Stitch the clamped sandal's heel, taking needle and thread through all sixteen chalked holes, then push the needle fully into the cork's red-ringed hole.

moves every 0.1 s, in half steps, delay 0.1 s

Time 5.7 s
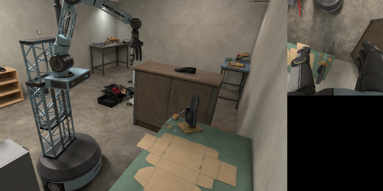C525 R482582595499600500521500598152t500408676i530590678m500590678r470590678e374471582

hold
Ri500503499r500503499
Ri500513494r500513494
Ri500520490r500520490
Ri500528483r500528483
Ri500522485r500522485
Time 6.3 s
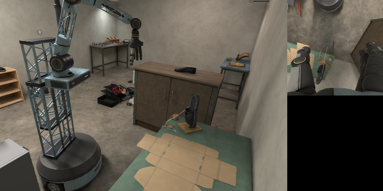C525 R482582595499600500521500598152t500408676i530605671m500590678r470605671e374471582

Ri500512491r500512491
Ri500506495r500506495
Ri500503497r500503497
hold
R495510496500498500500t500504500i500502498m500497500r500502498
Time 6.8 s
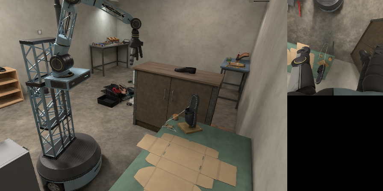C525 R482582595499600500521500598152t500407676i530622659m500590678r470622659e374471582

R488526486500494500500t500507500m500493500
R478548476500486500500t500510500m500490500
R468568467500482500500t500510500m500490500
R462580464499478498500t500510499m500490499
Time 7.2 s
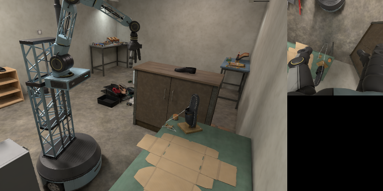C525 R479588592499600500514500599142t500416676i530622660m500581679r470622660e374471581

R461584462499478498500t500508499m500490499
R464572467500480500500t500507500m500489500
R472556474500486500500t500506500m500489500
R482534485500490500500t500507500m500489500
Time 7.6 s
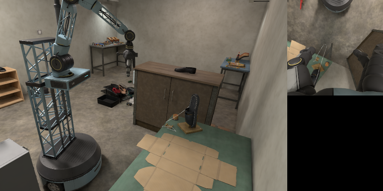C525 R472603585500600500502500600122t500425676i530622660m500570678r470622660e374471579

R492514493t500507500m500489500
Rt500508500m500489500
Rt500508499m500489500
R500500500t500509499m500488497
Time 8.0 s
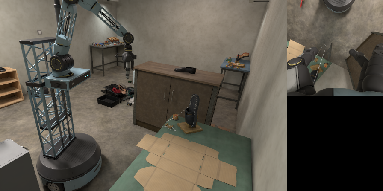C525 R470607583500600500497500600098t500433676i530622660m500555678r470622660e374471578

Rt500509500m500488492
Rt500509500m500488487
Rt500510500m500490485 B502500500
Rt500509500m500490490 B508500498
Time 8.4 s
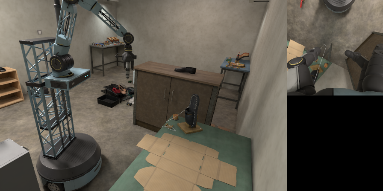C525 R470607583500600500497500600072t500443676i530622660m500538668r470622660e375472578

Rt500510496m500490495 B518500495
Rt500510491m500490499 B530500492
Rt500511486m500489499 B542500489
Rt500511485m500489499 B551499486
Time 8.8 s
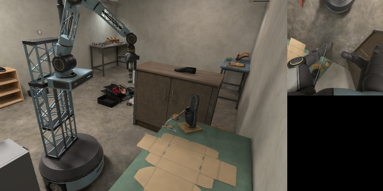C525 R478607579500600500499500600047t500456670i530622660m500527660r470622660e381471576

Rt500510490m500495500 B559499484
Rt500508495m500496500 B565499484
Rt500507499 B569499484
Rt500506500 B571499481
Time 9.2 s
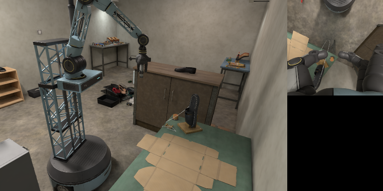C525 R501607567500600500503500600028t500468657i530622660m500519660r470622660e402472568

Rt500505501 B572499481
Rt500506500 B571499482
Rt500506500 B568499483
Rt500505500 B562499484
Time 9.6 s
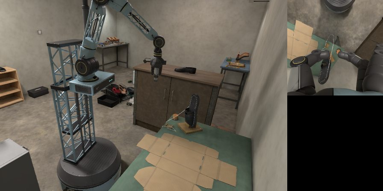C525 R525607553500600500508500600021t500473658i530622660m500518660r470622660e429472558

Rt500505500 B554499486
Rt500502499i500502498m500496499r500502498 B545499489
Rt500500499i500503497m500499500r500503497 B535500492
Rt500500499 B524500495
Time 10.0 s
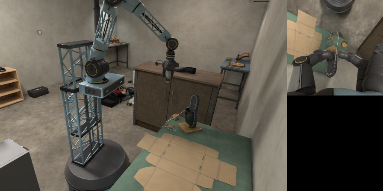C525 R547607538499600500512500599014t500479658i530622660m500516659r470622660e450472548

Rt500502501i500505496m500502501r500505496 B512500497
Rt500502501
Ri500503497r500503497
Rt500501500
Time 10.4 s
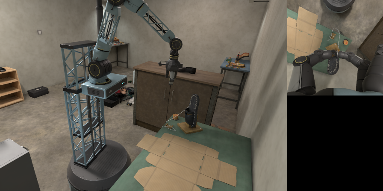C525 R550607536499600500513500599014t500480658i530625657m500517660r470625657e456472545

hold
hold
hold
R494514499500518500500
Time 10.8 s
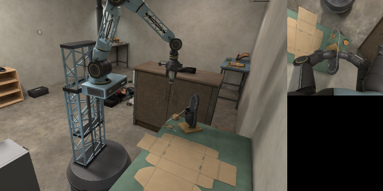C525 R550607536500600500513500599014t500480658i530625657m500517660r470625657e456472545

R490528497500538500500
R486540495500560500500
R488544494500576500500
R488548494500586500500
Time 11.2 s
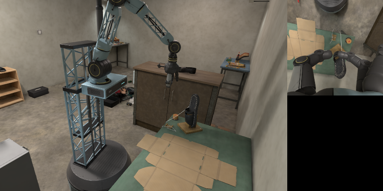C525 R548613535499600500542500591014t500480658i530625657m500517660r470625657e457472545

R491546495500590500500
R492546493499590498500
R492546493500588497500
R495546494502588499500
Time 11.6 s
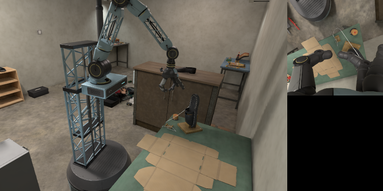C525 R547623534499600500587501549014t500480658i530625657m500518660r470625657e462474546

R497544492500588500500
R499546493500588500500
R499546493500588500500
R500548490500588500500
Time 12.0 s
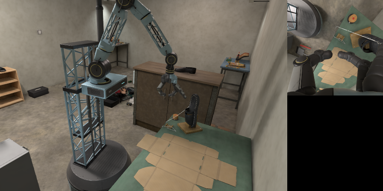C525 R546632532499600500599501489014t500480658i530625657m500518660r470625657e469476548

R503550490500588500500
R503552490499588498500
R503552490499588498500
R504556489500588500500
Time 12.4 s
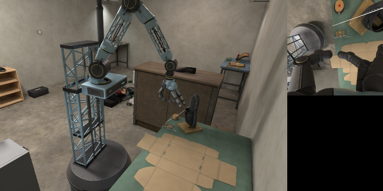C525 R546642530499600500574500433014t500480658i530625657m500518660r470625657e478480550

R507558489500588500500
R511562489499588498500
R511566489499586498500
R513574485500586497500e570550522
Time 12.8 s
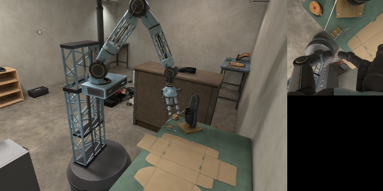C525 R548654528499600500520500402014t500480658i530625657m500518660r470625657e489487554

R517582482502586499500e576560517
R522592480500580500500e581570506
R527598479499568498500e581576493
R525586480499544498500
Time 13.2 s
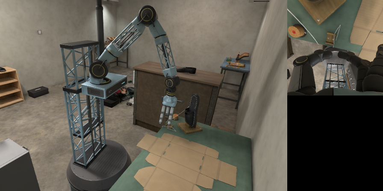C525 R552672525499600500463500407014t500480658i530625657m500518660r470625657e504499557

R519562485499522498500
R511532491
hold
hold
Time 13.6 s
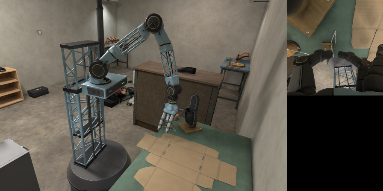C525 R555683522499600500449500414014t500480658i530625657m500518660r470625657e515510555

hold
hold
R518512494
R534526489
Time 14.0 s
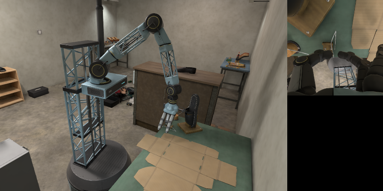C525 R555683522500600500449500414014t500480658i530625657m500518660r470625657e515510555

R537540486500502500500
R528544491
R514540495
R506536498
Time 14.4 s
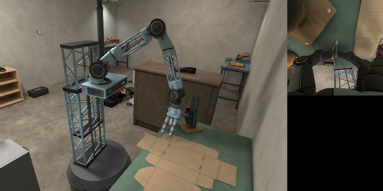C525 R562691520500600500449500414014t500480658i530625657m500518660r470625657e521517554

R502526499
R502518499
R500510500
hold
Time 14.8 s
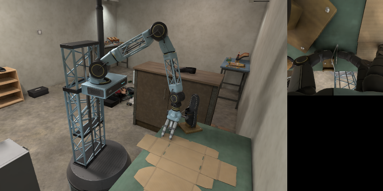C525 R563696519500600500448500414014t500480658i530625657m500517660r470625656e524521552

hold
Rt500503500m500497500
Rt500504500m500495500
hold
Rt500504501m500496501
Rm500496501
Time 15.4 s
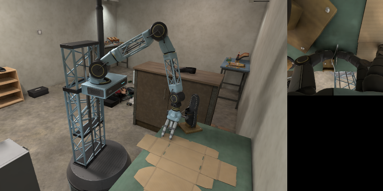C525 R563696519500600500448500414007t500483657i530625656m500514659r470625656e524521552

Rt500503501m500496501
Rt500504500m500495500
Rt500504500m500495500
Rt500504500m500495500
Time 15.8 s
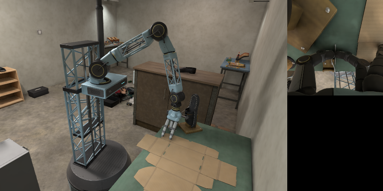C525 R563696519500600500448500414001t500486658i530625656m500510660r470625656e524521552

Rt500504500m500495500
Rt500504500m500500501
Rt500501499i500499501m500497499r500498501
Rt500503498i500493506m500494497r500493506
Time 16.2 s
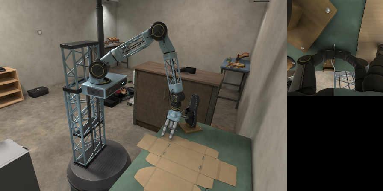C525 R563695519500600500448500414000t500489658i530625656m500507660r470625656e524521552

Rr500493506
R498500501i500493506r500492506
R498494501i500492506r500492506
R497486500i500492506r500492506
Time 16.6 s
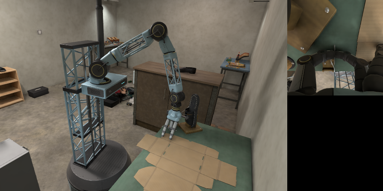C525 R563695519500600499448499414000t500489658i530622659m500507660r470622659e524521553

R496480498i500492506r500492506
R498476497i500492505r500492505
R500470497i500492505r500492505
R503474500i500492505r500493505
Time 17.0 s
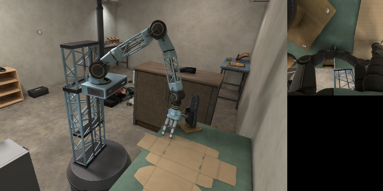C525 R562692519500600499449500414000t500489658i530612667m500507660r470612666e522519553

R501486502i500493504
Ri500493504r500494504
Rr500493504
Ri500497502
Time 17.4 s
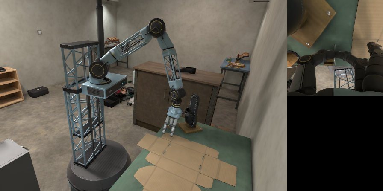C525 R562689519500600500449500414000t500489658i530603672m500507660r470605671e520516554

hold
hold
hold
hold
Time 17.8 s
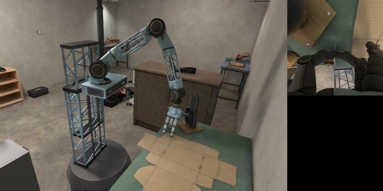C525 R562689519500600500449500414000t500489658i530600674m500507660r470600674e520516554

hold
hold
hold
hold
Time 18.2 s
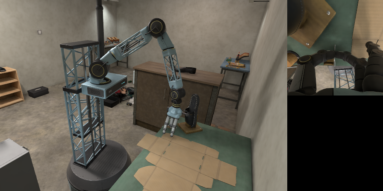C525 R562689519500600500449500414000t500489658i530600674m500507660r470600674e520516554

hold
hold
hold
hold
hold
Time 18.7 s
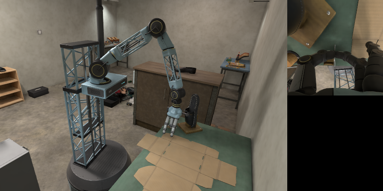C525 R562689519500600500449500414000t500489658i530600674m500507660r470600674e520516554

hold
hold
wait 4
R499478498500498500500
R499456498500494500500
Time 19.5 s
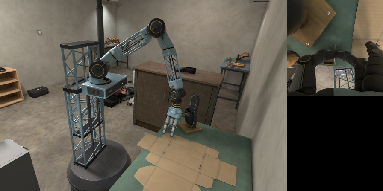C525 R562689519500600500449500414000t500489658i530600674m500507660r470600674e520516554

R502426499500484500500
R502414499500474500500
R504410499500466500500
R505420496501464502500
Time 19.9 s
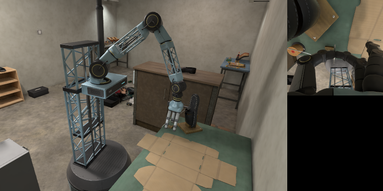C525 R563674519501600500460500408000t500489658i530600674m500507660r470600674e513508556

R508430497501464502500
R510436497500464500500
R509440498498462501500
R512442499498462501500
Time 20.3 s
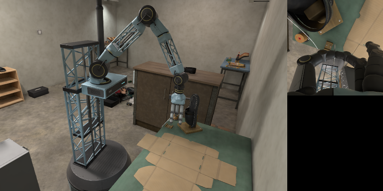C525 R564659518501600500485500401000t500489658i530600674m500507660r470600674e504499555

R514446499501464502500
R517446499500464500500
R521446501500464500500
R525444506500464500500
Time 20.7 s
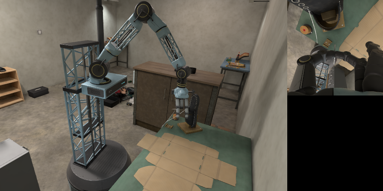C525 R567648518500600500511500401000t500489658i530600674m500507660r470600674e498493554

R539440508500466500500
R550440509500468500500
R563450517500480500500
R566468520
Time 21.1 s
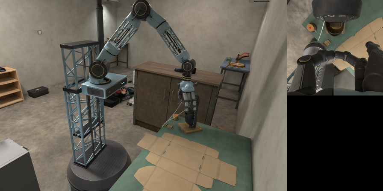C525 R576636520501600500534500406000t500489658i530600674m500507660r470600674e495490554

R555484518
R538494513500500500500
R519500508
hold
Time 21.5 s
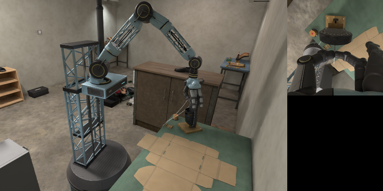C525 R586633523500600500535500406000t500489658i530600674m500507660r470600674e498493555

hold
hold
hold
hold
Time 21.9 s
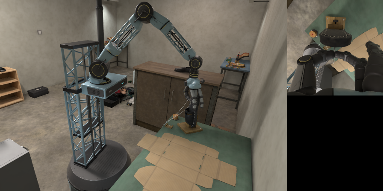C525 R586633523500600500535500406000t500489658i530600674m500507660r470600674e499494556

hold
hold
hold
hold
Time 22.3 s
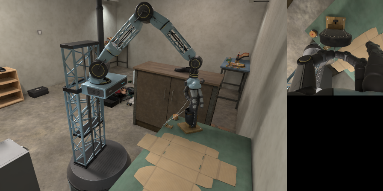C525 R586634523500600500535500406000t500489658i530600674m500507660r470600674e499494556

hold
hold
hold
hold
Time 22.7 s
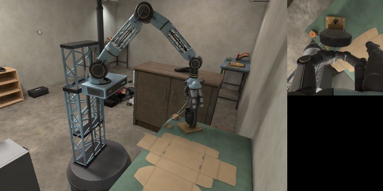C525 R586634523500600500535500406000t500489658i530600674m500507660r470600674e499494556

hold
hold
hold
hold
R507500502t500504498m500492496
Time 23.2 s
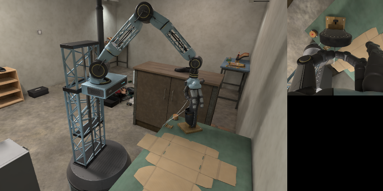C525 R586634523500600500535500406000t500489658i530600674m500507660r470600674e499494556

R514500505t500505497i500498501m500491495r500498501
R521500507i500496502r500497501
R521500507t500506497i500496502m500491495r500496502
R519498508i500496501
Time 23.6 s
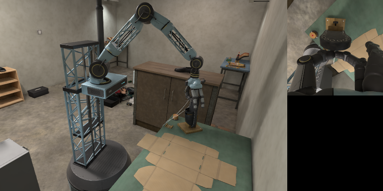C525 R588634524500600500535500406000t500489658i530599674m500507660r470598675e500495556

R516498508r500498501
R514498505i500499501
R510500503m500490495
Rr500499500
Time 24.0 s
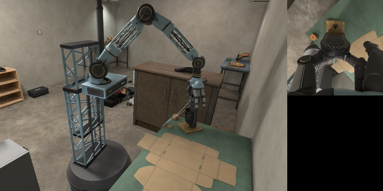C525 R591633525500600500535500406000t500489658i530595676m500506660r470595676e502496557

R503500500t500504498m500493496r500501500
R488500494t500503498i500505497m500495497r500506497
R469502489i500509495r500509495
R440502481497498500500i500511494r500510495
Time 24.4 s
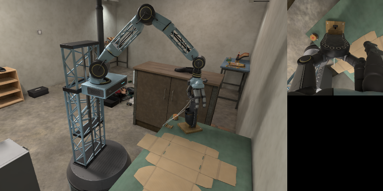C525 R591633525500600500535500406000t500489658i530596676m500506660r470597675e502496556

R420500476494494499500i500509495r500509495
R413494476492472499500
R416484477489446499500i500504498r500503498
R427476484487426500500
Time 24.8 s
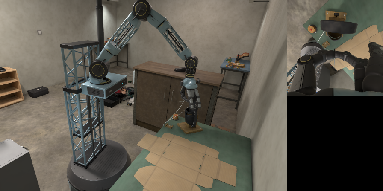C525 R577634521501600497542496409000t500489658i530607670m500506660r470608670e493489555

R437472488484418502500
R447476493484416505500i500501499r500502499
R454480496483416508500i500502498
R459484496482416509500
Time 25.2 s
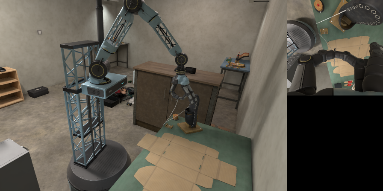C525 R564628518505599489583489446000t500489658i530610669m500506660r470609669e479481553

R465488497481416512500i500500499
R471494502480416513500
R478502504481418515500
R489508509482418516500
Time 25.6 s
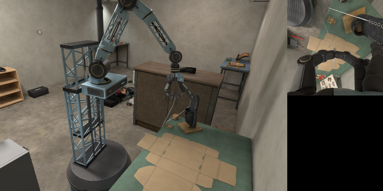C525 R557626517508598480600493503000t500489658i530610667m500506660r470611668e471477553

R497514510481418518500
R507522512479418519500
R511524514479426519500
R509518511487452513500
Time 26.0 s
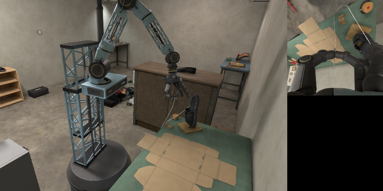C525 R556629519510596472581508558000t500489658i530610667m500506660r470611668e471477553

R504506505495480504500
hold
hold
hold
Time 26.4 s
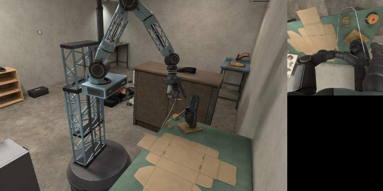C525 R557631521512594469566516574000t500489658i530610667m500506660r470611668e473478554

hold
hold
hold
R500502500500498503500
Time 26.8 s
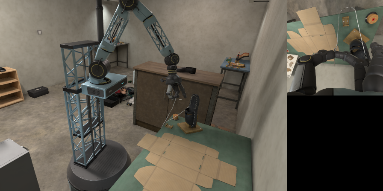C525 R557631521512594469566515573000t500489658i530610667m500506660r470611668e473478554

R501506502500494503500
R504510502501488504500
R504512502499484506500
R505516504499478508500e512508480
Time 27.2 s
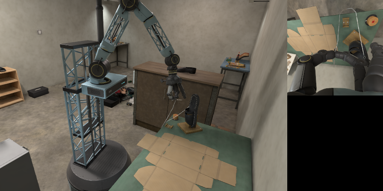C525 R557632521511595470561517577000t500489658i530610667m500506660r470611668e474478553

R506520508497472510500e518512474
R511526507497468512500e522514470
R513530510495462514500e528518468
R519534511492454516500e533522464
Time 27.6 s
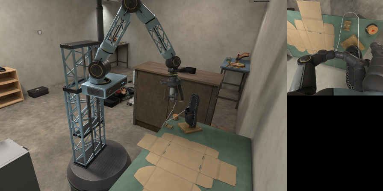C525 R559637522510595470543523587000t500489658i530610667m500506660r470611668e478480549

R523534513491448517500e538526461
R528532514488446517500e539530459
R531530517487448515500e539530462
R531524517487452513500e535530467
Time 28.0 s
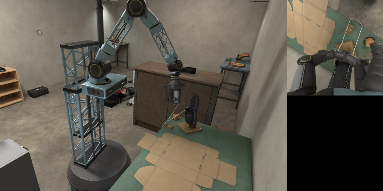C525 R564643525509594467506532594000t500489658i530610667m500506660r470611668e485485541

R532518515487458510500e531528471
R528514514488464507500e526524475
R524512512489470506500e522522480
R520508510491478505500e516516485
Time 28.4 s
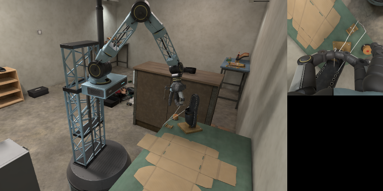C525 R570647528513592462477540589000t500489658i530610667m500506660r470611668e492491535

R515506506495484504500e511512489
R508502504e505504494
Re500500497
R500500500499500498500
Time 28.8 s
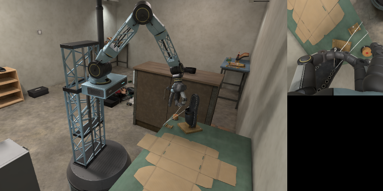C525 R573648529514591461468542585000t500489658i530610667m500506660r470611668e494494532

hold
hold
hold
hold
hold
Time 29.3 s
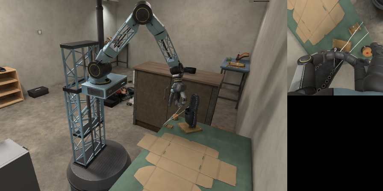C525 R573648529515590460468543585000t500489658i530610667m500506660r470611668e495494533

hold
hold
hold
hold
R508500504
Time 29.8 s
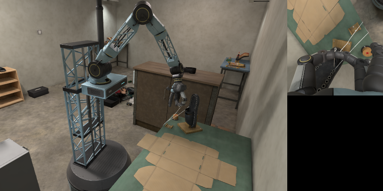C525 R573648529515590460468543585000t500489658i530610667m500506660r470611668e495494533

R518500507
R521502507
R516502505
R516500505
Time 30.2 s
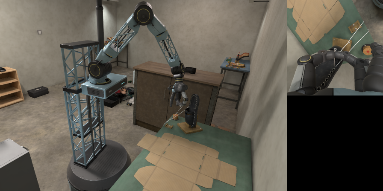C525 R575648530515590460468543585000t500489658i530610667m500506660r470611668e496495533

R518498507
R526498510
R533500513
R537500515
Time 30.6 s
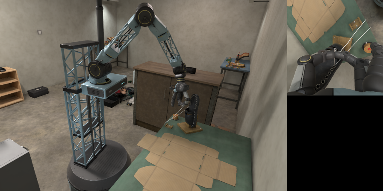C525 R579648531515590460468543585000t500489658i530610667m500506660r470611668e498497533

R537500515
R533498513
R526500510
R515500506
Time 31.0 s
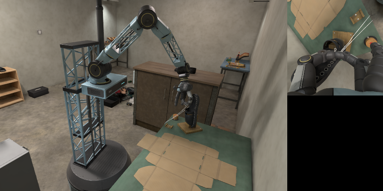C525 R586648534515591460468543585000t500489658i530610667m500506660r470611668e502500534

hold
hold
hold
hold
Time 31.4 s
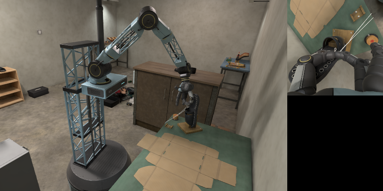C525 R588648535515590460468543585000t500489658i530610667m500506660r470611668e503501534

hold
Ri500500501
Rt500501499i500503499m500498498r500502498
Rt500496500i500508495m500505499r500508494
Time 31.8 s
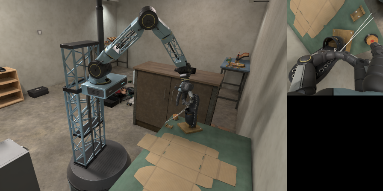C525 R588648535515590460468543585000t500489658i530611667m500506660r470611668e503501534

Rt500492501i500512491m500510500r500513490
Rt500491501i500511491m500511500
Rt500493500m500508500r500507494
Rm500504500
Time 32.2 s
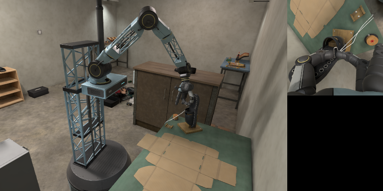C525 R588648535515590460468543585007t500483658i530622660m500514660r470622660e503501534

Rt500499499m500501500
hold
R495492509
R487482523
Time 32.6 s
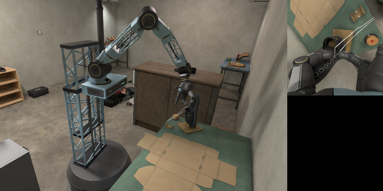C525 R588648535515590460468543585014t500480657i530624657m500518660r470624657e503501534

R477484546
R472498562
R491508567
R522508561e526520518
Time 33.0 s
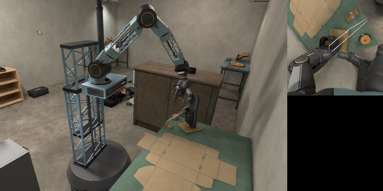C525 R584646543515590460468543585014t500480657i530625657m500518660r470624657e501498538

R552504541501500502500
R567500514
R560494479
R541490448
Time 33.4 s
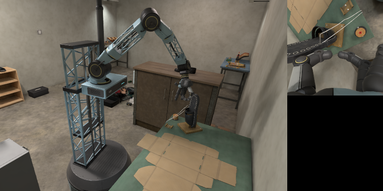C525 R593647551514591460468542585014t500480657i530625657m500518660r470625657e508504540

R524498433
R515508441
R509516463
R504516479
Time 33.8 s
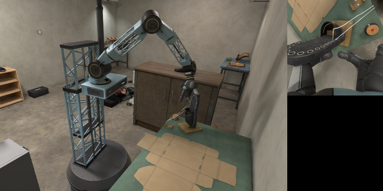C525 R599647541514591461468542585014t500480657i530625657m500518660r470625657e509506535

R500510490t500500501
hold
hold
hold
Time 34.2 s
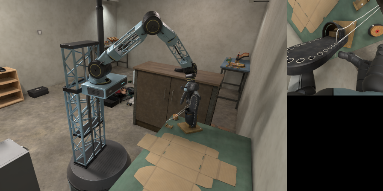C525 R600649538514591460468542585014t500480658i530625657m500518660r470625657e510508534

hold
Rt500501500
Rt500504500m500496500
Rt500505499m500495500
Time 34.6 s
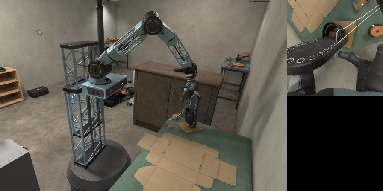C525 R600649538514591460468542585014t500480658i530625657m500518660r470625657e510508534

Rt500505499m500495500
Rt500504500m500495500
Rt500504500m500495500
Rm500495500
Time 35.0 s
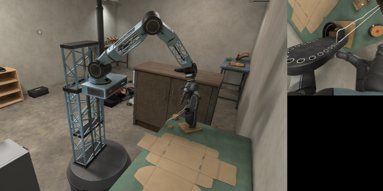C525 R600649538514591460467542585004t500485658i530625657m500512660r470625657e510508534

Rt500504500m500495500
Rt500500499m500498499
Rt500502498i500496503m500495497r500496504
Rt500504496i500493506m500492494r500493506
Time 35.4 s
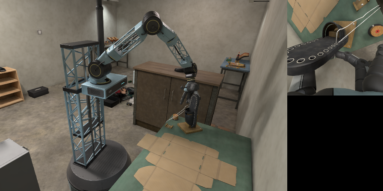C525 R600649538514591460467542585000t500487659i530625657m500509661r470625657e510508534

Rt500505496i500493506m500491494r500493506
Rt500506497i500492506m500491495r500492506
R498498501i500492506r500492506
R497496502i500492506r500492506
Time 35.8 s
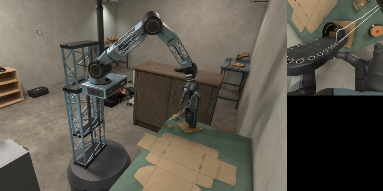C525 R600649538514591460468542585000t500487657i530617663m500508659r470617663e510508534

R496490505i500492505r500492505
R495484509i500492505r500492505
R496484511i500492505r500492505
R499490508t500505498i500492505m500492496r500492505
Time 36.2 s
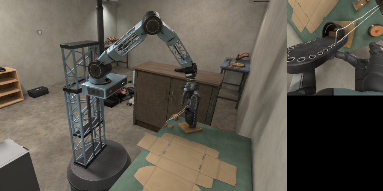C525 R599648539514591460467542585000t500489657i530607670m500506659r470607670e509507534

R506496505
R515500506
R525504509
R531504511
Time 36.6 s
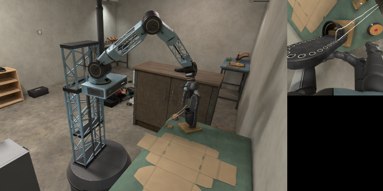C525 R601648540515591460468542585000t500489658i530600675m500507660r470600675e510507535

R538502513t500502498i500499500m500495496r500499500
R542500515t500501499i500500499m500497498r500500499
R539500515i500502499r500501499
R533500513
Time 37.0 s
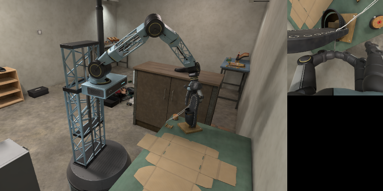C525 R608648542514591460468542585000t500489657i530598675m500506660r470598675e514512536

R521498507i500502499r500502499
hold
Ri500501499r500502499
hold
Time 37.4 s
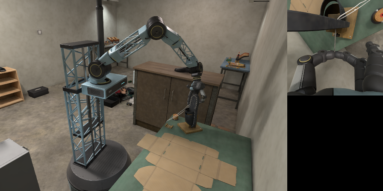C525 R613648544514591460468542585000t500489657i530600674m500506660r470600674e517515537

hold
hold
hold
hold
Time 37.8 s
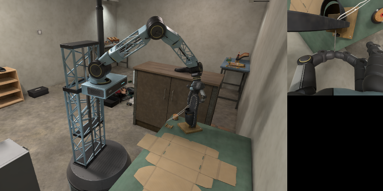C525 R613648544515591460468542585000t500489657i530602673m500506660r470601673e517515538

hold
hold
R500496490e499500488
R501494482
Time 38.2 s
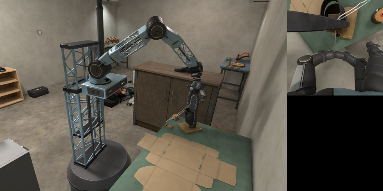C525 R613648544515591460468542585000t500489657i530602673m500506660r470601673e517515537

R495494481
R487498490
R477498493
R467500487
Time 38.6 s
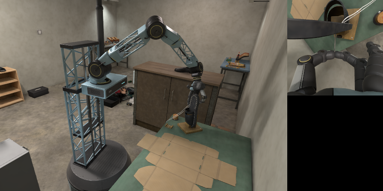C525 R612647541515591461468542585000t500489657i530602673m500506660r470602673e515514535

R459500483m500496497
R457500483t500502499i500497501m500495497r500497501
R459500483t500503498i500495502m500494496r500496502
R463500485i500495502m500493495r500495502
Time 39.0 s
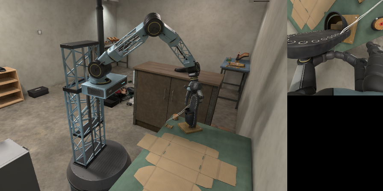C525 R605647539515591461468542585000t500489657i530601673m500506660r470601673e512509534

R471500489t500504498r500496502
R481500492i500498501m500492494
R488500494m500493495
R495498496t500502499i500503499m500496497r500504498
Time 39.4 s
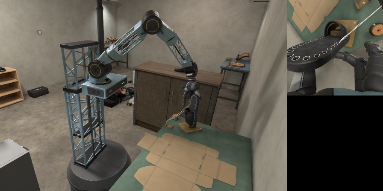C525 R601647537515591461468542585000t500489657i530596675m500506660r470596675e509507534

R512498503i500508496r500508496
R531498511499502498500i500510495r500511495
R561498523496506495500i500509495r500509495
R577498531494514489500i500504498r500504498
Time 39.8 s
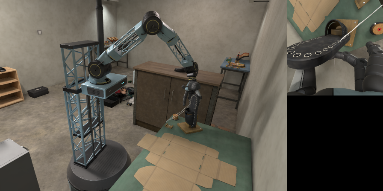C525 R603647537515591460468542585000t500489657i530602672m500506660r470603673e511508534

R568494529497536477500i500499501r500499500e536534543
R547490522500558464500i500497502r500497501e524518550
R527486512501570456500e512504554
R517486512500570454500i500499500e506498556
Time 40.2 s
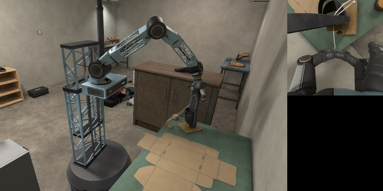C525 R616646542517588455495547588000t500489657i530605671m500506660r470605671e518515542

R511490507502568453500i500502499r500502499
R506490505502566453500i500504498r500504498
R505490504503564452500i500504497r500504498
R505492506505562451500i500503498r500504498
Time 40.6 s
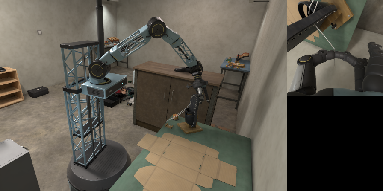C525 R619644544520582446551538577000t500489657i530606671m500506660r470605671e518514553

R504494505506562449500
R502494503505562448500
R502496503507562447500
R500498503508560445500
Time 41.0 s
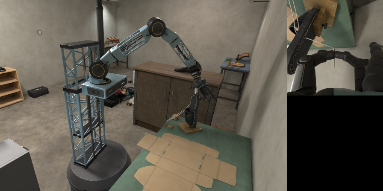C525 R620642545523576440588511547000t500489657i530609669m500506660r470610669e518514563

R497498500508556445500e498502537
R494498499508554445500
R493500501508554445500
R493502501510554444500
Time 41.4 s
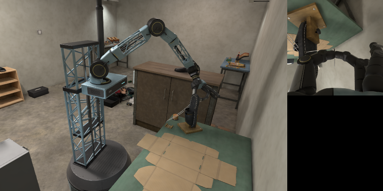C525 R620642545525571434596473508000t500489657i530609669m500506660r470610669e518514571

R492504499510552444500
R490504497511550443500
R488504497510550441500i500501499r500501499
R488504497512550440500
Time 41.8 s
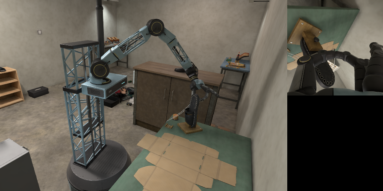C525 R618642544527565429575439472000t500489657i530609669m500506660r470610669e517516580

R488506497513546442500e496506531
R489506496513540452500
R492504496511530461500
R496500498506518478500
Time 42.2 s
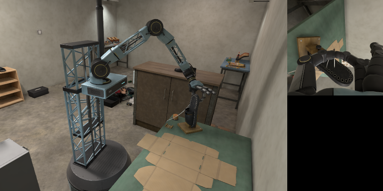C525 R616643544528561426534421448000t500489657i530610668m500506660r470610668e516517587

hold
hold
Ri500499501m500495497r500499501
Ri500496503m500496497r500496503
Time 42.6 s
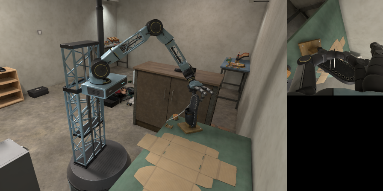C525 R615643543528560425521420444000t500489657i530610668m500506660r470610668e516517588

R500500500t500502500i500506496m500496498r500506496
Ri500506496r500506496
R500500500502500499500
Ri500506495r500506495
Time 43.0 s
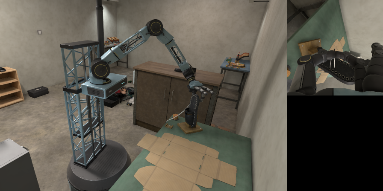C525 R615643543528560425522420444000t500489658i530614665m500506660r470614665e516517588

Ri500506495r500506495
Ri500506495r500506495
Ri500505496r500506495
hold
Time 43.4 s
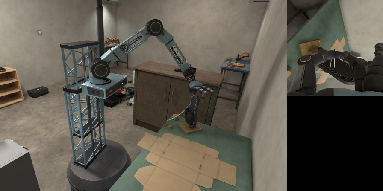C525 R615643543528560425521420444000t500490658i530620660m500506660r470621660e516517588

hold
hold
R492504499
R483508498
R479508496
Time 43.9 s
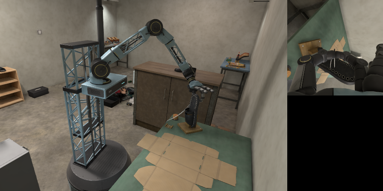C525 R615644543528560425521420444000t500490658i530623659m500506660r470624658e516517588

R484502495
R485500494
R481500492
R474500490
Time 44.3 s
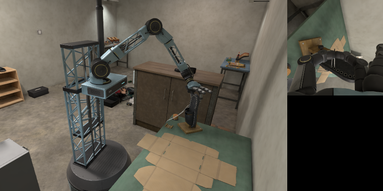C525 R611645543528560425521420444000t500490658i530623659m500506660r470624658e515515589

R467498487
R462498484
R462498484
R466498486
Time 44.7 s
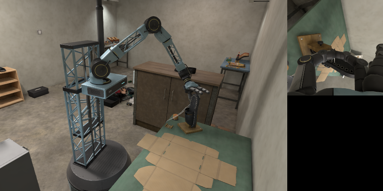C525 R605644540529560425521420444000t500490658i530623659m500506660r470624658e512512589

R473500488
R485500494
hold
hold
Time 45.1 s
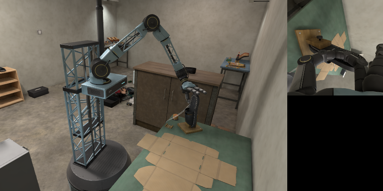C525 R600644538529560425521420444000t500490658i530623659m500506660r470624658e510510589

hold
hold
Rt500500499i500501499m500498499r500501499
Rt500499500i500501500m500501500r500501500
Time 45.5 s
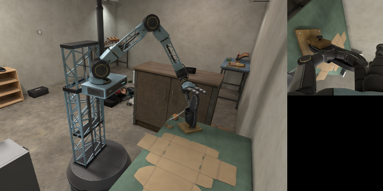C525 R600644538528560425521420444000t500490658i530623659m500506660r470624658e510510589

Rt500497500i500499500m500503500
Rt500496500i500499501m500504500r500499501
Rt500496500m500505500r500499500
Rt500493500i500502499m500508500r500502498
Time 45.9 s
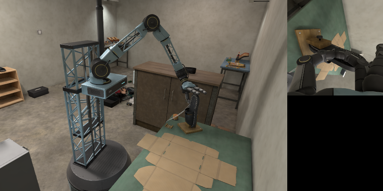C525 R600644538528560425521420444000t500487658i530622659m500508660r470624658e510510589

Rt500491500m500509500
Rt500493500i500501499m500508500r500503498
Rt500497500m500504500r500504496
Ri500501499r500502498
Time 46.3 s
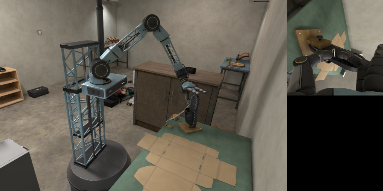C525 R600644538528560425521420444014t500480658i530624657m500517660r470623659e510510589

R498496507i500504497r500501499
R494490522
R485490537t500501500i500502498m500499500
R473498544
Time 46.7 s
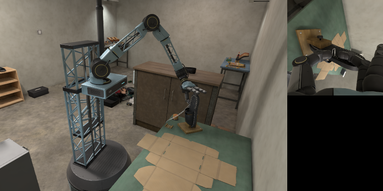C525 R599643540528560425521420444016t500479657i530624657m500519660r470625657e509509589

R459506532
R445504507e481482505
R444500477
R460494458
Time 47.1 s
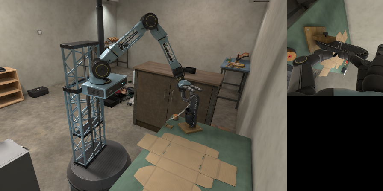C525 R592644546529560425521420444015t500480657i530625656m500518660r470625657e505507593

R484496449
R505502451
R514508456
R515510471
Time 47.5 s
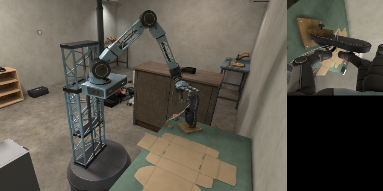C525 R587643537528560425521420444015t500480657i530625656m500518660r470625657e504504589

R509508485
hold
hold
hold
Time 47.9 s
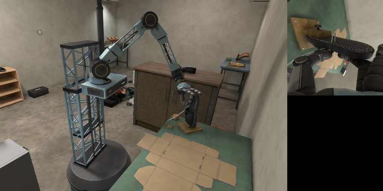C525 R589645533528560425521420444015t500480657i530625656m500518660r470625657e506506588

Rt500501500m500499500
Rt500504500m500495500
hold
Rt500504500m500495500
Rt500504500m500495500
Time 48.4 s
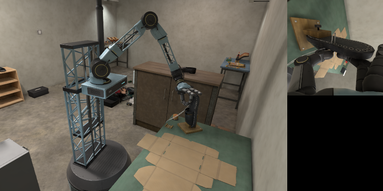C525 R589645533528560425521420444008t500483657i530625656m500514660r470625657e506506588

Rm500495500
Rt500504500m500495500
Rt500504500m500496500
Rt500504500
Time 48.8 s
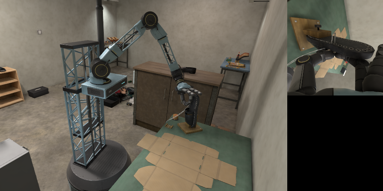C525 R589645533528560425521420444000t500486658i530625656m500509660r470625657e506506588

Rt500500499i500499501m500498499
Rt500501498i500495504m500495496r500496504
R498498501i500493506r500493506
R498496504t500503499i500493506m500495498r500493506
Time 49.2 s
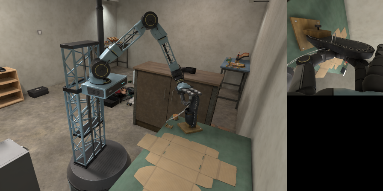C525 R589645533528560425521420444000t500487658i530624658m500508660r470624657e506506588

R496492508i500492506
R494490512r500495504
R493492508i500495503
R492498503i500496503m500496498
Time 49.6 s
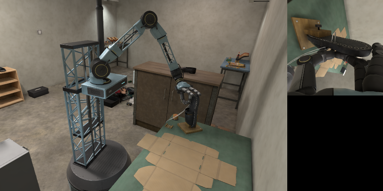C525 R589643534528560425521420444000t500488658i530614666m500506660r470616664e505505589

R489500496t500504498i500496503m500494497r500497502
R486504488i500494504m500493496r500497502
R478504484t500505497i500494504m500492495r500496503
R468504485i500493504m500493496r500494504
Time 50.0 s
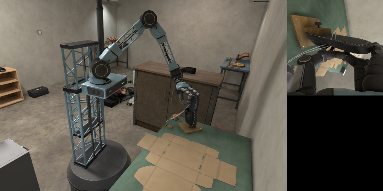C525 R586644533528560425521420444000t500489658i530611667m500505660r470612667e504504589

R459504483t500503498i500494504m500495497r500497502
R457502483i500497502r500500499
R463500485i500502499r500501499
R470500488
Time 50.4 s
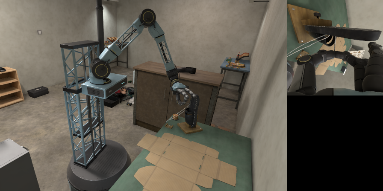C525 R578644530529560425521420444000t500489658i530606671m500505660r470609669e502502589

R484500492i500503498
hold
hold
hold
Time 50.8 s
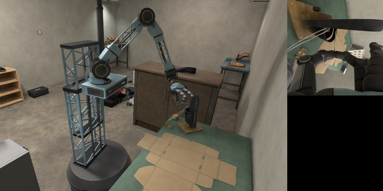C525 R576644529529560425521420444000t500489658i530609669m500505660r470610668e501500589

hold
hold
hold
hold
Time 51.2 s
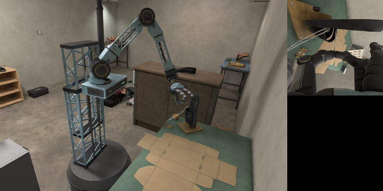C525 R576644529528560425521420444000t500489658i530610668m500505660r470610668e501500588

R505484491
R514470482
R516474485
R518490497
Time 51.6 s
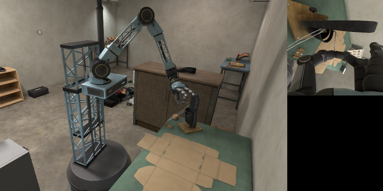C525 R577641526528560425521420444000t500489658i530610668m500505660r470610668e500499587

R525498509
R530498512
R539498515
R545500518
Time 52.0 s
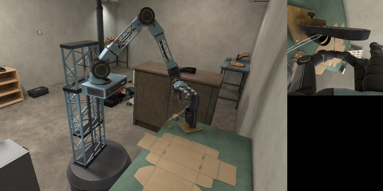C525 R582640527528560425521420444000t500489658i530610668m500505660r470610668e500499586

R543500517
R537500515
R529498511
R519500508
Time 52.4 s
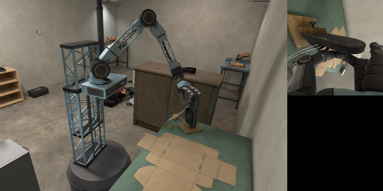C525 R589640530528560425521420444000t500489658i530610668m500505660r470610668e503502587

R512500506
hold
hold
hold
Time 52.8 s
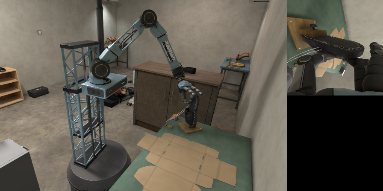C525 R590640531528560425521420444000t500489658i530610668m500505660r470610668e504503587

hold
R477498493e491490492
R452498481503500500500
R433494469519500508500
R436490469537500515500e444434424
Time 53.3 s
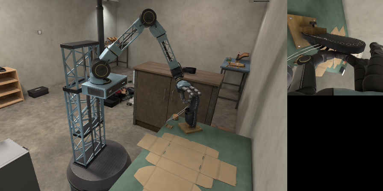C525 R586640529528561426521420443000t500489658i530610668m500505660r470610668e502501585

R452488474543500517500e444438412
R469490483539500515500e457456412
R483492488537500515500e468468413
R485494487535502513500e473476420
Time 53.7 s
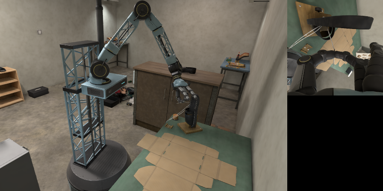C525 R576638525522579443528439426000t500489658i530610668m500505660r470610668e492490570

R483492485538500513500e476480423
R483494488539500515500e477486422
R483492485539500515500e480490419
R479494483541500517500e483496419
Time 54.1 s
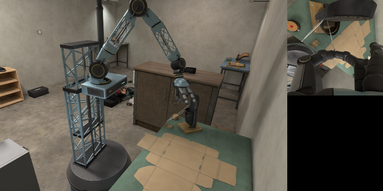C525 R572637523513592464533462414000t500489658i530610668m500505660r470610668e487485556

R477492483542500515500e486498423
R477492483542500515500e491504426
R458486475534500511500e476496440
R422478462521500507500e448478462
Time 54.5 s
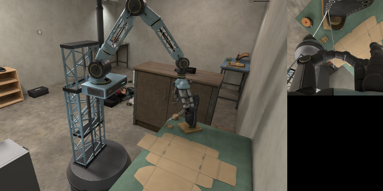C525 R568636521504599487535486407000t500489658i530610668m500505660r470610668e484485541

R391466451508498504500
R377460446
R380458443
R382456442500500503500
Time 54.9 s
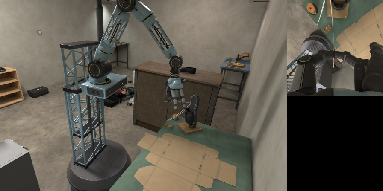C525 R548630512500600499536499407000t500489658i530610668m500505660r470610668e470478536

R382452442498498504500
R385450443499498506500
R386448441499498506500
R386446441
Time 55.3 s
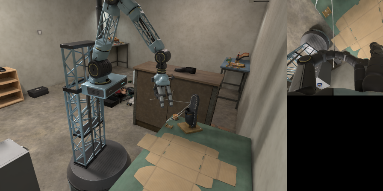C525 R525621500499600499537499407000t500489658i530610668m500505660r470610668e451471540

R386444441498498504500
R387442443498498507500
R388442440498498507500
R388440440498498507500
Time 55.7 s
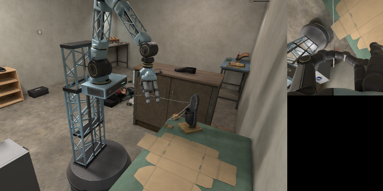C525 R502610489497600498538499408000t500489658i530610668m500505660r470610668e434467547

R388440440
R389438442498498507500
R391438441498498507500
R391438441498498507500
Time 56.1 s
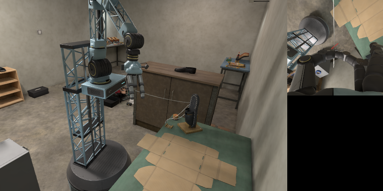C525 R480598477495600497540499408000t500489658i530610668m500505660r470610668e421466555

R391438441498498507500
R391436441498498507500
R389436439498498507500
R389434439498498507500
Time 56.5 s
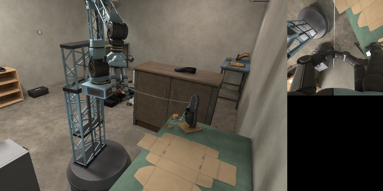C525 R458585466493600496541499409000t500489658i530610668m500505660r470610668e414466561

R389436439498498507500
R391436441496498505500
R391436441496498505500
R391434441498498507500
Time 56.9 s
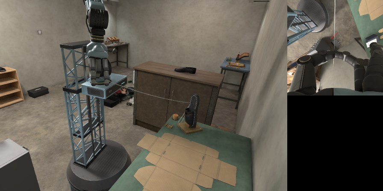C525 R436572454490599495543499410000t500489658i530610668m500505660r470610668e411466563

R389436439
R392436439499498506500
R391436441
R391436441496498505500
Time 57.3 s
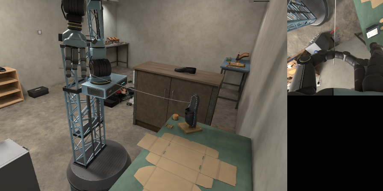C525 R414559442488599494544500410000t500489658i530610668m500505660r470610668e412466560

R391438441
R391438441499498506500
R392438442
R390440443498498504500
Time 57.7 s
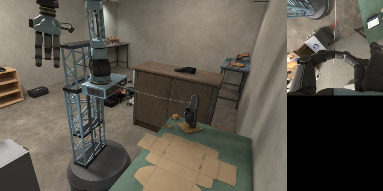C525 R392547430487599493545500411000t500489658i530610668m500505660r470610668e417466550

R390440443
R389438442
R403446446500500503500
R421460457
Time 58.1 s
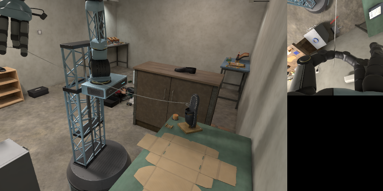C525 R369534419486599492546499411000t500489658i530610668m500505660r470610668e421468533

R450474475
R477486490
hold
hold
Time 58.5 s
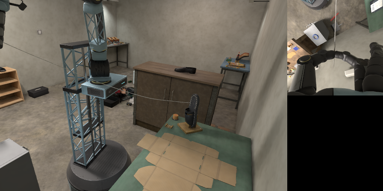C525 R358528413485599492546500411000t500489658i530610668m500505660r470610668e421471521

hold
hold
hold
hold
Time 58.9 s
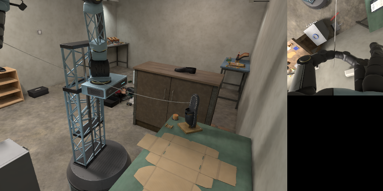C525 R358528413485599492546500411000t500489658i530610668m500505660r470610668e421471521

hold
hold
hold
hold
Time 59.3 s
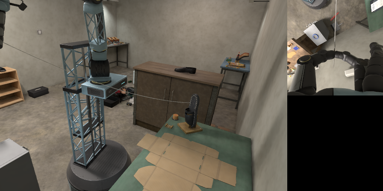C525 R358528413485599492546500411000t500489658i530610668m500505660r470610668e421471521

hold
hold
R503502498500498500500
R511508494501496502500e495498504
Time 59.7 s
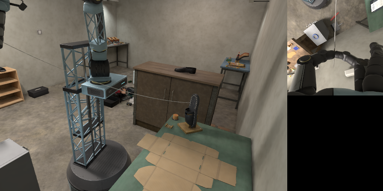C525 R358528413485599492546500411000t500489658i530610668m500505660r470610668e421471521

R524516489501492502500
R536524485501490502500
R550534479501486502500
R566544474503480500500
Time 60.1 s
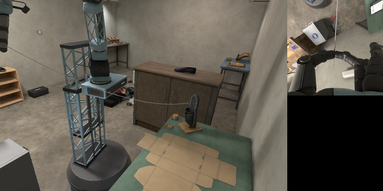C525 R362531411484598492550501414000t500489658i530610668m500505660r470610668e421471522

R578552470504476502500
R591558470504472502500e510502500
R606564471505468504500e508500501
R620570475505462504500e511500501
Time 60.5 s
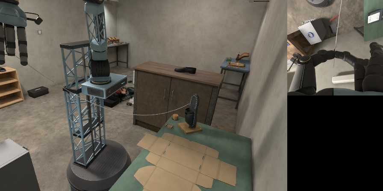C525 R377541405484598492563504423000t500489658i530610668m500505660r470610668e424471521

R634574477504458505500e518500501
R647580484504454505500e521502501
R658580494504450505500e522502503
R668584504504448505500e522502503
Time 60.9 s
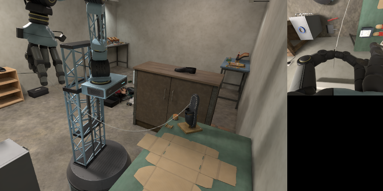C525 R403556401483598491582509444000t500489658i530610668m500505660r470610668e427471521

R676586515503444508500e525500503
R683586528503440508500e525500503
R686584543502436506500e528500506
R685584559501436507500e527502509
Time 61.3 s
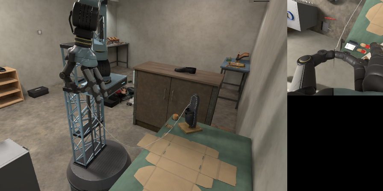C525 R438574403482598488597515480000t500489658i530610668m500505660r470610668e432472521

R686582576501434507500e526500510
R684580590499432508500e527500512
R678578605498430507500e528500514
R669576620498430507500e528500516
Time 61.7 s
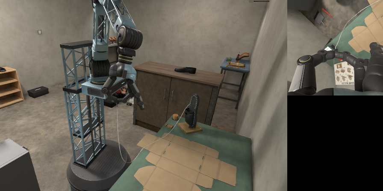C525 R476591417483597480594522525000t500489658i530610668m500505660r470610668e438472523

R657572634496430505500e526500518
R644566644496432505500e525500519
R629562650495434504500e523500520
R610554648497438502500e522500521
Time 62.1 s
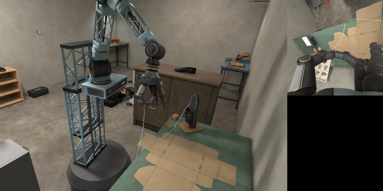C525 R508606443490595471570528566000t500489658i530610668m500505660r470610668e444472526

R585548639497444502500e519500521
R568540627497452502500e518500519
R553534614496458501500e515500516
R543530601497462500500
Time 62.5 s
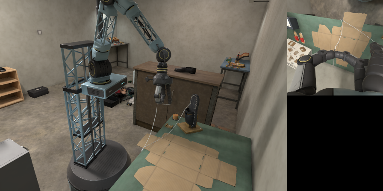C525 R528616471499594465538532587000t500489658i530610668m500505660r470610668e449473530

R530524588499468498500
R523520576500472500500
R518516562498478501500
R512514549500482500500
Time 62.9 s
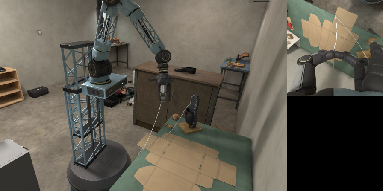C525 R535621490507593464517534592000t500489658i530610668m500505660r470610668e452472533

R508510537500488500500
R503506523500492500500e499500498
R503502513
hold
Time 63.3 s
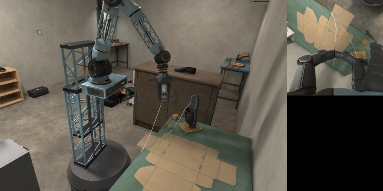C525 R537623498510593464507535593000t500489658i530610668m500505660r470610668e453472535

hold
hold
R534520534496482505500
R567540567492464509500
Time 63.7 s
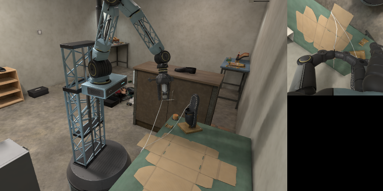C525 R537623499511593464507535593000t500489658i530610668m500505660r470610668e453472534

R590552587490456513500
R587548582489460511500
R576540572490466510500
R572536563493474508500
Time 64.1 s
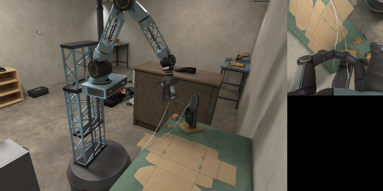C525 R552632513513591462480540589000t500489658i530610668m500505660r470610669e469479532

R571532556497484502500
R569528550
R558522539
R546516527e541528494
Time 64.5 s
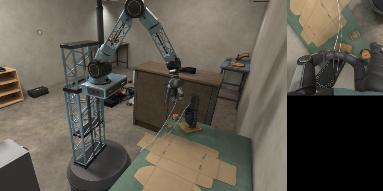C525 R567639525515591460468542585000t500489658i530610668m500505660r470610669e484487532

R524508512e522516493
hold
R498500501500500500500
hold
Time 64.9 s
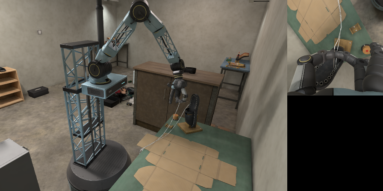C525 R573641528515591460468542585000t500489658i530610668m500505660r470610669e490491531

R500500500
hold
hold
hold
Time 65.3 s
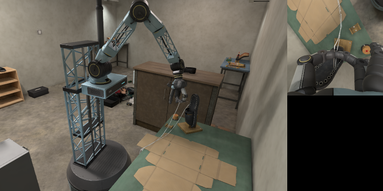C525 R573641529515591460468542585000t500489658i530610668m500505660r470610669e490491531

hold
hold
hold
hold
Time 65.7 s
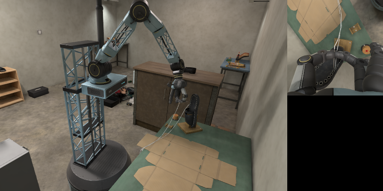C525 R573641529515591460468542585000t500489658i530610668m500505660r470610669e490491531

hold
R510500503
R518502507
R519502508
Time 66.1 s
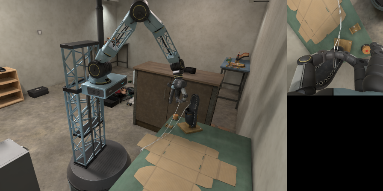C525 R573641529515591460468542585000t500489658i530610668m500505660r470610669e490491531

R516500505
R514498505
R518500507
R526500510
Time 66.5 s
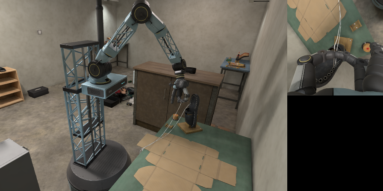C525 R577641530515591460468542585000t500489658i530610668m500505660r470610669e493492532

R534500511
R538500513
R539500515
R534498514
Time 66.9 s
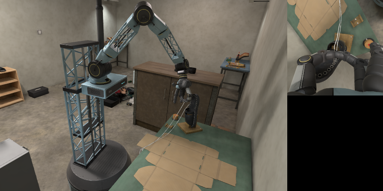C525 R583641532514591460468542585000t500489658i530610668m500505660r470610669e496495532

R526500510
R514500505
R506500501
hold
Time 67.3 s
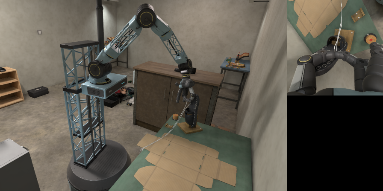C525 R589641534514591460468542585000t500489658i530610668m500505660r470610669e500498532

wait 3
Rt500502499r500501499
Rt500501500m500498499r500501500
Rt500499500m500501500r500500501
Rr500499501
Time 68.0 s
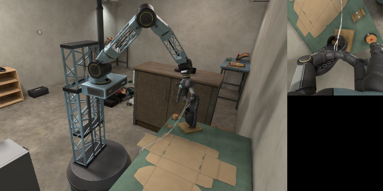C525 R589641534515591460468542585000t500489658i530610668m500505660r470611668e500498532

Rr500499500
Rt500498500m500502500r500502498
Rt500497500m500503500r500504497
Rt500492500i500503498m500508500r500506496
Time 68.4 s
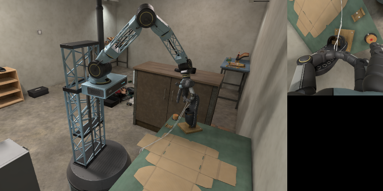C525 R589641534515591460468542585000t500488658i530610668m500507660r470606671e500498532

Rt500489500i500509494m500510500r500512491
Rt500489500i500511492r500514489
Rt500491500i500510492r500510492
Ri500507494
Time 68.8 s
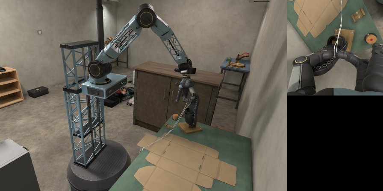C525 R589641534515591460468542585014t500478658i530617663m500516660r470613667e500498532

R500500503t500499500r500505496
R495490509t500503500r500506495
R489478521t500504500i500501499
R478476540t500504500i500501499
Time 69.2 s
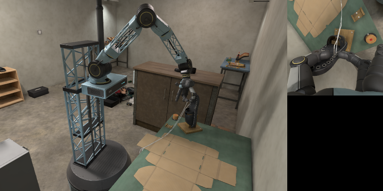C525 R588641535515591460468542585020t500475658i530624658m500517660r470616665e499498533

R473486559t500503500r500505496
R493496563t500503500
R526496556r500505496
R553500535r500505495
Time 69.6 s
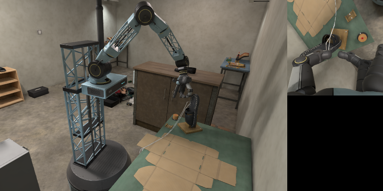C525 R585637545515591460468543585016t500479658i530625657m500518660r470619662e497495538

R565500515r500504496e538536496
R557502482r500504496
R541504448
R524510436
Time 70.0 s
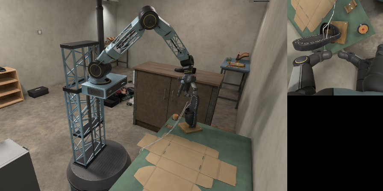C525 R596637549514591460468542585014t500480658i530625657m500518660r470621661e504501538

R514518446
R507522467
R504518482r500505496
R499510493
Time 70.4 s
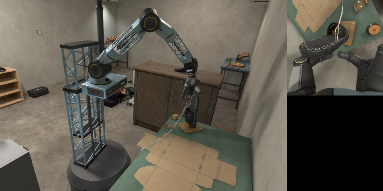C525 R600640538514591460468542585014t500480658i530625657m500518660r470621660e506504533

hold
Rt500501500r500501499
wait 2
Rt500503500m500497500
Rt500505500m500495500
Rm500495500
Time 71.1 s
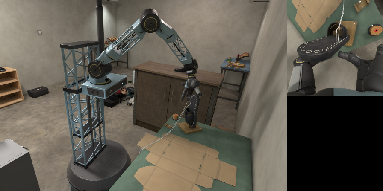C525 R600642538514591460468542585013t500481658i530625657m500517660r470625656e507504533

Rt500504500m500495500
Rt500504500m500495500
Rm500495500
Rt500504500m500495500
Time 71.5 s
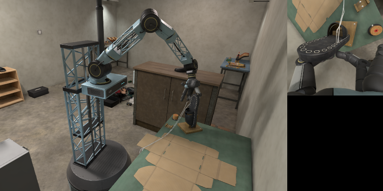C525 R600642538514591460468542585002t500485658i530625657m500511660r470625656e507504533

Rt500504500
Rt500500499m500498498r500499501
Rt500502498i500496503m500495496r500496503
Rt500504497i500493506m500491494r500493506
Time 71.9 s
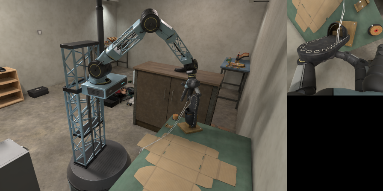C525 R600642538514591460468542585000t500488659i530625657m500508661r470625657e507504533

Rt500505497i500493506r500493506
Rt500504498i500492506m500494497r500492506
Ri500492506m500494497r500492506
Ri500492506r500492506
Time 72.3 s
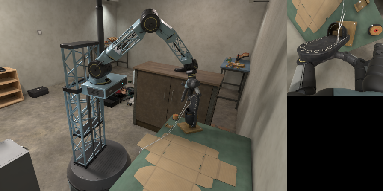C525 R600642538514591460468542585000t500488657i530617663m500506659r470617663e507504533

R500498500i500492505r500492505
R500494503i500493505r500493505
R498488507
R497486510t500502499i500496502m500495498r500496502
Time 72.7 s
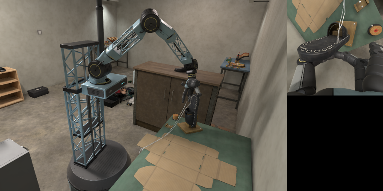C525 R600641538514591460468542585000t500488657i530607670m500506659r470608670e506504533

R501490507i500501499m500496498r500502499
R505494506i500503497r500503497
R512500506
R521504507i500503498r500503498
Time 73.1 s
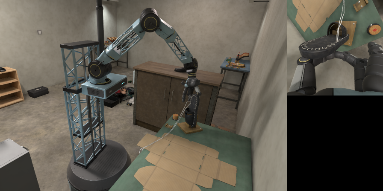C525 R600640539514591460468542585000t500488658i530606671m500506660r470607670e506504534

R530504510
R537504512t500503499m500495497r500501500
R541502514i500498501r500497501
R539500515i500496503
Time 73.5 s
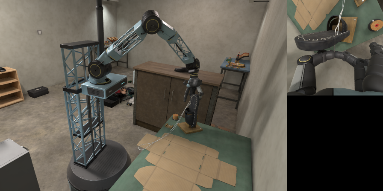C525 R605641541514591460468542585000t500488658i530609669m500506660r470610668e510507535

R533500513i500495503r500497502
R523498507r500496502
R512500503
R504500502
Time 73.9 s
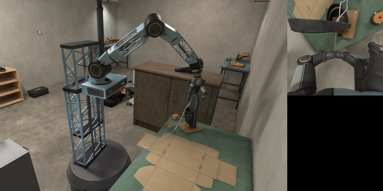C525 R612641543514591460468542585000t500489658i530605671m500506660r470606670e514511536

hold
Rt500502499i500499501r500499501
hold
hold
R501496492
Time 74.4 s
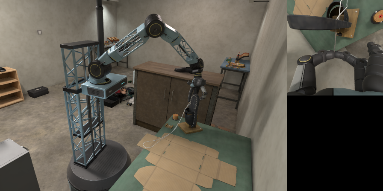C525 R613641543515591460468542585000t500489658i530603672m500506660r470603672e514511536

R501492482
R496492478
R489496486
R478500492e487488487
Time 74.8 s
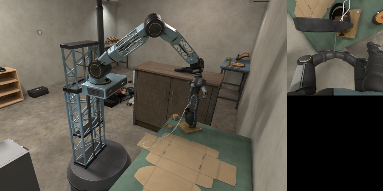C525 R613640541515591460468542585000t500489658i530603673m500506660r470602673e513511535

R470500490
R461500485m500494496
R458500485t500503499i500498500r500498501
R459500486t500503498i500497501m500493495r500496502
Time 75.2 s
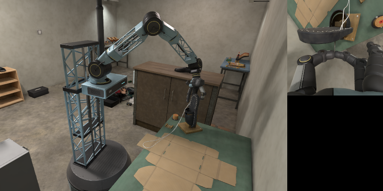C525 R608640539515591460468542585000t500489658i530603673m500506660r470602673e510508533

R463502485t500504498i500496502m500492494r500495502
R470500488i500496502m500491494r500496502
R478500492
R485500494t500505497m500490493
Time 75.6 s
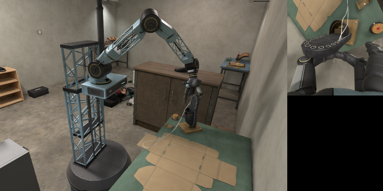C525 R602640537515591460468542585000t500489658i530599674m500506660r470598675e506504533

R492500496i500498501r500498501
R508500504i500498501
R529500511
R557498522500504497500t500503499m500492495
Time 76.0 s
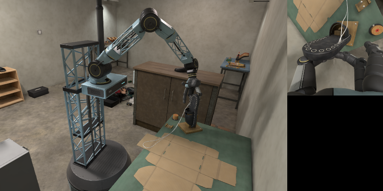C525 R601640536515591460468542585000t500489658i530596675m500506660r470596676e506504532

R576498530504510495500t500502500i500503499m500494496r500503499
R573494529506534485500i500505498r500504498
R554490521511562471500r500504498
R532486515512580463500i500503498r500504498e512508531
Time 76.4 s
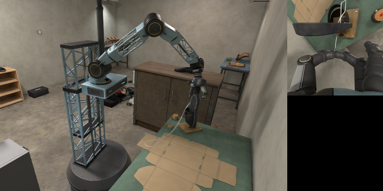C525 R612640541514591461473542587000t500489658i530597675m500506660r470597675e513511536

R519484511513584462500i500504498r500504498
R512488506515584463500i500505497r500505497
R509488505515582463500i500506497r500505497
R508490507513582462500i500505497r500505497
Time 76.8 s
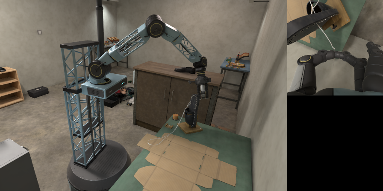C525 R619637544514591460540531586000t500489658i530603672m500506660r470603672e515512542

R505492504513582462500i500504497r500505497
R502496503515582463500i500503498
R501496502515582463500
R498496501515584463500e497492525
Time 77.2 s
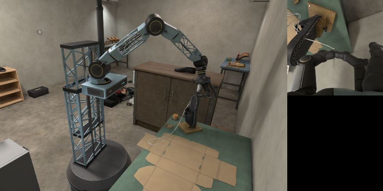C525 R620636545515591460586507550000t500489658i530608669m500506660r470608669e515510549

R496498501515584463500
R493500501515582463500
R492502499515582463500
R489502499515584463500
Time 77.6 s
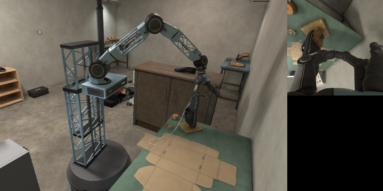C525 R620635545515591460598481493000t500489658i530610668m500506660r470609669e514508555

R489504496515584463500
R488504497515584463500
R486506498516582465500e494494528
R486506495512570470500e494496522
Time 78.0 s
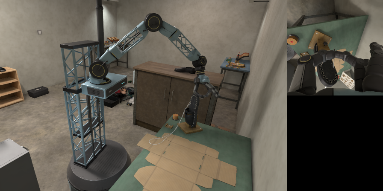C525 R618636544515591460569462439000t500489658i530610668m500506660r470609669e512507562

R491504495508552478500e496498518
R494502499505530486500e497498512
hold
R499502498r500501499
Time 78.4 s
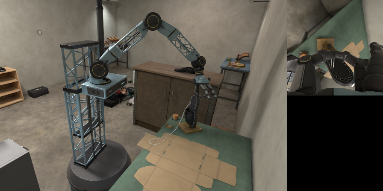C525 R616637544515591461533458416000t500489658i530610668m500506660r470609669e511506566

R499500498500500500500i500499501r500499500
R500500500t500501500i500496502r500497502
Rr500496503
R496500498i500496502r500496503
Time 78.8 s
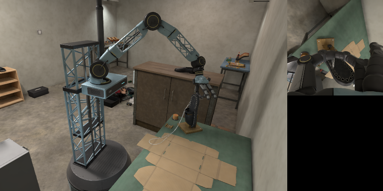C525 R615637544515591460532458415000t500489658i530609669m500506660r470608669e511506566

R489500493i500497502r500496502
R483498491
R483498491
R484498492
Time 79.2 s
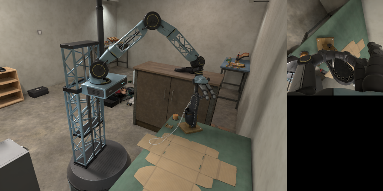C525 R614637543515591460532458415000t500489658i530604672m500506660r470603672e510505566

R485498494
R481498492
R471500489
R465500487
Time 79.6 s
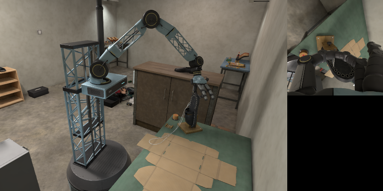C525 R610637541515591460532458415000t500489658i530603672m500506660r470603672e508502565

R461500485
R462500487
R469500489
R477498493
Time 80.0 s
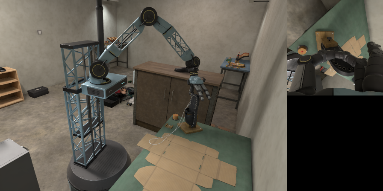C525 R603637538515591460532458415000t500489658i530603672m500506660r470603672e504499565

R488500494
hold
hold
hold
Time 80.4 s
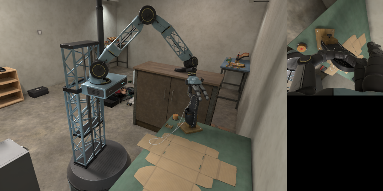C525 R600637537515591460532458415000t500489658i530603672m500506660r470603672e502497565

hold
hold
Rm500496497
Rt500501500m500499499
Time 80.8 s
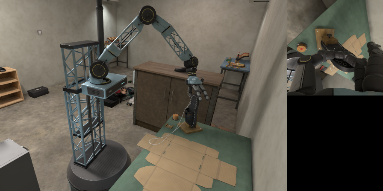C525 R600637537515591460532458415000t500489658i530603672m500506660r470603672e502497565

Rt500499500m500501500
hold
Rt500498500m500502500
Rt500498500
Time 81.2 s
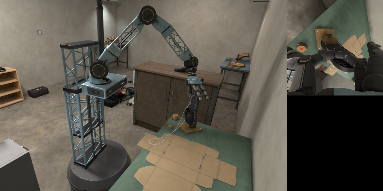C525 R600637537515591460532458415000t500489658i530603672m500506660r470603672e502497565

Rt500496500i500508495m500505500r500508495
Rt500493501i500514491m500508500r500513492
Rt500492500i500516489m500509500r500514491
Rt500495500i500513490r500511492
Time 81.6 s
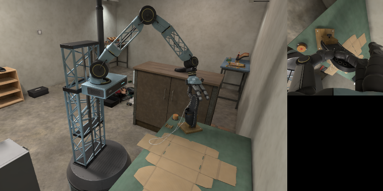C525 R600637537515591460532458415003t500485658i530610668m500511660r470609668e502497565

Ri500508493r500509493
Ri500505496r500507494
R498496504
R497484515i500502499
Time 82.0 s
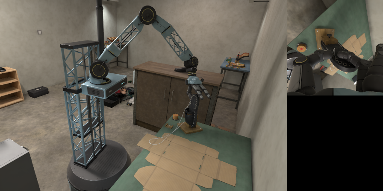C525 R600637537515591460532458415014t500480658i530623658m500517660r470622659e502497565

R492472532
R480470549
R464478551r500501500
R446490524
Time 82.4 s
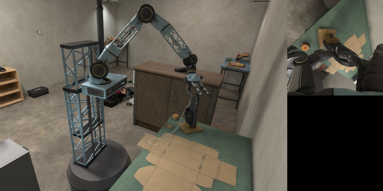C525 R598633543515591461532458415014t500480658i530623658m500517661r470624657e499494567

R437498491i500502498
R451508457
R477514444
R503524445
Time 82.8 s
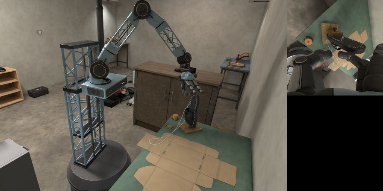C525 R587632543516590460532457415014t500480658i530623659m500517661r470625657e492489568

R513530452
R514526469e527518482
R509518485
R505508496
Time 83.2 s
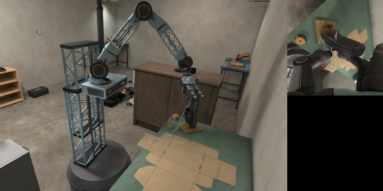C525 R589637534515591460532458415014t500480658i530623659m500517661r470625657e496492564

hold
hold
hold
Rt500501500i500502498m500499500
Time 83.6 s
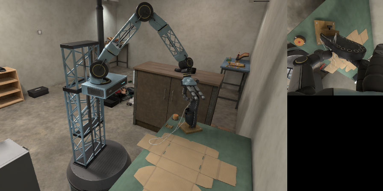C525 R589638533515591460532458415014t500480658i530623659m500517661r470625657e497493564

Rt500504500m500496500
Rt500505500m500494500
Rt500505500
Rt500504500m500494500
Rt500504500m500494500
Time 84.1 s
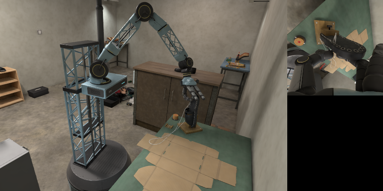C525 R589638533515591460532458415005t500484658i530622660m500513661r470625657e497493564

Rt500504500
Rt500504499
Rt500501499m500497498
R498498501t500502498i500500499m500494496r500498502
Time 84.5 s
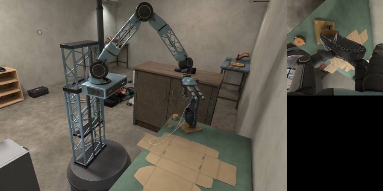C525 R589638533515591460532458415000t500487659i530622660m500508661r470625657e497493564

R498496501t500504497i500496503m500490494r500493506
R498490504t500505496i500493506r500492507
R496486505t500504498i500495504m500495498r500492507
R495486504t500502499m500497498r500494505
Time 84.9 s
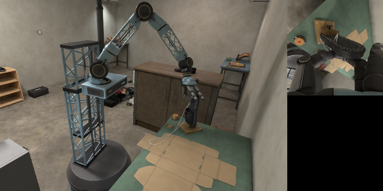C525 R589637533515591460532458415000t500488657i530615665m500505659r470620662e496492564

R494492502i500501499m500497498r500497502
R490496497i500502498r500499500
R484500492
R476502488i500499500r500504497
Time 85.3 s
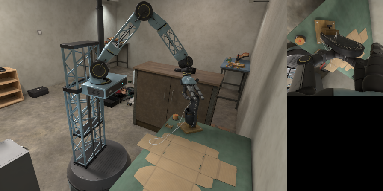C525 R589636534515591460532458415000t500489658i530614666m500505660r470612667e496491564

R469504486i500497502
R462502484i500496503
R457502483i500497502
R459500486
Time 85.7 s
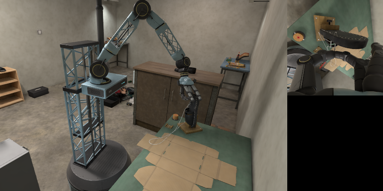C525 R583637531515591460532458415000t500489657i530612667m500505660r470613667e493489564

R466500489
R479500493
R492500496
hold
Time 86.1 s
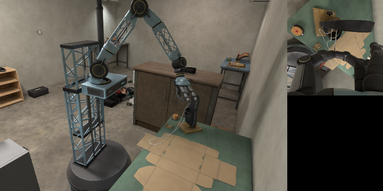C525 R576637529515591460532458415000t500489657i530610668m500505660r470614666e489487563

hold
hold
hold
hold
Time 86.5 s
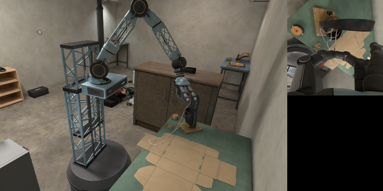C525 R576637529515591460532458415000t500489657i530610668m500505660r470614666e489487563

hold
R505496491
R512494486
R514494489
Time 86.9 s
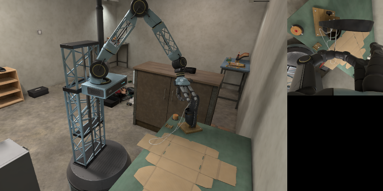C525 R576637528515591460532458415000t500489657i530610668m500505660r470614666e489487563

R517498499
R525498509
R531500511
R539498515
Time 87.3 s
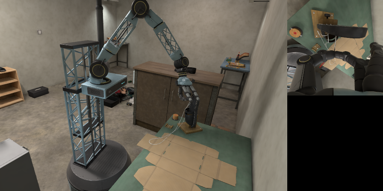C525 R580636527515591460532458415000t500489657i530610668m500505660r470614666e491488562

R543498517
R542498515
R537500512
R527498509
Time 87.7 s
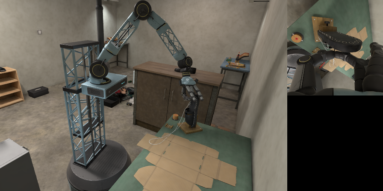C525 R587636530515591460532458415000t500489657i530610668m500506660r470614666e495491563

R521498507
hold
R508500504
hold
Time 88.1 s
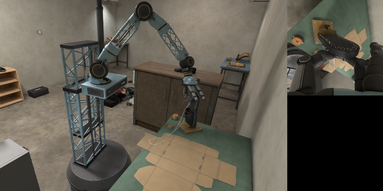C525 R590636531515591460532458415000t500489657i530610668m500506660r470614666e496492563

hold
hold
hold
R475500491
R450498481503500500500
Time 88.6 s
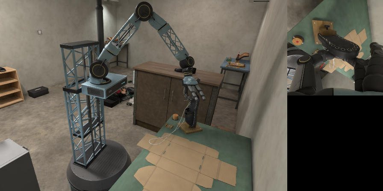C525 R590636531515591460532458415000t500489657i530610668m500506660r470614666e497492563

R426492466516502508500e455468459
R421488460533500513500e450466432
R427488458541500517500e453472420
R437486465543500517500e464482421
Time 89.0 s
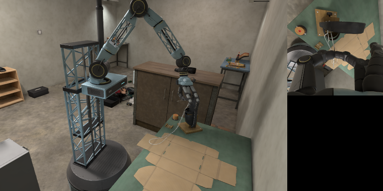C525 R576635525510596473534471410000t500489657i530610668m500506660r470614666e489487557

R447486470543500517500e476492427
R435482465535500513500e466486443
R406474454521500507500
R384462445508498504500
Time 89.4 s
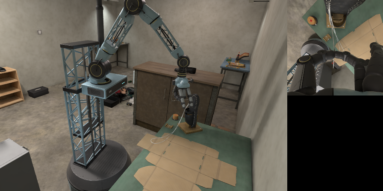C525 R563632518501600498535498407000t500489657i530610668m500506660r470614666e482483543

R378456440
R382456439501498504500
R384452438498498504500
R385448440498498504500
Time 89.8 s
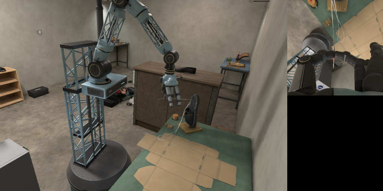C525 R539623507500600500537500407000t500489657i530610668m500506660r470614666e464475541

R387446439498498504500
R388446437499498506500
R388442437498498507500
R388440437498498507500
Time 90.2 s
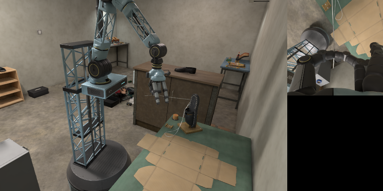C525 R516612494498600499538500408000t500489657i530610668m500506660r470614666e445469544

R391438438496496505500
R393438437498496507500
R391438435
R391436435498498507500
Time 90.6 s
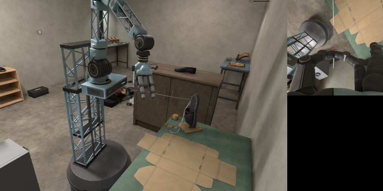C525 R494600482496600497540499409000t500489657i530610668m500506660r470614666e429466550

R393436436496498505500
R394434435498496507500
R394434435498496507500
R394434435498498507500
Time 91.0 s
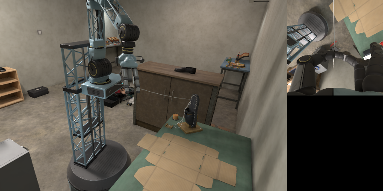C525 R472587469494600496542499409000t500489657i530610668m500506660r470614666e417466556

R394432435498498507500
R394432435498498507500
R395434432498496507500
R394434435496496505500
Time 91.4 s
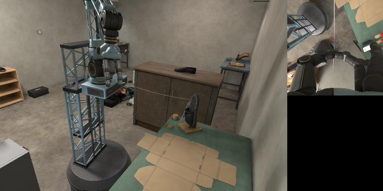C525 R451574457491599495544499410000t500489657i530610668m500506660r470614666e412466560

R394432435496498505500
R394432435498498507500
R394432435498498507500
R394434435
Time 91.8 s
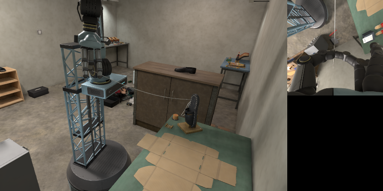C525 R430560444489599494546500411000t500489657i530610668m500506660r470614666e411466559

R394434438498498504500
R394436435498496504500
R394436435
R394434438498498504500
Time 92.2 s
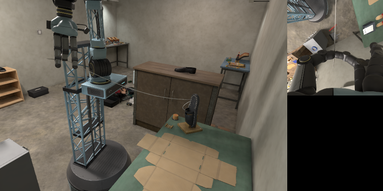C525 R408547431487599493548499412000t500489657i530610668m500506660r470614666e415466553

R394436438
R394436438498498504500
R393438437
R406446444
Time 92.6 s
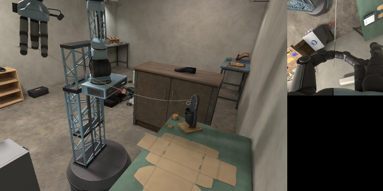C525 R387534419486599492549499413000t500489657i530610668m500506660r470614666e422467540

R426458456500500503500
R456474473
R481488489
hold
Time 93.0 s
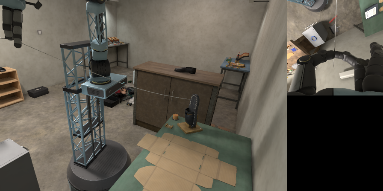C525 R374526411486599492549500413000t500489657i530610668m500506660r470614666e425470525

hold
R501500502498500501500
R500500500
hold
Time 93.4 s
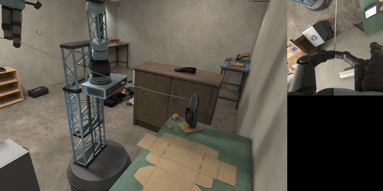C525 R374526411485599491549500413000t500489657i530610668m500506660r470614666e425470525

hold
hold
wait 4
R504502499500498500500
R512508496501496502500
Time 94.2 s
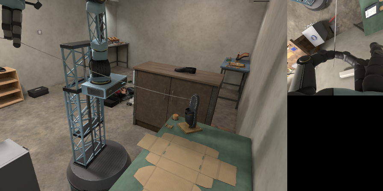C525 R374526411485598491549500413000t500489657i530610668m500506660r470614666e425470525

R524516492501492502500
R535524486503490500500
R548532483503486500500
R558540480504480502500e503500498
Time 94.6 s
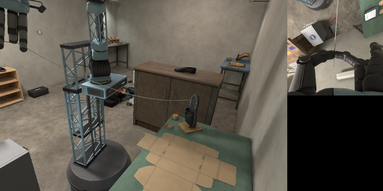C525 R379530409485599492554501416000t500489657i530610668m500506660r470614666e426470525

R572546479504476502500e503500500
R581552480504474502500e506500501
R595558479504470502500e512502499
R609564481505464504500e513502497
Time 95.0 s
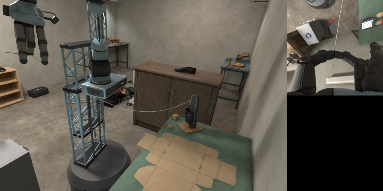C525 R393540405485599492567505426000t500489657i530610668m500506660r470614666e427470524

R617568485505460504500e516502498
R627572490504458505500e517502499
R638574499504454505500e518502501
R647576507504450505500e518502501
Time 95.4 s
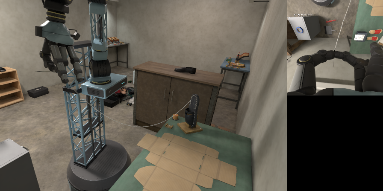C525 R418554402484598492585510448000t500489657i530610668m500506660r470614666e431471523

R652578516505448506500e518502501
R658580527503444508500e521502501
R663578538503442508500e522502503
R666578551502440506500e524502504
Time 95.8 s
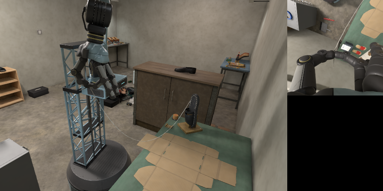C525 R449570406482598488597516484000t500489657i530610668m500506660r470614666e435472523

R663576563501438507500e522502506
R662576575501436507500e523502507
R659572587501436507500e523502507
R653572599498436507500e525502509
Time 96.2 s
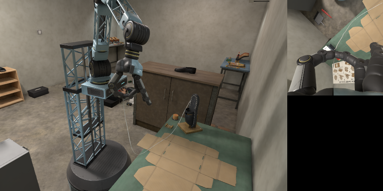C525 R482586419483597482594522527000t500489657i530610668m500506660r470614666e440472524

R646568610498436507500e523500513
R636564620496436505500e523500513
R628560626496436505500e521502514
R616558633496438505500e522502516
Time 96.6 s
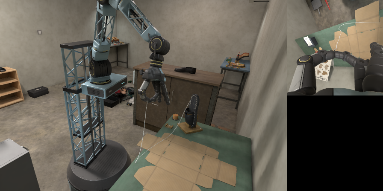C525 R511599441487595473572528564000t500489657i530610668m500506660r470614666e445473526

R604554637495440504500e521502517
R592550641495442504500e521500517
R578546640495444504500e518500517
R566542634496448501500e518500517
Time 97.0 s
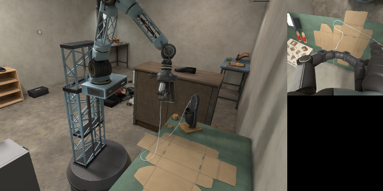C525 R532610469496594466538533586000t500489657i530610668m500506660r470614666e450473529

R550536620497454500500m500496498r500503498e513500517
R536528606497462500500e511500514
R527522588498468501500
R521518572498474501500
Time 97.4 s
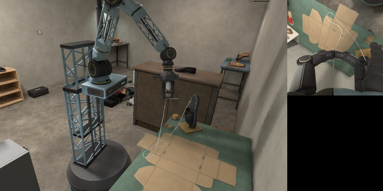C525 R542617492507593463510537593000t500489657i530610668m500505660r470616665e454473532

R515514559500478500500
R509512544499484498500
R505508529499490498500
R502504516500494500500
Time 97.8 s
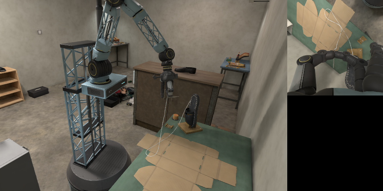C525 R545620504512592463497538593000t500489657i530610668m500505660r470617664e455473535

hold
hold
hold
hold
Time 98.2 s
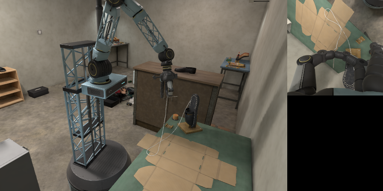C525 R545620505512592463495538593000t500489657i530610668m500505660r470617664e456473535

hold
hold
R537520535496482505500
R571540569490466510500e577532478
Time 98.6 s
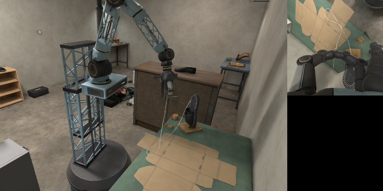C525 R545620505512592463495538592000t500489657i530610668m500505660r470617664e456473535

R586548582489462511500
R577540570492470509500
R571530559496480505500
R572530553
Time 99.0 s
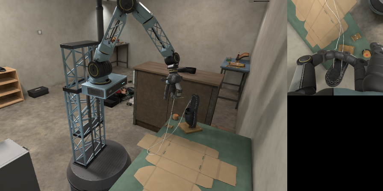C525 R561629520514591461470542586000t500489657i530610668m500505660r470617664e472480532

R563526542
R546518530499500498500
R524506514
R509502505
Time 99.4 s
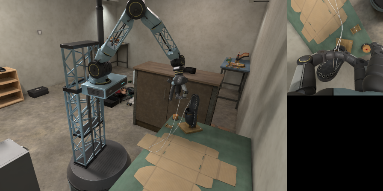C525 R573633528514591460468542585000t500489657i530610668m500505660r470617664e484487532

hold
hold
hold
hold
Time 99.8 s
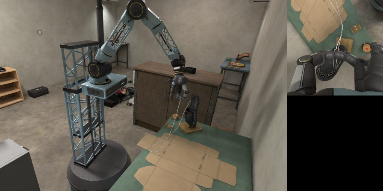C525 R573633528515591460468542585000t500489657i530610668m500505660r470617664e485488532

hold
hold
hold
R505502504
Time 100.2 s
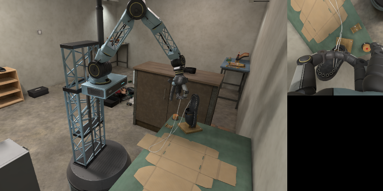C525 R573633528515591460468542585000t500489657i530610668m500505660r470617664e485488532

R511504507
R515504509
R515502506
R515500506
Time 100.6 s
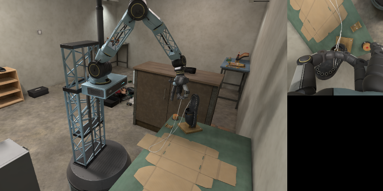C525 R575634529515591460468542585000t500489657i530610668m500505660r470617664e487489532

R518500507
R526500510
R533498513
R539498515
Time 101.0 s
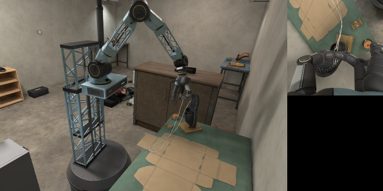C525 R580634531515591460468542585000t500489657i530610668m500505660r470617664e490490532

R541498514
R535500513
R529500511
R515500506
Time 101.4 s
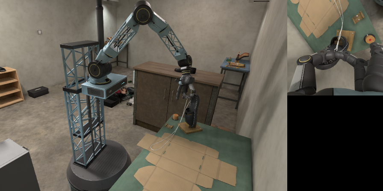C525 R587634534514591460468542585000t500489657i530610668m500505660r470617664e494494533

hold
hold
hold
hold
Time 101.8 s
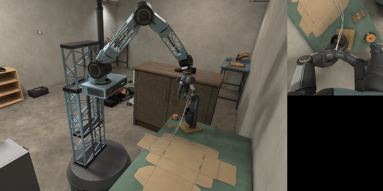C525 R589634534515591460468542585000t500489657i530610668m500505660r470617664e496495533

hold
Rt500502500
Rt500501500m500498499
Rt500499500m500501500
hold
Rt500498500
Rm500502500
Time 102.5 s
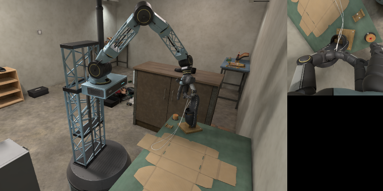C525 R589634534515591460468542585000t500488658i530610668m500506660r470617664e496495533

Rt500497500m500502500
Rt500494500i500504497m500507500r500502498
Rt500492501i500509493m500509500r500505496
Rt500494500i500511492m500508500r500506494
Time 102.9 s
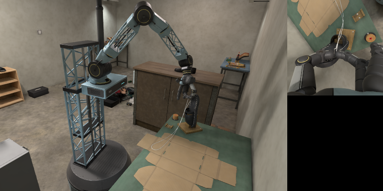C525 R589634534515591460468542585004t500484658i530612667m500511660r470617664e496495533

Rt500498500i500510493r500506495
Ri500506495
Ri500503497r500505496
R495490506i500502498r500503497
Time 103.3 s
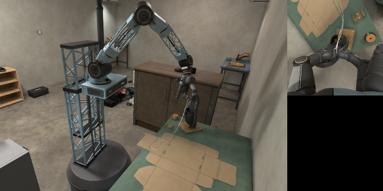C525 R589634534515591460468542585013t500480658i530622660m500517660r470623659e496495533

R489476516
R490466533r500502498
R497470545i500505496e491490512
R521480544
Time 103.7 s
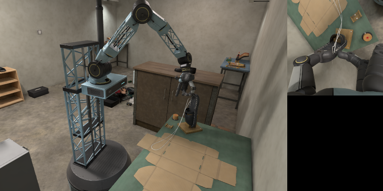C525 R587629538515591460468543585013t500480658i530622659m500517660r470622659e493493534

R546492533i500502498
R560504512
R554514488r500503497
R537522469
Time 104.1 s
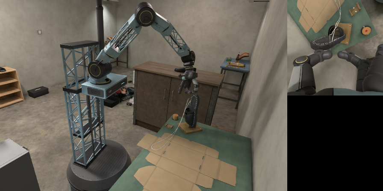C525 R596628544514591460468542585013t500480658i530625657m500517660r470622659e498496536

R520530464
R508528471
R502522483
R499512493
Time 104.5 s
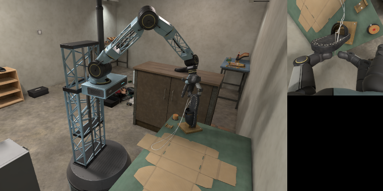C525 R600634538514591460468542585013t500480658i530625657m500517660r470622659e503501533

hold
hold
R499498498
hold
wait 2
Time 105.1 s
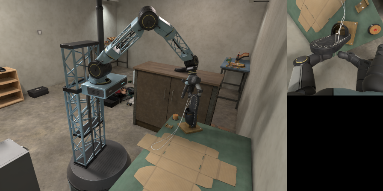C525 R600635537515591460468542585013t500480658i530625657m500517660r470622659e503501533

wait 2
Rt500502500m500497500r500503497
Rt500505500m500495500
Rm500495500
Rt500504500m500495500r500503497
R499500498t500504500m500495500
Rt500504500m500495500
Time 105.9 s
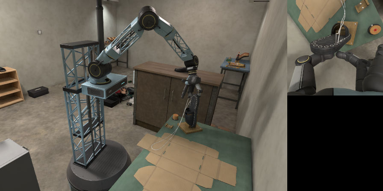C525 R600635537515591460468542585004t500485658i530625657m500512660r470621660e503501533

Rt500504500m500496500
Rt500504500m500499500
Rt500501499i500499501m500497498r500503497
Rt500501498i500495504m500494496r500501499
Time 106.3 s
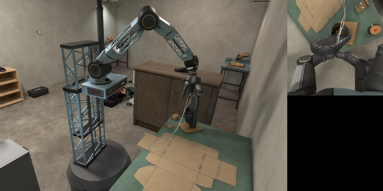C525 R600635537515591460468542585000t500488658i530625657m500509661r470621660e503501533

Ri500493506r500499501
Rt500503498i500493506m500494497r500498501
R500498500i500492506m500495498r500499501
R498496501r500499501
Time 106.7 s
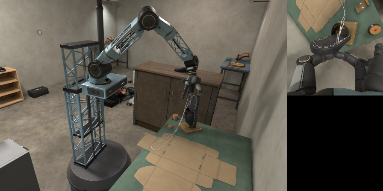C525 R600635537515591460468542585000t500487658i530620661m500507660r470619662e503501533

R497492502r500496503
R496488505i500497502r500498501
R497486510
R501490507r500498501
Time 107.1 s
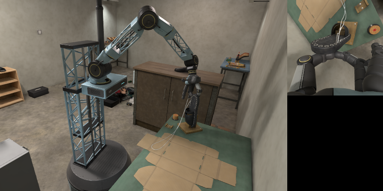C525 R600634537515591460468542585000t500489657i530613666m500506659r470615665e503500533

R505496506r500495503
R512500506
R521502507
R530504510
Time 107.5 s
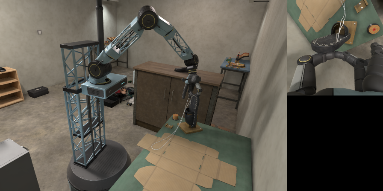C525 R600633538515591460468542585000t500489658i530611667m500506660r470612667e503501534

R535504513t500503499i500498501m500496498r500499501
R539502515i500496503r500496503
R538500513i500494503r500495504
R533500513i500494503r500494503
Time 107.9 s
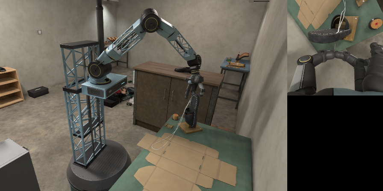C525 R607634541514591460468542585000t500489658i530610668m500506660r470610668e507505535

R523500510i500496502r500496502
R512498506i500498501r500497501
hold
hold
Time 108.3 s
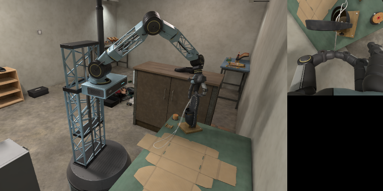C525 R612634543514591460468542585000t500489658i530604671m500506660r470604672e511508536

hold
R501496489
R501492479
R496492478e491496482
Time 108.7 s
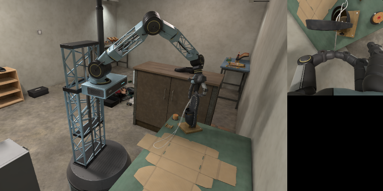C525 R613633542515590460468543585000t500489658i530603671m500506660r470603672e511508536

R486498488
R475500491
R470500488
R462500484i500499501r500499501
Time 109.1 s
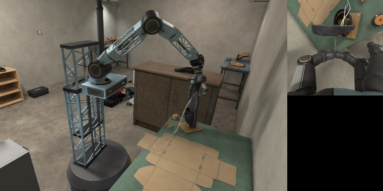C525 R611633539515591460468542585000t500489658i530603672m500506660r470603672e508506533

R459500483
R459502486i500501500r500501500
R462500487i500503499r500503498
R472500486i500504498r500504497
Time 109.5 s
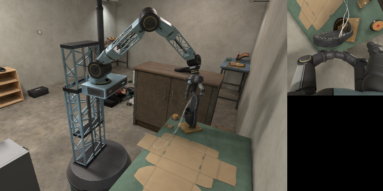C525 R604633537515591460468543585000t500489658i530603672m500506660r470603672e504502533

R481500492i500504497r500505497
R489500496i500503498
R496500498i500503498r500503498
R512498503
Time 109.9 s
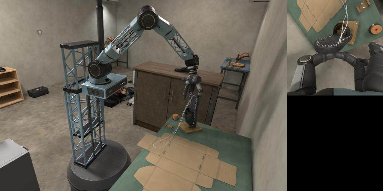C525 R601633536515591460468542585000t500489658i530608669m500506660r470608669e502500532

R534498511
R563498522502504499500
R579498530502514493500i500498501r500499501
R571494526507540482500i500496502r500496503
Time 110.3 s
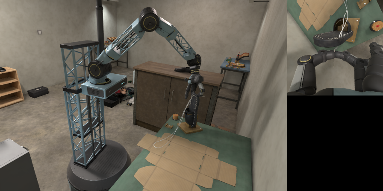C525 R607633538514591460469542585000t500489658i530609669m500506660r470609668e506504533

R550488522510564470500i500495503r500495503
R531486514513580462500i500496502r500495503e512506529
R519486508515584461500i500498501r500498501
R511488504515584463500i500501500r500501500
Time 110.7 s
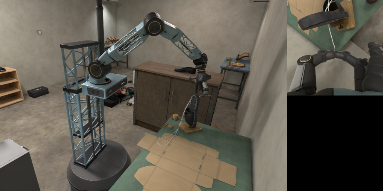C525 R618631543515591460511538592000t500489658i530605671m500506660r470605671e513509539

R509488505515582463500i500503499r500502499
R506490505515582463500i500504498r500503498
R504492502515582463500i500503498r500503498
R503494500515582463500i500503498r500503498
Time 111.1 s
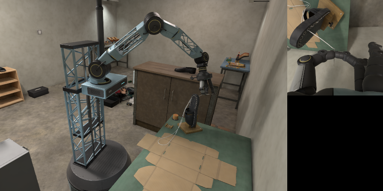C525 R620629543515591461569519570000t500489658i530607670m500506660r470606670e512508545

R501494502515584463500
R498496501515584463500e497494525
R496498498513584465500
R493500498513584465500
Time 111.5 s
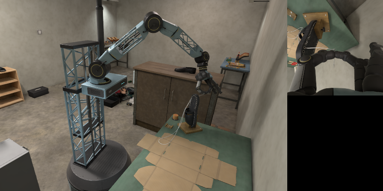C525 R621628544515591461598492520000t500489658i530609669m500506660r470609669e512506551

R492502499515582463500
R490502497515582463500
R486504495515584463500
R486506495515584463500e494492528
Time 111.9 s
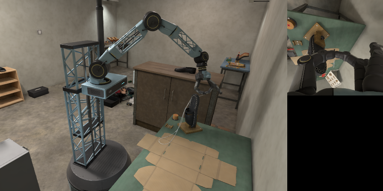C525 R619628543515591461587469462000t500489658i530609669m500506660r470609669e510505557

R486506495513580465500e492492526
R489504496511566471500e494494522
R490504497508550478500
R496504498504528489500
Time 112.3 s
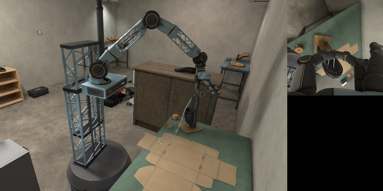C525 R617629542515591461545458421000t500489658i530609669m500506660r470609669e509503563

R497502500502510496500
hold
R500498500
Ri500497502r500498502
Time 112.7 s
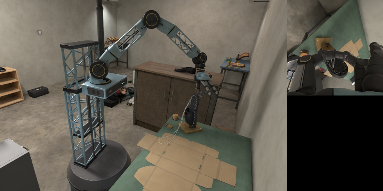C525 R616630542515591461532458415000t500489658i530609669m500506660r470609669e509503564

Ri500496502r500496503
Ri500496502r500495503
R497500500i500496502r500497502
R492502496
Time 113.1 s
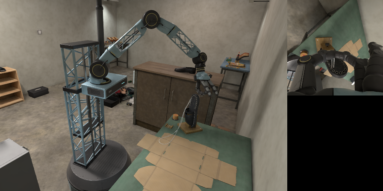C525 R616630542515591461532458415000t500489658i530606671m500506660r470606671e509503564

R485504494i500498501r500498501
R482502493r500499500
R484500495
R485498494r500499500
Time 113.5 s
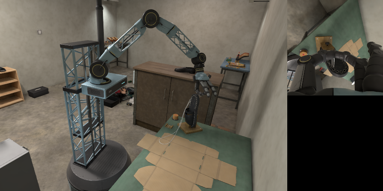C525 R614630541515591461533458415000t500489658i530603672m500506660r470603672e507502564

R481500492500502500500
R474500490
R467500487
R461500485
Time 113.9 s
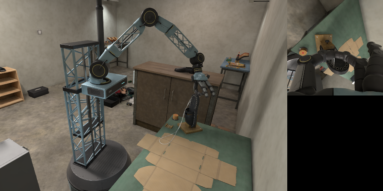C525 R610630540515591460532458415000t500489658i530603672m500506660r470602672e505500564

R459498483
R465500487
R474500490
R485500494
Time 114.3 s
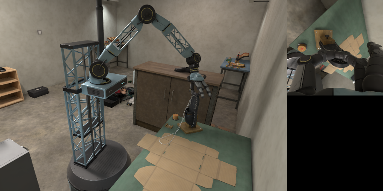C525 R602630537515591461532458415000t500489658i530603672m500506660r470602672e500495563

hold
hold
hold
hold
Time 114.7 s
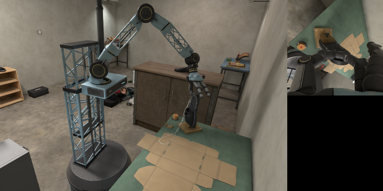C525 R601630536515591460532458415000t500489658i530603672m500506660r470602672e499494563

hold
hold
Rr500501500
Rt500499499i500506497m500500498r500507496
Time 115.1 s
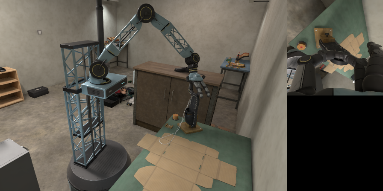C525 R601630536515591460532458415000t500489658i530603672m500506660r470602672e499494563

Rt500494500i500516490m500507500r500514491
Rt500491501i500519487m500511500r500516489
Rt500492501i500514489m500512501r500514489
Rt500495500i500508493m500507500r500510492
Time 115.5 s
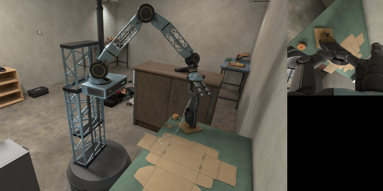C525 R601630536515591460532458415002t500485658i530617664m500511660r470614665e499495563

hold
Ri500505496
R500496503
R497480512i500502498
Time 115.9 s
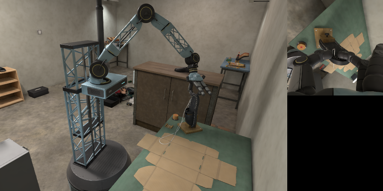C525 R601630536515591460532458415014t500481658i530623659m500518660r470624657e499495563

R492464522
R472462519
R451474505
R438494485
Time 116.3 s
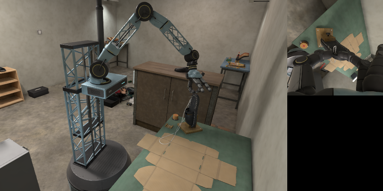C525 R598625540515591460532458415014t500480658i530625657m500518660r470624657e495491564

R441508473
R470528465
R500542467e523514484
R512538476e527520486
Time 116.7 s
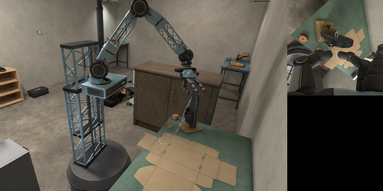C525 R588626535515591460532458415014t500480658i530625657m500518660r470624657e489487563

R507524487
R502508496
hold
hold
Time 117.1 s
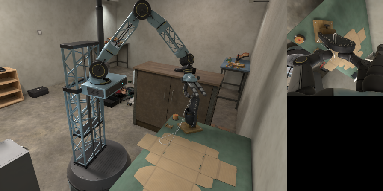C525 R590631532515591460532458415014t500480658i530625657m500518660r470624657e493490561

hold
R498498501
Rt500504500m500496500
Rt500505500m500495500
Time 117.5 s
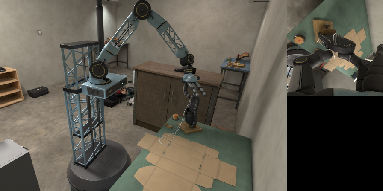C525 R590631532515591460532458415014t500480658i530625657m500518660r470624657e494490561

hold
Rt500504500m500495500
Rt500503500m500495500
Rt500503500m500495500
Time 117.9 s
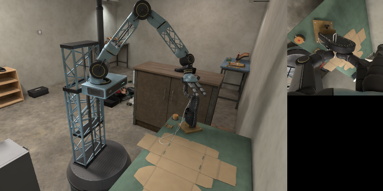C525 R590631532515591460532458415003t500485658i530625657m500512660r470624657e494490561

Rt500504500m500495500
Rt500504500m500497500
Rt500500499m500498499
Rt500501498i500496504m500495497r500496503
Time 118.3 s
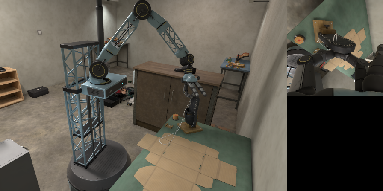C525 R590631532515591460532458415000t500488658i530625657m500509661r470624657e494490561

R500498500i500493506r500494505
R498496501t500503498i500493506m500495497r500494505
R498490504r500495504
R496486505i500496503m500497499r500494504
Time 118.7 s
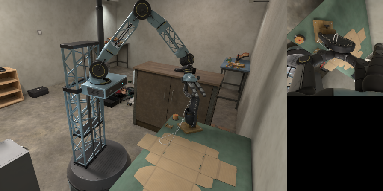C525 R590631532515591460532458415000t500488657i530618662m500506659r470619662e493490561

R495486504i500496503r500494504
R496492501r500495504
R490498497t500502499i500497502
R487502493i500497502m500496497r500497503
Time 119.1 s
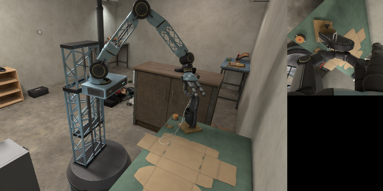C525 R589629532514591460532458415000t500489657i530615665m500506660r470613666e492489562

R477504487i500496502r500496503
R471504485
R462504484t500503499i500498501m500496498r500499500
R458502485
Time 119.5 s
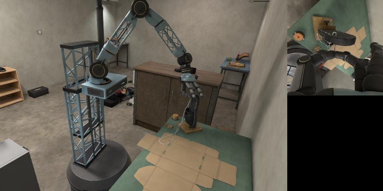C525 R584630530515591460532458415000t500489657i530610668m500506660r470609669e490487561

R461500485
R469498489
R478500492
hold
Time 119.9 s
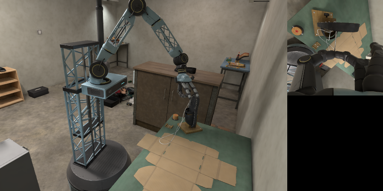C525 R577630527515591461532458415000t500489657i530610668m500506660r470609668e486485561

hold
hold
hold
R507504492
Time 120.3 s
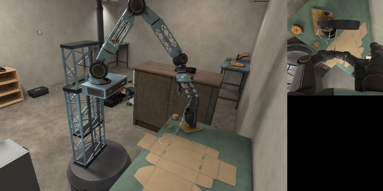C525 R576630527515591460532458415000t500489657i530610668m500506660r470609668e485484561

R512508486
R517508489
R517502499
R523498510
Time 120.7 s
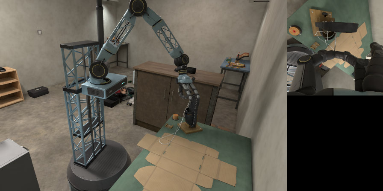C525 R579631525514591461532458415000t500489657i530610668m500506660r470609668e487485560

R530498512
R538500513
R543498517
R541500517
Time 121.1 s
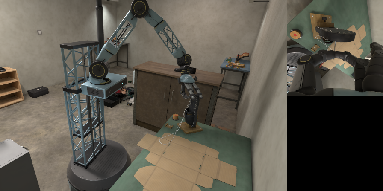C525 R584631527514591460532458415000t500489657i530610668m500506660r470609668e490487560

R537500515
R529498511
R519498508
hold
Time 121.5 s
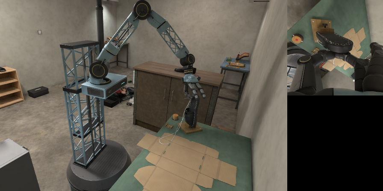C525 R590631529514591460532458415000t500489657i530610668m500506660r470609668e494490561

hold
R504500502
hold
hold
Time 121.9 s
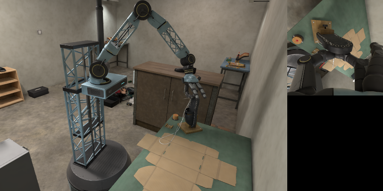C525 R591631530514591460532458415000t500489658i530610668m500506660r470609668e494490561

R478498492
R447496478
R408490460506500501500
R384482448514498505500
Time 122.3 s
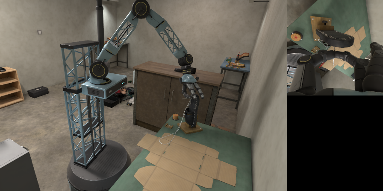C525 R584631527515591461532458415000t500489658i530610668m500506660r470609668e491488561

R375474440520498510500e411448450
R378468437525498513500e413454463
R392466442525500513500e425464475
R404468448525500513500e432472471
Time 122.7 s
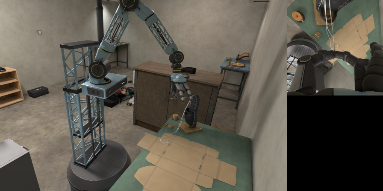C525 R560626516510596474535472411000t500489658i530610668m500506660r470609668e474478553

R410466449525498513500
R403460444525498513500
R397454438524498512500
R393448436519498511500
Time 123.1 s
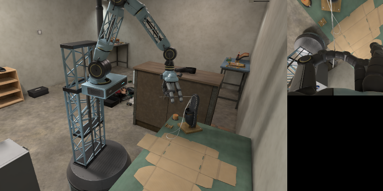C525 R540618505503599490538490408000t500489658i530610668m500506660r470609668e460473547

R390446433513498510500
R389440432506496508500
R387438433502496506500
R387436433499496506500
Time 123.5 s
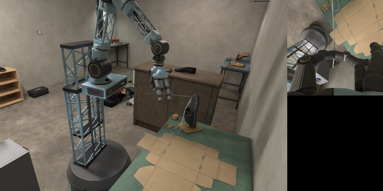C525 R518607492498600498540499408000t500489658i530610668m500506660r470609668e445469545

R390436433498496507500
R392436432498496507500
R392434432498498507500
R393432431498498507500
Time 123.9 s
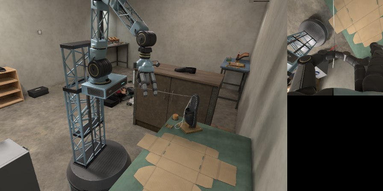C525 R496595479496600497542499409000t500489658i530610668m500506660r470609668e429466550

R393430431498496507500
R393430431498496507500
R393430431498496507500
R395430430496496505500
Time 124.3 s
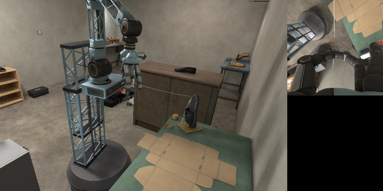C525 R475581465493600496544499410000t500489658i530610668m500506660r470609668e418466555

R396430431498496507500
R393430431498496507500
R395430430498496507500
R395430430496496505500
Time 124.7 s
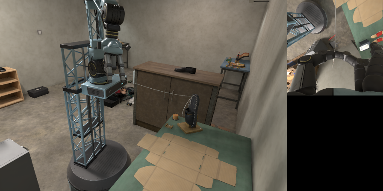C525 R454567452491599494547499412000t500489658i530610668m500506660r470609668e414466557

R395428432498498507500
R395430432498498507500
R396430431
R396432431498496504500
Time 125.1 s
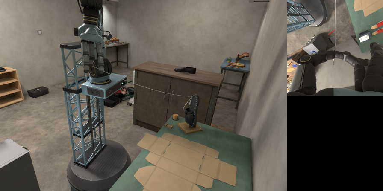C525 R435554440488599493548500412000t500489658i530610668m500506660r470609668e414466555

R393432431498496504500
R395432432
R395432432498498504500
R395434432
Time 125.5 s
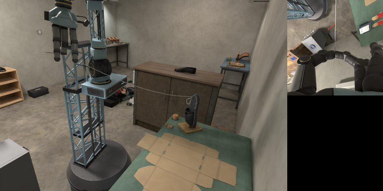C525 R411539424487599492550500414000t500489658i530610668m500506660r470609668e420466548

R396436434498498504500m500495497r500501500
R414448445
R437462461
R467480480
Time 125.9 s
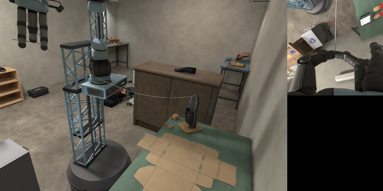C525 R392527412486599491552500414000t500489658i530610668m500506660r470611668e426468533

hold
R502500499
hold
hold
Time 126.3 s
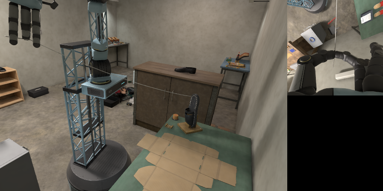C525 R389525410486599491551500414000t500489658i530610668m500506660r470611668e427469529

hold
hold
R501500502
hold
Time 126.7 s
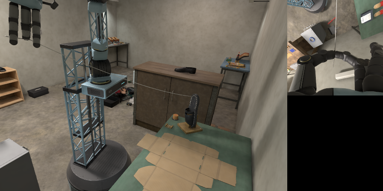C525 R389525410485599491551500414000t500489658i530610668m500506660r470611668e427469529

hold
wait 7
R508504497501496502500
R521512494501492502500
R540522489503486500500
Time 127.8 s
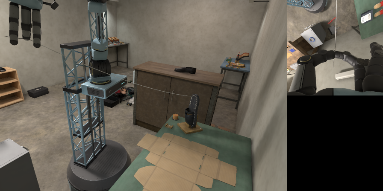C525 R390526410485598491552500415000t500489658i530610668m500506660r470611668e427469529

R557532486503480500500
R572540482504474502500
R589550481505468504500
R606556484505462504500
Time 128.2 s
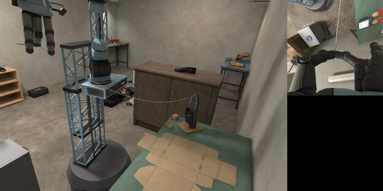C525 R400532408486599491563502422000t500489658i530610668m500506660r470611668e429470528

R620562488505458504500
R631564492504454505500
R641570499505450506500
R650574510505446506500
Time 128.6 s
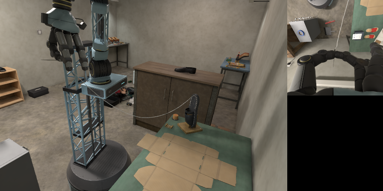C525 R423544405485598491582507444000t500489658i530610668m500506660r470611668e434470527

R656576521505442506500
R661576532503440508500
R663578543503438508500
R664578555502436509500
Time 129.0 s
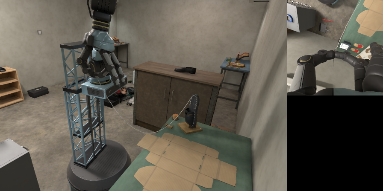C525 R454559408483598488597514480000t500489658i530610668m500506660r470611668e440471528

R660576569501436507500
R656574581501436507500
R649574592498434507500
R643572599498434507500
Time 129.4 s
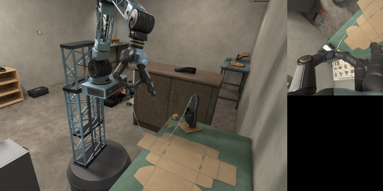C525 R483573419483597483596520519000t500489658i530610668m500506660r470611668e446472531

R633568610498436507500
R623566617496438505500t500502500m500495496
R612564621496438505500
R597558622495442504500
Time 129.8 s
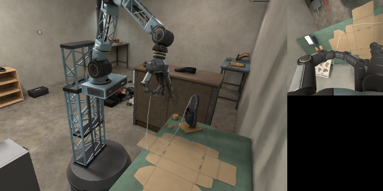C525 R515590442488596473573527563000t500489658i530610668m500506660r470611668e451472536

R585554619495446504500
R572550616495448504500
R561546612495452504500
R552540606496456501500
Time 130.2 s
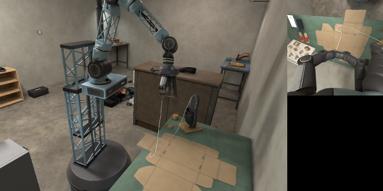C525 R533601467496594467542532585000t500490658i530610668m500506660r470611668e454471542

R543536598497460500500
R533532588497464500500e500498510
R524528577498470501500
R519524567498474501500
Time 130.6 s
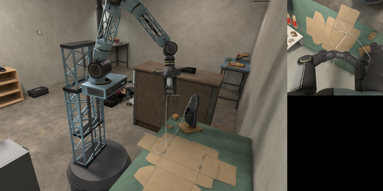C525 R542609487505593464516535592000t500490658i530610668m500506660r470611668e455471546

R516520556497478500500
R512514544499482498500
R509510534500488500500
R504508522500492500500
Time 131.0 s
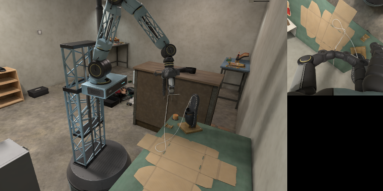C525 R546613499510592463501537593000t500490658i530610668m500506660r470611668e455471548

R503506513
hold
hold
hold
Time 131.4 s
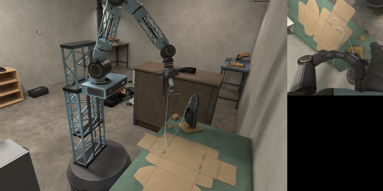C525 R546614502512592463498537593000t500490658i530610668m500506660r470611668e455471548

hold
hold
hold
R534520534496480505500
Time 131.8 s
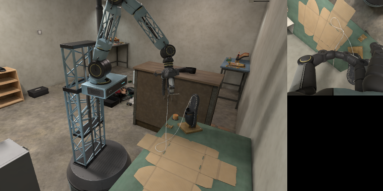C525 R546614502512592463498537593000t500490658i530610668m500506660r470611668e455471548

R570538567491462512500
R586548582488458514500
R579542573490466510500
R571532562494480505500
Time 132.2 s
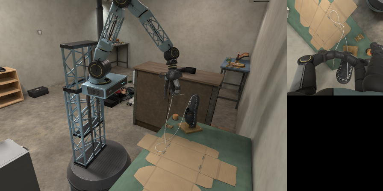C525 R557620512513591461478541589000t500490658i530610668m500506660r470610668e466475549

R570528555498490501500
R561526543
R545518528
R523508513
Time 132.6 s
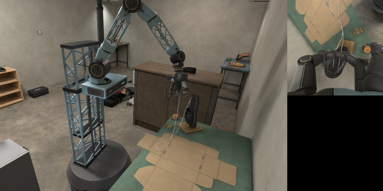C525 R571626523514591460468542585000t500490658i530610668m500506660r470610668e479481551

R509502505
hold
hold
hold
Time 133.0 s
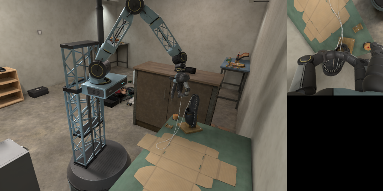C525 R574627525515591461468542585000t500490658i530610668m500506660r470610668e482482552

hold
hold
R499498498
hold
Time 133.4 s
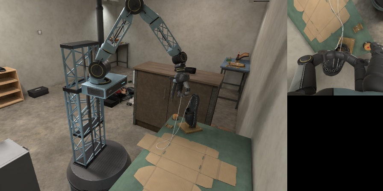C525 R574627525515591461468542585000t500490658i530610668m500506660r470610668e482482552

hold
hold
hold
hold
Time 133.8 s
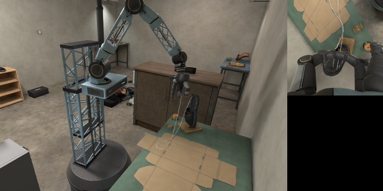C525 R574627525515591461468542585000t500490658i530610668m500506660r470610668e481482552

hold
hold
R506504505
R513506510
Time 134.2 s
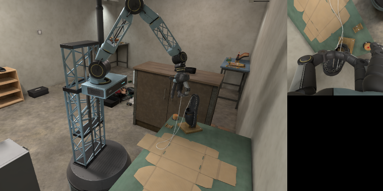C525 R574627525515591461468542585000t500490658i530610668m500506660r470610668e481482552

R517504509
R516500508
R515500506
R518500507
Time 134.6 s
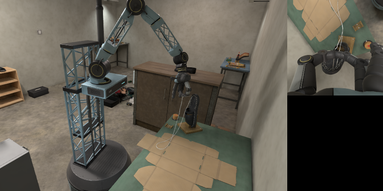C525 R577628527515591461468542585000t500490658i530610668m500506660r470610668e484483552

R526500508
R533498510
R538500513
R541500514
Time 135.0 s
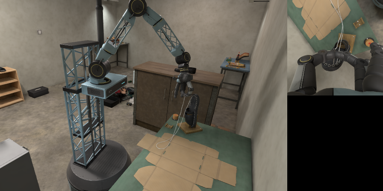C525 R582628528515591461468542585000t500490658i530610668m500506660r470610668e487485552

R534500511
R527498509
hold
R507500502
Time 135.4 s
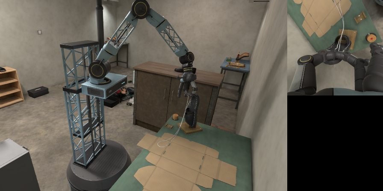C525 R589628531515591461468542585000t500490658i530610668m500506660r470610668e491488553

hold
R500500500
hold
hold
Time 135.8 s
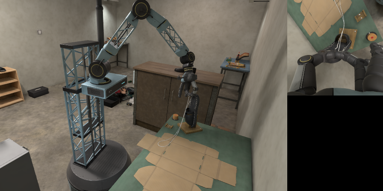C525 R590628531515591461468542585000t500490658i530610668m500506660r470610668e492489553

Rt500501500
Rm500498499
Rt500499500m500501500
hold
Rt500498500m500502500
Rt500498500
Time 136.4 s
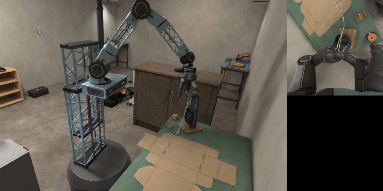C525 R590628531515591461468542585000t500489658i530610668m500507660r470610668e492489553

Rt500497500i500503498m500504500r500503498
Rt500493500i500509494m500507500r500508494
Rt500492500i500511492m500509500r500511492
Rt500494500i500510492r500510492
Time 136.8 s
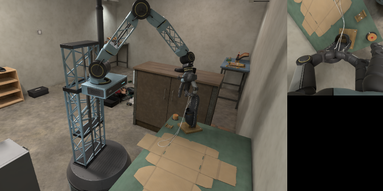C525 R590628531515591461468542585002t500486658i530613666m500511660r470613666e492489553

Rt500497500i500507495r500507494
Rm500501500
R500498500i500503498
R495484506r500501499
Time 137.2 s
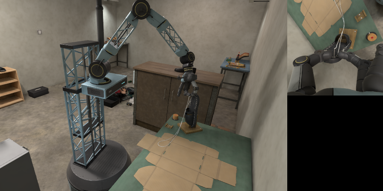C525 R590628531515591461468542585014t500481658i530623658m500518660r470623658e492489553

R491468515
R507468522
R532480525
R557494524
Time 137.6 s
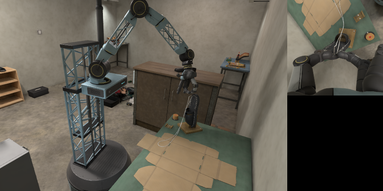C525 R589623534515591461468542585014t500480658i530625657m500518660r470624657e489487553

R560502519
R544516501
R522534483
R507534477
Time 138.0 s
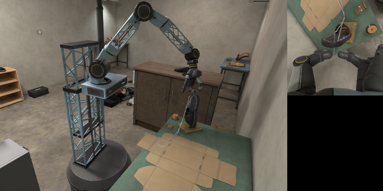C525 R600623537514591461468542585014t500480658i530625657m500518660r470624657e496492554

R501522484
R501508494
hold
hold
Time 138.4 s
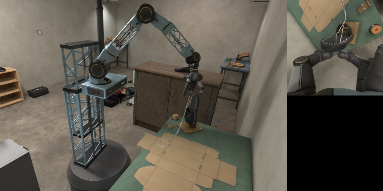C525 R601628534515591461468542585014t500480658i530625657m500518660r470624657e499494553

hold
Rt500502500m500498500
Rt500505500m500495500
Rm500495500
Rt500504500m500495500
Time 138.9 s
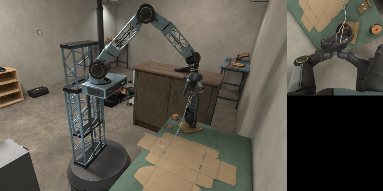C525 R601628534515591461468542585009t500483658i530625657m500515660r470624657e499494553

Rt500504500m500495500
Rm500495500
Rt500504500m500495500
Rt500504500
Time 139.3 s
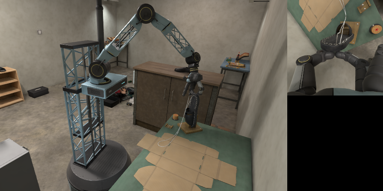C525 R601628534515591461468542585000t500486658i530625657m500509661r470624657e499494553

Rt500500499m500498499
Rt500502498i500498502m500495496r500497502
Rt500503497i500494505m500491494r500493506
Rt500505496i500492507m500491494r500492506
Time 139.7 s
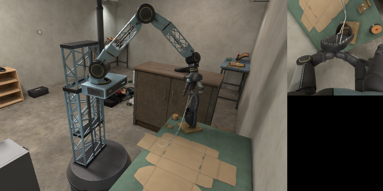C525 R601628534515591461468542585000t500487658i530624658m500508660r470622659e499494553

Rt500504498i500492506m500493497r500492506
Rt500502499i500492506m500497499r500492506
Ri500495504r500493505
R500500500i500495503r500494504
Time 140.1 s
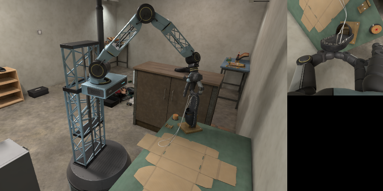C525 R601628534515591461468542585000t500488657i530614666m500506659r470613666e499494553

R498496501i500498501r500497502
R498490507i500501499
R497486510i500499500r500501500
R499490508t500502499
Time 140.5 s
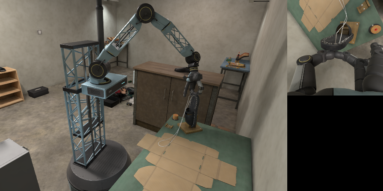C525 R601627535515591461468542585000t500488657i530612667m500506659r470609669e499494553

R504494505i500498501
R509498505
R518502507r500501499
R527504509
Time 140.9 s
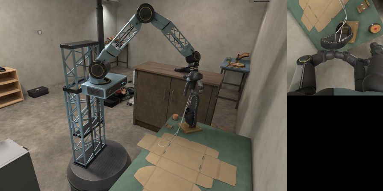C525 R602627535515591461468542585000t500488657i530610668m500505660r470610668e499494554

R534504511
R540502512
R541500514
R535500513
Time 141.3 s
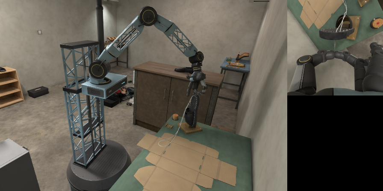C525 R609627538515591461468542585000t500489657i530610668m500506659r470611667e503498554

R529500511
R515500506
hold
hold
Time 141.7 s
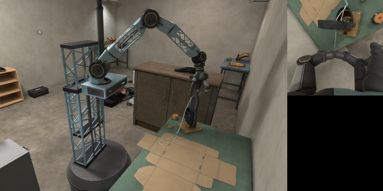C525 R614628540514591461468542585000t500489657i530610668m500506659r470611667e507501555

R500498500
hold
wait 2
R498510494
R497518490
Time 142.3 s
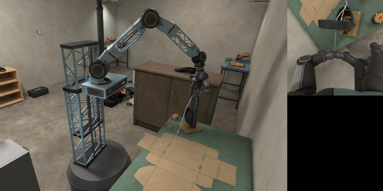C525 R614628540515591461468542585000t500489657i530610668m500506659r470611667e507501555

R491516489
R485506491
R475500491
R469500489
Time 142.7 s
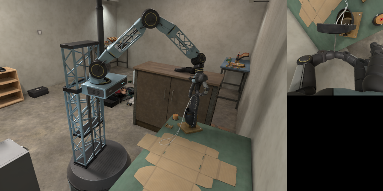C525 R612630538515591461468542585000t500489657i530610668m500506659r470611667e507501554

R462500487
R458500485
R461500485
R463500485
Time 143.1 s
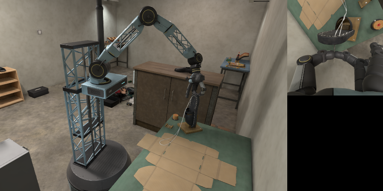C525 R605630536515591461468542585000t500489657i530610668m500506659r470611667e503497554

R473500491t500503499i500499501m500496498r500498501
R482500493t500504498i500497502m500495497r500495503
Ri500495503m500494497r500494504
R496500498t500502499i500495503m500496499r500495503
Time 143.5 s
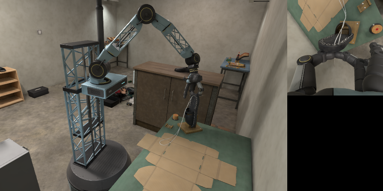C525 R601630534515591461468542585000t500489657i530608669m500506660r470608669e500495553

R512500503i500499501r500499500
R534498511i500502499m500497498r500502498
R563498522502504499500i500504498r500504497
R578496528504514495500
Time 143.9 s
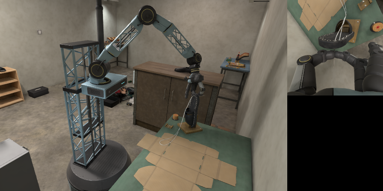C525 R605630536515591461468542585000t500489658i530607670m500505660r470606670e502496554

R571492523511540484500
R553488517515566473500i500501499r500502499
R532484508518580468500
R519484505518584468500
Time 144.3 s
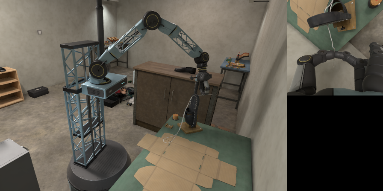C525 R618628540513592463503537593000t500489657i530609669m500506660r470609668e510504556

R513486500518586468500
R512486499517586469500
R509488498518584471500
R507490499516584472500
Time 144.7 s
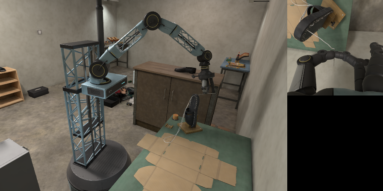C525 R621626540512593466562519576000t500489657i530610668m500506660r470610668e511505561

R503492498516586472500
R502494499516586472500
R499496496515586473500
R498496494516588475500
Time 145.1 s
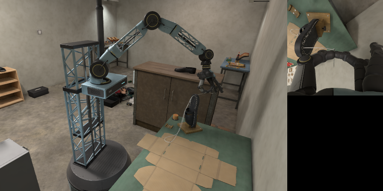C525 R622624540512594469594499534000t500489657i530610668m500506660r470610668e511505565

R496500495516588475500
R494500492514588476500
R489502493513588477500
R489502493513588477500
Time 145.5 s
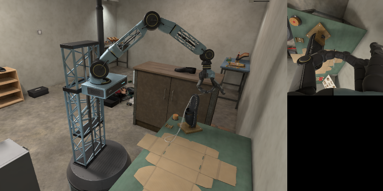C525 R621624539510596473592480465000t500489657i530610668m500506660r470610668e511506569

R488504494513588477500
R487504493513586477500
R488506494509570483500
R491504495506552488500
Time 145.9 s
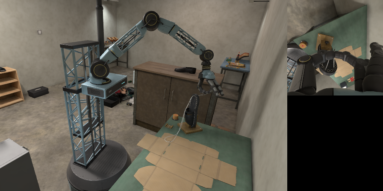C525 R619625538509596475551474418000t500489657i530610668m500506660r470610668e510506574

R496502498502528493500
R499500498
hold
R500500500500500500500
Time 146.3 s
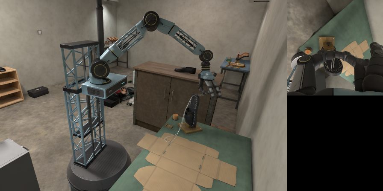C525 R618625537509596475534473410000t500489657i530610668m500506660r470610668e510506577

hold
hold
R492498496
R485498494
R483498491
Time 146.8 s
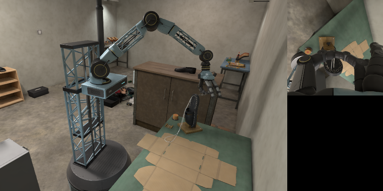C525 R618625537509596475534473410000t500489657i530610668m500506660r470610668e510506577

R484500492
R484502492m500496498
R479500493
R473498491
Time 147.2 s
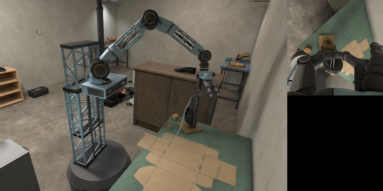C525 R614625536509596475534473410000t500489657i530610668m500506660r470610668e508504576

R467498487
R462500484
R462500484
R465500487
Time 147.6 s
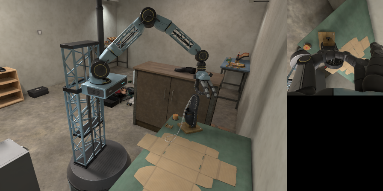C525 R608625533509596475534473410000t500489657i530610668m500505660r470610668e504500576

R471500489
R485500494
hold
hold
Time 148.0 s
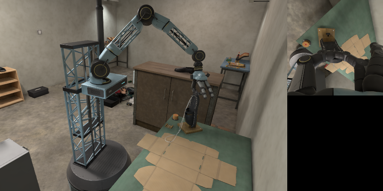C525 R602625531509596475534473410000t500489657i530610668m500505660r470610668e501497575

hold
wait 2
Rt500501500m500498499
Rt500499500m500499500
Rm500501500
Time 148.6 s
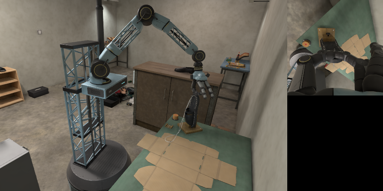C525 R602625531509596475534473410000t500489657i530610668m500505660r470610668e501497575

hold
Rt500498500m500502500
Rt500498500m500502500
Rt500495500i500505496m500507500r500505497
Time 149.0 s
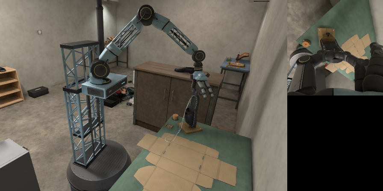C525 R602625531509596475534473410000t500487658i530610668m500507660r470610668e501497575

Rt500492500i500510493m500510500r500510493
Ri500511492r500511492
Rt500496500i500509493r500509493
Rt500499500
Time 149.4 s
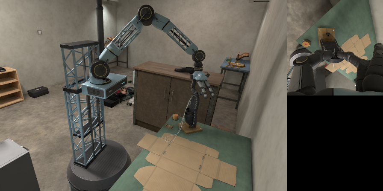C525 R602625531509596475534473410012t500480658i530620661m500516660r470620661e501497575

Ri500503497r500503497
R497488502i500502498
R492468506
R476462501r500501499
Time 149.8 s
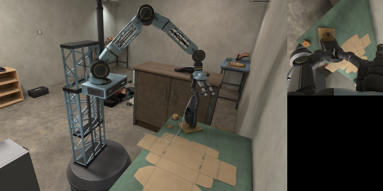C525 R602624532509596475534473410014t500480658i530624658m500517660r470624658e501497575

R450476488
R442504477
R453528476
R477536483
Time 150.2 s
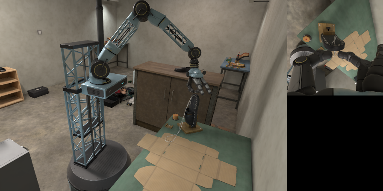C525 R593621529509596475534473410014t500480658i530624657m500517660r470624657e494491574

R494532489
R501518494
hold
hold
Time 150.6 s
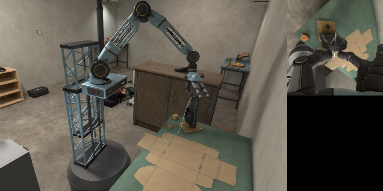C525 R592627527509596475534473410014t500480658i530624657m500517660r470624657e495492573

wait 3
Rt500501500m500499500
Rt500505500m500495500
hold
Rm500495500
Rt500504500m500495500
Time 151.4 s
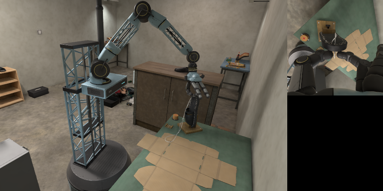C525 R592627527509596475534473410007t500483658i530624657m500514660r470624657e495492573

Rm500495500
Rt500504500m500495500
Rt500504500
Rt500500499m500498499
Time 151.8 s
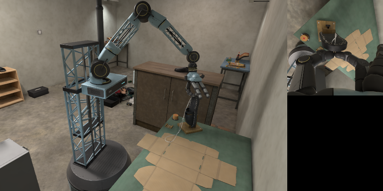C525 R592627527509596475534473410000t500486658i530624657m500509661r470624657e495492573

Rt500502498i500497503m500495496r500497503
Rt500503497i500493506m500491494r500494505
Rt500505497r500493506
Rt500503498i500492506m500494497r500492506
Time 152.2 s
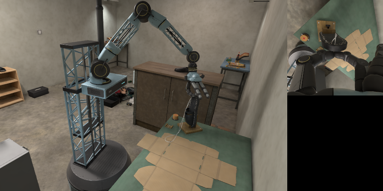C525 R592627527509596475534473410000t500487657i530622659m500507659r470622659e495492573

Rt500503499i500492506r500492506
Ri500492506r500492506
R500498500t500502499i500492505m500497499r500492505
R498496501i500496502
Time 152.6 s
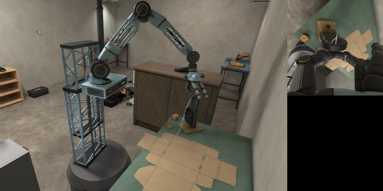C525 R592626527509596475534473410000t500488657i530612667m500506659r470612666e495492573

R498490501r500498501
R497484502
R496486501t500502499i500502499m500496498r500503499
R494492499
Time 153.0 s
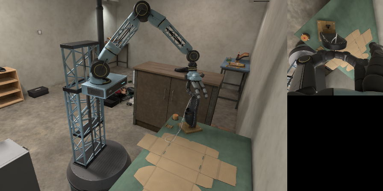C525 R591625527509596475534473410000t500488657i530608669m500505660r470608669e494491573

R491498495t500503499i500501500r500501500
R484504492i500497502m500494496r500498501
R476506488t500504498i500495503
R469504486t500503499i500497501m500495497r500499500
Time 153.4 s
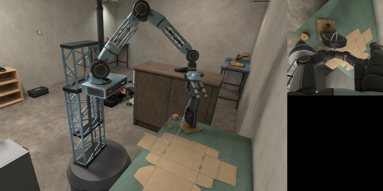C525 R590625527509596475534473410000t500488657i530610668m500506660r470610669e493491573

R462502484i500501499
R458500485i500503498
R462500487
R470498488t500502499i500503499r500502499
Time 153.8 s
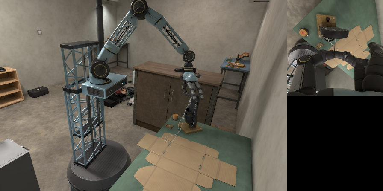C525 R582625524509596475534473410000t500489657i530607669m500505660r470608669e489488572

R481500492
hold
hold
Ri500501499
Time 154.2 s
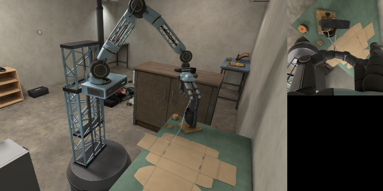C525 R578625522509596475534473410000t500489658i530611668m500505660r470610668e487486571

hold
R502504499
R505512496i500499500
R510518497
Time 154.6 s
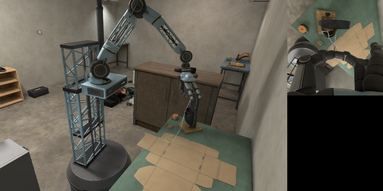C525 R578626522509596475534473410000t500489658i530611667m500505660r470610668e487486571

R514512499
R519504505
R525498509
R533498513
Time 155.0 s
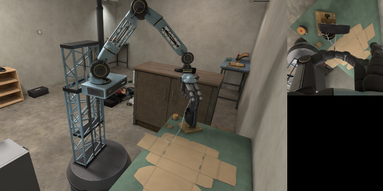C525 R581628522509596475534474410000t500489657i530610668m500505660r470610668e490488571

R542498515
R543500517
R541498517
R534498514
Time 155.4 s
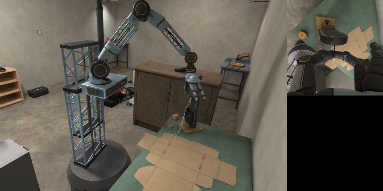C525 R588628524509596475534474410000t500489657i530610668m500505660r470610668e494491572

R526500510
R518498507
hold
hold
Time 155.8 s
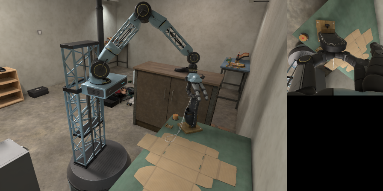C525 R592628526509596475534474410000t500489658i530610668m500505660r470610668e496493573

hold
hold
R477498493
R447496480502500499500
R407490461504500499500m500494496
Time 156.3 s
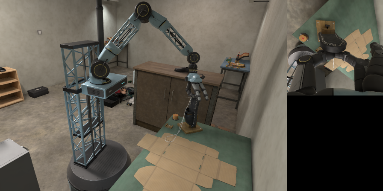C525 R591628526509596475534473410000t500489658i530610668m500505660r470610668e496492573

R383482447508500504500
R374476438513498507500
R375468437516498508500
R377462433517498509500
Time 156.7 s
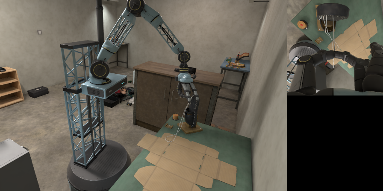C525 R570625516508598480535478409000t500489658i530610668m500505660r470610668e482482565

R379456432519498511500
R383452431517498512500
R383448431517498512500
R385444430513496510500
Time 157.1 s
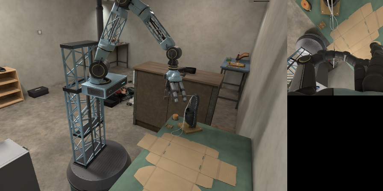C525 R546617503503600492537491408000t500489658i530610668m500505660r470610668e465474553

R388442430507496509500
R391440430
R390438431499498506500
R390434431498496507500
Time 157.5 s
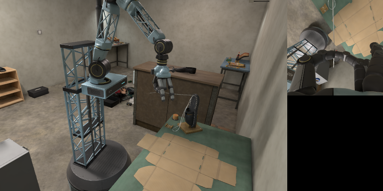C525 R523605490498600498540499408000t500489658i530610668m500505660r470610668e448469549

R392434429498496507500
R395432430498496507500
R395432430498496507500
R394430428498496507500
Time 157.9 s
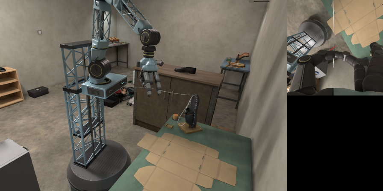C525 R501592476496600497542499409000t500489658i530610668m500505660r470610668e432466550

R395430430498496507500
R396428428496496508500
R396428428496496508500
R396426428498496507500
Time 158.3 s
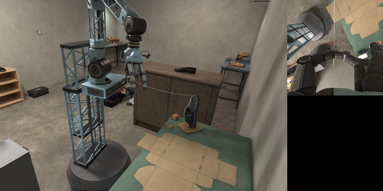C525 R480578462493600495545499411000t500489658i530610668m500505660r470610668e420466551

R395428427498496507500
R396428428498496507500
R398428430498496507500
R396428428
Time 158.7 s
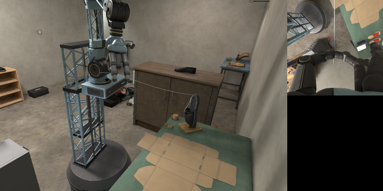C525 R459564448490599494548499412000t500489658i530610668m500505660r470610668e415466552

R396428428496498505500
R396430428496496505500
R398430430
R398430430498498504500
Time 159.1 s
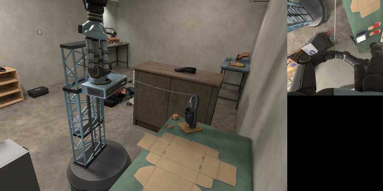C525 R438549434488599492550499413000t500489658i530610668m500505660r470610668e417466551

R398432430499498506500
R400434433e565510447
R403438436498498504500e567514436
R419446444
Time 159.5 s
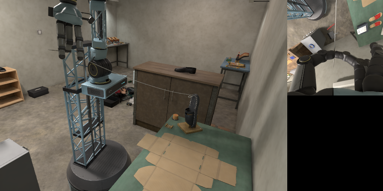C525 R418535420486599492551500414000t500489658i530610668m500505660r470610668e427467542

R434460457
R460476475
hold
R500498500498498501500
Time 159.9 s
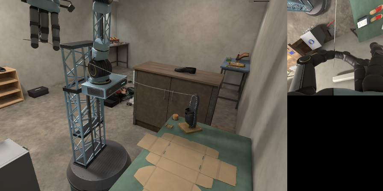C525 R404527411486599491552500415000t500489658i530610668m500505660r470610668e436470531

hold
hold
hold
hold
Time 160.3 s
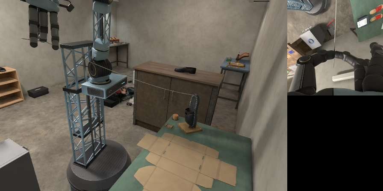C525 R404527411485598491553500415000t500489658i530610668m500505660r470610668e435470531

hold
hold
hold
hold
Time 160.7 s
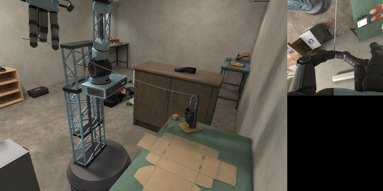C525 R404527411485598490553500415000t500489658i530610668m500505660r470610668e435470531

hold
hold
R508502497500498500500
R522508493500492500500
R541516488502484499500
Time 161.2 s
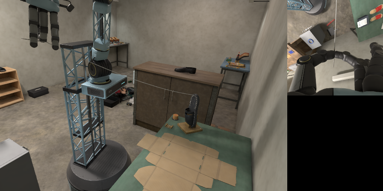C525 R404527411485598490553500415000t500489658i530610668m500505660r470610668e435470531

R560524486500476497500
R581532483499470496500
R599538481498462497500
R616546483499456496500
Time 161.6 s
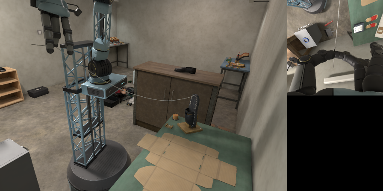C525 R415531408488599489565499424000t500489658i530610668m500505660r470610668e437470531

R629552486499452496500
R636558493501448494500
R647562500501444494500
R653568508501440494500
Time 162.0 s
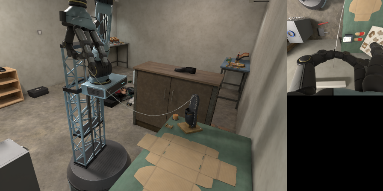C525 R441542405495599486586497450000t500489658i530610668m500505660r470610668e440470531

R660572517501438492500
R664574529502436493500
R667578540502434493500
R669582551504432492500
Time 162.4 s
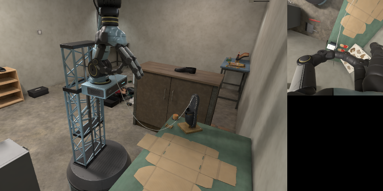C525 R473556408504599488599494490000t500489658i530610668m500505660r470610668e446472529

R667584565505432494500
R667586578505430494500
R666590594506428495500
R662592607506426495500
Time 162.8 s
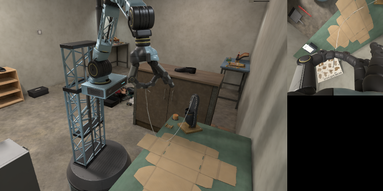C525 R507573421512599495593491537000t500489658i530610668m500505660r470610668e454474527

R660594624508424497500e546520487
R655596641508422497500
R644594654509420498500
R633594665509422498500
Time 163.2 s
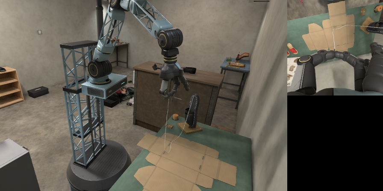C525 R539592445513599507561487578000t500489658i530610668m500505660r470610668e464479525

R620590675508424501500
R602582674508428501500
R581568663506436501500
R559556641506446501500
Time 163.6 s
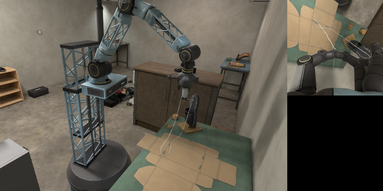C525 R563610480504598518513482597000t500489658i530610668m500505660r470610668e478485526

R543546621504456502500
R533538601504464502500
R525530587504470502500e532514521
R518522569503476500500
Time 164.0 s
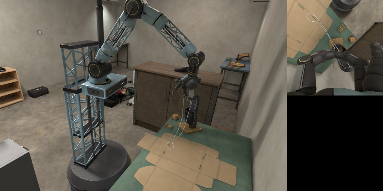C525 R573621505496598521481479596000t500489658i530610668m500505660r470610668e486489529

R513518556501482502500
R509514541501486502500
R505508526
R501502512502496499500
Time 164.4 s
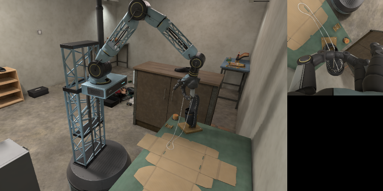C525 R576625518492597521467478592000t500489658i530610668m500505660r470610668e491491533

R500500503
hold
hold
hold
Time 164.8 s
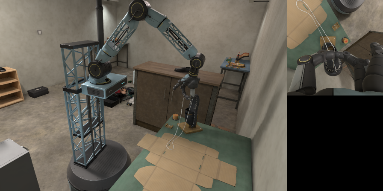C525 R576625519492597521465477591000t500489658i530610668m500505660r470610668e491491533

hold
hold
hold
hold
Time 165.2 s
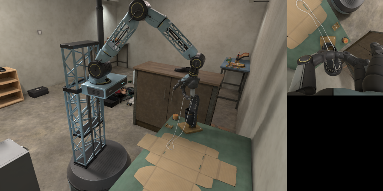C525 R576625519492597521465477591000t500489658i530610668m500505660r470610668e491491533

R507500502
R514500505
R518502507
R518500507
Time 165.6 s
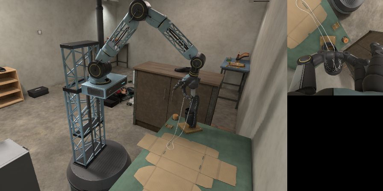C525 R578625519492597521466477591000t500489658i530610668m500505660r470610668e492492533

R516500505
R518500507
R526500510
R533498513
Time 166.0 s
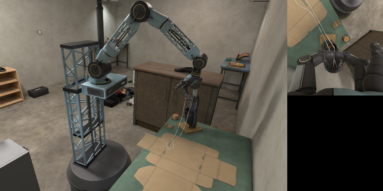C525 R581625521492597521466477591000t500489658i530610668m500505660r470610668e494493533

R538500513
R539500515
R535500513
R527500512
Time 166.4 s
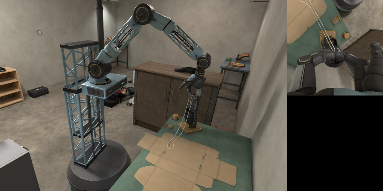C525 R589625523492597521466477591000t500489658i530610668m500505660r470610668e498497533

R514500505
R506500501
hold
hold
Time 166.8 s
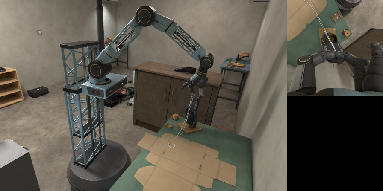C525 R592625525492597521465477591000t500489658i530610668m500505660r470610668e501498534

hold
hold
Rt500501500m500496497
Rm500499499
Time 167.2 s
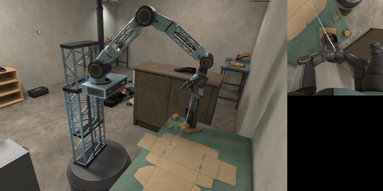C525 R592625525492597521466477591000t500489658i530610668m500505660r470610668e501498534

Rt500499500m500501500
hold
Rt500498500m500502500
Rt500498500
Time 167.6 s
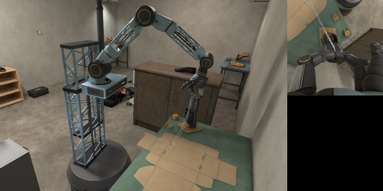C525 R592625525492597521466477591000t500488658i530610668m500506660r470610668e501498534

Rt500496500i500504497m500505500r500504497
Rt500493501i500509494m500509500r500509494
Rt500493500i500510493m500509500r500511492
Rt500495500i500509493m500507500r500509493
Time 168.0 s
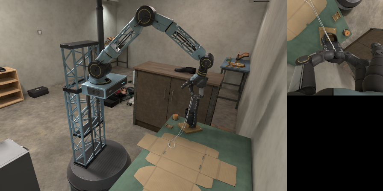C525 R592625525492597521466477591003t500484658i530613665m500511660r470614665e500498534

Rt500498500i500506495r500505495
Ri500505496
R500494500r500503497
R502476496r500503497
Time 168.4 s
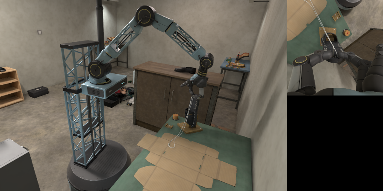C525 R592625525492597521466477591014t500480658i530623658m500517660r470621661e500498534

R514462495r500503497
R539468505r500503497
R559494517r500503497
R554524524r500506495
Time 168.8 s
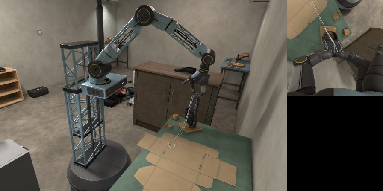C525 R595619524492597521466477591014t500480658i530625657m500518660r470619662e501498534

R533538520e534532511
R511532511r500505496
R502522506r500503497
R498510501
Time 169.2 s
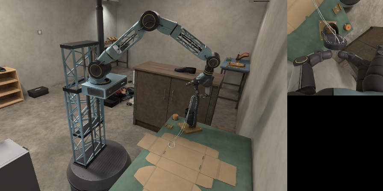C525 R603625528492597521466477591014t500480658i530625657m500518660r470623658e508505535

hold
hold
R498500501
Rt500501500
Rt500504500m500496500
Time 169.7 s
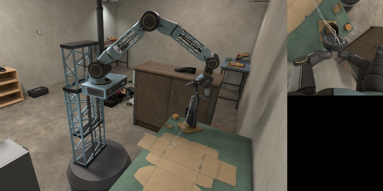C525 R603627529492597521466477591014t500480658i530625657m500518660r470625657e508505535

Rt500505500m500495500
R500500500t500505500m500495500
Rt500504500m500495500
Rt500504500m500495500
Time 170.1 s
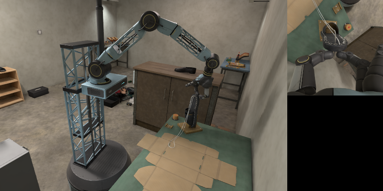C525 R603627529492597521466477591005t500484658i530625657m500513660r470625657e508505535

Rt500504500m500495500
Rt500504500m500496500
Rt500500499m500499499
Rt500501498i500498501m500496497r500498502
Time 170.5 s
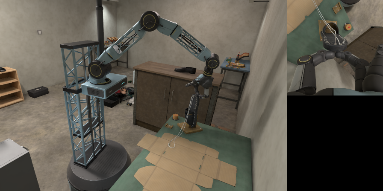C525 R603627529492597521466477591000t500488659i530625657m500509661r470625657e508505535

Rt500503497i500495505m500493495r500493506
Rt500505497i500493506m500491495
Ri500492506r500492506
Ri500492506r500492506
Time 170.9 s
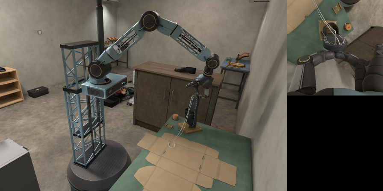C525 R603627529492597521466477591000t500488657i530619662m500506659r470619662e508505535

Rt500502500i500492506m500498499r500492506
R500498500i500492505r500492505
R500496500i500495503r500495503
R502490499
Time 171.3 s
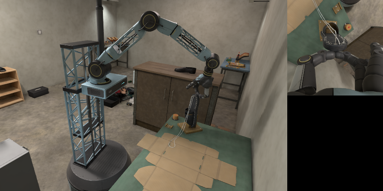C525 R603626529492597521466477591000t500489657i530609669m500507659r470609669e508505535

R502486499i500501499m500497498r500501499
R502486499i500502499r500502499
R503492500m500496498
R510496503t500502499
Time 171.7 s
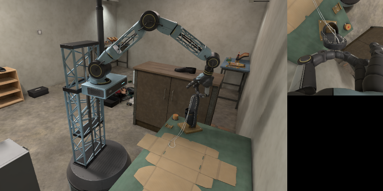C525 R603625529492597521466477591000t500489658i530609668m500506660r470609668e507505535

R515500506
R523504510
R530504512
R537504515m500496498
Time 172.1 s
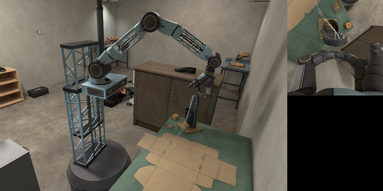C525 R607625530492597521466477591000t500489658i530610668m500506660r470610668e509506536

R541502517
R537500515
R530500512
R518500507
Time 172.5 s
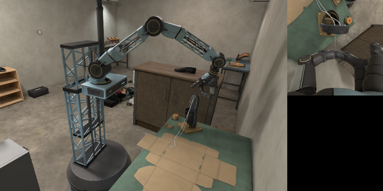C525 R615625533492597521466477591000t500489658i530610668m500506660r470610668e514512537

hold
hold
R500500500
hold
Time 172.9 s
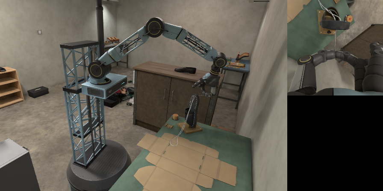C525 R616625534492597521466477591000t500489658i530610668m500506660r470610668e516514537

R500500500
hold
hold
R495508504
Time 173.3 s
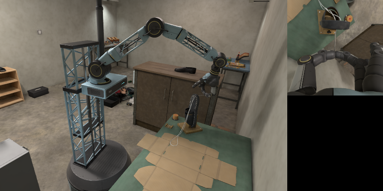C525 R616625534492597521465477591000t500489658i530610668m500506660r470610668e516514537

R492516506
R487514503
R485506497
R475500491
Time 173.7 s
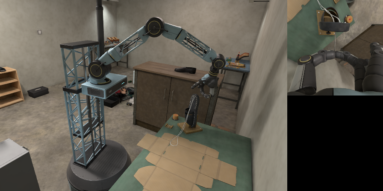C525 R614628534492597521466477591000t500489658i530610668m500506660r470610668e515513537

R469500489
R462500484
R457500480
R458500482
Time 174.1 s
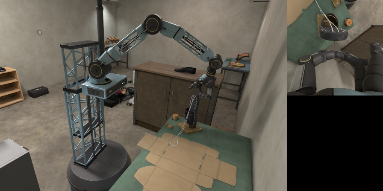C525 R609628533492597521465477591000t500489658i530610668m500506660r470610668e512509536

R463500485
R473500488
R480500490
hold
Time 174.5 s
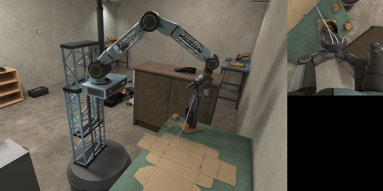C525 R603628530492597521465477591000t500489658i530610668m500506660r470610668e508505535

R496500498
R514500505m500495497
R534500511
R563500522502506503500e544544514
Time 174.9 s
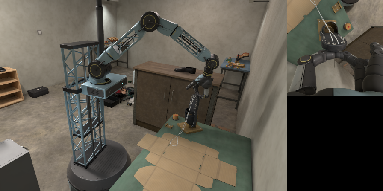C525 R604628530492597521466477591000t500489658i530610668m500506660r470610668e508506535

R579498527502516506500
R574496524503542513500
R555492515503570520500
R534490504501586524500
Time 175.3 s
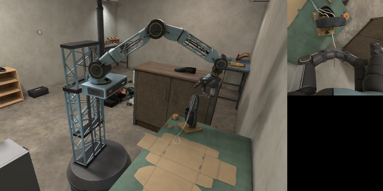C525 R618627535490596524486474596000t500489658i530610668m500506660r470610668e518516538

R520490500501588527500
R513492500499588528500
R510494497499588531500
R510494497497588532500e518524514
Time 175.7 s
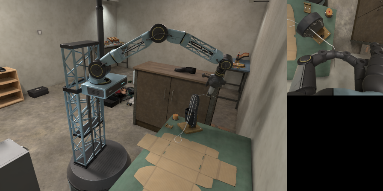C525 R622625536489595530541477588000t500489658i530610668m500506660r470610668e523523540

R508496497499586534500e518526514
R506498498497584535500
R504498495495584536500
R501500494495584536500
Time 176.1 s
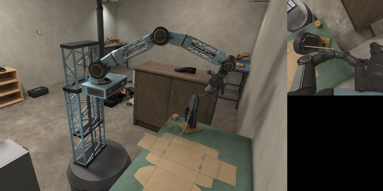C525 R624624535486592536591498541000t500489658i530610668m500506660r470610668e526528542

R496502495497584538500
R495502494495584539500
R493504491493584541500
R493506491492582542500
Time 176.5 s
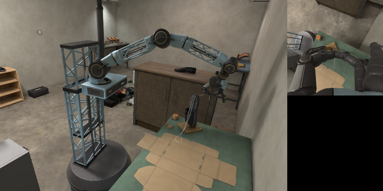C525 R624625534484590541596524483000t500489658i530610668m500506660r470610668e528531542

R490508490493582543500
R490508490493580543500e509516508
R487508493492578542500
R489508496491564535500
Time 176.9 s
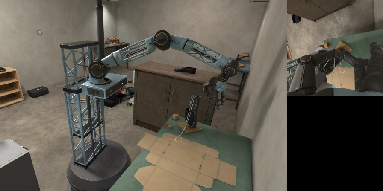C525 R622626532483587546560546435000t500489658i530610668m500506660r470610668e530534543

R490506497492548526500
R495504496495526514500
hold
hold
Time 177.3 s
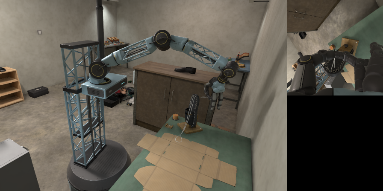C525 R620627532483587547531550419000t500489658i530610668m500506660r470610668e530534545

hold
R494498495500500500500
R485498491
R483498491
R484498492
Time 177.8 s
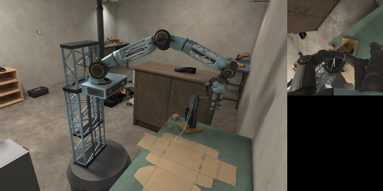C525 R619627531483587547531550419000t500489658i530610668m500506660r470610668e530533545

R485498494498500501500
R481498492
R474500490
R466500486
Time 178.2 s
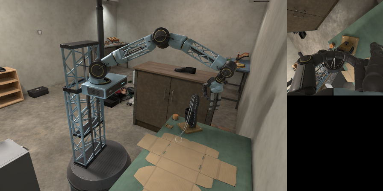C525 R616627530483587547531550419000t500489658i530610668m500506660r470610668e528530545

R461500485
R459500483
R466500486
R473500488
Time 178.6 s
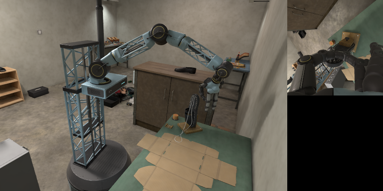C525 R608627527483587547531550419000t500489658i530610668m500506660r470610668e525524546

R485500494
R493500498
hold
hold
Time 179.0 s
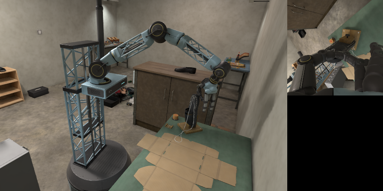C525 R605627525483587547531550419000t500489658i530610668m500506660r470610668e523522546

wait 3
Rt500501499i500502498m500497498r500502498
Rt500497500i500508494m500503499r500508494
Rt500492501i500513490m500510500r500513490
Rt500491501m500511500
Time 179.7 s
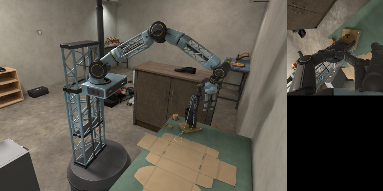C525 R605627525482587546531550419000t500488657i530614665m500507659r470614665e523522546

Rt500493500i500508494m500509501r500508494
hold
hold
hold
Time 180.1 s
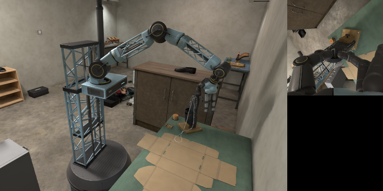C525 R605627525482587546531550419013t500481658i530625657m500517660r470625657e523522546

R505490494
R512476483
R499470473
R474480470e489484493
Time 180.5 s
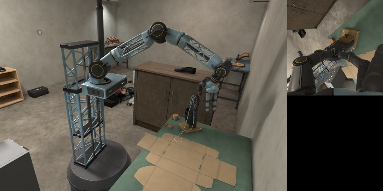C525 R606624523482587546531550419014t500480658i530625657m500518660r470625657e523522545

R451490472e480470500
R442498477e477466503
R449512494
R467526516
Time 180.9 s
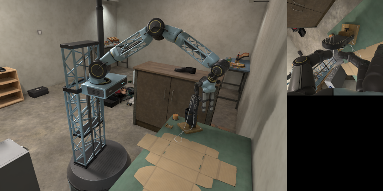C525 R598622518483587547531550419014t500480658i530625657m500518660r470625657e520517544

R486530528
R496522521
R498512507
hold
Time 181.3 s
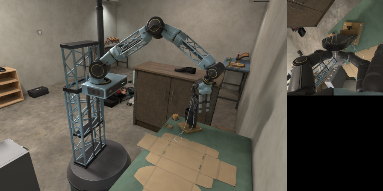C525 R594628522482587546531550419014t500480658i530625657m500518660r470625657e519515546

hold
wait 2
Rt500503500m500498500
Rt500506500m500495500
hold
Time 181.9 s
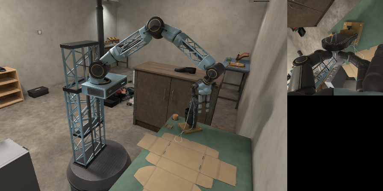C525 R593628522482587546531550419013t500481658i530625657m500517660r470625657e519515546

Rm500495500
Rt500503500m500495500
Rt500503500m500495500
Rt500504500m500495500
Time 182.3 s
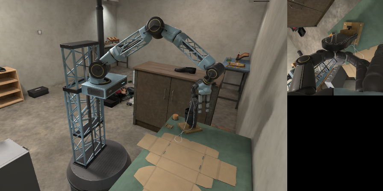C525 R594628522482587546531550419002t500486658i530625657m500511660r470625657e519515546

Rt500504500
Rt500500499m500498499
Rt500502498i500498502m500495497r500498502
Ri500495504r500495504
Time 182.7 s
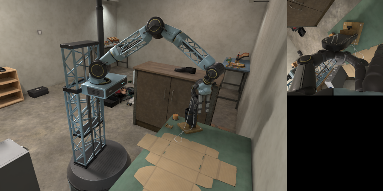C525 R593628522482587546531550419000t500489658i530625657m500508661r470625657e519515546

R502498499i500494505r500494505
R502494496i500495504r500495504
R501490492i500494505r500494505
R501488489i500494504r500494504
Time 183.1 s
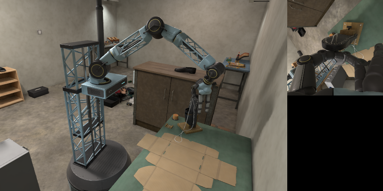C525 R594627521482587546531550419000t500489657i530619662m500506659r470619662e519515546

R498492491
R495494491
R488498491i500497502r500497502
R479502493
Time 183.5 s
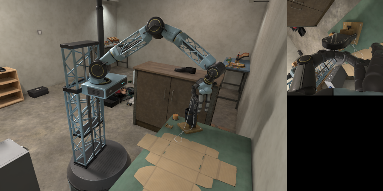C525 R594626521482587546531550419000t500489658i530613666m500506660r470613666e519515546

R471504489
R465502487
R459502483t500503499
R458500485
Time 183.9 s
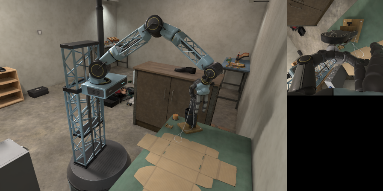C525 R589627519482587547531550419000t500489657i530610668m500506660r470610668e516512545

R465500487
R473500491m500496498
hold
hold
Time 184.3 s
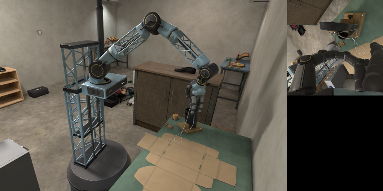C525 R581627516483587547531550419000t500489657i530610668m500506660r470610668e513509545

hold
hold
hold
R498500501
R499504511
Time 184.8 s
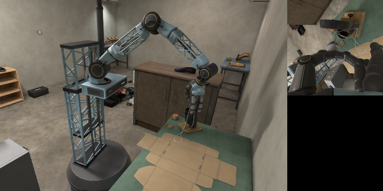C525 R581627516482587546531550419000t500489657i530610668m500506660r470610668e513508545

R499506518
R505504519e505504514
R513502510
R522502508
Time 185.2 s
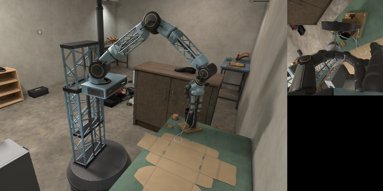C525 R581628519482587546531550419000t500489657i530610668m500506660r470610668e513508546

R530500510
R537498515
R542500518
R541500517
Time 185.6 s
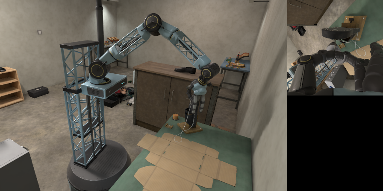C525 R586628520482587546530550419000t500489657i530610668m500506660r470610668e515511547

R535500513
R526500510
R519500508
hold
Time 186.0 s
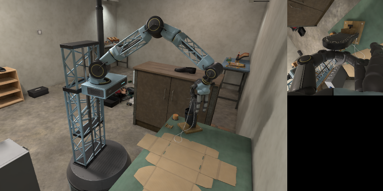C525 R592628523482587546531550419000t500489657i530610668m500506660r470610668e518514547

hold
hold
hold
hold
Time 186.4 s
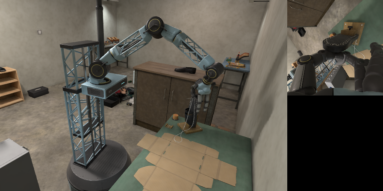C525 R593628523482587546530550419000t500489657i530610668m500506660r470610668e519515547

R475498491
R446496479
R407490461493500498500
R385482450485500494500e433422519
R374474446475498491500e415410533
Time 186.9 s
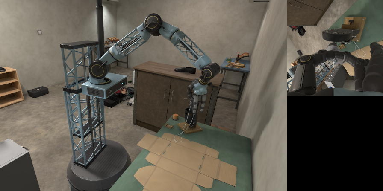C525 R584628519483587545531548418000t500489658i530610668m500506660r470610668e513509547

R376468444469496489500e402408540
R379462442463496488500
R382458442461496489500
R383452441460496491500
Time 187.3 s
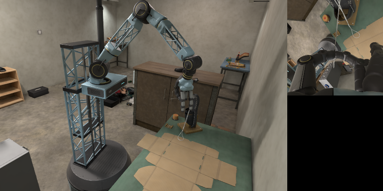C525 R562623509489595531534533412000t500489658i530610668m500506660r470610668e494491553

R384450435463496491500
R386444431469494493500
R388442430479494499500
R392440429487496503500
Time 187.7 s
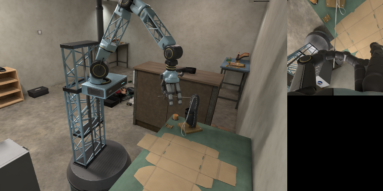C525 R536612494497600504539505408000t500489658i530610668m500506660r470610668e469476557

R394438428492496506500
R392434427495496506500
R394432425496496505500
R395432427496496505500
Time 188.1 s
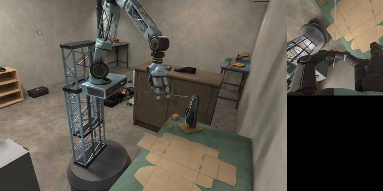C525 R514600480496600497541499409000t500489657i530610668m500506660r470610668e449469553

R397432426496496508500
R397430426496494508500
R398428424498494507500
R398428424498496507500
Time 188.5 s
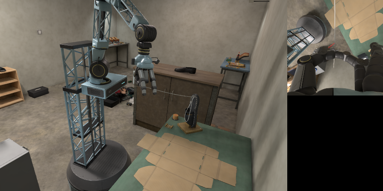C525 R494586466493600495544499410000t500489657i530610668m500506660r470610668e432467550

R398428424498496507500
R400428423498496507500
R398426424498496507500
R398428424498496507500
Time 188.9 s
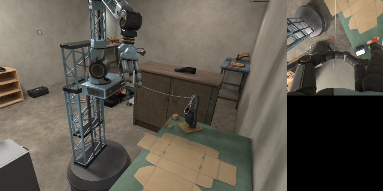C525 R473572451491599494547499412000t500489657i530610668m500506660r470610668e423466549

R400428426496496505500
R400428426496496505500
R400428426496498505500
R404432428498498507500e559504485
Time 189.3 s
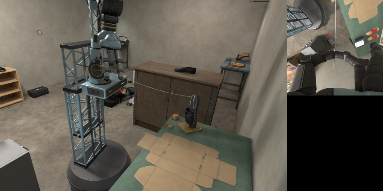C525 R453557436488599493550499413000t500489657i530610668m500506660r470610668e422466548

R407436433e573506476
R414442438498498504500e574510468
R416446441e574516458
R420450443500498503500e584522448
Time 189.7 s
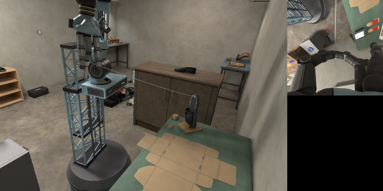C525 R434544422486599492551500414000t500489657i530610668m500506660r470610668e435467544

R431454450500498503500e568522445
R444462460e540518451
R462478477e515510471
Re504504489
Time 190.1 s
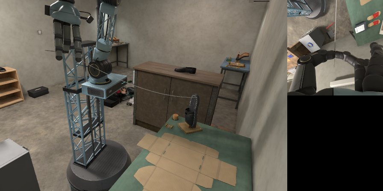C525 R420535412486599491552500415000t500489657i530610668m500506660r470610668e447471533

hold
hold
hold
hold
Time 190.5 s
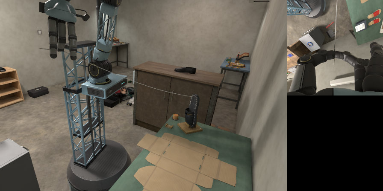C525 R418534411485599491552500415000t500489657i530610668m500506660r470610668e448472531

hold
hold
hold
hold
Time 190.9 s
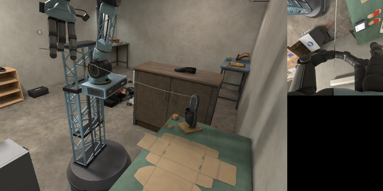C525 R418534411485598491552500415000t500489657i530610668m500506660r470610668e448472531

hold
hold
hold
R504500499500498500500
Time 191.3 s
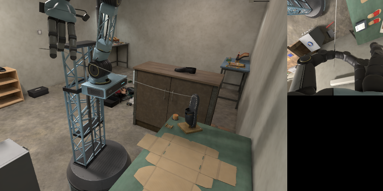C525 R418534411485598491552500415000t500489657i530610668m500506660r470610668e448472531

R513504497499494498500
R526510495499488498500
R542516493499482498500
R563522489498476497500
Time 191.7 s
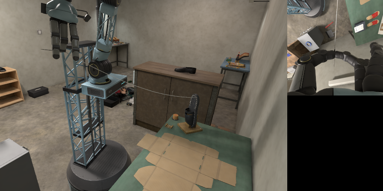C525 R420535411486599490555499417000t500489657i530610668m500506660r470610668e447472532

R577528488496470495500
R588534493496464495500
R595538492495460494500
R603544496497458492500
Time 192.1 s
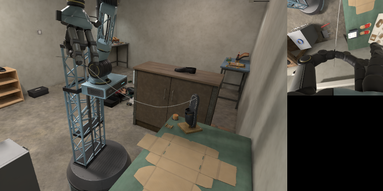C525 R432540409490599487569497427000t500489657i530610668m500506660r470610668e447471534

R608548499498456491500
R614552503498454491500
R616554509497452490500
R617554513499450488500
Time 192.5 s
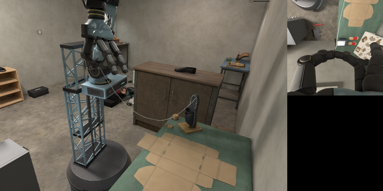C525 R457550408500599484589492454000t500489657i530610668m500506660r470610668e448471535

R615556517500450490500
R616560522500450490500
R616564529501450489500
R614562536501448489500
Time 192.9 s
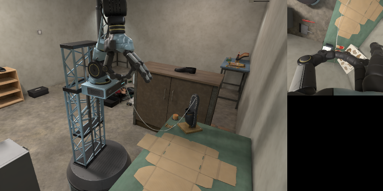C525 R480562411512598486598486487000t500489657i530610668m500506660r470610668e451472533

R612564540504446489500
R614566546505446491500e520512474
R613568554505446491500
R613570561507442489500
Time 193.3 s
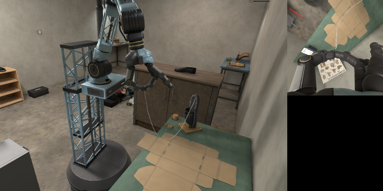C525 R504575419522597495595480523000t500489657i530610668m500506660r470610668e455474529

R615574570507440489500
R616578577508438491500e540524464
R617580589509436493500e543528464
R614578599512434493500e547532463
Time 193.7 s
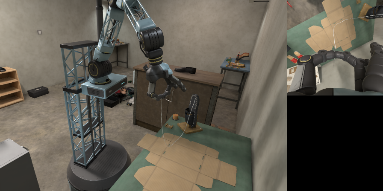C525 R527590434526596510576473558000t500489657i530610668m500506660r470610668e463478524

R610578607514434495500e554536466
R601574611512438496500e556538472
R590570613510440497500e557538479
R583562613512444499500e555538483
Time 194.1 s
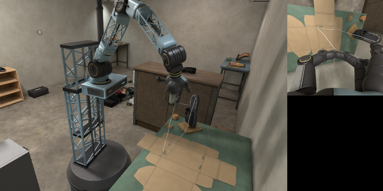C525 R549606455520594529542465584000t500489657i530610668m500506660r470610668e474485517

R575556609512448499500
R566552608511452501500
R558544604508456501500
R551540602508458501500
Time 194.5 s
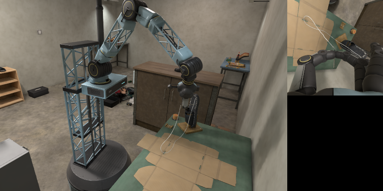C525 R564618478507591541509458590000t500489657i530610668m500506660r470610668e485493515

R545534597508462501500
R539532589507466502500
R532526581505470504500
R525520572505474504500
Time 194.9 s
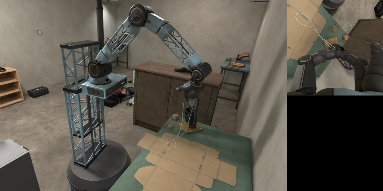C525 R573625498494589546485454587000t500489657i530610668m500506660r470610668e494500516

R521516562504480502500
R515512549504484502500
R512510539503488500500
R508506524503492500500
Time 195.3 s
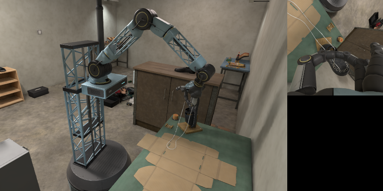C525 R577629511485587547473451583000t500489657i530610668m500506660r470610668e500503519

R503502510
hold
R500500500500500500500
hold
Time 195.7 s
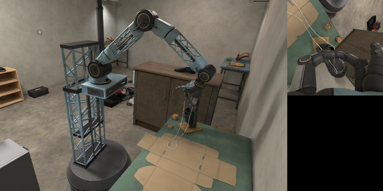C525 R578629514483586547470450581000t500489657i530610668m500506660r470610668e502505519

hold
hold
hold
hold
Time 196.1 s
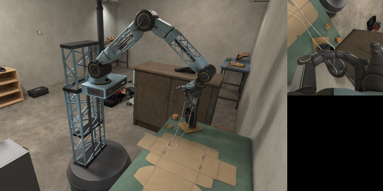C525 R579630514483587547470450581000t500489657i530610668m500506660r470610668e502505519

hold
hold
hold
hold
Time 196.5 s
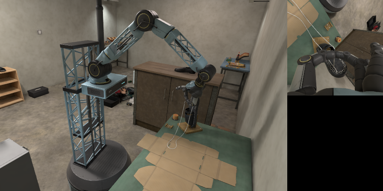C525 R579630514483587547470450581000t500489657i530610668m500506660r470610668e502505519

hold
hold
hold
hold
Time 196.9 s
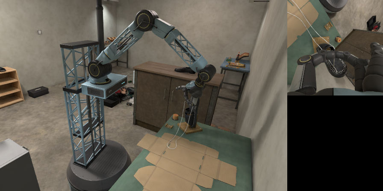C525 R579630514483587547470450581000t500489657i530610668m500506660r470610668e502505519

hold
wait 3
R505500504
R512500506
R516502508
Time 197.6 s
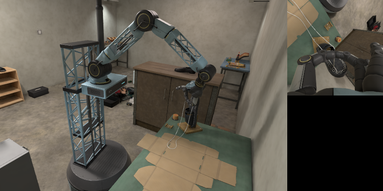C525 R579629514483587547470450581000t500489657i530610668m500506660r470610668e502505519

R516502508
R516500508
R518500507
R525500509
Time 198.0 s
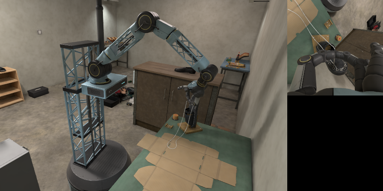C525 R583630516482586547470450581000t500489657i530610668m500506660r470610668e504506520

R533500513
R539498515
R539500515
R535500513
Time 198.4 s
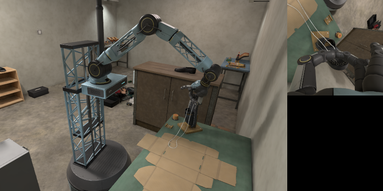C525 R589630518482586547470450581000t500489657i530610668m500506660r470610668e507510520

R529500511
R515500506
hold
hold
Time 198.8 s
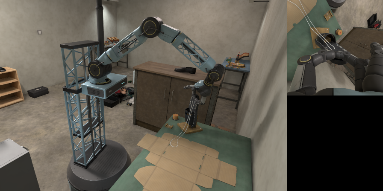C525 R594630520482587547470450581000t500489657i530610668m500506660r470610668e510513521

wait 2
Rt500501500m500498499
Rt500501500m500499500
Rt500499500m500501500
hold
Rt500498500m500502500
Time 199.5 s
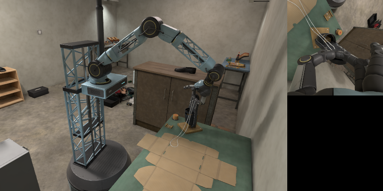C525 R594630520483587547470450581000t500489658i530610668m500507660r470610668e510513521

Rt500498500m500502500
Rt500494500i500505497m500506500r500505497
Rt500491500i500509493m500509500r500509493
Rt500493500i500510492r500510492
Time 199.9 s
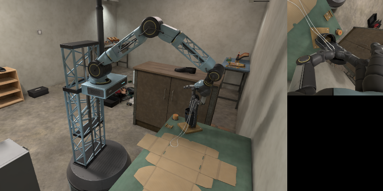C525 R594630520483587547470450581002t500486658i530613666m500511660r470613666e510513521

Rt500496500i500509493r500509493
Ri500506495r500506495
Ri500503497m500501500r500503497
R501492492i500501499r500501499
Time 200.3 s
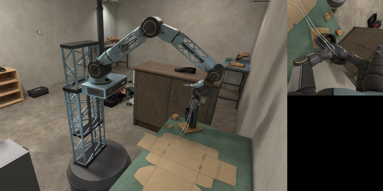C525 R594630520483587547470450581013t500480658i530623658m500517660r470623658e510513521

R504478476i500503497r500503497
R518472468i500503497r500503497
R539478475i500505496r500505496
R556492497
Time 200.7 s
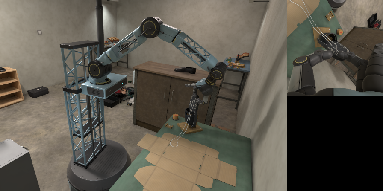C525 R596626515483587547470450581014t500480658i530620661m500517660r470620661e510513519

R564502521i500505496r500505496
R547512537
R513524546e514506525
R488528540
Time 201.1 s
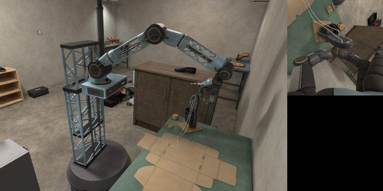C525 R607627520482586547470450581014t500480658i530624657m500517660r470624657e517522520

R485522527
R493514511
hold
hold
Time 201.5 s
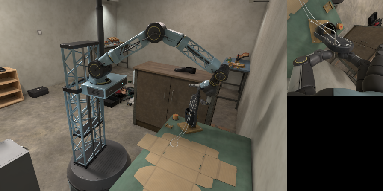C525 R605631524483587547470450581014t500480658i530625657m500517660r470625657e517520523

hold
Rt500504500m500496500
Rt500505500m500495500
Rt500505500m500495500
Rt500504500m500495500
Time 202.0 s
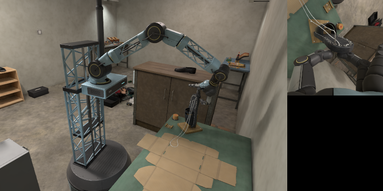C525 R605631524483587547470450581009t500482658i530625657m500515660r470625657e517520523

Rt500504500m500495500
Rt500504500m500495500
Rt500504500m500496500
Rt500500499m500499499
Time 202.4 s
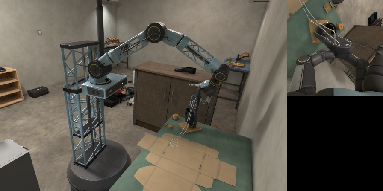C525 R605631524483587547470450581000t500487658i530625657m500509661r470625657e517520523

Rt500501498i500498502m500496496r500498502
Rt500503497i500494505m500492494r500494505
Rt500505497i500493506m500491495r500493506
Ri500493506r500493506
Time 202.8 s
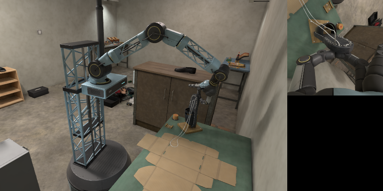C525 R605631524483587547470450581000t500487657i530623659m500507659r470623659e517520523

Rt500502499i500492506m500497499r500492506
Ri500493505m500498500r500493505
R500500500i500497502r500497502
R500498497i500498501r500498501
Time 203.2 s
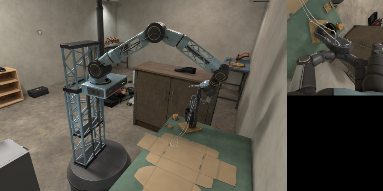C525 R605631524483587547470450581000t500488657i530613666m500506659r470613666e517520523

R502492496
R502486493
R504486495i500499501m500497499r500499501
R506492498t500502500
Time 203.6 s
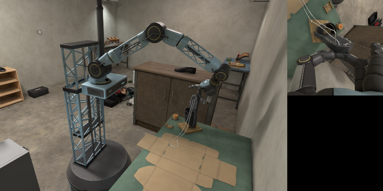C525 R605629524483587547470450581000t500488657i530611667m500506659r470611667e517520523

R508496501t500503499
R515502506m500497498
R521504511i500500499r500500499
R529504515
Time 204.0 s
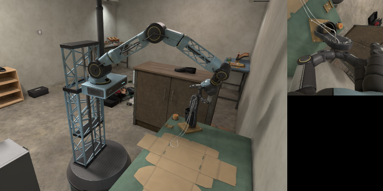C525 R606629524483587547470450581000t500489658i530611668m500506660r470611668e517521523

R535502516
R541502517
R539502515
R531500511
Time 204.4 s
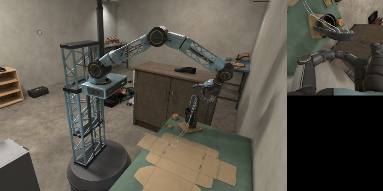C525 R613630527482587547470450581000t500489658i530610667m500505660r470610667e522527524

R519500508
R508498504
hold
hold
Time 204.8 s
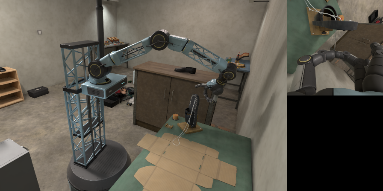C525 R618630529482587547470450581000t500489658i530611667m500505660r470611667e524531525

hold
hold
hold
hold
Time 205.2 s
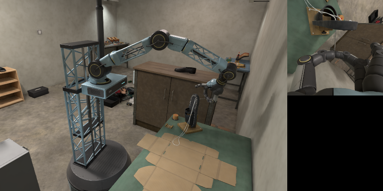C525 R618630529483587547470450581000t500489658i530611667m500505660r470611667e524531525

hold
R493504508
R487508515
R484506512
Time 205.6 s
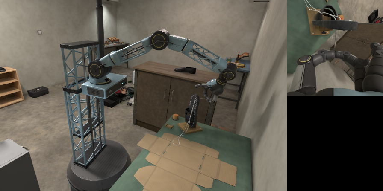C525 R618630529483587547470450581000t500489658i530611667m500505660r470611667e524530525

R483500501
R477498490
R469500489
R463500485
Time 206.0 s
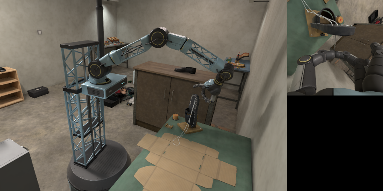C525 R614631530483587547470450581000t500489658i530611667m500506660r470611667e522527525

R458498482
R458500482
R463500485
R474500490e490484503
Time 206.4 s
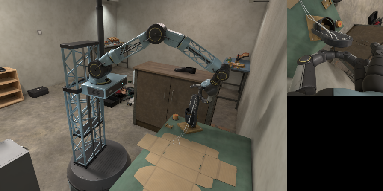C525 R607631528483587547470450581000t500489658i530611667m500506660r470611667e518521524

R484500492
R489500496
hold
Rt500503499i500500501m500495498r500500501
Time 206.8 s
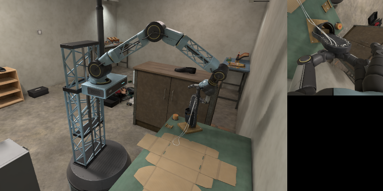C525 R604631527483587547470450581000t500489658i530611667m500506660r470611667e516519524

hold
hold
R515492496
R535484493
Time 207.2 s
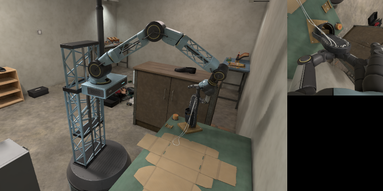C525 R604631526483587547470450581000t500489658i530611668m500505660r470611668e516519524

R561472488
R572464482
R557448469496500498500
R529436452489500496500
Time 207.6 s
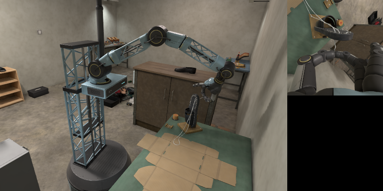C525 R614626524482587547470450581000t500489658i530611668m500505660r470611668e521526523

R497428441485500494500
R478430439484500492500
R457442442481504495500
R440450448479508496500e441412525
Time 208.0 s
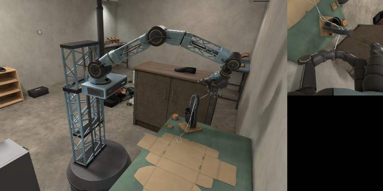C525 R616613513485591539468458585000t500489658i530611668m500505660r470611668e519523522

R423462456478514497500
R417472461475520497500
R411480467474526500500
R410480469474530500500
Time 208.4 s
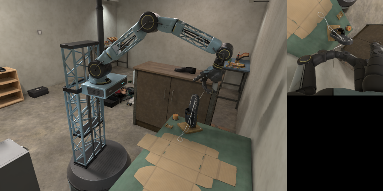C525 R602605503491596526475473593000t500489658i530611668m500505660r470611668e505504528

R401478463473536498500
R390474456473542498500
R381468451476550498500
R380464446479556499500
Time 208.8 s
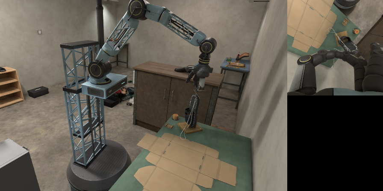C525 R582601496497600510499490600000t500489658i530611668m500505660r470611668e487488536

R380462443486562501500
R381458438494564502500
R384456435497568502500
R386454434498570504500e438476515
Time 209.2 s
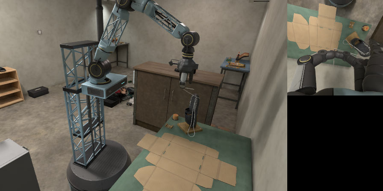C525 R558593484500600500540500592000t500489658i530611668m500505660r470611668e469477542

R384452435496572505500
R387452436496572505500
R387452433496572505500
R386454431496572505500
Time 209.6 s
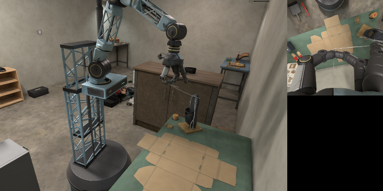C525 R535584471498600498579503561000t500489658i530611668m500505660r470611668e455472544

R387452433494574505500
R389452435494574505500
R386452434492572503500
R387452433492570503500
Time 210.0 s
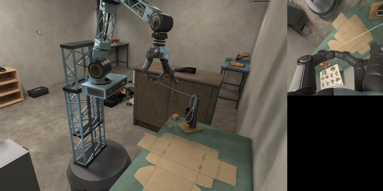C525 R512574458494600496599506514000t500489658i530611668m500505660r470611668e445469545

R387452433491568505500
R387452433490564503500
R386454434490562503500
R386454434491560502500
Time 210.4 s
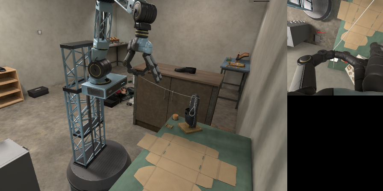C525 R489565444491599494594506466000t500489658i530611668m500505660r470611668e437468545

R389452435491556502500
R389452435491550502500
R386452434491546502500
R386454434493542501500
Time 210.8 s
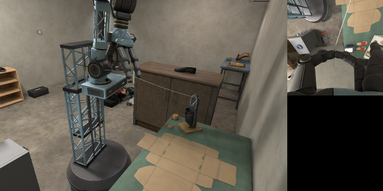C525 R466555431488599492573504432000t500489658i530611668m500505660r470611668e433467544

R387454433493532501500
R389454435496520501500
R404460445497510502500e525508468
R427470458
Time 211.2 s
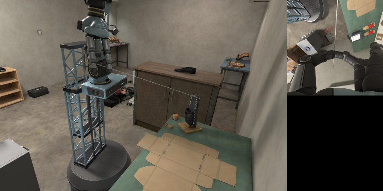C525 R442545418486599491555500416000t500489658i530611668m500505661r470611668e436468538

R462484477
R484494492
R499498498
hold
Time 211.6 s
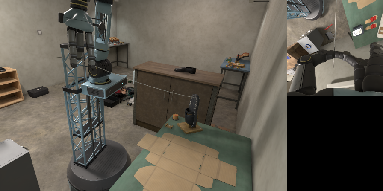C525 R432541412486599491554500416000t500489658i530611668m500505661r470611668e439469534

hold
hold
hold
hold
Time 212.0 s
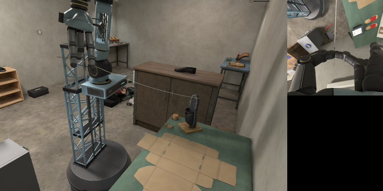C525 R432541412485598491554500416000t500489658i530611668m500505661r470611668e439469534

hold
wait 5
R522512508
R548528519
R583546532500502497500
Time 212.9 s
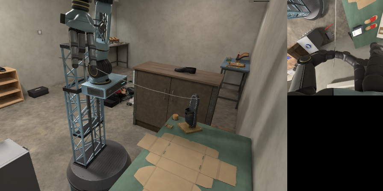C525 R435543413485598491554500416000t500489658i530611668m500505661r470611668e439469535

R603556539
R613562541502504496500
R616564545504504495500
R616564545505504494500
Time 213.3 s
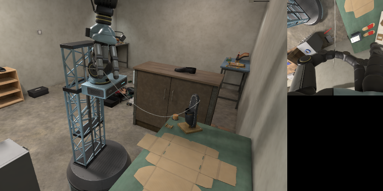C525 R455554420487599492552500414000t500489658i530611668m500505661r470611668e439469538

R616564545504502492500
R614564543504502492500
R614562543504504492500
R614562543504504492500
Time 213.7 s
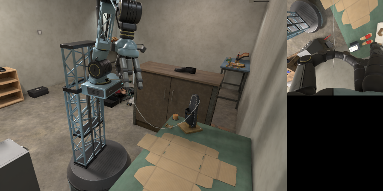C525 R479567429491599495550500413000t500489658i530611668m500505661r470611668e445470539

R614564543504504492500e551512501
R613564544505504491500e556516500
R614564543505504491500
R614564543504504492500
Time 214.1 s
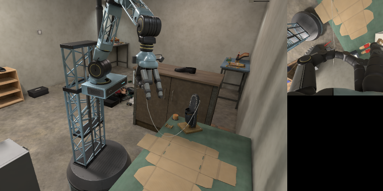C525 R502580438495600498547500412000t500489658i530611668m500505661r470611668e456472539

R614562543502504493500
R616562545501504494500
R614562543501506494500
R614564543
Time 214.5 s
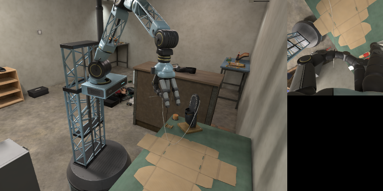C525 R525593447498600499544500410000t500489658i530611668m500505661r470611668e468477538

R616562542500504497500
R617562543500504497500
R619560542500506497500
R616558542e580550512
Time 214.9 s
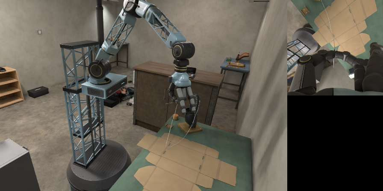C525 R549606456499600500541500409000t500489658i530611668m500505661r470611668e483485538

R619556542499504498500e580556512
R621554542499504498500e577558511
R621552542
R622550540500504497500
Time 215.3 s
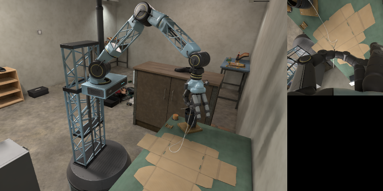C525 R573618465499600500539500408000t500489658i530611668m500505661r470611668e499496540

R623548538
R626544539499504498500
R626542539
R626540539500502497500
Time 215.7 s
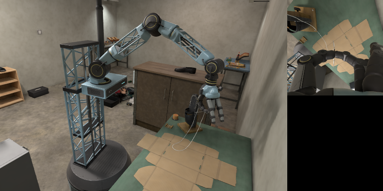C525 R598627473499600500536500407000t500489658i530611668m500505661r470611668e514511541

R624536536502502499500
R607528534507502499500
R591524533512500503500
R578520536518500504500
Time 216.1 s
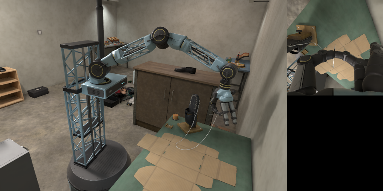C525 R621635481498600503535503406000t500489658i530611668m500505661r470611668e527530539

R567516560525500506500
R552512594533500510500
R519500609537500512500
R485492605534500511500e505508504
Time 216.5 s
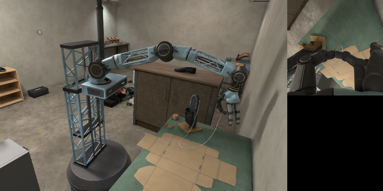C525 R634638496492598520534522409000t500489658i530611668m500505661r470611668e535550530

R465484593530500510500e495470519
R460482586527500509500e492460522
R461486581525500509500
R462486575521500507500
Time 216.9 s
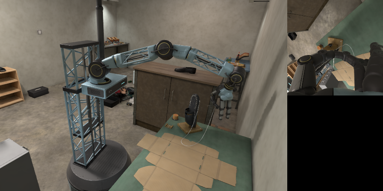C525 R628636515485591539532542415000t500489658i530611668m500505661r470611668e535548533

R466486564514500505500
R475490550508500504500
R485494527
hold
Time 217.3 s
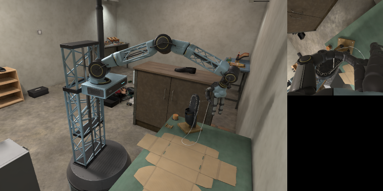C525 R622634527483587546530549419000t500489658i530611668m500505661r470611668e532539538

hold
R499500498
hold
hold
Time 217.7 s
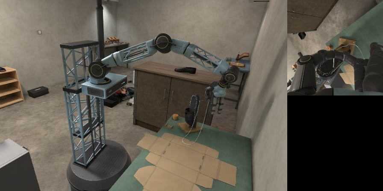C525 R621633528482587547530550419000t500489658i530611668m500505661r470611668e532538539

hold
hold
R500500500
R497502500
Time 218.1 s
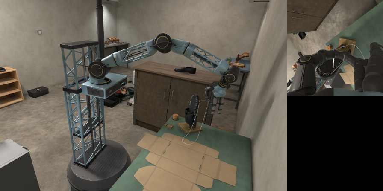C525 R621633528482587547530550419000t500489658i530611668m500505661r470611668e532538539

R492504496
R485504494
R482502493
R485500494
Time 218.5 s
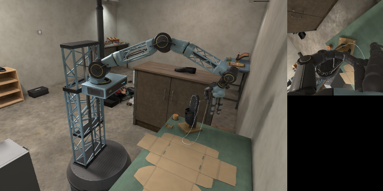C525 R619634527482586547530550419000t500489658i530611668m500505661r470611668e531537539

R485498494
R480498490
R470500488
R465500487
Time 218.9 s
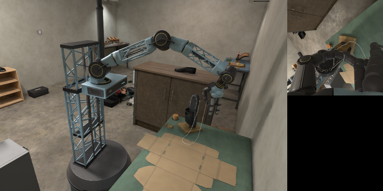C525 R616634526482587547530550419000t500489658i530611668m500505661r470611668e529534539

R459500486
R461498485
R465500487
R475500491
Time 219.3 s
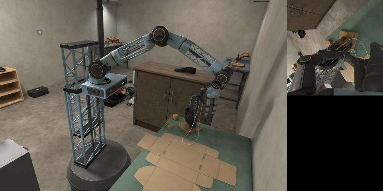C525 R608634523483587547530550419000t500489658i530611668m500505661r470611668e526527539

hold
hold
hold
hold
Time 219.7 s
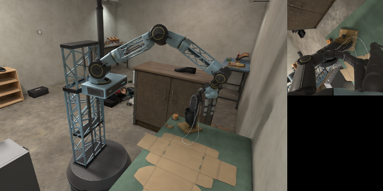C525 R606634522482587547530550419000t500489658i530611668m500505661r470611668e525525539

Ri500501499m500495497r500501499
Rt500502498i500503498m500497497r500503498
Rt500497499i500508494m500504498r500508494
Rt500492500i500512490m500511499r500512490
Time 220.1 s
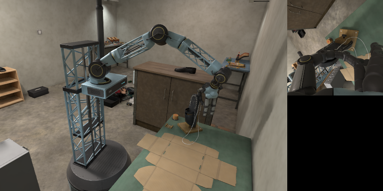C525 R606634522482587547530550419000t500489658i530613667m500506660r470613667e525525539

Rt500491501i500511491m500512500r500511491
Rt500492501m500509501
Rt500494500
Rt500498500
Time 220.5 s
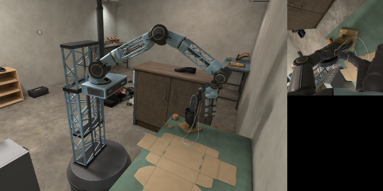C525 R606634522482587547530550419013t500481658i530625657m500517660r470625657e525525539

hold
R504490492t500501500
R510478480
R511474461
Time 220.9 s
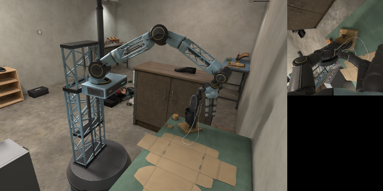C525 R606633521482587547530550419015t500479658i530625657m500518660r470625657e525525539

R505480448
R482490451e495500481
R455496464e484476495
R440500491
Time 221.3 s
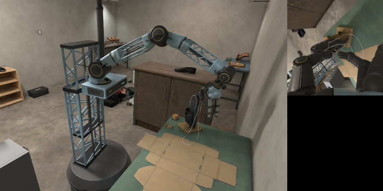C525 R605630512482586547530550419014t500480658i530625657m500518660r470625657e524527534

R444504516
R462516532
R479522542
R490522533
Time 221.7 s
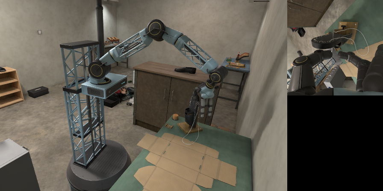C525 R595631515483586547530550419014t500480658i530625657m500518660r470625657e520519537

R496518521
R499512508
hold
hold
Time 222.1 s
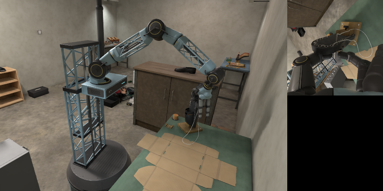C525 R594635519482587547530550419014t500480658i530625657m500518660r470625657e520518539

hold
Rt500502500m500498500
Rt500505500m500495500
hold
Rt500504500m500495500
Rt500504500m500495500
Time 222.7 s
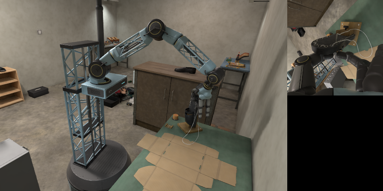C525 R594635519482587547530550419006t500484658i530625657m500513660r470625657e520518539

Rt500504500m500495500
Rt500504500m500495500
Rt500504500m500495500
Rt500505500m500498500
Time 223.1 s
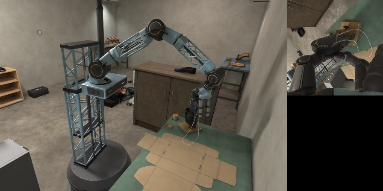C525 R594635519482587547530550419000t500487658i530625657m500509660r470625657e520518539

Rt500502498i500499501m500497498r500499501
R500500500500500500500t500503498i500496503m500494497r500496503
R502498499t500503497i500494505r500494505
R502494496t500504497i500493506m500493496r500493506
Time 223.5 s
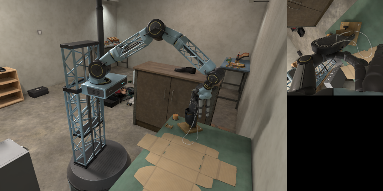C525 R594635519482587547530550419000t500488658i530622659m500507660r470622659e520518539

R504488492t500505497i500492506m500492496r500492506
R503488490t500503498i500492506m500495497r500492506
R499492493
R495496494i500495503r500495503
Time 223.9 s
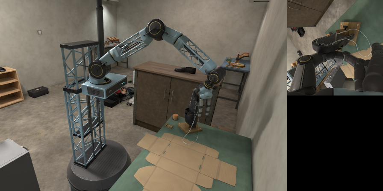C525 R595633518482587547531550419000t500489658i530613666m500506660r470613666e519518539

R488500494
R479504493
R470504490
R463504488i500499501r500499501
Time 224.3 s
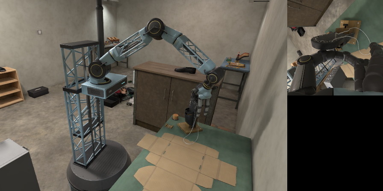C525 R592634517482587547530550419000t500489658i530609669m500506660r470609669e519517538

R459500486t500503499i500497502m500496498r500497502
R459500486i500496503r500496503
R465500487i500495503r500495503
R474500490
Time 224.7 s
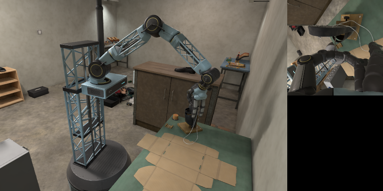C525 R585634515483587547530550419000t500489658i530607670m500506660r470607670e515513538

hold
hold
hold
hold
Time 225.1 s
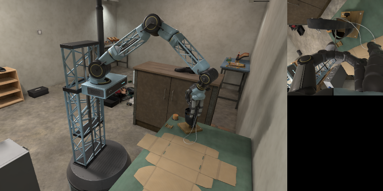C525 R582634513483587547530550419000t500489658i530604672m500506660r470604672e514511537

hold
hold
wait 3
R497496510
R499492518
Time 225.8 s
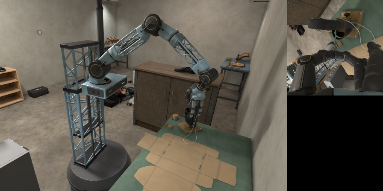C525 R582634513482587547530550419000t500489658i530604672m500506660r470604672e514511537

R505492519
R514496512
R523500507e512514509
R530500510
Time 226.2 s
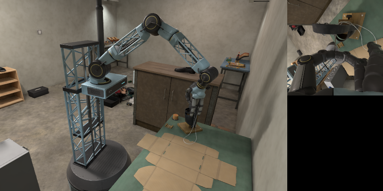C525 R583633516482587547530550419000t500489658i530604672m500506660r470604672e514510539

R538500516i500498501m500495497r500498501
R543500517
R541500517i500500499r500500499
R537500515i500502498r500502498
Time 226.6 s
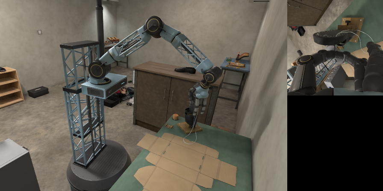C525 R590633518482587547530550419000t500489658i530602673m500506660r470602673e517514540

R530500512i500504498r500504498
R519500508i500505497r500505497
R512498506t500503498i500505498r500505498
Ri500504498r500504498
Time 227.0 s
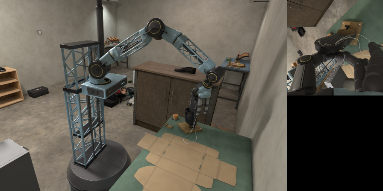C525 R594633520482587547530550419000t500489658i530606670m500506660r470606670e519517540

hold
hold
R478500492
R448498479499500498500
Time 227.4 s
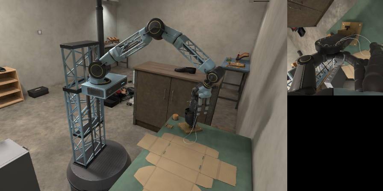C525 R594633520482587547530550419000t500489658i530610669m500506660r470610669e519517540

R408490460492500496500
R384482451485498494500i500499500r500499500
R374474446475498491500e418408531
R378470443469498489500
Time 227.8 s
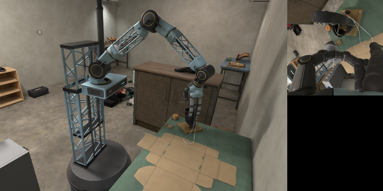C525 R575631512485590541532544416000t500489658i530609669m500506660r470609669e510506541

R382464442463496488500i500501500r500501500
R382460439461494489500i500501499r500501499
R385454437460494491500i500501499
R386450434461496492500
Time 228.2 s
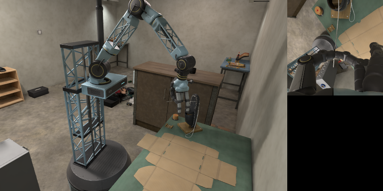C525 R552624500493598518537519409000t500489658i530609669m500506660r470609669e490488548

R389444432468496495500
R391442428479494499500
R394440425487494503500
R396438424492494506500
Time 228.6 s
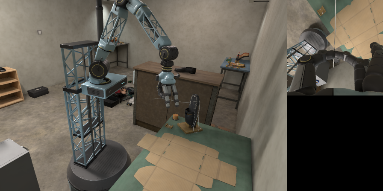C525 R530613486497600499541501409000t500489658i530610668m500506660r470609668e467475552

R396436424495494506500
R397434423496494505500
R400432420498496507500
R402430422496496508500
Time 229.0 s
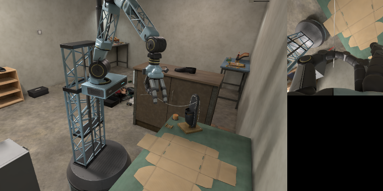C525 R509600471495600496544499410000t500489658i530610668m500506660r470609668e450470549

R402430422496494508500
R402428422496494508500
R400428420498496507500
R403430421498496507500
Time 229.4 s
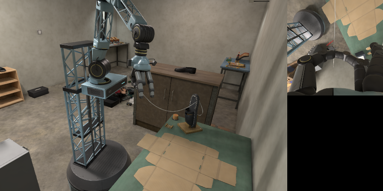C525 R489586455491599494548499412000t500489658i530610668m500506660r470609668e439468547

R403428421496496505500
R402428422496494505500
R403430424496494505500
R403432424498496507500
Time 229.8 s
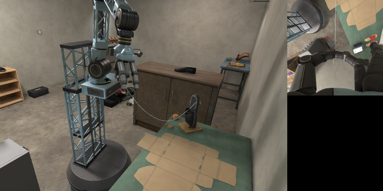C525 R469572440489599492551499414000t500489658i530610668m500506660r470609668e432467546

R403430424498496507500
R401432425e527506479
R401432425498498504500
R402434426498498504500
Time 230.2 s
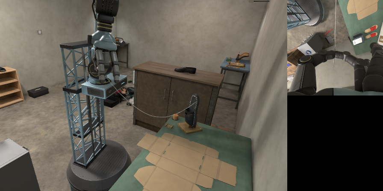C525 R449558425487599491553500415000t500489658i530610668m500506660r470609668e434467543

R415444437
R435460452498498501500
R464476473
R486490488r500501500
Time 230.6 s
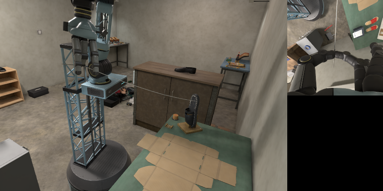C525 R434547413486599491554500416000t500489658i530610668m500506660r470609668e440469536

Ri500498501r500499501
Ri500496503r500496503
Ri500496503r500495503
Ri500496503r500495503
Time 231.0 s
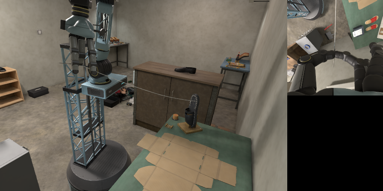C525 R433547412486598490554500416000t500489658i530608669m500506660r470608669e441470535

Ri500496502
hold
hold
hold
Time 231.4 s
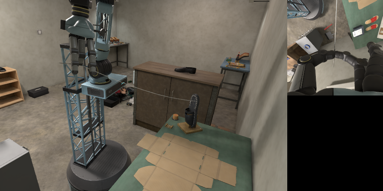C525 R433547412486598490554500416000t500489658i530603672m500506660r470604671e441470535

Rr500498501
hold
hold
hold
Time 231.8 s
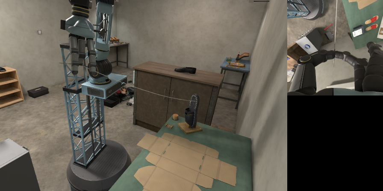C525 R433547412486598490554500416000t500489658i530603672m500506660r470603672e441470535

R503500500500498500500
R510502500500496500500
R522506498500492500500
R533512497499486498500
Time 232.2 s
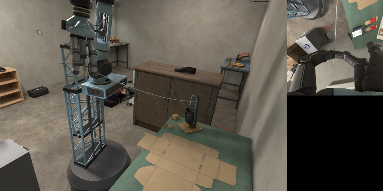C525 R434547412486598490556500417000t500489658i530603672m500506660r470603672e441470535

R548516496498480497500
R557520499498474497500
R568524500496470495500
R576528500498468494500i500499501
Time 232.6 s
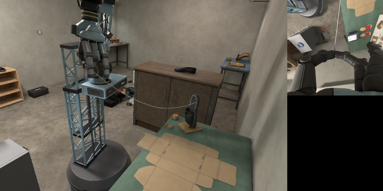C525 R444551411489599487568498426000t500489658i530603672m500506660r470603672e441470535

R580530502498466494500
R585534505498462494500i500501500r500501500
R589536507497460492500i500502499r500502499
R590538511498460491500i500504498r500503498
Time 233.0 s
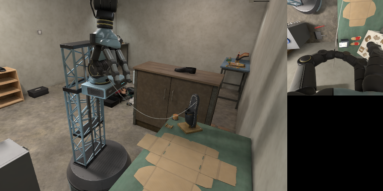C525 R461557412496599484584494446000t500489658i530603672m500506660r470603672e443470536

R592542515498458491500i500504497r500504498
R593544516498456491500i500504497r500504497
R594544521500456490500i500504498r500504498
R594548523501456492500
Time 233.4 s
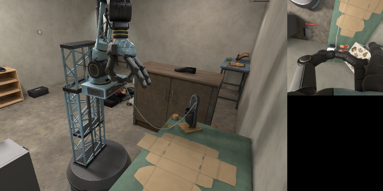C525 R478565414505598483594490469000t500489658i530607670m500506660r470607670e445470535

R594550526501454492500
R593550532503454490500
R592552537503454490500i500501499r500500499
R593554539503452490500e517508477
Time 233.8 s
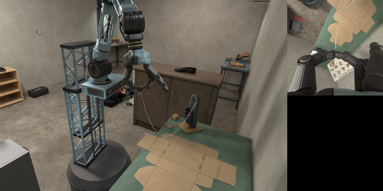C525 R499576421516598489599484504000t500489658i530610669m500506660r470610669e449472532

R594556543504450489500
R594558549505450491500
R593562555507448492500
R596564562507446492500
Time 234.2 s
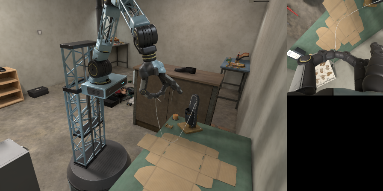C525 R518588430524597499590478536000t500489658i530611668m500506660r470610668e454474528

R597566569508442491500
R598570578509440493500e540528457
R599572585511438494500e544534456
R593570590511440494500
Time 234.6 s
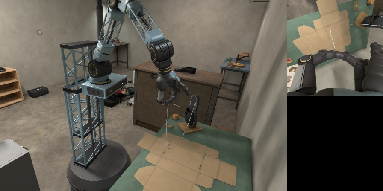C525 R538602445525596515568471568000t500489658i530611668m500506660r470610668e463479521

R584566592511442494500
R578560591512444496500
R570558590512448499500
R564556589510452500500
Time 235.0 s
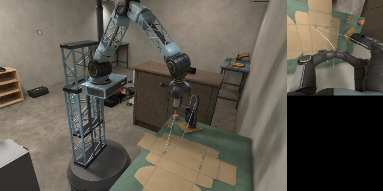C525 R555615464518593532534464587000t500489658i530611668m500506660r470610668e473487514

R559550589510454500500
R553544588510458500500
R548542584508460501500
R544538583507462502500
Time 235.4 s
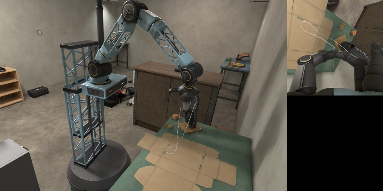C525 R566625482506591542507458590000t500489658i530611668m500506660r470610668e484495510

R540534581507466502500
R535532574507470502500
R528526569506472501500e541526514
R526522563506474501500
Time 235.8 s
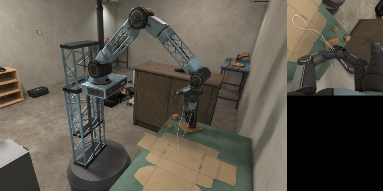C525 R573632498494589546486454587000t500489658i530611668m500506660r470610668e494502511

R523520558504478502500
R518518547504482502500
R513512540504486502500
R509510531501488502500
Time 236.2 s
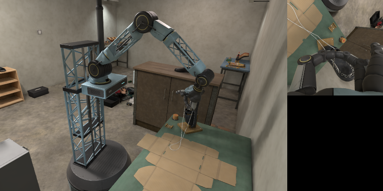C525 R578635509486587547473451583000t500489658i530611668m500506660r470610668e500506513

R506506521500492500500i500499500
R504502512500496500500i500497502r500498502
R502500506i500495503r500497502
Ri500495503r500496503
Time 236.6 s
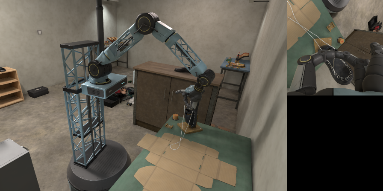C525 R579637513483587547470450581000t500489658i530609668m500506660r470609668e503508515

Ri500495503r500495503
hold
hold
hold
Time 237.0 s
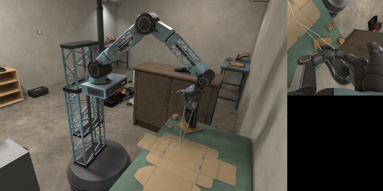C525 R579637513483587547470450581000t500489658i530604672m500506660r470604671e503508515

hold
hold
hold
R505500504
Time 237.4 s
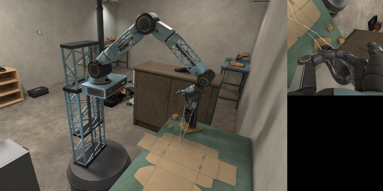C525 R579637513483587547470450581000t500489658i530604672m500506660r470604671e503508515

R511500507
R513500510
R513500507
R515500506
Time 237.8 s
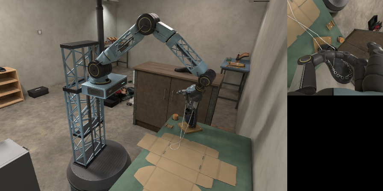C525 R581637514483587547470450581000t500489658i530604672m500506660r470604671e504509515

R518500507
R526500510
R534500511
R541500514
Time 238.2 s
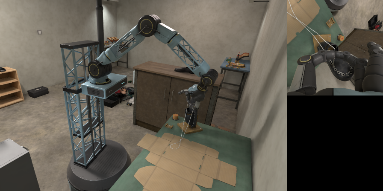C525 R585637516483587547470450581000t500489658i530604672m500506660r470604671e506511515

R542500515
R535500513
R527500509
R515500506
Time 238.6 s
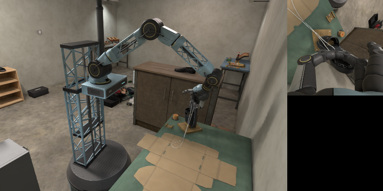C525 R593637519482587547470450581000t500489658i530604672m500506660r470604671e510515516

Re506502508
hold
hold
hold
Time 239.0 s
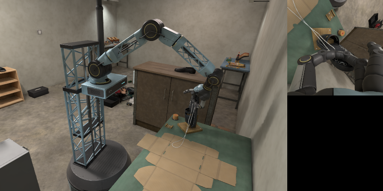C525 R594637519483587547470450581000t500489658i530604672m500506660r470604671e512516518

hold
R500500500i500499500r500499501
Rt500501499i500502499m500498498r500502499
Rt500496499i500512493m500504499r500511493
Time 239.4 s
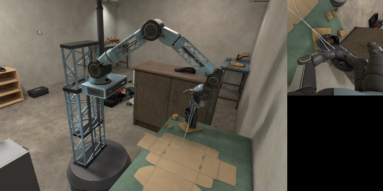C525 R594637519483587547470450581000t500489658i530603672m500506660r470604672e512516518

Rt500492501i500516489m500510500r500518488
Rt500491501i500516489m500512500r500518487
Ri500512491
Rm500504500
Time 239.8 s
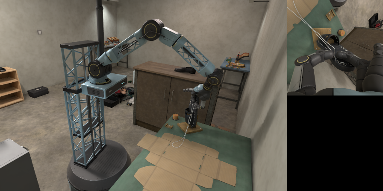C525 R594637519483587547470450581009t500483658i530620661m500515660r470622659e512516518

Rr500502498
hold
R501490489r500502498
R505478474r500503497
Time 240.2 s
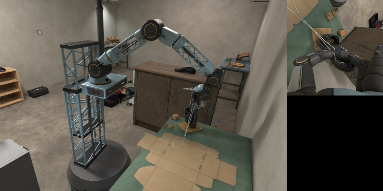C525 R594637519483587547470450581014t500480658i530624658m500517660r470622659e512516518

R516474455
R528480445
R549492462
R564500494
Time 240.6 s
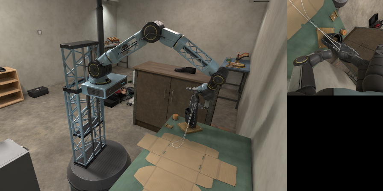C525 R599632510483587547470450581014t500480658i530624658m500517660r470622659e512519515

R556504533
R533508555
R505514559
R488520553
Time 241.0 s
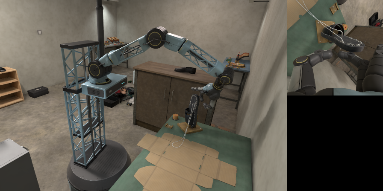C525 R608633517482587547470450581014t500480658i530624658m500517660r470622659e518527516

R484524538e498484520
R487520523
R493514508
hold
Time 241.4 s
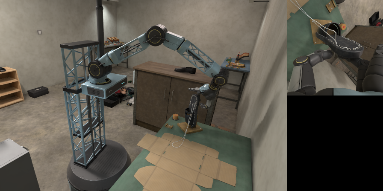C525 R605638523483587546470450581014t500480658i530624658m500517660r470622659e518524519

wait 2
Rt500503499m500498500r500502498
Rt500505499m500495500
Rt500505500
Rt500504500m500495500r500503497
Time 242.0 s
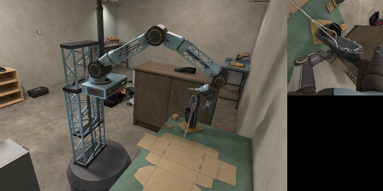C525 R605638523483587547470450581010t500482658i530624658m500516660r470622660e518524519

Rt500504500m500495500
Rt500504500m500495500
Rt500504500m500495500
Rt500504500
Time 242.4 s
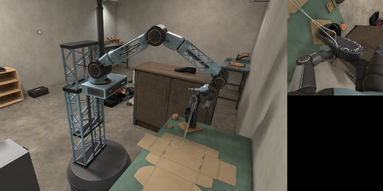C525 R605638523483587547470450581000t500487658i530624658m500510660r470621660e518524519

Rt500500499m500498499
Rt500502497i500498502m500495496r500501499
Rt500504496i500494505m500491494r500497503
Ri500490508r500493505
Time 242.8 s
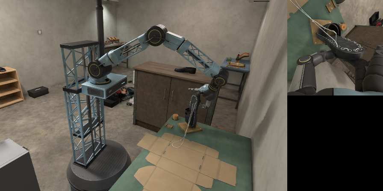C525 R605638523483587547470450581000t500488658i530623658m500508660r470620661e518524519

Rt500504498i500491507m500494497r500493505
Rt500502499i500493505m500498499
R500500500t500502500r500495503
R500498500r500497502
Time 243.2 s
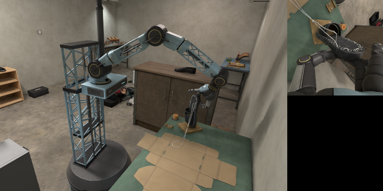C525 R605638523483587547470450581000t500489657i530613666m500507659r470613666e518524519

R500494497
R504488495
R505484494i500499500m500496498
R505490496
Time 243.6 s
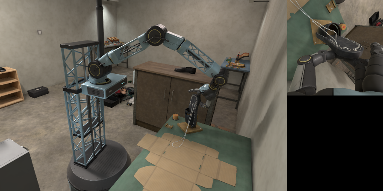C525 R605637523483587547470450581000t500489657i530611667m500507659r470610668e518524519

R507496499t500502499i500499500
R512500506t500503498i500498501m500495497r500498501
R519504511i500496502m500494497r500497502
R525506513t500504497i500495503m500493496r500496502
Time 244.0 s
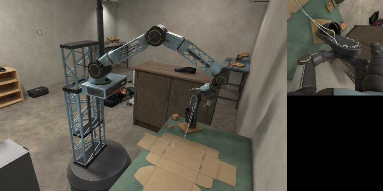C525 R607636523483587547470450581000t500489658i530610668m500507660r470610669e518524519

R534504514t500503498i500495503m500494497r500495503
R539500515t500502499i500499501m500496498r500498501
R538500516i500502499r500502499
R533500513i500504498r500504498
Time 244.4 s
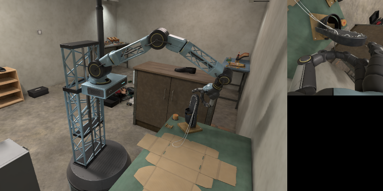C525 R613637526482587547470450581000t500489657i530605671m500506660r470605671e522530521

R522500508
R511500504i500503498r500502498
R504500502
hold
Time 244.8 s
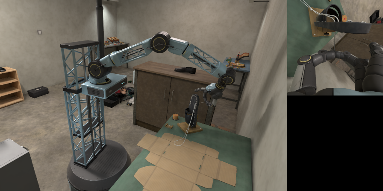C525 R618637528482587547470450581000t500489657i530609669m500506660r470609669e525534522

hold
hold
hold
hold
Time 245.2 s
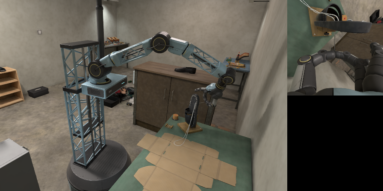C525 R618637528483587547470450581000t500489657i530610668m500506660r470609668e525534522

hold
hold
R493494511
R486490518
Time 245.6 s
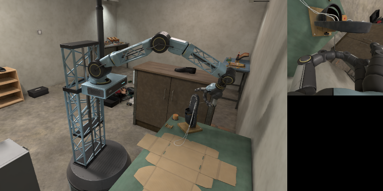C525 R618637528483587547470450581000t500489657i530610668m500506660r470609668e525534522

R481490515
R481496502
R477500490
R472500486
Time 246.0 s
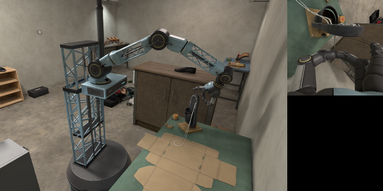C525 R615636530483587547470450581000t500489657i530610668m500506660r470609668e523530523

R462500484
R460500481
R463500481
R465500484e486480498
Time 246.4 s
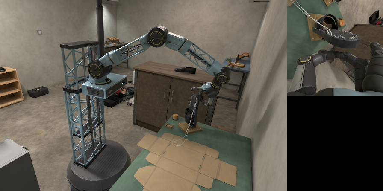C525 R609636528483587547470450581000t500489657i530610668m500506660r470609668e519525521

R473500488
R483500491
hold
hold
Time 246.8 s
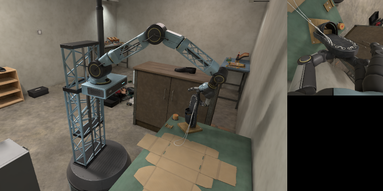C525 R605636526483587547470450581000t500489657i530610668m500506660r470609668e517522521

Rm500495497r500501500
hold
hold
hold
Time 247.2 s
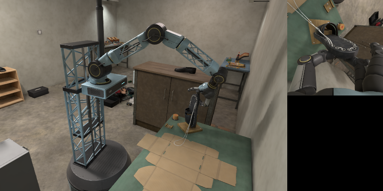C525 R604636525483587547470450581000t500489657i530610668m500506660r470610668e517522521

R515494496
R535488493
R563478489
R575466485
R556446471496500498500
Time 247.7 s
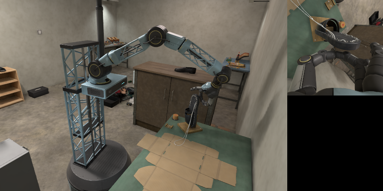C525 R611633524483587547470450581000t500489657i530610668m500506660r470610668e520527520

R528430458492500496500
R500418452487500493500
R485420448482500493500
R469426450481504495500e459426519
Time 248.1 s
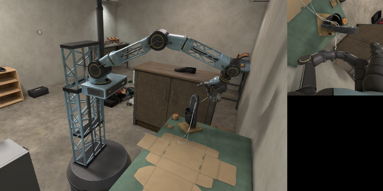C525 R618621516484589542469455584000t500489657i530610668m500506660r470610668e521529520

R454432450479508496500
R437446455478516497500
R425458459474522500500
R415472462473528501500
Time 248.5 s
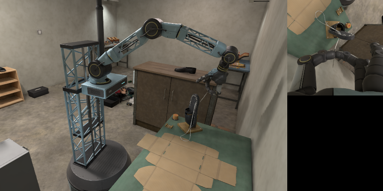C525 R610608506490595530472469591000t500489657i530610668m500506660r470610668e511512524

R410476466473532498500
R399478464473540498500
R391476460473546498500
R385474453476554498500
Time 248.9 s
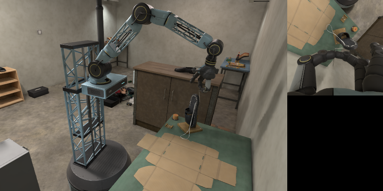C525 R595603500495599516490484598000t500489657i530610668m500506660r470610668e494494532

R382470445480560498500
R378466438487566500500
R380464436492570503500e428460525
R383464434496572505500t500501500m500495496
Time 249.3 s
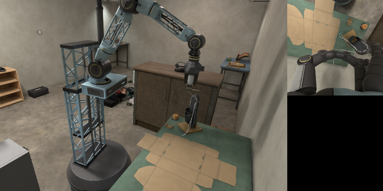C525 R568597488501600500535500594000t500489657i530610668m500506660r470610668e475480540

R387462433496574505500
R385460430496576505500
R385460430496578505500
R388460430495578504500
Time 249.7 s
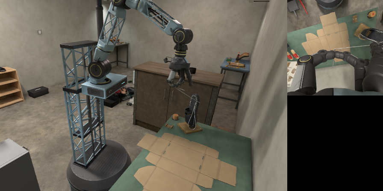C525 R544589474498600498577503564000t500489657i530610668m500506660r470610668e462474542

R389460429494576505500
R386458429492576503500
R386460429492576503500
R386458429492574503500
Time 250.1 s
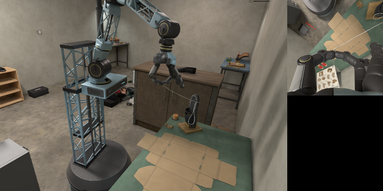C525 R521581460495600496599506515000t500489657i530610668m500506660r470610668e452471543

R388460427491572505500
R388458427490568503500
R388460430490566503500
R386458429490560500500
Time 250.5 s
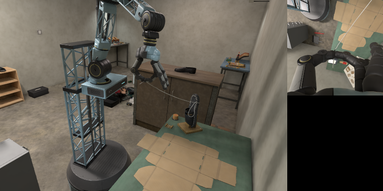C525 R498573445491599494593506464000t500489657i530610668m500506660r470610668e444469543

R388460427490556500500
R386460429491552502500
R388460430491546502500e505502486
R388460430493536501500
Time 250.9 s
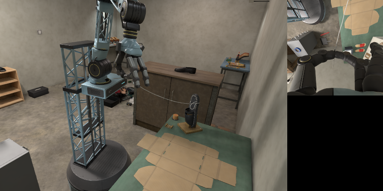C525 R475564431488599492571503430000t500489657i530610668m500506660r470610668e440468541

R388460430494524502500
R401466438497512502500
R424474450
R458484472
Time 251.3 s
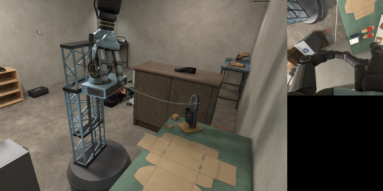C525 R453557417486599491556500417000t500489657i530610668m500506660r470610668e442469536

R483492491498500501500
hold
hold
R500500500
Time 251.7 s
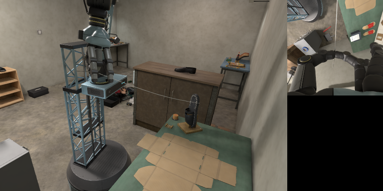C525 R447555414486599490556500417000t500489657i530610668m500506660r470610668e442470534

hold
hold
hold
hold
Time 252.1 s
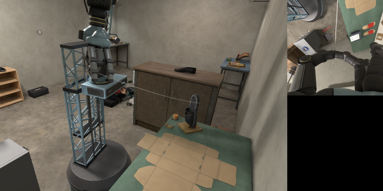C525 R447555414486598490556500417000t500489657i530610668m500506660r470610668e442470534

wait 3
R522512508
R549528520
R581546533502502499500
R603556542
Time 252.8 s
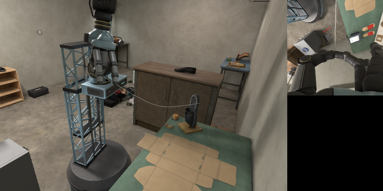C525 R453558416486598490556500417000t500489657i530610668m500506660r470610668e443470535

R613564544502504496500
R612566547502504493500
R612564547504504492500
R612564547504504492500
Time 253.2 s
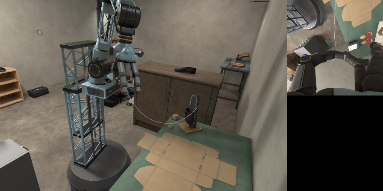C525 R476571425488599492554500416000t500489657i530610668m500506660r470610668e448471537

R614564546504504492500
R612564547504506492500
R611564545504506492500
R611564545504506492500
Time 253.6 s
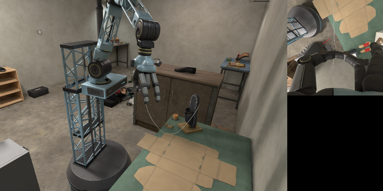C525 R499584435492600495550500414000t500489657i530610668m500506660r470610668e457473537

R612564547505504491500e561524501
R611564545504504492500
R614564546504506492500
R614564546502506493500
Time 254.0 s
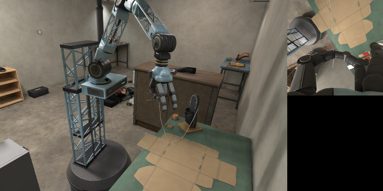C525 R521598444496600498547500412000t500489657i530610668m500506660r470610668e470478537

R611564545502506493500
R612562547502504496500
R616562545502506496500
R616560545500506497500
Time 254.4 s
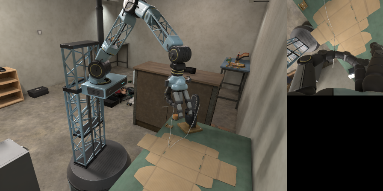C525 R541609452499600500544500410000t500489657i530610668m500506660r470610668e483485537

R616558545500506497500
R618556545
R620556544500504497500
R621554543499504498500e575566515
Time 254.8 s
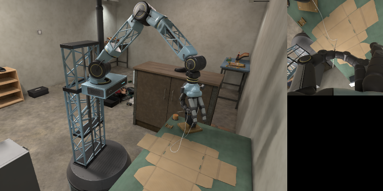C525 R565621461499600500541501409000t500489657i530610668m500506660r470610668e498496538

R620550541499506498500e573570516
R623548541e570574512
R623544538500504497500e565576505
R625540537500504497500
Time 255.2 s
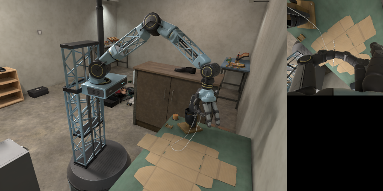C525 R589632470499600500538500407000t500489657i530610668m500506660r470610668e514510540

R628538538
R626536539502502499500
R607530536507502499500
R587524534512502503500
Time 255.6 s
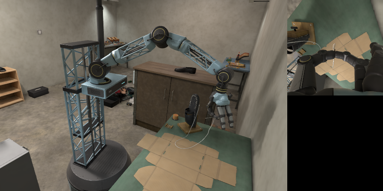C525 R618641479498600501535502406000t500489657i530610668m500506660r470610668e527529540

R574518534516500505500
R561514559525500506500
R545512594533500510500
R515500607536500510500
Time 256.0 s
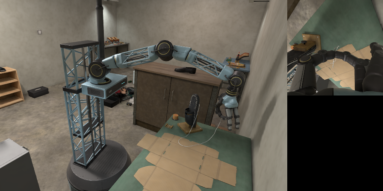C525 R632645490494599515535516407000t500489657i530610668m500506660r470610668e535549532

R487492601534500511500
R467486589530500510500
R461484581527500509500
R463484579525500509500e490462523
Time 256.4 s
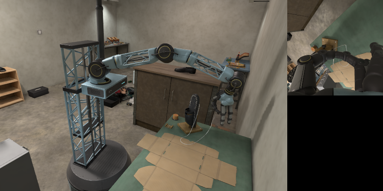C525 R629644511487593535532537413000t500489657i530610668m500506660r470610668e536553531

R462486578521500507500
R467488569514500505500
R474488551508500504500
R485494527
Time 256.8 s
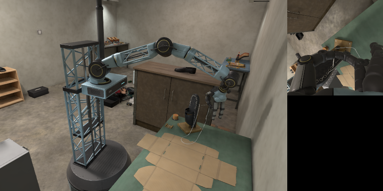C525 R623641526483587546530549418000t500489657i530610668m500506660r470610668e534544537

hold
R497500500
R499500498
hold
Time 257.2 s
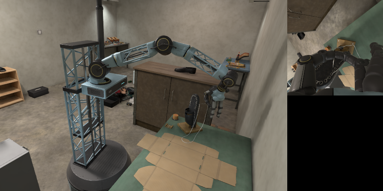C525 R621641528482587547530550419000t500489657i530610668m500506660r470610668e533541538

hold
hold
hold
hold
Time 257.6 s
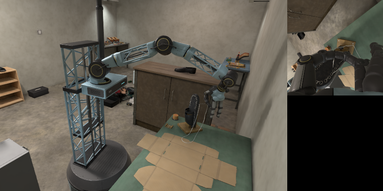C525 R621641528482587547530550419000t500489657i530610668m500506660r470610668e533541538

R494502495
R487504490
R486502488
R487500493
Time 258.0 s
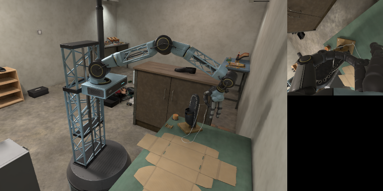C525 R620641527482587547530550419000t500489657i530610668m500506660r470610668e533541538

R485500494
R481500495
R473498491
R466498489
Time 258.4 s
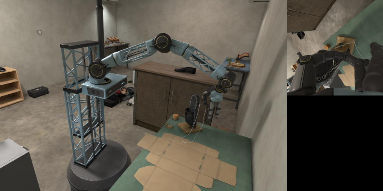C525 R616642526482587547530550419000t500489657i530610668m500506660r470610668e531538538

R459498486
R459498486
R463498488
R473498491
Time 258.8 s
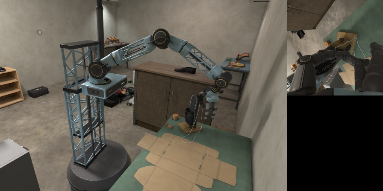C525 R609641523483587547530550419000t500489657i530610668m500506660r470610668e528531538

R484500495500498500500
hold
Rt500502499m500496498
hold
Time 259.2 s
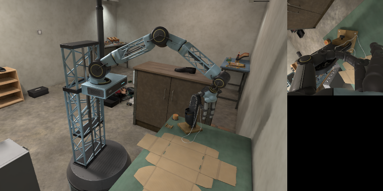C525 R606641522482587547531550419000t500489657i530610668m500506660r470610668e526528538

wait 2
Ri500501500
Rt500501499i500503498m500499498r500503498
Rt500496500i500509494m500505500r500509494
Rt500492501i500513490m500510500r500513490
Rt500491501i500511491m500511501r500511491
Rt500492501
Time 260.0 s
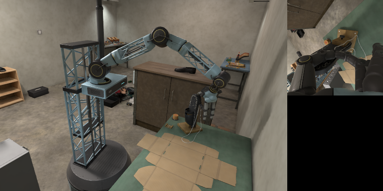C525 R606641522482587547531550419000t500487657i530618663m500510659r470619662e526529538

Rt500494500r500505496
Rt500495500m500501500
R499498498r500502498
R504490489t500499500r500501499
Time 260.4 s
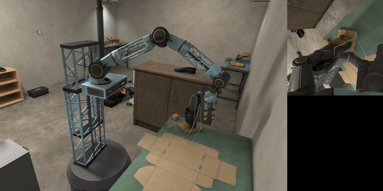C525 R606641522482587547531550419015t500479658i530624657m500518660r470624658e526529538

R513480477t500502500
R523482457t500503500
R526492439
R505500435
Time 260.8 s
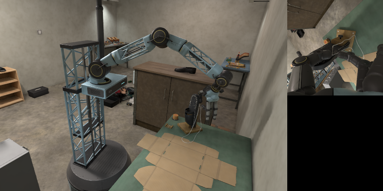C525 R608638518482587546531550419015t500479658i530624657m500518660r470625657e527530535

R474502444e494500476
R446498466e482468496
R433498486
R443498518
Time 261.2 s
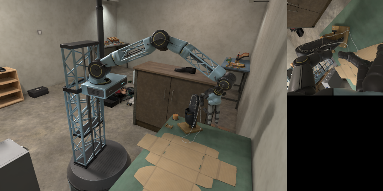C525 R605638507482586547531550419014t500480658i530624657m500518660r470625657e526532530

R460498549
R476504564
R484514555
R491518535
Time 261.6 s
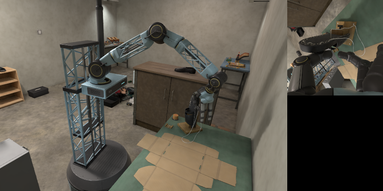C525 R596639514483587547531550419014t500480658i530624657m500518660r470625657e522522536

R496518518
R499510508
R500506503
hold
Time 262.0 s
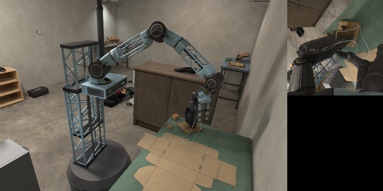C525 R594642519482587547531550419014t500480658i530624657m500518660r470625657e522521538

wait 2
Rt500502500m500497500
Rt500504500m500495500
Rt500504500m500495500
Rt500504500m500495500
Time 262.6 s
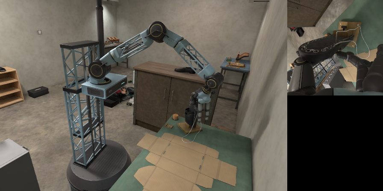C525 R594642519483587547531550419009t500482658i530624657m500514660r470625657e522521538

Rt500504500m500495500
Rt500504500m500495500
Rt500504500m500495500
Rt500504500m500495500
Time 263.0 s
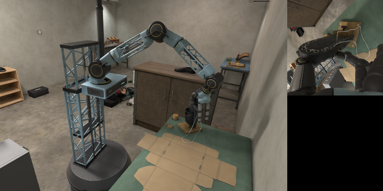C525 R594642519483587547531550419000t500486658i530624657m500509660r470625657e522521538

Rt500500499m500498499
Rt500503498i500498502m500494497r500497502
Rt500504497i500495504m500494496r500494505
Rt500504498i500494505r500493506
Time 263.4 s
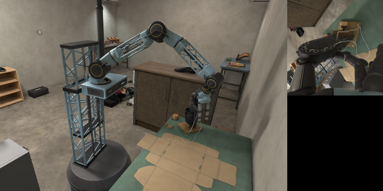C525 R594642519483587547531550419000t500487658i530623658m500507660r470623658e522521538

R500498500i500493506r500493505
R502496499i500494505r500492506
R502494496i500493505
R504490492i500494504r500496503
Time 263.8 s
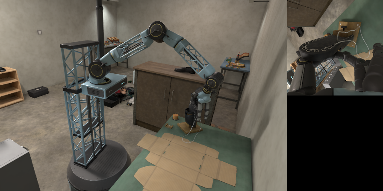C525 R595641519483587547531550419000t500488657i530616664m500506659r470614665e521521538

R503488490
R498492491
R495496494
R488502494t500503498i500497502m500494496r500497502
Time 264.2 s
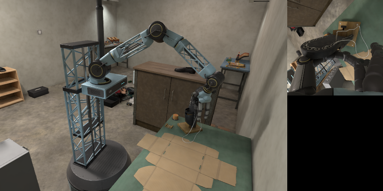C525 R595640518482587547531550419000t500489658i530611667m500505660r470611667e521521537

R478504492t500504498i500495503r500495503
R469504489t500503498i500494504m500494497r500494504
R465502487t500503499m500496498
R459500486t500502499i500497502r500496502
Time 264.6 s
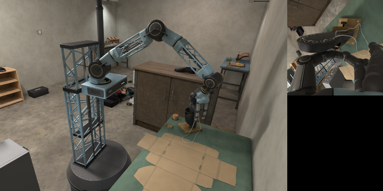C525 R590641516482587547531550419000t500489657i530606670m500505660r470607670e520519537

R461500485i500498501
R467500487i500498501r500498501
R478500492
R488500497
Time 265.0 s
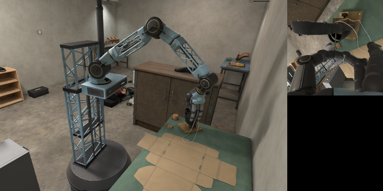C525 R583641514483587547531550419000t500489658i530604672m500505660r470603672e517515536

R494500499
hold
hold
hold
hold
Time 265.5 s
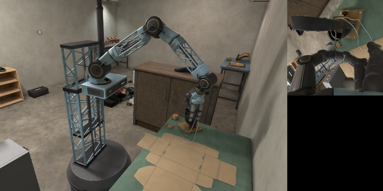C525 R582641513482587547531550419000t500489658i530603672m500505660r470603672e516514536

R500496510
R499492518e498492517
R505492519
R513496513
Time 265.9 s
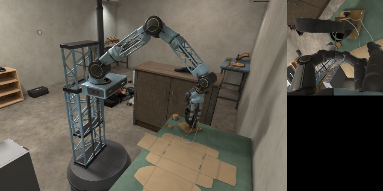C525 R582640516482587547531550419000t500489658i530603672m500505660r470603672e516514537

R523500507
R530500510
R537500515t500503498i500499501m500495497r500499500
R542500518
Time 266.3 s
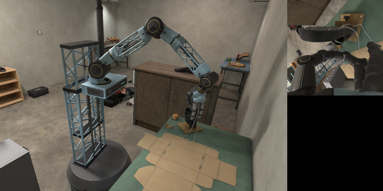C525 R586640517482587547531550419000t500489658i530603672m500505660r470603672e517515538

R541500517i500500499r500501500
R537500515i500502499r500503499
R529500511i500504497r500504498
R519500508i500505497r500504497
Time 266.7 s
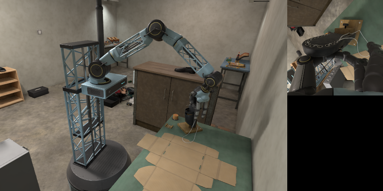C525 R593640520482587547531550419000t500489658i530604672m500505660r470604672e520519539

R512500506i500504497r500504497
Ri500504498r500504498
hold
hold
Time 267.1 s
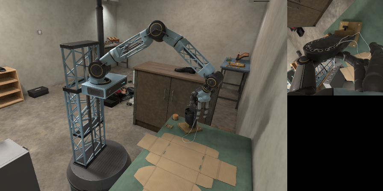C525 R594640520482587547531550419000t500489658i530608669m500505660r470609669e521520539

R478498494
R448496482r500501499
R409490461493500498500
R386484447485500494500i500499500r500500499
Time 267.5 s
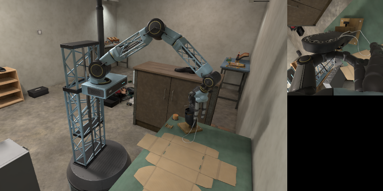C525 R588640518483587547531550419000t500489658i530610668m500505660r470610668e519517538

R373476441474498490500i500497502r500497502e420406531
R372468440466496489500i500497502r500496503
R377462439461494489500r500497502
R380456433459494489500i500499500r500499500
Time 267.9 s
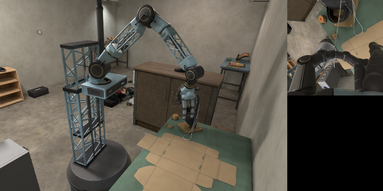C525 R563635506489595530535532412000t500489658i530607670m500505660r470608670e504499543

R385452430460494491500i500501499r500501499
R388446430463494491500i500503498r500503498
R391444428471492495500
R396442424479492499500
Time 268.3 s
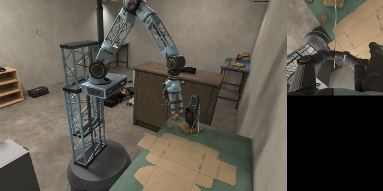C525 R540625491497600505540506409000t500489658i530608669m500505660r470608669e482483550

R399438422485494504500
R402436419492494506500
R401432418496494508500
R402432416496492508500
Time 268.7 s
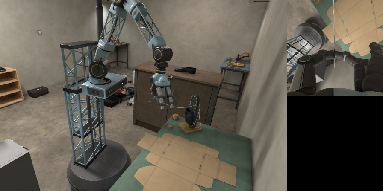C525 R520613476496600497544499410000t500489658i530609669m500505660r470609669e464474549

R406430418496492508500
R406430418496494508500e454486493
R407428415496494508500e459488493
R408428417498494507500
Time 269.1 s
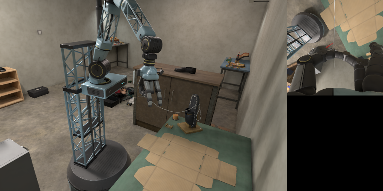C525 R500599459492599494549499413000t500489658i530609669m500505660r470609669e452470546

R408428417496494505500
R408428417496494505500
R406428418498494507500
R408428420498494507500
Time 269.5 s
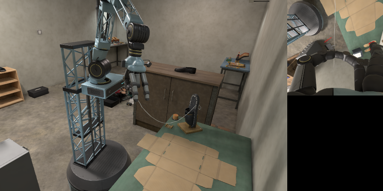C525 R482585443489599492553499415000t500489658i530609669m500505660r470609669e444469544

R408430420496494505500
R406432418496496505500
R406432418498496504500
R409436421
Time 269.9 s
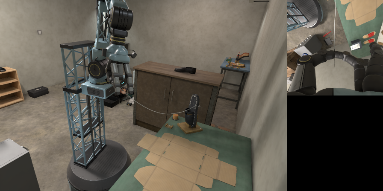C525 R463570427487599491556499417000t500489658i530609669m500505660r470609669e441469541

R423446436500498503500
R442462454
R472480476
R491494492498498501500
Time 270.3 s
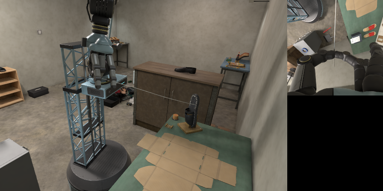C525 R449561415486599491557500418000t500489658i530609669m500505660r470609669e444470535

R500498500t500502499i500497502m500496498r500497502
R500498500498500501500i500496503r500496503
Ri500495503r500495503
Ri500496502r500496502
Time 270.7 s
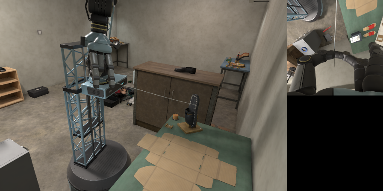C525 R448560414486598490557500418000t500489658i530607670m500505660r470607670e444470534

hold
hold
hold
hold
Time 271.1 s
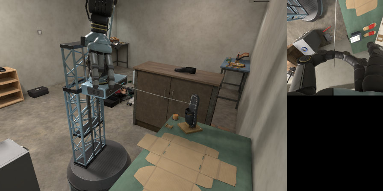C525 R448560414486598490557500418000t500489658i530603672m500505660r470603672e444470534

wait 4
R501500502
R506502501500498500500
R511504501499494498500
R520508500499490498500
R528510501498488497500
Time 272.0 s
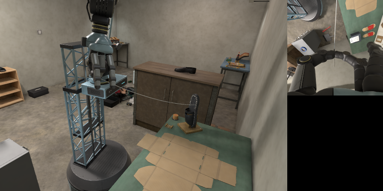C525 R450561414486598489559499419000t500489658i530603672m500505660r470603672e444470535

R540514502498484497500
R550518502496480495500
R555522503495476494500
R561524503495472494500
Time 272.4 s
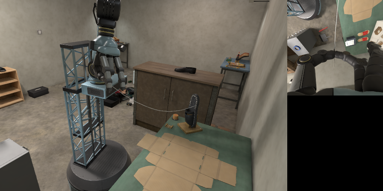C525 R458564414490599486568496427000t500489658i530603672m500505660r470603672e444470535

R563526507495470494500t500503498i500499501m500495497r500499501
R567530509497470492500
R569532510495470491500i500501500r500501500
R569532510495470491500i500502499r500502499
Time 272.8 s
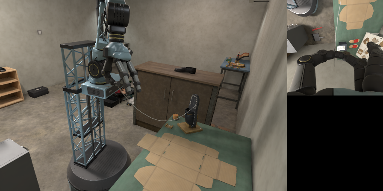C525 R471570415498598482582491443000t500489658i530603673m500505660r470603673e444470536

R565534513495468491500i500503498r500503498
R564534514497468490500i500504497r500504497
R563536517499468488500i500504497r500504497
R563536517499468488500i500504498r500504498
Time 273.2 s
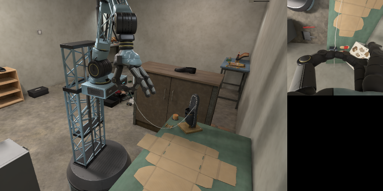C525 R485577418508598480591485463000t500489658i530606670m500505660r470606670e445470536

R562538518497468490500i500503498r500503498e500504487
R562538521498468491500
R557536521500468490500
R558538523501468489500
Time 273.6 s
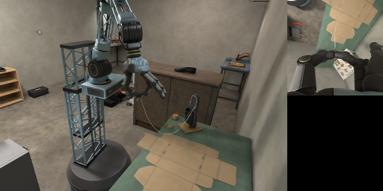C525 R498584422518597483596479484000t500489658i530610668m500505660r470610668e446471534

R560540525501468489500
R558540526501466489500e506508475
R558540529501466489500e505508471
R555542528501464489500e508510468
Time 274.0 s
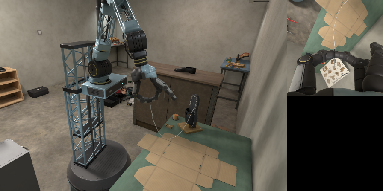C525 R510593427529595489596472507000t500489658i530610668m500505660r470610668e448472530

R557544532504462489500e513512465
R559546537506462488500e517516459
R561548539506460488500e517518454
R563552545507456489500e520524447
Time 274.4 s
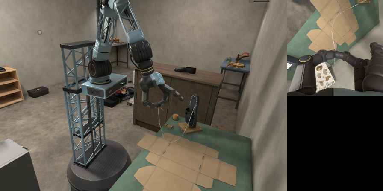C525 R522601434537593500589464530000t500489658i530610668m500505660r470610668e451475523

R566556550509452488500e522530440
R567556554510450487500e527534436
R566554555511450489500e528536435
R561552556511452491500e529540437
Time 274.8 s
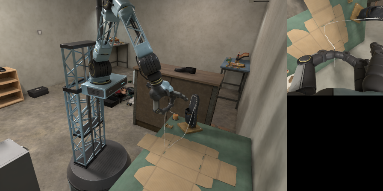C525 R536613445541589519571456555000t500489658i530610668m500505660r470610668e456480512

R557550557511454491500e530542441
R551546556511456491500e533542444
R548542556512458493500e534544449
R547540554512460496500e536546452
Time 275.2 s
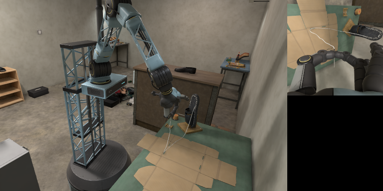C525 R547622457536585538548448571000t500489658i530610668m500505660r470610668e462488500

R546538556512462496500
R543534555512462496500
R540534558513464497500
R538534556512466499500
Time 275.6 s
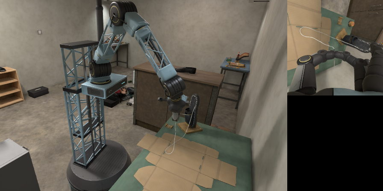C525 R555630469526580554526441576000t500489658i530610668m500505660r470610668e470498491

R537530557510468500500
R536526556510468500500
R536526556510468500500
R534526554511470501500
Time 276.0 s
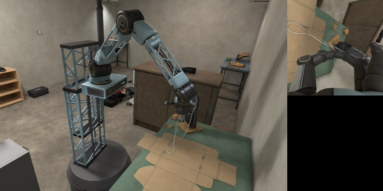C525 R563635480512576564508435575000t500489658i530610668m500505660r470610668e479507487

R532522554511472501500
R529518554510474503500e539544492
R528516552508476501500
R528516552508478501500
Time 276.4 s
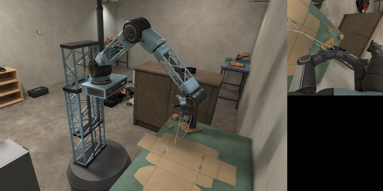C525 R569640491498571570494430571000t500489658i530610668m500505660r470610668e489517485

R526514550510478503500i500499501r500499501
R524512547508480504500i500498501r500498501
R521510544507482502500
R519508541505484504500i500497502r500497502
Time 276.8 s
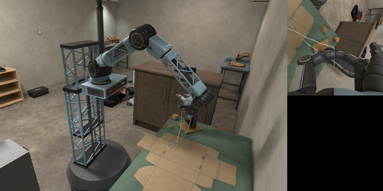C525 R573642501486567573485426565000t500489658i530609669m500505660r470609669e497525485

R517504538505486504500
R516504533505488504500t500502499i500498502r500498502
R513502530504490502500t500503498i500497502r500497502
R512502526504490502500t500502499i500497502r500496502
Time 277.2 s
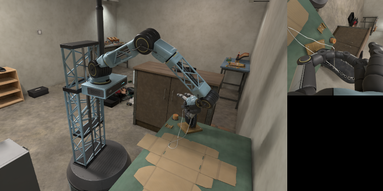C525 R577643509477564574481423561000t500489658i530607670m500505660r470607670e503530487

R510502523504492502500
R508502517504494502500i500498501
R506498511
R502500506
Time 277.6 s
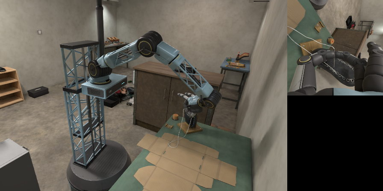C525 R578644512473562574479421558000t500489658i530604672m500505660r470603672e506533489

hold
hold
hold
hold
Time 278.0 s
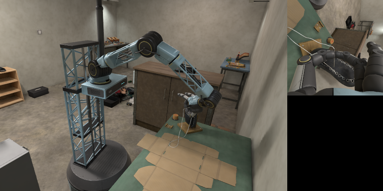C525 R579644513473561574479421558000t500489658i530603672m500505660r470603672e507534489

R500498500500498500500
Ri500506496r500506496
hold
Ri500506496r500506496
Ri500506496r500506496
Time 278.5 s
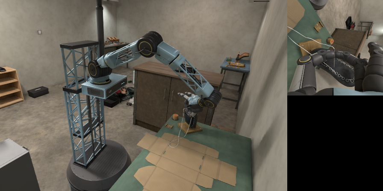C525 R579643513472561574478421557000t500489658i530607670m500505660r470607670e507534489

Ri500506496r500506496
Ri500506496r500506496
Ri500506496r500506496
Ri500506495r500506496
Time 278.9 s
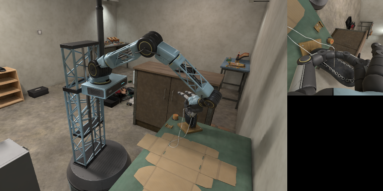C525 R579644513472561574478421557000t500489658i530613665m500505660r470613665e507534489

hold
hold
R508504504
R515506506
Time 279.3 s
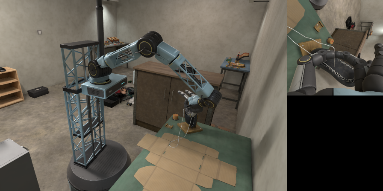C525 R579644513472561574478421557000t500489658i530619661m500505660r470619662e507534489

R519506508
R518500507
R515498506
R518498507
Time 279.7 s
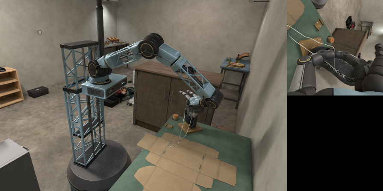C525 R582644514472561574478421557000t500489658i530619661m500505660r470619662e509536490

R526500510
R533500513
R538500516
R538498516
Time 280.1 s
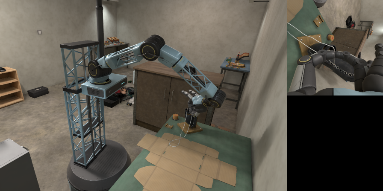C525 R587644516472561574478421557000t500489658i530619661m500505660r470619662e512539491

R534498514
R526500510
R515500506
hold
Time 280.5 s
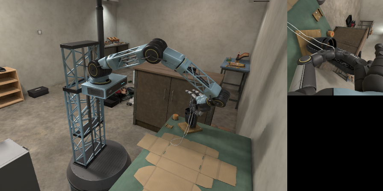C525 R594644519472561574478421557000t500489658i530619661m500505660r470619662e516544493

hold
hold
hold
Rt500501500i500505496m500503500r500506495
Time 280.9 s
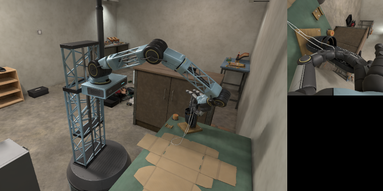C525 R594644519472561574478421557000t500489658i530619661m500505660r470619662e516544493

Rt500497500m500507500
Rt500493500i500503498m500512500
Rt500490501i500502499m500512500
Rt500493500m500507500
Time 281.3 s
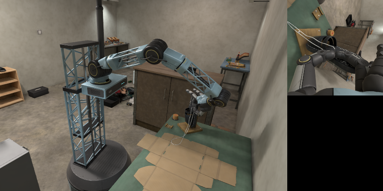C525 R594644519472561574478421557001t500487658i530624657m500511660r470624657e516544494

hold
Rt500499500
R503494488
R507486469
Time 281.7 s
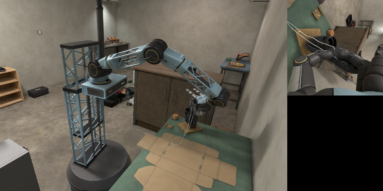C525 R594644519472561574478421557014t500480658i530625657m500518660r470625657e516544494

R517488454
R528496448m500499500
R547502469
R562502498
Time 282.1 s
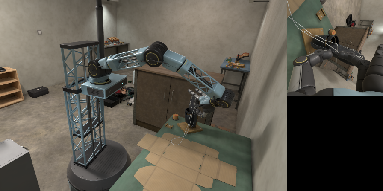C525 R598642511472562574478421558015t500480658i530625657m500518660r470625657e517549492

R554500534
R533500553
R505502559
R486506554
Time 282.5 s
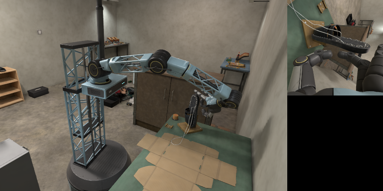C525 R608643515472561574478421557014t500480658i530625657m500517660r470625657e523559496

R482512542
R487512525
R495508509
hold
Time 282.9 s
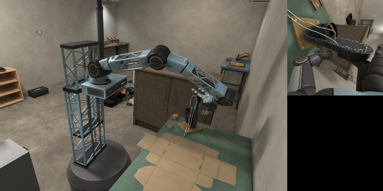C525 R605645524472562574478421558014t500480658i530625657m500517660r470625657e522553497

R498500501
hold
hold
hold
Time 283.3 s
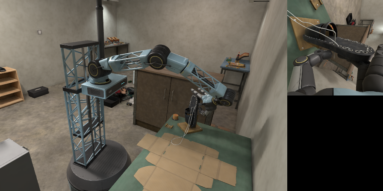C525 R605645524472561574478421558014t500480658i530625657m500517660r470625657e522552497

hold
Rt500503500m500498500
Rt500505500m500495500
Rt500505500
Rt500505500m500495500
Rt500504500m500495500
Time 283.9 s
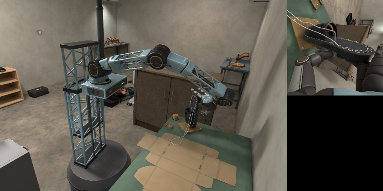C525 R605645524472561574478421558007t500484658i530625657m500514660r470625657e522552497

Rt500504500m500495500
Rt500504500m500496500
Rt500500499m500499499
Rt500502498i500498502m500496497r500497503
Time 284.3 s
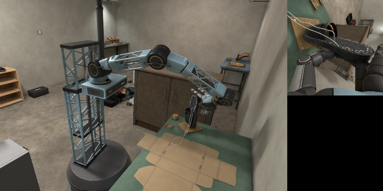C525 R605645524472561574478421558000t500487659i530625657m500509661r470625657e522552497

Rt500503497i500494505m500492495r500493506
Rt500505497i500491507m500491495
Rt500505497i500492507r500492506
Rt500504498i500492506m500495498r500492506
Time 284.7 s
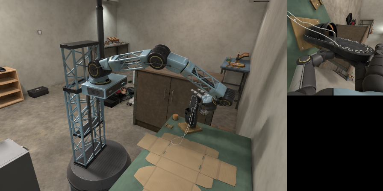C525 R605645524472561574478421558000t500488657i530620661m500507659r470619662e522552497

R500498497t500502499i500492506m500498500r500492506
R502498496i500494505r500492505
R504494492i500495503r500496503
R506492488t500502500i500497502m500498499r500499501
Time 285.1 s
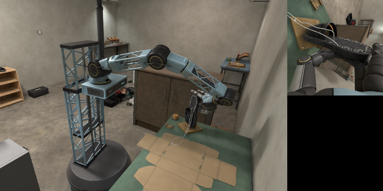C525 R605644524472561574478421558000t500489657i530615665m500506659r470610668e522553497

R507494492i500499501m500497498r500501499
R509498498t500503499i500497502m500496498
R512502506t500503498i500498501m500495497
R519504511t500504498i500499501m500494497r500497502
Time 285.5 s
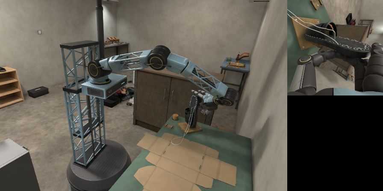C525 R606643523472561574478421557000t500490658i530614666m500506660r470609669e523554497

R527504515i500495503m500493496r500495503
R533502517t500505497m500492495r500493504
R539502518t500504498i500495504m500493496r500494503
R541502517t500503498i500496502m500495497r500499501
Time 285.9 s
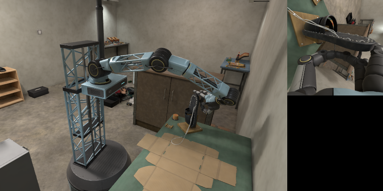C525 R611644525472561574478421557000t500490658i530610668m500506660r470605671e526558500

R534500514i500499500r500504498
R526500510i500502498r500506497
Ri500502498r500505497
hold
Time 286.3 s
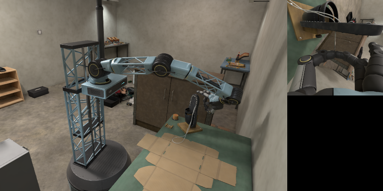C525 R618644528472562574478421558000t500490658i530608670m500506660r470606671e530567504

hold
Ri500501499r500502499
hold
hold
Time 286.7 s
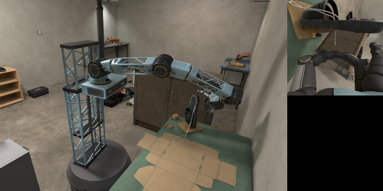C525 R618644528472562574478421558000t500490658i530609668m500506660r470609669e530567505

hold
R495484509
R489470516
R483470511
R482486499
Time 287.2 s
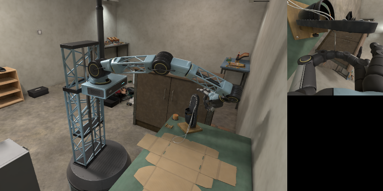C525 R617640530472562574478421558000t500490658i530609668m500506660r470610668e529563504

R477500490e487468493
R469500489
R461500485
R458500482
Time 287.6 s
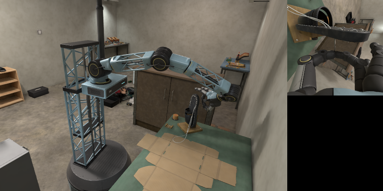C525 R612640529472562574478421557000t500490658i530610668m500506660r470610668e527556503

R458502482
R463500485
R471500489
R480502490
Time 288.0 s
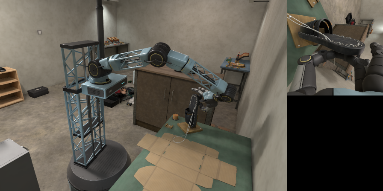C525 R606640527472562574478421557000t500490658i530610668m500506660r470610668e522549499

hold
hold
hold
hold
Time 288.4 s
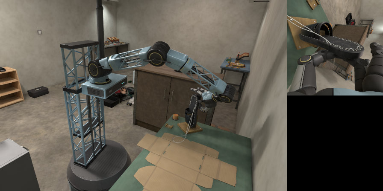C525 R604640526472561574478421557000t500490658i530610668m500506660r470610668e521548498

hold
R513498497
R534496494
R555492490
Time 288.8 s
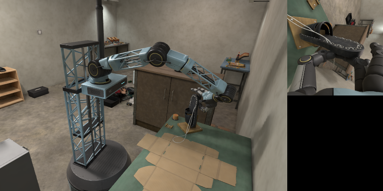C525 R606640525472562574478421558000t500490658i530610668m500506660r470610668e522549499

R564488488
R557474481496502498500
R538448473489502496500
R515424463482500493500
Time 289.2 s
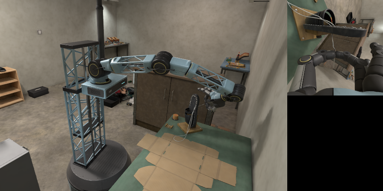C525 R617636522473563573478422559000t500490658i530610668m500506660r470610668e528562503

R498412461477500490500
R489414460471502489500
R481414459467504490500e452380504
R469422460464506493500e440378501
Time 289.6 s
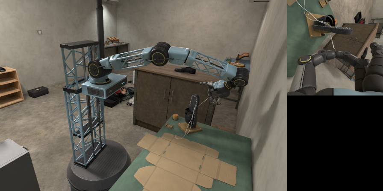C525 R617620514478576561474435571000t500490658i530610668m500506660r470610668e525549504

R458434462462512497500e427378494
R447446465462520499500e416382489
R436458466462526499500e405384488
R427468468460528498500e399390490
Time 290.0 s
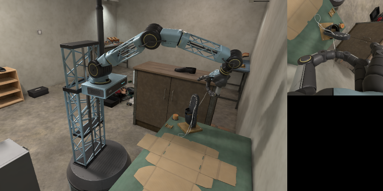C525 R610608507484588544479454586000t500490658i530610668m500506660r470610668e511525503

R417474471460532498500e390396492
R411478470462538497500e388402499
R403480466462544497500e383408502
R394478461464552495500e378416506
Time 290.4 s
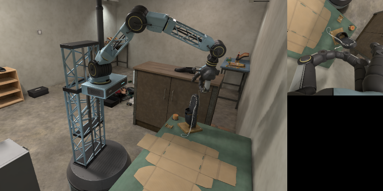C525 R592603499494598518504482598000t500490658i530610668m500506660r470610668e489503502

R387476456469560496500e383424515
R383474447479568499500e395432531
R385472443490572503500
R387474439495576504500
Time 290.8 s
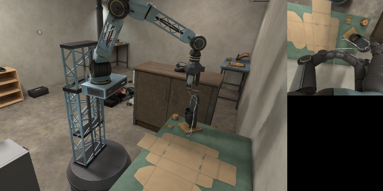C525 R569598489500600499545501589000t500490658i530610668m500506660r470610668e466487505

R390472436497576502500
R393472436497576502500
R395470437497574502500
R397472436495574504500
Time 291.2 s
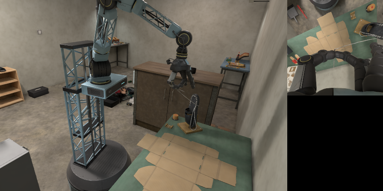C525 R547592476498600497585503553000t500490658i530610668m500506660r470610668e451477516

R397472436494574505500
R396470434494574505500
R393470434492574503500
R389470432491574502500
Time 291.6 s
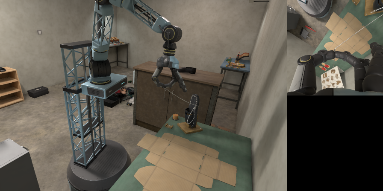C525 R526587463494600496600506504000t500490658i530610668m500506660r470610668e442472525

R389470432490572503500
R390468431490570503500
R390468431490566503500
R388470430491560502500
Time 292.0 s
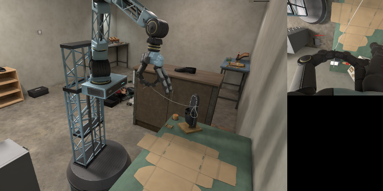C525 R504580449490599493589505454000t500490658i530610668m500506660r470610668e435470531

R388470430490556500500
R388470430490550500500
R388468430491542502500
R388468430494528502500
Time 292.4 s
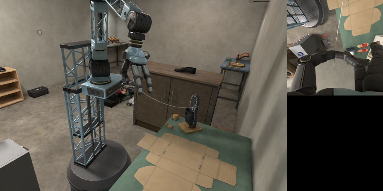C525 R481574435487599491565501424000t500490658i530610668m500506660r470610668e431468534

R397472436496516501500
R417478448
R443484466
R474492482500500503500
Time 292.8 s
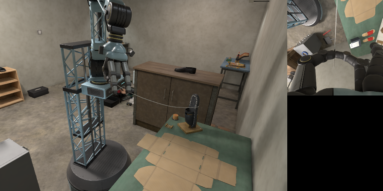C525 R461569423487599490556500417000t500490658i530610668m500506660r470610668e428468533

hold
hold
hold
hold
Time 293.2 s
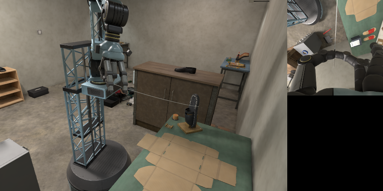C525 R459568422486599490556500417000t500490658i530610668m500506660r470610668e427469532

hold
hold
hold
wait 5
R522512508
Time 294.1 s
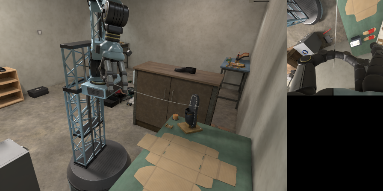C525 R459568422485598490556500417000t500490658i530610668m500506660r470610668e427469532

R548528519
R580546532502502499500e511504484
R601558538500504497500
R610566541502504496500
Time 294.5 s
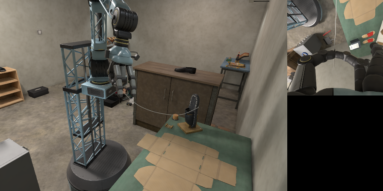C525 R470575426486599491555500417000t500490658i530610668m500506660r470610668e429469531

R614566543502504493500
R613566544502504493500
R610564544504504492500
R613564544504504492500
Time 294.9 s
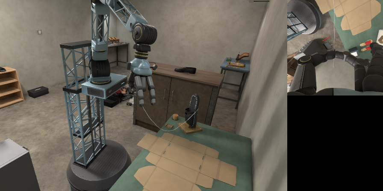C525 R493588435489599492553500415000t500490658i530610668m500506660r470610668e435471524

R613564541504506492500
R611564543504506492500
R611564543505506491500
R611564543505506491500e550530456
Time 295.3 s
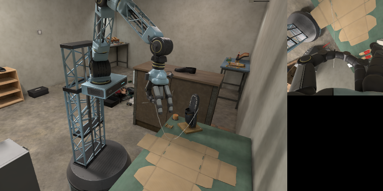C525 R516601443493600496549500413000t500490658i530610668m500506660r470610668e445475516

R611564543504506492500e555532457
R611564543504506492500e561536461
R613564544502506493500e568538467
R613562541502506493500
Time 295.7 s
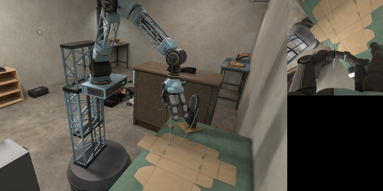C525 R539615452497600499545501411000t500490658i530610668m500506660r470610668e457482508

R615560540501506494500
R616560542
R619558542500504497500
R619554542500506497500
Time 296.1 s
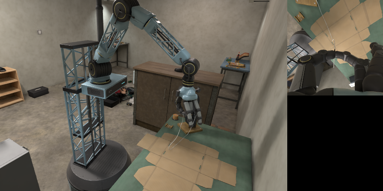C525 R562627461499600500542501409000t500490658i530610668m500506660r470610668e473492503

R619552539499506498500
R619550539499506498500
R622548540e585574502
R623544538499504498500e585578505
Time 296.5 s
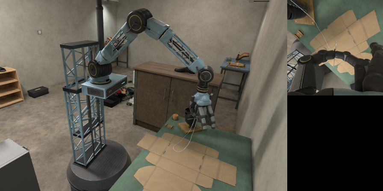C525 R586638469499600501538501407000t500490658i530610668m500506660r470610668e492505502

R625540537499504498500
R628538538
R625536537500502497500
R605530535507502499500
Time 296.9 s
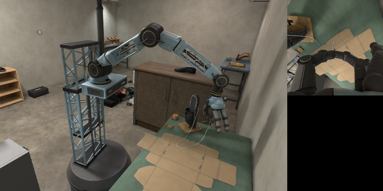C525 R612646477499600501536501407000t500490658i530610668m500506660r470610668e510523504

R586524532511502501500
R573520532515500503500e558600516
R564516559523500507500e556606523
R551512595531500511500
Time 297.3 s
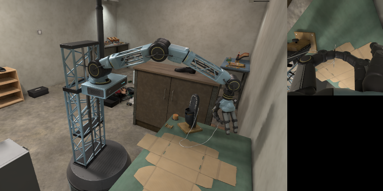C525 R629651485496599509535510407000t500490658i530610668m500506660r470610668e524543507

R519502609534500511500
R488494605534500511500
R467486594530500510500
R462486585527500509500
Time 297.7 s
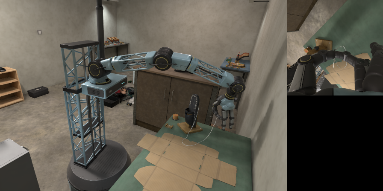C525 R631652506488594531533533412000t500490658i530610668m500506660r470610668e531557511

R460486579523500507500
R462486578521500507500
R466488564515500506500
R474490551
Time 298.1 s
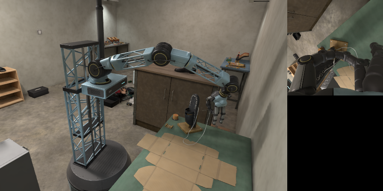C525 R624649523484588545531548418000t500490658i530610668m500506660r470610668e528550510

R484494528
hold
R498498501
R500500500503500500500
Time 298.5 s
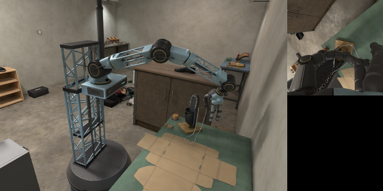C525 R621648528483587546530549418000t500490658i530610668m500506660r470610668e526546510

hold
hold
hold
hold
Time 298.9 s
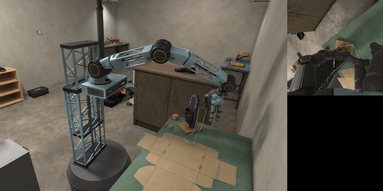C525 R621648528482586547530550419000t500490658i530610668m500506660r470610668e526546510

hold
hold
R492500496
R485502494
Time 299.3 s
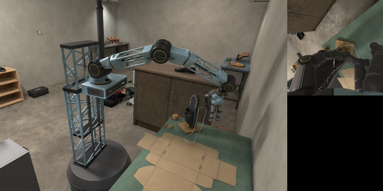C525 R621648528482586547530550419000t500490658i530610668m500506660r470610668e526546510

R482500493
R484500495
R485500494
R481500492
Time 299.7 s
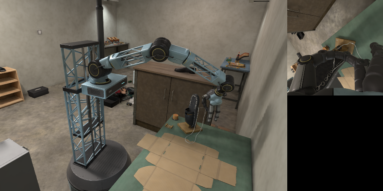C525 R618648527482586547530550419000t500490658i530610668m500506660r470610668e524543508

R474498490
R466500489
R461500485
R461500485
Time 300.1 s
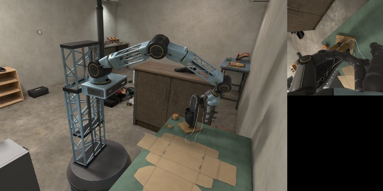C525 R612648525483586547530550419000t500490658i530610668m500506660r470610668e521539506

R465498487
R473500491
R485500494
R493500498
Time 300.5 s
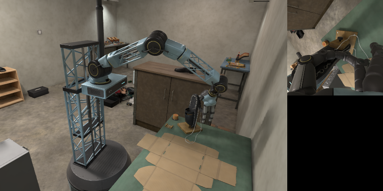C525 R606648523483586547530550419000t500490658i530610668m500506660r470610668e517533504

hold
hold
R499500498
hold
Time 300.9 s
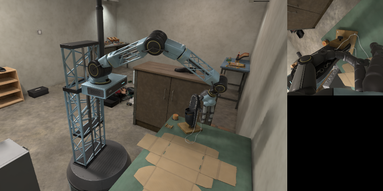C525 R606648523482586547530550419000t500490658i530610668m500506660r470610668e516533504

Ri500501500r500501499
Rt500501499i500503498m500498498r500503498
Rt500496500i500507495m500505499r500509493
Rt500491501i500511492m500510500r500513490
Rt500490501m500511501r500511491
Rt500491501i500507495m500508501
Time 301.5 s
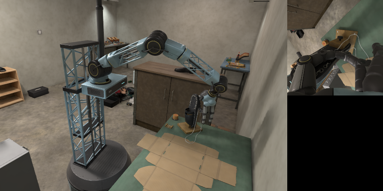C525 R606648522482586547530550419000t500487657i530616663m500510659r470618663e517533504

Rt500494500i500505496
Rt500496500m500501500r500503497
R499498498
R504490489
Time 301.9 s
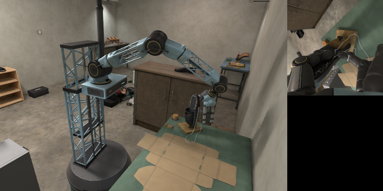C525 R606648522482586547530550419016t500479658i530624657m500518660r470622660e517533504

R513482475t500499500
R523488454e505526484
R527504436t500501500e512546476
R507514434t500502500e504536472
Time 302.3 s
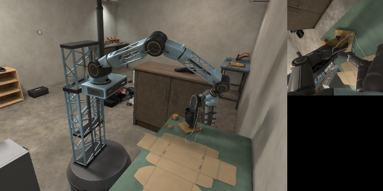C525 R608646518482587547530550419017t500478658i530625657m500518660r470622659e517535502

R477512442e486506473
R448502462t500502500e466470473
R432496481e456448479
R442490520e462440497
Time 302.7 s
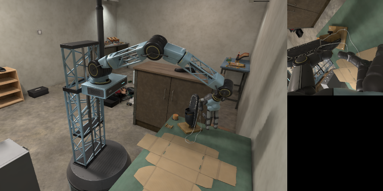C525 R605648506482586547530551419015t500479658i530625657m500518660r470622659e515538497

R459486555e474446515
R476492567e487460523
R484504558498498501500e495476519
R490512536
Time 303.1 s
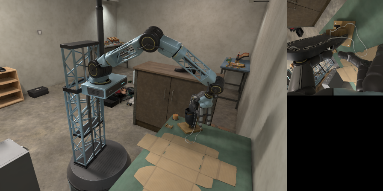C525 R596646514483587547530550419014t500480658i530625657m500518660r470622659e509527498

R496516521
R499512508
hold
hold
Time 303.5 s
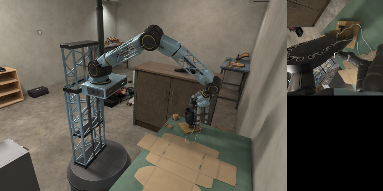C525 R594649519482587547531550419014t500480658i530625657m500518660r470622659e509526499

hold
Rt500502500m500497500r500502498
Rt500504500m500495500
Rt500504500m500495500
Rt500504500m500495500r500503497
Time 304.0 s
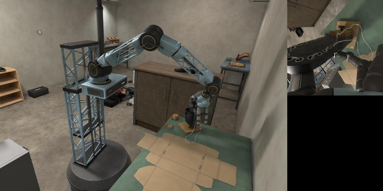C525 R594649519483587547531550419009t500482658i530625657m500515660r470621660e509526499

Rt500504500m500495500
Rt500504500m500495500
Rt500504500m500495500
Rt500504500m500495500
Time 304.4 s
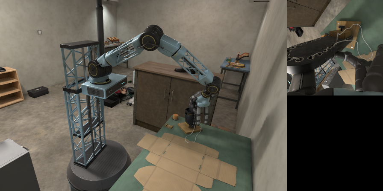C525 R594649519483587547531550419000t500486658i530625657m500509660r470621660e509526499

Rt500501500m500498500
Rt500502499i500499501m500496498r500503497
Rt500503498i500494505m500494496r500500499
R502498499i500493506r500499501
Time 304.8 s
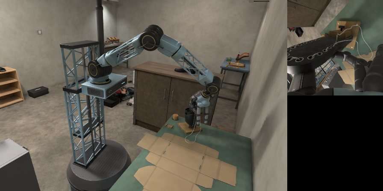C525 R594649519483587547531550419000t500488658i530624657m500506660r470620661e509526499

R502494496i500493506r500499501
R504488492i500493506r500499500
R503488490
R499492493i500498502
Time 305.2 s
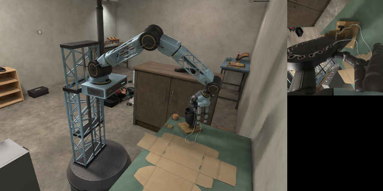C525 R595648518483587547531550419000t500489658i530616664m500505660r470617664e509526499

R495496494i500501499r500494504
R488500494
R477504493
R467504490
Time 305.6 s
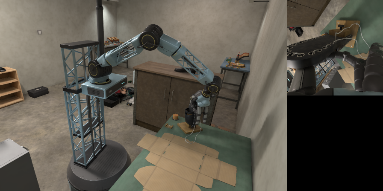C525 R593648518482587547531550419000t500489658i530613667m500505660r470612667e509526499

R463502488t500503499
R461500485i500502499m500496498r500496502
R459500483i500501499r500495503
R466500486r500494503
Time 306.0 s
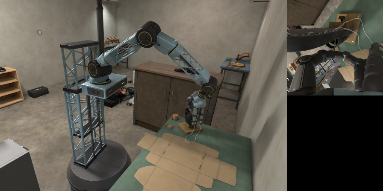C525 R587648515482587547531550419000t500489658i530613667m500505660r470610668e505522497

R475500491i500499501r500496503
R488500497i500496503r500497502
hold
Ri500499501
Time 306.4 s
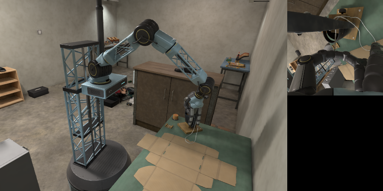C525 R582648513482587547531550419000t500489658i530612668m500506660r470604672e501519496

hold
hold
hold
hold
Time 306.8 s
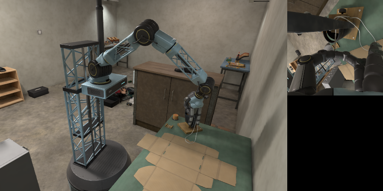C525 R582648513482587547531550419000t500489658i530611668m500506660r470603672e501519496

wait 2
R500496510
R499492518
R505492519
R513496513
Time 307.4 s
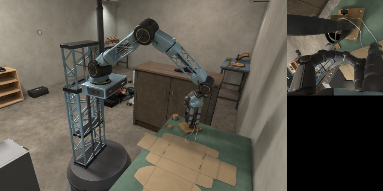C525 R582647516482587547531550419000t500489658i530611668m500506660r470603672e501519497

R522500508
R530502510
R539500515i500501499m500495497r500499501
R543500517
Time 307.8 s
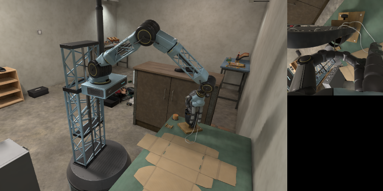C525 R586647517482587547530550419000t500489658i530611668m500506660r470603672e504520498

R541500517i500502498r500500499
R535500513i500504497r500502499
R529500511i500506496r500504498
R522500508i500507495r500505497
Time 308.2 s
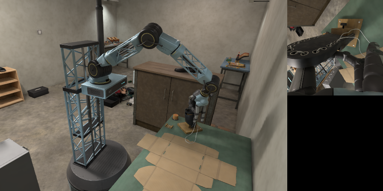C525 R592647520482587547531550419000t500489658i530608670m500506660r470604672e508524500

Ri500507495r500504498
Rr500503498
hold
hold
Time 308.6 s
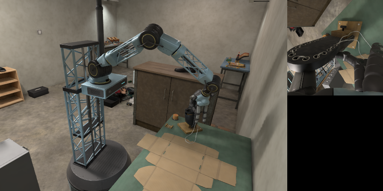C525 R594647520482587547531550419000t500489658i530614666m500506660r470609669e509525501

R478498492
R448498479
R409492461493500498500
R387486448485498494500e418414495
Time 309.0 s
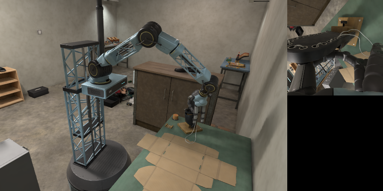C525 R587647518482587547531550419000t500489658i530616665m500506660r470609669e506522499

R380476443475498491500i500499501r500498501e409400513
R386472444470496490500i500498501r500497502e410400531
R396468444467494490500i500499501r500498501e411406539
R399464444467494490500r500499500e413412547
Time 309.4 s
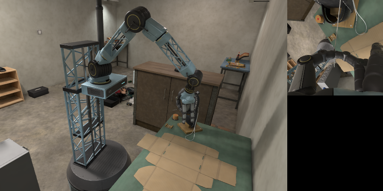C525 R565643506488594531535533412000t500489658i530614666m500506660r470607670e489503501

R398458437464494490500i500499501r500502499e413416560
R396452431463492491500i500501499
R398446427467492493500r500503498
R399442422475492497500i500502498
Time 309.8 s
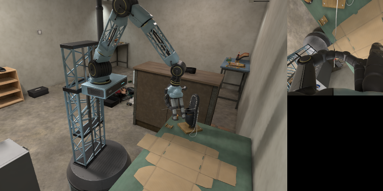C525 R544634493495600507541508409000t500489658i530614666m500506660r470609669e470486512

R402438419481492502500
R405436417489492506500
R408432417495492506500
R410432413496492508500
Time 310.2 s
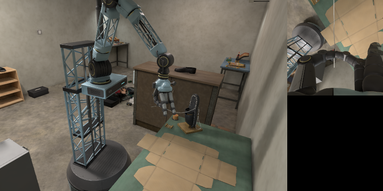C525 R524622477495600496546499411000t500489658i530611668m500506660r470610668e454476522

R411430415496492508500
R415430417496492508500
R414428415498492507500
R413428413498492507500
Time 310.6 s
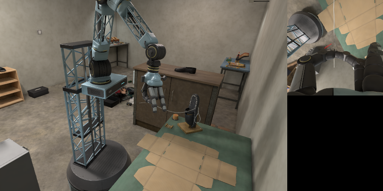C525 R506608459492599493551499414000t500489658i530611668m500506660r470610668e443472527

R415428414496492505500
R414430415498492507500
R414428415498494507500
R413430413498494507500
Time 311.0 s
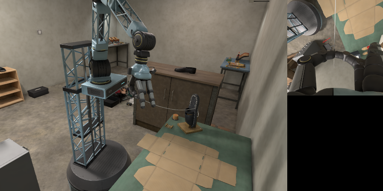C525 R489593442489599492556499417000t500489658i530611668m500506660r470610668e436470530

R412430416496494505500e474498492
R412432416498494504500
R417436423
R434450437500498503500
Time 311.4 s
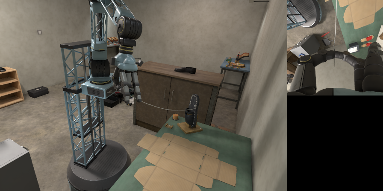C525 R471579425487599490559500419000t500489658i530611668m500506660r470610668e431469529

R457470460
R481486482498498501500
Ri500504497r500498501
Ri500503498r500496503
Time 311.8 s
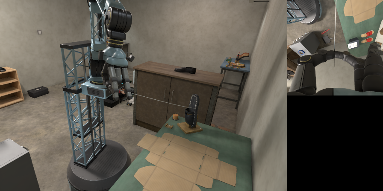C525 R463574418487599490560500420000t500489658i530611668m500506660r470610668e429470527

Ri500502498r500495503
Ri500501499r500496503
Rr500497502
Ri500496502r500498501
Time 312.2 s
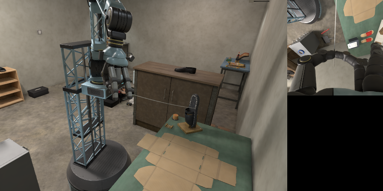C525 R463574418486599489560500420000t500489658i530612667m500506660r470605671e429470527

R498502501
Ri500495503r500499501
Ri500494503
hold
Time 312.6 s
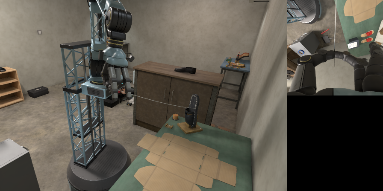C525 R463574418486598489560500420000t500489658i530608670m500506660r470604672e429470527

hold
hold
hold
hold
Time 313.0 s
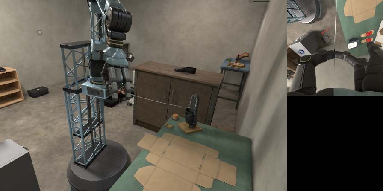C525 R463574418486598489560500420000t500489658i530603672m500506660r470603673e429470527

hold
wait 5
R517506522502494503500
R534514547506486508500
R557524580508474514500i500499501
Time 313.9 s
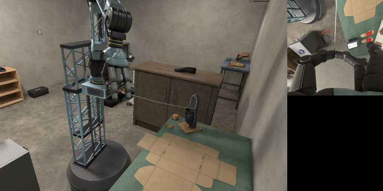C525 R464574419486598490561501421000t500489658i530603672m500506660r470603673e429470527

R572530599510464520500
R579534611513454523500
R580536613515450526500
R577538610516446528500
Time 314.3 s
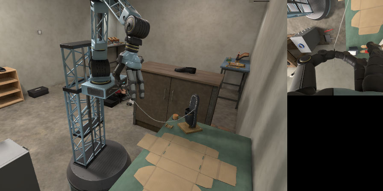C525 R477580437476597492577514438000t500489658i530602673m500506660r470603673e432469532

R576538605518444529500
R574536602518444529500i500502499r500501499
R570536600517444532500i500503498r500502498
R567536593517444532500r500501499e552518472
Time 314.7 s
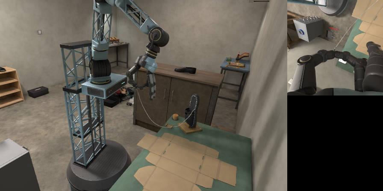C525 R492587459460591490589536474000t500489658i530602673m500506660r470603673e439470531

R566536588516442533500i500501500e557520469
R561536585515444532500i500499501r500499501
R559534586513444533500i500498501
R557536583514444535500i500499500
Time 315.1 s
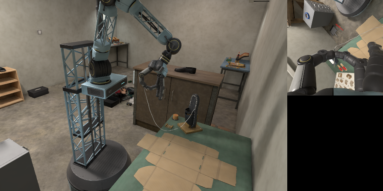C525 R505594477446582480581557514000t500489658i530605672m500506660r470604672e451474526

R556536578513444536500i500501499r500500499
R553536575513446536500r500501499
R552534576510446535500i500502499r500503498
R550534575508444537500i500503498r500504498e589546494
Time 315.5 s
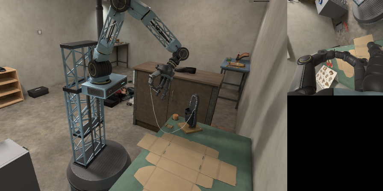C525 R516601493438570464553571547000t500489658i530604672m500506660r470603672e467481523

R549536573507444538500i500504498r500504498
R550538570507446538500i500504498r500503498
R547538570505446539500i500503498r500503498
R545538568503446540500
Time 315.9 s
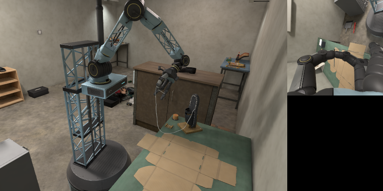C525 R526608507440556443511576564000t500489658i530608669m500506660r470608670e486490523

R544538567501446540500
R546540566499446541500e584564533
R544540567498446540500e581566539
R542542564496448541500
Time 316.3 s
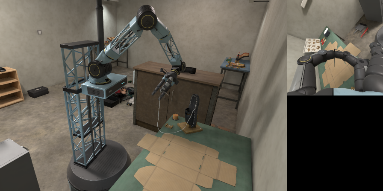C525 R536615521452541423465572560000t500489658i530609668m500506660r470609668e503502529

R541542562493448541500
R542544561491448540500
R542546561489446541500
R543548558486446541500e555568558
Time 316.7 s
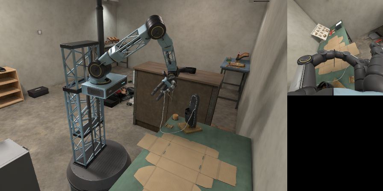C525 R545623533473526407428558537000t500489658i530609668m500506660r470609668e518515539

R541552557485448539500e550568558
R543556555482448539500e546568563
R544558554479448539500e541566567
R544564554478448537500e537568567
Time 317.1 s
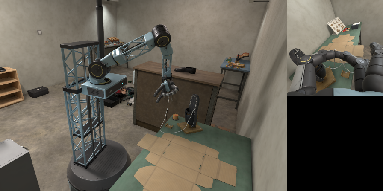C525 R554634545503513401406535502000t500489658i530609668m500506660r470610668e528529552

R546572550477448536500e533570565
R551584546477454533500e532578564
R553592542480462526500e529582566
R547590532489476516500e516568576
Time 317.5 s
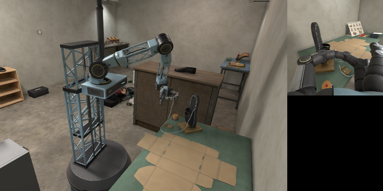C525 R565648556535502406406508466000t500489658i530609668m500506660r470610668e536544565

R539578521e504546583
R527560509e496530576
R520544502e494520561
R510524500e496510534
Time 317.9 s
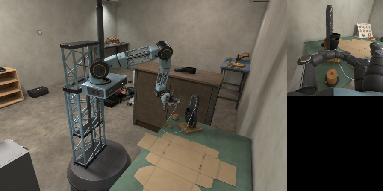C525 R573664561544499410410500456000t500489658i530609668m500506660r470610668e537556581

hold
hold
Ri500498501r500498501
Ri500496503r500496503
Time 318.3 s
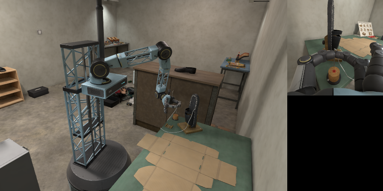C525 R574667561544500410410500456000t500489658i530609668m500506660r470610668e537557586

R499500498500500500500i500495503r500495503
hold
Ri500497502r500497502
R499500498
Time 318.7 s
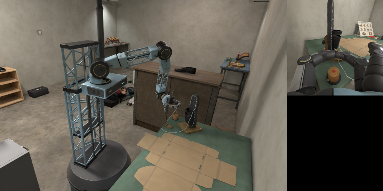C525 R574667561544500410410500456000t500489658i530604671m500506660r470604671e537557585

hold
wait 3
R501508502e498506514
R500516503e497510525
R500518503e495510529
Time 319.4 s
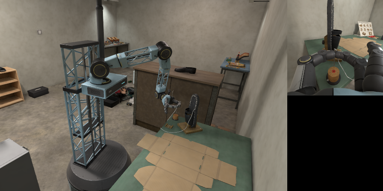C525 R574668560544500410410500456000t500489658i530603672m500506660r470604672e537557586

R500512503e494502525
Re495500516
hold
hold
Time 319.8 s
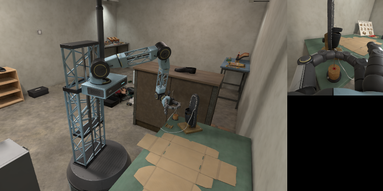C525 R574670561544500410410500456000t500489658i530603672m500506660r470604672e536559591

hold
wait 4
R500502500e497500512
R500506500e495500519
R500508503e492500526
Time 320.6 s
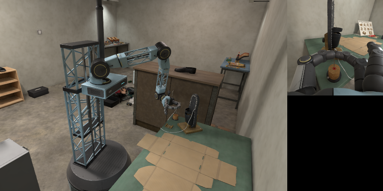C525 R574670561544500410410500456000t500489658i530603672m500506660r470604672e536558592

R500508500e490502530
R500506500e491500527
R500506500e493502523
R500506500e495502514
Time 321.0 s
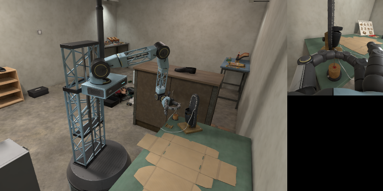C525 R574672561544500410410500456000t500489658i530603672m500506660r470604672e534559598

Re498500507
hold
R499498498
hold
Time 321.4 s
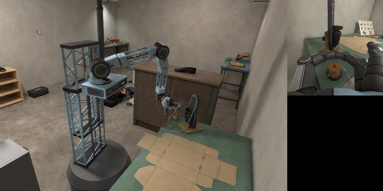C525 R574673561544500410410500456000t500489658i530603672m500506660r470604672e533559599

hold
R500506500
R500510500
R500514500
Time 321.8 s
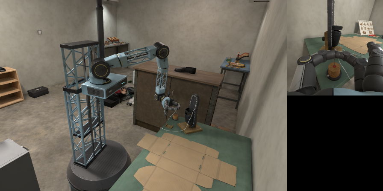C525 R574673561544500410410500456000t500489658i530603672m500506660r470604672e533559599

R500512500
R500512500
R500510500
R500510500i500499500r500499500
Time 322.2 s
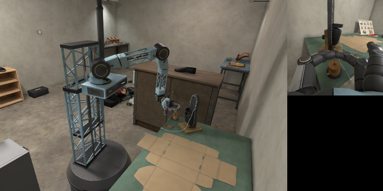C525 R574675561544500410410500456000t500489658i530603672m500506660r470604672e534562600

R498510501
R501508502i500500499
Ri500503499r500503499
Ri500504498r500504498
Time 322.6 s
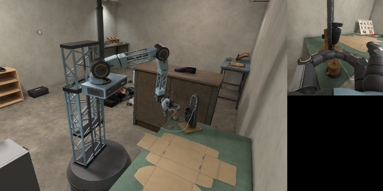C525 R574676561544500410410500456000t500489658i530602672m500506660r470602672e534563600

Ri500505498r500505497
Ri500504498
Rt500501498i500504497m500496497r500504497
Rt500497499i500508494m500502498r500509494
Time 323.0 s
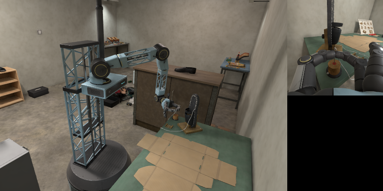C525 R574676561544500410410500456000t500489658i530609669m500506660r470608669e534563600

Rt500492500i500513490m500509499r500513490
Rt500491501i500514490m500511500r500514489
Rt500493501i500510492m500510501
Rm500505501
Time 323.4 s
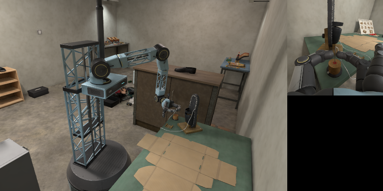C525 R574677561544500410410500456008t500483658i530622659m500515659r470621659e534563600

hold
hold
R496500505
R491500515e492500522
R484500532e480498549
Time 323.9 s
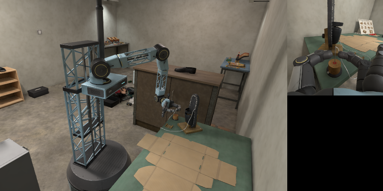C525 R574677562544500410410500456014t500481658i530625657m500518660r470624657e534563601

R475500550e476498557
R467498566
R460492576
R460488579e468492557
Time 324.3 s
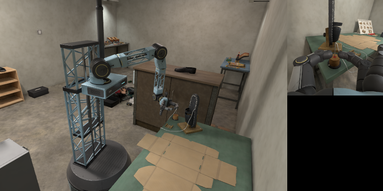C525 R569677571544500410410500456014t500481658i530625657m500518660r470624657e530563610

R463486577e458490570
R473490556e464492558
R486494528
hold
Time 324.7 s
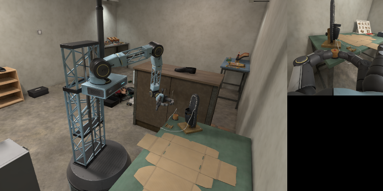C525 R562675585544500410410500456014t500481658i530625657m500518660r470624657e523561622

hold
hold
hold
hold
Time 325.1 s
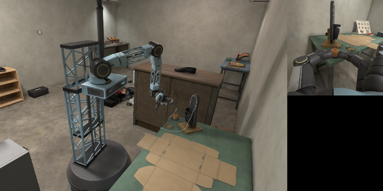C525 R562674586544500410410500456014t500481658i530625657m500518660r470624657e522561623

hold
hold
hold
hold
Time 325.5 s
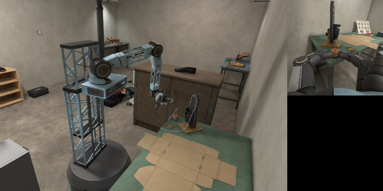C525 R562674586544500410410500456014t500481658i530625657m500518660r470624657e522561623

hold
hold
hold
hold
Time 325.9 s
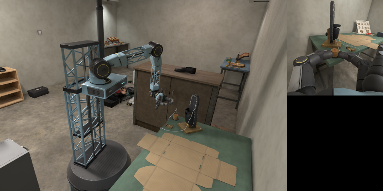C525 R562674586544500410410500456014t500481658i530625657m500518660r470624657e522561623

done
